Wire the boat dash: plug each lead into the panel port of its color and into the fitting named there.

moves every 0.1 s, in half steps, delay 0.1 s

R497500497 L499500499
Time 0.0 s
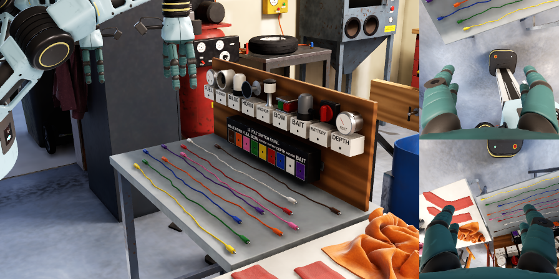C520 R482560524500600500478500597112t519434631i519566631m481566631r481434631e420531487 L412576617500600500522500403112t519566631i519434631m481434631r481566631e344529651

hold
hold
hold
R497498500
L496498499
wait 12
Rt500501500i500499500m500499500r500501500 L499498499t500499500i500501500m500501500r500499500
R497496497t500512500i500488500m500488500r500512500 L499496499t500488500i500512500m500512500r500488500
R497492497 L499492499
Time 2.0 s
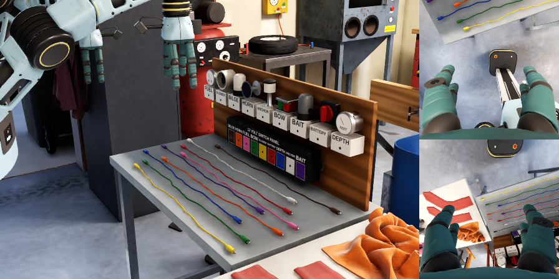C520 R482560524500600500478500597112t519435631i519565631m481565631r481435631e420531487 L412576617500600500522500403112t519565631i519435631m481435631r481566631e344529651

Rt500511500i500489500m500489500r500511500 Lt500489500i500511500m500511500r500489500
Rt500510499i500490499m500490499r500510499 Lt500489500i500511500m500511500r500489500
Rt500511498i500490499m500490499r500510499 Lt500489498i500511500m500511500r500489500
Rt500511494i500489496m500489496r500511496 Lt500489494i500511496m500511496r500489496
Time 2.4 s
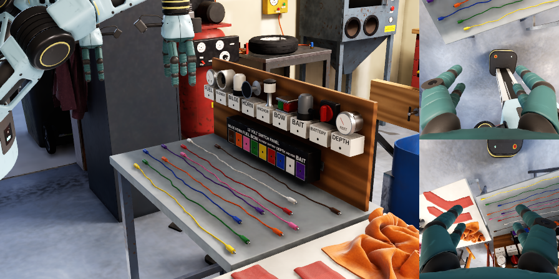C520 R482559524500600500478500597085t519450631i519551631m481551631r481449631e420531487 L412575617500600500522500403085t519550631i519449631m481449631r481551631e344529651

Rt500514486i500488489m500488489r500512489 Lt500487486i500511490m500511490r500489490
Rt500516483i500483482m500483482r500517482 Lt500484483i500514484m500514484r500486484
Rt500513486i500485484m500485484r500515484 Lt500487486i500515484m500515484r500485484
Rt500509490i500489487m500489487r500511487 Lt500490490i500512487m500512487r500488487
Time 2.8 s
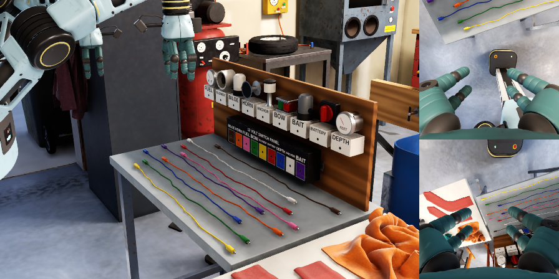C520 R482559524500600500478500597050t519468617i519534620m481534620r481466620e420531487 L412575617500600500522500403052t519532617i519464621m481464621r481536621e344529651

R494498497t500507495i500491492m500491492r500509492 L494498497t500493495i500509491m500509491r500491491
Rt500502499i500496498m500496498r500504498 Lt500498497i500507494m500507494r500493494
Rt500509496i500486493m500486493r500514493 Lt500497498i500502497m500502497r500498497
Rt500502499i500500499m500500499r500500499 Lt500498499i500503498m500503498r500497498
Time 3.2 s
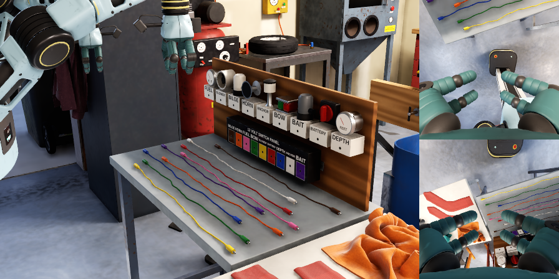C520 R481559524500600500477500597033t519476610i519525611m481525611r481475611e420531487 L412575617500600500522500403033t519524610i519475610m481475610r481525610e344529651

Rt500510494i500488492m500488492r500512492 L499498499t500497498i500503498m500503498r500497498
Rt500497501i500503501m500503501r500497501 Lt500492496i500511494m500511494r500489494
Rt500497501i500503501m500503501r500497501 Lt500500501i500501500m500501500r500499500
hold
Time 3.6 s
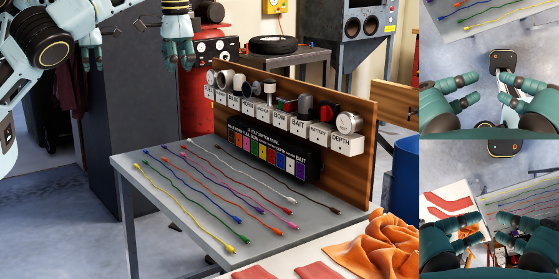C520 R481559524500600500478500597020t519481607i519518607m481518607r481482607e420531487 L412575617500600500522500403022t519519607i519481607m481481607r481519607e344529651

L497500494494498497500t500504502
L497504489485494495500e489506505
L498506480470488492500e479510510
L501504472456482489500e467514512
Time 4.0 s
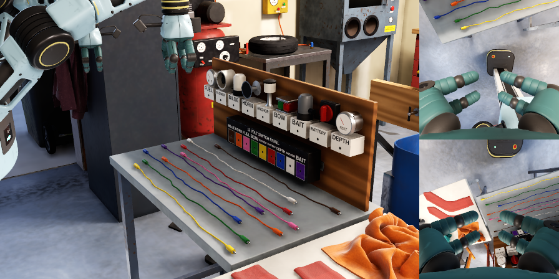C520 R481559524500600500478500597029t519478609i519522609m481522609r481478609e420531487 L412576616501600495524495403029t519523609i519478609m481478609r481522609e343529652

L505498462441476488500e460524519
L512488452425470483500e453534523
L521472447411460480500e446544527
L532450447397452477500e441556531
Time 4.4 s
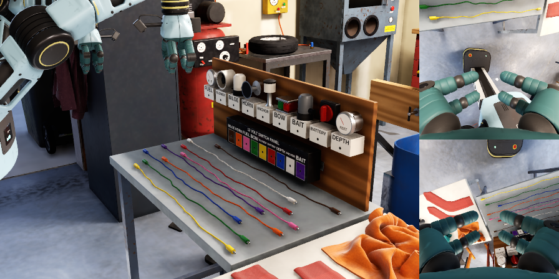C520 R481559524500600500478500597029t519478609i519522609m481522609r481478609e420531487 L414575608511592462536461415029t519523609i519478609m481478609r481522609e337532655

L545428457384442478500e443568536
L556408477372436482500e447580540
L568396504360428490500e455590540
L577394540351422502500e465604542
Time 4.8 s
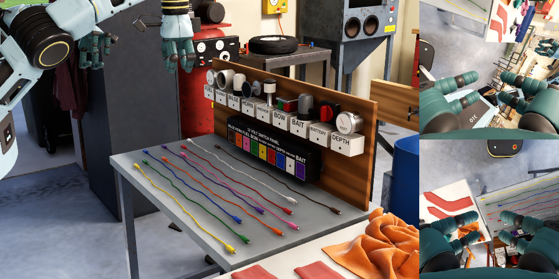C520 R481559524500600500477500597029t519478609i519523609m481523609r481477609e420531487 L422562601538549421549417473029t519523609i519478609m481478609r481522609e327543660

L588406574343418521500e482614542
L597432604335422542500e503622544
L604468614329432565500e529618542
L607512600332448585500e557608539
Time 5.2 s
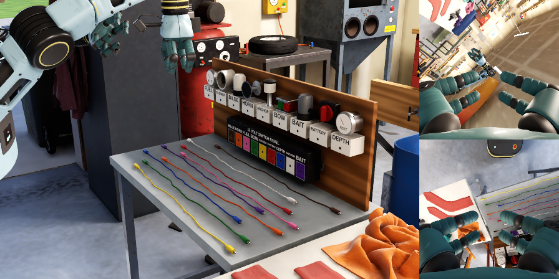C520 R481559524500600500478500597029t519478609i519523609m481523609r481477609e420531487 L438545614573487432551444566029t519523609i519478609m481478609r481522609e323560667

L605556560343464602500e579592533
L592598506364480615500e594572526
Re503500500 L567628457392488624500e600542517
Re503502500 L530650424421492629500e595514509
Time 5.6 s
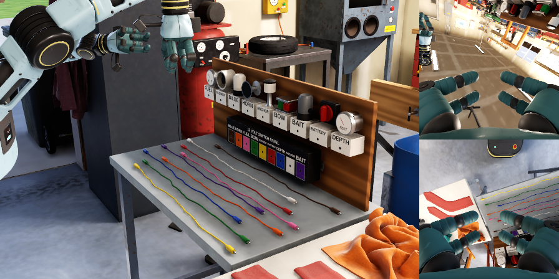C520 R481559524500600500477500597029t519478609i519523609m481523609r481477609e420531487 L456555624592492462537544582029t519523609i519478609m481478609r481522609e334576672

Re501504504 L488662404450494632500e589490503
Re499504504 L447666404476496631500e582472499
L414652425499494626500e572460494
L391632450515494619500e564450491
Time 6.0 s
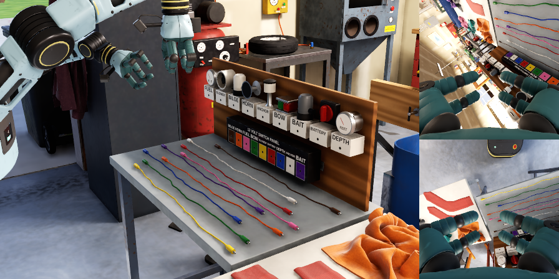C520 R481559524500600500478500597029t519478609i519523609m481523609r481477609e420531487 L453583609579548461487575565029t519523609i519478609m481478609r481522609e348577673

L376608475526492608500e553444488
L370582498532492597500e540442487
L375556515537490584500e533444485
L385534525537490573500e529446484
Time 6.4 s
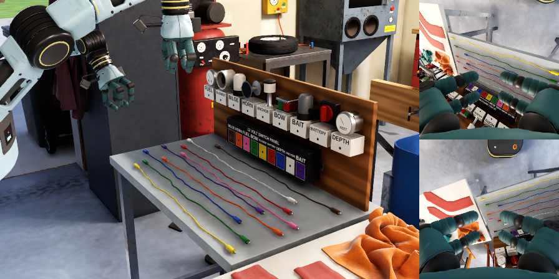C520 R481559524500600500478500597029t519478609i519523609m481523609r481477609e420531487 L433602606538589474447544572029t519523609i519478609m481478609r481522609e356569672

L400518529534490561500e523452483
L420508530530492549500e517460486
L440502524523494536500e512470489
L463498516517496523500
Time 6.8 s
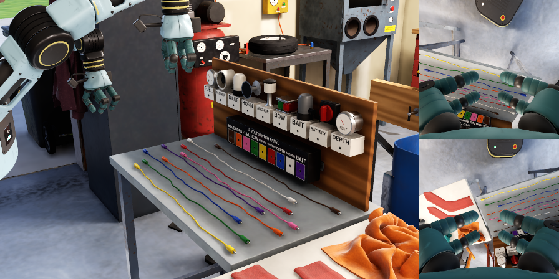C520 R481559524500600500478500597029t519478609i519523609m481523609r481477609e420531487 L416606612508600494433509574029t519523609i519478609m481478609r481522609e358561669

L480496508
hold
hold
hold
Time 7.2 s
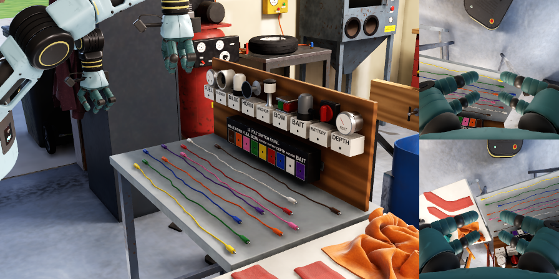C520 R481559524500600500478500597029t519478609i519523609m481523609r481477609e420531487 L412606614500600500432500573029t519523609i519478609m481478609r481522609e359558669

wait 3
R497504506507496502500
R495512518517488503500
R492520538531480506500
R486524558548472509500e510514468
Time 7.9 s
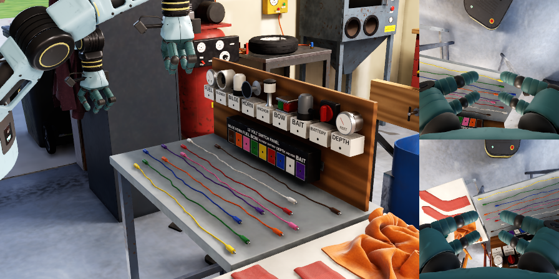C520 R481560526499600505474495596029t519478609i519523609m481523609r481477609e420531486 L412606614500600500432500573029t519523609i519478609m481478609r481522609e359558668

R479522579566466511500e511518456
R470508596585464513500e511524445
R458484607603466512500e514530431
R453450609619472513500e511540420
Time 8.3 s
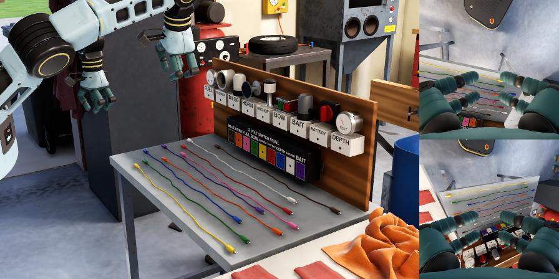C520 R478563541489591540458459581029t519478609i519523609m481523609r481477609e422534480 L412606614500600500432500573029t519523609i519478609m481478609r481522609e359558668

R453412598633482514500e509548411
R465372579641500517500e505554407
R491346551641522517500e497556408
R526344522628546518500e492552416
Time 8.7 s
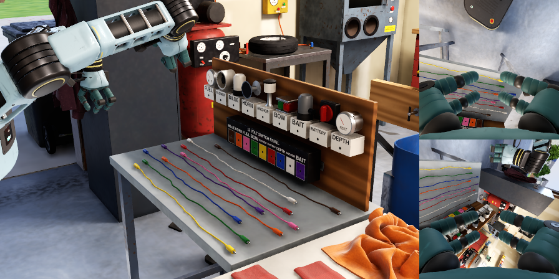C520 R471547559480540589456415528029t519478609i519523609m481523609r481477609e423540466 L412606614500600500432500573029t519523609i519478609m481478609r481522609e359558668

R561370497606566520500e490548429
R588412476579580527500e490542440
R601468461550588538500e488538447
R600528448522590548500e484534452
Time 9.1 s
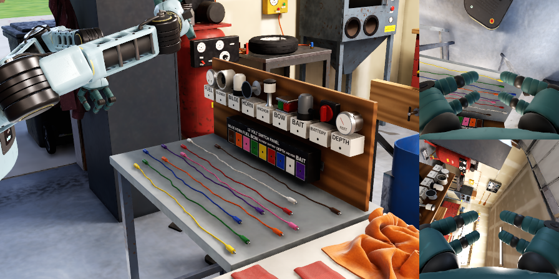C520 R482525559514482597467406488029t519477609i519523609m481523609r481477609e420547454 L412606614500600500432500573029t519523609i519478609m481478609r481522609e359558668

R582588443495586558500e482534456
R551642440468576564500e484532460
R509684444444562568500e485526467
R466710447422544569500e486518474
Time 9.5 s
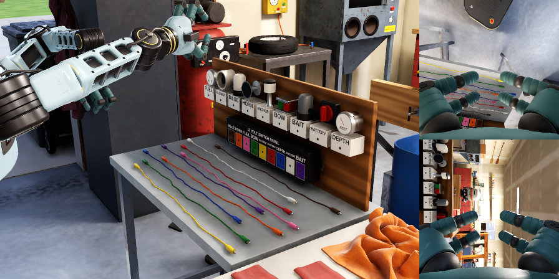C520 R497540549561496579495400499029t519477609i519523609m481523609r481477609e417553446 L412606614500600500432500573029t519523609i519478609m481478609r481522609e359558668

R425716445410524568500e488510481
R387710437404506568500e489508486
R358692428403490566500e492506489
R340664418406478563500e493506490
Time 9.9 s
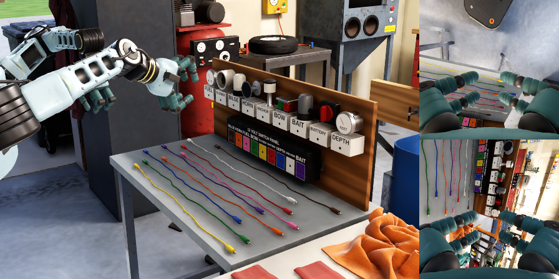C520 R485576540561554557534416543029t519477609i519523609m481523609r481477609e415556442 L412606614500600500432500573029t519523609i519478609m481478609r481522609e359558668

R333634411410470559500
R338604407418464557500
R349576410428462552500
R369552416437464547500
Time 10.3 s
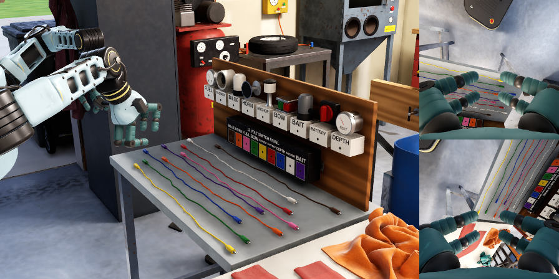C520 R457599525529591529544460580029t519477609i519523609m481523609r481477609e413558439 L412606614500600500432500573029t519523609i519478609m481478609r481522609e359558668

R391532427448466539500
R415518440460472533500
R441510457471480525500
R464504474481488515500
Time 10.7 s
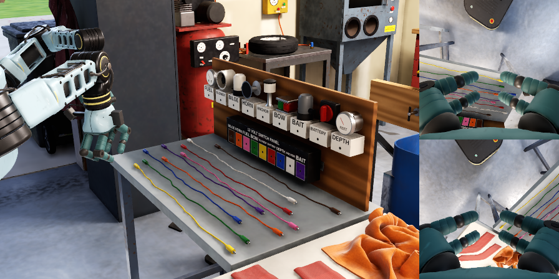C520 R439605513505600505533493594029t519477609i519523609m481523609r481477609e412559438 L412606614500600500432500573029t519523609i519478609m481478609r481522609e359558668

R482502487
R493500496497498503500
hold
hold
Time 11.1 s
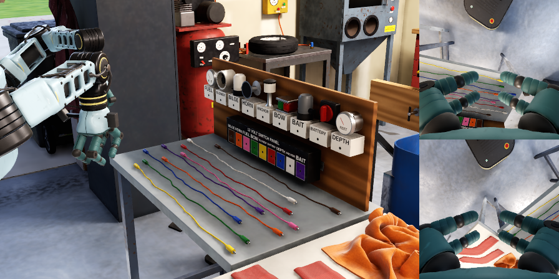C520 R435606511500600500530500596029t519477609i519523609m481523609r481477609e412558438 L412606614500600500432500573029t519523609i519478609m481478609r481522609e359558668

hold
hold
hold
R499500501
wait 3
B501500501
B506501503
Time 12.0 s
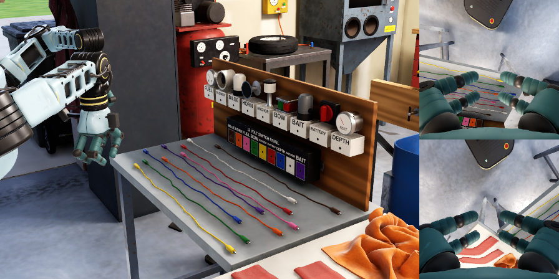C520 R436606511500600500530500595029t519477609i519523609m481523609r481477609e412558439 L412606614500600500432500573029t519523609i519478609m481478609r481522609e359558668

B514502507
B524502512
B532503516
B540504519
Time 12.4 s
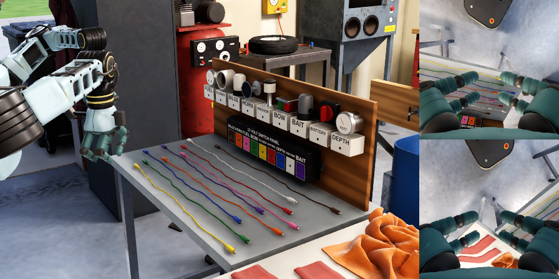C520 R440605514500600500528500596029t519477609i519523609m481523609r481477609e419558442 L415605616501600500431500572029t519523609i519478609m481478609r481522609e362558671

B546506522
B551506526
R499498501 B554507528
B558507529
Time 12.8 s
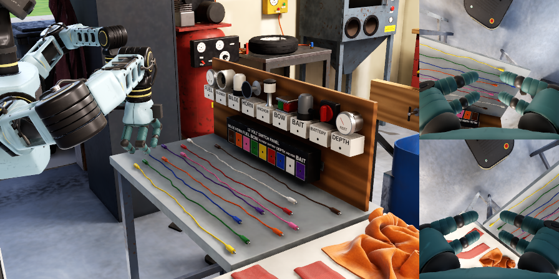C520 R461606527500600500522500598029t519477609i519523609m481523609r481477609e444558454 L429606628500600500426500567029t519523609i519478609m481478609r481522609e372558678

B560507530
B560507530
B559508530
B557507529
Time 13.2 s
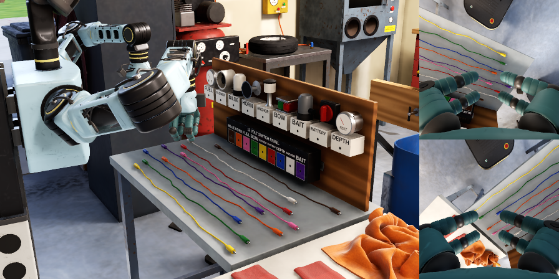C520 R485606547500600500513500599029t519477609i519523609m481523609r481477609e475558472 L445606644500600500420500561029t519523609i519478609m481478609r481522609e383558689

B553506527
B548506524
B542505521
B536504518
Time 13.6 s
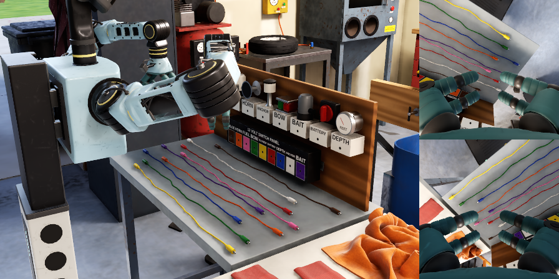C520 R506606567500600500505500600029t519477609i519523609m481523609r481477609e501558491 L458606661500600500416500554029t519523609i519478609m481478609r481522609e392558700

B528503514
B520502510
B511501506
hold
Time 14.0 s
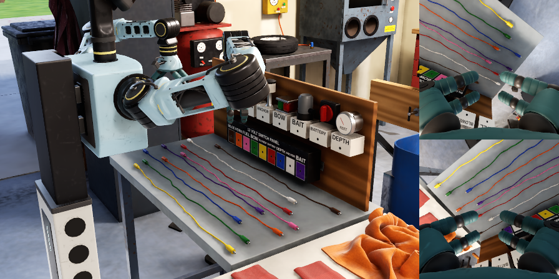C520 R517606579500600500501500600029t519477609i519523609m481523609r481477609e515558502 L465606670500600500414500550029t519523609i519478609m481478609r481522609e397558707

hold
hold
hold
hold
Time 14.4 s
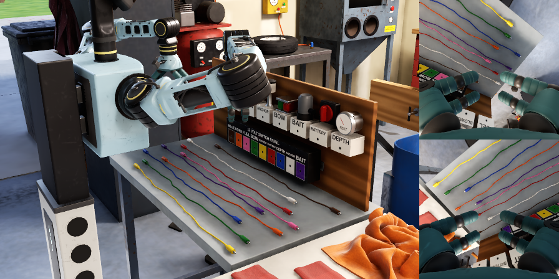C520 R517605579500600500500500600029t519477609i519523609m481523609r481477609e516558503 L464605670500600500413500550029t519523609i519478609m481478609r481522609e398558707

hold
hold
hold
R503508500500506500500 L499508501500494500500
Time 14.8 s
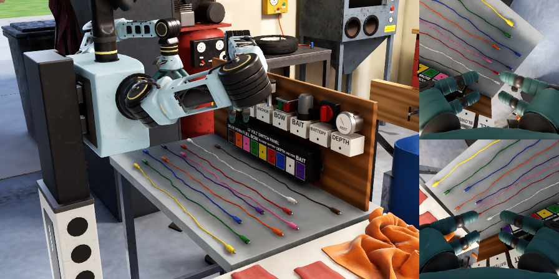C520 R517606579500600500500500600029t519477609i519523609m481523609r481477609e516558503 L465606670500600500413500550029t519523609i519478609m481478609r481522609e398558707

R510518504500512500500 L503518506500488500500
R520530509500520500500 L507530510500480500500
R524538510500526500500 L508538514500474500500
R529546513500532500500 L511548517500468500500
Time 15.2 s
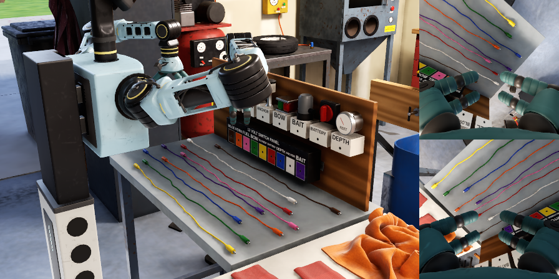C520 R519608580500600500506500600029t519477609i519523609m481523609r481477609e517559504 L465608671500600500411500545029t519523609i519478609m481478609r481522609e398559707

R534554515500538500500 L512554521500462500500
R539560518501542499500 L514560523500458500500
R542566518501544499500 L515564524501456499500
R545566518501546499500 L517566526501454499500
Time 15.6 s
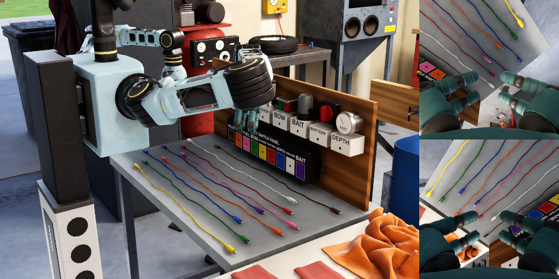C520 R525617582499600500526500597029t519477609i519523609m481523609r481477609e519561506 L468617675500600500403500526029t519523609i519478609m481478609r481522609e399562708

R545566518500546497500e515508527 L515566527501454499500e511512503
R545566518500546497500e516508531 L515566527501454499500
R545566518500546497500e516508531 L515564527501454499500
R546566516501544499500 L516564529501454499500
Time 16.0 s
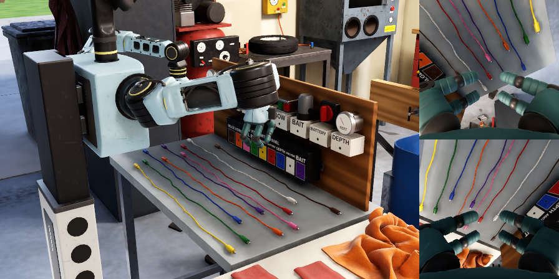C520 R532628586500600500550501586029t519477609i519523609m481523609r481477609e522563511 L471628679500600500400500500029t519523609i519478609m481478609r481522609e401564709

R548568518501544499500 L515566530500454500500
R548572515501546499500 L515570530500454500500
R549576514501546499500 L514576531501456499500
R548584509501542499500 L509584533501460499500
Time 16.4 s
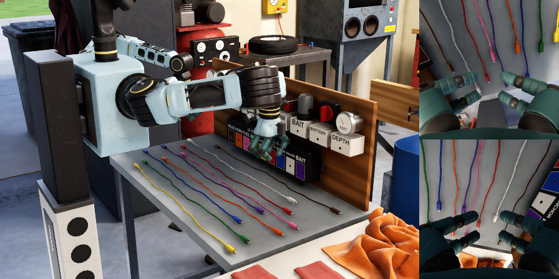C520 R541640588500600500571501570029t519477609i519523609m481523609r481477609e525566516 L474639684499600500404499473029t519523609i519478609m481478609r481522609e404567709

R544590505501536499500e515532536 L506590533500464497500
R534588498501526499500e511526528 L499588528500474497500
R526578492501516499500e510528521 L495578524500484497500e507536502
R514562489501508499500e505524514 L491562517501492499500e503532503
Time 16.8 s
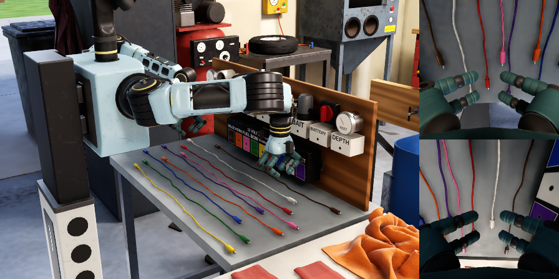C520 R548654589499600499585501553029t519477609i519523609m481523609r481477609e528571522 L476654690499600500412499453029t519523609i519478609m481478609r481522609e407571710

R509546489 L491546511
R504528493 L494528506
hold
hold
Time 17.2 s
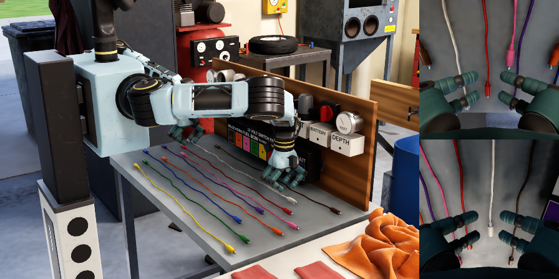C520 R551663588500600500587500550029t519477609i519523609m481523609r481477609e528574523 L475663692500600500413500450029t519523609i519478609m481478609r481522609e408576710

hold
hold
R495498480500502500500
R492498460
R487500435500506500500e481510435
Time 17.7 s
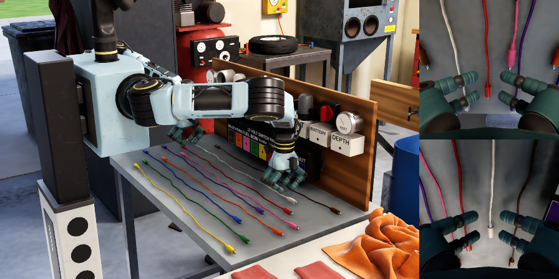C520 R551664588500600500587500550029t519477609i519523609m481523609r481477609e528574523 L475664692500600500413500450029t519523609i519478609m481478609r481522609e408576710

R483500416500508500500e473518417
R479500398499510499500e462518406
R478498391499510499500e451518397
R478500394500508500500e447520404 L499500499
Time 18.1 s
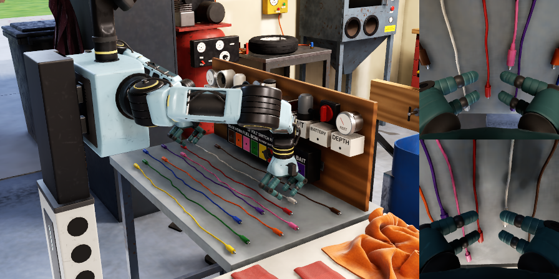C520 R548664575500600500588500547029t519477609i519523609m481523609r481477609e524576510 L475664692500600500413500450029t519523609i519478609m481478609r481522609e408576710

R480498408500508500500e445520417
R483500425
R488500445497504500500
R492500466
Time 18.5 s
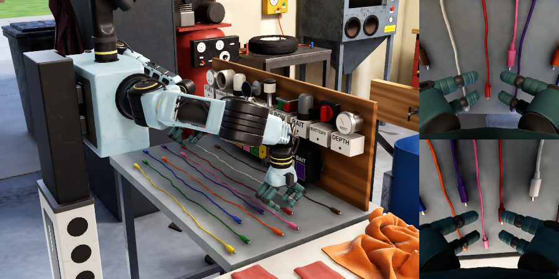C520 R545664559501600501590499543029t519477609i519523609m481523609r481477609e514579495 L475664692500600500413500450029t519523609i519478609m481478609r481522609e408576710

R496500484499502501500
R497498494
hold
hold
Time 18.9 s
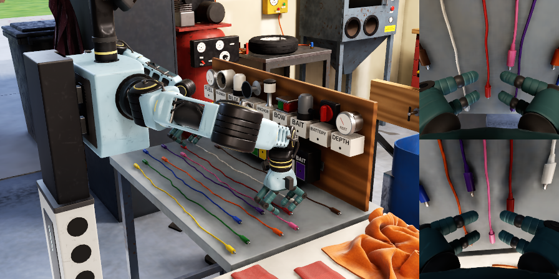C520 R544664555500600500591500542029t519477609i519523609m481523609r481477609e511580492 L475664692500600500413500450029t519523609i519478609m481478609r481522609e408576710

hold
R503500517500498500500
R506500538
R512500564500494500500
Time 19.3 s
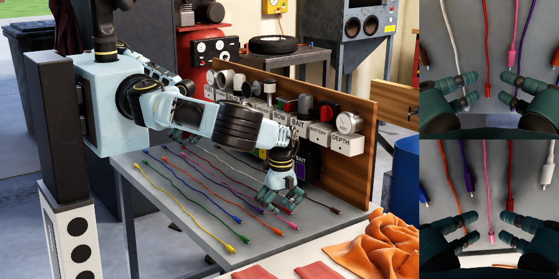C520 R544664556500600500591500542029t519477609i519523609m481523609r481477609e511580492 L475664692500600500413500450029t519523609i519478609m481478609r481522609e408576710

R515498582501492499500
R518498599501492499500
R519498609501492499500
R518498605500492500500
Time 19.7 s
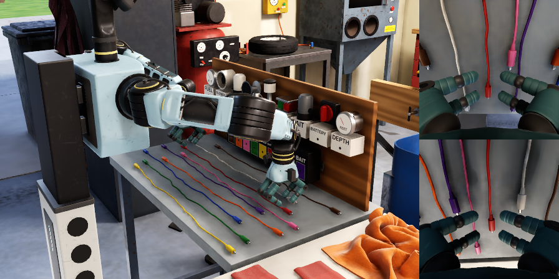C520 R547664570500600500589500545029t519477609i519523609m481523609r481477609e520579502 L475664692500600500413500450029t519523609i519478609m481478609r481522609e408576710

R517498592501492499500e537498590
R513498574501492499500e526498573
R509498555e517496558
R505498534
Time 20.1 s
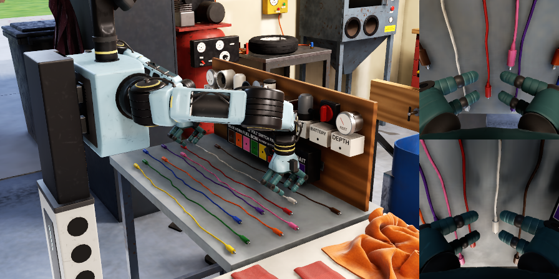C520 R551664585500600499587500549029t519477609i519523609m481523609r481477609e527578517 L475664692500600500413500450029t519523609i519478609m481478609r481522609e408576710

hold
hold
hold
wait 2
R499506499t500505500i500495500m500495500r500505500
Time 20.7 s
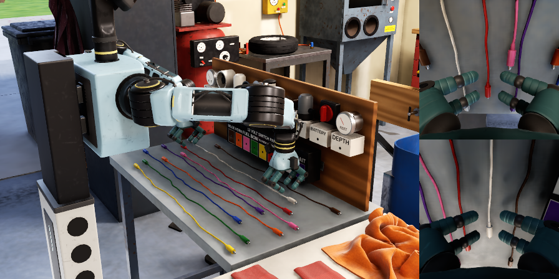C520 R551664588500600500587500550029t519477609i519523609m481523609r481477609e528578522 L475664692500600500413500450029t519523609i519478609m481478609r481522609e408576710

R499512499
R499516499
R499516499500498500500t500505500i500495500m500495500r500505500
R499516499t500502499i500497498m500497498r500503498
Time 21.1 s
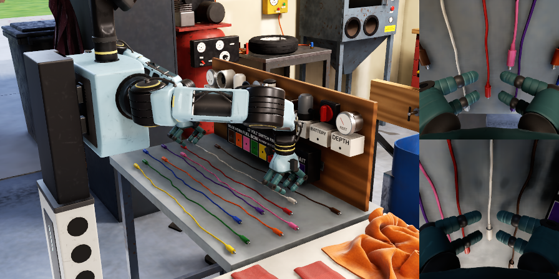C520 R551666588500600500587500550020t519482609i519518609m481518609r481482609e528579522 L475664692500600500413500450029t519523609i519478609m481478609r481522609e408576710

R499518499t500508495i500488492m500488492r500512492
R499520499t500503499i500495498m500495498r500505498
R499522499t500507495i500489493m500489493r500511493
R499524499t500497503i500504504m500504504r500496504
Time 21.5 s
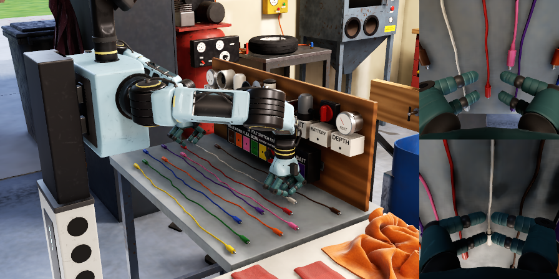C520 R551669588500600500586500551006t519488606i519510605m481510605r481490605e528580523 L475664692500600500413500450029t519523609i519478609m481478609r481522609e408576710

R499524499
Rm500507506r500493506
R499508499t500498502i500504503
Rt500498503r500497503
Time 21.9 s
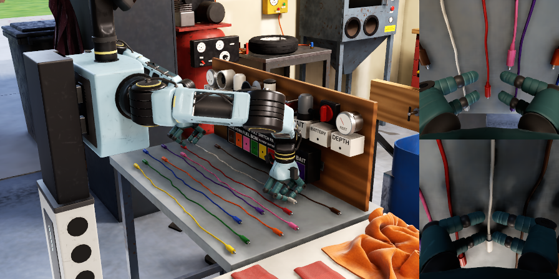C520 R552672588500600500586500551009t519487607i519512607m481512607r481488607e529582524 L475664692500600500413500450029t519523609i519478609m481478609r481522609e408576710

Rt500497503i500503503m500504503r500496503
Ri500504503
Rt500496503i500504503m500505503r500495503
Rt500503502i500497502m500497502r500503502
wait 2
R499510499t500504501i500496501m500496501r500504501
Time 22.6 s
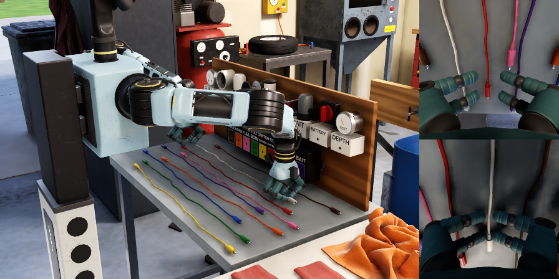C520 R551671588501600500586499551006t519489608i519511608m481512608r481489608e529582524 L475664692500600500413500450029t519523609i519478609m481478609r481522609e408576710

Rt500504501i500496501m500501501r500499501
Rt500504501i500496501
Rt500504501i500496501
Rt500504501i500496501
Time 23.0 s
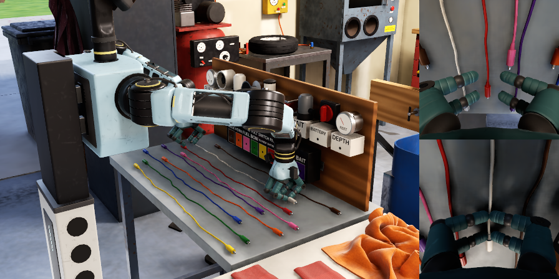C520 R551671588501600500586499551000t519493608i519508608m481510608r481490608e529582524 L475664692500600500413500450029t519523609i519478609m481478609r481522609e408576710

R497510497499500501500t500501499i500498499m500498499r500502499
Rt500502498i500495497m500494497r500505497
Rt500504496i500492494m500491495r500509495
hold
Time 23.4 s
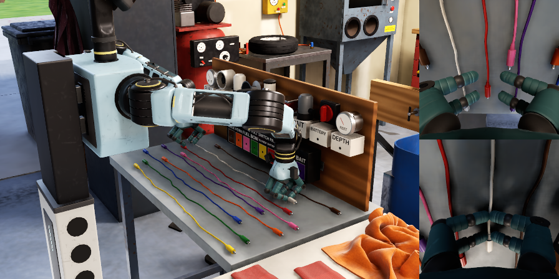C520 R551671588500600501586500551000t519494608i519507608m481509608r481491608e529582524 L475664692500600500413500450029t519523609i519478609m481478609r481522609e408576710

Rr500507496
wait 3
R500502497
R500494497
R500482497
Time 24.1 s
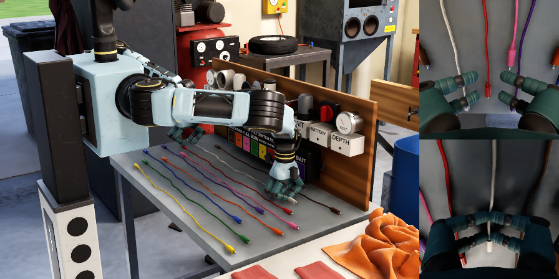C520 R551672588500600500586500551000t519494608i519507608m481509607r481491607e529582524 L475664692500600500413500450029t519523609i519478609m481478609r481522609e408576710

R499470499
R497462497t500503499i500495498m500496498r500504498
R496460499t500502500i500497499m500498499r500502499
R499468499
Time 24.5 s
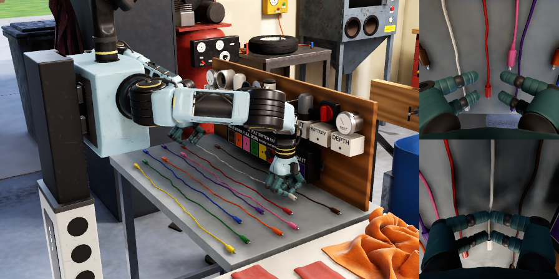C520 R551667588500600500586500551000t519493608i519507608m481509608r481491608e528580522 L475664692500600500413500450029t519523609i519478609m481478609r481522609e408576710

Rt500502499r500503498
R499490499m500497498
hold
R499498499
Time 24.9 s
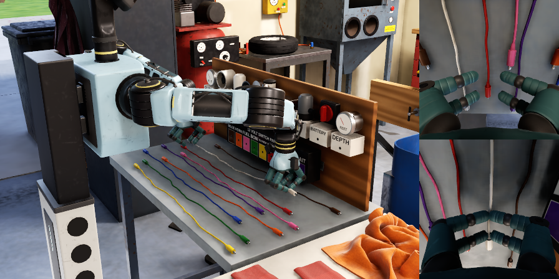C520 R552664588500600500586500551000t519493609i519507609m481509609r481491608e528579521 L475664692500600500413500450029t519523609i519478609m481478609r481522609e408576710

hold
R499498499
R494488497500494500500
R490476496500488500500
R485460495500480500500e496480487
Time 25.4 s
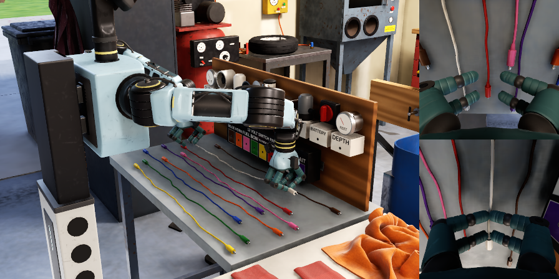C520 R551663588500600500585500552000t519493609i519507609m481509609r481491608e528579521 L475664692500600500413500450029t519523609i519478609m481478609r481522609e408576710

R480446494500472500500e495472486
R476432492500466500500
R473422492499460499500t500503498i500496497r500504498
R472420491499456499500i500495496m500496497r500505497
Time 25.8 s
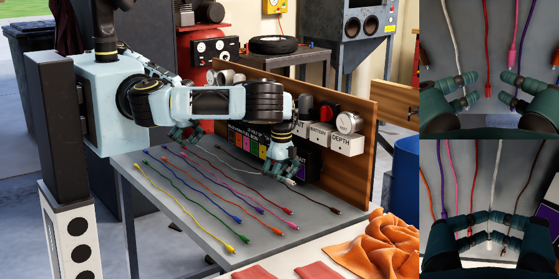C520 R548654587500600500576500565000t519493609i519507609m481509609r481491609e527575518 L475664692500600500413500450029t519523609i519478609m481478609r481522609e408576710

R470422492499454499500t500504497i500494496m500495497
R472432494497452500500m500494496r500506496
R473442498497452500500t500505497i500493495r500507496
R473456501497452500500t500505496i500492494m500493495r500507495
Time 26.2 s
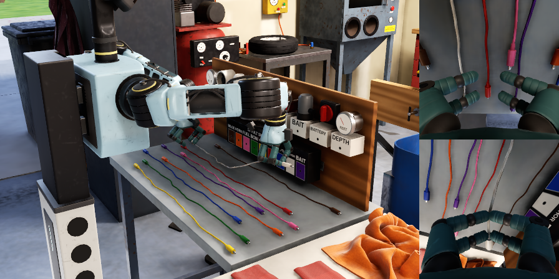C520 R544641586501600500556500583000t519494609i519507609m481509608r481491608e525571514 L475664692500600500413500450029t519523609i519478609m481478609r481522609e408576710

R474468505500454500500r500507495
R476482507500454500500
R477494511499454499500t500504497i500493495m500494496r500506496e504492513
R480504514499452499500t500503498i500495497m500496497r500504497e505494514
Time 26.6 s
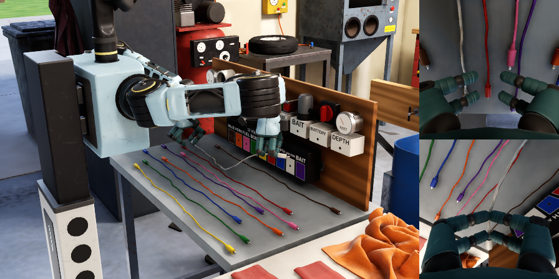C520 R540637587502600500532500595000t519494609i519507609m481509608r481491608e524569513 L475664692500600500413500450029t519523609i519478609m481478609r481522609e408576710

R480512517499452499500t500502499i500496498m500497498r500503498e507496519
R480516517500452500500
R480518517501454499500
R480518517501454499500
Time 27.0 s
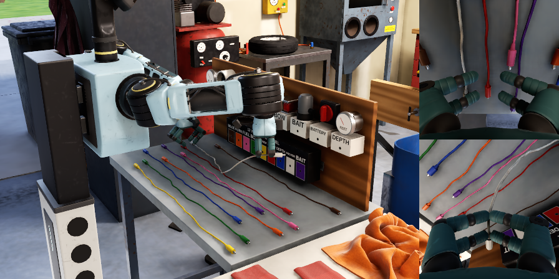C520 R537638590503600500504500600000t519494609i519507609m481509609r481491609e525569515 L475664692500600500413500450029t519523609i519478609m481478609r481522609e408576710

R483520517501454499500
R488524520501452499500
R495530524501452499500
R507544530500454497500
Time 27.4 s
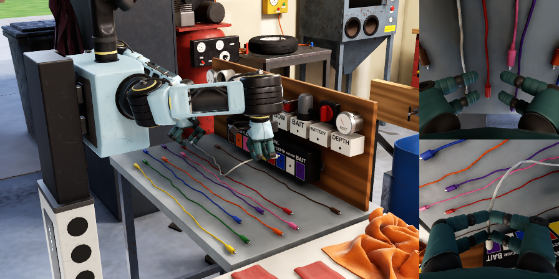C520 R534642594503600501477500597000t519494609i519507609m481509609r481491609e526570518 L475664692500600500413500450029t519523609i519478609m481478609r481522609e408576710

R519554534501458499500e513518548
R529560536500466500500t500503498e513518554
R536560535501474499500i500495496m500495497r500505497
R533550529501482499500t500504497i500494496
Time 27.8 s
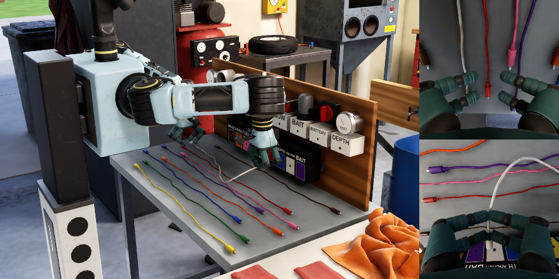C520 R538651599503600501455500589000t519494609i519507609m481509609r481491609e529573525 L475664692500600500413500450029t519523609i519478609m481478609r481522609e408576710

R525540520501488499500i500493495m500494496r500506496
R515522510t500505496m500493495r500507495
R507510504i500492494
R503502500501498499500t500504497i500494496m500495497r500505497
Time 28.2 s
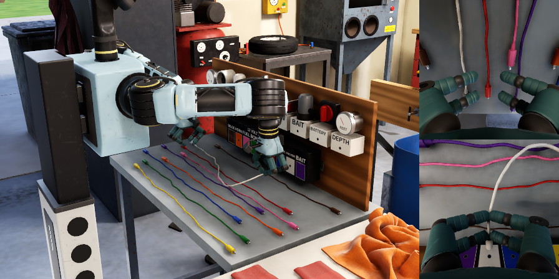C520 R542657603503600502449500586000t519494609i519507609m481509608r481491609e530576530 L475664692500600500413500450029t519523609i519478609m481478609r481522609e408576710

Rt500502498i500496497m500497498r500503498
hold
hold
R507498504501502496500i500496498 L499500499t500495500i500505500m500505500r500495500
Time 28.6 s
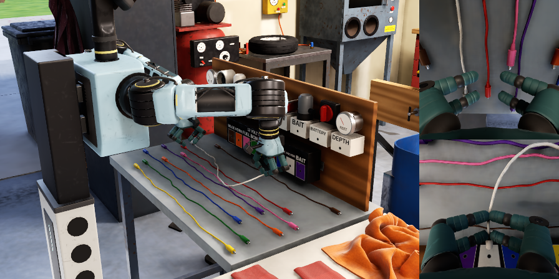C520 R543658603504600502449500586000t519493609i519507609m481509609r481491609e530576530 L475664692500600500413500450029t519523609i519478609m481478609r481522609e408576710

R515498510503502494500 L499502499
R520498512503500494500 L499504499499500501500t500495500
R518498510 L499506499t500495500i500505500m500505500r500495500
R515498507 L500504497t500495497i500507496m500507496r500493496
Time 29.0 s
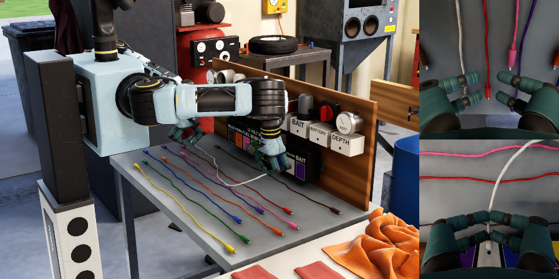C520 R545658605506600503449500586000t519493609i519507609m481509609r481491609e530576531 L475664692500600500413500450020t519518609i519482609m481482609r481518609e408576710

R513498507 L500504497t500498500i500503500m500503500r500497500
R513494507 L500504497t500494496i500509494m500509494r500491494
R513490507 L499504499499500501500t500500501i500500501m500500501r500500501
R513490507t500503498i500496497 L500504500t500501501i500498502m500498502r500502502
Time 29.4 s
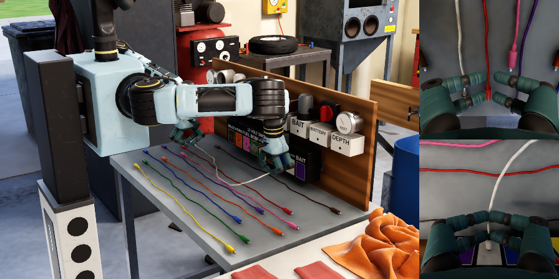C520 R547657606506600503449500586000t519493609i519507609m481509609r481491609e530577533 L475665692499600500413499450008t519512607i519489606m481489606r481511606e409576710

R515492510t500504498i500495497m500496497r500505497 L500504500
R518494510i500494496m500495496 L503506500
R518498510t500505497m500494496r500506496 L503506500
R517502509i500493495m500493496r500507496 L503506500
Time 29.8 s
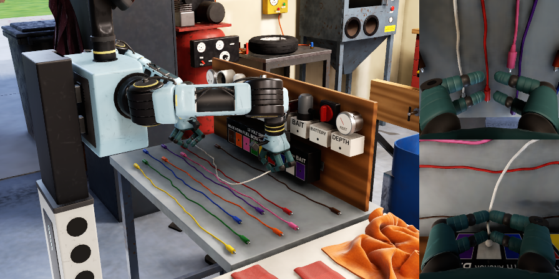C520 R548656606507600504449500586000t519494609i519507609m481509608r481491608e530577534 L475666692499600499413498450013t519515609i519486609m481486609r481514609e410577710

R517506509t500505496i500492494m500493495r500508495 L501506501500500503500
L503508503
R515508507
R515508507 L506508503
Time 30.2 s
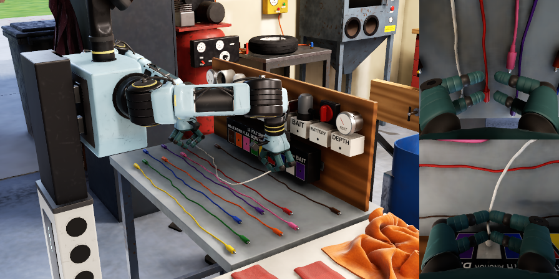C520 R549656606507600504449500586000t519494609i519507609m481509608r481491608e530577534 L474667692498600499413498450013t519515609i519485609m481485609r481515609e411577710

R515508507 L504508501499500501500
R508506503 L504508501
R501504499 L504508501
R499502499 L504514501
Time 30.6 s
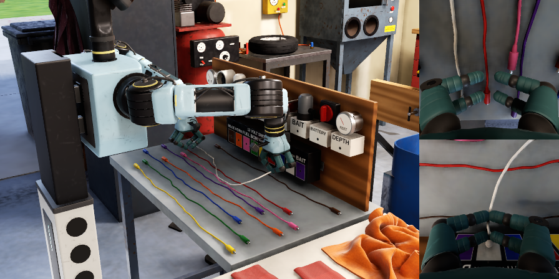C520 R549657607508600504449500586000t519494609i519507609m481508608r481492608e530577534 L475668692497600499413497450013t519515609i519485609m481485609r481515609e411577710

R499500499 L503520500
L501522499
L499522499
L499516499
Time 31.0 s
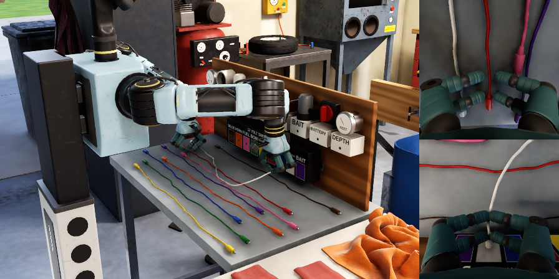C520 R548657606507600504449500586000t519494609i519507609m481508608r481492608e530577533 L475671692497600498413497450013t519515609i519485609m481485609r481515609e412578710

hold
Rr500507495
Lt500500501
Li500499502m500499502
Lr500500501
R503498500
R507494504 Li500499503m500499503
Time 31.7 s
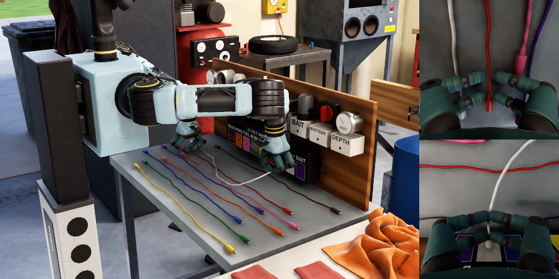C520 R548657606507600504449500586000t519494609i519507609m481509608r481492608e530577534 L476671692498600499413497450012t519514608i519486608m481486608r481514608e412579710

R511490506 Lr500501502
R515490510 Lt500501502
R518494510 Li500498503m500498503
R517498509
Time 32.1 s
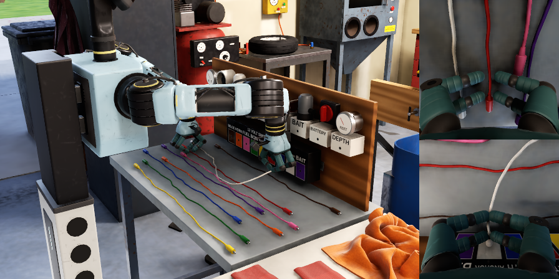C520 R549656606506600503449500586000t519494609i519507609m481509608r481492608e530577534 L476671692498600499413498450012t519514609i519486609m481486609r481514609e412579710

R517502509
R514506509
R514508509
Lt500501500
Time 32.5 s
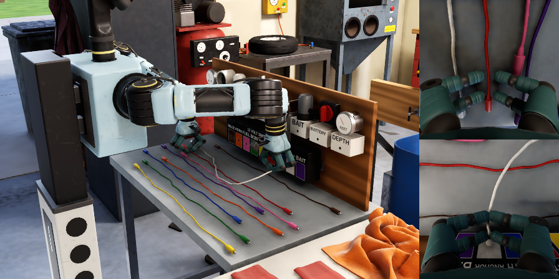C520 R549656607507600504449500586000t519494609i519506609m481509608r481491608e530577534 L475671692498600499413498450013t519514610i519485609m481485609r481515610e413579710

R514508509 Lr500501500
R515508507
R515508507 Lt500501500
R517508509 Li500499502m500499502
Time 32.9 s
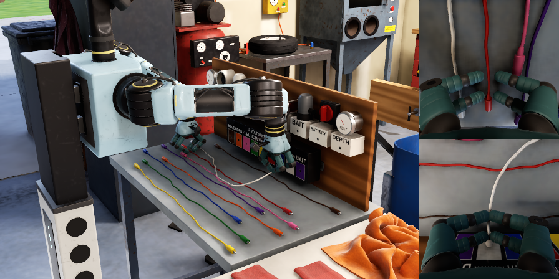C520 R549657607507600504449500586000t519494609i519506609m481509608r481491608e530577534 L475671692498600499413498450014t519515610i519485609m481485609r481515610e413579710

R511506506e500496508 Lr500500499
R497500500e500492503 Lr500499500
R493496496
R493496496
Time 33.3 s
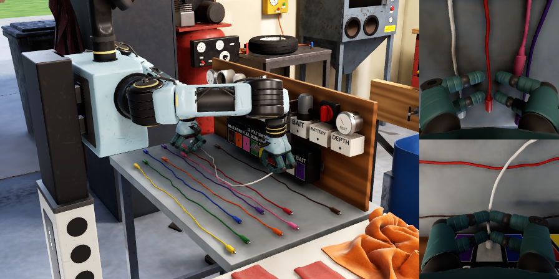C520 R549658607507600504449500586000t519494609i519506609m481509608r481491608e530577535 L476671692498600499413498450014t519516609i519486609m481486609r481515609e412579710

R493496496m500493496r500507496 Lt500499500
Rt500503498i500496497m500497498r500503498
Rm500498499r500502499 Li500497503m500497503
Ri500495497m500497499r500503499
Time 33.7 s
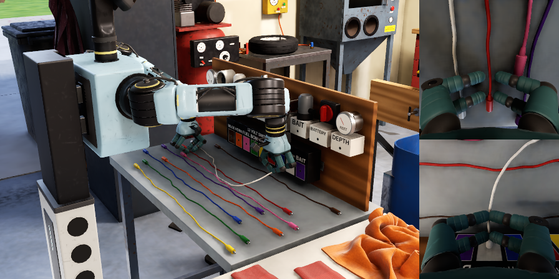C520 R549657607507600504449500586000t519494609i519507609m481508608r481493608e530576534 L476671692498600499413497450012t519515609i519487608m481487608r481514609e412579710

Ri500496497m500498499r500502499 Li500496503m500496503
R496500499
L496510499t500495500i500503502m500503502r500495500
Rt500498500i500501499m500502500r500498500 Li500504501m500504501
Rt500490500i500509500m500509501r500491501
Rt500485500i500515500m500514501r500485501 Lt500496501i500504501m500504501r500496501
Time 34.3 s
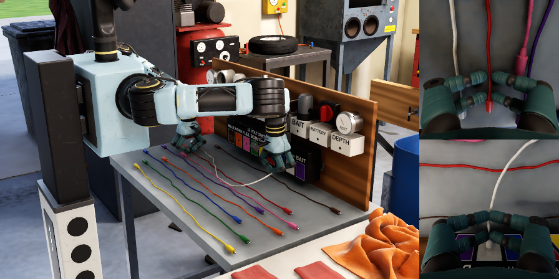C520 R549657606506600504449500586000t519493609i519507609m481508608r481492608e530576534 L476671692498600499413497450005t519510608i519489608m481489608r481511608e412579710

Rt500486500i500514500m500513501 Lt500496501i500504501m500499501r500501501
Ri500510500 Lt500496501i500504501
L497508500499498501500t500496501i500504501
Li500502501
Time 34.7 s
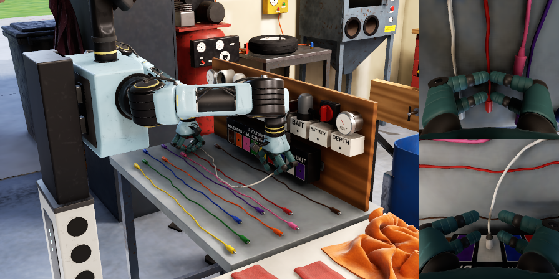C520 R549657606506600504449500586027t519478609i519521609m481521609r481479609e530576534 L476671692498600498413497450000t519507609i519492608m481490608r481510609e412579710

Lt500499499i500502499m500503499r500497499
Lt500497497i500506496m500506497r500493496
Lt500495496i500508494m500508495r500491494
Lr500492495
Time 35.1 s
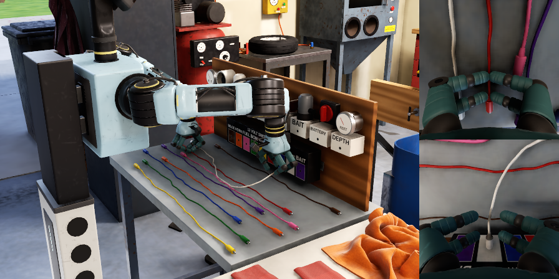C520 R549657606506600504449500586029t519478609i519523609m481522609r481478609e530576534 L476672692497600498414497449000t519507608i519493608m481491608r481509608e412579710

R496496499 Lr500493496
R489486494 Li500507496
R479472487500502500500
R468458475500508500500 L497496500
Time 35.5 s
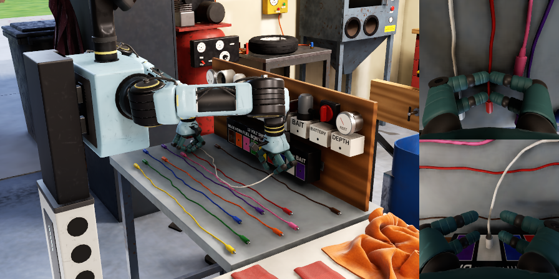C520 R548656606506600504449500586029t519478609i519523609m481522609r481478609e530576533 L476672692497600498414497449000t519506608i519493608m481491607r481508608e412579710

R458452465499514501500 L497486500
R456458457499522504500 L497476500
R457468453497526506500 L497466500t500496497i500506496m500506497r500495496
R463480453497526506500 L497462497t500498499i500504498m500503499r500497498
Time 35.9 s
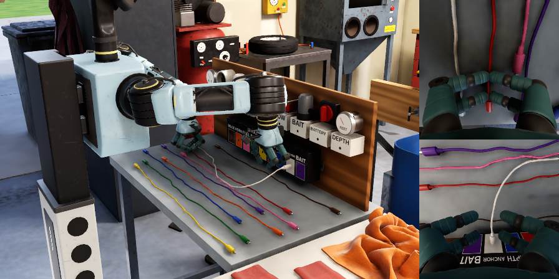C520 R541649601506600503456500590029t519478609i519523609m481522609r481478609e529573527 L475669692497600498414496449000t519506608i519493608m481491608r481508608e411579710

R471486461497522506500 L497462497i500503498r500498499
R481492474499516504500 L499472499
hold
Lr500497498
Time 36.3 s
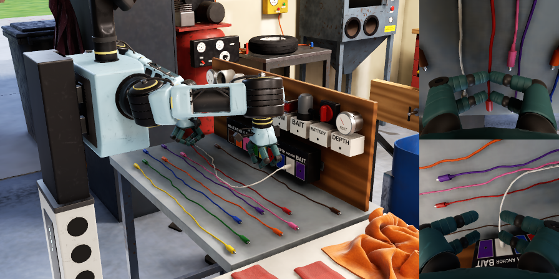C520 R537647595504600501468500595029t519478609i519523609m481522609r481478609e527572521 L475664692497600498414497449000t519506609i519493609m481491609r481509609e409577710

hold
hold
R503500494500506500500 L502488493500508500500
R506502489500512500500e499494496 L503474489500514500500e507486499
R512502483503522500500 L506458483500522500500
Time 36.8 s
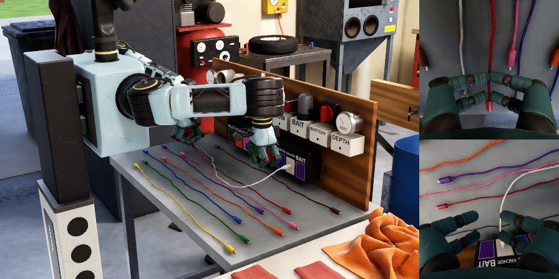C520 R537647595503600501469500595029t519478609i519523609m481522609r481478609e527572520 L475663692497600498413496450000t519506609i519493609m481491609r481509609e409577710

R517502478504528501500 L507446479503528500500
R522502474504536501500 L512434475503536500500
R525502468504540501500 L513424468503542500500
R527502465504544501500 L516420465500546500500i500504498
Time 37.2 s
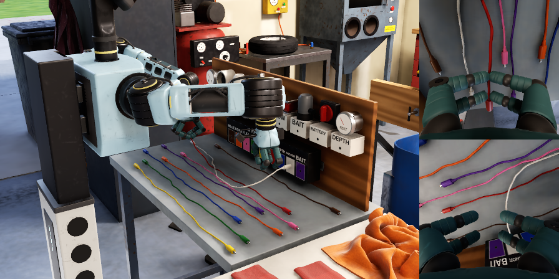C520 R539647592503600502483498599029t519478609i519523609m481522609r481478609e526572517 L477655689497600499407497464000t519506609i519493609m481491609r481509609e409573710

R530502465507548502500 L519422459500548500500t500497498i500505497m500505497r500496497
R532504464507548502500 L523432452500548500500r500495497e531470492
R532504464506548500500 L529444444501548499500t500496497i500506496m500506496r500494496e544466488
R533504465506548500500 L537458434501548499500m500505497r500495497e560472484
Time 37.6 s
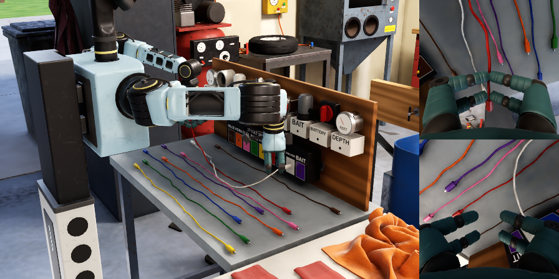C520 R544648586503600505510495599029t519478609i519523609m481522609r481478609e524574511 L480643683497600501401497490000t519506609i519493609m481491609r481509608e412569709

R533504465507548499500 L542470426501550499500t500498498i500504498m500503498r500497498
R533504465507548499500 L550484416500550500500
R533504462506548497500 L554496409500550500500
R535502464506548497500 L558506402499548499500
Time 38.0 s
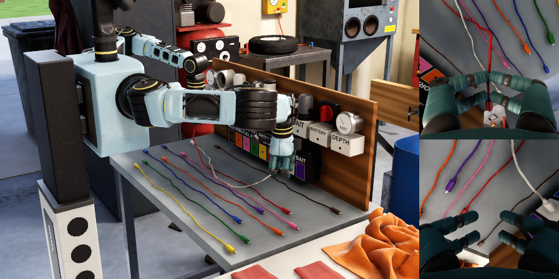C520 R550648580505600508537491593029t519478609i519523609m481522609r481478609e522575506 L487637671498600502402498518000t519507609i519493609m481491609r481508609e422565706

R535502464506548497500 L563512398500548497500t500497498i500504497m500504497e600500454
R535502464506548497500 L564516394500548497500t500496498i500505497m500505497r500495497e600502445
R536504462506548497500 L564518394500548497500t500496497i500506496m500506496r500495496e599508438
R542508465504548496500 L566518395500548497500t500495497r500494496e592514434
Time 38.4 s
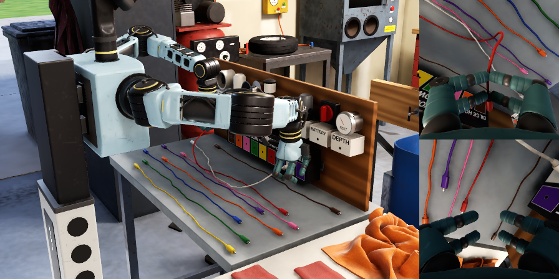C520 R556649574508599509561488579029t519478609i519523609m481522609r481478609e519576502 L497638654499600503411498545000t519507609i519493609m481491609r481508609e439564698

R550516468504548496500 L565520398499548496500i500507495m500507495r500493495e586516428
R565532479504542496500e511504517 L570524402499550496500t500495496
R578548489503536497500e523504539 L575532408499548496500i500508494
R578556500503524497500 L582544424499546496500m500507495
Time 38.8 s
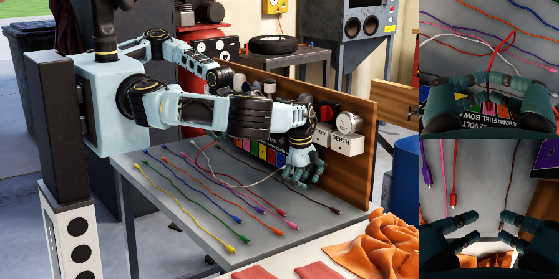C520 R564652568512599509579485559029t519478609i519523609m481522609r481478609e518577501 L508642637500600503427498568000t519506609i519493609m481491609r481508608e454567686

R569554508500514497500 L586556442499542496500
R552544514500506497500 L580560465497534497500
R537534515 L568558481500526497500
R520520509 L554548495500518497500
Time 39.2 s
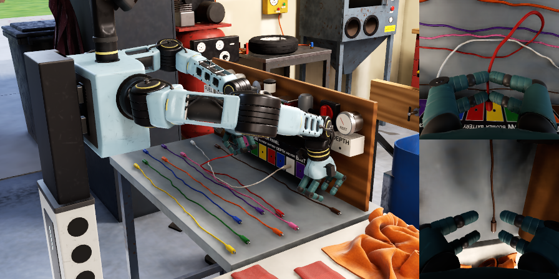C520 R577661568514599508586484549029t519478609i519523609m481522609r481478609e523579509 L522650625501600502446499584000t519506609i519493609m481491609r481508608e464575672

R508508506 L540538501500512497500
L524522505
L510510504
Lt500496497i500506496m500506496r500494496
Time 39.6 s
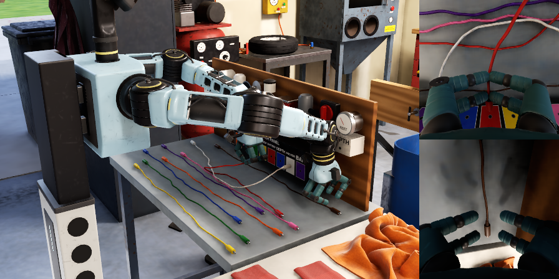C520 R580664569514599508586483549029t519478609i519523609m481522609r481478609e525580512 L530657624502600502453499588000t519506609i519493609m481491609r481508608e467581665

L497500503500500497500t500497499i500504498m500504498r500497498
Lt500498499i500503498m500503498
hold
Lt500497498
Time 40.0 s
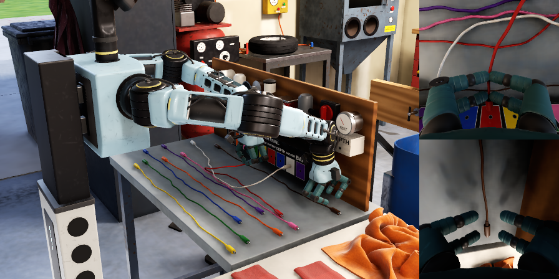C520 R580664570515599508585483549029t519478609i519523609m481522609r481478609e525580512 L530657624503600502454500589000t519507609i519493609m481491609r481508609e467581665

hold
hold
R496498501 L497498503
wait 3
Rt500505500i500495500m500495500r500505500 L506498509
R497500500 L512498513500502500500
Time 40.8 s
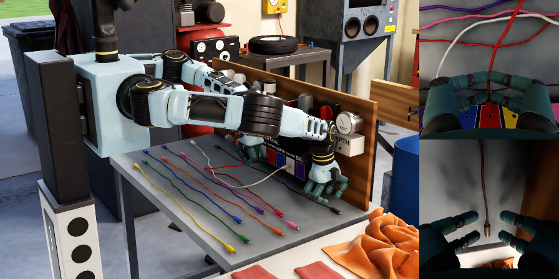C520 R580664570515599508585483549029t519478609i519523609m481522609r481478609e525580512 L530657624503600502454500589000t519506609i519493609m481491609r481508609e467581665

R496502501 L515498516
R496504501t500504500i500495500m500495500r500505500 L515498513
R497504503t500501499i500498499m500498499r500501499 L513498510
Rt500503499i500496498m500496498r500504498 L511498509
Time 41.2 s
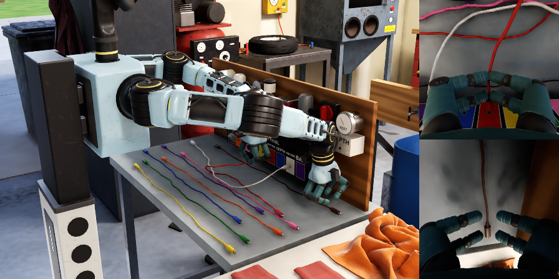C520 R580664570515599508585483549018t519483609i519517609m481517609r481483609e525580512 L533657627503600502454500589000t519506609i519493609m481491609r481508609e468582664

R499502501t500501500i500499500m500499500r500501500 L511496509
R497504500t500503499i500496498m500496498r500504498 L510492510
R497504500501498499500t500499501i500501501m500501501r500499501 L511490509
R496504501t500501499i500498499m500498499r500502499 L513492510i500505497m500505497
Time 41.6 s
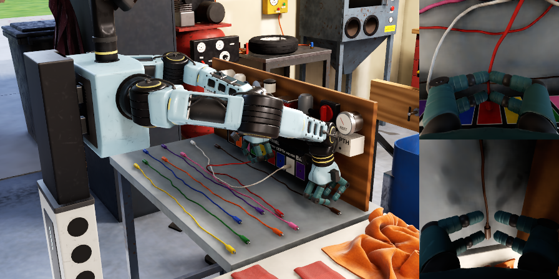C520 R580665570515599508585483549013t519486608i519514608m481514608r481486607e525580512 L535657628503600502455500589000t519506609i519493609m481491609r481508609e468583663

R497504503t500500501i500501502m500501502r500499502 L515494513t500496497i500506496r500495497
R499506501t500500501 L518498516m500506496r500494496
R500506503 L517502517i500507495m500507495
R503506503 L514504514t500495496i500508494r500493494
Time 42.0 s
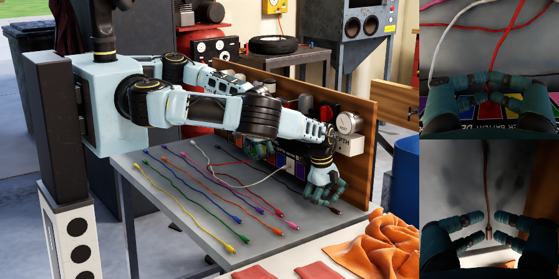C520 R579666570515598509585482550013t519485609i519515609m481514609r481485609e525581512 L536656628503600501455500589000t519506609i519493609m481491609r481509609e468583661

R503506503 L514506514m500508495r500492494
R504508504 L514508514
R503508503 L514508514r500492495
R501508504 L508506511
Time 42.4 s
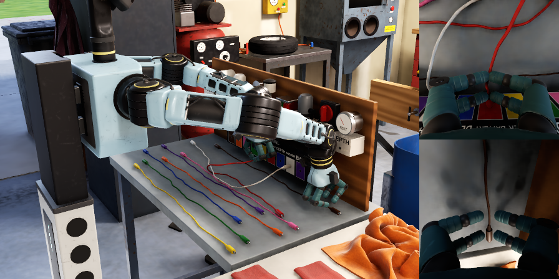C520 R579667570515598509585482550014t519485609i519515609m481515609r481485609e525581513 L537657628504600502455500589000t519506609i519493609m481491608r481509608e469584660

L500502506
R500506503 L492500500m500507495
R500512503 L490498498e497488506
R499518501
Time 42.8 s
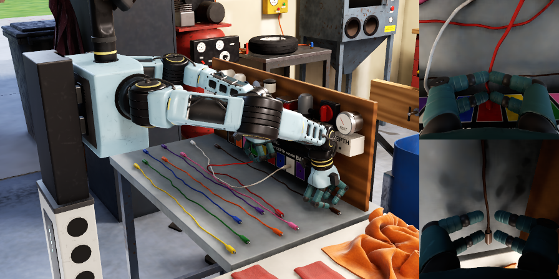C520 R580668570515598509585482550014t519485609i519515609m481515609r481485609e525582513 L537657628504600502454500589000t519506609i519493609m481492608r481508608e468584661

R494522500 L492496500t500497498i500505497m500504498r500496498
R494522500 Li500504497m500503498r500498498
hold
Li500505497r500497498
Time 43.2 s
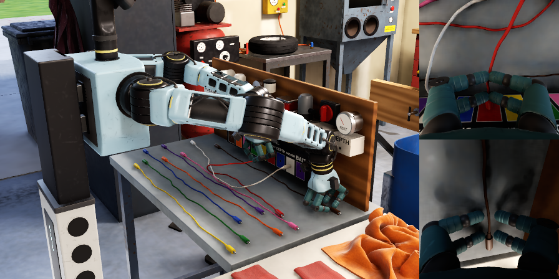C520 R579671570515598509585482550013t519486608i519515609m481515609r481486608e525582514 L536657628503600502454500589000t519506609i519493609m481492608r481507608e468582662

Li500506496m500504498
R499508501r500498503 Lt500496497m500504497r500496497
Rt500498503 Li500507495m500505497
Rt500497504r500497504 Lt500495497r500495497
Rt500503503i500495500m500495500r500503503 Lt500497497i500505495m500504497r500497497
Rt500503502r500503502 Lt500505499i500497498m500496499r500504499
Rt500504502i500495500m500495500r500503502 Lt500513500i500488500m500488501r500513501
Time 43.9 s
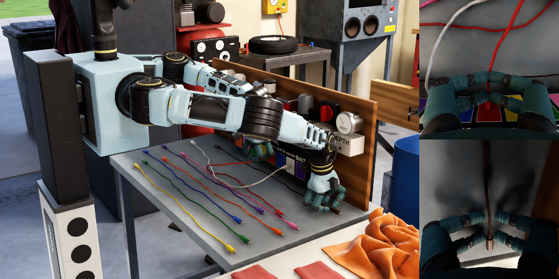C520 R579671570515598509585482550011t519487608i519515609m481514609r481487607e525582514 L536657628503600502454500589000t519506609i519493609m481492608r481507608e468582662

Rt500504502i500495500m500495500r500503502 Lt500516501i500485501m500485502r500516502
Rt500503502i500495500m500500499r500498502 Li500487501r500513502
Rt500504502i500495500 Lt500506500
Rt500504501i500494500 Lm500497500
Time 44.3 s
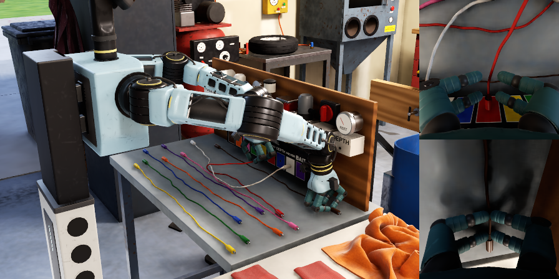C520 R579671570515598509585482550000t519494608i519509610m481510610r481491608e525583514 L536657628503600502454500589024t519521609i519481609m481480609r481520609e468582662

Rt500503501i500496500
Rt500501499i500496497m500496498r500502500
Rt500503497i500493494m500493496r500506497
Rt500505496i500490493m500491495r500508496
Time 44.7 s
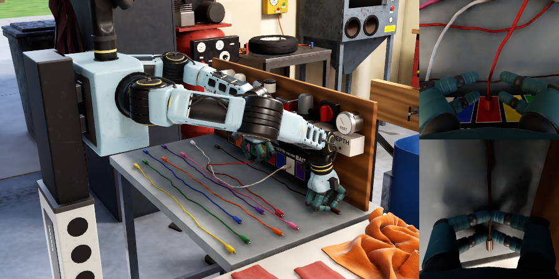C520 R579671570515598510585482550000t519495609i519509610m481511609r481490608e525583514 L536657628503600502454500589029t519523609i519478609m481477609r481523609e468582662

hold
Rt500504497
Ri500491494
L493492498
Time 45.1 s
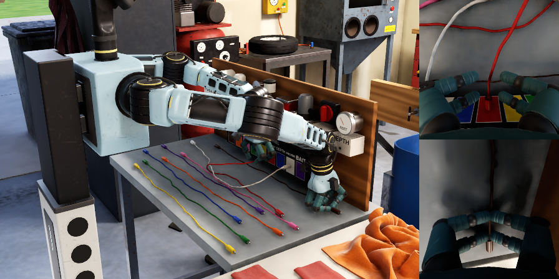C520 R580671571515598510585482550000t519495608i519508609m481509608r481492607e526583514 L536657628503600502454500589029t519523609i519478609m481477609r481523609e468582662

L485478493
R497500497 L471464487500496500500
R497490497 L455454479500490500500
R497480497 L442454481499482501500
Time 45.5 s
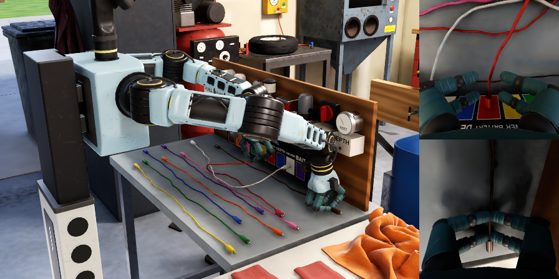C520 R580671571515598509585482550000t519495608i519508609m481509608r481492607e526583514 L534654627503600502454500589029t519523609i519478609m481477609r481523609e468580664

R497468500 L435464482500476503500
R496462501t500502499i500494497m500496498r500503499 L437474486499474504500
R496460501i500495497m500497498r500502499 L445482489499474504500e485476522
R499466501e499488496 L461490494497480503500e490482515
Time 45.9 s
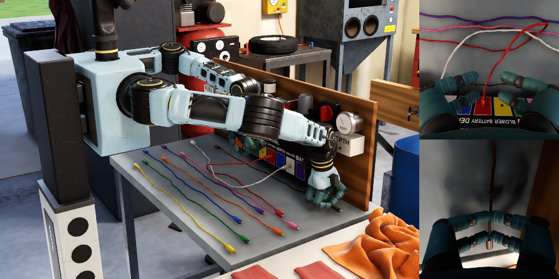C520 R579668570515598509585482550000t519495608i519508609m481508608r481492608e525581513 L525648624503600502444500583029t519523609i519478609m481477609r481523609e465575670

R499478501m500497498 L477494497e494492508
hold
hold
L496500501
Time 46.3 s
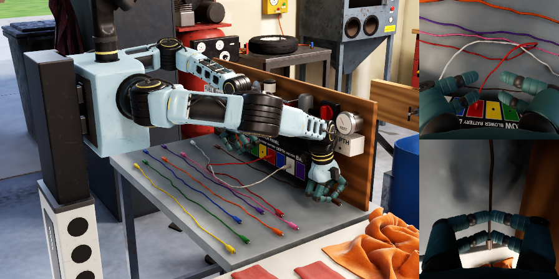C520 R580663570515598509585482550000t519495609i519508610m481509609r481491609e525580512 L520646623502600501437500578029t519523609i519478609m481477609r481523609e464573673

hold
R494498500 L494500503500498500500
R479496495500498500500 L487500510500494500500
R461494491500496500500 L476500521500486500500
R437492486499492499500 L463500533500478500500
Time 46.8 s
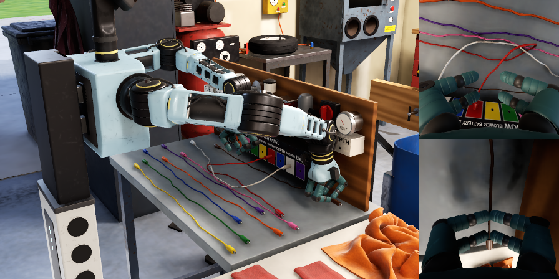C520 R579663570515598509585482550000t519495609i519508610m481509609r481491609e524579511 L519647624501600501436500577029t519523609i519478609m481477609r481523609e463573673

R417490483500490497500 L451500544500472500500
R396488478500488497500 L440502555500466500500
R379488475500486500500r500503498 L432502565500460500500e448486564
R366488474500486500500 L427502571499456501500e439480564
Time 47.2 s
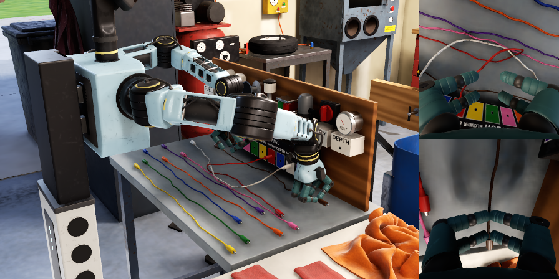C520 R567662568516598510582481554000t519495609i519508610m481509609r481491609e520579502 L513647631501600501426500567029t519523609i519478609m481477609r481523609e459571681

R360486479500484500500 L424502574499452501500e434482564
R357488493500480500500 L422504575500452503500
R358486509501476499500 L421504576500452503500
R361490529501472499500 L421504579500452503500
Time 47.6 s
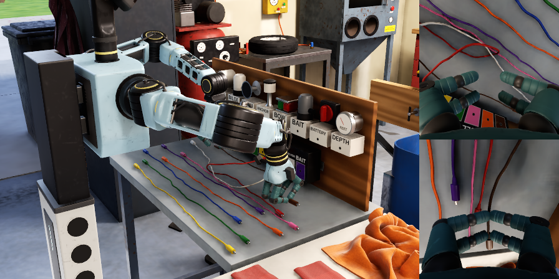C520 R545660565516598512576480562000t519495609i519508610m481509609r481491609e510580491 L501647643501600501411501545029t519523609i519478609m481477609r481523609e448568693

R368490547501470499500 L422504581499452501500
R380494571501466499500 L424504579500452500500e409498546
R392498590501464499500e569492586 L422504581501450501500e402496542
R401500601501464499500e583490615 L424504579500450503500e399498536
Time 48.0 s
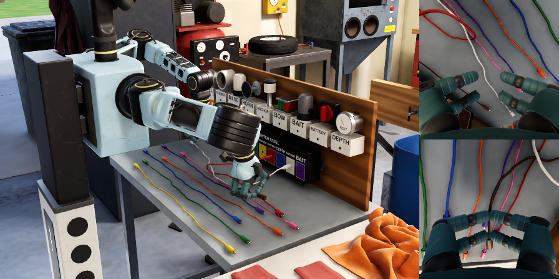C520 R523658572516598515565478573000t519495609i519508610m481509609r481491609e511581491 L489648656501600501402501519029t519523609i519478609m481477609r481523609e433568703

R403500604501464499500e580492634 L425504581499452501500
R399496600503464497500e567496641 L422504581499452501500
R395490599504464499500 L422504581501452501500
R396486597506460497500 L422506581501452501500
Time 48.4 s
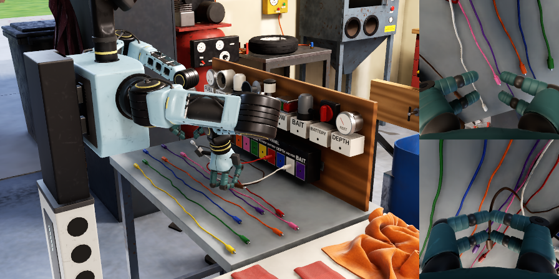C520 R508659590514597518548477585000t519495609i519508610m481509609r481491609e525580512 L477649670500600500400500491029t519523609i519478609m481477609r481523609e415569709

R403486602506458497500 L422510581501452501500
R416488612506456497500 L425524581500454500500
R429490619506456497500e499502640 L428536578500460500500
R441490626507454499500e488496628 L442552564501470501500
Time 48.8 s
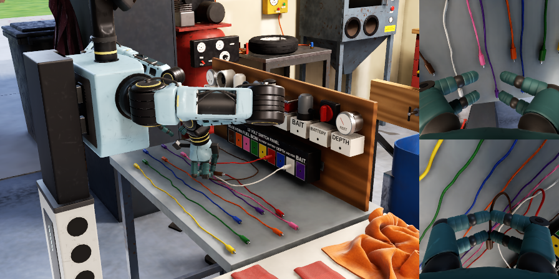C520 R492656607511597523527474593000t519495609i519508610m481509609r481491609e530581536 L464651684500600500407500464029t519523609i519478609m481477609r481523609e396574710

R452488629507452499500 L458560549501480501500e461530494
R465488631507450499500 L474556531501488501500
R476488631507450499500 L486546517
R485486634508452500500 L493528507
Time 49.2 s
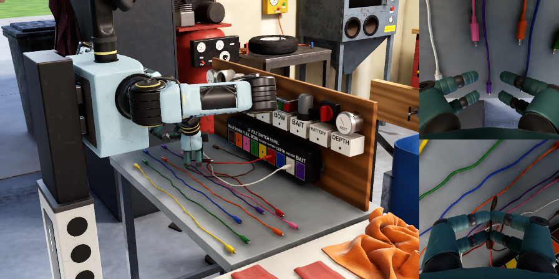C520 R484655629505596528501472596000t519495609i519508610m481509609r481491609e528580557 L457660694500600499413500451029t519523609i519478609m481477609r481523609e386579709

R495488636508452500500
R512490636508454500500e462510573
R529494633508456500500e459514567 Le501502499
R547498624508462500500m500497498r500503498
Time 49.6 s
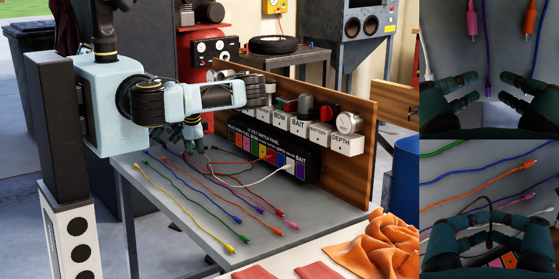C520 R482654651497595531474470592000t519495609i519508610m481508608r481492608e523582571 L456664695500600500414500450029t519523609i519478609m481477609r481523609e386580709

R562502613508468500500t500503498i500494496
R565508593506476500500i500493495m500497498r500503498
R561514575506482500500t500504498
R553516552t500504497i500492494m500496497r500504497
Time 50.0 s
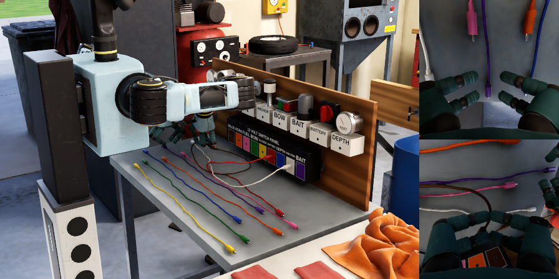C520 R491654671490594532457467584000t519495609i519508610m481506607r481493607e516586581 L456664695500600500414500450029t519523609i519478609m481477609r481523609e386580709

R542518535504494499500t500505497i500491494m500496497r500504497
R528512517m500495497r500505497
Ri500491493
hold
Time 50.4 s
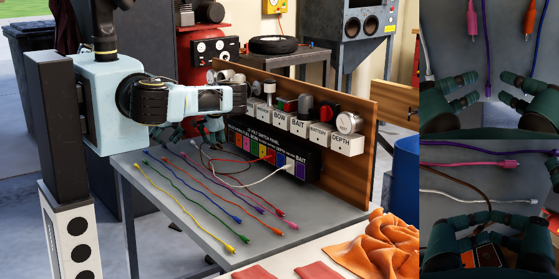C520 R498657678488594533452466581000t519495609i519508610m481506607r481494607e512590585 L456664695500600500414500450029t519523609i519478609m481477609r481523609e386580709

hold
hold
hold
hold
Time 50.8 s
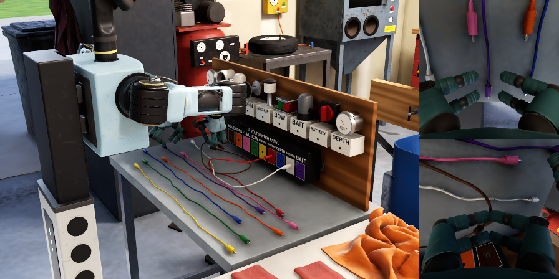C520 R498657679489594533452466581000t519495609i519508610m481506607r481494607e512590585 L456664695500600500414500450029t519523609i519478609m481477609r481523609e386580709

hold
R503500494 L500498494
hold
hold
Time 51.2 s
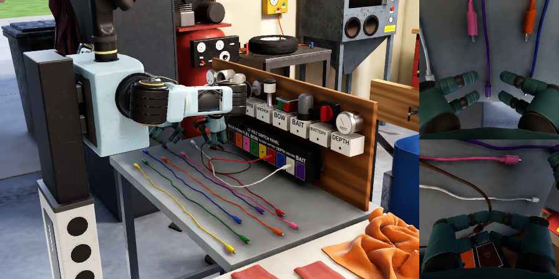C520 R499657679489594533452466581000t519495609i519508610m481506607r481494607e512590585 L456664695500600500414500450029t519523609i519478609m481477609r481523609e386580709

hold
hold
hold
R507498487496500499500
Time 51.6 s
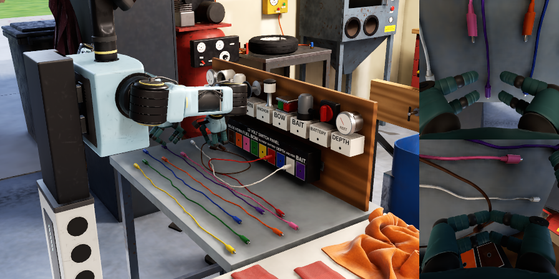C520 R499657678489594533452466581000t519495609i519508610m481506607r481494607e512590585 L456664695500600500414500450029t519523609i519478609m481477609r481523609e386580709

R515500478492500497500
R525502465485500495500
R529504458480500494500
R533508451476500492500e503486500
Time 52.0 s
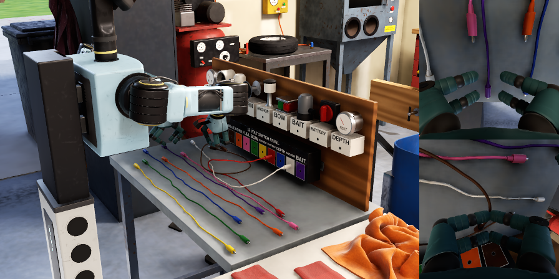C520 R501658676490595530452469582000t519495609i519508610m481506607r481494607e513590584 L456664695500600500414500450029t519523609i519478609m481477609r481523609e386580709

R536512448475500491500
R531520451473500490500
R522528457473498490500 L500498497
R509534466478498491500
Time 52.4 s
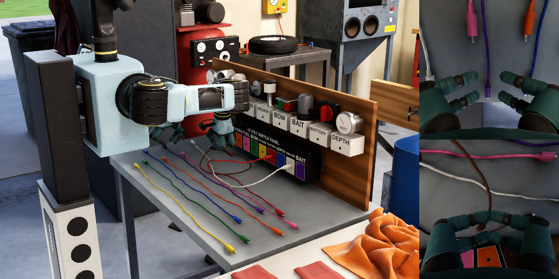C520 R507660667494599516451483586000t519495609i519508610m481506607r481494607e514588584 L456664695500600500414500450029t519523609i519478609m481477609r481523609e386580709

R501536472479500493500
R496532479485500493500
R497526483487500493500
R497516489493500496500
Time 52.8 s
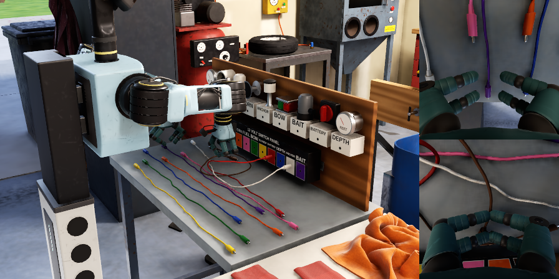C520 R508666662498600503450496587000t519495609i519508610m481506607r481494607e511590587 L456664695500600500414500450029t519523609i519478609m481477609r481523609e386580709

hold
hold
hold
hold
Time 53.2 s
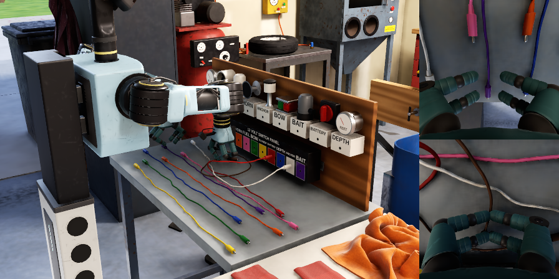C520 R508668661500600500450500587000t519495609i519508610m481506607r481494607e510591588 L456664695500600500414500450029t519523609i519478609m481477609r481523609e386580709

hold
hold
hold
Rt500500498i500496495m500500499r500500499
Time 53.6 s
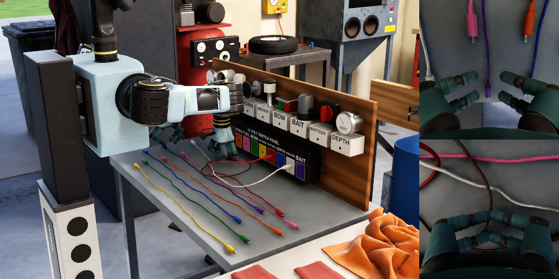C520 R508668661500600500450500587000t519495609i519508610m481506607r481494607e510591588 L456664695500600500414500450029t519523609i519478609m481477609r481523609e386580709

Rt500490500i500507498m500510501r500490501
Rt500485500i500514499m500516502r500484502
Rt500484501i500515500m500515502r500485502
Ri500511501
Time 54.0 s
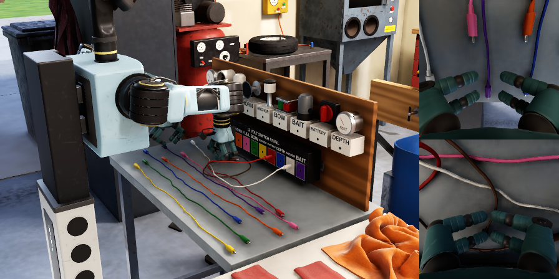C520 R508668661500600500450500587008t519487608i519512608m481512608r481487608e510591588 L456664695500600500414500450029t519523609i519478609m481477609r481523609e386580709

hold
Rt500499500i500502500
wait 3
R500496497
R500494497
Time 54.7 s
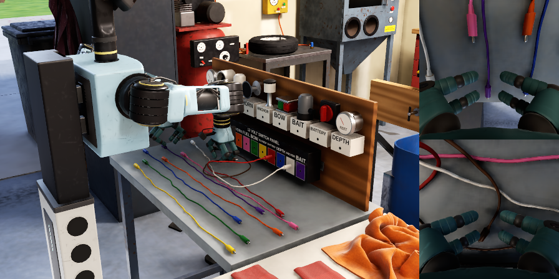C520 R508668661500600500450500587029t519477609i519523609m481522609r481477609e510591588 L456664695500600500414500450029t519523609i519478609m481477609r481523609e386580709

R500488497500504500500
R500482494500508500500
R500478494500510500500
R502476493500510500500
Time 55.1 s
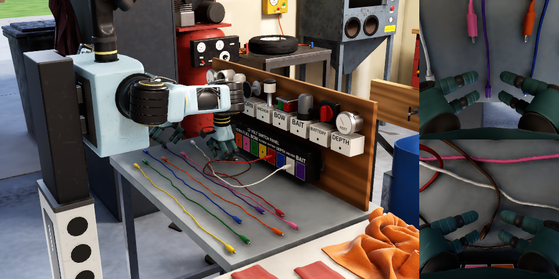C520 R508666661500600500452500588029t519477609i519523609m481522609r481477609e510590587 L456664695500600500414500450029t519523609i519478609m481477609r481523609e386580709

R500484494500508500500
hold
R500496497
hold
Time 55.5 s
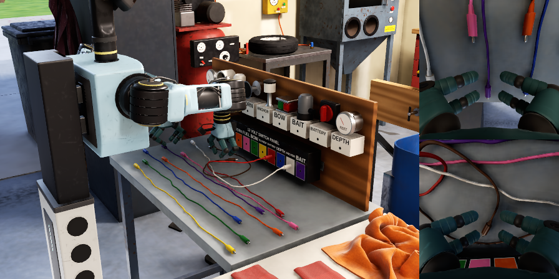C520 R508664661500600500456500590029t519477609i519523609m481522609r481477609e511588587 L456664695500600500414500450029t519523609i519478609m481477609r481523609e386580709

hold
hold
R496504499500512500500t500505500i500495500m500495500r500505500
R494508500500524500500
R494512503500534500500t500505500i500495500m500495500r500505500
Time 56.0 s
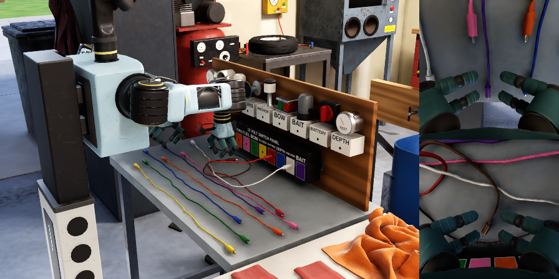C520 R508664661500600500457500590028t519478609i519522609m481522609r481478609e511588587 L456664695500600500414500450029t519523609i519478609m481477609r481523609e386580709

R494512503500536500500t500504500i500495500m500495500r500505500e487504512
R494512503500536500500t500501499i500498499m500498499r500502499
R494512503500536500500t500503498i500495497m500495497r500505497
R494512503501536501500t500501499i500499499m500498499r500501499
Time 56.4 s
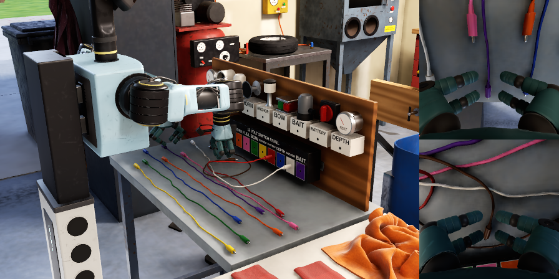C520 R507666662500600500476500597016t519484609i519516609m481516609r481484609e509589588 L456664695500600500414500450029t519523609i519478609m481477609r481523609e386580709

R494514503501534501500t500503499i500496498m500496498r500504498
R496516501501526499500t500499501i500501501m500501501r500499501
R497520500t500501500i500498500m500498500r500502500
R499524499t500499502i500501502m500502502r500499502
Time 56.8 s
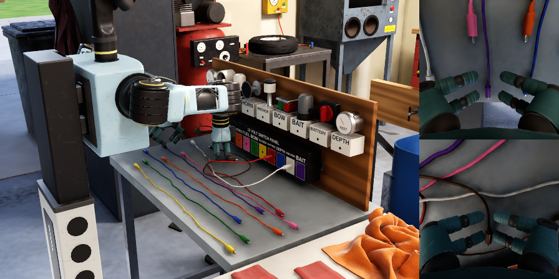C520 R506668663500600500495500600012t519486608i519514607m481513607r481486607e508591589 L456664695500600500414500450029t519523609i519478609m481477609r481523609e386580709

R500524497500500500500t500500501
R500516497
hold
Rr500499501
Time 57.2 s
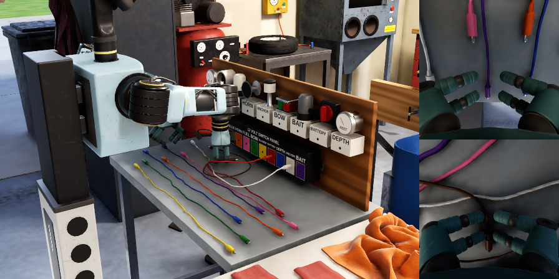C520 R506671663500600500497500600012t519486608i519514608m481514608r481486608e507593590 L456663694500600500414500450029t519523609i519478609m481477609r481523609e387580709

hold
Rt500499502i500501502
Rm500502502r500498502
Rt500504501i500496501m500496501r500504501
hold
Rt500504501i500496501
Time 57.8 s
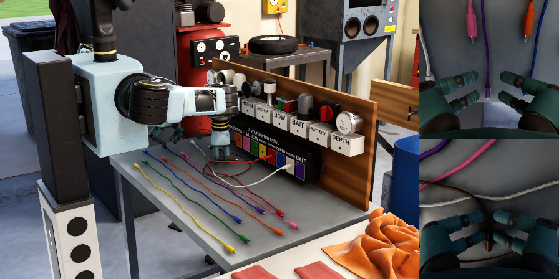C520 R506671663500600500497500600012t519486608i519514608m481514608r481486608e506593590 L456664694500600500414500450029t519523609i519478609m481477609r481523609e387580709

Rt500504501i500496501m500496501r500504501
Rt500504501i500496501m500501501r500499501
Rt500504501i500496501
Rt500504501i500496501
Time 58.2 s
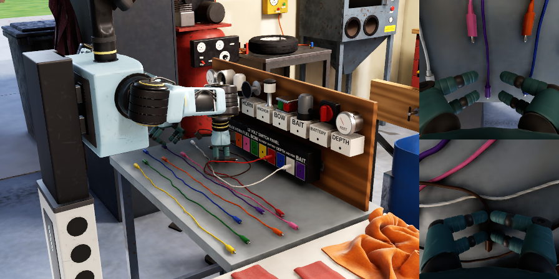C520 R506671663500600500497500600001t519492608i519509608m481510608r481490608e506593590 L456664694500600500414500450029t519523609i519478609m481477609r481523609e387580709

Rt500501500i500499500m500499500r500501500
Rt500502498i500496497m500495497r500505497
Rt500504496i500493495m500492495r500508495
Ri500492495m500492495r500508495
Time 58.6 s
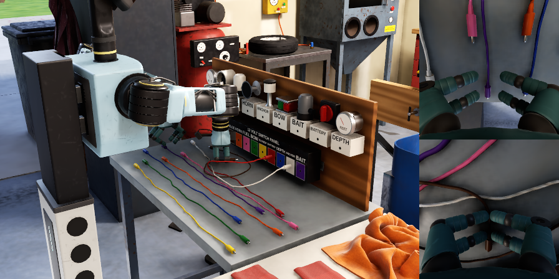C520 R506671663500600500497500600000t519492608i519509608m481510608r481490608e506593590 L456664694500600500414500450029t519523609i519478609m481477609r481523609e387580709

Rr500507496
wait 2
R499502496
R499492496
R499480496
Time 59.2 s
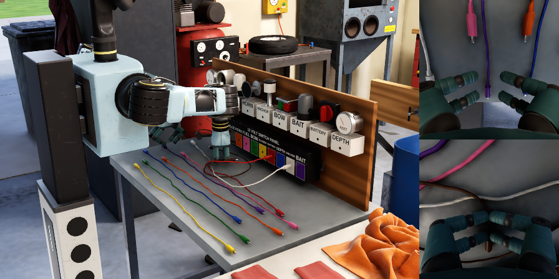C520 R506672663500600500497500600000t519493607i519508607m481509607r481492607e506593590 L456664695500600500414500450029t519523609i519478609m481477609r481523609e387580709

R500470497
R500462497t500503499i500495498m500496498r500504498
R499460496t500502499i500497498m500498499r500502499
R499466496t500502499
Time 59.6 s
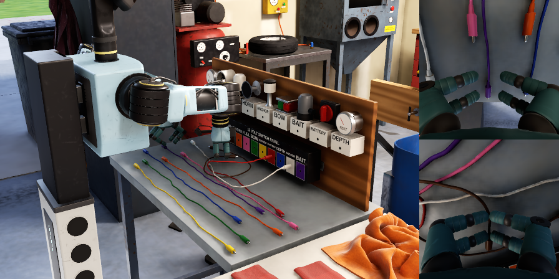C520 R506667663500600500497500600000t519492608i519508608m481509608r481491608e508591589 L456664695500600500414500450029t519523609i519478609m481477609r481523609e386580709

Ri500497498
hold
hold
hold
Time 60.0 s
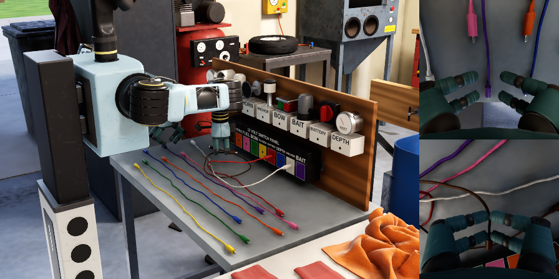C520 R506664663500600500497500600000t519492609i519508609m481509608r481491608e509589589 L456664695500600500414500450029t519523609i519478609m481477609r481523609e386580709

hold
R494496500503496500500
R491494503508490500500e506490497
R486490505513482499500
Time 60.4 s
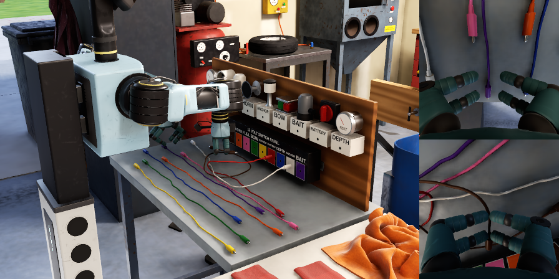C520 R506664663500600500496500600000t519492609i519508609m481509608r481491608e509589588 L456664695500600500414500450029t519523609i519478609m481477609r481523609e386580709

R483488508516476499500
R476484512520470500500
R473482515521468502500
R471482516523464503500
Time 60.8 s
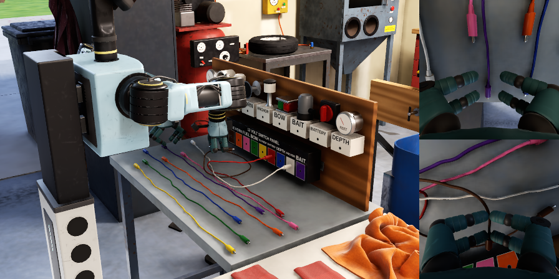C520 R503662665500600510482490598000t519492609i519508609m481509608r481491608e511587587 L456664695500600500414500450029t519523609i519478609m481477609r481523609e387580709

R473482521524462505500
R480484528524462505500
R485484534523464506500
R495488535520470506500
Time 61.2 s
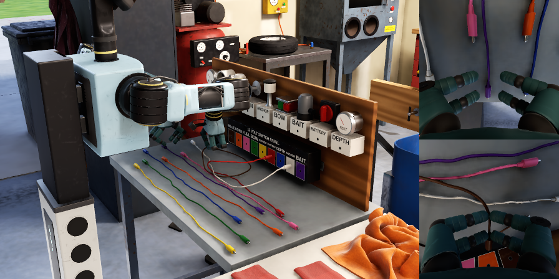C520 R499659670495597522462478590000t519492609i519508609m481509608r481491608e514587584 L456664695500600500414500450029t519523609i519478609m481477609r481523609e387580709

R499490537517474506500
R502494531514480506500
R502494526511484503500
hold
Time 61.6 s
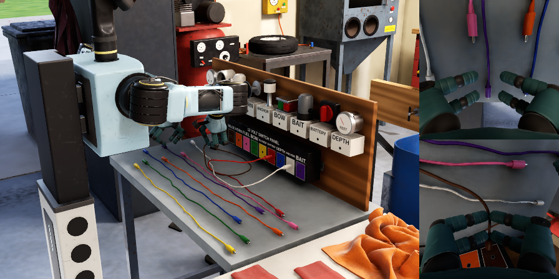C520 R499658676488595530450468581000t519492609i519508609m481509608r481491608e513590585 L456664695500600500414500450029t519523609i519478609m481477609r481523609e387580709

R500496506504496501500
hold
hold
hold
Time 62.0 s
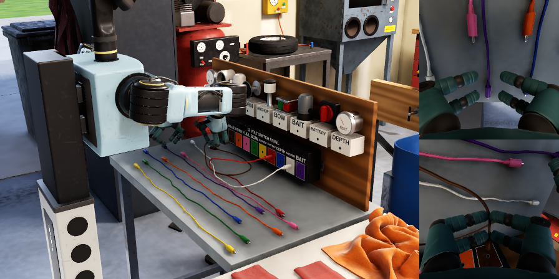C520 R499657678486594531448466579000t519492609i519508609m481509608r481491608e512590585 L456664695500600500414500450029t519523609i519478609m481477609r481523609e387580709

hold
R510500502501500499500 L500500497t500495500i500505500m500505500r500495500
R517500506 L500502497
R520500509 L500504497t500495500i500505500m500505500r500495500
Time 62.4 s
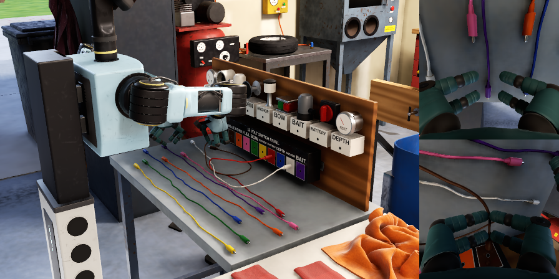C520 R500657678486594532448466578000t519492609i519508609m481509608r481491608e512591585 L456664695500600500414500450025t519520609i519479609m481479609r481521609e387580709

R518498507 L499506499t500495500i500505500m500505500r500495500
R515498507 Lt500498499i500502499m500502499r500498499
R514498506 L499504499500502500500t500498500i500502500m500503500r500497500
R513496504 L500504497t500498499i500503498m500503498r500497498
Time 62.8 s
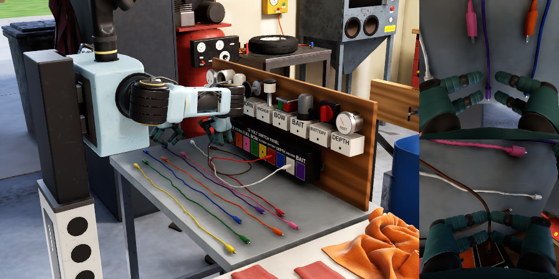C520 R503657680486594532448466578000t519492609i519508609m481509608r481491608e510591587 L456665695500600500414500450015t519516609i519484609m481484609r481516609e387580709

R514492503 L500504497t500500501i500500501m500500501r500500501
R514490503 L500504497t500498500i500503499m500503499r500497499
R515492505m500496498r500503498 L500504500t500500501i500500501m500500501r500500501
R520494506t500503498i500496497r500504497 L500504500
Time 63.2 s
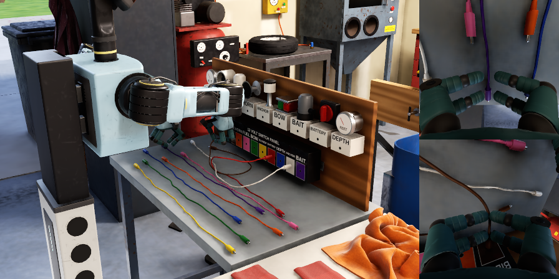C520 R505656681486594532448466578000t519492609i519508609m481509608r481491608e509591588 L456666694500600500413500450012t519514609i519486608m481486608r481514608e387580709

R521498507i500495497m500495497r500505497 L501506499
R521502507t500504497i500494496m500494496r500506496
R518504507i500493496 L503506500
R518506507t500505497i500493495m500493495r500507495 L504506501
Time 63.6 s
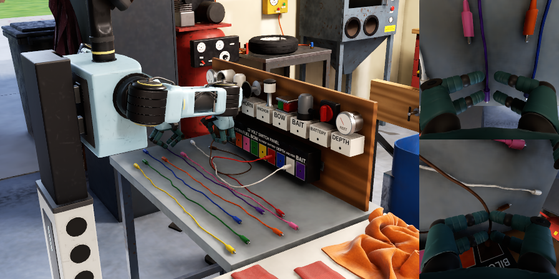C520 R505656681486594532448466578000t519492608i519508608m481509608r481491608e508591589 L455666694500600500413500450012t519514609i519486609m481486609r481514609e388580709

R517508509 L506508503
R517508509499498499500 L506508503500502500500
R514506506 L504508501
R504502499 L503506500
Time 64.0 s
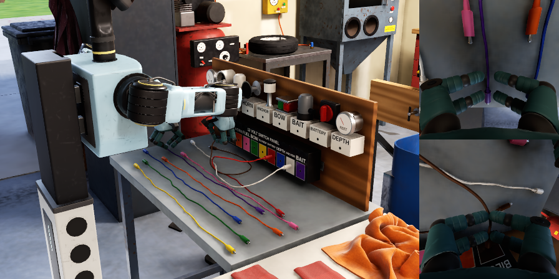C520 R506657682487594532448466578000t519492608i519508608m481509608r481491608e507592589 L456667695500600500413500451012t519514609i519486609m481486609r481514609e389580709

R499498493 L501506499
R496498493 L501512499
R496498493 L501518499
R496496493e503492500 L499522499
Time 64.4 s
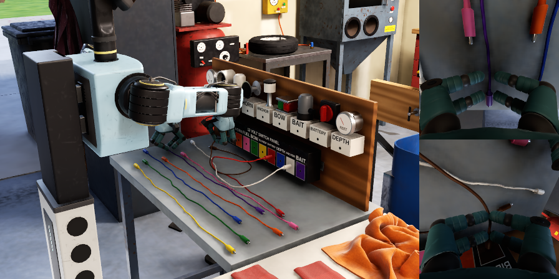C520 R506657682487594532447466578000t519492608i519508608m481508608r481491608e508592589 L457669695500600500413500451012t519514609i519486609m481486609r481514609e389581709

L497522497
Rt500503498i500496497m500497498r500503498
Rt500502499i500497498m500499500r500501500
Ri500496497m500498499r500502499 Lt500501501r500501501
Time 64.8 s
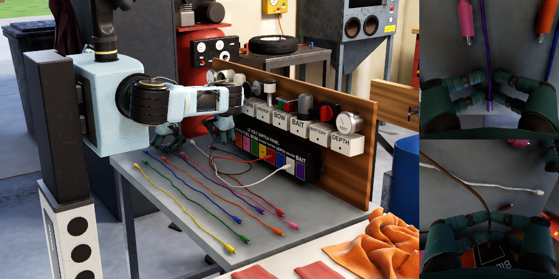C520 R506657681487594532447466578000t519492609i519508609m481507607r481493607e509591588 L456671695500600500413500451012t519514608i519486608m481486608r481514608e390581709

Ri500496498 Lm500499501
Rm500498499 Lt500502501i500499501
Lr500502502
Rt500501499i500498498m500499500r500500499 Lt500496501i500504501m500504501r500496501
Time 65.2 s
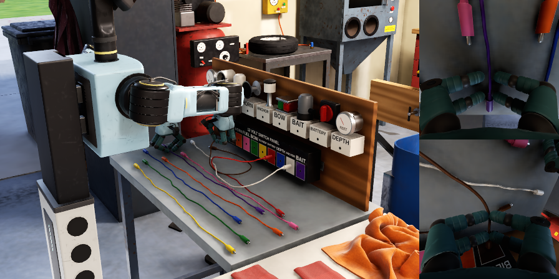C520 R506657681487594532447466578000t519492609i519508609m481508607r481492607e509591589 L456671695500600500413500451012t519514608i519486608m481486608r481514608e390581709

Rt500495500i500504499m500506501r500494501
Rt500488500i500512500m500513502r500487502
Rt500486500i500514500m500514502r500486502 Lt500496501i500504501m500504501r500496501
Rm500511501 L499508499t500496501i500504501m500499501r500496501
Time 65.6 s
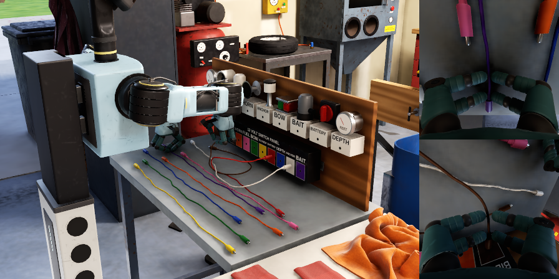C520 R505657681487594532447466578013t519485609i519514609m481514609r481486609e509591589 L456671695500600500413500451004t519510608i519490608m481489608r481510608e390581709

Lt500496501i500504501r500501501
Lt500496501i500504501
Lt500496501i500504501
Lt500499500i500501500m500501500r500499500
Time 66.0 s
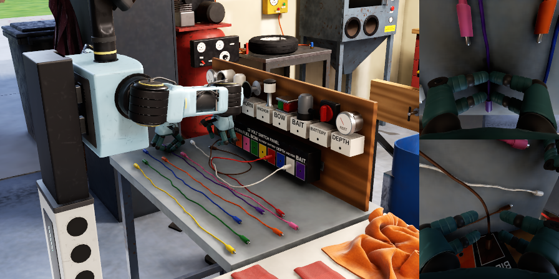C520 R505657681487594532447466578029t519477609i519523609m481522609r481478609e509591589 L456671695500600500413500451000t519506609i519492609m481489608r481510608e390581709

Lt500498498i500504497m500505498r500495498
Lt500496497i500507495m500508496r500492496
Lt500495497i500508495m500508496r500492496
Lm500507496r500493496
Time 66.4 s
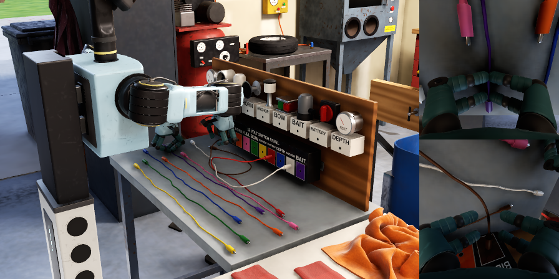C520 R505657681487594532447466578029t519477609i519523609m481523609r481478609e509591589 L456672695500600500413500451000t519506608i519492608m481490608r481508608e390581709

hold
R494492494
R485476487
R472462477497504500500 L497502497
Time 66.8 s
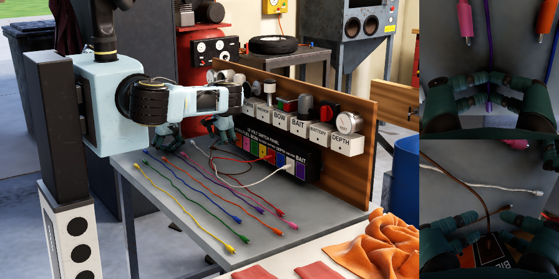C520 R505656681487594532447466578029t519477609i519523609m481523609r481478609e509591588 L456672695500600500413500451000t519506608i519493608m481491608r481508608e390581709

R460452464492512497500 L497492497
R456454457485518495500 L499482499
R456464451480524494500 L499470499
R463476453479526493500 L500462497t500497498i500505497m500505498r500495498
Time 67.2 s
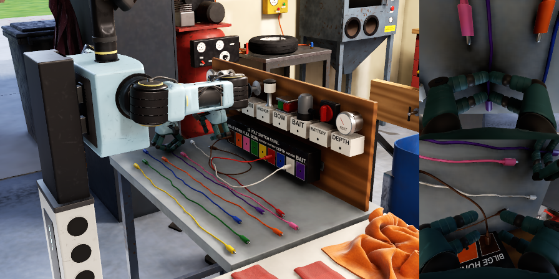C520 R499649676491596527452472583029t519477609i519523609m481523609r481478609e513585585 L456670695500600500413500451000t519506609i519493609m481490608r481508608e389581709

R470484457480524494500 L499460496t500498499i500503498m500503499r500497499
R478490468485516495500e493476510 L500468497
R488494481e494484506 L500480497i500504498
hold
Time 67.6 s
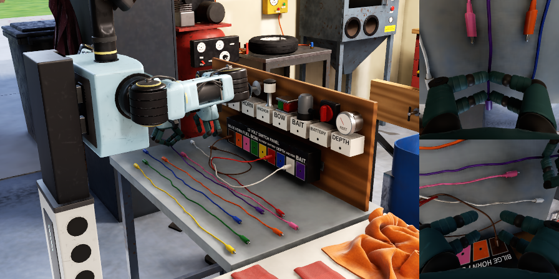C520 R494647669497598518462482591029t519477609i519523609m481523609r481478609e513581585 L456664695500600500413500451000t519506609i519492609m481490609r481508609e387581709

hold
hold
R506500480500508500500 L506490489501506501500
R515500463497514500500 L512482480503512500500
R524500441497522500500 L522472468503520500500
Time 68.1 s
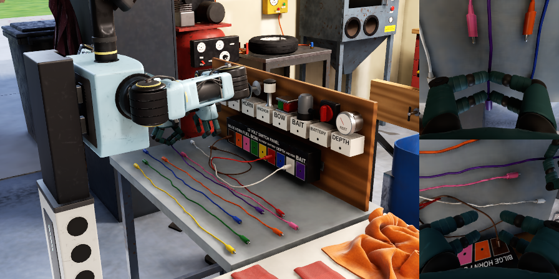C520 R494647669497598517464483592029t519477609i519523609m481523609r481478609e513579585 L457664695500600500412500452000t519506609i519492609m481490609r481508609e387580709

R532500424496528499500 L529466458501526499500
R540500406494534500500 L536458448501534499500
R547500393494540500500e548480420 L542452443501540499500e554476509
R550500382493544501500e548476409 L546448436503542497500
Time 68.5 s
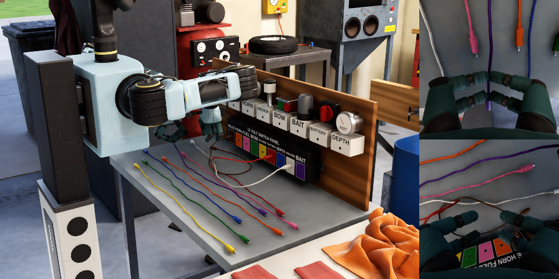C520 R499647658500599516478485596029t519477609i519523609m481523609r481478609e520577577 L461659689500600501407501464000t519506609i519492609m481490609r481508609e391579710

R552502378493548501500 L551448432503544497500
R555502375491548503500 L554452426503546497500
R555502375491548503500 L557458423503546497500
R556502374491548503500 L559466420501546496500
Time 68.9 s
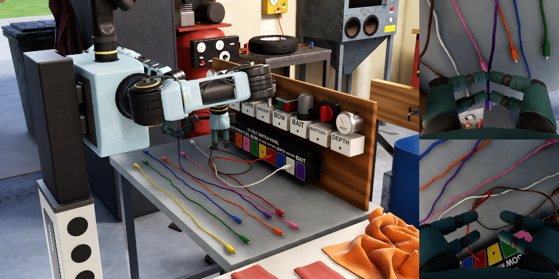C520 R507647638503599512503487599029t519477609i519523609m481523609r481478609e527574560 L469650678502600503401502489000t519506609i519492609m481490609r481508609e402574710

R557500375491548503500e516488390 L562472415500546497500
R557500375491548503500 L567480411500546497500t500497498i500505497m500504497r500496497
R557500375490548504500 L570486408500546497500i500504497
R559502374491548506500 L572492405500546494500e612492461
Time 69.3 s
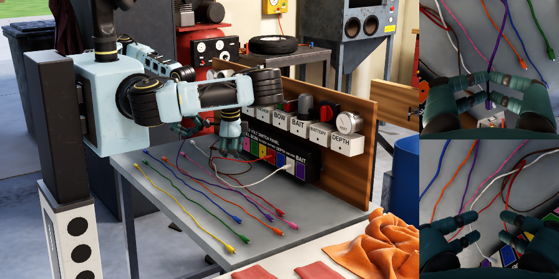C520 R516647617504600508531491595029t519477609i519523609m481523609r481478609e530572541 L479645664504600503401504516000t519506609i519492609m481490609r481508609e418571708

R557502375493548504500 L575494402500546494500i500505497m500505497r500495497e608492454
R556502379493546504500 L575498402500546494500t500496497i500506496m500506496r500495496e606496448
R553502385493544504500 L575500402500546494500r500494496e600504442
R547500399494538506500 L572500408499544496500t500495496i500507494m500507495r500493495e590504438
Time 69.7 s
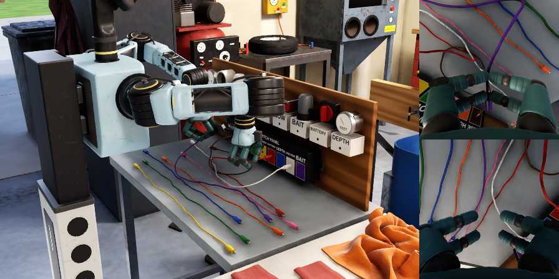C520 R525648597503600503555496583029t519477609i519523609m481523609r481478609e528573521 L491644648507600502409505541000t519506609i519493609m481490609r481508609e437570701

R540502414496534504500 L567500413499542496500i500508494m500508495
R529500433497526503500 L559498426499536496500
R522498451497520500500 L549498439499532496500r500493495
R512498472497512500500 L538500453499524496500
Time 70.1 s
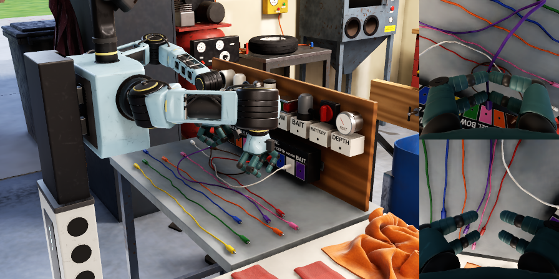C520 R532648581500600501571499570029t519477609i519523609m481523609r481478609e522575507 L503644633508600500422507562000t519506609i519493609m481491609r481508609e451571690

R504500487 L527500465499518496500t500496497i500506496m500505496r500495496
L516500479t500497499i500504498m500503498r500497498
L506498492499506499500
R497498500 L500498497
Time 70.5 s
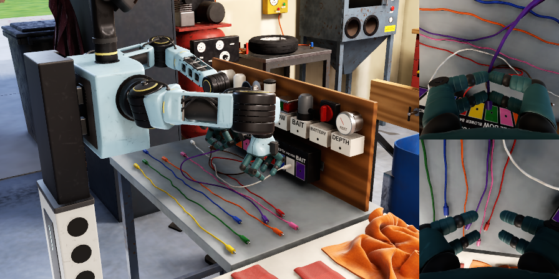C520 R534648577500600500575500567029t519477609i519523609m481523609r481478609e520575504 L509644626510600498430508571000t519506609i519493609m481490609r481508609e456572684

hold
hold
hold
hold
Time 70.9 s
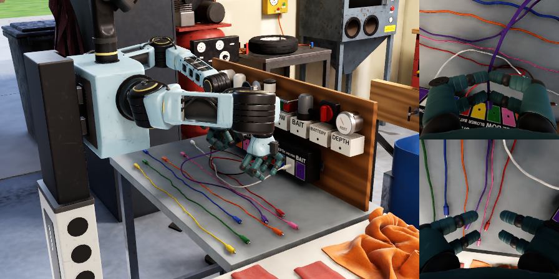C520 R534648577500600500575500567029t519477609i519523609m481523609r481478609e520575504 L509644625510600498431508572000t519506610i519492610m481490609r481508609e456572684

hold
R496500504 L496500504
hold
L496500504
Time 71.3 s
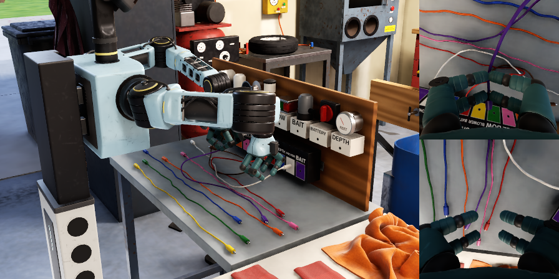C520 R534648577500600500575500567029t519477609i519523609m481523609r481478609e520575504 L509644625510600498431508572000t519506610i519492610m481490609r481508609e456572684

hold
R497498500
hold
hold
B500497500
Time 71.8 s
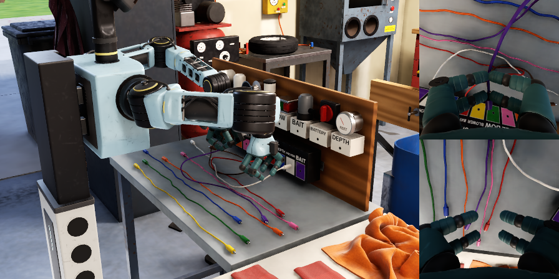C520 R534648578500600500575500567029t519477609i519523609m481523609r481478609e521575504 L509644626510600498431508572000t519506610i519492610m481490609r481508609e456572685

B499487500
B498472500
B496459500
B496452500
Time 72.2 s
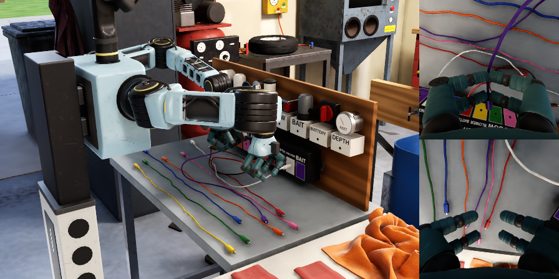C520 R535648574500600499575500567029t519477609i519523609m481523609r481478609e523575500 L510644622510599497431509572000t519506610i519492610m481490609r481508609e458572680

B496452500
B497460500
B498473500
B499488500
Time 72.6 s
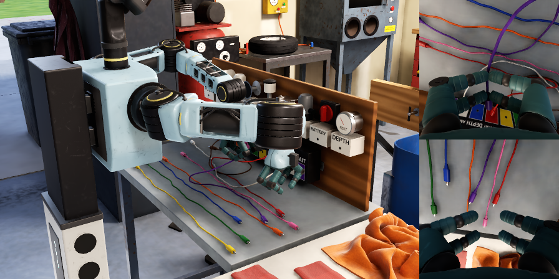C520 R545648554500600500575500567029t519477609i519523609m481523609r481478609e531575482 L520644602509600498431508572000t519506610i519492610m481490609r481508609e467572662

hold
hold
hold
hold
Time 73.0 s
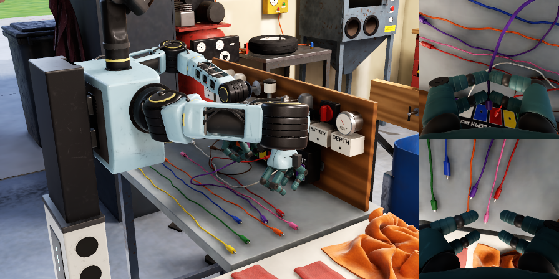C520 R545648553500600500575500567029t519477609i519523609m481523609r481478609e533575480 L520644601510599497431509572000t519506610i519492610m481490609r481508609e467572660

hold
hold
hold
hold
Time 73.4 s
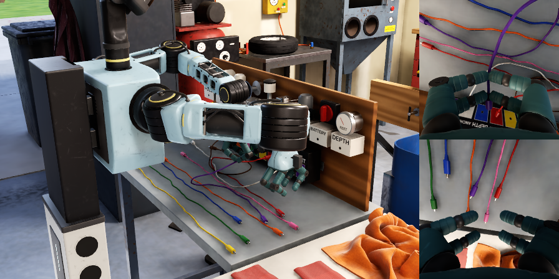C520 R546648552500600500575500567029t519477609i519523609m481523609r481478609e532575479 L521644600510600498431508572000t519506610i519492610m481490609r481508609e468572659

L509498492500506500500
L523498481499510499500
L540498470500518497500
R499502499 L552502464500522497500
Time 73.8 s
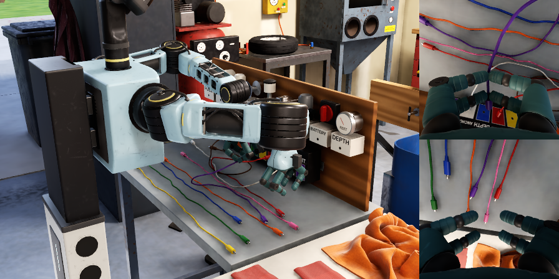C520 R545648553500600500575500567029t519477609i519523609m481523609r481478609e533575479 L522644599509600497433508573000t519506610i519492610m481490609r481508609e469573658

R499510499500504500500 L567510463500526497500
R499524499500510500500 L577520465499528496500t500497497i500505496m500505497r500496497
R500540497500516500500 L581532475499526496500t500496497i500506496r500495497
R499552496500520500500 L578542486499522496500i500507495m500506496r500494496
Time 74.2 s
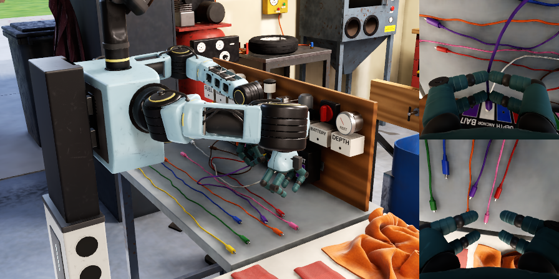C520 R546650552500600500576500565029t519477609i519523609m481523609r481478609e533576479 L533646593510599496443509582000t519506609i519492610m481490609r481508609e475576649

R499556496500522500500 L566546500499516496500t500495496m500507495r500493495
R499554496500520500500 L552546508i500508494m500508495
R499546496501518499500 L539540512500504497500i500509494m500508494r500493495
R497536497501514499500 L527532513
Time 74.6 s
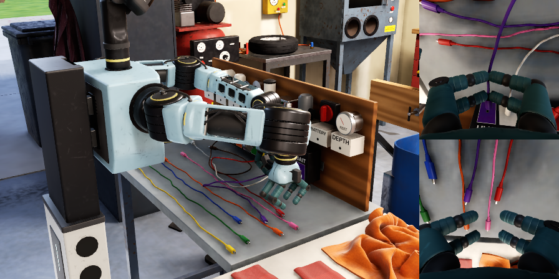C520 R546659552499600500583501556029t519477609i519523609m481523609r481478609e533579481 L545653591510599494452510587000t519506609i519493609m481490609r481507609e479583640

R497522497 L514520509
Li500507495m500507496r500494496
L500502503t500497498i500505497m500504497r500496498
Li500504497m500503498r500497498
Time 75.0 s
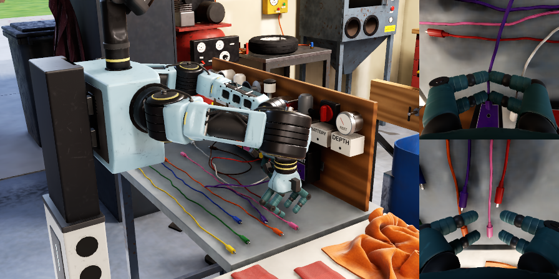C520 R546664551500600500586500550029t519477609i519523609m481523609r481478609e534580481 L548658593510599494453510588000t519506609i519493609m481491609r481507609e480586637

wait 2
L497498500
hold
Rt500505500i500495500m500495500r500505500 L503498503500500497500
R500502500 L513498507503500494500e506496489
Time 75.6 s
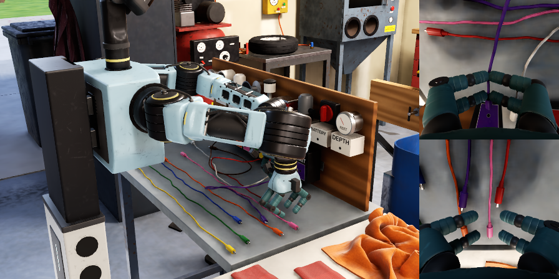C520 R546664551500600500586500550029t519477609i519523609m481523609r481478609e534580481 L549658593511599494453510588000t519506609i519492609m481490609r481508609e480586637

R500504497499498499500t500505500i500495500m500495500r500505500e503496506 L518500510504500493500e506496486
R500504497t500501500i500499500m500499500r500501500 L518500510
R500504497t500502499i500497498m500497498r500503498 L515498510
R500504497500498500500t500502500i500498500m500498500r500502500 L513498510
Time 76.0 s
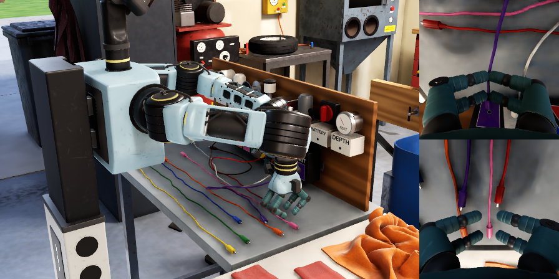C520 R546664551500600500586500551020t519482609i519518609m481518609r481482609e534580481 L552658594513599496453510588000t519506609i519492609m481490609r481508609e480585636

R500504497t500502499i500497499m500497498r500503498 L510496510
R500504497500496500500t500504498i500495497m500494497r500506497 L510494510
R499504496t500501500i500499500m500499500r500501500 L510490510
R500506497t500500501i500500501m500501501r500499501 L510490510i500505497m500504497
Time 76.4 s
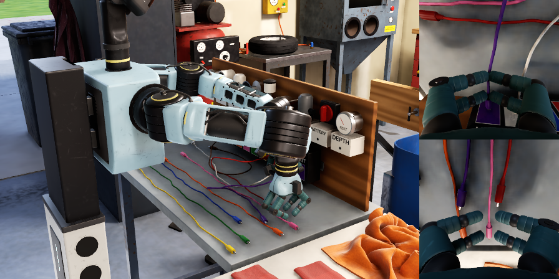C520 R547665550500600500585500552015t519485608i519515608m481515608r481485608e534580481 L554657595514599496453510588000t519506609i519492609m481490609r481508609e481586634

R500506497500498500500m500502502 L512492513i500506496m500505496r500495496
R501506499 L515496513t500496497m500506496
R501506499500498500500i500501501r500499501 L517498514i500507495m500507496r500493496
R503506497500498500500 L515502513t500495496i500508494m500507495r500493495
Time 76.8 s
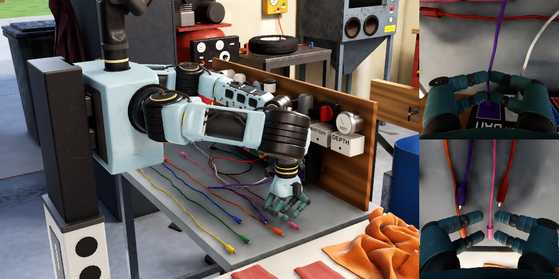C520 R547666549500600500585500553014t519485609i519515608m481515608r481485608e534581481 L555656596514599496453510588000t519506609i519493609m481490609r481508609e481586633

R504506499500496500500 L515506513m500508495r500492494
R506508500
R506508500 L512508513500500500500
R506508500499498501500 Li500508494
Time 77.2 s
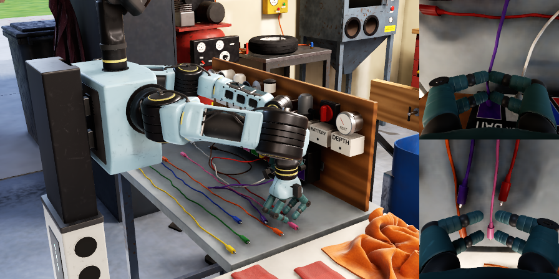C520 R547667549501600500584499555015t519485609i519516609m481515609r481484609e534581481 L555656596515599496453510588000t519506609i519493609m481491608r481508609e481587632

R504512499 L507506510
R501516501 L494502503
R499518501 L489498500
R499516504
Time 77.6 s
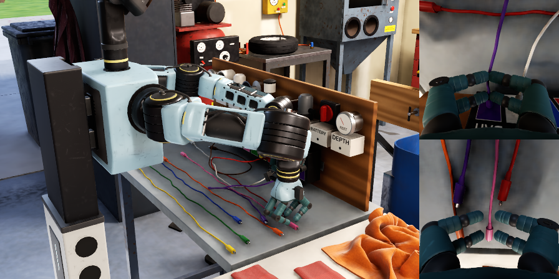C520 R548669548500600500583500556015t519485609i519516609m481515609r481484609e534581481 L556657596515599496453510588000t519506609i519493609m481491608r481508608e481587632

R494508506 L490496498
R490502510 Lt500496497i500507495m500505496r500494496
R488500511 L493496498t500497498i500504497m500503498r500496498
R490500513 Lr500498499
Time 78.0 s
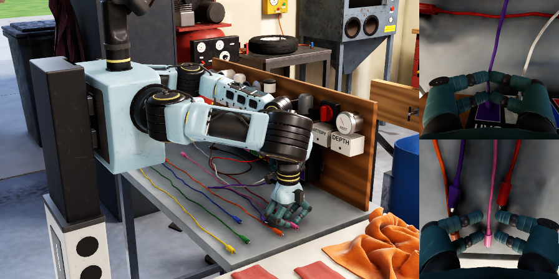C520 R548671549500600499583501556015t519485609i519516609m481515609r481484609e534582482 L555657596515599496453510588000t519506609i519493609m481492608r481507608e481586634

R491502508 Li500505497r500497498
R494508506
R494510503
Lm500503498
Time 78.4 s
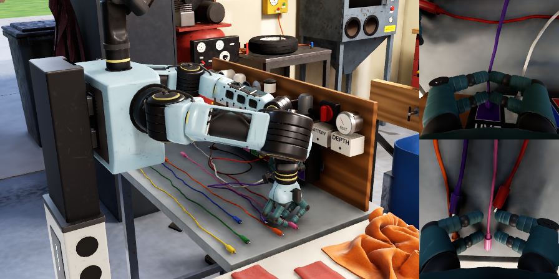C520 R547671551500600500583500556014t519485609i519515609m481515609r481485609e535582483 L555657596514599496453510588000t519506609i519493609m481492608r481507608e481586634

Rt500499501m500501501 Lt500496497i500506496m500504498r500496497
Li500507495m500504497r500495497
Rt500498502i500501502 Lt500495497m500505497
Rm500501502r500499502 Lt500495496i500508494m500506496r500494496
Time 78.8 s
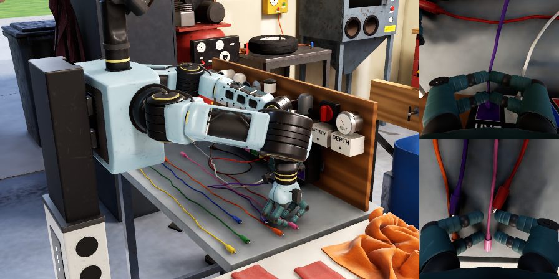C520 R547671551500600500583500556014t519485608i519515608m481515608r481485608e535582483 L555657596514599496453510588000t519506609i519493609m481492608r481507608e481586634

Rt500503502i500496502m500496502r500504502
Rt500504501i500496501m500496501r500504501 Lt500500498i500503497m500501498r500499498
Ri500496501m500496501r500504501 Lt500510500i500492499m500492500r500508500
Rt500504501i500496501m500496501r500504501 Lt500515500i500485500m500486501r500515501
Rt500504501i500496501m500496501r500504501 Lt500515500i500485500m500485501r500516501
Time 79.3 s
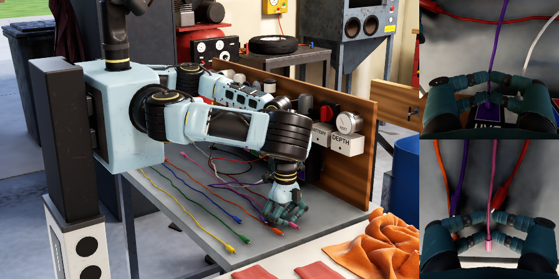C520 R546671551500600500583500556006t519489608i519511608m481511608r481489608e535582484 L555657596514599496453510588000t519508609i519492609m481491607r481507608e481586634

Rt500504501i500496501m500496501r500502501 Lm500490501r500511501
Rt500504501i500496501m500501501r500499501 Lt500504500i500495500
Rt500505500i500501500
hold
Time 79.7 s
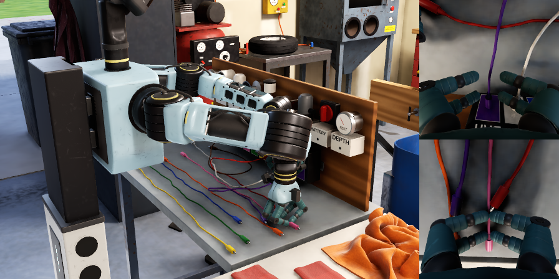C520 R546671551500600500583500556000t519493609i519508609m481509609r481490609e535582484 L555657596514599496453510588028t519522609i519478609m481478609r481522609e481586634

Rt500501499i500498499m500498499r500502499
Rt500501498i500494497m500495497r500505497
Rt500503497i500491495m500492495r500507495
Ri500491495m500492495r500508495
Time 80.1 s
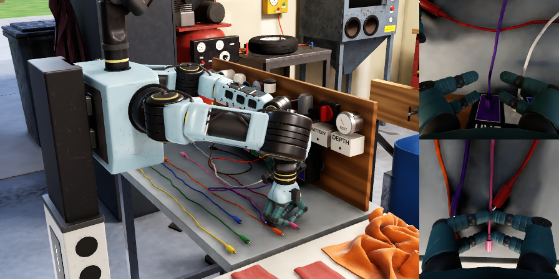C520 R546671551500600500583500556000t519494608i519509608m481509608r481491608e535583484 L555657596514599496453510588029t519523609i519477609m481477609r481523609e481586634

Rr500507496
Rm500493496 L496496499
L489486494
L479470490500498500500
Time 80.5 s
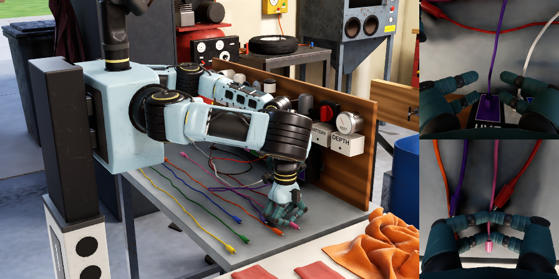C520 R546672551500600500583500556000t519494608i519507607m481508607r481491607e535583484 L555657596514599496453510588029t519523609i519477609m481477609r481523609e481586634

R499496499 L462458484500494503500e494468525
R499486499 L447452479501488504500e491460531
R499474499 L438458482501480507500e491462531
R499466499i500494497m500494497r500506497e500488497 L435468485501474510500e491470525
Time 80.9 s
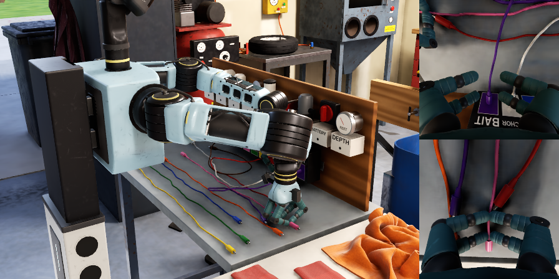C520 R546671551500600500583500556000t519494608i519507608m481508608r481491608e535582484 L550651594514599497451510586029t519523609i519477609m481477609r481523609e480582638

R496462499t500502499i500496498m500496498r500504498 L441478490500474511500
R497464500i500497498m500497498r500503498 L451486492501476510500
R497472500m500497498r500503498 L468492495
L483496497500492503500
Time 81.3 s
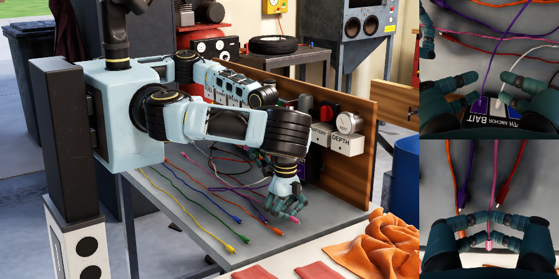C520 R546665551500600500583500556000t519494609i519507609m481509609r481491609e534580482 L540647592509600499439506579029t519523609i519477609m481477609r481523609e479577642

hold
L496498501
hold
hold
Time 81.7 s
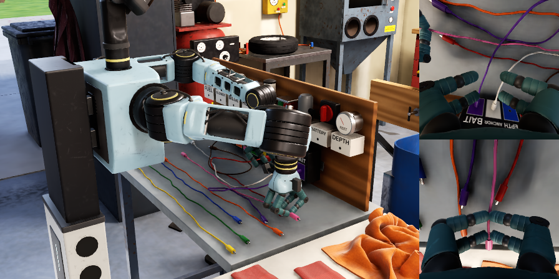C520 R546664551500600500583500556000t519494609i519507609m481509609r481491609e534580481 L539647591508600500436505576029t519523609i519477609m481477609r481523609e478577642

R489492508500494497500 L484500510500494500500
R476484515501486496500 L471500519500486500500
R463474525503480494500 L454502533499478501500
R451468533504474493500 L441502546500470503500
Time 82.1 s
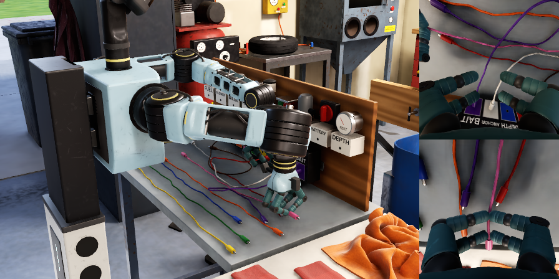C520 R545663552501600500581499558000t519494609i519507609m481509609r481491609e534579482 L537647592508600500434505575029t519523609i519477609m481477609r481523609e477577644

R441462543506468492500 L428502555500464503500e461484563
R434458553506462492500 L417502564500458503500e452478568
R428458561509458492500 L411502569500454503500e441484577
R425462567509456492500i500496498m500496498 L405502572499452504500e434486575
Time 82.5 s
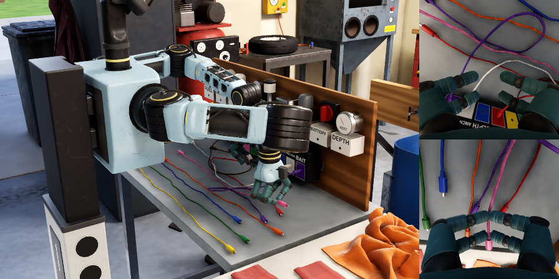C520 R537657559505600503570494571000t519494609i519507609m481509609r481491609e535578484 L527647601507600501421505561029t519523609i519477609m481477609r481523609e471574655

R427468574509456492500i500497498 L405502575499452504500
R428472581510454493500 L404504576499450504500
R431476586510454493500i500496498e521484588 L404504576499450504500
R432482591513454493500i500497498 L404504576499450504500
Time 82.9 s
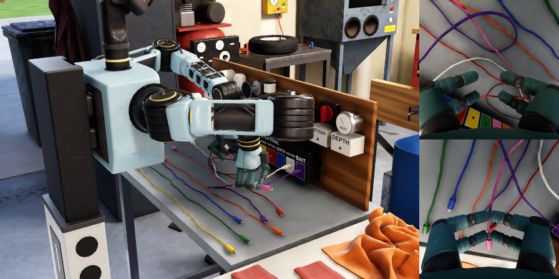C520 R526651571509599509549487586000t519494609i519507609m481509609r481491609e539576495 L512648614505600502407504537029t519523609i519477609m481477609r481523609e460572668

R433486595513456493500t500503498i500496497m500496497r500504497 L404504576499450504500
R433490598514456495500i500495497m500495497r500505497 L405504578499450504500
R435490599514456497500t500504497i500494496m500494496r500506496 L405504578499450504500e389500543
R436492601514454497500m500493495 L407502576499452504500
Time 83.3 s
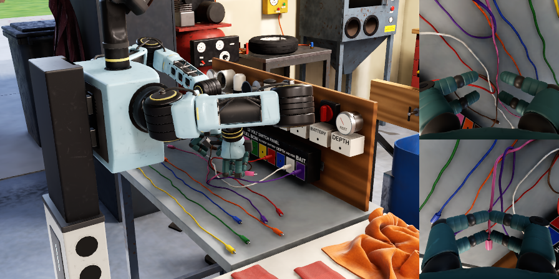C520 R515649587509598518525480595000t519494609i519507609m481508609r481491609e542574511 L496648627504600502400503509029t519523609i519477609m481477609r481523609e443572679

R439494604514454497500t500505497i500493495r500507495e490502593 L407502576500452503500
R444494606516454499500m500493495r500508495 L405504578500452503500
R451496611516454499500 L405506580500450503500
R461500615516456502500i500492495 L405510580497450503500
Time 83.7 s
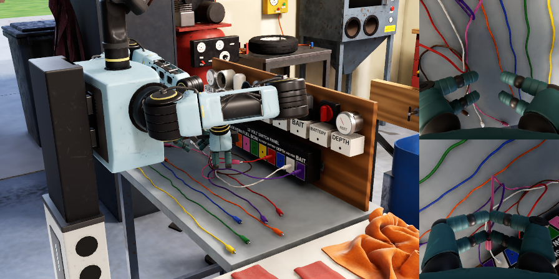C520 R505648605505596527499473596000t519494609i519507609m481508609r481491609e541575527 L481649640502600502402502481029t519523609i519477609m481477609r481523609e422573685

R474504623516456502500 L409522579497452503500
R486508627516456502500m500492495 L417536575499458501500
R500512630514458503500t500505496 L431552564500468503500
R515516630514462503500e461536571 L448560547500478503500
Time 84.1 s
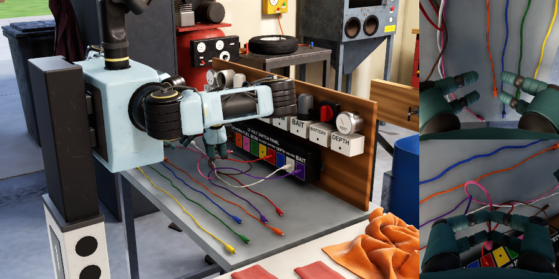C520 R500648625496594534475466591000t519494609i519507609m481508609r481491609e537579541 L467652654501600500411501455029t519523609i519477609m481477609r481523609e398578683

R527520624513468502500 L468558531
R533524612511474503500 L483548517
R538528591510480502500 L491530508
R543530570507488502500 L496514501503500500500
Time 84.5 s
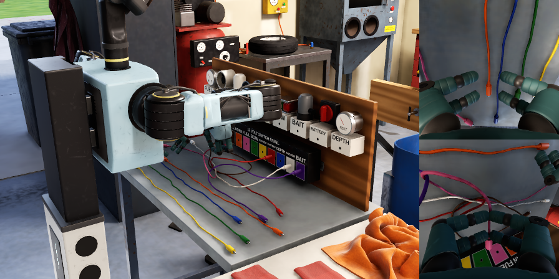C520 R503651647487592538458460582000t519494609i519507609m481508609r481491609e530585553 L460662661500600499415500447029t519523609i519477609m481477609r481523609e391582681

R540528547
R535524530
R524516516501500499500
hold
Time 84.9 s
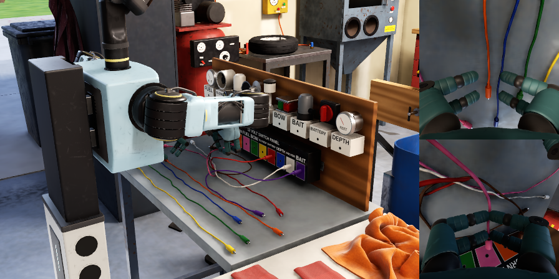C520 R509656657484591539454458578000t519494609i519507609m481508609r481491609e524591560 L460664661500600500415500447029t519523609i519477609m481477609r481523609e391582681

Ri500493495m500494495r500507495
R503500497t500503498i500496497m500496497r500504497
Ri500497498m500497498r500503498
hold
Rr500504498
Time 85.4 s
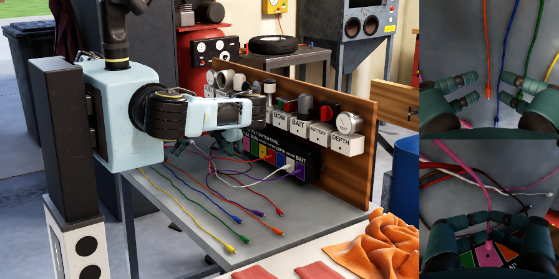C520 R511657658484591539453458578000t519494609i519507609m481508609r481491609e523592561 L460664661500600500415500447029t519523609i519477609m481477609r481523609e391582681

hold
R500498494m500496497 L501498496
R502498493
hold
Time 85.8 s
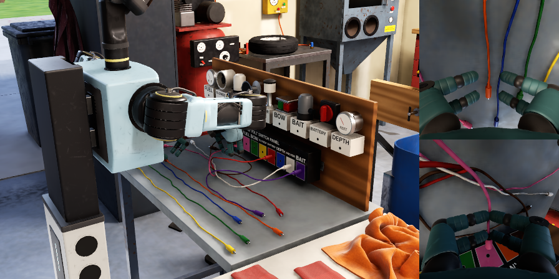C520 R511657658484591539453458578000t519494609i519507609m481508609r481491609e523592561 L460664661500600500415500447029t519523609i519477609m481477609r481523609e391582681

hold
L500498497
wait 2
R508500503503502497500 L500500497t500495500i500505500m500505500r500495500
R517500509504504493500 L500502497499500501500
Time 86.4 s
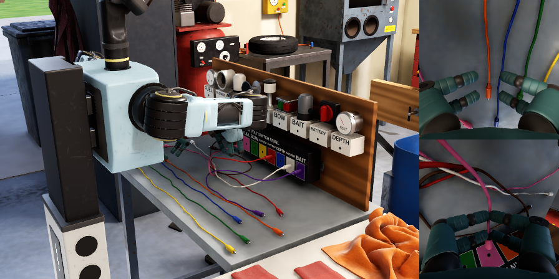C520 R511657658484591539453458578000t519494609i519507609m481508609r481491609e523592560 L460664661500600500415500447029t519523609i519477609m481477609r481523609e391582681

R520500512 L497504497497500503500t500495500r500495500
R517500509 L497504497t500495500i500505500m500505500r500495500
R513498507 L497504497499500504500t500499499i500501499m500501499r500499499
R513498504501500499500 L499504499t500497499i500504498m500504498r500496498
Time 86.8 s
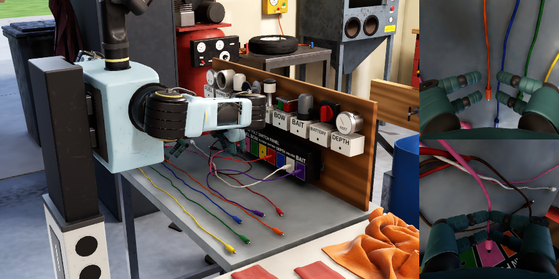C520 R514657659488590541454458578000t519494609i519507609m481508609r481491609e522592561 L460664661499600499415499447018t519517609i519482609m481482609r481518609e392582682

R515494505 L499504499499500504500t500499500i500501500m500501500r500499500
R516492502 L499504499t500497499i500504498m500504498r500496498
R517490503 L500504497497500503500t500501501i500499501m500499501r500501501
R517492503i500495497m500495497r500505497 L501504499t500499499i500502499m500502499r500498499
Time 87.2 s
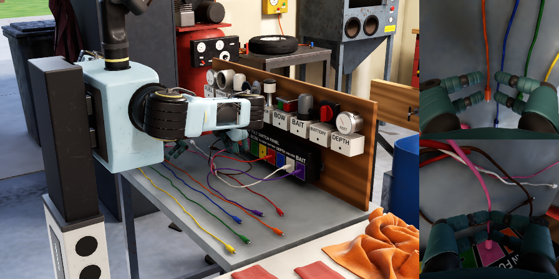C520 R516657660488590541453458578000t519494609i519507609m481508609r481491609e522593562 L460665661497600498415496447013t519515608i519485608m481485608r481515608e393582682

R520496506m500495496r500506496 L501504499497502503500t500501501i500500502m500500502r500500502
R521498507t500504497i500494495m500494495 L500504500i500500501r500500501
R518500507i500493495m500493495r500507495 L500506500499500504500
R518504507t500505496i500492494r500508494 L501506501499500504500
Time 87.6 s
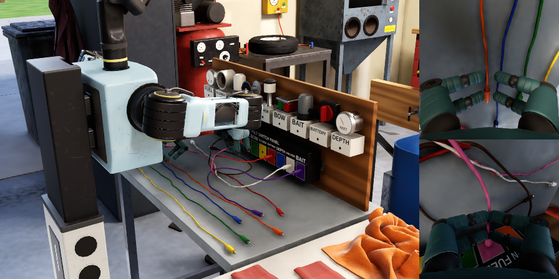C520 R517656661488590542453458578000t519494609i519507609m481508609r481491609e521593563 L459666661496600497415495447013t519515609i519486609m481486608r481514609e395582682

R517506509m500492495 L504506501499500504500
L504506501
R513504504 L503506500497500503500
R511504503m500493495 L500506500497500503500
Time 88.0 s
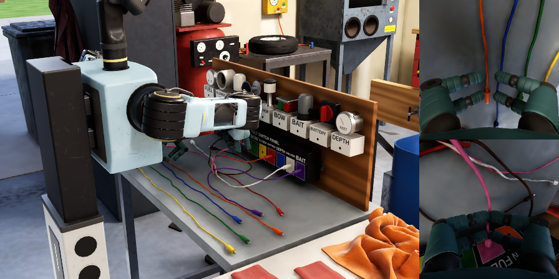C520 R518657662488590542453458578000t519494609i519507609m481507608r481491609e520593564 L459667661494600496415493447013t519515609i519486609m481485609r481514609e396582683

R504502499 L501506501499500504500
R497500494 L501508501499500504500
R496498493 L503512500
R496498493 L501518499
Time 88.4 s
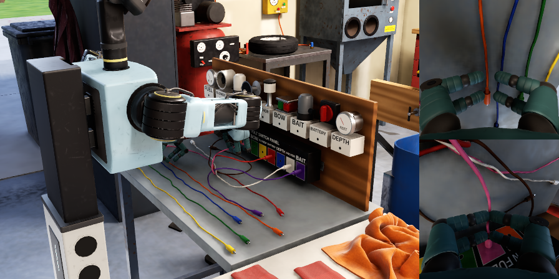C520 R518657662489590542453458578000t519494609i519507609m481507608r481491609e520593563 L459668661492600495415490448013t519515609i519486609m481485609r481514609e397582683

Re501492501 L499522496
Rt500503498i500495497m500496498r500505498 L499522496
Ri500496497m500497498r500504498 L497516497
L497510497i500499501m500499501
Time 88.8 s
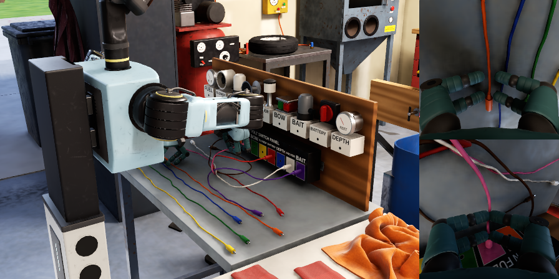C520 R518657661488590542453458578000t519494609i519507609m481507608r481491608e521592563 L460671661491599495415490448013t519515609i519486608m481486608r481514609e399583684

hold
Li500498503m500498503
Lm500497503
Li500497504m500497504
Rt500501498i500497497m500498498r500502498 Lt500495501i500502503m500503503r500495501
Rt500494500i500505499m500505500r500496500 Lt500495500i500503502m500503502r500495500
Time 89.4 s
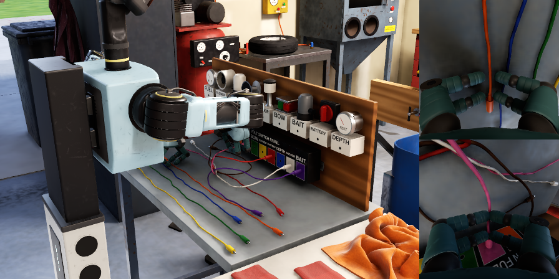C520 R518657661488590542453458578000t519494609i519507609m481508608r481492609e521592563 L460671662492600495415490448012t519515609i519487607m481487607r481514609e399583683

Rt500486500i500512500m500512500r500488500 Lt500495500
Rt500485501i500515501m500514501r500486501 Lt500495500i500503502m500503502r500495500
Ri500512501 Lt500496501i500503502m500498502r500500501
Lt500496501i500503502m500498502
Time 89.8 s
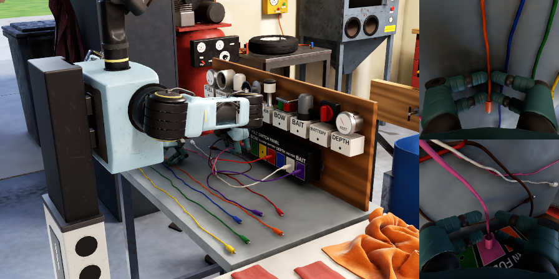C520 R517657661488590542453458578021t519481609i519518609m481518609r481481609e521592563 L460672661491600495415490448001t519508608i519491607m481491607r481510609e399583683

Rm500503500 Lt500496500i500504501
Lt500495500i500504501r500501500
Lt500499500i500500501m500500501r500499500
Lt500498498i500503498m500503499r500496497
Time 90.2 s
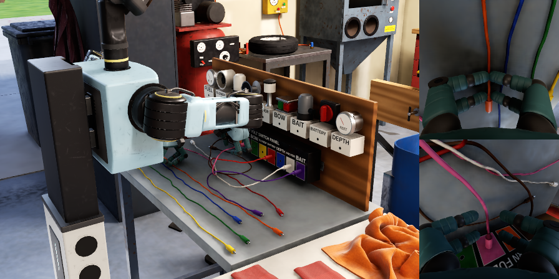C520 R517657661488590542453458578029t519478610i519522609m481522609r481477609e521592563 L459671661492599495415490448000t519506609i519492608m481490608r481510609e398583683

Lt500496497i500506496m500506497r500492495
Lt500495496i500507495m500507496r500491494
Lt500495497r500492495
hold
R494490494 Lr500493496
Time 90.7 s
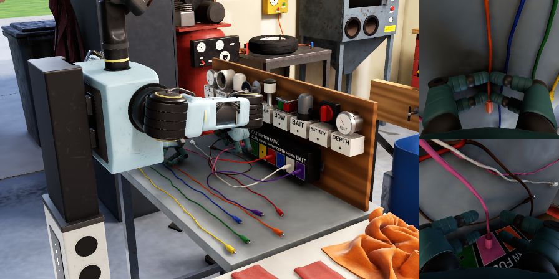C520 R517657661488590542453458578029t519478610i519523609m481523609r481477609e521592563 L460672661491599495415490448000t519506608i519493607m481491607r481508608e399583683

R485474487
R471458475496504499500 L499500499
R458450462487510496500 L499490499
R456454454479518495500 L499480499
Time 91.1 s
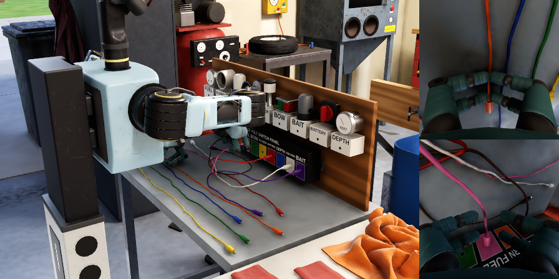C520 R515654659489590541454458578029t519478610i519523609m481523609r481477609e523590561 L460672661491599495415490448000t519506608i519493607m481491607r481508608e399583684

R457466450472524494500 L499470499t500496498i500505497m500505497r500494496
R464476451472524494500 L499462496t500497499i500503499m500503499r500497498
R471484458476522495500 L499460496t500498499m500502499r500498498
R481490469482516498500 L500466497i500503499
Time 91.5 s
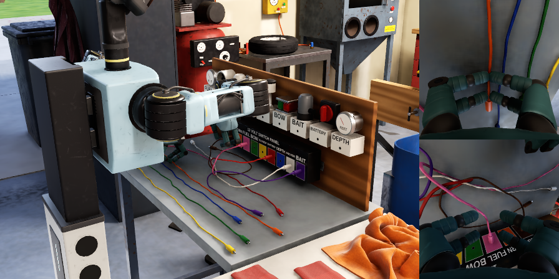C520 R508648652496595530462471588029t519478610i519523609m481523609r481477609e524582561 L460668661491599495415490448000t519506609i519493608m481491608r481508609e397582683

Lr500497498
R495498489494504500500
hold
hold
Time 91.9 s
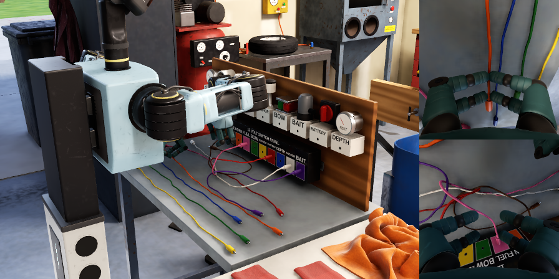C520 R506647649498597523468478592029t519478610i519523609m481523609r481477609e523580562 L460664661491599495415490448000t519506609i519493608m481491608r481509609e395582683

hold
hold
R499490499e496488504 L499490499e501490501
R499476499e496472504 L499476499e501474501
R500458497e497458503 L499456499e500460500
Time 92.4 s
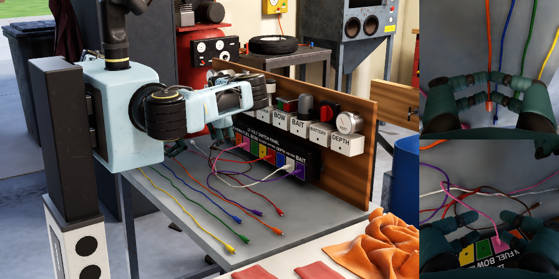C520 R506646648498597522469478592029t519478610i519523609m481523609r481477609e523580562 L460663661491599495415490448000t519507609i519493608m481491608r481509609e395582683

R499442496e499450501 L499440496e497452500
R499442496e499452501 L499442496e499452499
R500446497e499452501 L500446497e500454500
R500454497e497456503 L500454497e503456500
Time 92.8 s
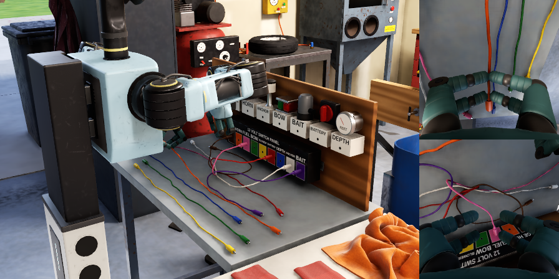C520 R506637648498597522468478592029t519478610i519523609m481523609r481477609e523572562 L459654661491599495415490448000t519507609i519493608m481491608r481509609e395575682

R500454497e497456503 L499454499e503456500
R500456497e497458503 L499456499e503454500
R499454496e497458503 L500454497e503454500
R499456496e497458503 L500456497e503456500
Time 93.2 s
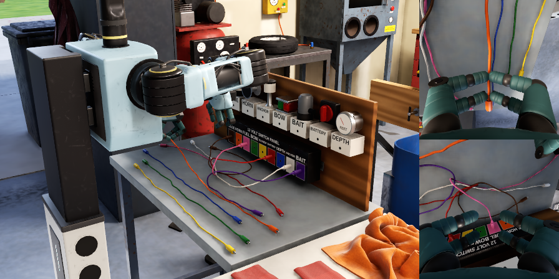C520 R506630649498597522469478592029t519478610i519523609m481523609r481477609e523564562 L459647661491599495415490448000t519507609i519493608m481491608r481509609e395567682

R499456496e497458503 L500456497e503456500
R500462497e497460503 L499462499e504456501
R500474497e496470504 L499474499e507462502
hold
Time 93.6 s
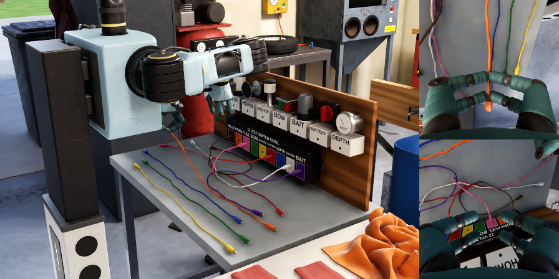C520 R506623648498597522469478592029t519478610i519523609m481523609r481477609e523557562 L460640661491599495415490448000t519507609i519493608m481491608r481509609e395560683

hold
hold
hold
R500502480500506500500 L504498496500508500500
R501506460499512499500 L511498495501514499500
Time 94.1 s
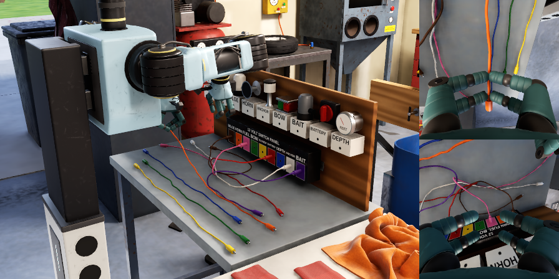C520 R506622649498598522469478592029t519478610i519523609m481523609r481477609e523555562 L459639662491599495416490448000t519507609i519493608m481491608r481509609e395557683

R504514438497522500500 L517500495501522499500
R506518419494528500500 L524500493501528499500
R507524401493536501500 L527502493501536499500
R511528387493542501500e544484439 L531502495503542497500
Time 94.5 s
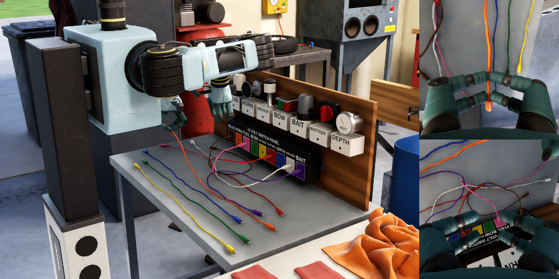C520 R506624640501598521478480595029t519478610i519523609m481523609r481477609e528554557 L462639661491600496410490457000t519507609i519493608m481491608r481509609e399556684

R511530376493546501500e542486434 L534504495503546497500
R511532370491548503500 L537504495503548497500
R511532367491550503500 L537504495503548497500
R512532369490550504500 L537504495503548497500
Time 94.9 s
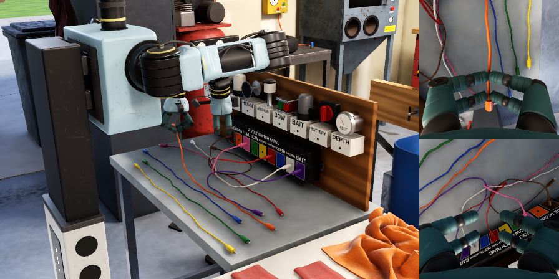C520 R508629621505598517503483598029t519478610i519523609m481523609r481477609e535552545 L468640661492600499402492481000t519507609i519493608m481491608r481509609e406556685

R514532367490550504500 L537504498503548494500
R514534367490550504500e527500416 L537502498503548494500
R514534367490550504500 L537502498501548496500t500497498m500503498
R514534367491550506500 L537502498501548496500i500504497m500504498r500495497
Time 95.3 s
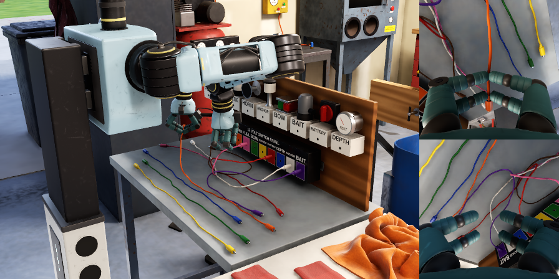C520 R510635600507599511531487594029t519478610i519523609m481523609r481477609e540552531 L474641660494600503401494508000t519507609i519493608m481491608r481509609e412555685

R514534367491548506500 L537504498501548496500i500503498m500503499r500497498
R514534367493548507500 L538504499501548496500
R515534366494548506500e498512385 L538504499501548496500r500497498
R515534366494550506500e491512378 L537504501501548496500
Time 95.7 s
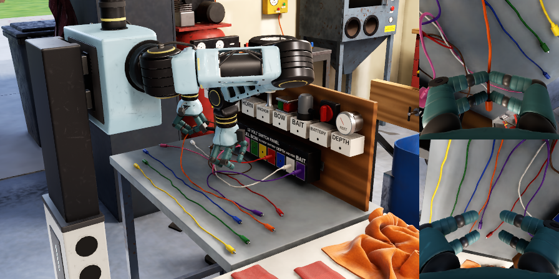C520 R512640578506600506556492583029t519478610i519523609m481523609r481477609e542554514 L480642660497600504407496535000t519506609i519493608m481491608r481509609e418555685

R515536366494550506500e473532359 L537504501500550494500i500504498m500504498r500496497
R512542369493548507500e456552348 L538504502499550496500i500505497m500504497r500495496
R509552374494544506500e440558352 L542508504499548496500t500496497m500505497r500494496
R506562383496536504500e436544376 L547514508500548497500i500506496m500506496
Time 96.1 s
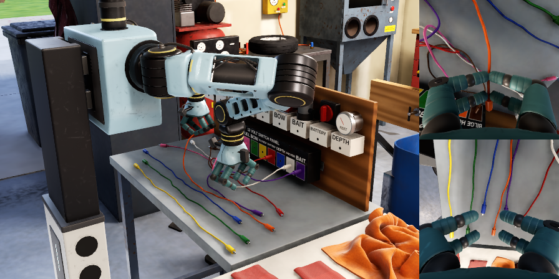C520 R514646556503600502577496564029t519478610i519523609m481523609r481477609e538559491 L487643661501600504420498560000t519506609i519493608m481491608r481509609e423555685

R502566404497526503500e445532414 L553530515500546497500i500505497m500505497
R497566428497516503500e460526444 L560544519500544497500r500495497
R492558452 L560554522500536497500r500495496
R492548469 L556556524500528497500t500495497i500506496m500506496r500494496
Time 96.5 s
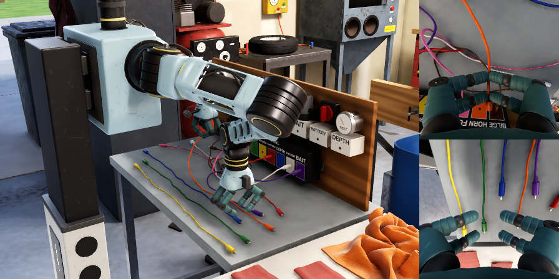C520 R514657539500600500587500549029t519478610i519523609m481523609r481477609e528565474 L496647662503600503439499580000t519506609i519493608m481491608r481508609e430557684

R493530484500502500500 L545550521500520497500i500507496r500493495
L532540516500512497500t500495496i500507495m500507495
L517524509
Lr500493495
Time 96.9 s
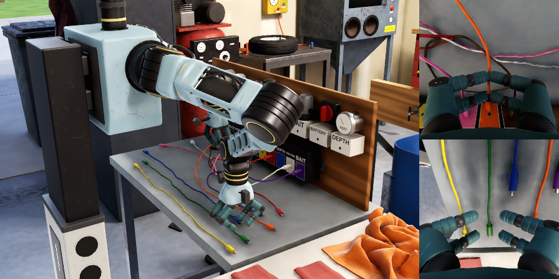C520 R513663536500600500588500548029t519478610i519523609m481523609r481477609e527567472 L505656666504600502451500587000t519506609i519493608m481491608r481508609e438562681

L501502501501502499500t500495497i500506496m500506497r500494496
Lt500497498i500504497m500503498r500496497
Li500503498m500502499r500497498
hold
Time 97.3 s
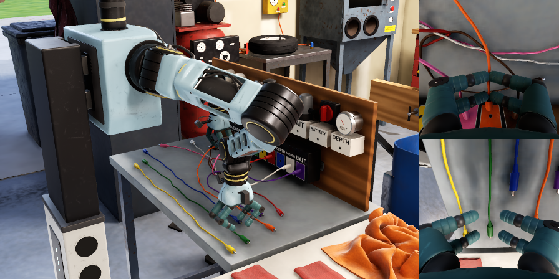C520 R513664535500600500588500548029t519478610i519523609m481523609r481477609e527567472 L506657666505600503452500588000t519506609i519493608m481491608r481508609e440563680

Lm500503498
hold
R497500500 L496498501
hold
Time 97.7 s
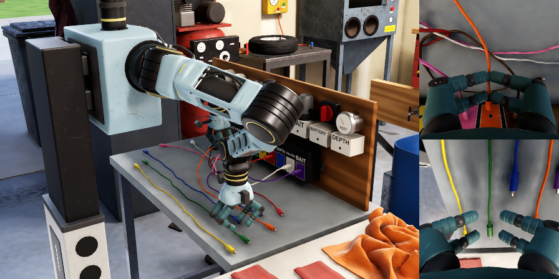C520 R513664536500600500588500548029t519478610i519523609m481523609r481477609e527567473 L506658666505600503453500588000t519506609i519492609m481491609r481508609e440563680

hold
R497498500
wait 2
R497502500t500505500i500495500m500495500r500505500 L506500506501500496500
L514502512504500493500
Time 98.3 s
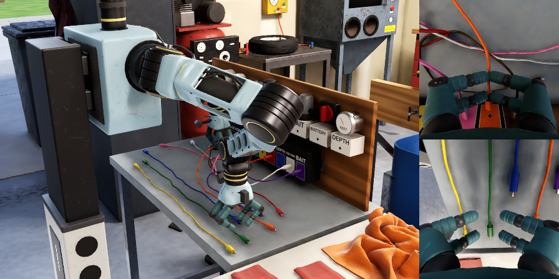C520 R513663536500600500588500548029t519478610i519523609m481523609r481477609e527568473 L506657667505600503453500588000t519506609i519492609m481491609r481508609e439562680

R499504499t500505500i500495500m500495500r500505500 L518502513504500493500
R500504500t500504500i500495500m500495500r500505500 L517502512
R500506500499498499500t500502499i500497499m500498499r500503499 L514500509
Rt500502500i500497500m500497500r500503500 L513498507
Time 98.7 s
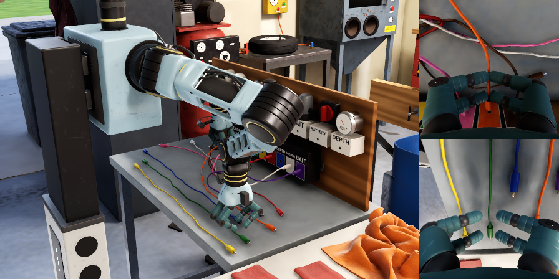C520 R513664536500600500588500548017t519484610i519517609m481517609r481483609e527568473 L509658669508600505453500588000t519506609i519492609m481491609r481508609e440563680

R499506499t500503498i500497498m500497498r500503498 L511494509
Rt500501500i500499500m500500501r500501500 L511490509
R497506500m500500501 L514490509i500504498
R499504501500498500500m500500501 L515490510i500505497m500504497r500495496
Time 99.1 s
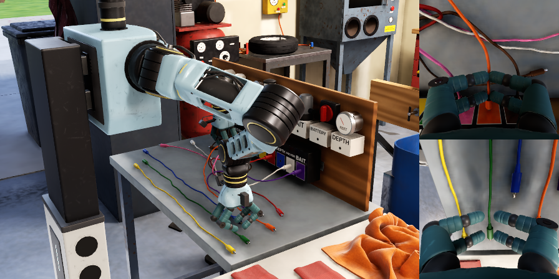C520 R513665536500600499588500548012t519486608i519514608m481515608r481486608e527568474 L510657670508600505453500588000t519506609i519492609m481491608r481508609e441563679

R500506500 L520494512t500496497m500505497e516496493
R501506501 L521498513i500506496m500506496r500494496
R501506501 L520502512t500495496i500507495
R501506501 L517504512i500508495m500507496r500493495
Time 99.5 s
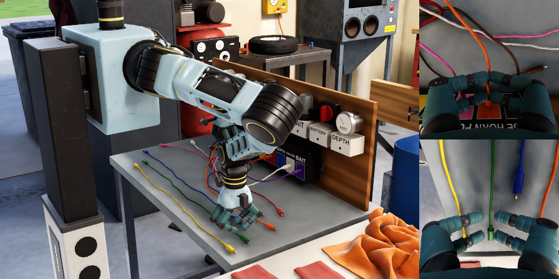C520 R512666535500600499587500549013t519486609i519515609m481515609r481485609e528569475 L512656670508600505452500588000t519506609i519493608m481491608r481508608e443563679

R504506501500498500500 L517508512
R506508503 L517508512500500500500
L517508512
R504506504 L515508510
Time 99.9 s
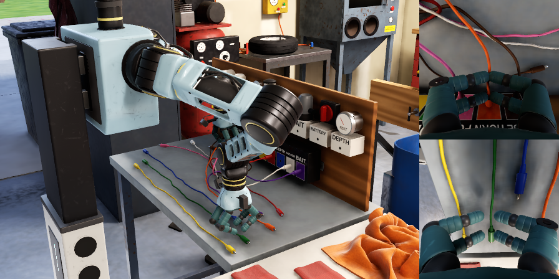C520 R512667535501600500587499550013t519486609i519515609m481515609r481485609e528569475 L512657670509599505452500588000t519506609i519493608m481491607r481508608e443563679

R504506504 L507506504
R504508504 L500502500
R503514503 L497500500
R501520501 L497500500
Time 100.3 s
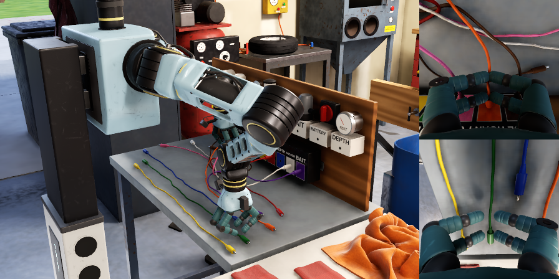C520 R512668536501600500587500550013t519486609i519515609m481515609r481485609e528569475 L512657670510599506452500588000t519506609i519493608m481491607r481508608e443563679

R500524500500498500500
R499524499
R499516499
hold
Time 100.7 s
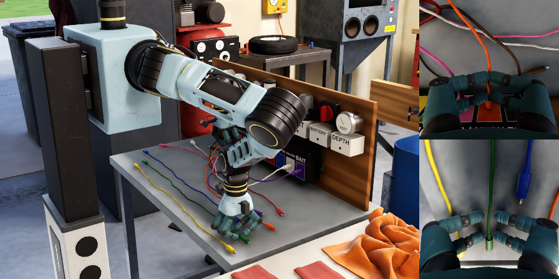C520 R513671536500600500586500551012t519486608i519514608m481514609r481485608e529571477 L512657670509599505453500588000t519506609i519493608m481491608r481508608e442563679

Rt500499501r500500501
Rm500501501
Rt500499502i500501502
Rt500498502m500501502
Rr500499502 L504496501
L507492504
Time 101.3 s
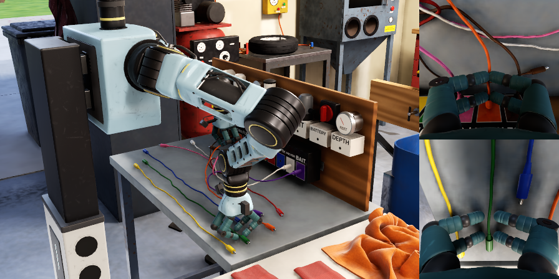C520 R513671536500600500586500551012t519486608i519514608m481514608r481486608e529571477 L511657670509599505453500588000t519506609i519493608m481491608r481508608e442563679

Rt500498502 L513490507
Rt500498503i500501503r500499503 L517490512
Rm500502502 L520494512
Rt500497503i500502503 L518498510
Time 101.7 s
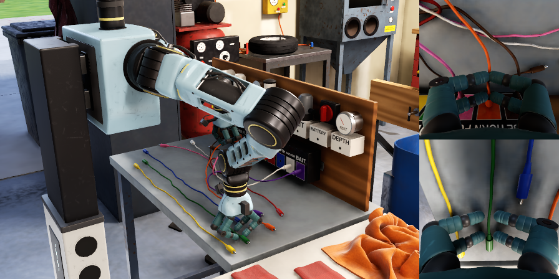C520 R513671536501600500586499551012t519486608i519514608m481514608r481486608e529571477 L512657671508600505453500588000t519506609i519493608m481491608r481508608e443563679

Rm500502502 L517502512
Rm500501502 L515506510
Rr500497503 L515508510
Rt500496503r500497502 L515508510
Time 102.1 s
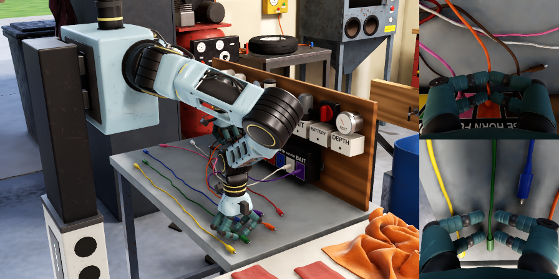C520 R512671536501600500586499551013t519486609i519515609m481515609r481487609e529571477 L512656671509599505453500588000t519506609i519493608m481491608r481508608e443563679

Rr500496502 L517508509
Ri500501502 L515508510
hold
Rr500496502 L514506509
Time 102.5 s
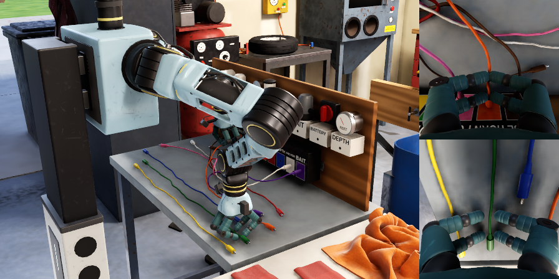C520 R512671536501600500586499551013t519486609i519515609m481515609r481486609e529571477 L512657671510599506453500588000t519506609i519493608m481491607r481508608e443564678

L507502504
L499498499
L493496496
L492496494
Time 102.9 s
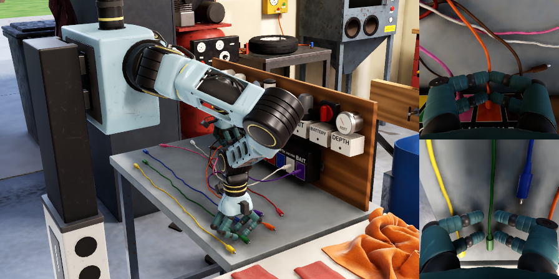C520 R513671536501600500586500551013t519485609i519514609m481515609r481485609e529571477 L513658671510599506453500588000t519506609i519493608m481491608r481508608e443564678

hold
Rt500497503 Lt500497498i500504497m500504498r500495498
Li500503498m500502499r500497499
hold
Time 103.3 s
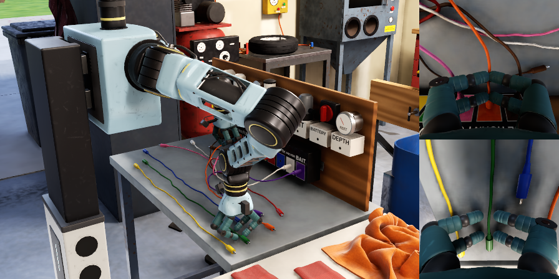C520 R513671536500600500586500551013t519485609i519514609m481514609r481484609e529571476 L512657670509599505453500588000t519506609i519493608m481492607r481507607e442563679

hold
Rt500504501i500496501m500495501r500504501 Lt500499498i500502498m500500499r500499499
Rt500505500i500495500m500495500r500505500 Lt500506500i500495500m500494501r500506501
Lt500514500i500487500m500488501r500513501
Rt500505500i500495500m500495500r500505500 Lt500515501i500485501m500486502r500515502
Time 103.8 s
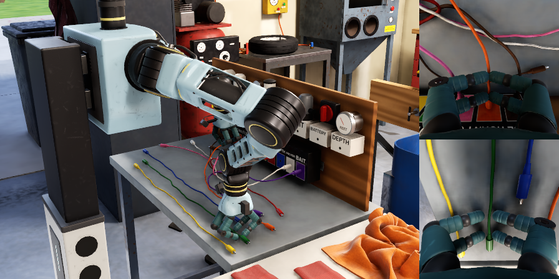C520 R513671536500600500586500551008t519488609i519511609m481511609r481487609e529571477 L512657670509600505452500588000t519507609i519492608m481491607r481508607e442563679

Rt500504501i500496501m500496501r500504501 Lt500511500
Rt500504501i500496501m500501501r500499501
Rt500504501i500496501
Rt500504500i500495500
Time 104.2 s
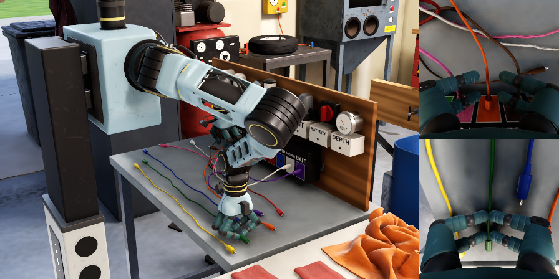C520 R513671536500600500586500551000t519492609i519507609m481508609r481490609e529571477 L512657670509600505452500588027t519522609i519478609m481479609r481521609e442563679

Rt500501500i500499500m500499500r500501500
Rt500502498i500496497m500495497r500505497
Rt500504497i500493495m500492495r500508495
Ri500492495m500492495r500508495
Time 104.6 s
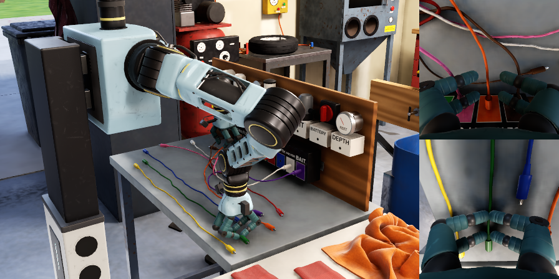C520 R513671536500600500586500551000t519493608i519507608m481509608r481490608e529571477 L512657670509600505453500588029t519522609i519477610m481478609r481522610e442563679

hold
Rt500504498r500507496
L493490496
L486478491
R500502497 L472464485499496501500e476472512
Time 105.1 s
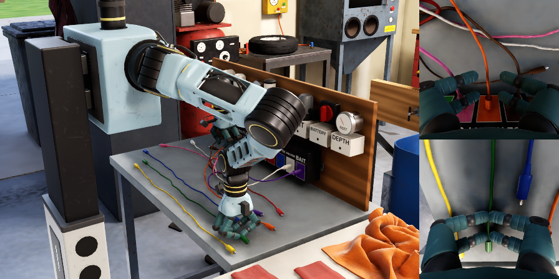C520 R513672536500600500586500551000t519493608i519507608m481508608r481491607e529571477 L511657670509600505453500588029t519522609i519477610m481478609r481522610e442563679

R500492497 L455454479499490501500
R500482497 L442454478499482504500
R499470499 L438462479497476506500
R497464500t500503498i500495497m500495497r500505497 L439472483496474507500
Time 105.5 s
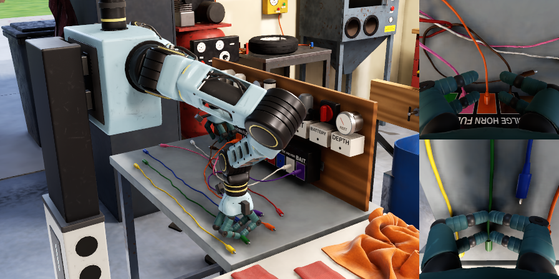C520 R513671536500600500586500551000t519493608i519506608m481508608r481491608e528571476 L506651668508600505449500586029t519522609i519477610m481478609r481522610e436559682

R497462500t500502499i500497498m500497499r500503499 L446482488494474506500
R499468499 L461488494496480504500
L477494497
R499492499
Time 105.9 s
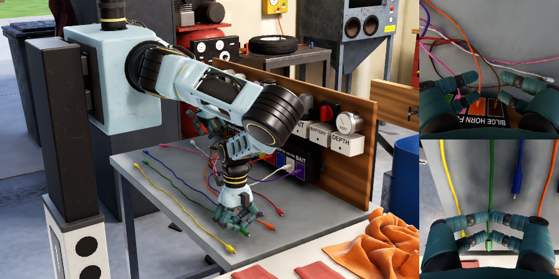C520 R513665536501600500586500551000t519493609i519507609m481508609r481490609e527569473 L497647666505600504437500578029t519522609i519477610m481478609r481522610e429557684

hold
hold
R498492507501494499500 L489500500500494500500
R498484518501488496500 L480502502500488500500
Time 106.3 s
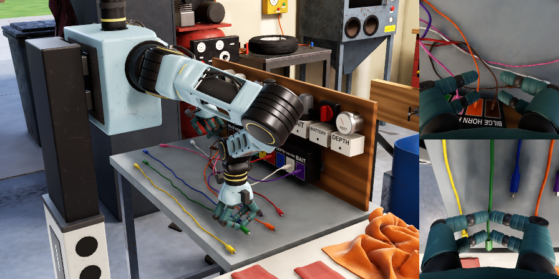C520 R513664536500600500586500551000t519493609i519507609m481508609r481490609e527568473 L496647666504600503435500576029t519522609i519477610m481478609r481522610e428557684

R499472531503480494500 L469502505499478501500
R499464542504472493500 L463502508499472501500
R500456552506464492500e523490533 L455502511499464501500
R499450559507458490500 L447504512499460501500
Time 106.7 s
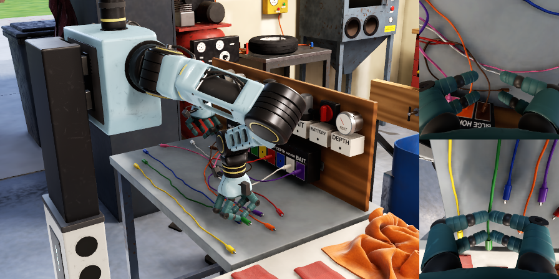C520 R513659541504600502579496561000t519493609i519507609m481508609r481490609e528568475 L491647667503600503426500568029t519522609i519477610m481478609r481522610e425557685

R499448568507456490500 L442504512499456501500
R499448574509454489500 L438504513499454501500
R497452581510454490500 L438504513499454501500
R496458588511452492500 L437504516499454501500
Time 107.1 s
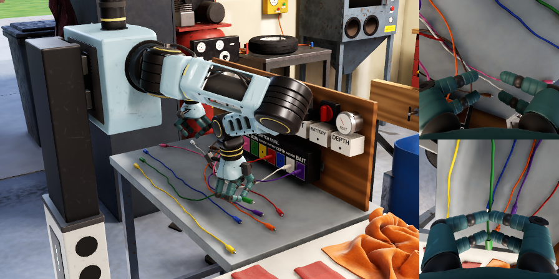C520 R514651553508599507561489579000t519493609i519507609m481508609r481490609e533566482 L482648669502600503412500547029t519522609i519477610m481478609r481522610e416557685

R494466597511452492500e533490580 L439504514499452501500
R492474607513452493500e530494588 L440504516499452501500
R491480617514454492500e527494599 L439504517499452501500
R489486624516454493500m500496497 L439502517499454501500
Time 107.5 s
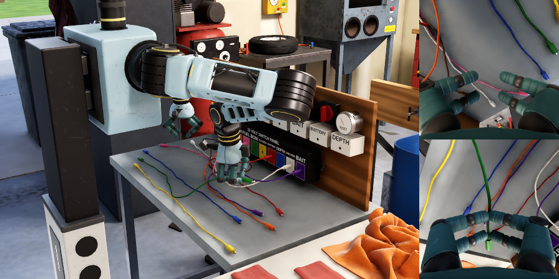C520 R513645569510598516537482591000t519493609i519507609m481508609r481490609e539565494 L472648672500600502402500521029t519522609i519477610m481478609r481522610e406558685

R488492631516452493500t500503498i500495497m500495497r500505497 L439502517500454500500
R486496636516452496500i500495496m500494496r500506496 L439502517499452499500
R486498636517452497500t500504498i500494496 L440504519499452499500
R488498637517454497500t500505497i500493495m500493495r500507495e493504596 L440504519497452500500
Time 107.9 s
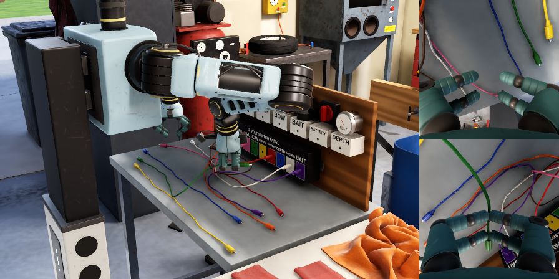C520 R512644592507596526510474596000t519493609i519507609m481508609r481490609e542565512 L462649676500600502400500494029t519522609i519477610m481478609r481522610e395559683

R489496636518454499500m500492494r500508494e487502593 L439506517499454501500
R490498637517454500500i500492494 L437510519499454501500
R493504637518454502500 L432524519500456500500
R500514636516454502500 L432538519500458500500
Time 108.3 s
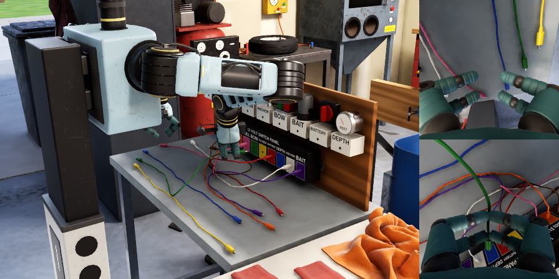C520 R511644615499594535484466593000t519493609i519506609m481507609r481491609e540566528 L452650680500600500406500467029t519522609i519477610m481478609r481522610e385559679

R509528627516456502500 L437552516500468500500
R518542616513462502500 L448558509500480500500
R524550597510470502500 L462554504500490500500
R526554575506476500500 L473544501
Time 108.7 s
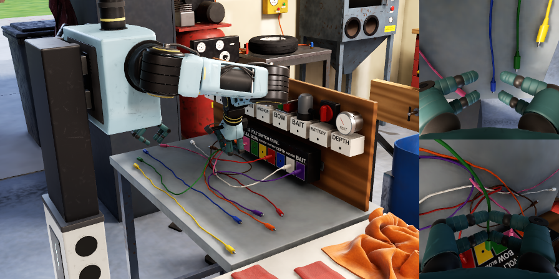C520 R512649637489591540463459583000t519493609i519506609m481507609r481491609e534571543 L442659683500600500413500451029t519522609i519477610m481478609r481522610e380559676

R525548551503484500500 L484526498
R521538536503490500500 L493512498
R514524517
R508514506501498499500
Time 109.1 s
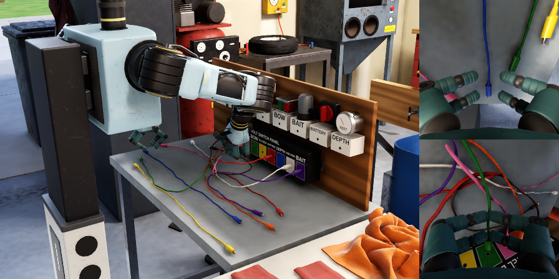C520 R516656647484590540455458579000t519493609i519506609m481507609r481491609e526578552 L439664683500600500413500450029t519522609i519477610m481478609r481522610e381559676

Rt500504497i500493495m500494495r500506496
Rt500503498i500496497m500496497r500504497
Rt500502499i500497498m500497498r500503498
hold
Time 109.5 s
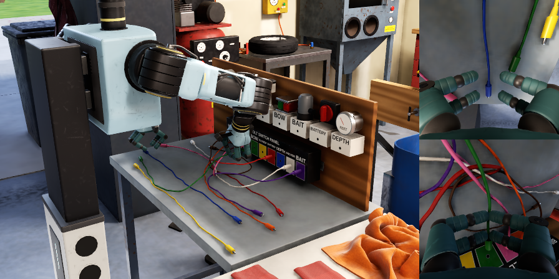C520 R517657647484590540454458578000t519493609i519507609m481508609r481490609e525580553 L439664683500600500413500450029t519522609i519477610m481478609r481522610e381560676

R499498496i500496498
hold
L501498496
hold
hold
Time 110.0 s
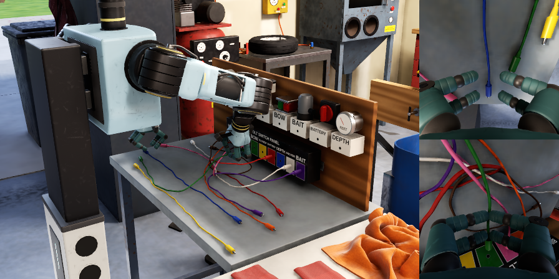C520 R517657647485590540454458578000t519493609i519507609m481508609r481490609e525580553 L439664683500600500413500450029t519522609i519477610m481478609r481522610e381560676

hold
R510498502 L499500496t500495500i500505500m500505500r500495500
R520500506501498499500 L499502496
R524500508 L499504496t500495500i500505500m500505500r500495500
R521498507 L500504497t500496500i500505500m500505500r500495500
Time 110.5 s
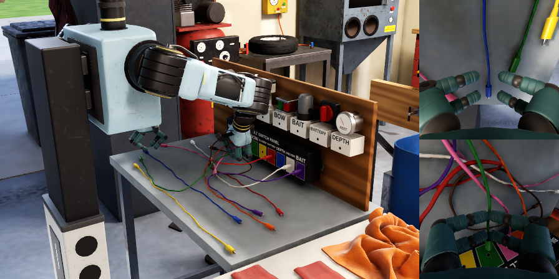C520 R518657648485590540454458578000t519493609i519507609m481508609r481490609e524580554 L439664683500600500413500450023t519519609i519480609m481480609r481520609e381560676

R517498506 L500504497t500498499i500503498m500503498r500497498
R514498506 Lt500498500i500503500m500502500r500498500
R513494504 L500502497t500498499i500503498m500503498r500497498
R514490503 L500504497t500500501i500500501m500500501r500500501
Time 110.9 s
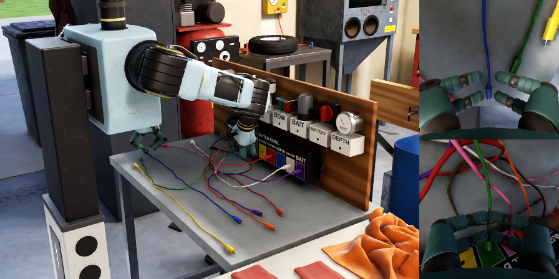C520 R521657649485590540453458578000t519493609i519507609m481508609r481490609e523581555 L439665683500600500413500450015t519516609i519484609m481484608r481515609e382560677

R517490503t500503498i500496497m500496497 Lt500500501i500500501m500500501
R520492503i500495497m500495497r500505497 L503504497i500500501r500500501
R524496508t500504497i500494496m500494496r500506496 L503504497
R527498510i500493495 L503506497
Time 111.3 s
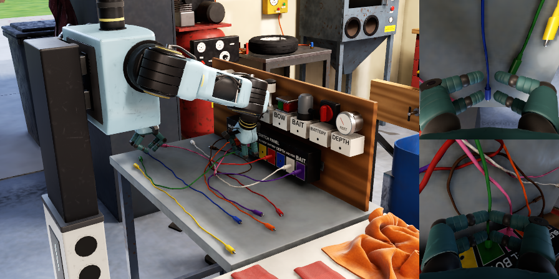C520 R523656650485590540453457578000t519493609i519507609m481508609r481490609e522580556 L439666682500600500413500450014t519515609i519485609m481485609r481515609e382560677

R524502510t500505496m500493495r500507495
R521504510i500492494m500492495r500508495 L503506500
R521506510 L506506503
R521508510m500493495 L507508504
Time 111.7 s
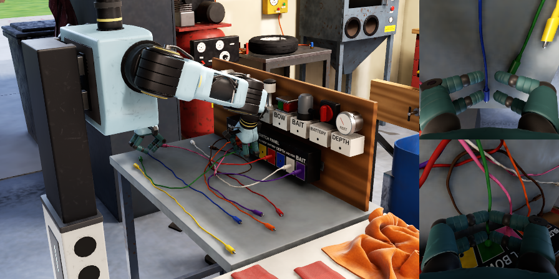C520 R523656650485590541453457578000t519493609i519506609m481507608r481490608e521581558 L439666682500600500413501450014t519515610i519485609m481485609r481515609e383560678

R520508509 L507508502
R518506507
R506502500 L504506499
R500498494 L503506500
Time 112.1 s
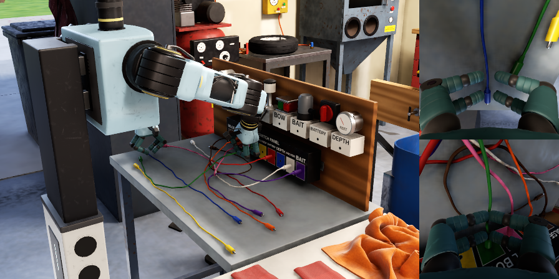C520 R524657651485590541453457578000t519493609i519506609m481507608r481490608e520581558 L439667682500600500413500450014t519515610i519485609m481485609r481514609e384560678

R497498491e510490496 L503514500
L503520500
R497496494t500504497i500494495m500494496r500507496 L500522497
Rt500502498i500496497m500497498r500503498 L497522497
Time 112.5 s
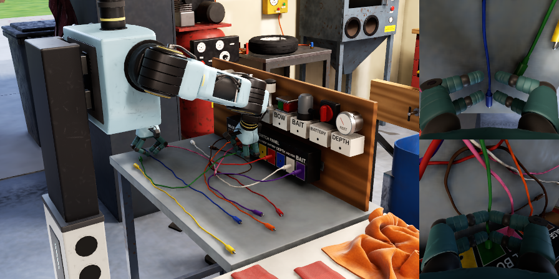C520 R524657651485590541453457578000t519493609i519506609m481507608r481491608e521580557 L440670682500600500413500450014t519515610i519485609m481485609r481514609e386560679

L499514496
R499498496
Rt500502499i500497498m500497499r500503499
Lt500501501m500500501r500501501
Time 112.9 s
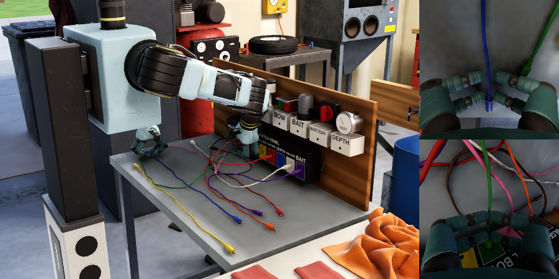C520 R524657650485590540453457578000t519493609i519506609m481507608r481492607e522580557 L440671682500600500413500450012t519514608i519486608m481485608r481514608e387561679

Li500499501
Rt500503498 Lr500502501
hold
Rt500501499i500498498m500499499r500501499 Lt500496501i500504501m500504501r500496501
Rt500494500i500505499m500506500r500495500
Rt500487500i500513500m500513501r500488501 Lt500496501m500504501
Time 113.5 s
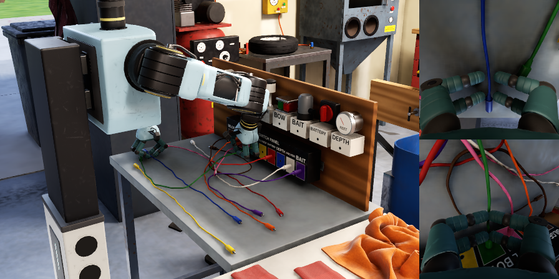C520 R524657650485590540453458578000t519493609i519506609m481507608r481492608e522580557 L440671682500600500413500450009t519512608i519487608m481487608r481513608e387561679

Rt500485500i500516500m500515501r500486501 L499508499t500496501i500504501m500504501r500496501
Ri500513501r500489501 Lt500496501i500504501m500504501r500496501
Rt500495500 Lt500496501i500504501m500499501r500501501
Lt500496501i500504501
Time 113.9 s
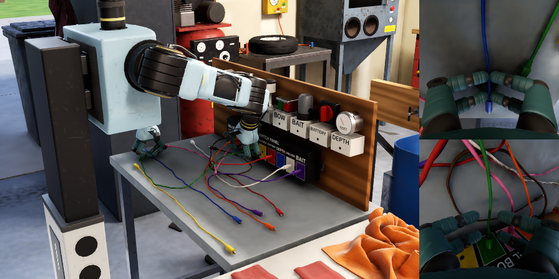C520 R524657650485590540453457578027t519478609i519521609m481521609r481479609e521580557 L440671682500600500413500450000t519507608i519492608m481491608r481509608e387561679

Lt500496501i500504501
Lt500500501i500501500m500501500r500499500
Lt500498499i500504498m500505498r500495498
Lt500496497i500507495m500508496r500492496
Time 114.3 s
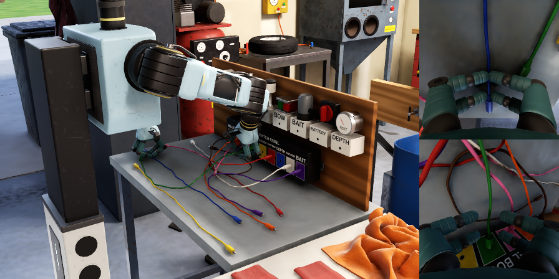C520 R524657650485590540453457578029t519478609i519523609m481522609r481478609e521580557 L440671682500600500413500450000t519506609i519492609m481490608r481510608e387561679

Lt500496497i500508495m500508495r500492495
Lr500493496
Lm500507496
R493490496
R483474488
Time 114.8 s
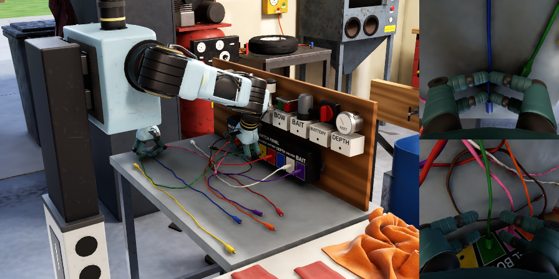C520 R524657650485590540453457578029t519478609i519523609m481522609r481478609e521580557 L440672682500600500413500450000t519506608i519493608m481491607r481508607e387561679

R469458477496504499500 L497500500
R458450462487510496500 L497490500
R456456454479518493500 L499480499
R458466448473524492500 L499470499i500506497m500506497r500495497
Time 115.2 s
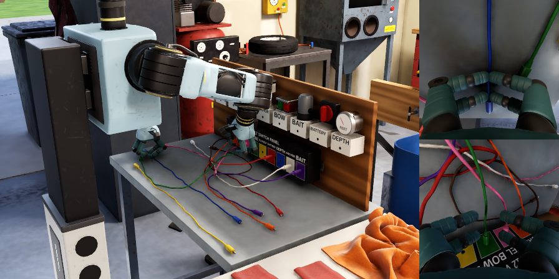C520 R520651648486591539455460579029t519478609i519523609m481522609r481478609e526576554 L440671682500600500413500450000t519506608i519493608m481491608r481508608e387561679

R464478451473524492500 L499464496t500498499i500504498m500503498r500497498
R472486457475522494500 L499460496i500503498
R481490469482516495500 L500466497m500503498r500497498
hold
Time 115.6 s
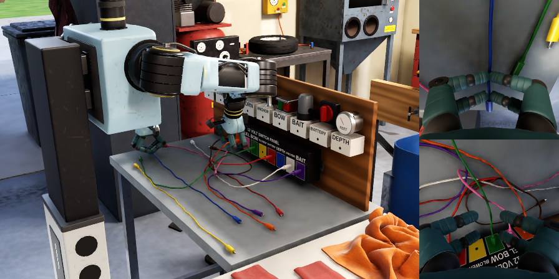C520 R514647640495596527464473590029t519478609i519523609m481522609r481478609e528569554 L440666682500600500413500450000t519506609i519493609m481491609r481509608e383560678

hold
L500496497
hold
hold
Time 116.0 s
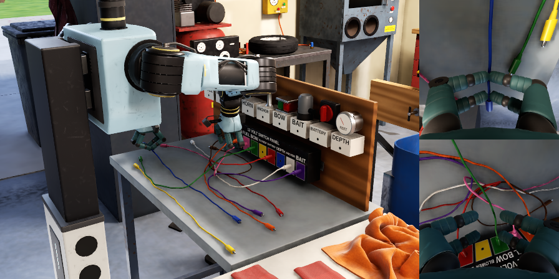C520 R512646638496597522468478592029t519478609i519523609m481522609r481478609e528568554 L440664682500600500413500450000t519506609i519493609m481491609r481509608e381559677

hold
hold
R499500496
R500500494
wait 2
R499498496
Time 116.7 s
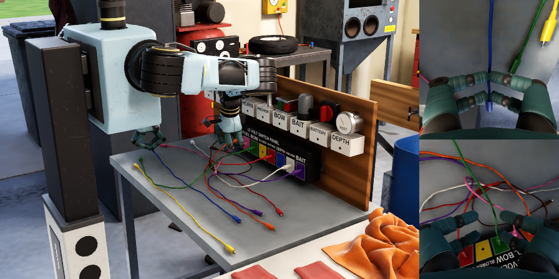C520 R512647638496597522468478592029t519478609i519523609m481522609r481478609e528568554 L440664682500600500413500450000t519506609i519493609m481491609r481509608e381559677

hold
hold
R500498497e497492508
R500488497e497484506 L499488499e503488503
R500472497e497470506 L499472499e503472503
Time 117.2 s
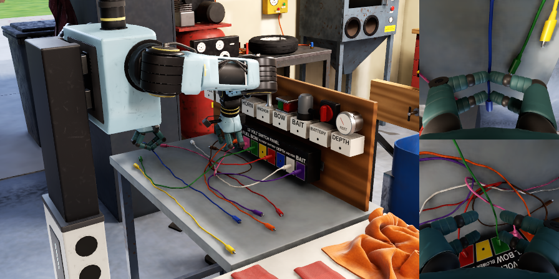C520 R512646637496598522468478592029t519478609i519523609m481522609r481478609e528568554 L440664682500600500413500450000t519506609i519493609m481491609r481509608e381559677

R499456499e497458503 L500456497e503456503
R499448496e497450503 L500448497e504448501
R499454496e497456503 L500452497e504454501
R500468497 L500468497e501470504
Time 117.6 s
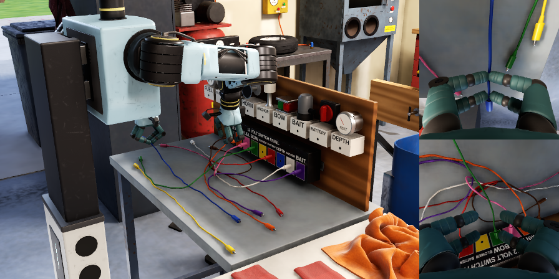C520 R512639638496597522468478592029t519478609i519523609m481522609r481478609e528561554 L440657682500600500413500450000t519506609i519493609m481491609r481509608e381553677

R500486497 Le503486503
hold
hold
hold
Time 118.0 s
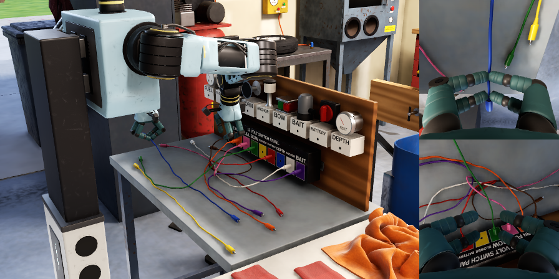C520 R512637638496597522468478592029t519478609i519523609m481522609r481478609e528558554 L440654682500600500413500450000t519506609i519493609m481491609r481509608e382549677

hold
R497500483499506499500 L506494492500506500500
R496502465497514500500 L514490486500512500500
R494504445497522500500 L524486479500520500500
R496506429497526500500 L533480474503528500500
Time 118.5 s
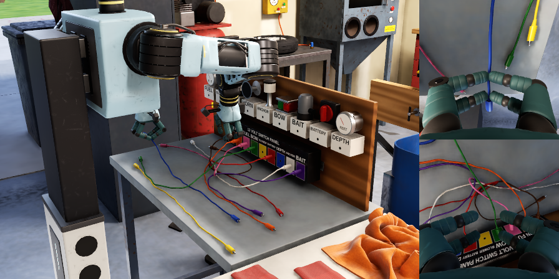C520 R512637635498598521472479594029t519478609i519523609m481522609r481478609e529557553 L441653681500600500411500454000t519506609i519493609m481491609r481509608e382550677

R495508411494532500500 L540476467503534500500
R493512398493538501500e534484445 L546474461503540500500
R492514388493542501500 L553472457500544500500
R494514384493544501500 L559472454500546500500
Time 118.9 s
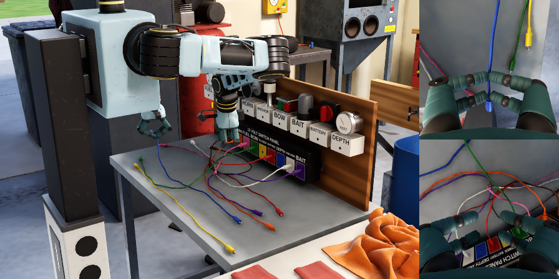C520 R511639620501598519490481598029t519478609i519523609m481522609r481478609e534555545 L448650676500600501404500472000t519506609i519493609m481491609r481509608e385550679

R492514380491546503500 L565474449500546500500
R494514378490546501500 L570478443503546500500
R494514378491546503500 L578482436501546499500
R494514378491546503500e517502428 L582484429501548499500
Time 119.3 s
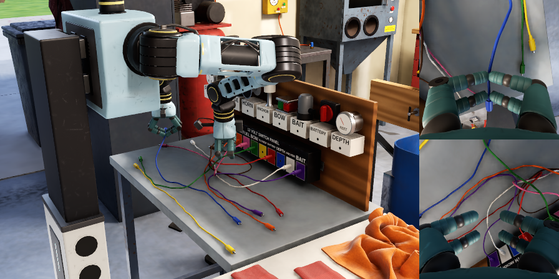C520 R509641601505599515516485598029t519478609i519523609m481522609r481478609e539554534 L459646668500600502400500499000t519506609i519493609m481491609r481509608e393551682

R494514378491546503500e514502425 L590488424501546499500
R494514378491546503500e511500422 L598490417501546499500
R497514378493546504500 L602494413501546499500
R497514378493546504500 L605496410501544499500
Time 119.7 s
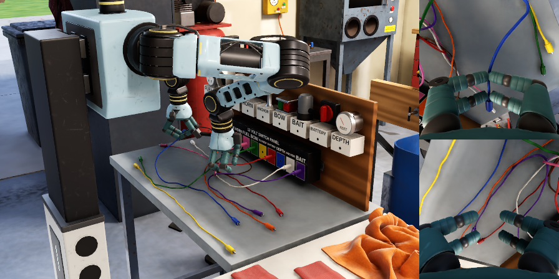C520 R508644581507599509541489590029t519478609i519523609m481522609r481478609e542554521 L474644655501600502403500525000t519506609i519493609m481491609r481509608e411553685

R495516377491546506500 L603498409501544499500
R495516377493546507500 L605498410501544499500t500497498i500504497m500505497r500496497
R495514380494546506500e474518375 L605498410500544497500i500505497r500495497
R495514380494546506500e459522362 L605496413500544497500t500496497i500506496m500506496r500494496
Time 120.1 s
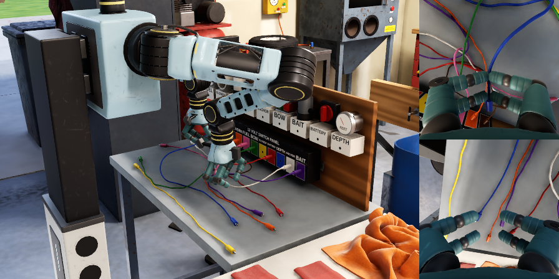C520 R507646561505600504564494577029t519478609i519523609m481522609r481478609e541556504 L491644640501600503413500549000t519506609i519493609m481491609r481509608e433556682

R495520377494546506500e442520353 L605498413500544497500i500507495m500507495
R495526377494546506500e429512357 L605500416500542497500t500495497r500493495
R494538381496540504500 L608508418500542497500i500507495
R491548392496534504500 L609518428500542497500m500507495
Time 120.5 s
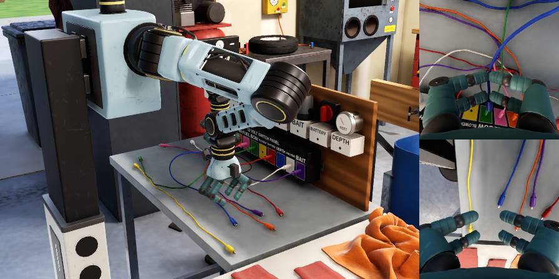C520 R506650541502600501582498557029t519478609i519523609m481522609r481478609e531559480 L509644625502600503428500569000t519506609i519493609m481491608r481508608e453559672

R490556415497524503500e452502441 L607532444500538497500r500493495
R488558436 L600544459500534497500
R488552459499506501500 L585550476500526497500
R491542476 L571550487500520497500i500508495
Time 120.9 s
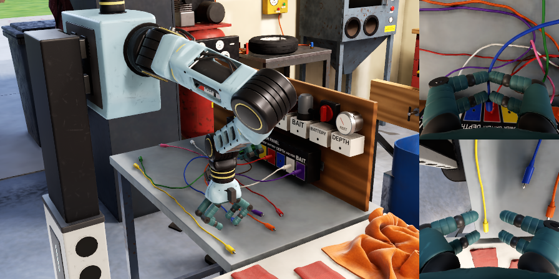C520 R504659527500600500589500546029t519478609i519523609m481522609r481478609e522559468 L526650615503600502445500583000t519506609i519493609m481491608r481508608e467564657

R492526489 L552542497501514496500
L537534501501510496500
L520520503
R497500500 Lt500495496
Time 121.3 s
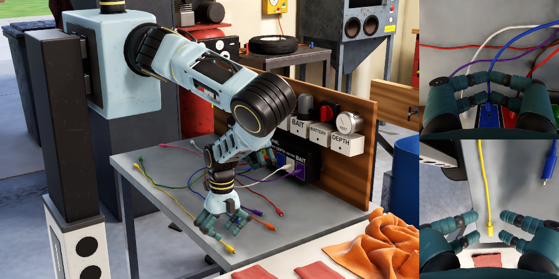C520 R504664525500600500589500545029t519478609i519523609m481522609r481478609e521561468 L535657613504600502452500588000t519506609i519493609m481491608r481508608e472569646

Lt500496497i500506495m500506496r500494496
Lt500497498i500504497m500504498r500496498
L497500503t500498498m500503498r500497498
hold
Li500504498
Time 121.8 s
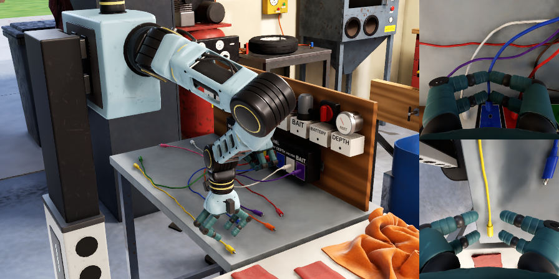C520 R504664524500600500589500545029t519478609i519523609m481522609r481478609e521561468 L536657613505600502452500588000t519506609i519493609m481491609r481508609e472570645

hold
R497498503 L496500504
R496498504
hold
hold
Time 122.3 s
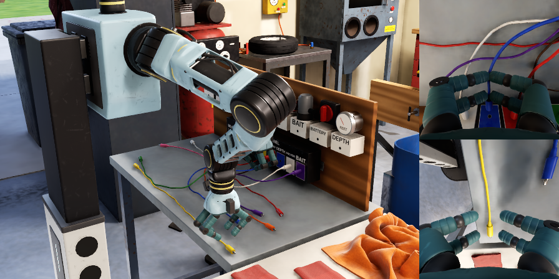C520 R503664525500600500589500545029t519478609i519523609m481522609r481478609e522561468 L536658614505600502452500588000t519507609i519493609m481491609r481508609e472570645

hold
R497500500t500503500i500496500m500496500r500503500 L506500506501500499500
R497502500t500505500i500495500m500495500r500505500 L514500512501500496500
R497504500i500495500m500495500 L518500513
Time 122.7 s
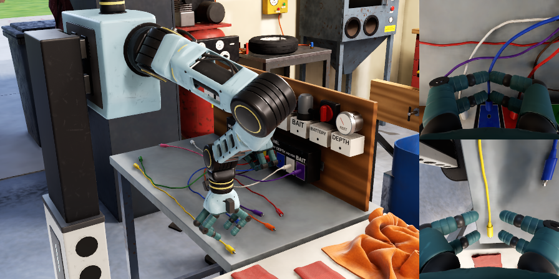C520 R503664525500600500589500545026t519479609i519521609m481521609r481479609e522561468 L537658614505600503452500588000t519507609i519493609m481491609r481508609e472570645

R499506501t500505500i500495500m500495500r500505500 L517498512
R499506501t500501500i500499500m500499500r500501500 L513498510501500499500
R499504501500498500500t500502499i500496498m500496498r500504498 L511498509
R497504500i500498499m500498499r500501499 L511494509
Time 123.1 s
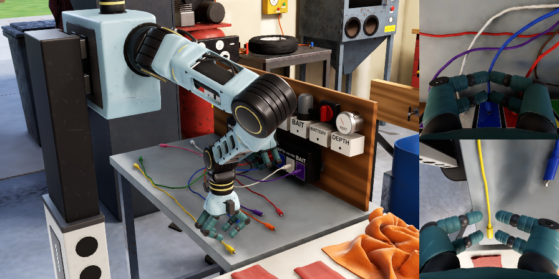C520 R503665525500600500589500545017t519484609i519517609m481517609r481483609e522562468 L540658616506600503452500588000t519507609i519493609m481491609r481508609e473571643

R497504500t500503499i500495498m500495498r500504498 L511490509
R497504500t500501500i500499500m500499500r500501500 L513488510
R499504501500498497500t500502499i500496498m500496498r500504498 L514490512m500504498
R499506501t500500501i500501501m500501501r500500501 L517494514t500497498i500504497
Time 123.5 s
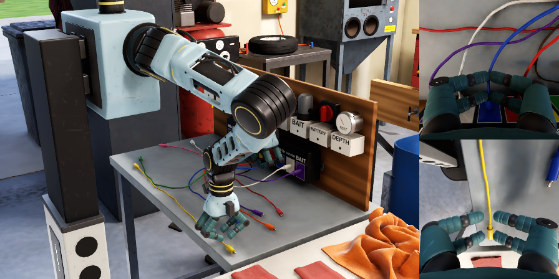C520 R503665525500600500589500546012t519486608i519513608m481513608r481486607e522562469 L542657617506600503452500588000t519507609i519493609m481491609r481508608e473571642

R500506503500498500500r500499502 L519498517
R500506503i500502502m500502502 L519500517
L515504516m500504497r500495497
R503506503500498500500m500501501 L514506514t500497498i500505497m500505497
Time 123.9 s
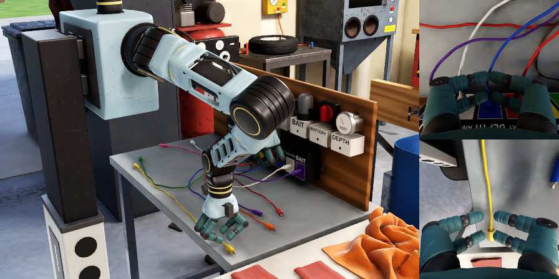C520 R503666525500600500588500547012t519486609i519514609m481514608r481485609e523563470 L543656617507600503453500588000t519506609i519493609m481491609r481509609e474571640

R504506504 L512508516t500496497i500505496r500494496
R504508504 L512508516i500506496m500507496r500493496
L510508513t500495497i500506495
R503506503 L499504504i500507495m500508495r500492495
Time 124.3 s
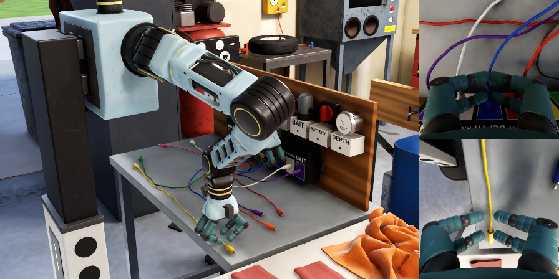C520 R503667525500600500588500548013t519486609i519514609m481514609r481485609e523563470 L544657618507600504452500588000t519506609i519493609m481491608r481509608e474571639

R501506501500498500500 L492500500
R501512501 L490498498
R499518501 L490498498t500495496
R496522501 L490498498
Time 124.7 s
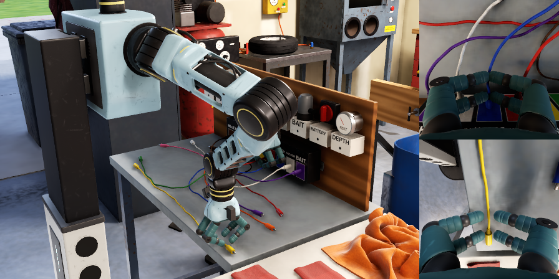C520 R504669525500600500588500548013t519486609i519514609m481514609r481485609e523564470 L543657618507600504452500588000t519506609i519493609m481491608r481509608e474571640

R494522500
R497516500 Lt500497498i500504497m500504498r500496498
Lm500503498r500497498
R497510500t500499501i500501501 Li500505497m500504498r500496498
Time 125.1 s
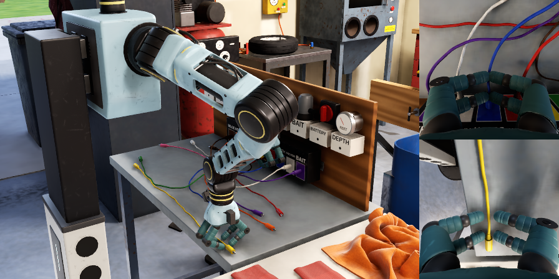C520 R503671525500600500587500548012t519486608i519514608m481514608r481486608e524566472 L543657618507600503452500588000t519506609i519493609m481492608r481507608e474571641

Li500506496
Rt500499502r500499502 Lt500496497m500505497r500495497
Ri500501502m500501502 Li500507495m500506496
Rt500504501i500496501m500496501r500504501 Lt500497497i500505496m500504497r500496497
Lt500505499i500497498m500497499r500504499
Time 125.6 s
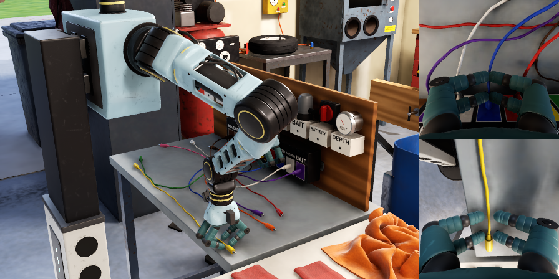C520 R503671525500600500587500549012t519486608i519514608m481514608r481486608e523566472 L542657618506600503452500588000t519506609i519493609m481492608r481507608e473571641

Rt500504501 Lt500514500i500487500m500488501r500513501
Rt500504501i500496501m500496501r500503501 Lt500516501i500484501m500485502r500516502
Rt500503502i500497502r500503502 Lm500487502r500513502
Rt500504502i500497502m500502502r500498502
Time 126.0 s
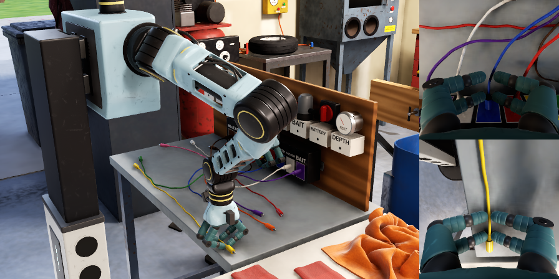C520 R503672525500600500587500549002t519491608i519510608m481510607r481490607e523566472 L542657617506600503452500588016t519517609i519485608m481484608r481516608e473571641

Rt500504501i500496501 Lm500497500
Rt500504501
Rt500500501i500499500m500499500r500501500
Rt500502499i500496498m500496498r500504498
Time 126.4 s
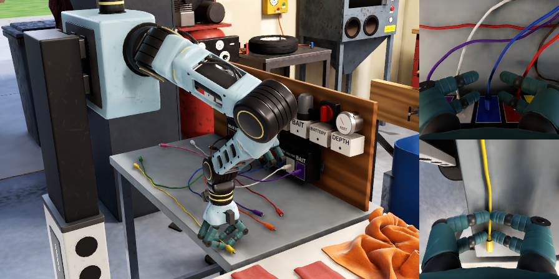C520 R503671525500600501587500549000t519494609i519508608m481510608r481490608e523566472 L542657617506600503452500588028t519522609i519478609m481477609r481522609e473571641

Rt500503497i500493496m500493496r500507496
Rt500504497i500492495m500492496r500508496
Rm500493496r500507496
Ri500493496
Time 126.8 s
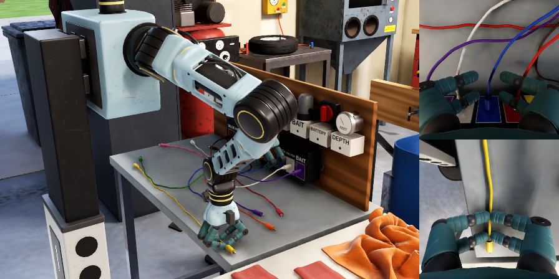C520 R503672525500600501587500549000t519494607i519508607m481509607r481491607e523566472 L542657617506600503452500588029t519522609i519478609m481477609r481523609e473571641

L493490496
L485478493e498480521
R500502497 L471464487500496500500
R500492497 L455454482499490501500
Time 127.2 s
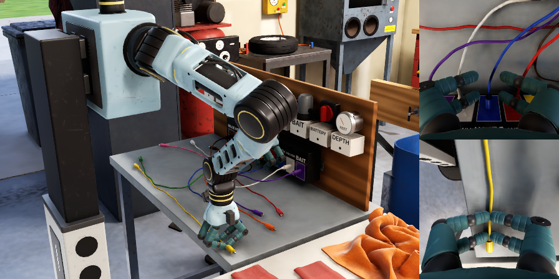C520 R503672525500600501587500548000t519494607i519508607m481508607r481491607e524566472 L541656617507600503452500588029t519522609i519478609m481477609r481523609e473570642

R499480499 L442452481497482503500
R497470500 L435462482496476504500
R497464500t500503499i500495498m500496498r500504498 L437472486497474506500
R497462500t500501500i500497499m500498499r500502499 L445482489497474506500
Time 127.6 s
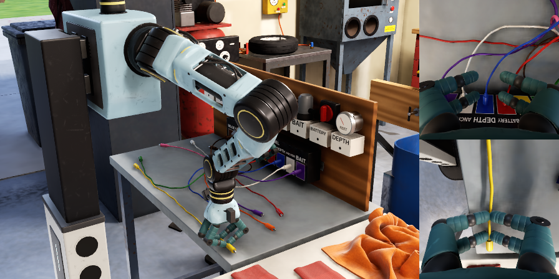C520 R503669525500600500588500548000t519494608i519508608m481508608r481491608e523565470 L534649614506600503445501584029t519522609i519478609m481477609r481523609e471565651

R497468500t500502499 L461488494499480504500
R497480500 L476494495
hold
hold
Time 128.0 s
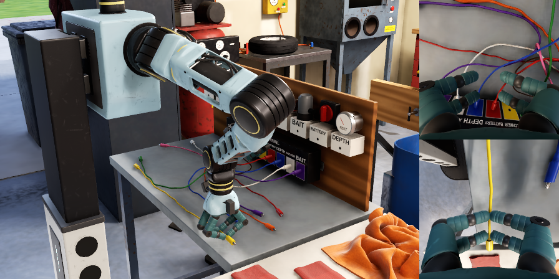C520 R503664525500600500588500548000t519494609i519508609m481509608r481491608e521562468 L526647613503600503435500576029t519522609i519478609m481477609r481523609e468564655

hold
R500488511499494499500 L487486496
R501476521499486499500 L479472490
R505460534500478497500 L468454484e495470518
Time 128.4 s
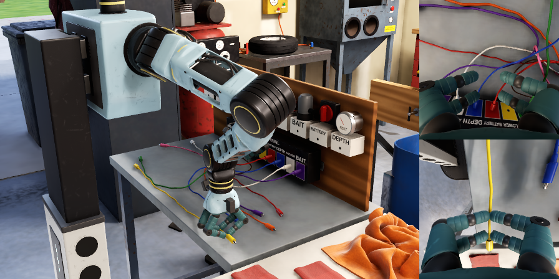C520 R504663526500600500587500550000t519494609i519508609m481509608r481491608e521562468 L525646612503600503435500576029t519522609i519478609m481477609r481523609e468564656

R506450544500470497500 L459440478
R509438555500462497500e525490526 L451428472
R510428562500458497500e529488533 L447424471
R512426567500456497500e533486537 L450426471
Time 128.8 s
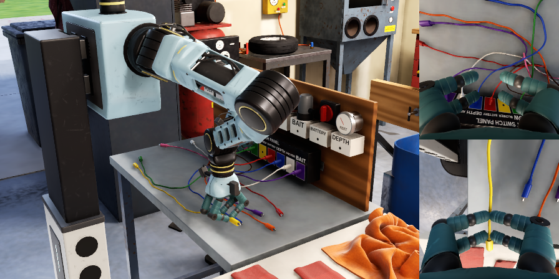C520 R505654533502600500577498564000t519494609i519508609m481509608r481491608e524561470 L519636608503600503435500576029t519522609i519478609m481477609r481523609e467558659

R513428568501456496500m500497498r500504498e533486540 L454434475
R513438562500460497500t500503498i500495497m500496498 L462446478
R515446555500464497500m500495497r500505497 L471460484
R506456541501472499500t500502499i500497498m500497499r500503499 L482476490
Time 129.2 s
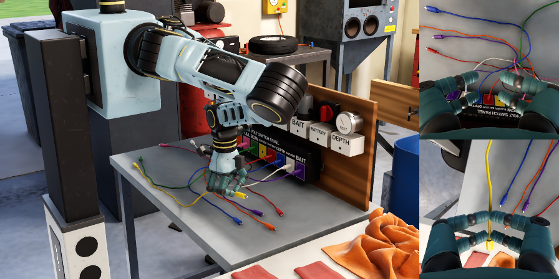C520 R508643544503600501559497581000t519494609i519508609m481509608r481491608e529559476 L512625604503600503435500576029t519522609i519478609m481477609r481523609e465553662

R500462525501480499500m500497498r500503498
R496476513
L496498499
hold
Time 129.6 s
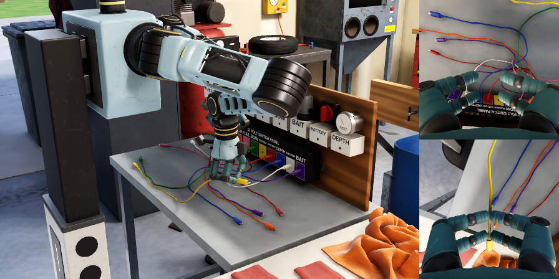C520 R509637548504600502549496587000t519494609i519508609m481509609r481491609e532557480 L510623604503600503435500576029t519522609i519478609m481477609r481523609e465551663

R497498500
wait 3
R497500500
R497510500e501510501 L499510501e499512501
R497526500e501526501 L499526501e499530501
R499542501e501542501 L497542500e499546501
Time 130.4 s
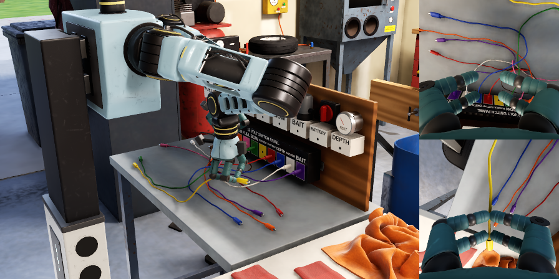C520 R509637548504600502549496587000t519494609i519508609m481509609r481491609e532557480 L510623603503600503435500576029t519522609i519478609m481477609r481523609e465552663

R499550501e501550501 L497550500e499552501
R499546501e500548500 L497546500e499548501
R497530500e500534500 L497530500
hold
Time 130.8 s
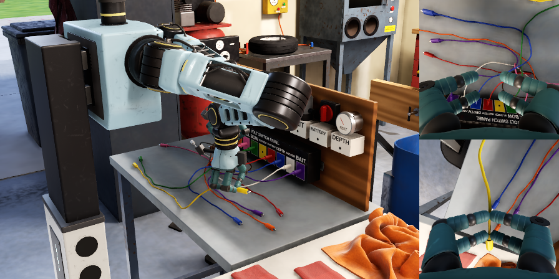C520 R509645548504600502549496587000t519494609i519508609m481509609r481491609e532564480 L510631604503600503435500576029t519522609i519478609m481477609r481523609e465560663

hold
hold
hold
R498500516500494500500 L494504511500494500500
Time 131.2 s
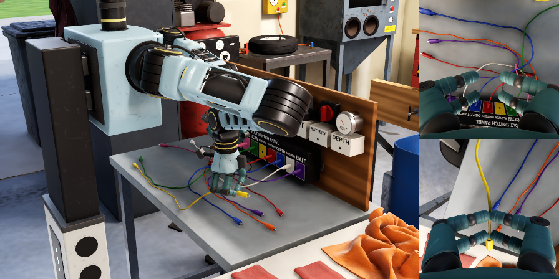C520 R509647548504600502549496587000t519494609i519508609m481509609r481491609e532567480 L510633603503600503435500576029t519522609i519478609m481477609r481523609e465562663

R499500531500488500500 L491506522499486499500
R500498552501482499500 L488508539499478499500
R500496572501476499500 L485510551497470500500
R500494592503468497500 L480512563499464501500
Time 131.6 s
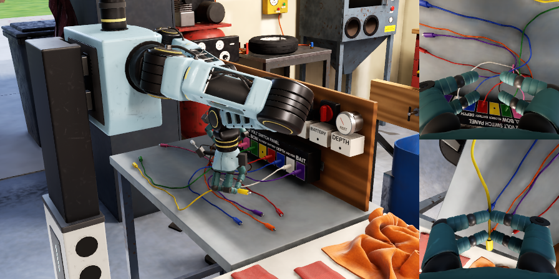C520 R510647553504600503543496590000t519494609i519508609m481509609r481491609e534567484 L510634607503600502429501571029t519522609i519478609m481477609r481523609e463562665

R501494608504462499500 L479514570499458501500
R502494617504458499500e525500615 L477516577500456500500e448500539
R503494625504456499500t500503498i500496497m500496497r500504497 L476516582500454500500e443500539
R505494626504454499500i500495497m500495497r500505497 L477516583499452499500e443498536
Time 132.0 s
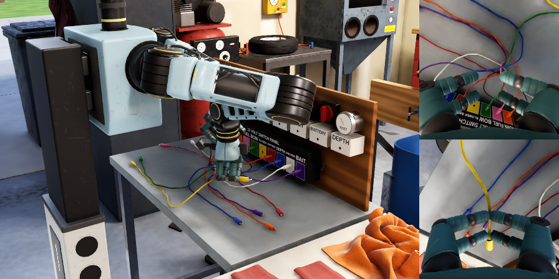C520 R511646571504600505523495597000t519494609i519508609m481509609r481491609e540569500 L507636619502600502415501552029t519522609i519478609m481477609r481523609e455563671

R506492627504454499500t500504497i500494496m500494496r500506496 L477516583499450499500
R505492626504454499500 L479516584500450500500
R506492627506454500500t500505496i500493494m500493495r500507495 L479516584500452500500
R508494626506456500500i500492494 L479516584500452500500
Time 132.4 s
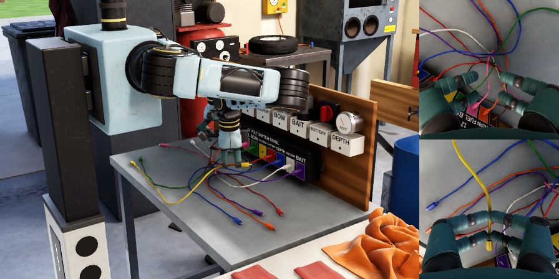C520 R512645592503600507496493600000t519494609i519508609m481509609r481491608e541568520 L504639633502600501403501526029t519522609i519478609m481477609r481523609e446563677

R509496627506456500500 L479516584499452499500
R513504626506456500500 L479516587499452499500
R519516623506458500500 L479518587500452500500
R526530611506462500500 L479516587501452499500e457500511
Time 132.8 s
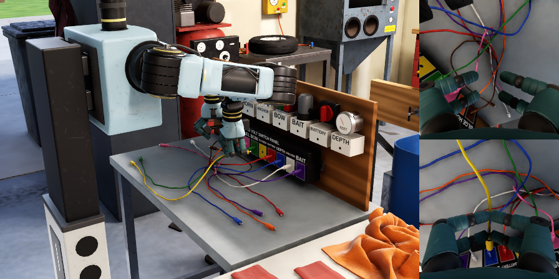C520 R515645614500600509471491595000t519494608i519507608m481508608r481492608e537570537 L501642648502600501400502498029t519522609i519478609m481477609r481523609e436564681

R531542598504468499500 L480516586501452499500e462496509
R533548577504476499500 L480516586501452499500
R531550559504484499500 L480516586501452499500
R528544540504490499500 L479516587500452500500
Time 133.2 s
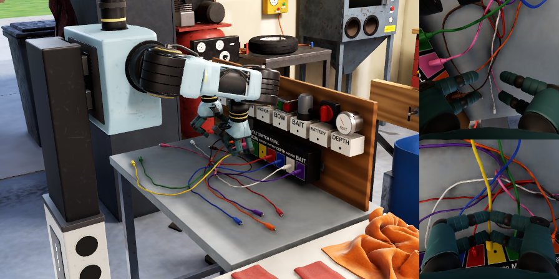C520 R520652631497599510455490589000t519494608i519507608m481508608r481492608e529574551 L498645663502600502404503471029t519522609i519478609m481477609r481523609e429564683

R524536524503494497500 L479516587500452497500
R517522512 L479518590500450497500
L480522592501452499500
Rt500503498i500495497m500495497r500505497 L486536592501454499500
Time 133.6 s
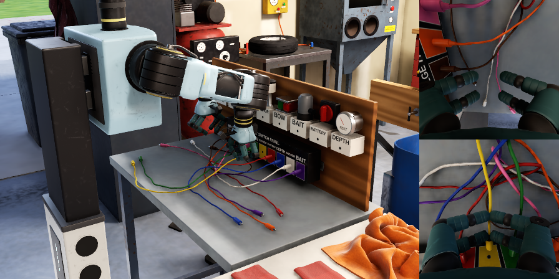C520 R523657635498599511451489587000t519494608i519507608m481508608r481492608e523578556 L495648679503600501417503445029t519522609i519478609m481477609r481523609e423565684

Rt500502499i500497498m500497498r500503498 L490550590501460499500
R500500497 L497560578501470499500
L503562561501482499500e536524491
L508556540
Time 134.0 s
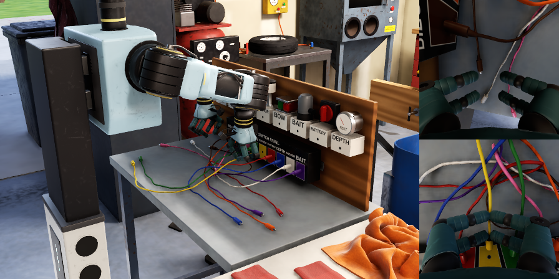C520 R524658636498599511451489587000t519494609i519508609m481509609r481491609e523578556 L494657693502600502431503428029t519522609i519477609m481477609r481523609e423568684

L509544524
L505528511
hold
hold
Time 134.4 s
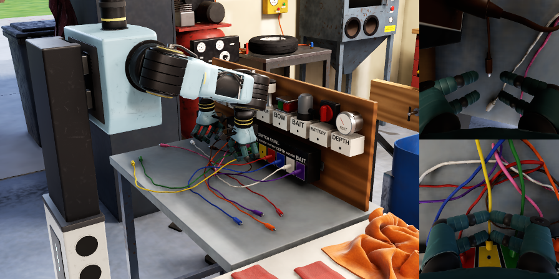C520 R524658636498599511451489587000t519494609i519508609m481509609r481491609e523578557 L495664698503600502432503427029t519522609i519477609m481477609r481523609e428571682

hold
L500498497
L500498497500498500500
hold
hold
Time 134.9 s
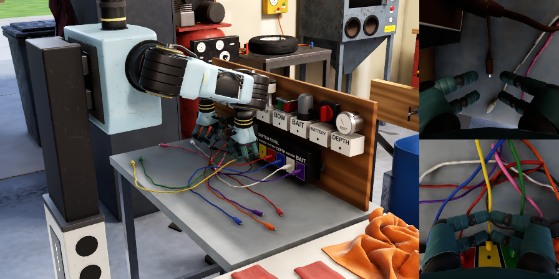C520 R524658636498599511451489587000t519494609i519508609m481509609r481491609e523578557 L495664698503600502432504426029t519522609i519477609m481477609r481523609e428571682

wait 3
R500498494 L500496494
R502498493 L502496493
hold
hold
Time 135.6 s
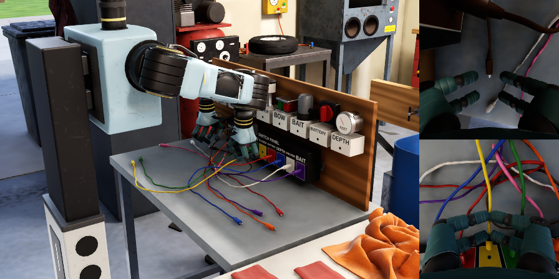C520 R524658635498599511451489587000t519494609i519508609m481509609r481491609e523578556 L496664698503600502433504426029t519522609i519477609m481477609r481523609e428571682

hold
hold
R507498504503500497500 L499500499t500499500i500501500m500501500r500499500
R517498509503500494500 L499502499t500498499i500504498m500504498r500496498
R520498512 Lt500496500i500505500m500505500r500495500
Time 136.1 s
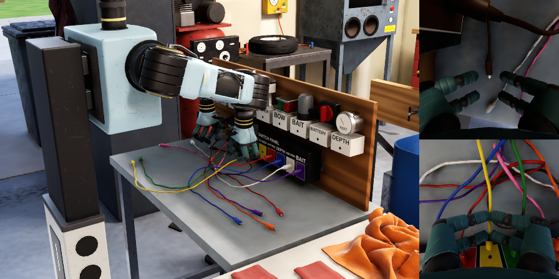C520 R524658635498599511451489587000t519494609i519508609m481509609r481491609e523578556 L496664698503600502433504426029t519522609i519478609m481477609r481523609e429571682

R517498509 L497502497t500498499i500503499m500503499r500497499
R514498506501500499500 L497502497t500497501i500502501m500502501r500498501
R513496504 L497504497t500498499i500503499m500503499r500497499
R514494506 L499504499501498501500t500500501i500500501m500500501r500500501
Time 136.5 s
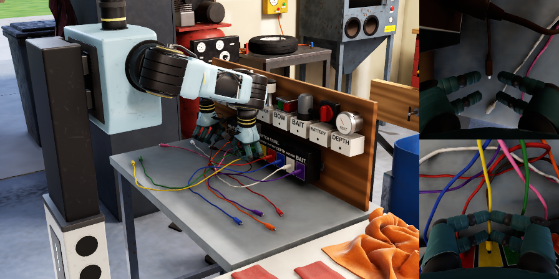C520 R527658637500599512451490587000t519494609i519508609m481509609r481491609e522578558 L496665698503600502433504426022t519519609i519481609m481481609r481519609e429572682

R514490506 Lt500499500r500500501
R515490505 L499502499t500500501i500499501m500499501r500501501
R517490506t500503498i500495497m500496497r500504497 L499504499
R521494507m500495497r500505497
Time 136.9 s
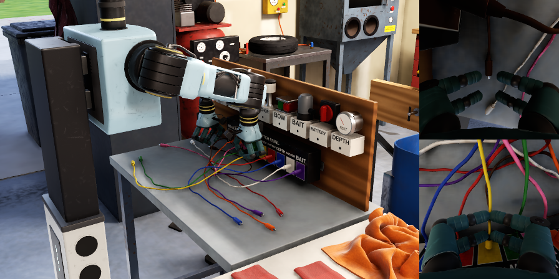C520 R529657639500599512451489586000t519494609i519508609m481509609r481491609e521578559 L495665698502600503433504426020t519518609i519482609m481482609r481518609e429572682

R525496509t500504497i500494496m500494496r500506496 L501506499
R522500509i500493496m500494496 L503506500500498500500
R521504507t500505497i500493495m500493496r500507495
R520508506i500492495r500508495 L503508503
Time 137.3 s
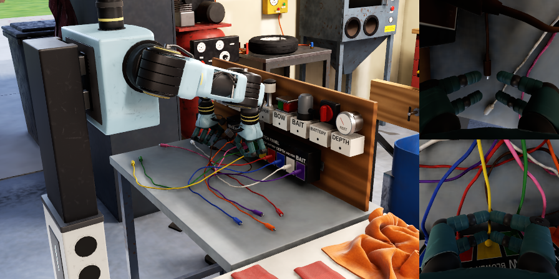C520 R530656639501599513451489586000t519494609i519507609m481508608r481491609e519578561 L495666698502600503434504425020t519518609i519482609m481482609r481518609e430573681

Rt500505496m500493495
R520508506 L503510503
R515506505 L504508501
R506502497 L503506500500498500500
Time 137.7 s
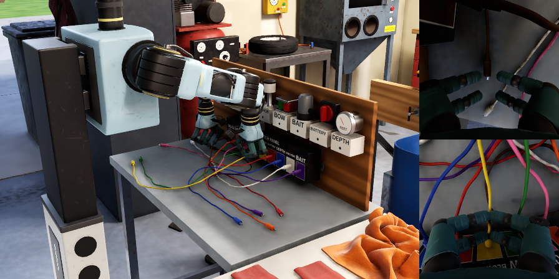C520 R531657640501599513451489587000t519494609i519507609m481508608r481491608e518578561 L495667698502600503434504425020t519518609i519482609m481482609r481518609e430573681

R497500491 L503506500
R496498490 L501512501
L501518499
L499522499
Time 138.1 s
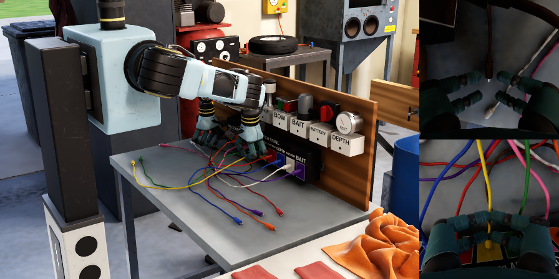C520 R531657639501599513451489586000t519494609i519507609m481508608r481491608e520578560 L495669698502600503435503424020t519518609i519482609m481482609r481518609e430574681

L497520497
Rt500504497i500494496m500495497r500505497 L497514497
Rt500503499i500496498m500498499r500503499 L499510496
R497500497t500502499r500502499 Lt500501501
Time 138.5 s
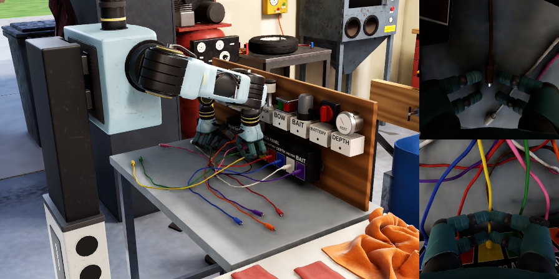C520 R530657639501599513451489586000t519495609i519507609m481507608r481493608e520578559 L495671699502600503435504424019t519517608i519482609m481482609r481517608e431575680

hold
Rt500503498i500496497
R499500499 Lt500502502m500501500
Rm500497499r500503499 Li500501500r500502502
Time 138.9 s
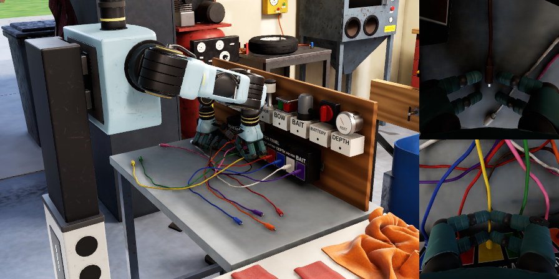C520 R530657639501599513451489586000t519494609i519508609m481507608r481493608e520578559 L495671698503600503435504424019t519517608i519482609m481482609r481517608e431575680

Rt500501498i500497497m500499499r500501499 Lt500496501i500505500m500505500r500496501
Rt500494500i500504499m500505501r500494501
Rt500486500i500512500m500513501r500487501 Li500505500m500505500
Rt500485500i500515500m500515501r500485501 Lt500496501i500505500m500504500r500496501
Rt500488500 Lt500501501i500499500m500504500r500496501
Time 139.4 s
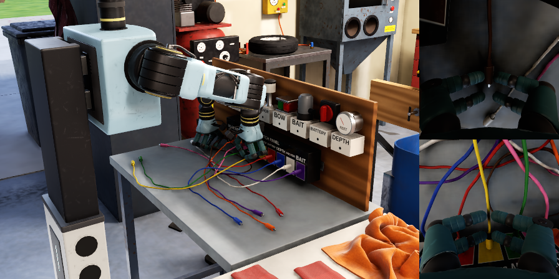C520 R530657639501599513451489586011t519486609i519513609m481514609r481486609e520578560 L495671698503600503435504424010t519513608i519486608m481487608r481513608e431575680

Lm500504500
Lm500504500r500496501
Li500499501m500504501r500496502
L499506499m500504501
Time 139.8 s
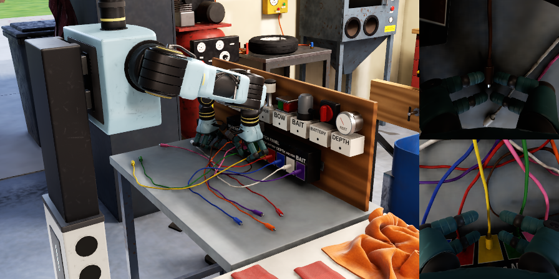C520 R530657639501599513451489586029t519477609i519522609m481523609r481478609e520578560 L495672698503600503435504424010t519512607i519486608m481491608r481508607e431575680

Lm500504501r500497501
Lt500500501i500501500m500501500r500501500
Lt500498500i500504498m500503498r500497498
Lt500496498i500507496m500505496r500495496
Lm500505496r500494496
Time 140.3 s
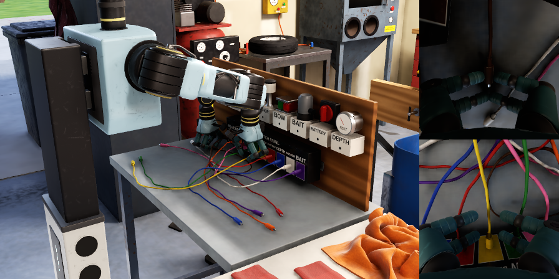C520 R530657639501599513451489586029t519477609i519523609m481523609r481477609e520578560 L495672698502600503435504424010t519512607i519486608m481494608r481507608e431575680

Lm500506496r500494496
Lt500497499i500506497
R494490494e509488497
R486478488
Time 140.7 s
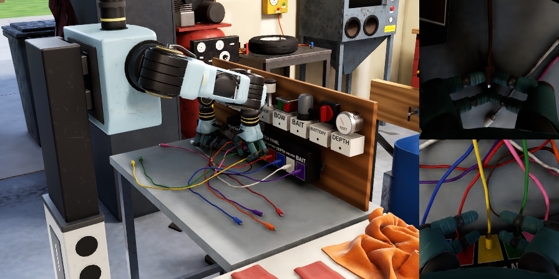C520 R530657639501599513451489586029t519477609i519523609m481523609r481477609e520578560 L495672698503600503435504424008t519511606i519488607m481494607r481505607e431576680

R475464480500504500500 L499500499
R462454467497510500500 L499490499
R457452458494516500500 L496484501501502501500
R456462451491524503500 L491480508501508501500
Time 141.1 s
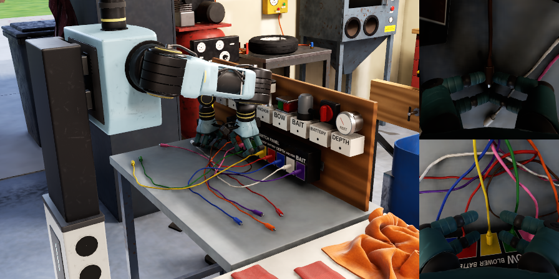C520 R526651636501599512454490588029t519477609i519523609m481523609r481477609e525575556 L495671699502600503435504424008t519512607i519488607m481494607r481506607e431576680

R460472450491526503500 L483484517500514500500
R467482454491526503500 L474490528500520500500
R477488467493520501500 L471496533500524500500
R486494480 L470500538500526500500
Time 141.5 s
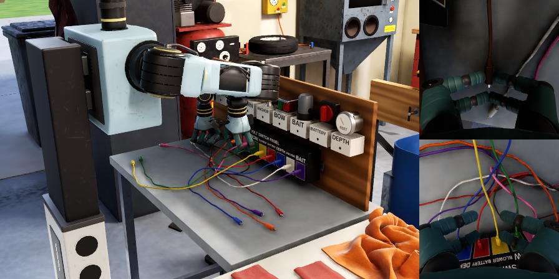C520 R519647628502600508467493594029t519477609i519523609m481523609r481477609e529571551 L493669702502600503429503430008t519512607i519488608m481494607r481506607e429574681

L474504533500524500500
L478506526501518499500
L486504514501512499500
L491502506
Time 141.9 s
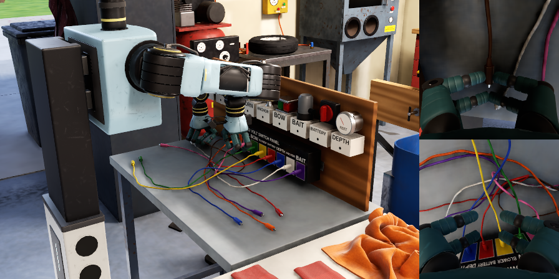C520 R518646627502600506470495595029t519477609i519523609m481523609r481477609e530571550 L489670708503600502420504440008t519512607i519488608m481494607r481506607e427575682

hold
hold
hold
hold
R500500489500506500500 Lt500498499i500503498m500503498r500497498
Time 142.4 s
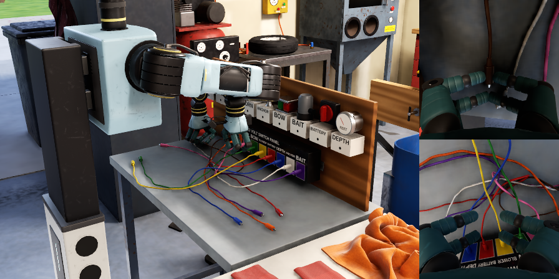C520 R518646627502600506470495595029t519477609i519523609m481523609r481477609e530571551 L488670708503600502419504441008t519512607i519488608m481494607r481506607e426575682

R499500476500512500500 Lt500499500i500499500m500501500r500500501
R501502460499522501500e517494475 Lt500502500i500498500m500498500r500502500
R501502449499528501500 L500496497t500504500i500496500m500496500r500504500e508496500
R503502439499536501500 L500484497t500512500i500490500m500486500r500515500
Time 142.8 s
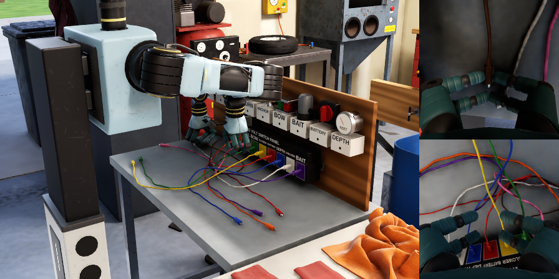C520 R518647624502600506476495597029t519477609i519523609m481523609r481477609e532571548 L488670708503600502419504441010t519512608i519486608m481493608r481506607e426575682

R504502429499540501500 L504468493500500500500t500511501i500490501m500486501r500518501
R503504422497544503500 L515460478t500506501i500494501m500488501r500513501
R503504419497546503500 L526462461r500506501
R504504418497548503500 L536474448
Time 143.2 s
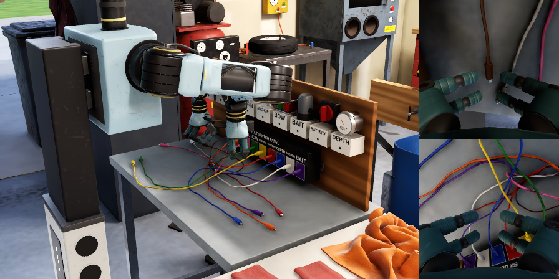C520 R518647614503600505497495600029t519477609i519523609m481523609r481477609e536570540 L489667708503600502419504441029t519523608i519477609m481481609r481521608e425572682

R506504417497548503500 L539486446
R507504418497548503500 L535494450
R506506417497548503500 L528496459
R506506417496548501500e512496435 L516498473
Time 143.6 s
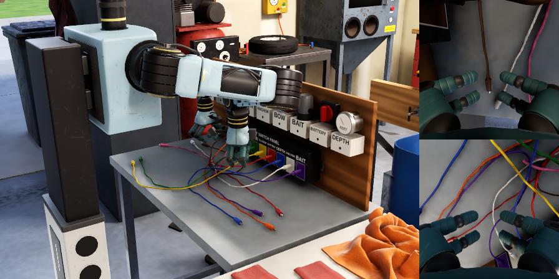C520 R519648600502600503525497597029t519477609i519523609m481523609r481477609e539570528 L495664699503600503419504441029t519522609i519477609m481478609r481523609e428572682

R506506417497548503500
R507506418497548503500
R509510417497548503500
R509522417497546503500
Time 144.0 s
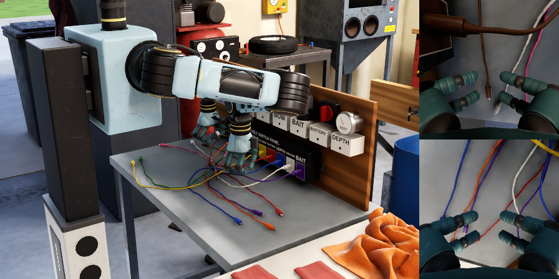C520 R520649587501600502551498586029t519477609i519523609m481523609r481477609e541570516 L497664696503600502419504441029t519522609i519477609m481478609r481523609e429572682

R513538418499542501500
R513552432499532501500
R512562446499520501500
R511558465500510500500
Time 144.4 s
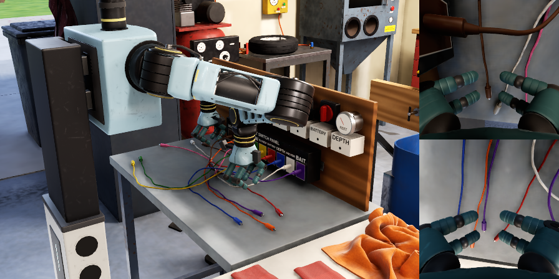C520 R521654573500600501570499571029t519477609i519523609m481523609r481477609e540572504 L497664696503600502419504441029t519522609i519477609m481478609r481523609e429572682

R506548477
R503530489500502500500e499506501
hold
hold
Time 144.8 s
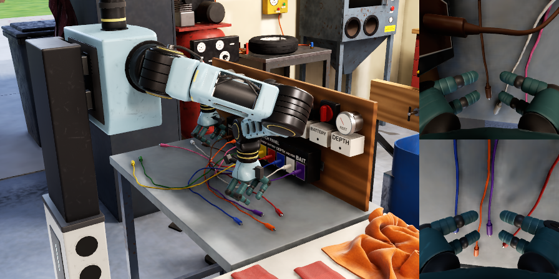C520 R523663569500600500574500568029t519477609i519523609m481523609r481477609e538575501 L497664696503600502419504441029t519522609i519477609m481478609r481523609e429572682

R499500499
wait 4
R497500500
hold
hold
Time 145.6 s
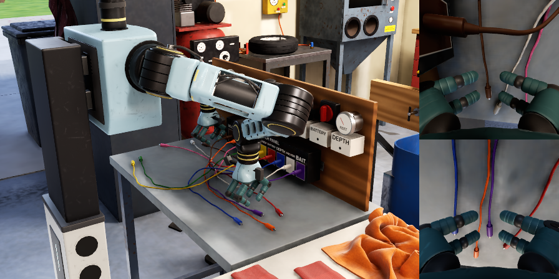C520 R523664569500600500574500568029t519477609i519523609m481523609r481477609e538575502 L497664696503600502419504441029t519522609i519477609m481478609r481523609e429572682

hold
L500504500501496499500t500495500i500505500m500505500r500495500
L501510501501494499500
L503514503503492497500i500505500
L503516503503490497500t500496500i500505500m500505500r500495500
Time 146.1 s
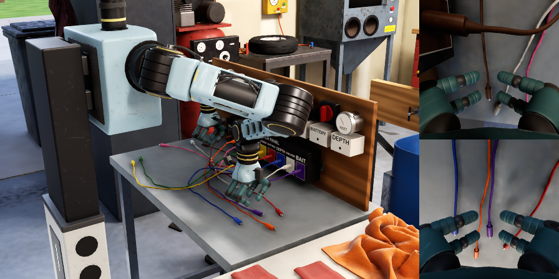C520 R523664569500600500574500568029t519477609i519523609m481523609r481477609e538575502 L497665697503600503421504439021t519518609i519481609m481481609r481519609e429572682

L503516503503490497500t500499499i500502499m500502499r500499499
L501516501501490496500t500497499i500504498m500504498r500496498
L501518501t500499500i500501500m500501500r500499500
L500522500t500498499i500504498m500504498r500496498e514506495
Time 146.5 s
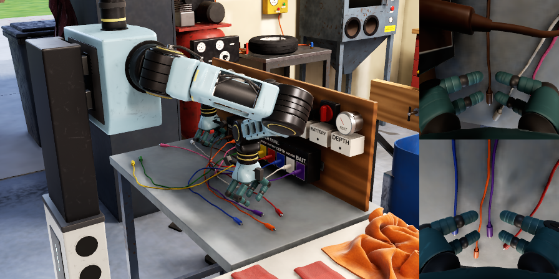C520 R523664569500600500574500568029t519477609i519523609m481523609r481477609e538575502 L498668697505600504424507435015t519515608i519485608m481485608r481516608e430574681

L499524499t500501501i500499501m500499501r500501501
L499522499t500499499i500502499m500502499r500498499
L499516499t500501501i500499501m500499501r500501501
Lt500499500i500503499m500503499r500498499
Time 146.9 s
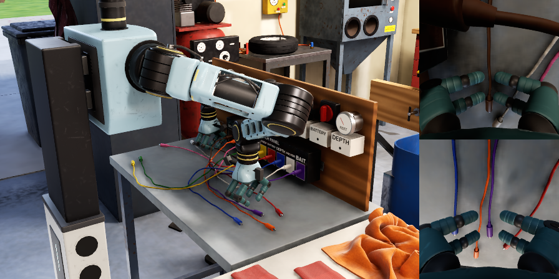C520 R523664569500600500574500568029t519477609i519523609m481523609r481477609e538575502 L498672697505600504425507434012t519514607i519486608m481486608r481514607e432575680

R500500500 L499506499t500498500i500505498m500505498r500495499
Lt500497499i500507496m500507496r500494498
hold
Lt500498501i500503499m500503499r500498500
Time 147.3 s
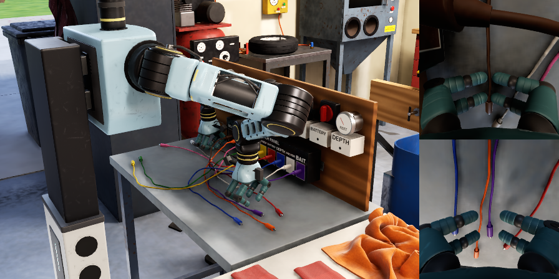C520 R523664569500600500574500568029t519477609i519523609m481523609r481477609e538575502 L498672697506600504425507435005t519512606i519491606m481491606r481510605e432575680

Lt500499502i500500502m500501501r500499501
Lt500502503i500496504m500497503r500503503
hold
Lt500501502i500498501m500500501r500501502
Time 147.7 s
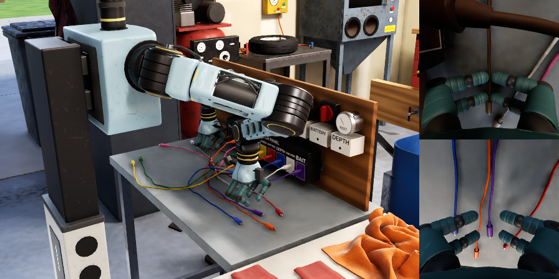C520 R523664569500600500574500568029t519477609i519523609m481523609r481477609e538575502 L498672697506600504425507435004t519510606i519491607m481490607r481510606e432575680

Lt500499501i500502499m500503499r500498500
Lt500497499i500505497m500506497r500495498
Li500506496
Lt500497499i500505497m500506497r500495498
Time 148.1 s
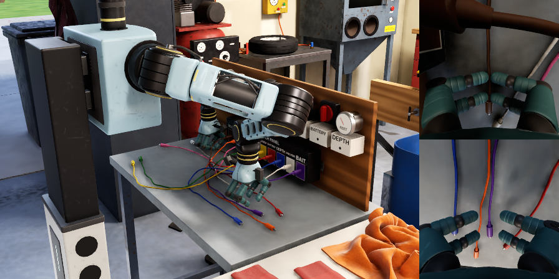C520 R523664569500600500574500568029t519477609i519523609m481523609r481477609e538575502 L498672697506600504425507435001t519509606i519492606m481491607r481509606e432575680

Lt500498500r500495498
Li500504498
Lt500498500
L497500500m500506497r500495498
L497492500i500504498
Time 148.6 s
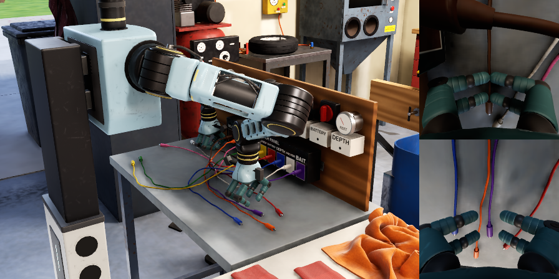C520 R523664569500600500574500568029t519477609i519523609m481523609r481477609e538575502 L498672697506600505425507435000t519508606i519493606m481491607r481509606e432575680

L497482500r500494498
L499472499t500498499i500505497
L499464499t500499500i500503499m500505498r500496499
L499460499t500500501i500501500m500503500r500498500
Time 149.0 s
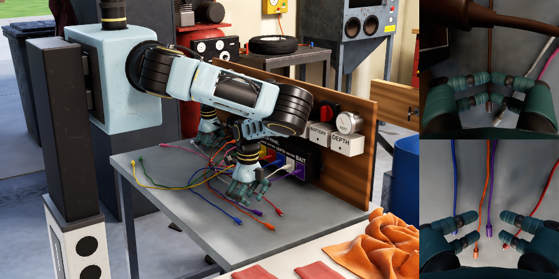C520 R523664569500600500574500568029t519477609i519523609m481523609r481477609e538575502 L498669698506600504425507434000t519508607i519493607m481492608r481509607e431574681

L499462499m500503499r500498499
L500474497t500499500
L499486499i500502499m500504498r500497498
hold
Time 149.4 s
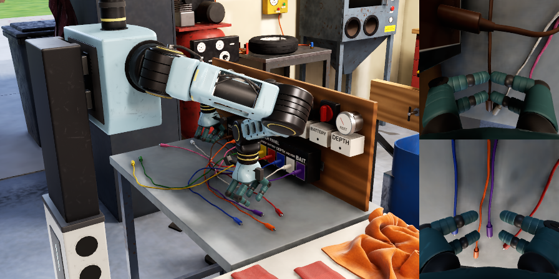C520 R523664569500600500574500568029t519477609i519523609m481523609r481477609e538575502 L498664698506600504425507435000t519509608i519493608m481491609r481509609e429572682

hold
L497496497r500496498
L492482491501506501500
L485466487501512501500
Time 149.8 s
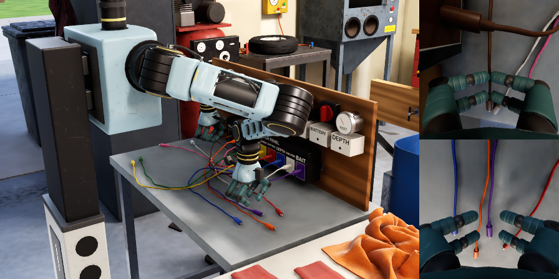C520 R523664569500600500574500568029t519477609i519523609m481523609r481477609e538575502 L498664697506600504425507435000t519508608i519493608m481492609r481509609e429571682

L475448483501522501500
L466432477499528501500
L458416471499536501500t500498499i500503498m500505497
L454404467499540501500i500504497m500506496r500495496
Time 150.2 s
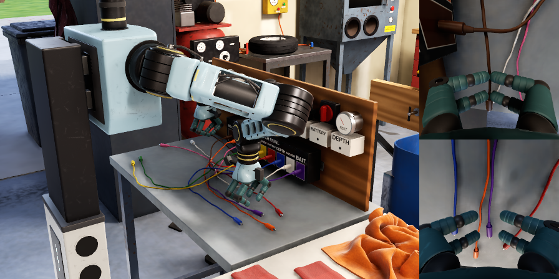C520 R523664569500600500574500568029t519477609i519523609m481523609r481477609e538575502 L494655695506600504417507444000t519508608i519493608m481492609r481509609e423568684

L453400465500546503500t500497499i500505497r500494496
L455402462500548503500t500497498i500505496m500507495r500493495
L461410463499548504500t500496498i500506496m500508495r500492495
L467420463499548504500t500497498i500504497m500506496r500494496
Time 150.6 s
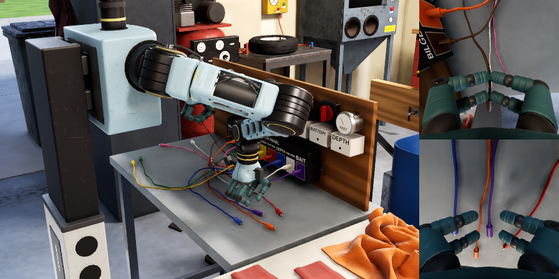C520 R523664569500600500574500568029t519477609i519523609m481523609r481477609e538575502 L486639689506600503406507467000t519508608i519493608m481492609r481509609e411562685

L475434463500548506500t500498499i500503498m500504497r500496497
L482446464501550504500
L491460464501550504500r500496498e493484501
L499470465500550503500
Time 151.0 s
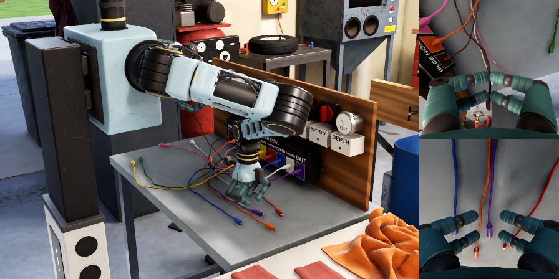C520 R523664569500600500574500568029t519477609i519523609m481523609r481477609e538575502 L482628684505600502400505495000t519508608i519493608m481492609r481509609e405559685

L505478465500548503500
L508484465500548503500
L509486466500548503500i500503498
L509486466501548501500
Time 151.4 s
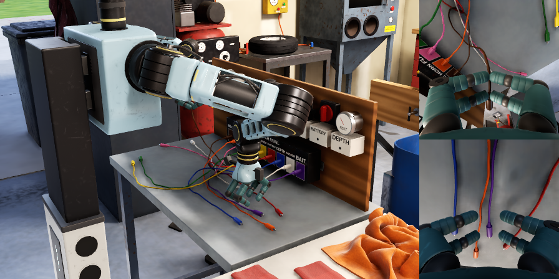C520 R523664569500600500574500568029t519477609i519523609m481523609r481477609e538575502 L483625678504600501403503523000t519508608i519493608m481492609r481509609e405557685

L509486469501548501500
L509488469501548501500
L510488468501548501500
L512488469501548501500
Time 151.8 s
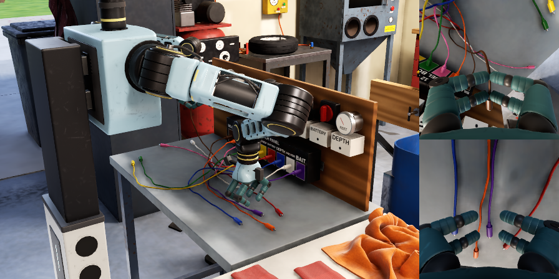C520 R523664569500600500574500568029t519477609i519523609m481523609r481477609e538575502 L484623673503600501413502549000t519508608i519493608m481492609r481509609e407557685

L515490472501548501500
L523492478501548501500
L536500488503546500500
L548508501503542500500e552496502
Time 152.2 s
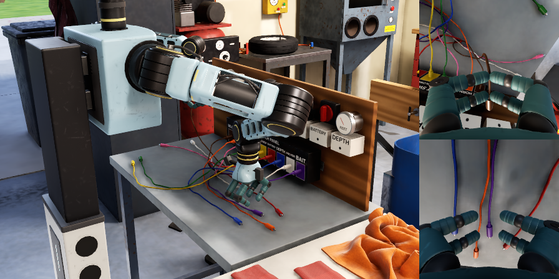C520 R523664569500600500574500568029t519477609i519523609m481523609r481477609e538575502 L487621669503600501430501571000t519508608i519493608m481492609r481509609e411557685

L559516512501536499500
L562522521500530500500
L556520521501522499500
L544518519501516499500
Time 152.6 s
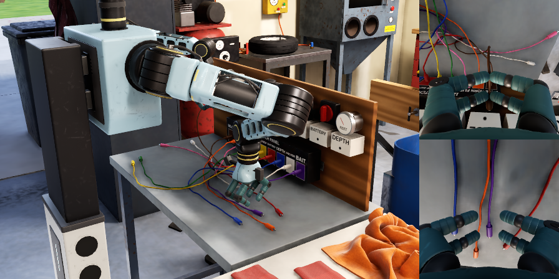C520 R523664569500600500574500568029t519477609i519523609m481523609r481477609e538575502 L497624671502600501446500584000t519508608i519493608m481492609r481509609e420556685

L527510510
hold
hold
hold
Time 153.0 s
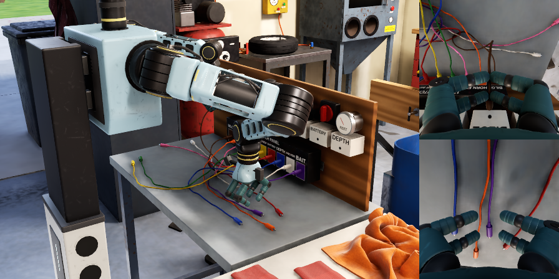C520 R523664569500600500574500568029t519477609i519523609m481523609r481477609e538575502 L502626673503600501451500587000t519508608i519493608m481492609r481509609e426557684

hold
hold
L497500500
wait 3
R499500499t500505500i500495500m500495500r500505500 L508498506503500497500
R499502499499502501500 L518498510504502496500
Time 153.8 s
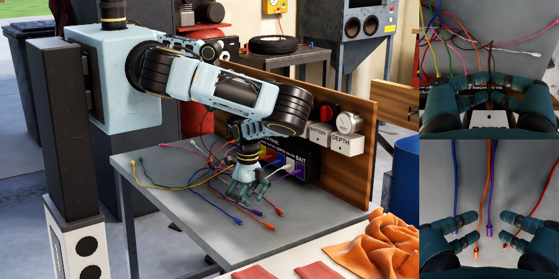C520 R523664569500600500574500568029t519477609i519523609m481523609r481477609e538575502 L502626673503600501450500587000t519508608i519493608m481492609r481509609e425558685

R499504499497502503500t500505500i500495500 L520498512
R499504499496504504500t500505500i500495500m500495500r500505500 L517498509
R499504499t500501499i500498499m500498499r500502499 L515498507
R499504499497504503500t500503498i500496498m500495498r500505498 L513498507
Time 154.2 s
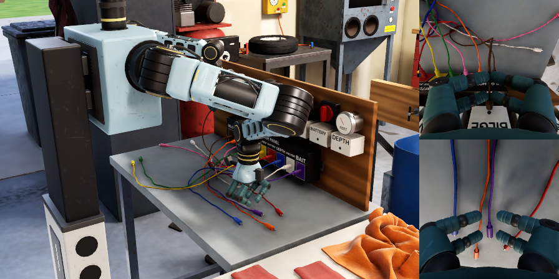C520 R523664569499600499574502567018t519483609i519517609m481518609r481482609e538575503 L505626675505600503451500587000t519508608i519493608m481492609r481509609e427558684

R499506499497502503500t500501500i500499500m500499500r500501500 L513496507
R499506499497502503500t500503499i500496498m500496498r500504498 L511492506
R499506499496502504500t500499501i500501501m500501501r500499501 L513490507
Rt500501499i500498499m500497499r500503499 L514492509
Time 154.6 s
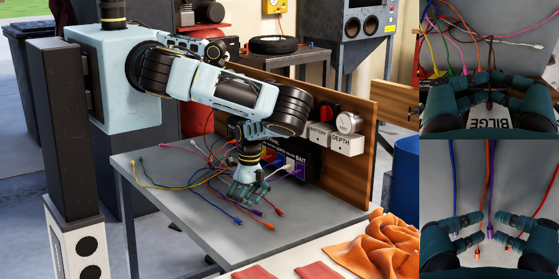C520 R523665569497600497575504566013t519485608i519515608m481515608r481485608e538576504 L507626676505600503451500587000t519508608i519493608m481492609r481509609e429558684

R500506500497504506500t500499501i500501502m500501502r500499502 L518494510
Rt500500501 L521498513
R503506500499504504500 L522500512i500504498m500505497r500495497
R503506500497502503500 L517504509i500504497m500506496r500494496
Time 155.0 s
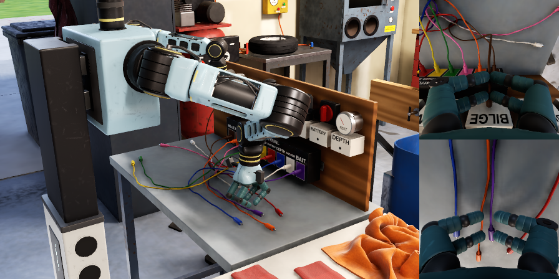C520 R522666569494600495576507564013t519485609i519514609m481514609r481486609e538576505 L508625677505600503451500587000t519508608i519493608m481492609r481509609e431558683

R503506500496502504500 L513504507t500497498i500505496m500507495r500493495
R501506501496502504500 L513504507
R503506503496504504500 L513506507t500496498i500506496m500508495r500492495
R504508501 L511506506m500509494r500491494
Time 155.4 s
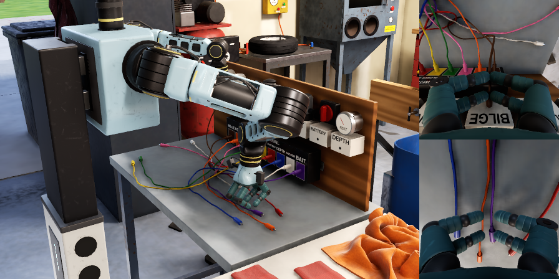C520 R522667569492599494577510563014t519485609i519515609m481515609r481485609e538577506 L509626677506600503451500587000t519507608i519493608m481492609r481509609e432558683

R504508501497504503500 L501504501
R504508501497502506500 L494502497t500496497i500507495
R504514501 L492500494
R501520499
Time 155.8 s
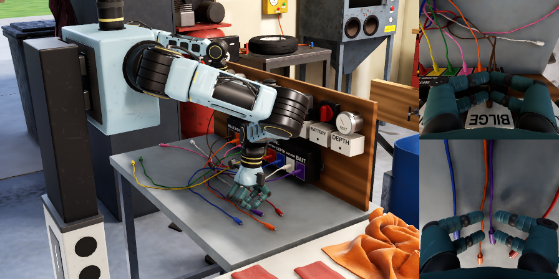C520 R522668569490599492578513561014t519485609i519515609m481515609r481485609e538578507 L509626677506600504451500587000t519507608i519493608m481492609r481509609e431558683

R497522497
R496522499
R499516499 Lt500497499i500505497m500505497r500494496
Lt500498499i500504497r500495497
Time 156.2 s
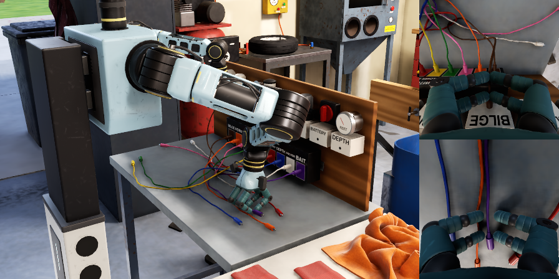C520 R523671569489599492578514561013t519485609i519514608m481514608r481485609e538579507 L508626677506600503451500587000t519507608i519494608m481493608r481508609e430558684

Li500505497
Ri500503503m500503503 Lt500497498i500506496m500506496r500494496
Ri500503504m500503504 Lr500493496
Rm500504504 Lt500496497i500507495m500507495r500493495
Rt500505500i500498503m500498503r500505500 Lt500498498i500505496m500505496r500495496
Lt500505500i500496499m500497499r500503499
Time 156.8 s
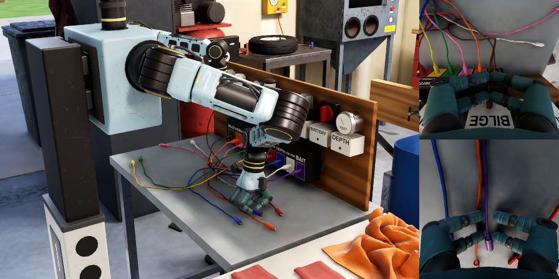C520 R523671569489599492578514561011t519485609i519513607m481513606r481485609e538579507 L508626677505600503451500587000t519507608i519494609m481493608r481508609e430558684

Rt500505500i500497503r500505500 Lt500512500i500487500m500488500r500512500
Rt500505500i500497502m500497502r500505500 Lt500514501i500484501m500484501r500515501
R496508496t500505500i500497502m500502502r500499500 Lt500512501i500486501m500486501r500513501
Rt500505500i500497502 Lt500506501i500492501
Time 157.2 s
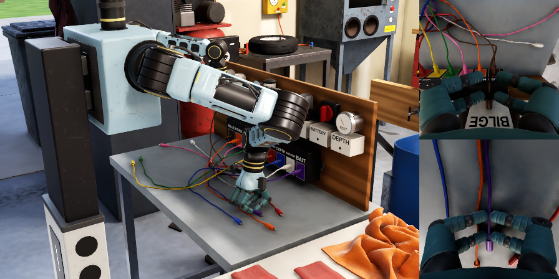C520 R523671569489599492578514561000t519492609i519508607m481509607r481490609e538579508 L508626677505600503451500587020t519519609i519482609m481483609r481518609e430558684

Rt500505501i500497502 Lt500502500i500497500m500497500r500503500
Rt500501500i500499501
Rt500501499i500498499m500498500r500504498
Rt500503497i500495497m500495498r500507496
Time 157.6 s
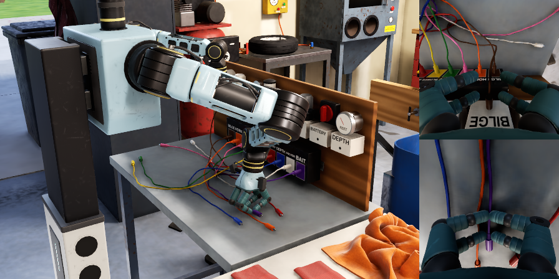C520 R523671569489599492578514561000t519493609i519507608m481510607r481488609e538579507 L508626677505600503451500587029t519523609i519477609m481477609r481522609e430558684

R499508499499500499500t500505497i500493496m500493497r500509495
Rt500505497
hold
hold
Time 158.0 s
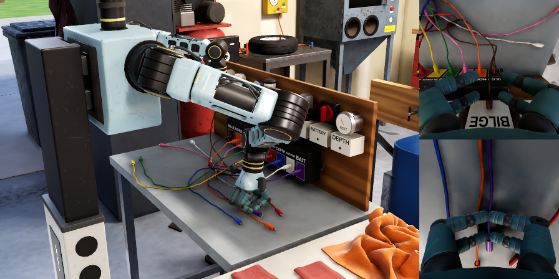C520 R523672569489599492578514561000t519493608i519506607m481508607r481491608e538579507 L508626677505600503451500587029t519522609i519477609m481477609r481522609e430558684

L494492497
L486478491e487484504
R499502499 L471466484500496500500
R499492499 L455456479499490501500
R499480499 L444460476497482503500
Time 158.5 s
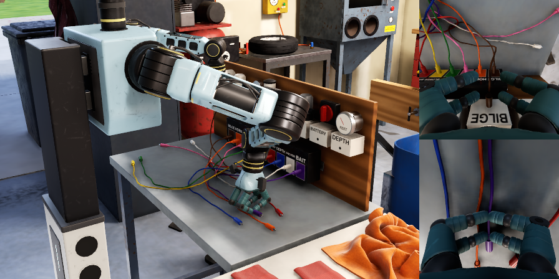C520 R523672569489599492578514561000t519493608i519506607m481508607r481491608e538580507 L506623676505600503451500587029t519522609i519477609m481477609r481522609e428556684

R499470499t500505497e506480497 L438472479497474503500
R499464499t500504498i500496498m500497499r500504498 L439486483497472503500
R497462497t500502499i500498499m500499500r500502499 L448492486497474503500
R500468497 L463496491497482503500
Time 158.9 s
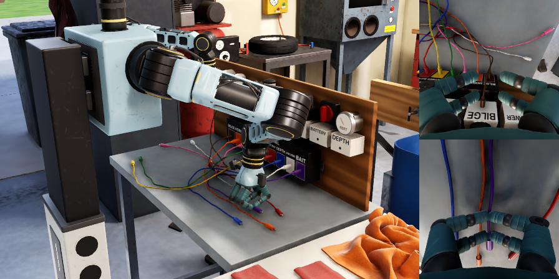C520 R523668569489599492578514561000t519493609i519507608m481509608r481491608e538577507 L497618673504600503440500580029t519522609i519477609m481477609r481522609e419555685

Rt500503498r500503498 L479498493
Rm500498498
L497500497500498503500
R499498499
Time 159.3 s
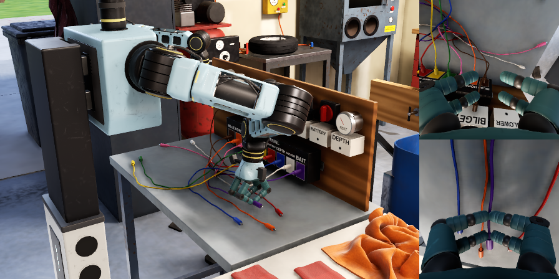C520 R523664569489599492578514561000t519493609i519507608m481509608r481491609e539576506 L492618672503600502434500575029t519522609i519477609m481477609r481522609e415555685

hold
R499496499 L497498500
R499490499500494500500 L494498503500494500500
R499478501501488499500 L490498504500488500500
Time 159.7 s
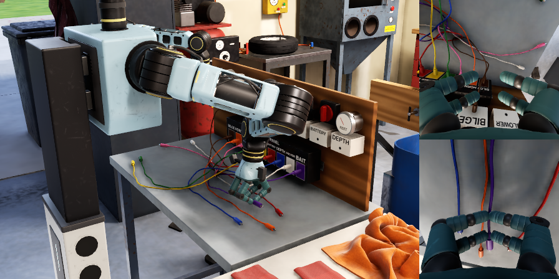C520 R523664569489599491578514561000t519493609i519507608m481509608r481491609e539575506 L492618672502600502434500575029t519522609i519477609m481477609r481522609e416555685

R500466503501480499500 L484498510500478500500
R499454504501474499500 L479498512500472500500
R499442504501466496500 L474500517500464500500
R500434506501460496500 L471500519500458500500
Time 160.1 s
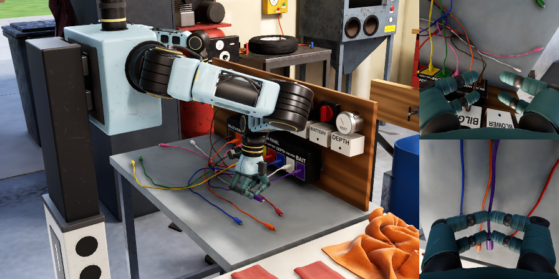C520 R523659570491599491572513568000t519493609i519507608m481509608r481491609e539573505 L490618674502600502426500568029t519522609i519477609m481477609r481522609e414555685

R500428508501456496500 L471500522500454500500
R501426510503454497500i500496498m500497499r500504498 L473502526499452501500
R503426511503454497500t500504497i500495497m500496498r500504497e507462504 L475504529499452501500
R505430511503454497500m500495497r500505496e507458504 L478506532499452501500
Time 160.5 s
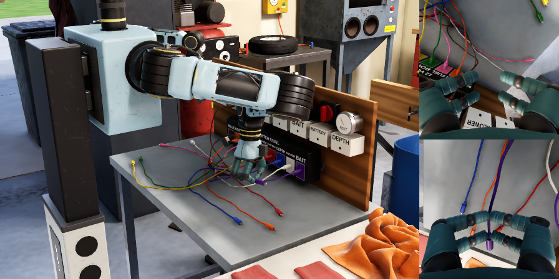C520 R523647571495599491554510584000t519493609i519507608m481509608r481491609e541568505 L486618678501600502412500547029t519522609i519477609m481477609r481522609e409555685

R505434514503454497500t500505497i500494496m500494496r500506496 L482508534500452500500
R507440516503454497500t500505496i500493495r500507495 L487512535500452500500
R510444521504452499500i500494496r500506496 L491516539500452500500
R514450523504452499500t500503498i500496498m500497498r500503498 L496520542500452500500
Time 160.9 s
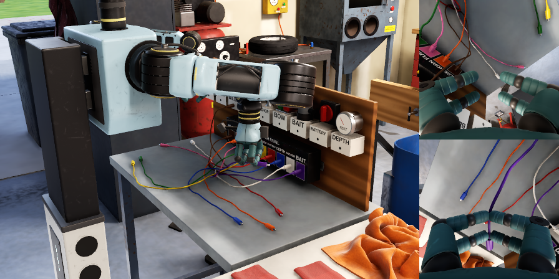C520 R524636574499600492530508595000t519494609i519507608m481509608r481491608e542562506 L483619684500600501402500521029t519522609i519477609m481477609r481522609e406556685

R515454527506454497500i500497498 L501522547500452500500
R516460529504454499500i500496498r500504498 L503528550500452500500
R518464530504454499500i500497498r500503498 L503544552499452499500
R521466533506454500500 L503566552499452499500
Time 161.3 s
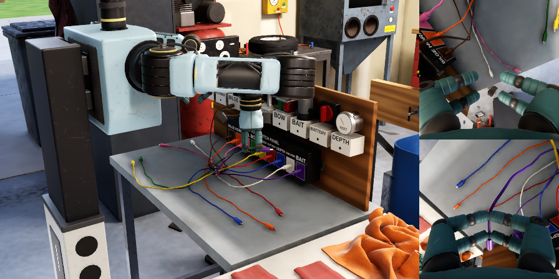C520 R527628578502600495503505600000t519494609i519507608m481509608r481491609e542558507 L483623692500600500400500493029t519522609i519477609m481477609r481522609e407557685

R523470536506454500500m500498499 L499592548500460500500e530518502
R532476539507454499500 L496614540501470499500
R543486545506456500500 L494624528501482499500
R554498550506458500500 L493624518
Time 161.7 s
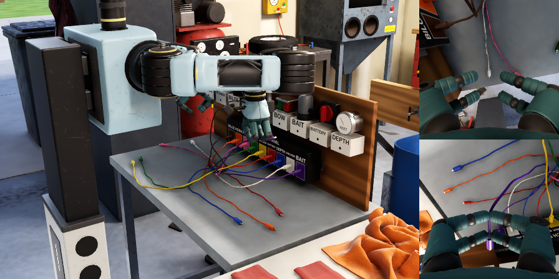C520 R531623584503600499476502597000t519494609i519507608m481509608r481491609e542556510 L483637700499600499405499469029t519523609i519477609m481477609r481522609e412560685

R561508549503466500500e499500540 L493610510
R560516545503472500500i500496498m500496498 L494594506
R552518536501482499500t500504497i500495497m500496497r500505497 L494574503
R541516525501488499500i500494497m500495497 L496554501
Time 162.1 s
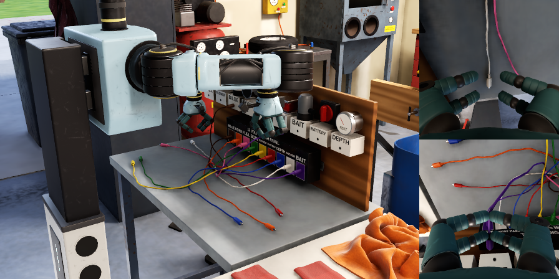C520 R541624593502600501456500590000t519494609i519507608m481509608r481491609e542556516 L483656703499600499406499465029t519523609i519477609m481477609r481523609e417566685

R524510513t500505497i500494496m500494496r500506496 L497532500
Rt500505496i500493495r500507495
Rt500504497i500495497m500496497r500504497
Rt500503498i500497498m500498498r500503498
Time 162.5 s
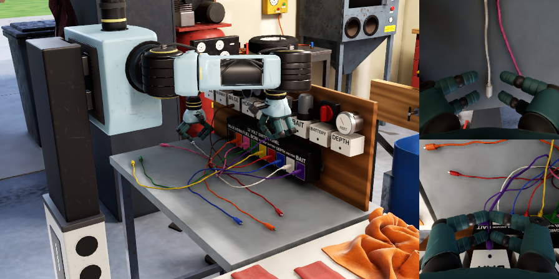C520 R546626596502600501451500587000t519494609i519507608m481509608r481491609e542558520 L482664704500600499406500466029t519523609i519477609m481477609r481523609e419569684

hold
R500500497
hold
hold
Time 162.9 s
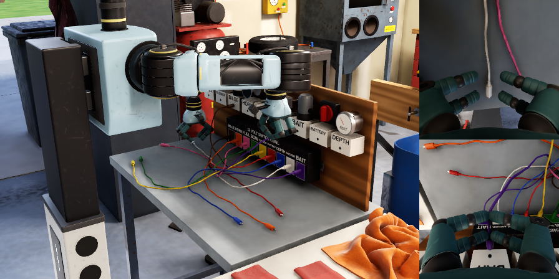C520 R546626596503600502451500587000t519494609i519507608m481509608r481491609e542558520 L482664704500600500406500466029t519523609i519477609m481477609r481523609e419570684

R500500494
hold
L500496497
hold
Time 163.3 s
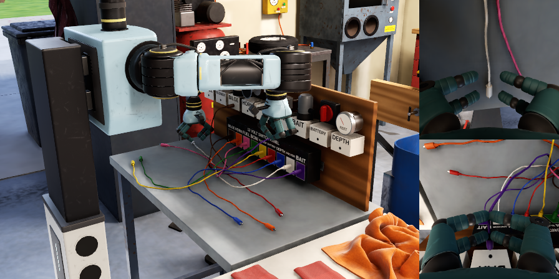C520 R547626596503600502451500587000t519494609i519507608m481509608r481491609e542558520 L482664704500600500406500466029t519523609i519477609m481477609r481523609e419570684

hold
hold
R507498504501500499500 L499500496t500495500i500505500m500505500r500495500
R515496510503500497500 L499502496
R520498512 L499504496t500495500i500505500m500505500r500495500
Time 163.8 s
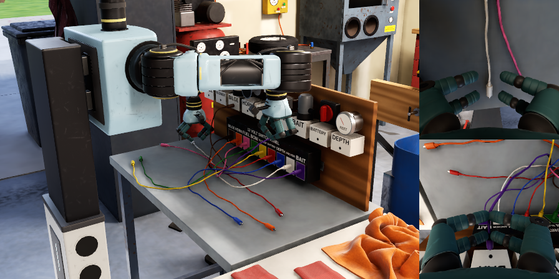C520 R547626596503600502451500587000t519494609i519507608m481509608r481491609e542558520 L482664704500600500406500466028t519522609i519478609m481478609r481522609e419569684

R518498510 L500504497t500496500i500505500m500505500r500495500
R515498507 L500504497t500498499i500503499m500502499r500498499
R513498507 L500504497t500498500i500503500m500503500r500497500
R513496504 Lt500498499i500503498m500503499r500497499
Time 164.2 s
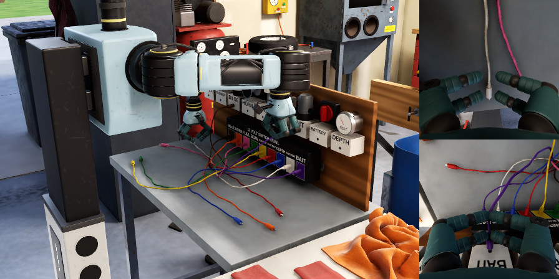C520 R550626599504600503451500587000t519494609i519507608m481509608r481491609e542558521 L482665703500600500406500466016t519516609i519484609m481484609r481516609e419570684

R513494504 L499502496t500500501i500501500m500500501r500500501
R514492506 L499504496t500499500m500500501r500500501
R515492507i500496498m500496498
R518494510t500504497i500495497m500495497r500505497 L501506499
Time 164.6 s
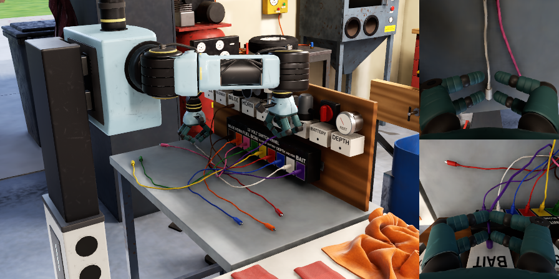C520 R552625599504600503451500587000t519494609i519507608m481509608r481491609e542558523 L482665703500600500406500466013t519515609i519486608m481485609r481515609e420570684

R522498512i500494496r500505496 L501506499
R521502510t500505497i500493496m500494497r500506496 L503506497
R521506507t500505496i500492495m500493496r500507495 L503506500501498501500e508496500
R521508507 L506508500
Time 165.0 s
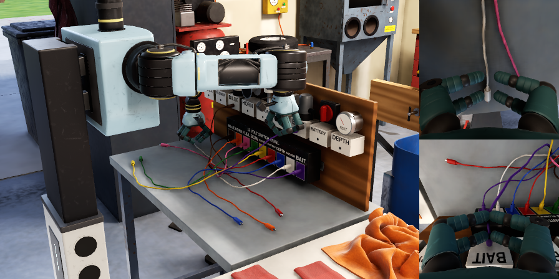C520 R552625600504600503451500587000t519494609i519507608m481509608r481491608e542558524 L482666703500600500406500466013t519514609i519485609m481485609r481515609e421571683

R521510507 L507508502
L507508502
R518510507 L507508502
R506504500499500501500 L506508500
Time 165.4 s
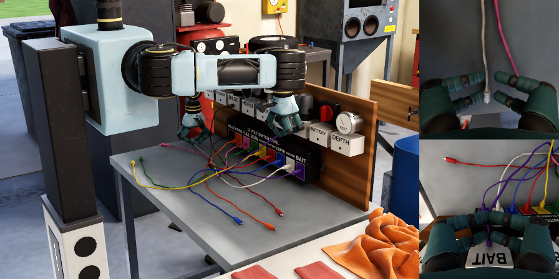C520 R553625600505600503451500587000t519494609i519507609m481509608r481491608e542558524 L482667702500600500406500465013t519514609i519485609m481485609r481515609e422571683

R496498493 L503508500
R493498493 L501514499
L500518497
Ri500493495m500494496 L497522497
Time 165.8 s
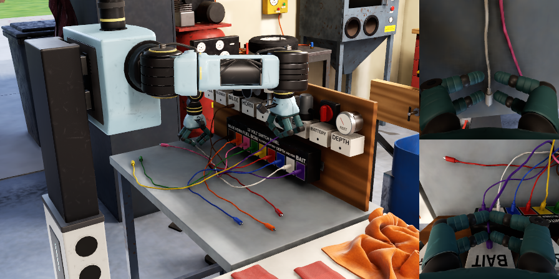C520 R553626600505600503451500587000t519494609i519507609m481508608r481492608e542558523 L483669703500600500406500465013t519514609i519485609m481485609r481515609e422571683

Rt500503498i500496498m500497499r500503499 L496520496
L497514497
hold
R497500497 Lt500501501
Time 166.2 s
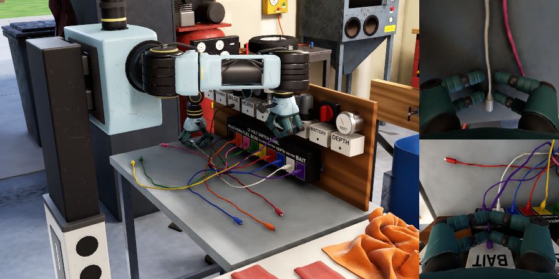C520 R553626600505600503451500587000t519494609i519507609m481508608r481493608e542558523 L483671703500600500406500465012t519514608i519486608m481485609r481515609e423572683

hold
Li500499501
hold
Rt500502498i500497498m500499499r500501499 Lt500496501i500504501m500504501r500496501
Rt500494499i500504499m500505500r500494500
Rt500486500i500512500m500512501r500487501 Lt500496501m500504501r500496501
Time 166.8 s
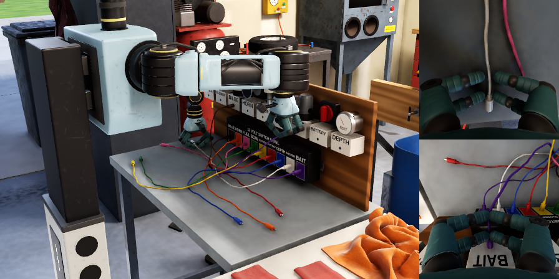C520 R553626600504600503451500587000t519494609i519507609m481508608r481493608e542558523 L483671703500600500406500465009t519512608i519487608m481487608r481513608e423573683

Rt500485500i500515500m500514501r500485501 Lt500496501i500504501m500504501r500496501
Rt500488500r500489501 Lt500496501i500504501m500504501r500496501
Ri500507500 Lt500496501i500504501m500499501r500501501
Lt500496501i500504501
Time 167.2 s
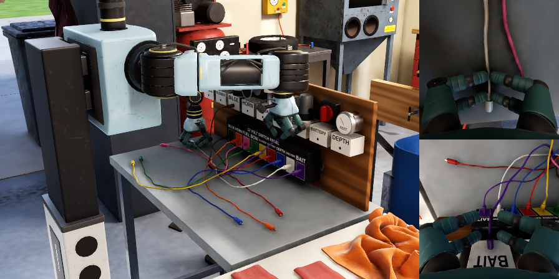C520 R552626599504600503451500587026t519479609i519520609m481521609r481479609e542558523 L483671703500600500406500465000t519507608i519492608m481491609r481509609e423573683

Lt500495500i500504500
Lt500499500i500501500m500502500r500499500
Lt500498498i500504497m500505497r500495497
Lt500496496i500507495m500508495r500492495
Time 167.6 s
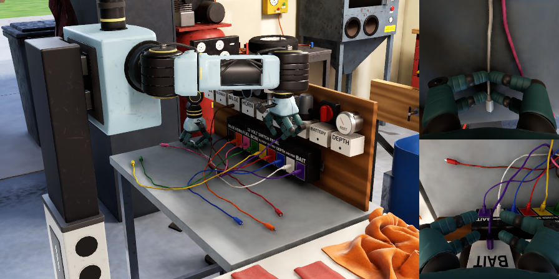C520 R552626599504600503451500587029t519477609i519522609m481522609r481478609e542558523 L483671703500600500406500465000t519506609i519492609m481490609r481510609e423573683

Li500508495m500508495r500492495
hold
hold
R493492496
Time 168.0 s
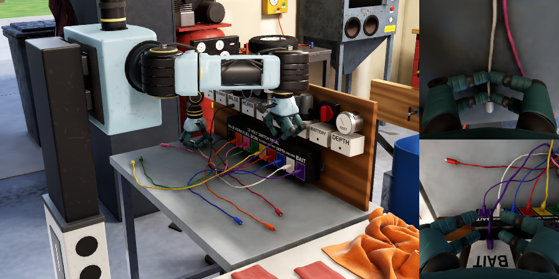C520 R553626600504600503451500587029t519477609i519522609m481522609r481478609e542558523 L483672703500600500406500465000t519506608i519492608m481492608r481509607e423573683

R486478491
R473466481500504500500 L497502497
R462458470499510501500 L497492497
R455460460499518501500e503476463 L497480497e499498501
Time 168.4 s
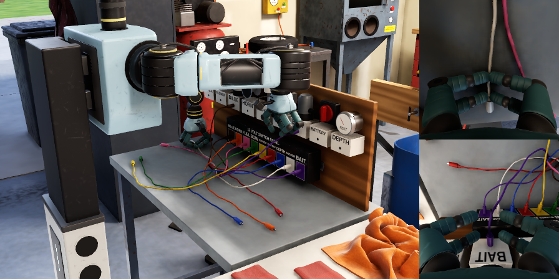C520 R550622598505600503452500588029t519477609i519522609m481522609r481478609e542557521 L483672703500600500406500465000t519506608i519492608m481491608r481509608e423573683

R454472453499524504500e504480460 L497470497e490486504
R458484451499528504500 L497462497t500497498i500505497m500505497r500495497e489482505
R467494454499526504500 L497460497t500498500i500503499m500503499r500497499e489482505
R478498466497520503500 L500466497t500498499i500503498e496486504
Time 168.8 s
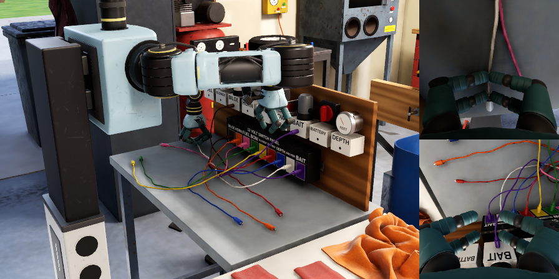C520 R543618591504600502464499593029t519477609i519522609m481522609r481478609e542554515 L482667703500600500406500465000t519506608i519493608m481491608r481509608e421571683

L501478499m500503498
R494500491
hold
L499498499
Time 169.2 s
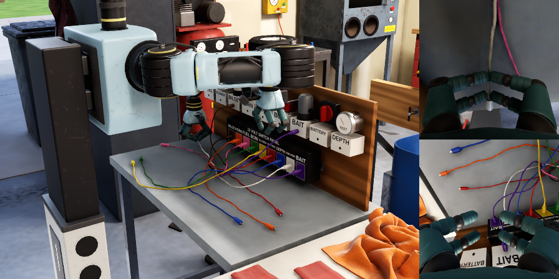C520 R541618588503600501471500596029t519477609i519522609m481522609r481478609e542553512 L483664703500600500406500465000t519506609i519492609m481491609r481509609e420569684

hold
L497496497500502500500
R493502490501506501500 L492488489500506500500
R489506483501514501500 L485476479500512500500
R482510470500522500500 L477462467501520499500
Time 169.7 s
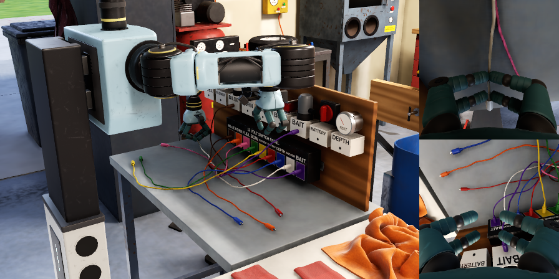C520 R540618588502600501472500596029t519477609i519522609m481522609r481478609e542553511 L482663702500600500406500467000t519506609i519492609m481491609r481509609e419568684

R478512463500528500500 L471452456503526500500
R473516454500534500500 L464440446503534500500t500497498i500504497m500505497r500496497
R470520449500540500500 L463434436501540501500i500505497r500495497
R468524444499544501500 L467432429501544501500t500496497i500506496m500506496r500494496
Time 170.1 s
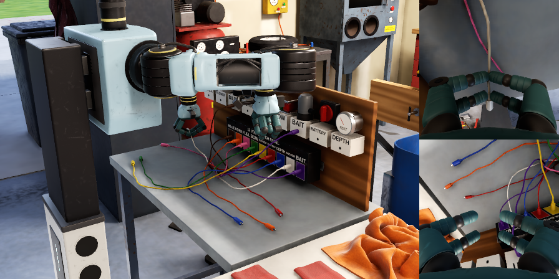C520 R536620582503600501489500599029t519477609i519522609m481522609r481478609e542554507 L477655695500600502402501482000t519506609i519492609m481491609r481509609e411565685

R470526443500548503500 L475434422501546501500i500507495m500507495
R473530446500548503500 L486438416501546501500t500495497r500493495
R477534447501548501500 L495444411501546501500i500508495m500508495
R481538449500548500500 L507450407501546501500
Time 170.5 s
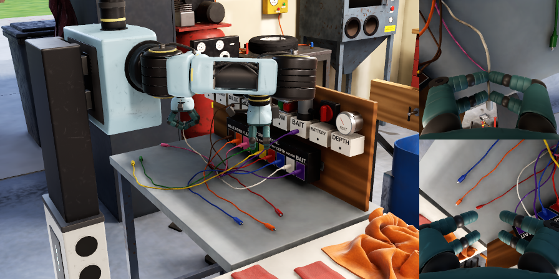C520 R531625573502600500516500599029t519477609i519522609m481522609r481478609e541557499 L473644683501600503400500508000t519506609i519493609m481491609r481508609e402561684

R484542452500548500500 L517456403501546501500r500492495
R488546453499548501500 L529462400500548500500t500495496i500508494m500508494
R492550455500548503500e488514467 L537468397500548500500e556498509
R497552456501548501500 L541470396500548500500e568496510
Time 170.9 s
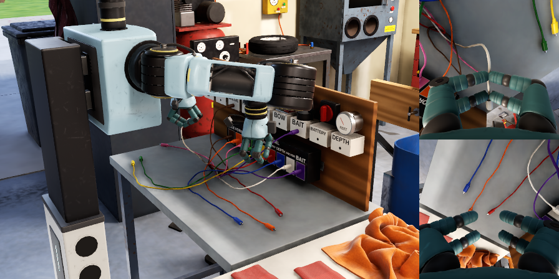C520 R529632565501600500542500591029t519477609i519522609m481522609r481478609e539560492 L476637667502600504406500534000t519506609i519493609m481492609r481508609e403560684

R498556458501548501500 L544472396500546500500t500495497i500507495m500507495r500493496e582494507
R499558456500548500500 L551472400501546499500t500497498i500505497m500505497r500496497
R501562458500546500500 L558472405501546499500i500504497m500504497
R504574455500544500500 L569470414501546499500r500497498
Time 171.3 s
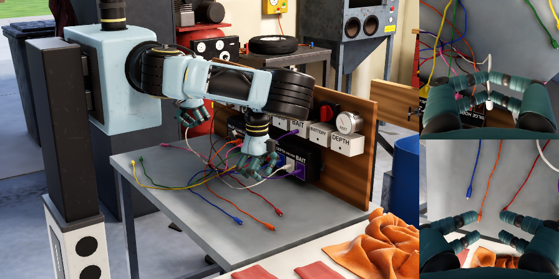C520 R529642558500600500566500575029t519477609i519522609m481522609r481478609e536563487 L483632650503600504419500558000t519506609i519493609m481491609r481508609e416559685

R505584456500540500500 L581468422501546499500m500504497
R506586461500530500500 L597468437501544499500
R508580468500520500500 L610470450500544497500
R508566476 L615474467500538497500i500505497m500505497r500495497
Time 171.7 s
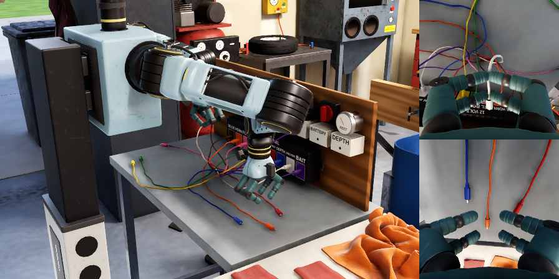C520 R530655552500600499580500559029t519477609i519522609m481522609r481478609e534567483 L497627637504600505437499577000t519506609i519493609m481491609r481509609e434559683

R505550485e499512504 L614480479500532497500i500506496m500506496e591492462
R502530490e501504504 L601490492500524497500t500496497r500494496e574494462
R499514496501500499500 L585500502500516497500i500507495m500507495r500493495
L566506508t500495496i500508494m500508494
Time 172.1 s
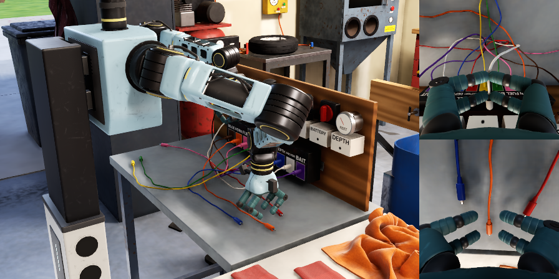C520 R531664549500600499582500557029t519477609i519522609m481522609r481478609e533570483 L516625633505600504452499588000t519506609i519493609m481491609r481509609e450558676

L548510512r500492494
L527508510
L511504506t500496497i500507495m500507495r500494496
Lt500497498i500505497m500504497r500496498
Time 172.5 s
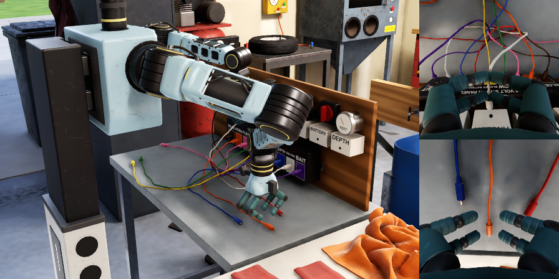C520 R531664549500600500582500557029t519477609i519522609m481522609r481478609e533570483 L524626634505600504454499589000t519506609i519493609m481492609r481508609e456559672

Li500504497r500497498
hold
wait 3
R497498503 L497500503
L494500503
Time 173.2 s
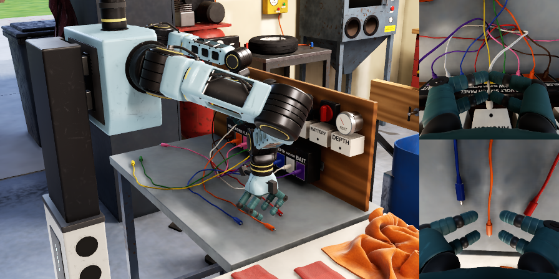C520 R531664549500600500582500557029t519477609i519522609m481522609r481478609e533570483 L524626634506600504454499589000t519506609i519493609m481491609r481509609e456559671

hold
hold
R497498500
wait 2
R497500500t500505500i500495500m500495500r500505500 L508500506503500494500
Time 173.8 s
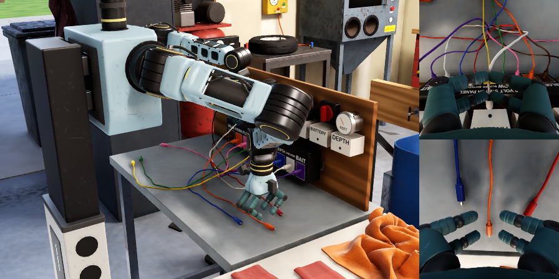C520 R530664549500600500582500557029t519477609i519522609m481522609r481478609e533570483 L524626635506600504454499589000t519506609i519493609m481491609r481509609e456559672

R497502500 L518500513506500489500
R497504500t500505500m500495500r500505500 L522500515506500489500
R497504500t500505500i500495500m500495500r500505500 L518500513
R497504500t500501500i500498499m500498499r500502499 L514500509
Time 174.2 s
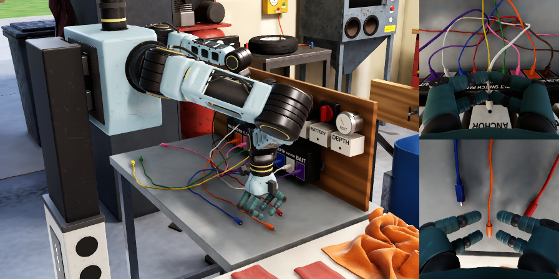C520 R530664549500600500582500557020t519482609i519518609m481518609r481482609e533570484 L527627637511599506454500589000t519506609i519493609m481491609r481509609e456559672

R497504500t500502500i500497500m500497500r500502500 L511498509
R499506501t500502499i500497498m500497498r500503498 L511496509
Rt500500501i500500501m500500501r500500501 L511492509
R497504503t500502499i500497499m500497499r500503499 L513492510r500496497
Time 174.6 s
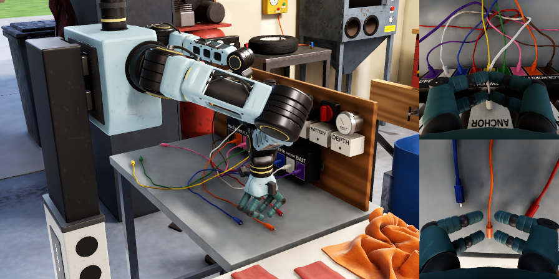C520 R530665549500600500582500557013t519485608i519514608m481515608r481485608e533571484 L529626638511599506454500589000t519506609i519493609m481491609r481509609e457559671

R497504503t500500501i500500501m500500501r500500501 L515492510i500505497r500495497
R499506501 L518494513t500496497i500506496m500506496r500494496
R499506501i500501501 L521498516i500507495m500507495
R501506501 L521500516t500495497r500493496
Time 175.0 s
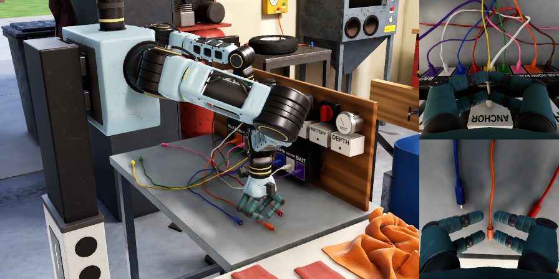C520 R530666549501600500582500557013t519485609i519514609m481514609r481486609e534571485 L530625638511599507454499589000t519506609i519493609m481491609r481509609e457559670

R503508503 L518506513t500495496i500508494m500508494r500492494
R504508504 L518508513
R504508504 L518510513
R504508504
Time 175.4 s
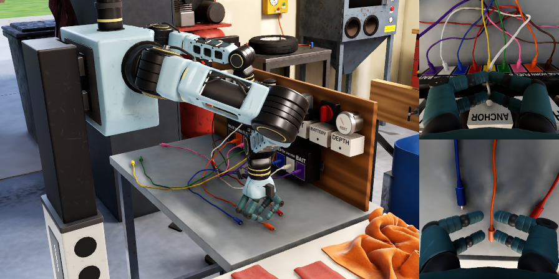C520 R529666549501600500582499557013t519485609i519514609m481514609r481486609e534572485 L531625639512599507454500589000t519506609i519493609m481492608r481509608e458559670

R504508504500500503500 L515510513
R504508504 L507508507
R504508504 L496502499
R501514501 L493500498
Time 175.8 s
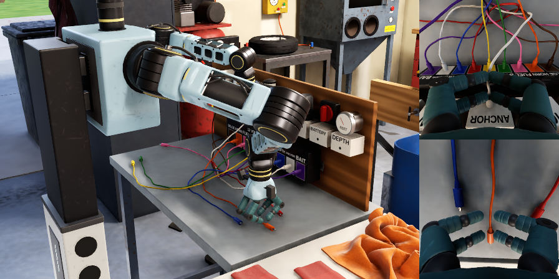C520 R530668550500600500582500557013t519485609i519514609m481514609r481486609e534572485 L531626639513599507454500589000t519506609i519493609m481492608r481509608e458560670

R499518501 L494498497
R497522500
R496522499
R497516500
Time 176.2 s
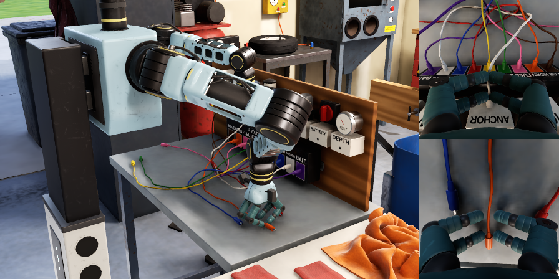C520 R530671550499600500582501557013t519485609i519514609m481514609r481486609e534573486 L531626639512599507454500589000t519506609i519493609m481492608r481509608e457560670

Lt500496497i500507495m500506496r500493496
Rm500501501r500499501 Lt500497498i500504497m500503498r500496498
Lt500498498m500502499
Ri500501501
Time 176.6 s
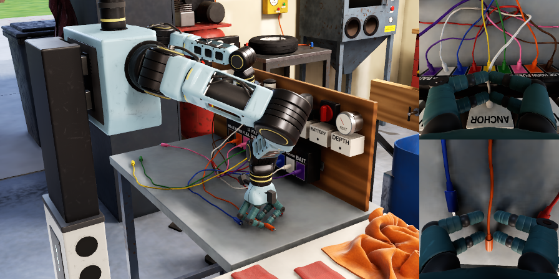C520 R530671550500600500582500557013t519486608i519514608m481514608r481486608e534574487 L531626639512599507454500589000t519506609i519493609m481493608r481508608e457560670

hold
Rt500504501i500496501m500496501r500504501 Lt500499499i500502498m500501500r500499499
Lt500506500i500495499m500494501r500505500
Rt500504501 Lt500514500i500488500m500487501r500512501
Rt500504501i500496501m500496501r500504501 Lt500516500i500485500m500485501r500514501
Rt500504501i500496501m500501501r500499501
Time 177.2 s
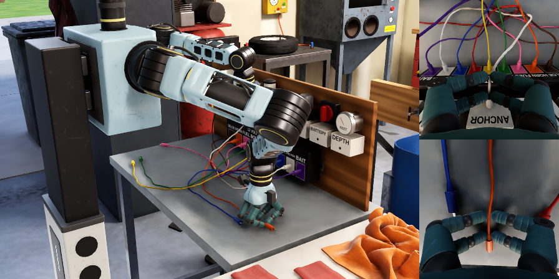C520 R530671550500600500582500557005t519490608i519511608m481510608r481490608e534574487 L531626639512599507454500589006t519511609i519489608m481489608r481511608e457560670

Rt500504501i500496501
Rt500504501i500496501
Rt500504501i500496501
Rt500500501i500500501
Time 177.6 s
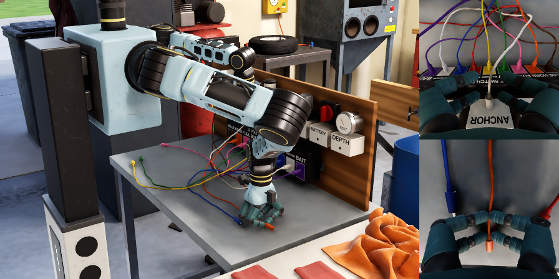C520 R530671550500600500582500557000t519493608i519508608m481510608r481490608e534574487 L531626639511599506454500589029t519523609i519478609m481478609r481522609e457560670

Rt500501499i500497498m500497499r500503499
Rt500503497i500494496m500493497r500507497
Rt500505497i500492495m500492496r500508496
hold
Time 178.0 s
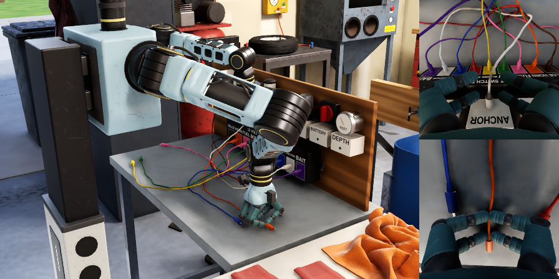C520 R530671550499600501582500557000t519494608i519508608m481509608r481491608e534574487 L531626639511599506454500589030t519523609i519477609m481477609r481522609e457560670

hold
L493492496
L485478493e494484506
R499502496 L469466485500496500500
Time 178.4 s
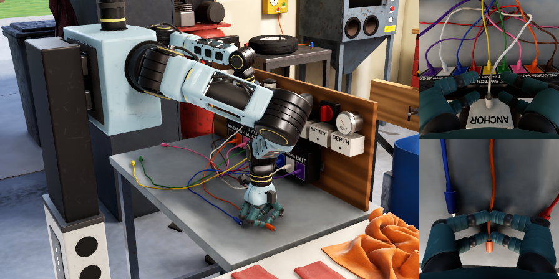C520 R530672550500600500582500557000t519494608i519507608m481509607r481492607e534574487 L530626639511599506454500589030t519523609i519477609m481477609r481522609e457560670

R499492496 L454456481500490503500
R497482497 L441460479497482506500
R499470499 L437470480496476507500
R497464500t500503498i500494497m500496498r500504498 L439484486494474508500
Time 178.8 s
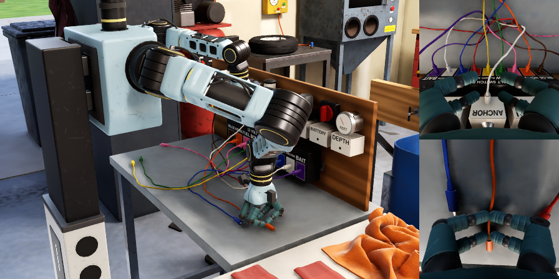C520 R530671550499600500582500557000t519494609i519507608m481509608r481491608e534574486 L524620636510599507450499586030t519523609i519477609m481477609r481522609e454556673

R497460500t500502499i500496498m500498499r500502499 L448492489493474507500
R499468501 L462496492494480506500
R500480500m500497498r500503498
R499492499
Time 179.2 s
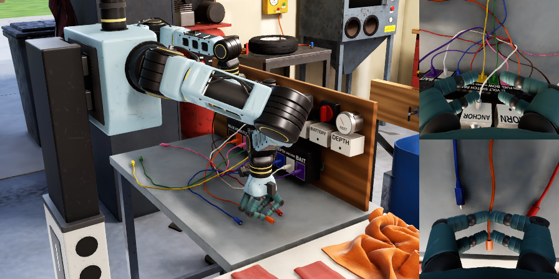C520 R530665550500600500582500557000t519494609i519508609m481509609r481491609e533571484 L516618634506600505438500578030t519523609i519477609m481477609r481522609e450555676

L494500500
hold
hold
R494488508500494497500 L479504498500494500500
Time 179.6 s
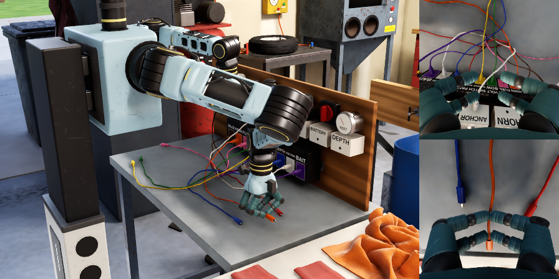C520 R530664550499600500582500557000t519494609i519508609m481509609r481491609e533571484 L514618634505600504436500577030t519523609i519477609m481477609r481522609e449556676

R491478517501488496500 L459512498500488500500
R487464527503478494500e510486513 L435520499499480501500e460502519
R481454535504472493500 L415526501499474501500
R478442543506464492500 L397532505499466501500
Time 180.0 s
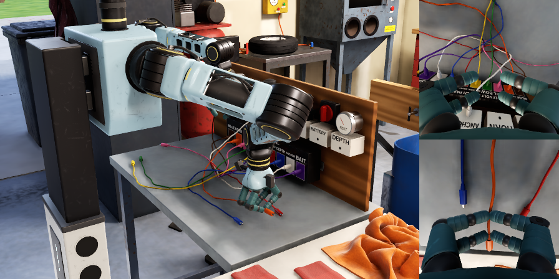C520 R529660553502600501577498563000t519494609i519508609m481509609r481491609e534570484 L508620634505600505431500572030t519523609i519477609m481477609r481522609e446556678

R476434550509460492500 L380540508497460503500
R475428555510456490500 L372544512497456503500
R475426558511454492500 L370548517497452503500
R473426562511452492500 L374550522497452503500
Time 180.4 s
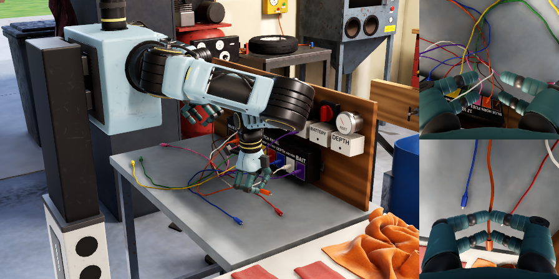C520 R526649561506600507561491579000t519494609i519508609m481509609r481491609e536567487 L489627636503600504416500555030t519523609i519477609m481477609r481522609e432558683

R472430569513452493500t500503498 L378550526497450503500
R470434579513452493500e520476553 L388552531497450503500
R466438588514454495500e520476570 L393554536497450503500
R463444600514454495500 L399560542496450501500
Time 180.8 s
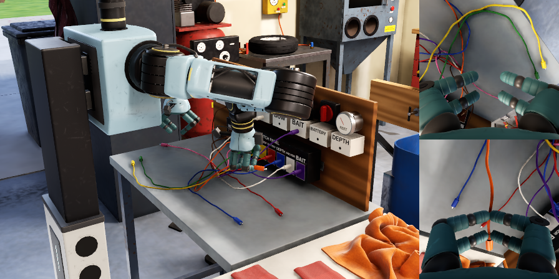C520 R521637574507599516536483592000t519494609i519508609m481509609r481491609e538564493 L469635641501600503404500529030t519523609i519477609m481477609r481522609e412561685

R461450610516454496500 L402562545497452500500
R460456620516454496500 L396566545497452500500
R458464627516456499500 L389564540499452501500
R457468631516458499500i500495496m500496497r500504497 L382562528499456501500
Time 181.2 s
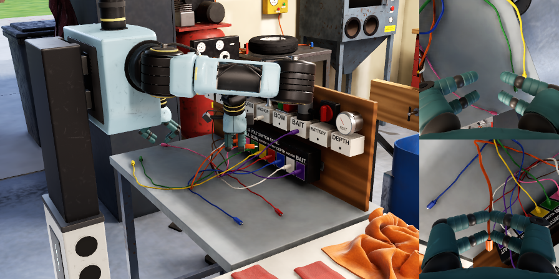C520 R516629593505597525510475596000t519494609i519508609m481509609r481491609e542561508 L452646649501600501400501501030t519523609i519477609m481477609r481522609e392561681

R455470632516458499500t500504497i500494496m500495497r500505497e491496609 L385560516499462501500
R457472631517460500500i500493495m500494496r500506496e484498604 L402558505500474500500
R458472632517460500500t500505497i500492495e475502604 L424558499500482500500
R465476634517460503500t500505496i500492494m500493495r500507495e470506598 L448552498
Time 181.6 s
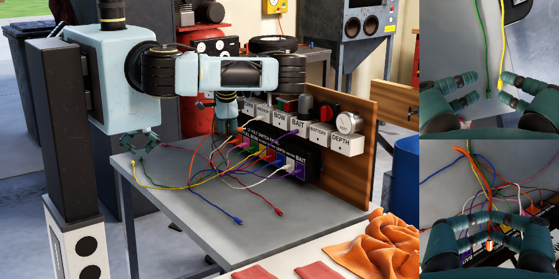C520 R509625615498595533487468594000t519494609i519507609m481509608r481491608e541561526 L435657653500600500402500480030t519523609i519477609m481477609r481522609e377557674

R474482634515460505500 L468544498
R491492631514462503500 L483528500
R506502625511464503500
R521512608508470500500
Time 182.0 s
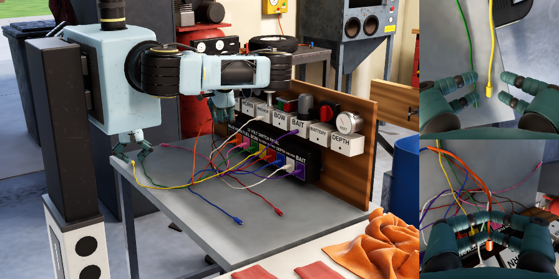C520 R505622638488592538467461586000t519494609i519507609m481509608r481492608e536562543 L429664653500600500403500477030t519523609i519477609m481477609r481522609e376557674

R530518588506478500500
R531520564503484500500
R529518544503490500500
R521512524
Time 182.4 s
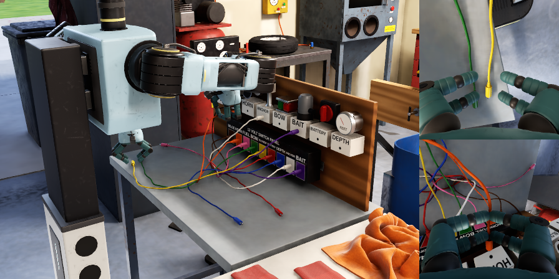C520 R510625653482591537456459580000t519494609i519507609m481509608r481492608e528566556 L429664653500600500403500477030t519523609i519477609m481477609r481522609e376557674

hold
Ri500493495m500494496r500506496
Rt500503498i500495497m500497498r500503498
Ri500496497
R500500497
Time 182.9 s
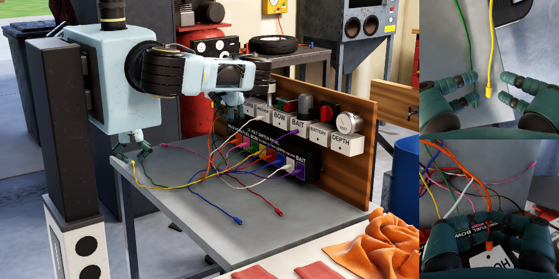C520 R512626656482591538455458579000t519494609i519507609m481509609r481491608e525568558 L429664653500600500403500477030t519523609i519477609m481477609r481522609e376557674

Rm500497498r500503498
hold
L501498496
hold
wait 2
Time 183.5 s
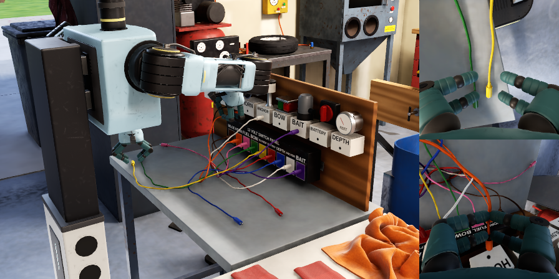C520 R512626656482591538455458579000t519494609i519507609m481509609r481491609e525568558 L429664653500600500403500477030t519523609i519477609m481477609r481522609e376557674

R510498502501500499500 L499502496t500495500i500505500m500505500r500495500
R518498505 L499504496
R523500506503500497500 Lm500505500r500495500
R520500506 L500504497t500495500i500505500m500505500r500495500
R517500506 L500504497500502500500t500499499i500502499m500502499r500498499
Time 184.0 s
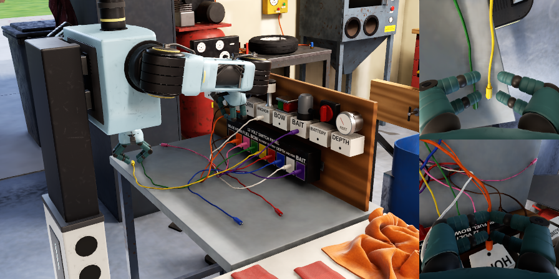C520 R514626657482591538454458578000t519494609i519507609m481509609r481491609e525568559 L429664653500600500403500477021t519518609i519481609m481481609r481518609e377558674

R514498506 L499504499t500497499i500504498m500504498r500496498
R513496504 L497504497t500499500i500501500m500501500r500499500
R514492503 L497504497t500497499i500504498m500504498r500496498
R517492503500500500500 L500504497t500501501i500499501m500499501r500501501
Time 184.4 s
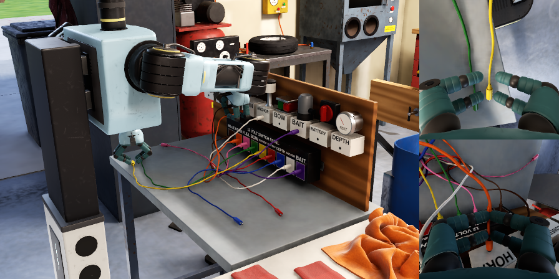C520 R517626658483591539454458578000t519494609i519507609m481509609r481491609e524568560 L429665653500600500402500478015t519516608i519485608m481485608r481515608e377558674

R518492505i500495497m500496498r500504498 L500504497t500499499i500502499m500502499r500497499
R521496507i500494496m500495497r500505497 L501506499t500500501i500499501m500499501r500501501
R522498509t500504497i500493496m500495496 L501506499i500500501m500500501r500501501
R522502509i500493495m500494496r500506496 L503506500
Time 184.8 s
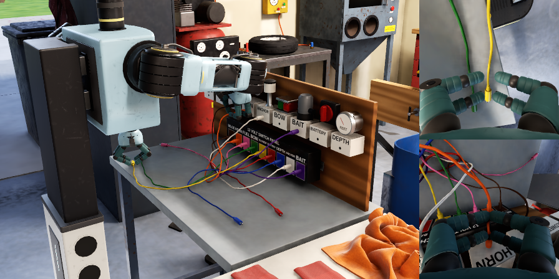C520 R518625659483591539454458578000t519494609i519507609m481509609r481491609e522568561 L429666652500600500402500478013t519515608i519486608m481486608r481513608e378559675

R521504507t500505496i500492494m500493495r500507495 L503506500500502500500i500500501
R520508509 L504506501
R520508509 L506506503
R520510509 L506506503
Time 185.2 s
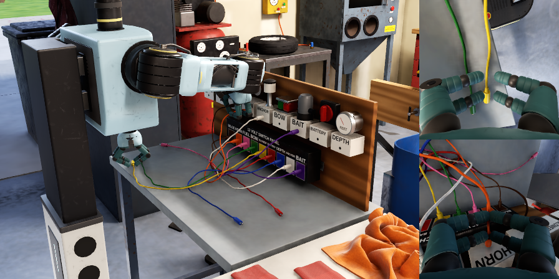C520 R518625659483590539454458578000t519494609i519507609m481508608r481491608e521568562 L428667652501600500402501479013t519515609i519485609m481485609r481515609e379559675

R514508506 L506506503
R506502500 L503506500
R499500493 L503506500
R496500493 L504514501
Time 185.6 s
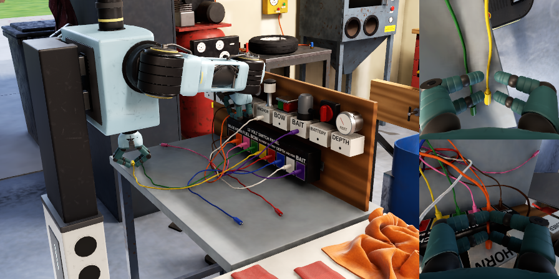C520 R519626660484590539454458578000t519494609i519507609m481508608r481491608e521568562 L428668652501600500402501479013t519515609i519485609m481485609r481515609e379559676

R496498493 L503520500
Rt500504497i500493496m500495497r500506497 L500522497
Ri500493495 L499522496
R497498494t500503498i500496497m500498498r500503498
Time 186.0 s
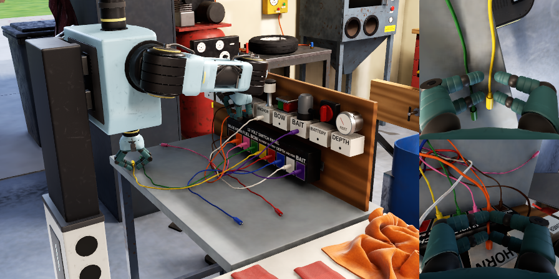C520 R519626659483591539454458578000t519494609i519507609m481508608r481491608e523568561 L429671653500600500402500479013t519515609i519485609m481485609r481515609e382561677

Rm500498499r500503498 L497510497
Lm500499501
Rr500502499 Lt500501502m500499502r500501502
Li500499502
hold
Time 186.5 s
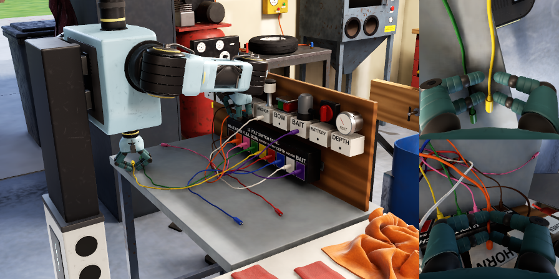C520 R519626659483591539454458578000t519494609i519507609m481508608r481492608e522568561 L429672653501600500402500479012t519514608i519486608m481486608r481514608e382561677

Rt500501498i500497497m500499499r500501499 Lt500496502i500504502m500504502r500497502
Rt500494500i500504500m500505501r500495501 Lt500496501i500504501m500504501r500496501
Rt500486500i500512500m500512501r500488501 Lt500496501
Rt500485500i500515500m500514501r500486501 Lt500496501i500504501m500504501r500496501
Rm500511501r500489501 Lt500496501i500504501m500504501r500496501
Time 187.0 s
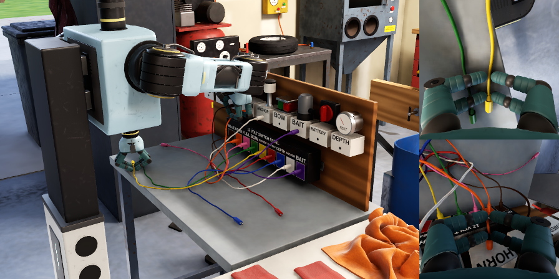C520 R518626659483591539454458578005t519489609i519510609m481512608r481489608e522568561 L429672652501600500402501479004t519510608i519490608m481489608r481510608e382561677

Ri500507500 Lt500496501m500499501r500502501
Rt500498500 Lt500496501i500504501m500498501r500502501
Lt500496501
Lt500501500i500501500m500501500r500499500
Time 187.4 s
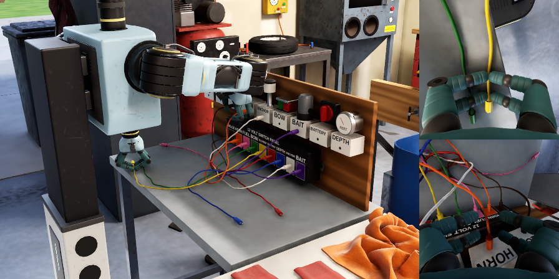C520 R518626659483591539454458578028t519478609i519522609m481522609r481478609e522568561 L429671652501600500402501479000t519506608i519492608m481490608r481510608e382561677

Lt500498498i500504497m500505498r500495498
Lt500497497i500507495m500508496r500492496
L499508499i500507496
Lt500496498
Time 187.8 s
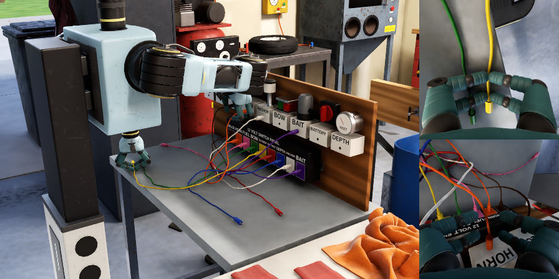C520 R518626659483591539454458578028t519478609i519522609m481522609r481478609e522568561 L429672652501600500402501479000t519506607i519492607m481491607r481509607e382561677

hold
R493490493e507488496
R482474487
R471460475496504499500 L499502499
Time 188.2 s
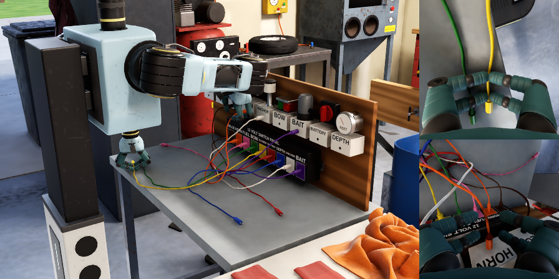C520 R518625658483591539454458578028t519478609i519522609m481522609r481478609e523568561 L429672652501600500402501479000t519506607i519492607m481492607r481509607e382561677

R461456463487512496500 L499492499
R456462454480518491500 L499480499
R458476451475524491500 L499470499
R463486453475524491500 L499464499t500497498i500505497m500504497r500496497
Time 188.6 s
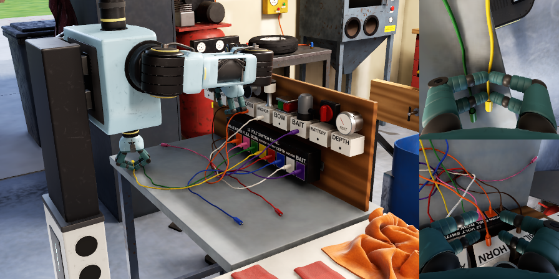C520 R512619653488594533459465584028t519478609i519522609m481522609r481478609e526563558 L429670653500600500402500479000t519506608i519492608m481491608r481509608e382561677

R471494458476522492500 L500462497t500498500i500503499m500503499r500498499
R479496470483516494500 L500468497
R490498481489510497500 Lt500498499
L500490497r500497498
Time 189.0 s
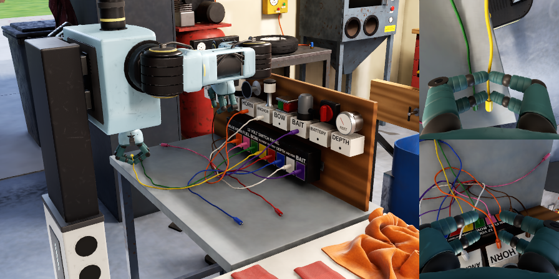C520 R507618647495597523468477592028t519478609i519522609m481522609r481478609e526559559 L429664653500600500402500479000t519506609i519492609m481491609r481509609e377558674

Lr500496498
hold
hold
hold
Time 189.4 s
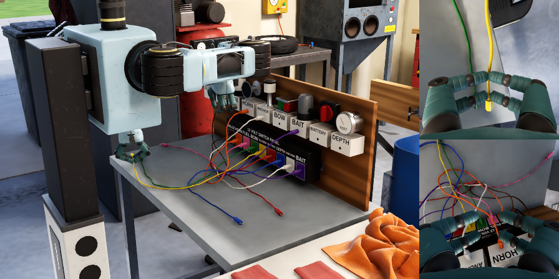C520 R507618646496598521469479593028t519478609i519522609m481522609r481478609e525558560 L429664653500600500402500479000t519506609i519492609m481491609r481509609e377557674

hold
R499500496
hold
R500500494
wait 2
R499498496
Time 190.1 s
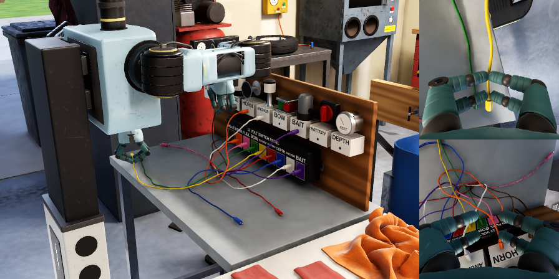C520 R507618646496598521469479593028t519478609i519522609m481522609r481478609e526558560 L429664653500600500402500479000t519506609i519492609m481491609r481509609e377557674

hold
L501498499500502500500
R503498489500506500500 L511488506500506500500
R509500478500514500500 L524476513501512501500
R515500463497522500500e520486478 L539462523501520501500
R519500454497530500500e525486471 L552450531501526501500
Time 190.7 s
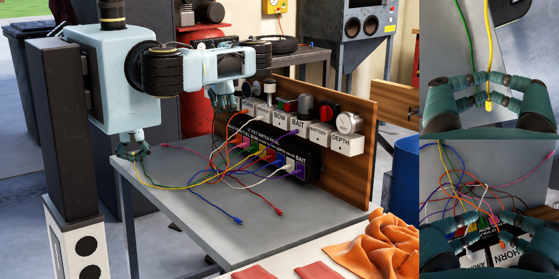C520 R508618645496598521472479594028t519478609i519522609m481522609r481478609e527558558 L430662654500600500402500482000t519506609i519492609m481491609r481509609e377557674

R524498444494536500500 L566436539501534499500
R528498437494542500500 L576426547501538499500
R531500431493546501500 L581422552501542499500
R534500428493548501500 L585418554503544500500t500497498i500504497m500504497r500496497
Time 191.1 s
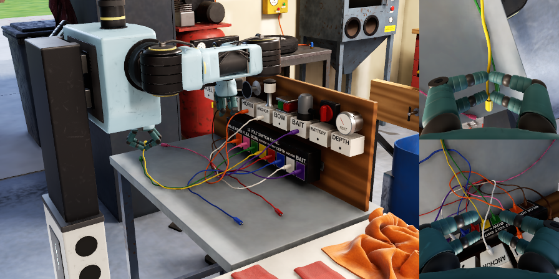C520 R511618637500598519490481598028t519478609i519522609m481522609r481478609e531556552 L441653660500600500400500499000t519506609i519492609m481491609r481509609e378556675

R534498428493548501500 L584420552503546500500i500505497m500505497r500495497
R534500426493548501500e525486451 L580424551503546500500t500496497i500506496m500506496r500494496e529506516
R534500426493550501500 L573430547501548499500i500507495m500507495r500493495
R534502426493550501500 L566436542501548499500t500495497
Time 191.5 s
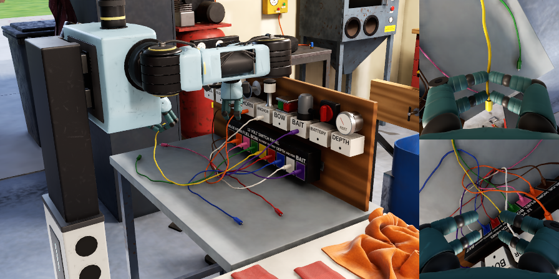C520 R517618625504599515518484597028t519478609i519522609m481522609r481478609e536554543 L455640669500600501403500525000t519506609i519492609m481491609r481509609e384557678

R534504426493550504500 L559442538501548499500t500495496i500508494m500508494
R534506426493548504500 L553448535503546500500r500493495
R535510424493548504500 L548454532503546500500
R535512424493548504500 L545458532501546499500
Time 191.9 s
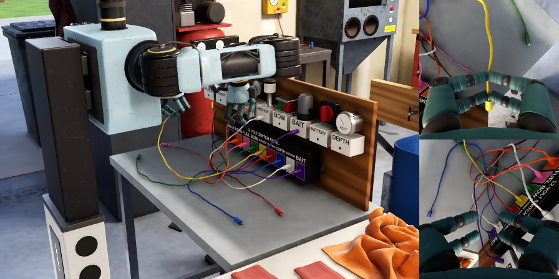C520 R522618613506599510545488588028t519478609i519522609m481522609r481478609e540553534 L465630676501600501414500551000t519506609i519493609m481492609r481508609e390558681

R535514424493550504500 L545464532501546499500
R535516424494550506500e511500437 L549470533501546499500
R535518424496550504500 L559482538501544499500
R537520423496548504500 L568494545501542499500
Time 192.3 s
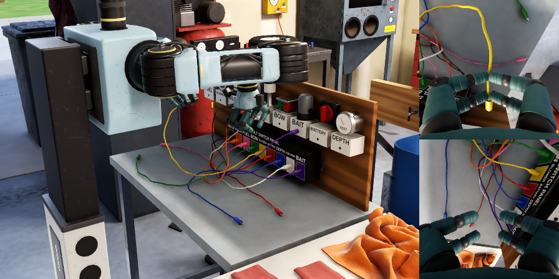C520 R528621600506600505569492572028t519478609i519522609m481522609r481478609e542554523 L473624681502600501430500572000t519506609i519493609m481492609r481508609e396558683

R537520423496548504500 L570506547501534499500e572502514
R538524421496548507500 L566514542501526499500
R538536419497550506500 L555516534503516497500
R537554420497548506500 L541516525504510499500
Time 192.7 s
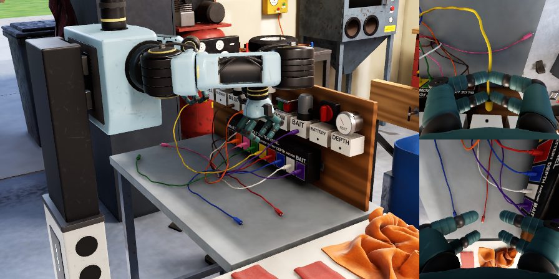C520 R534624588504600502586496550028t519478609i519522609m481522609r481478609e542555512 L485624689502600500447501585000t519506609i519493609m481492609r481508609e408559685

R532582427499540504500 L524510513
R528608440499532504500
R519622456e495544489 Lt500497498i500505497m500505497r500495497
R513626471499510501500 Lt500498499i500503498m500503498r500497498
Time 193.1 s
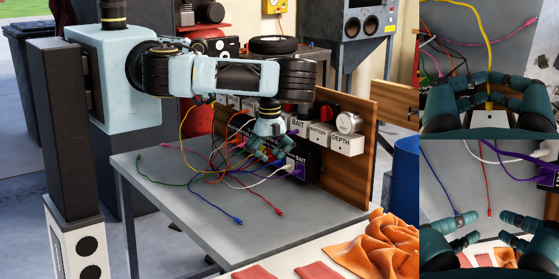C520 R540636576501600500596499528028t519478609i519522609m481522609r481478609e541560502 L491626692503600502451500587000t519506609i519493609m481492609r481508609e413559685

R507614482
R504598487
R502576490
R502556493
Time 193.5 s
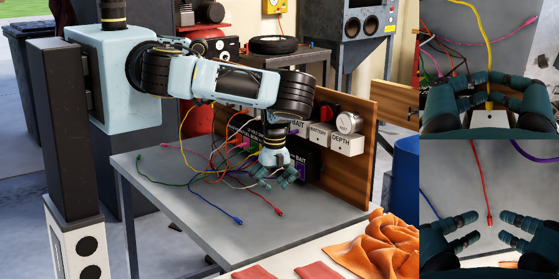C520 R542656572500600499597501523028t519478609i519522609m481522609r481478609e540568503 L491626692503600502451500587000t519506609i519492609m481491609r481509609e413560685

R500534494
hold
hold
hold
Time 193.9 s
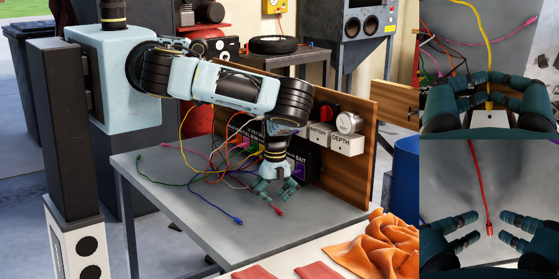C520 R542664571500600499597500524028t519478609i519522609m481522609r481478609e540571504 L491626692503600502451500587000t519506609i519492609m481491609r481509609e413560685

hold
R499500499t500505500i500495500m500495500r500505500 L507498504500502497500
R499502499501498499500 L515500510501502496500
R499504499i500495500m500495500r500505500 L518500513
R497504500500496500500t500504500i500495500m500495500r500505500 L517500512
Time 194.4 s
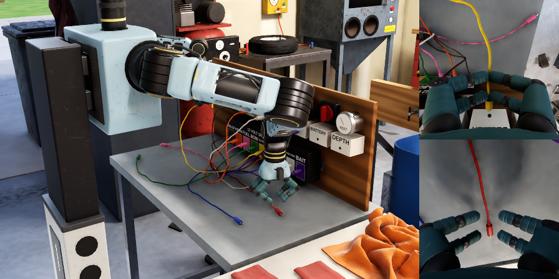C520 R542664571500600500597500524022t519481609i519519609m481520609r481481609e540571504 L492626693504600502451500587000t519506609i519492609m481491609r481509609e414560685

R499504499500496500500t500502500i500498499m500497499r500503499 L514498509
R497504500500496500500t500502500i500498500m500498500r500502500 L514496506
R497504500t500502499i500497498m500497498r500503498 L514494506
R497504500500496500500t500500501i500500501m500500501r500500501 L513492507
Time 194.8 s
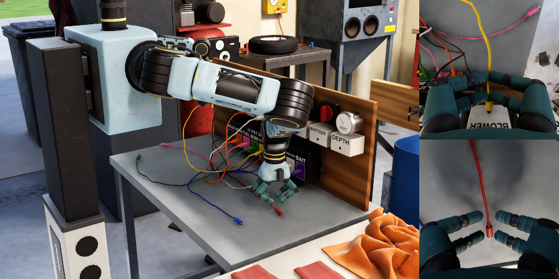C520 R542665571500600500597500526015t519484609i519516609m481516609r481485609e540572504 L495626695505600502452500587000t519506609i519492609m481491609r481509609e416560685

R499504499t500502499i500497499m500497499r500503499 L514490509i500504497
R500506500500496500500t500500501i500500501m500500501r500499501 L517492509t500497498i500505497m500505497r500495497
L521494510t500496497i500506496m500506496r500494496
R501506501500498500500r500499501 L524498513
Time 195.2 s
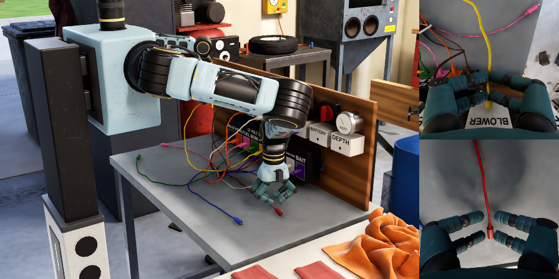C520 R541665571500600500596500528012t519486608i519514608m481514608r481486608e540572505 L496625696505600502451500587000t519506609i519492609m481491609r481509609e418560685

R501506501500498500500 L521502513t500496497i500507495m500507495r500493495
R501508501500496500500 L520506512t500495496i500508494m500508495r500492495
R503510503 L518508510
R506510503501496501500 L518510510
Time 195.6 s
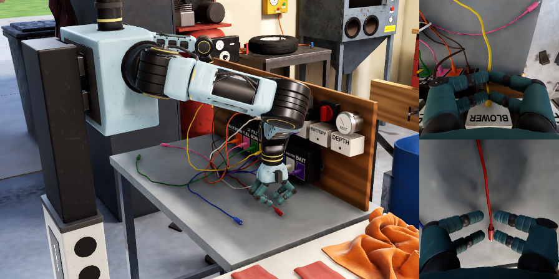C520 R540666571501600500596499529013t519485609i519514609m481514609r481485609e540573506 L497625696505600503451500587000t519506609i519493609m481491608r481509608e420560685

R506510503 L518510510
R506508503499496501500 L517508509
R503508503 L507506502
R501508501 L496500496
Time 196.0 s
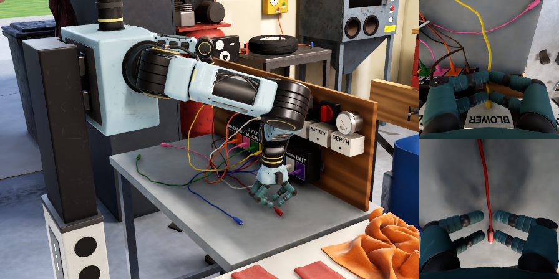C520 R541667571501600501595499531013t519485609i519514609m481514609r481485609e539573506 L498626697505600503452500588000t519506609i519493609m481492608r481508608e420561685

R501514501500498500500 L494498494
R500520500
R499522499 L496498496t500497498i500505497m500504497r500495497
R497522497 Li500504498m500503499r500496498
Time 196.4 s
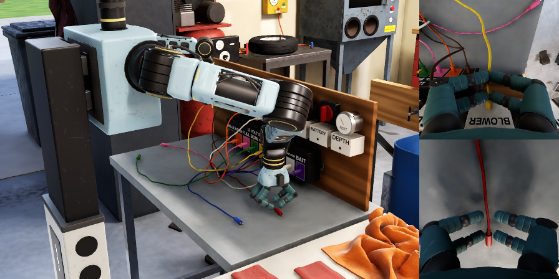C520 R541670572500600500595500532013t519485609i519514609m481514609r481485609e539574506 L497626696505600503451500587000t519506609i519493609m481492608r481508608e419561685

Re500502508
Lm500503498
R500510497
Ri500501501m500501501 Lt500497498
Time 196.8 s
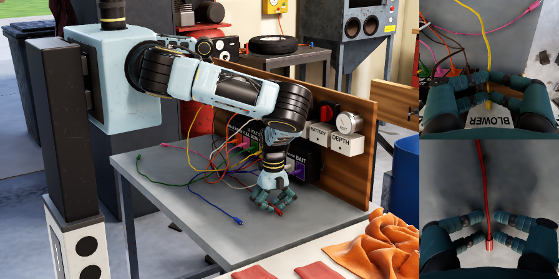C520 R541671572501600500595499533012t519486608i519514608m481514608r481486608e539575507 L497626696505600503451500587000t519506609i519493609m481492608r481508608e419560685

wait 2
Rt500504501i500496501m500496501r500504501 Lt500499499i500502498m500502499r500498499
Lt500506500i500495499m500495500r500505500
Rt500504501i500496501m500496501r500504501 Lt500514500i500488500m500488501r500512501
Rt500504501i500496501m500496501r500504501 Lt500516500i500486500m500486501r500514501
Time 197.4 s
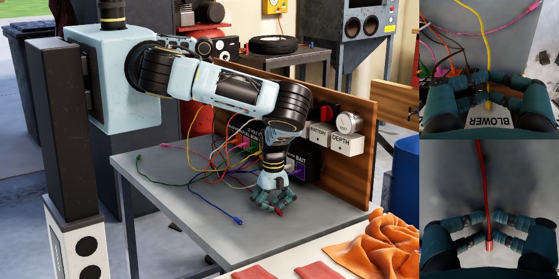C520 R541671572501600500595499533007t519489608i519512608m481512608r481488608e539575507 L497626696505600503451500587000t519507609i519492609m481492608r481508608e419560685

Rt500504501i500496501m500501501r500504501 Lm500488501
Rt500504501i500496501r500499501 Li500493500
Ri500498501 Lm500497500
Rt500501499i500497499m500497499r500502499
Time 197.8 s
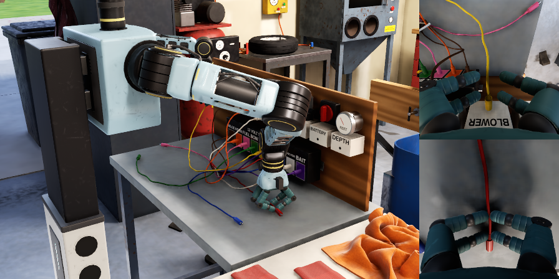C520 R541671572501600500595499533001t519492609i519509609m481511608r481491608e539574507 L496626696505600503451500587027t519522609i519479609m481478609r481521609e419560685

Rt500503497i500494496m500493496r500506496
Rt500504497i500492495m500491495r500508495
Rt500505497
hold
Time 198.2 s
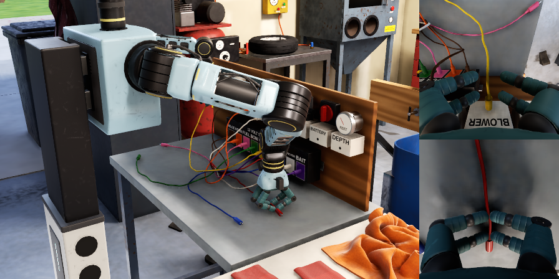C520 R541672572500600500595499533000t519492608i519508608m481509608r481492607e539575507 L497626696505600503451500587029t519523609i519477609m481477609r481522609e419560685

L494490494
L487478490
R499502496 L472464483500496500500
R499492496 L455456479499490501500
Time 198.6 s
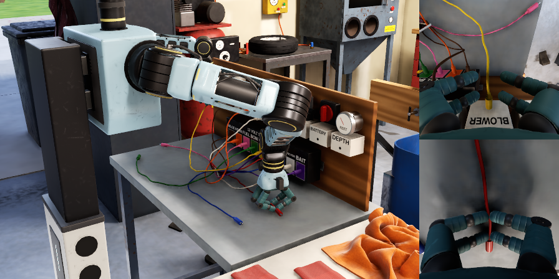C520 R541672572500600500595499533000t519492608i519508608m481509607r481492607e539575507 L496625696505600503452500587029t519523609i519477609m481477609r481522609e418560685

R500482497 L442460478499482501500
R500470497 L438472479497476503500
R499462499t500503498i500495497m500496497r500504497 L441484482497472503500
R499460499t500502499i500497498m500498499r500503499 L448492486499474504500
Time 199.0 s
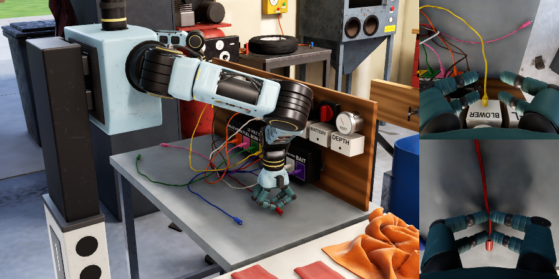C520 R541669572500600500595500533000t519492608i519508608m481509608r481492608e539574506 L488619693504600503444500583029t519523609i519477609m481477609r481522609e409558685

R499468499 L462496492499480504500
L479498495
Rm500497498
hold
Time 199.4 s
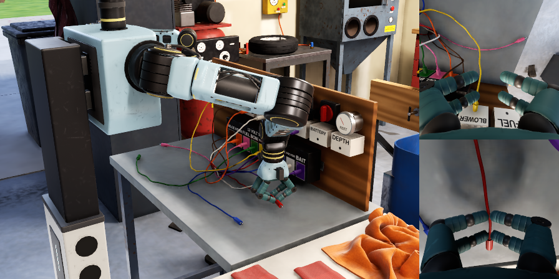C520 R541664572501600500595499532000t519492609i519509609m481510609r481491609e540571505 L481618692502600502435500576029t519523609i519477609m481477609r481522609e403558684

R499498499
hold
hold
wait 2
R496486496500494500500 L485506490500496500500
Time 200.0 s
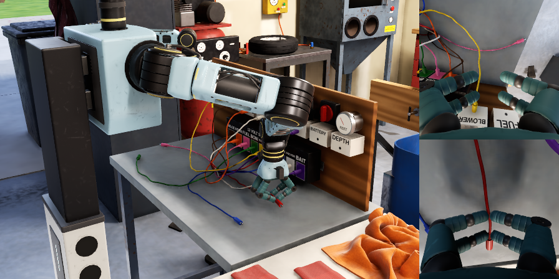C520 R541664572500600500595500532000t519492609i519509609m481510609r481491609e540571505 L481618692502600502434500575029t519523609i519477609m481477609r481522609e403558684

R494468494500486500500 L469512480500490500500
R490448493500478500500 L448520467500484500500
R486432491500470500500 L434528458500478500500
R483416488500464500500e503456477 L419540450497472500500
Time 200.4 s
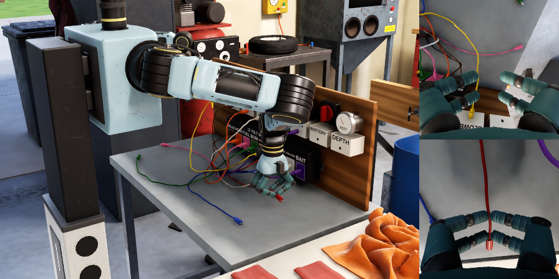C520 R540658571501600500592499540000t519492609i519509609m481510609r481491609e540569503 L475620689502600502430500571029t519523609i519477609m481477609r481522609e399558684

R482404487499458499500m500496497r500504497 L410550445497466500500
R482400487497454500500t500503498i500495497m500495497r500505497 L405558442499460501500
R483402488497452500500i500494496m500494496r500505496 L402564439497456503500
R487412490497452500500t500504497m500493496r500506496 L405568442497454503500
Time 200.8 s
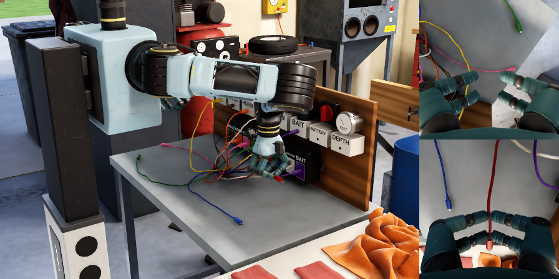C520 R537643569501600500579499561000t519492609i519509609m481509609r481492609e540562498 L461629680501600502417500556029t519523609i519477609m481477609r481522609e387557679

R490422490497452500500t500505497i500493495m500493495r500507495 L408572445496454501500e441492465
R494436491497452500500m500493495e500470489 L412578449497454500500e450494468
R497448494497452500500e499474493 L415584452497454500500e458492471
R503460497499450499500i500492495e500478497 L419586459497460500500e472494477
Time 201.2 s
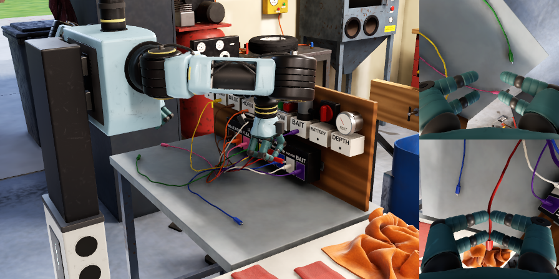C520 R536630568502600499559500580000t519492609i519509609m481509609r481492608e540556495 L445641672501600501405500532029t519523609i519477609m481477609r481522609e376555674

R507472499499452499500e500486500 L424588468499468501500
R508480500499452499500e500490500 L437582478499478501500
R511484500499452499500e500492500 L451574486500486500500
R511488500499452499500e500494497 L465560492
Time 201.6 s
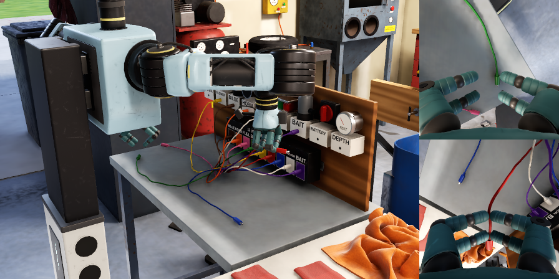C520 R537625568503600499535500594000t519492609i519508609m481509609r481492608e539553494 L433656667500600500401500514029t519523609i519477609m481477609r481522609e373554671

R511488500499452499500e500494497 L475546497
R511488500501452499500e499494496 L484526498
R513486499501450499500
R513486499500450497500
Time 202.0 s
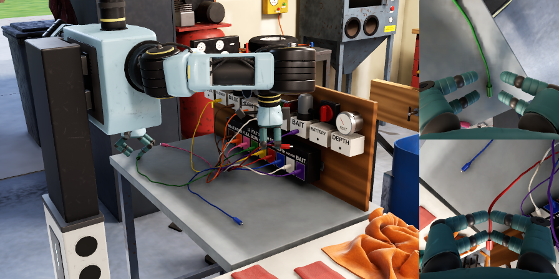C520 R539623569504600500507500600000t519492609i519508609m481509609r481492608e539552494 L429664667500600500401500512029t519523609i519477609m481477609r481522609e374555672

R514488500500450497500 L499500496
R518490502500452497500
R525494506501452499500
R538500513501454499500
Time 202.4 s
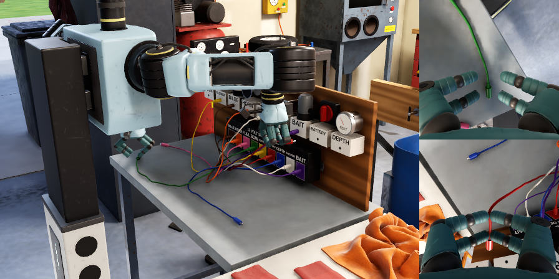C520 R542621569505600501479500598000t519492609i519508609m481509609r481492608e539551493 L429664667500600500401500512029t519523609i519477609m481477609r481522609e374556672

R549510522501456499500
R559516529499462499500
R563522534499468499500m500492495
R556522529501476499500e508502537
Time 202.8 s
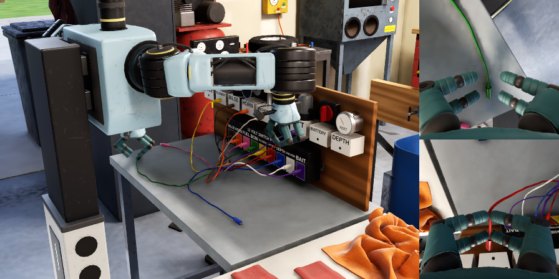C520 R550623573505600502455500590000t519492609i519508609m481509609r481492608e540552496 L429664667500600500401500512029t519523609i519477609m481477609r481522609e374556672

R543518522501484499500e506502533
R527510513r500507495 L499498499
hold
Ri500493496m500494496r500506496
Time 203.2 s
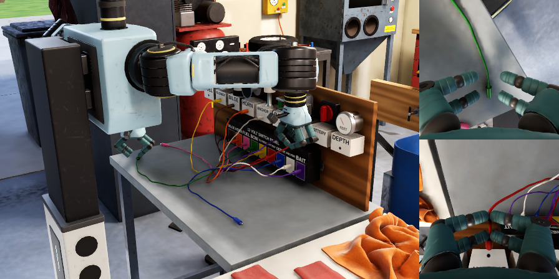C520 R557626577504600503447500585000t519492609i519508609m481509609r481492608e541553502 L429664667500600500401500512029t519523609i519477609m481477609r481522609e374555672

Rt500503498i500496497m500496497r500504497
Rt500502499i500497498m500497498r500503498
hold
R504500499i500496498 Lt500495500i500505500m500505500r500495500
R514500503501498499500 L500502497500498500500
R518500507503498497500 L500504497t500495500i500505500m500505500r500495500
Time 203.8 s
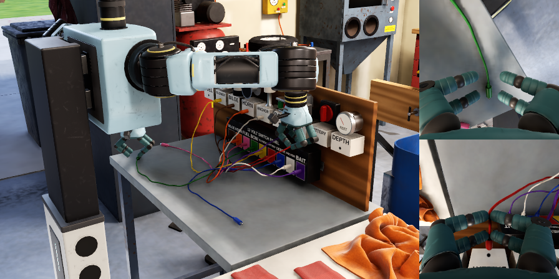C520 R558626577505600503447500585001t519492609i519509609m481509609r481492609e541553502 L429664667500600500401500512026t519521609i519479609m481479609r481521609e374555672

R520500509 Lt500495500i500505500m500505500r500495500
R517498509 L500504500t500498499i500502499m500502499r500498499
R514498506 L500504500500498500500t500497498i500505497m500505497r500495497
R514496506 L499506499t500499499i500501499m500502499r500498499
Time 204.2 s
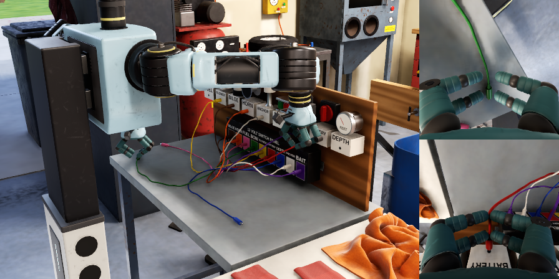C520 R561626579506600504447500585001t519492609i519509609m481509609r481492609e542554504 L429665667500600500401500511016t519516609i519484609m481484609r481516609e375556673

R513494507 Lt500497499i500504498m500504498r500496498
R513492507 L500504497500498500500t500500501i500500501m500500501r500500501
R514492506t500503498 L501504499t500498499i500503499m500503499r500497499
R517494509i500495496m500495496r500505497 L501504499500498500500t500501501i500499502m500499502r500502502
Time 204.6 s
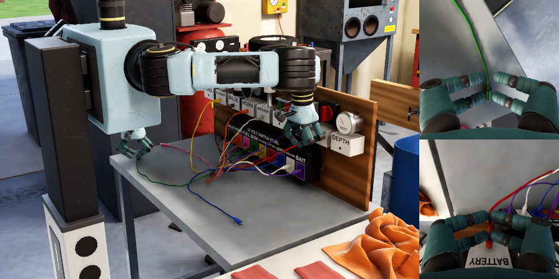C520 R563626580506600504447500585001t519492609i519509609m481509609r481492609e542554505 L429665667500600500401500510012t519514608i519486607m481487607r481513608e376556673

R521496510t500504497i500494496m500494496 L501504499
R521500510i500493495r500506496 L503506500500498500500
R521502510t500505497m500493496r500507496
R520506509i500492495m500492495r500508495 L506506503m500499500
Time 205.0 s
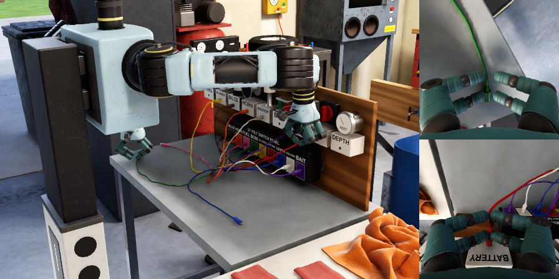C520 R564625580506600504447500585000t519492609i519509609m481509609r481492609e542554507 L429666667501600500400501509013t519515609i519486609m481486609r481514609e376556674

R520508509 L506506503500498503500
R518508507 L507508502
R515508507t500505496i500492494 L507506502500498500500
R508504503 L504506501500498500500
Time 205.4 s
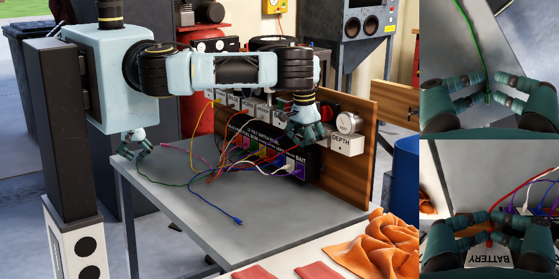C520 R565626581507600504447500585000t519493609i519509609m481509609r481492609e542554507 L429667667500600500400500508013t519515609i519486609m481485609r481515609e377557674

R500502497 L504506501
R494500494 L504510501
L503516500
L500520497500498500500
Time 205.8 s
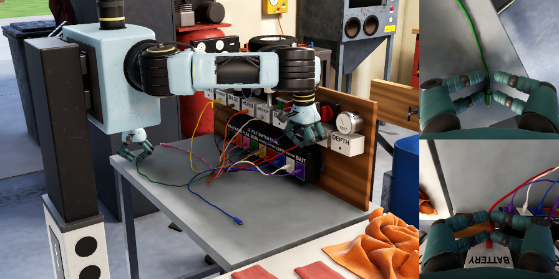C520 R565626581507600504447500585000t519493609i519509609m481509608r481492609e542554506 L430669667500600500400500507013t519515609i519486609m481485609r481515609e378557675

R496500496t500504497i500494496m500494496r500506496 L497524497
Rt500502499i500496498m500497498r500503498 L497520497
hold
Rt500503498 L499510499t500500501
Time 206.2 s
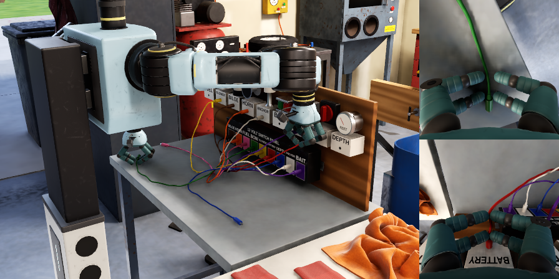C520 R564626580506600504447500585000t519492609i519509609m481509609r481492608e542554506 L430671667500600500400500507012t519514608i519486608m481486608r481514608e380559676

Ri500495497
Li500499502m500499502
Rr500503498 Lt500501502r500501502
Rt500503498i500496497 Lt500496502i500504502m500504502r500496502
Rt500499499i500500498m500501499r500499499 Lt500496501i500504501m500504501r500496501
Rt500491500i500508500m500508501r500491501 Lt500496501i500504501
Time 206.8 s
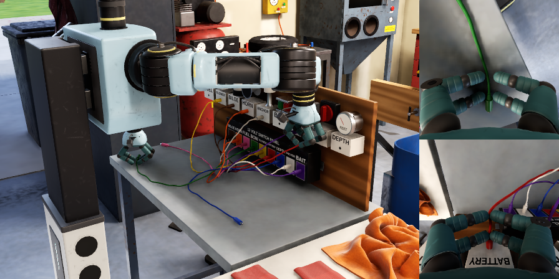C520 R564626580506600504447500585000t519492609i519509609m481509608r481492608e542554506 L430671667500600500400500507009t519512608i519487608m481487608r481513608e380559676

Rt500486500i500513500m500513501r500486501 Lt500496501i500504501m500504501r500496501
Rt500487500i500513500m500513501r500486501 Lt500496501i500504501m500504501r500496501
Lt500496501i500504501m500499501r500501501
Ri500504500m500504500r500496500 Lt500496501i500504501r500502501
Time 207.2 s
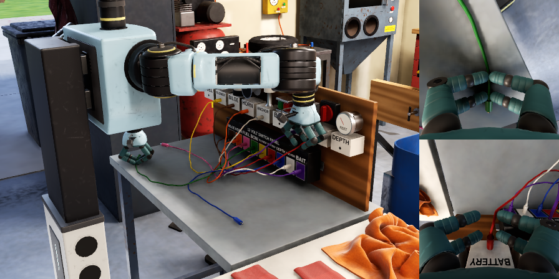C520 R564626580506600504447500585025t519479609i519520609m481520609r481480609e542554506 L430671667500600500400500507000t519507608i519492608m481491608r481509608e380559676

Lt500496501i500504501
Lt500499500i500501500m500502500r500498500
Lt500498498i500505497m500506497r500494497
Lt500496496i500508494m500509495r500491495
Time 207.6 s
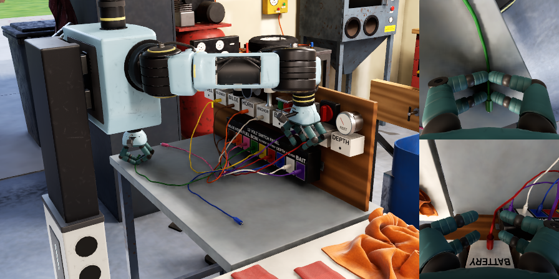C520 R564626580506600504447500585029t519478609i519523609m481523609r481478609e542554506 L430671667500600499400500507000t519506609i519492608m481490608r481510608e380559676

Lt500496497i500508495
Li500507496
hold
R496496499
R489484494
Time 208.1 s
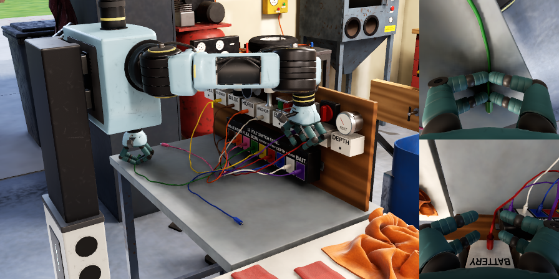C520 R564626580506600504447500585029t519478609i519523609m481523609r481478609e542554506 L430672667500600500400500507000t519506607i519493607m481491607r481508607e380559676

R480470488500502500500 L497506500
R468460475499506501500 L497496500
R457456464499514501500 L497486500
R454466455497522503500e491480459 L497476500
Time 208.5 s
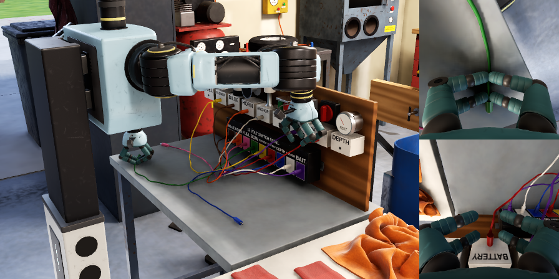C520 R562623578506600504448500585029t519478609i519523609m481523609r481478609e541553503 L430672667500600500400500507000t519506608i519493608m481491607r481508607e380559676

R456478451497526506500 L499466499t500497499i500505498m500505498r500496498
R463490453497526506500 L500462497t500499500i500503499m500503499r500498499
R471496461497522506500 L500462497
R482498476499516504500 L501474499t500498499i500503498r500497498
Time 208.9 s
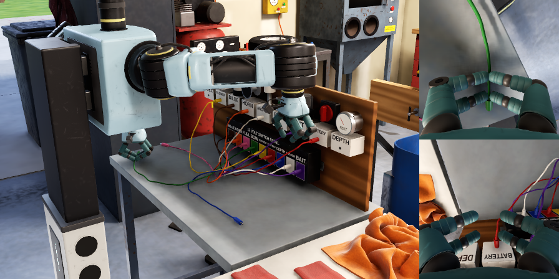C520 R554618571505600502459500591029t519478609i519523609m481523609r481478609e540550496 L429667667500600500400500507000t519507609i519493609m481491609r481509608e376557674

R490498487 L499486499
hold
hold
hold
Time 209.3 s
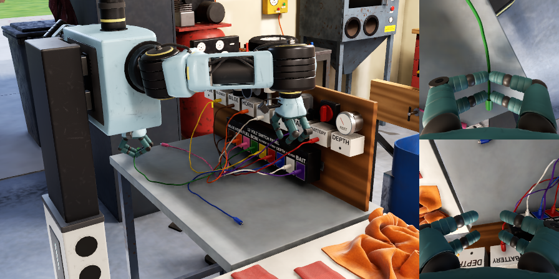C520 R552618569503600501466500594029t519478609i519523609m481523609r481478609e539550493 L430664667500600500400500507000t519507609i519493609m481491609r481509609e375556673

R490504496500506500500 L513488496500506500500
R479508493500512500500 L528476495500510500500
R466512491500520500500 L547462494500516500500
R458514488500528500500 L561450491501520499500
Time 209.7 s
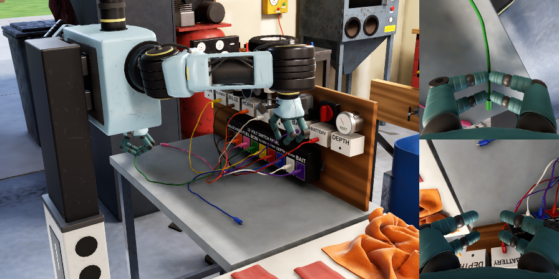C520 R550619568503600501470500595029t519478609i519523609m481523609r481478609e539550493 L432662667500600500401500510000t519507609i519493609m481491609r481509609e375556673

R448518486500534500500 L577438490503526500500
R441522485501540501500 L588428487503530500500
R438526485501544501500 L598422486503534500500i500504497m500504497r500496498
R437530486500546503500 L602420482500534500500t500497498m500505497r500495497
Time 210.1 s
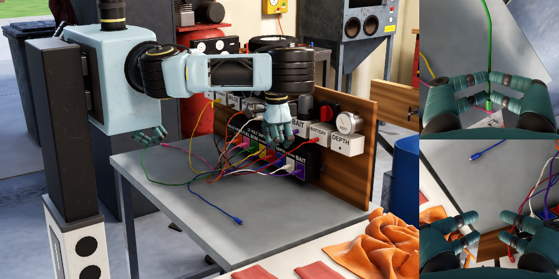C520 R542622566503600501489500599029t519478609i519523609m481523609r481478609e538552491 L445651665500600501403500525000t519507609i519493609m481491609r481509609e379557675

R441532488500546503500e501504504 L607422475500534500500i500505496m500506496
R442534489500548503500e503506509 L610426467501534499500t500496497i500506496r500494496
R448536492501548501500 L610432455501534499500i500507495m500507495r500493496
R449538493500548503500 L608438445501534499500i500506496m500506496r500494496e617504532
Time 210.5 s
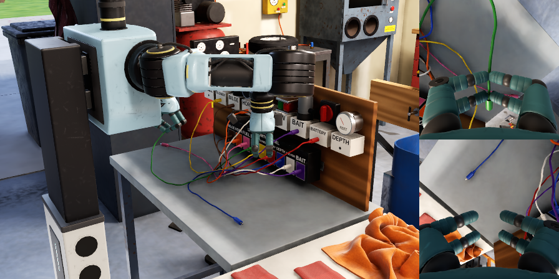C520 R532627565503600500516500599029t519478609i519523609m481523609r481478609e538553491 L463638661500600501410500543000t519506609i519493609m481491609r481509609e391560681

R455540496501546501500 L606448434501532499500t500498499i500504498m500504498r500497498e628504524
R458542496501546501500 L605454427501532499500i500503498e634496515
R462542498501548501500 L601462417501530499500
R462542498501548501500 L598468411500528497500
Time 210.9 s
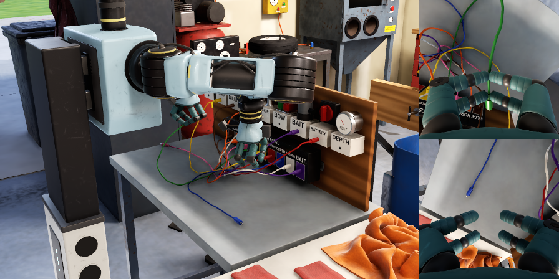C520 R524634565502600499542500591029t519478609i519523609m481523609r481478609e539556493 L481630650500600502420499559000t519507609i519493609m481491609r481509609e412561685

R463544499501548501500 L596472407500526497500t500497498i500504497m500505497r500496497
R463544499501546501500 L596474407500526497500i500505496m500505496r500495496
R463548499501546501500 L596474407500526497500t500496497i500506496m500506496r500494496
R463552497501546501500 L598474408500528497500i500507495m500507495r500493496
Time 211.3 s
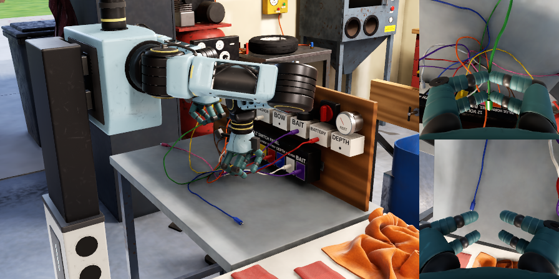C520 R519641565501600499565500576029t519478609i519523609m481523609r481478609e540561496 L497625634501600502430499571000t519507609i519493609m481491609r481509608e435561682

R462564489501544501500e497536514 L602480413500526497500t500495496r500493495e618496441
R464574482501540501500e496540510 L606486423500526497500i500508494m500508494r500493495e609494431
R469578477501530501500e493540504 L609496440500524497500
R475574474501520499500e492538497 L608506457500522497500r500493495
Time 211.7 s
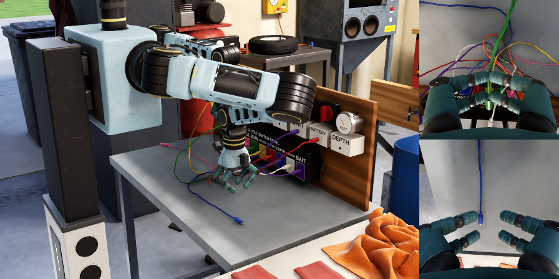C520 R513653564500600499582500557029t519478609i519523609m481523609r481478609e539567499 L514622620502600502441499581000t519506609i519493609m481491609r481508608e455560672

R482562476501510499500e492530494 L599514476500518497500
R486546480 L586518492500514497500
R492528486 L566518503500510497500
L548516507
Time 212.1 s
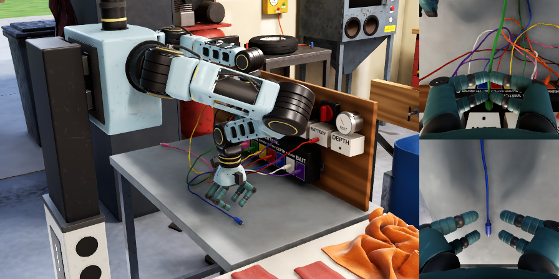C520 R510663560500600500586500552029t519478609i519523609m481523609r481478609e538573498 L530624615502600502450499587000t519506609i519493609m481491609r481508608e467561660

L527512508500504497500
R497500500
L501502504t500496498i500505496m500505496r500495497
Lt500498499i500503498m500503498r500497498
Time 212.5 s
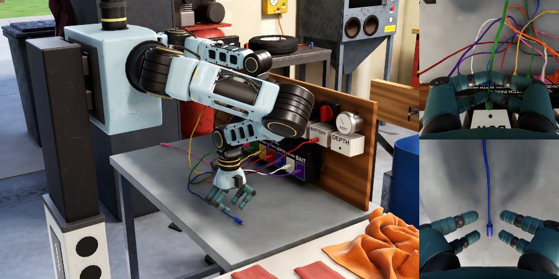C520 R510664559500600500586499552029t519478609i519523609m481523609r481478609e538574498 L536626615503600502452499588000t519506609i519493609m481491609r481508608e470562656

hold
hold
hold
hold
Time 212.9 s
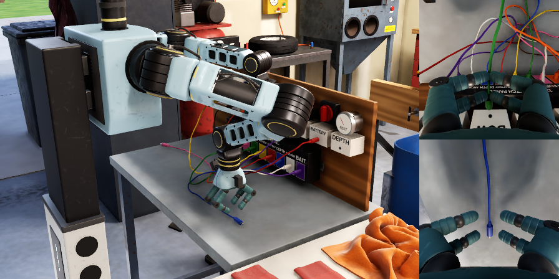C520 R510664559500600500585500552029t519478609i519523609m481523609r481478609e538574498 L536626616503600502452500588000t519506609i519493609m481491609r481508609e470562656

R497498503 L494498503
hold
hold
hold
hold
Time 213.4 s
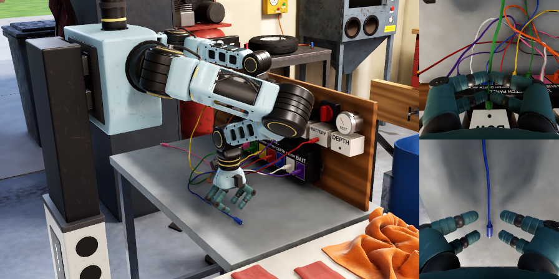C520 R510664560500600500585500552029t519478609i519523609m481523609r481478609e538574498 L535626616503600502452500588000t519506609i519493609m481491609r481508609e470562657

R499502501t500505500i500495500m500495500r500505500 L508500506501500496500
L517500512504498493500
R497504500t500505500i500495500m500495500r500505500 L518500513
R497504500t500504500i500495500m500495500r500505500 L517500512503500494500
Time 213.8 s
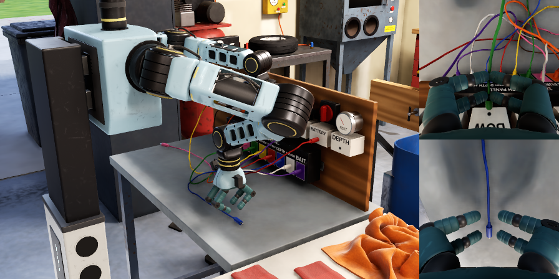C520 R510664560500600500585500552021t519482609i519519609m481519609r481481609e538574498 L537626617505600503452500588000t519506609i519493609m481491609r481508609e470562656

R497506500t500502499i500497498m500497498r500503498 L514500509
Rt500502500i500497500m500497500r500502500 L511498509
R497504500t500502499i500497498m500497498r500503498 L511496509
R497504500t500500501i500500501m500500501r500499501 L511494509
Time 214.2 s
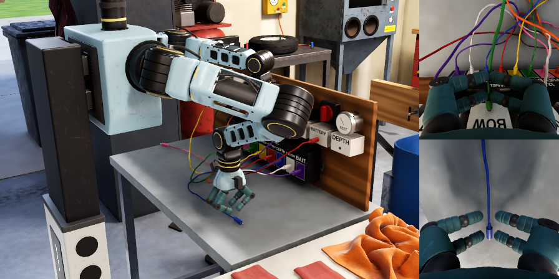C520 R510665560500600500585500552015t519484609i519515608m481515609r481485608e538574498 L540626618507600504452500588000t519506609i519493609m481491609r481508609e471562656

R499506501t500502499i500497499m500497499r500503499 L513492510i500504497m500504497
R500506500t500500501i500500501m500500501r500500501 L514492512t500497498i500505497m500505497r500495497
R501506501499500501500r500500501 L517496514i500506496m500506496
Rm500501501 L518498516t500496497m500507495r500494496
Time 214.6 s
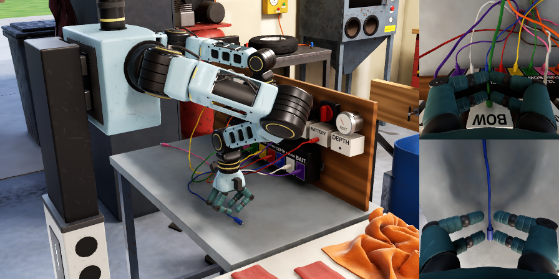C520 R510666559501600500586499552012t519486609i519514608m481514608r481486608e538575499 L541625619507600504452500588000t519506609i519493609m481491609r481509609e471562655

R501506504 L518502516t500495497i500507495r500493496
R503506503 L517506514t500495496i500507494m500508494r500492494
R504508504 L517508514r500492495
R506508503 L517510514m500508495
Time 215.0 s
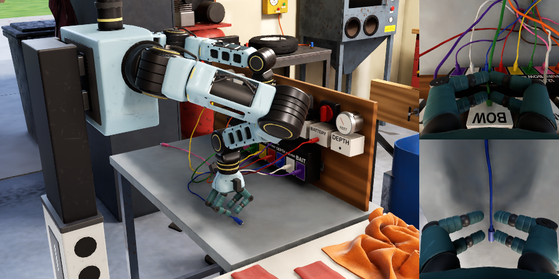C520 R509666559500600500585500552013t519485609i519514609m481514609r481486609e538575499 L542625619508600504452500588000t519506609i519493609m481491608r481508608e472562654

R506508503 L517510514
R506508503 L515510513
L506506506
R503508503 L494500500
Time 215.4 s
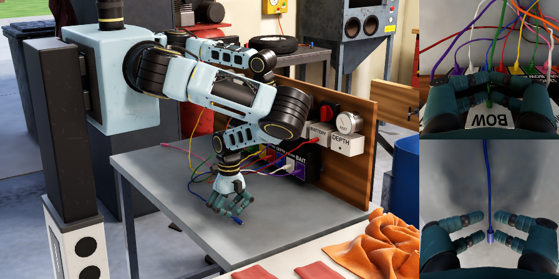C520 R510668560500600500586500552013t519485609i519514609m481514609r481486609e538576499 L542626620508600505452500588000t519506608i519493609m481492608r481508608e472563654

R501512501 L493498498
R499520501 L493498498
R497522500
R496522499
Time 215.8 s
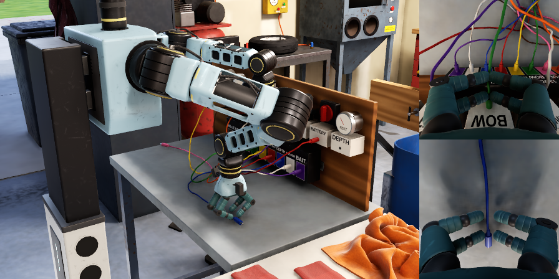C520 R510670560500600499586501552013t519485609i519514609m481514609r481486609e537576500 L542626620507600504452500588000t519506608i519493609m481492608r481508608e471563655

R497516500 Lt500497498i500505497m500505497r500495497
Lt500498499i500503498m500504498r500497498
Ri500501501m500501501
hold
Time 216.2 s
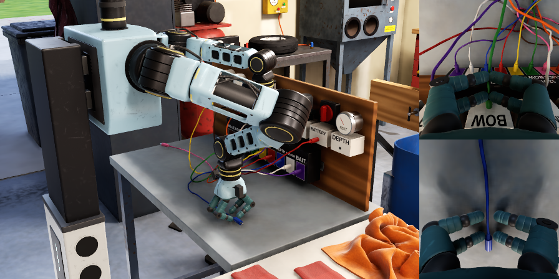C520 R510671560500600500585500552012t519486608i519514608m481514608r481486608e537577500 L542626620507600504452500588000t519506609i519493609m481492609r481508608e471562655

Li500504497
Rt500499502i500501502r500499502
Rm500501502r500498502
Rm500502502
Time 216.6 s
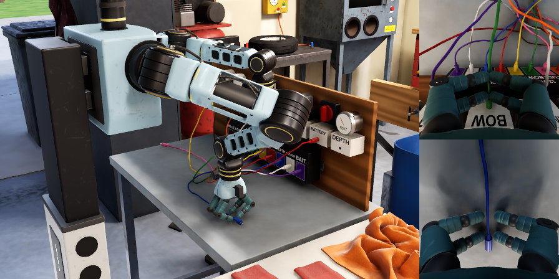C520 R510671560500600500585500552012t519486608i519514608m481514608r481486608e537578500 L542626619507600504452500588000t519506609i519493609m481492609r481508608e471563655

Rt500504502i500496502m500496502r500504502 Lt500499499i500502498m500502498r500499499
Rt500504501i500496501m500496501r500504501 Lt500506500i500495500m500496500r500505500
Rt500504501 Lt500514500i500487500m500488500r500512501
Rt500504501i500496501m500496501r500504501 Lt500515500i500485500m500486501r500514501
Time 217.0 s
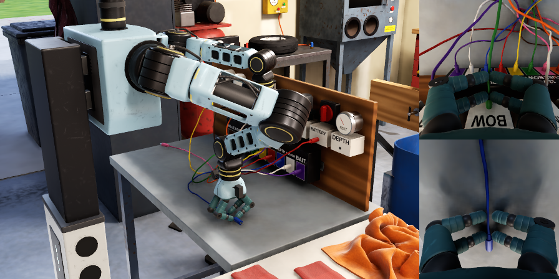C520 R510671560500600500585500552005t519490608i519511608m481511608r481489608e537578500 L541626619507600504452500588001t519509609i519491609m481490608r481509608e471563655

Rt500504501i500496501m500501501r500499501 Lt500511500
Rt500504501
Rt500504501i500496501 Li500497500
Rt500504501
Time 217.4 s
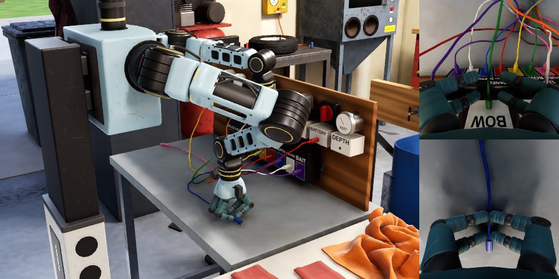C520 R510671560500600500585500552000t519493608i519508608m481510608r481490608e537578500 L541626619507600504452500588028t519522609i519478609m481478609r481522609e471563655

Rt500500501i500499500m500499500r500501500
Rt500502499i500495498m500495498r500505498
Rt500504497i500492495m500492496r500508496
hold
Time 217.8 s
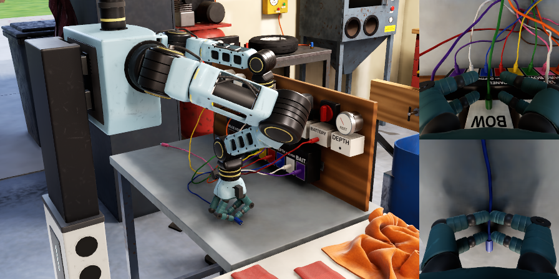C520 R510671560500600500585500552000t519494608i519508608m481509607r481491607e537578500 L541626619507600504452500588029t519522609i519478609m481477609r481522609e471563655

hold
hold
L493492496
L485478493
R497502497 L471466487499496501500
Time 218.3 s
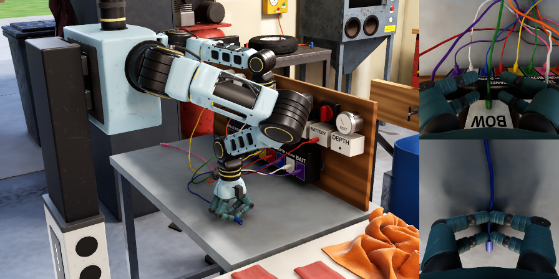C520 R510672560500600500585500552000t519494607i519508607m481509607r481491607e537578500 L541626619507600504452500588029t519522609i519478609m481477609r481522609e471563655

R497492497 L454456481499490501500e484478524
R499482499 L442460478497482503500e480478528
R499472499 L437472480499476504500
R497464500t500503498i500495497m500496497r500504497 L438484485497472506500
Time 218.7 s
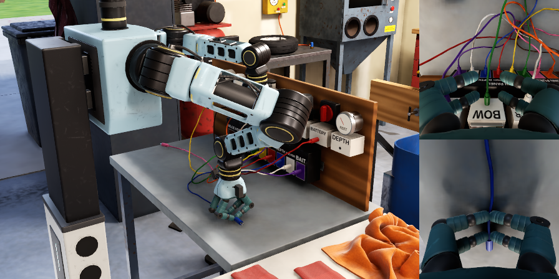C520 R510671560500600500585500552000t519494608i519507608m481509608r481491608e537577500 L535620617506600504448500586029t519522609i519478609m481477609r481522609e469559659

R497460500t500502499i500497498m500498499r500502499e506478494 L445492489497474506500
R499468501 L461496494496480504500
R499480501
hold
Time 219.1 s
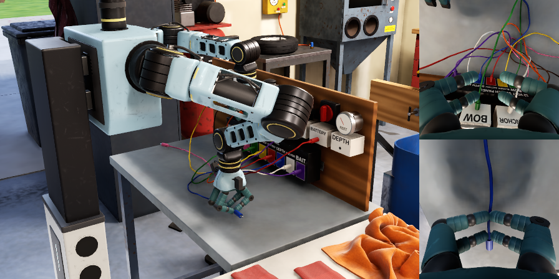C520 R510665560500600500585500552000t519494609i519508609m481509608r481491608e538574499 L526618615504600503436500577029t519522609i519478609m481477609r481522609e466559662

hold
Rr500503498
Rm500497498
R497498500 L496500501
R503490500500494500500 L489502508500494500500
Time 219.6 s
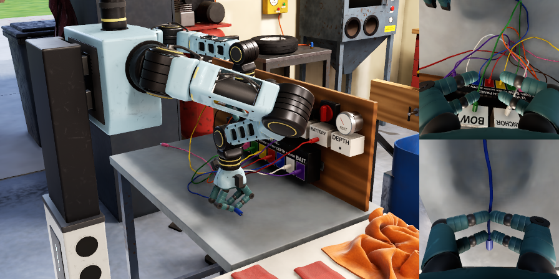C520 R510664560500600500585500552000t519494609i519508609m481509608r481491608e538574498 L525618615503600502435500576029t519522609i519478609m481477609r481522609e465559663

R508480500500488500500 L479502515500488500500
R516468502500480500500 L467504526500478500500
R520458503499474499500 L456506535500472500500
R527448505499466499500 L447508543500466500500
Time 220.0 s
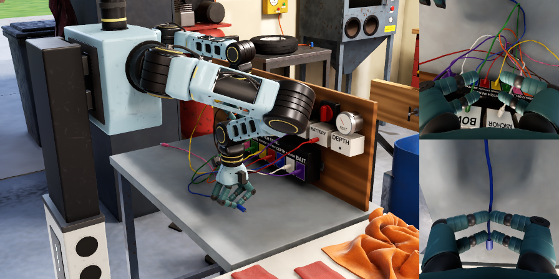C520 R512660560500600500581500558000t519494609i519508609m481509608r481491608e538572497 L522618617503600502429500571029t519522609i519478609m481477609r481522609e463559665

R531440506499462499500 L440508550500460500500
R535432505499456499500i500496498 L434508555499456501500
R538430505499454499500t500503498i500495497m500496497r500504497e503452486 L431510558499454501500e433496543
R541430502499454499500m500495497r500505497e502452484 L430510560499454501500e427498540
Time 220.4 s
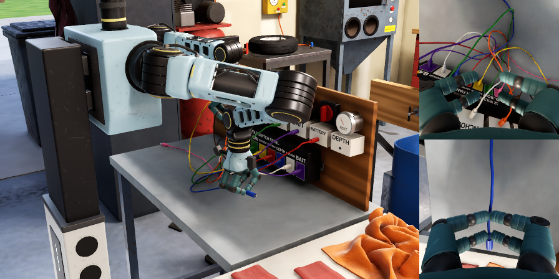C520 R518650561501600499566500575000t519494609i519508609m481509608r481491608e539566495 L513620626502600502415501553029t519522609i519478609m481477609r481522609e454560673

R541432502499454499500t500504497i500494496m500494496r500506496 L430510560499454501500
R542436498497454497500i500493495 L431510561499454501500
R544440497497454497500t500505496m500493495r500507495 L431510561500452503500
R545446492497454497500 L431510561500452503500
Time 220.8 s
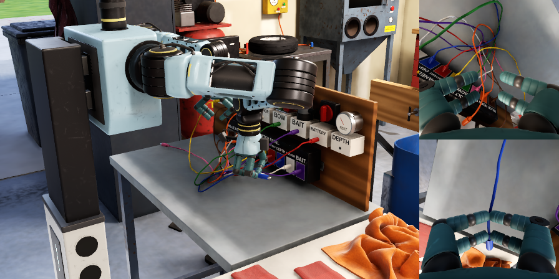C520 R525639561502600499544500590000t519494609i519507609m481509608r481491608e538558492 L502622637502600502404501528029t519522609i519478609m481477609r481522609e441560680

R547450491499452499500t500505497 L431510561500454503500
R550456488500452497500i500493495 L432510562500454500500
R551460487500452497500 L434512564500454500500
R551464484500454497500i500492495 L437516567500452500500
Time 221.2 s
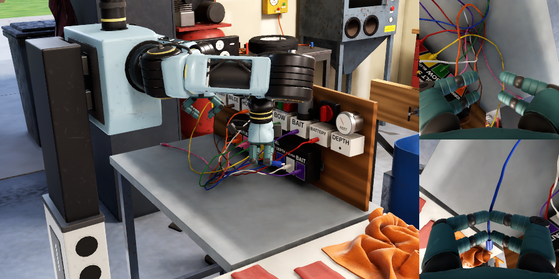C520 R533631559503600499518500598000t519494609i519507608m481509608r481492608e537554487 L491624647501600502400501501029t519522609i519478609m481477609r481522609e427561684

R554466481500454497500 L439522567499452501500
R554470481500454497500 L444526571499454501500
R557472481500454497500 L445530573500454500500
R561476483499454496500 L448534575500454500500
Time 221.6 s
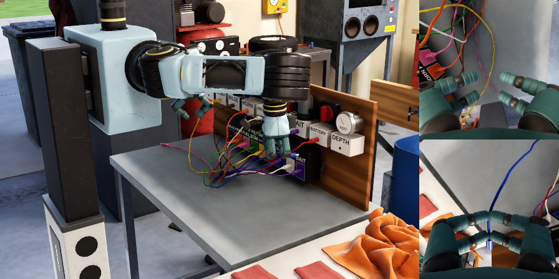C520 R542626556504600501491500600000t519494609i519507609m481509608r481492608e534552482 L481627659500600501403500474029t519522609i519478609m481477609r481522609e412561685

R567480486499454496500e496490493 L449538577500452500500
R576490496500454497500e503490506 L452544580500452500500
R583500506500458497500e511490523 L455548583500454500500
R583510514500464497500e516496534 L457550586500454500500
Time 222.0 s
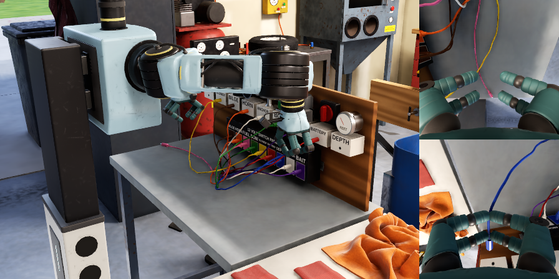C520 R554623554505600502466500594000t519494609i519507609m481509608r481492608e533551480 L474634672500600500414500449029t519522609i519477609m481477609r481522609e401560684

R575516520500472497500e519502540 L459552584500454500500
R560516519501482499500 L457556586500454500500
R544516516501488499500 L457562586501454499500
R525510509 L457570583501458499500
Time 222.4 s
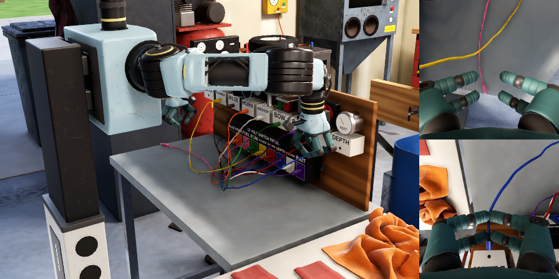C520 R566625557505600503451500587000t519494609i519507609m481509608r481492608e536551486 L467643687500600499431499428029t519522609i519477609m481477609r481522609e396561683

Rt500504497i500494495m500494496r500506496 L460576574501464499500
R503500500t500503498i500496497m500496498r500504498 L468576559503474500500
Rt500502499i500497498m500497499r500503499 L477572542503484500500
L483560525
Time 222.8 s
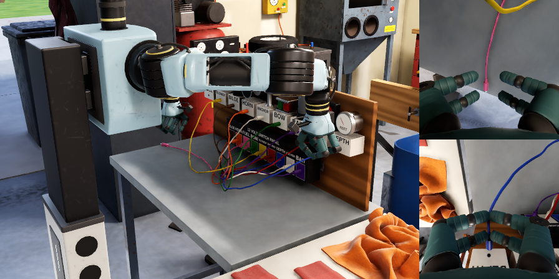C520 R569626558506600503450500586000t519494609i519507609m481509609r481491608e537552488 L462656699500600500447499415029t519522609i519477609m481477609r481522609e396563682

Rm500497498r500503498 L490548513
L494528506501498499500
hold
hold
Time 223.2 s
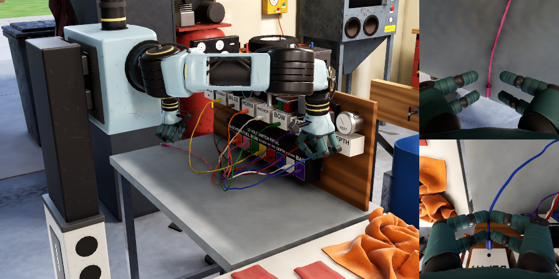C520 R569626558506600503450500586000t519494609i519507609m481509609r481491609e537552488 L460664702500600500449500414029t519522609i519477609m481477609r481522609e399566683

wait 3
L500498497
R499500496
hold
L500498497
hold
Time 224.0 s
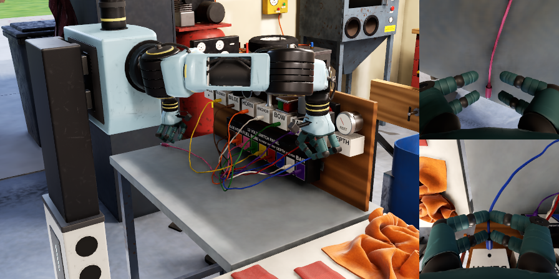C520 R569626558506600503450500587000t519494609i519507609m481509609r481491609e537552488 L460664702500600500449500414029t519522609i519477609m481477609r481522609e399566683

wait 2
R510498504501500496500 L499500499500502500500t500495500i500505500m500505500r500495500
R517500509503500494500 L499502499e508496503
R520500512503500494500 L499504499t500495500i500505500m500505500r500495500
R518500510 L499504499500502500500t500496500i500505500m500505500r500495500
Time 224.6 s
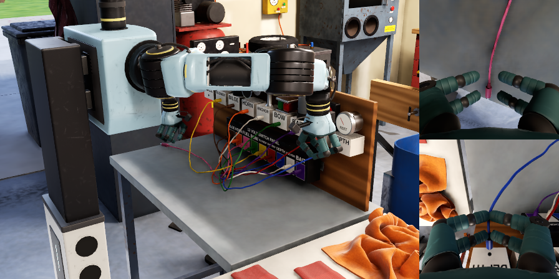C520 R570626559507600504450500587000t519494609i519507609m481509609r481491609e537552488 L460664702500600500448500414023t519519609i519480609m481480609r481520609e399566683

R514498509 L499504499t500499499i500502499m500503498r500497498
R513498507501500499500 L497504497500502500500t500498500i500503500m500503500r500498500
R511496506 L497504497500502500500t500498499i500503498m500503498r500497498
R513492507 L499504496t500500501i500500501m500500501r500500501
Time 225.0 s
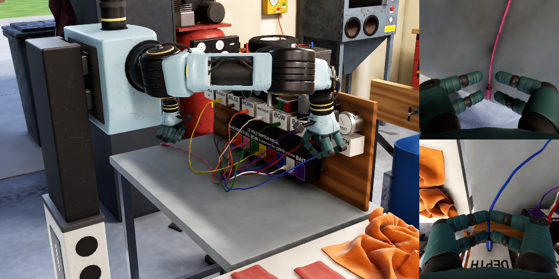C520 R573627560508600504450500587000t519494609i519507609m481509609r481491609e538552490 L460665702500600500448500415016t519516608i519484608m481484609r481515608e400565683

R515492507t500503498i500496497m500496497r500504497 L500506497500504500500t500498500i500503499m500503499r500497499
R517492509i500495497m500495497r500505497 Lt500500501i500500501m500500501r500500501
R518496510t500504497i500494496m500495496r500505496 L500506500
R522498512m500494496r500506496 L501506501500502500500r500501501
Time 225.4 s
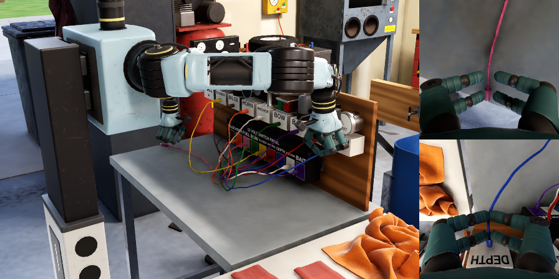C520 R575625561509600505450500587000t519494609i519507609m481509609r481491609e538552492 L460666702500600500446500416012t519514609i519486608m481486608r481514608e401566683

R521502510t500504497i500493495m500493496r500507496 L501506501
R521506510t500505496i500492494m500493495r500507495 L504506501
R520508509 L504508501499502501500
R520510509
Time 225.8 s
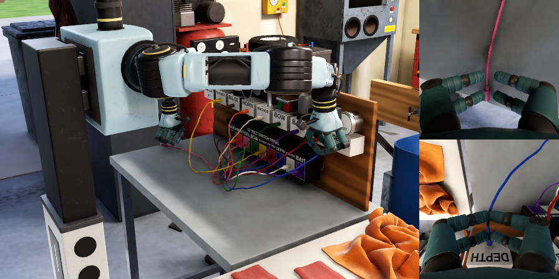C520 R575625561509599505450500587000t519495609i519507609m481509608r481491608e539552493 L459666701501600500445500416013t519515609i519486609m481486609r481514609e401566683

R520510509 L507508502499504501500
R517510509 L507508502
R510506504 L507508502
R497502497 L506508503500502500500
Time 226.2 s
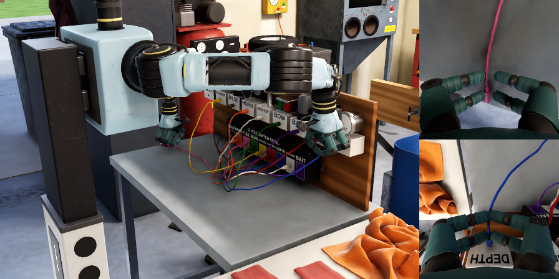C520 R576626562510599505450500586000t519495608i519508609m481509608r481491608e539552493 L459667701500600500444500417013t519515609i519486609m481486609r481514609e402567683

R494498494 L501514501
L500518500
R496498496 L497522497
L497522497
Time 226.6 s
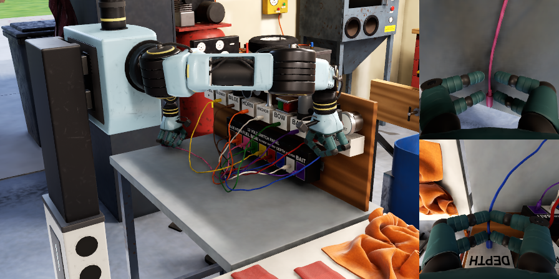C520 R576626562509599505450500587000t519495608i519508609m481508608r481492608e539552492 L460670702500600499443499418013t519515609i519486609m481486609r481514609e402568683

Rt500504498i500493495m500494497r500506497
Rt500502499i500496497m500497499r500503499 L499510499
Lm500499501
R497500500 Li500499501r500501501
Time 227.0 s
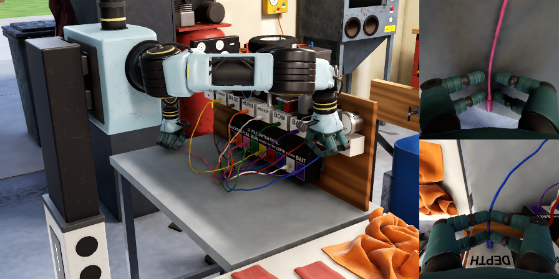C520 R575626561509599505450500586000t519495609i519508610m481508608r481493607e539552492 L460671702500600500443500418012t519514609i519486608m481486608r481514608e403568683

hold
Lt500501501
Rt500501499i500497497m500499499r500501499 Lt500496501i500504501m500504501r500496501
Rt500494500i500504499m500505500r500494501
Rt500486500i500512499m500512501r500487501 Lt500496501i500504501
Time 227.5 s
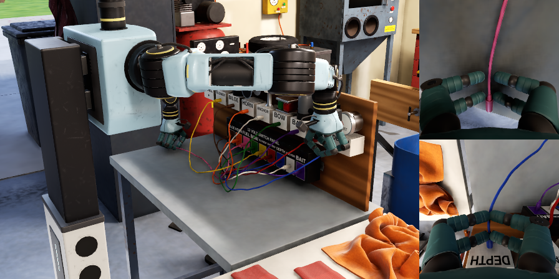C520 R575626561509599505450500587000t519494609i519508609m481508608r481492608e539552492 L460671702500600500443500418009t519513608i519487608m481487608r481513608e403568683

Rt500485500i500515500m500514501r500486501 Lt500496501i500504501m500504501r500496501
Rt500488500r500489501 Lt500496501i500504501m500504501r500496501
Lt500496501i500504501m500499501r500501501
Rm500502500 Lt500496501i500504501
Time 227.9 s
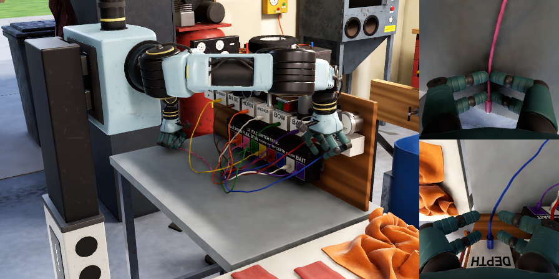C520 R575626561509599505450500587026t519479609i519521609m481521609r481479609e538552492 L460671702500600500443500418000t519508609i519492609m481491608r481509608e403568683

Ri500501500 Lt500495500i500505500
Lt500499499i500501499m500502499r500498499
Lt500498498i500505497m500505498r500495498
Lt500496496i500508494m500509495r500492495
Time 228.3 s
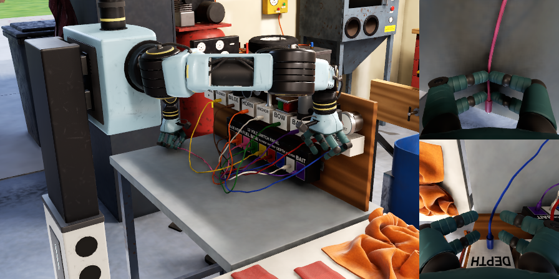C520 R575626561509599505450500587029t519477609i519523609m481522609r481478609e538552492 L460671702501600500443500418000t519506609i519492609m481490608r481510608e403568683

Lr500492496
L496508499
hold
R492492497
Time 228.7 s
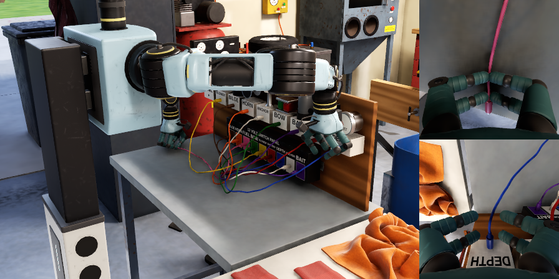C520 R575626561509599505450500587029t519477609i519523609m481522609r481478609e538552492 L460672702500600500443500418000t519506608i519493608m481492608r481508608e403569683

R485478493
R473464481500504500500 L496502499
R460456470499510501500 L496492499
R455460460499518504500e481484457 L496480499
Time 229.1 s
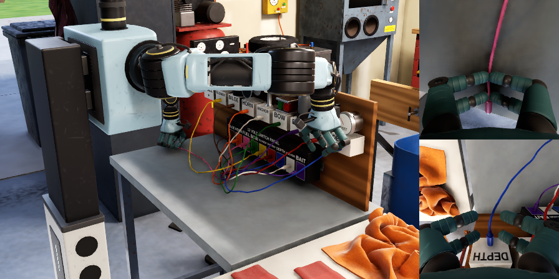C520 R573623559509599505451500587029t519477609i519523609m481522609r481478609e538551489 L460672702500600500443500418000t519506608i519493608m481492608r481508608e403568683

R454470453497524506500 L497470500
R460484453496528507500 L499462499t500497498i500505497m500505497r500495497
R467492457497526508500 L500462497t500498499i500503498m500503498r500497498
R475498468497520506500 L500468497
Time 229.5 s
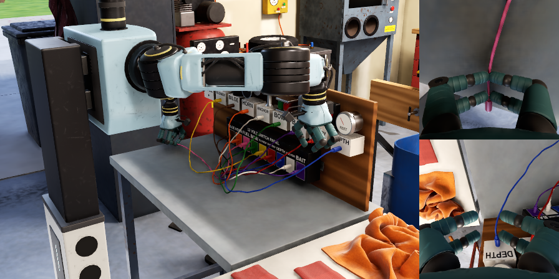C520 R565618553507600502463500593029t519477609i519523609m481522609r481478609e534550482 L460667702500600500443500418000t519506608i519493608m481491609r481508609e401567683

R486498483 Li500503498
L499490499
hold
hold
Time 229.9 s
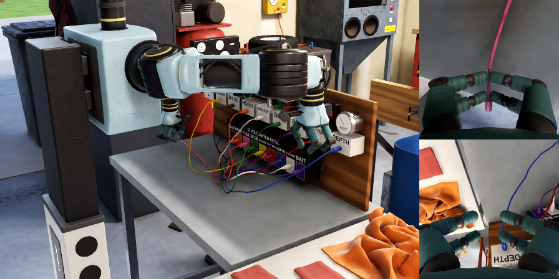C520 R563618550505600501469500595029t519477609i519523609m481522609r481478609e532550479 L460664702500600500443500418000t519506608i519492608m481491609r481509609e399565683

hold
R490500498501506501500 L499492499501506501500
R480500500501512501500 L500484497501512501500
R469500502500520503500 L501474499500520500500
R460498505499528501500 L501466496500528500500
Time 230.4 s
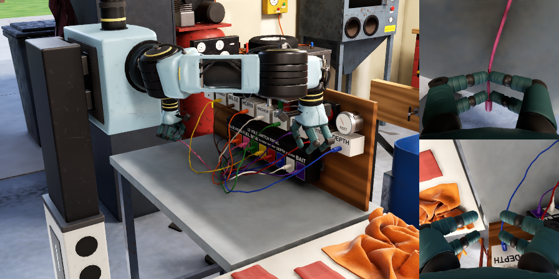C520 R562618550505600501472500596029t519477609i519523609m481522609r481478609e532550478 L460663702500600500441500419000t519506608i519492608m481491609r481509609e399565683

R450498509499534501500 L501458496500534500500
R445498512500540503500 L501452496501540501500
R439500512500542503500 L501446496500544500500
R438500510500546503500 L501444496500546500500
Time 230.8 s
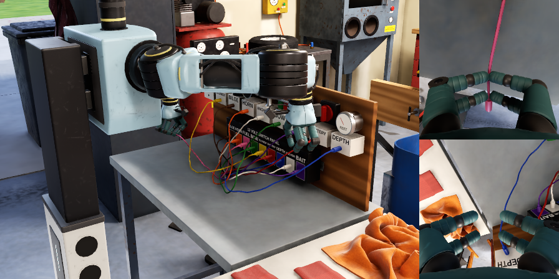C520 R555618552504600500489500599029t519477609i519523609m481522609r481478609e532550479 L460657701500600500427500431000t519506608i519492608m481491609r481509609e397563683

R436500512500546503500 L501442496500546500500i500504498
R436500512501546504500e504492507 L503444497501546501500t500497498i500505497m500505497r500495497
R438500513501546504500 L501444499501546501500i500506496m500506496r500495496
R439498512503546503500 L501444499501548501500t500496498r500494496
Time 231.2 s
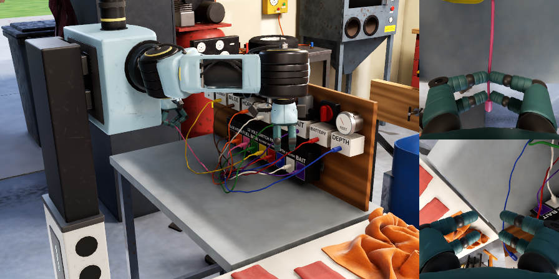C520 R545618554503600499516501599029t519477609i519523609m481522609r481478609e533550480 L461647701500600501412500453000t519506608i519493608m481491609r481509609e393561682

R442498512501546501500 L501448499501548501500t500495497i500507495m500507495r500493495
R443498510501542501500 L501450499500548500500
R450500509501538504500 L503454497500546500500i500508495r500493495
R459500506501532504500 L501458499500546500500m500508495
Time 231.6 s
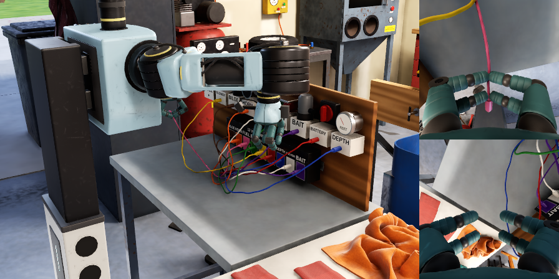C520 R535618557502600499541500591029t519477609i519523609m481522609r481478609e534549482 L461639701500600502402500479000t519506609i519493608m481491609r481508608e391559681

R469500505501524501500 L503460500501546501500t500496497i500507496m500506496r500494496
R477500502501518501500 L503464500501546501500i500507495m500507495r500493495
R484500501 L504468499501548501500t500495497i500508495
L506472500500548500500
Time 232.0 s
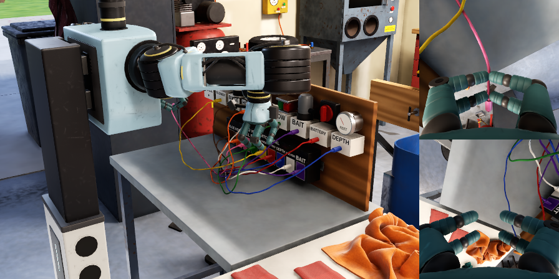C520 R529618558500600500555500584029t519477609i519523609m481522609r481478609e535549483 L462632701500600502400500506000t519506609i519493609m481492609r481508608e390558681

L506474500500548500500
L507474502500546500500t500495496i500508494m500508495
L507476502501546499500
L506476503501546499500
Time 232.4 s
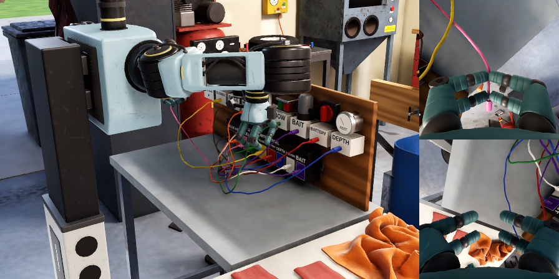C520 R528618558500600500557500582029t519477609i519523609m481522609r481478609e535549483 L463628702500600502406500533000t519506609i519493609m481492609r481508608e390557681

L506478503501546499500
L507476504500546500500
L513480507500548500500
L520486512500548500500
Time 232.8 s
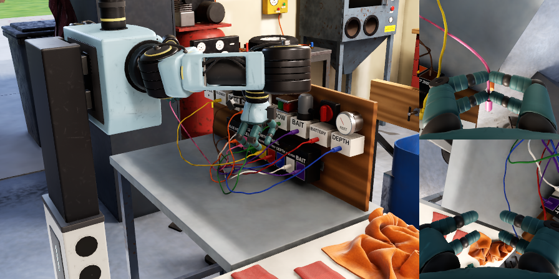C520 R528618558500600500557500582029t519477609i519523609m481522609r481478609e535549483 L464624702502600502418500557000t519506609i519493609m481492609r481508608e390557681

L534496520501546499500
Re500500503 L543504528501542499500e549502516
L553512532503536500500e563502520
L556516535503530500500
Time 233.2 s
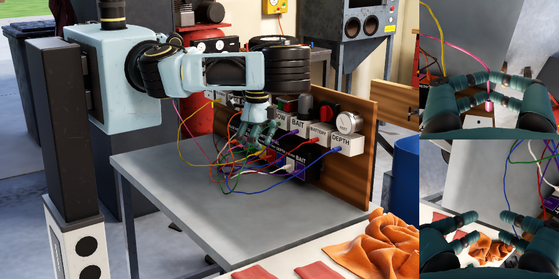C520 R528618558500600500557500582029t519477609i519523609m481522609r481478609e535549483 L469623705502600502436500576000t519506609i519493609m481492609r481508608e395558683

L549518531503522500500
L539516523501516499500
L524508513
hold
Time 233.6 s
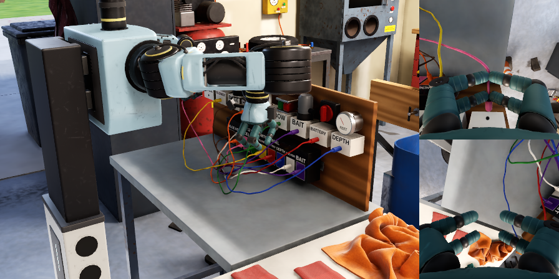C520 R528618558500600500557500583029t519477609i519523609m481522609r481478609e535549483 L478626711502600502448500585000t519506609i519493609m481492609r481508608e405558685

Lt500496497i500506496m500505496r500495496
Lt500498498i500504497m500503497r500497498
L499500499
hold
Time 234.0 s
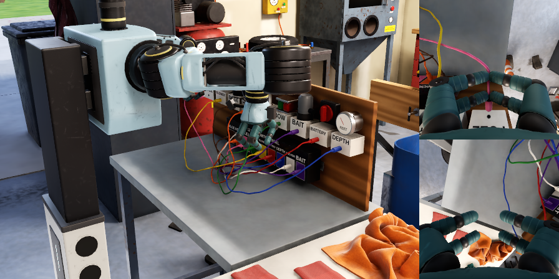C520 R528618558500600500557500582029t519477609i519523609m481522609r481478609e535549483 L480626712503600502449500586000t519506609i519493609m481492609r481508609e406559685

Lm500504498
hold
hold
hold
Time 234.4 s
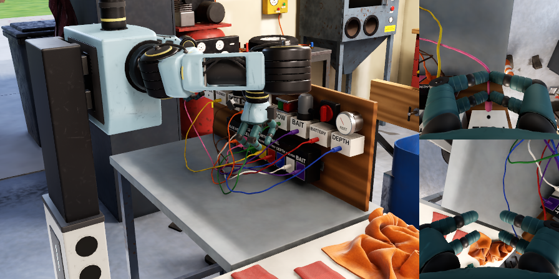C520 R528618558500600500557500582029t519477609i519523609m481522609r481478609e535549483 L480627712503600502449500586000t519507609i519493609m481491609r481509609e407559685

L507498504
L515498510501500499500
L520498512
L517498509
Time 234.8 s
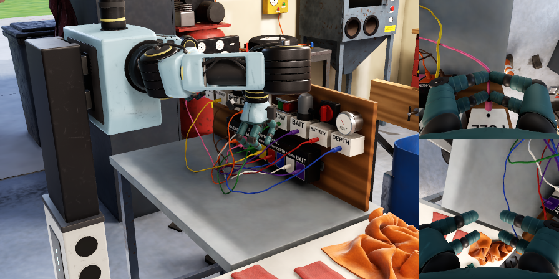C520 R528618558500600500557500582029t519477609i519523609m481522609r481478609e535549483 L481627713503600502449500586000t519507609i519493609m481491609r481509609e408559685

L515498507501500499500
L513498507
L513494507
L513492507
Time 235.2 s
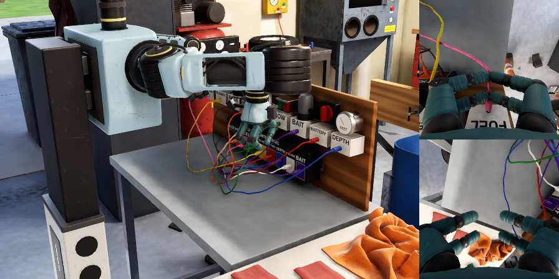C520 R528618558500600500557500583029t519477609i519523609m481522609r481478609e535549483 L484627714504600503449500586000t519507609i519493609m481493608r481507608e411559685

L514490506t500497498
L515492507m500503498r500497498
L521492510r500498499
L524494513
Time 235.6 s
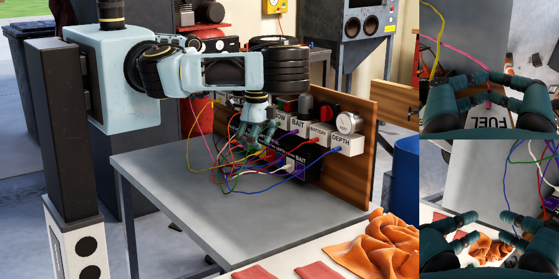C520 R528618558500600500556500583029t519477609i519523609m481522609r481478609e535549483 L485626715504600503449500586000t519507609i519493609m481493609r481507608e413559685

L524498513
L521502513
L517508509
hold
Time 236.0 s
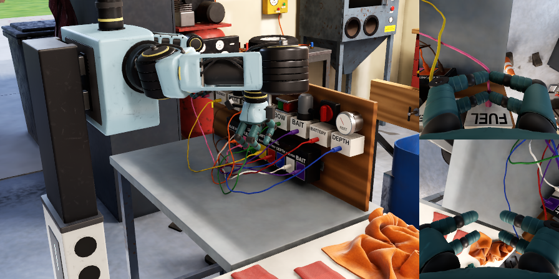C520 R527617558500600500556500583029t519477609i519523609m481522609r481478609e535549483 L486625716504600503449499586000t519507609i519493609m481493608r481507607e415560685

L514510509
L514510509
L507508504
L499508499
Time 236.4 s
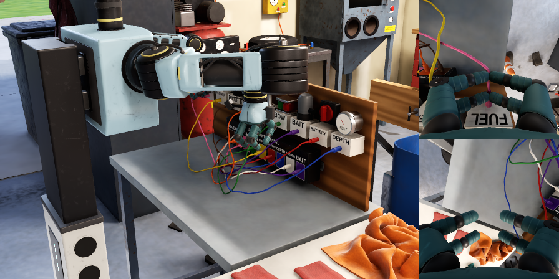C520 R527617557500600500556500583029t519477609i519523609m481522609r481478609e535549483 L486625716505600504449499586000t519507609i519493609m481493608r481507607e415560685

L497506497
hold
L497504497
R499498499 Lm500502499
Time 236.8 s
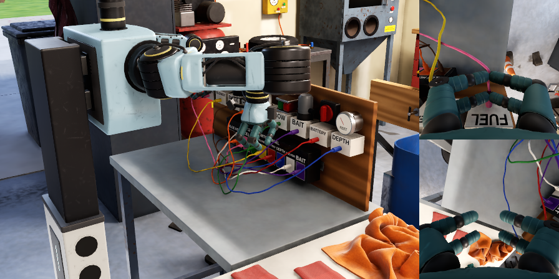C520 R528618558500600500557500582029t519477609i519523609m481522609r481478609e535549483 L486625715505600503449500586000t519507609i519493609m481493607r481507607e413560685

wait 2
L499504499
hold
L501502501
L506498503
L511496506
L517494509
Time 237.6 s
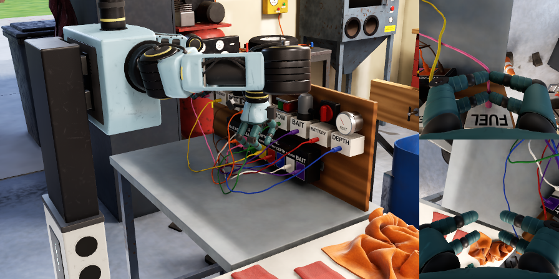C520 R528618558500600500557500583029t519477609i519523609m481522609r481478609e535549483 L486625716504600503449500586000t519507609i519493609m481493608r481507607e413560685

L518496510
L518500510
L517506509
L515508510
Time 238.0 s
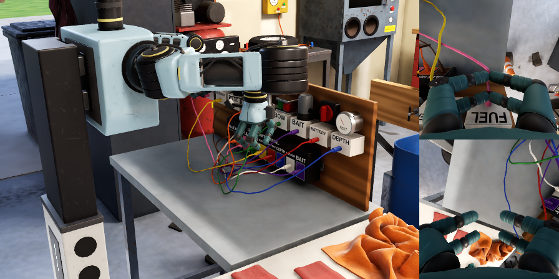C520 R527617558500600500556500583029t519477609i519523609m481522609r481478609e535549483 L486625716504600503449500586000t519506609i519493609m481493608r481506607e415560685

L515510510
L515512510
hold
L517512509
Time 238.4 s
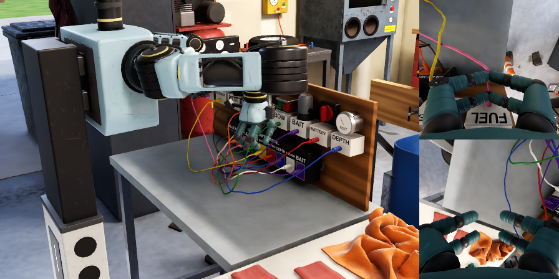C520 R527617557500600500556500583029t519477609i519523609m481522609r481478609e535549483 L486625716505600503449499586000t519506609i519493609m481492607r481507607e415560685

L517514509
hold
L513512507
L503508500
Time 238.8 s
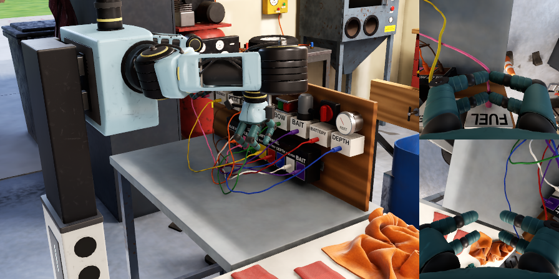C520 R527617557500600500556500583029t519477609i519523609m481522609r481478609e535549483 L486625716505600504449499586000t519506609i519493609m481493607r481507606e415560685

L497506497
L497504497
L497504497
hold
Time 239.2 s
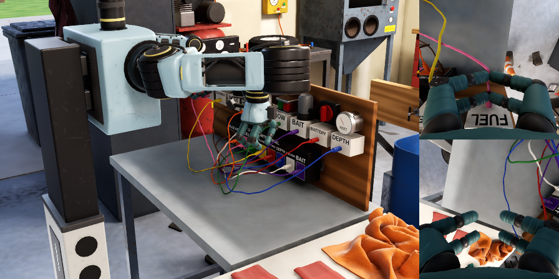C520 R528618558500600500557500582029t519477609i519523609m481522609r481478609e535549483 L486626715505600504449499586000t519506609i519493609m481493607r481507606e413560685

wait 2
Lt500499499i500502498m500501500r500500501
Lt500506500i500495499m500494501r500506502
Lt500513500i500488500m500487502r500513503
Lt500515500i500486500m500485502r500515502
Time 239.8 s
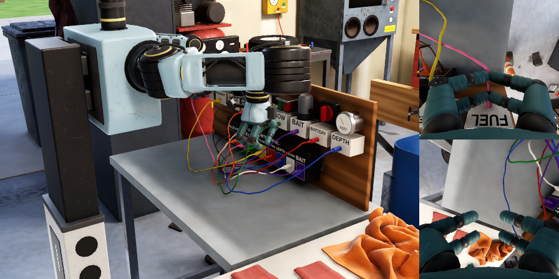C520 R528618558500600500557500582029t519477609i519523609m481522609r481478609e534549483 L486626715504600503449500586000t519508609i519492609m481492607r481508607e413560685

Li500486500m500489501
Li500493500
hold
hold
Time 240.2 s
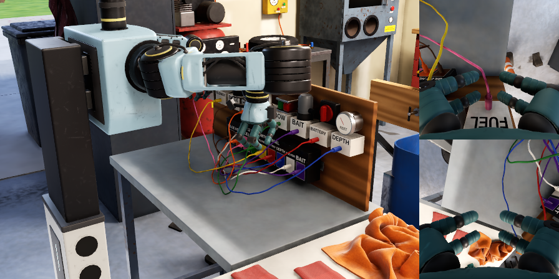C520 R528618558500600500557500582029t519477609i519523609m481522609r481478609e534549483 L486626715504600503449500586028t519522609i519477609m481478609r481522609e413560685

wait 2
L493490496
L485476490
L469464482500496500500
L452456477499490501500
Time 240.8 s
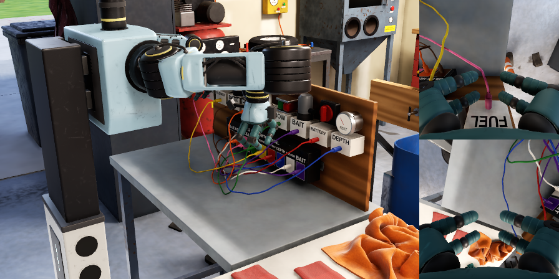C520 R528618558500600500557500582029t519477609i519523609m481522609r481478609e534549483 L485625715504600503449500586029t519522609i519477609m481478609r481523609e412560685

L433458473497480503500
L413466473497468503500
L399476470496464504500
L390478467496466504500
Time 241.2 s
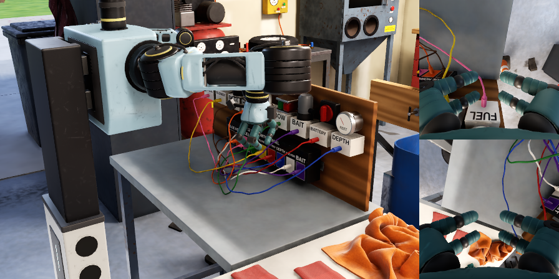C520 R528618558500600500557500582029t519477609i519523609m481522609r481478609e534549483 L475618712503600503441500581029t519522609i519477609m481478609r481523609e401557684

L392478466496474504500
L403478466496480504500
L418480470496486504500
L438484476496490504500
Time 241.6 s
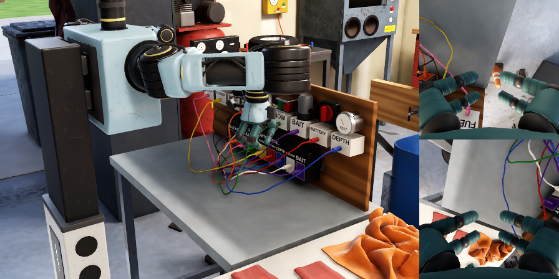C520 R528618558500600500557500582029t519477609i519523609m481522609r481478609e534549483 L458615707501600502428500570029t519522609i519477609m481478609r481523609e385555679

L456488484497494503500
hold
hold
hold
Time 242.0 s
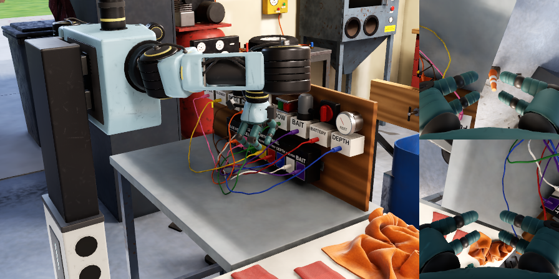C520 R528618558500600500557500582029t519477609i519523609m481522609r481478609e535549483 L449613704500600500425500567029t519523609i519477609m481478609r481523609e379554675

hold
hold
hold
hold
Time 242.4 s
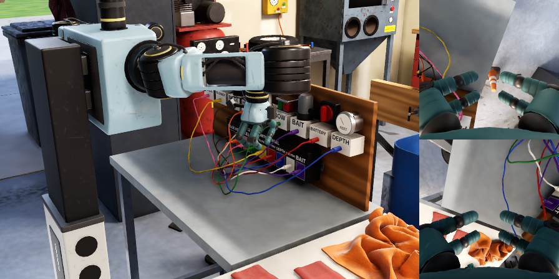C520 R528618558500600500557500583029t519477609i519523609m481522609r481478609e535549483 L449613704500600500425500566029t519523609i519477609m481478609r481523609e378554675

hold
hold
hold
hold
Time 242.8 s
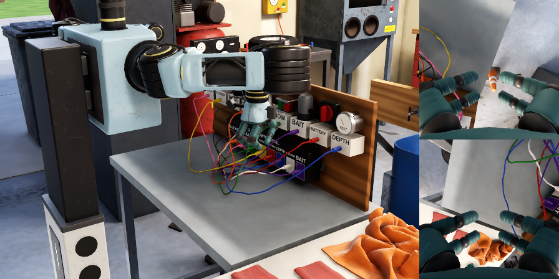C520 R528618558500600500557500583029t519477609i519523609m481522609r481478609e535549483 L449613704500600500425500566029t519523609i519477609m481478609r481523609e378554675

done
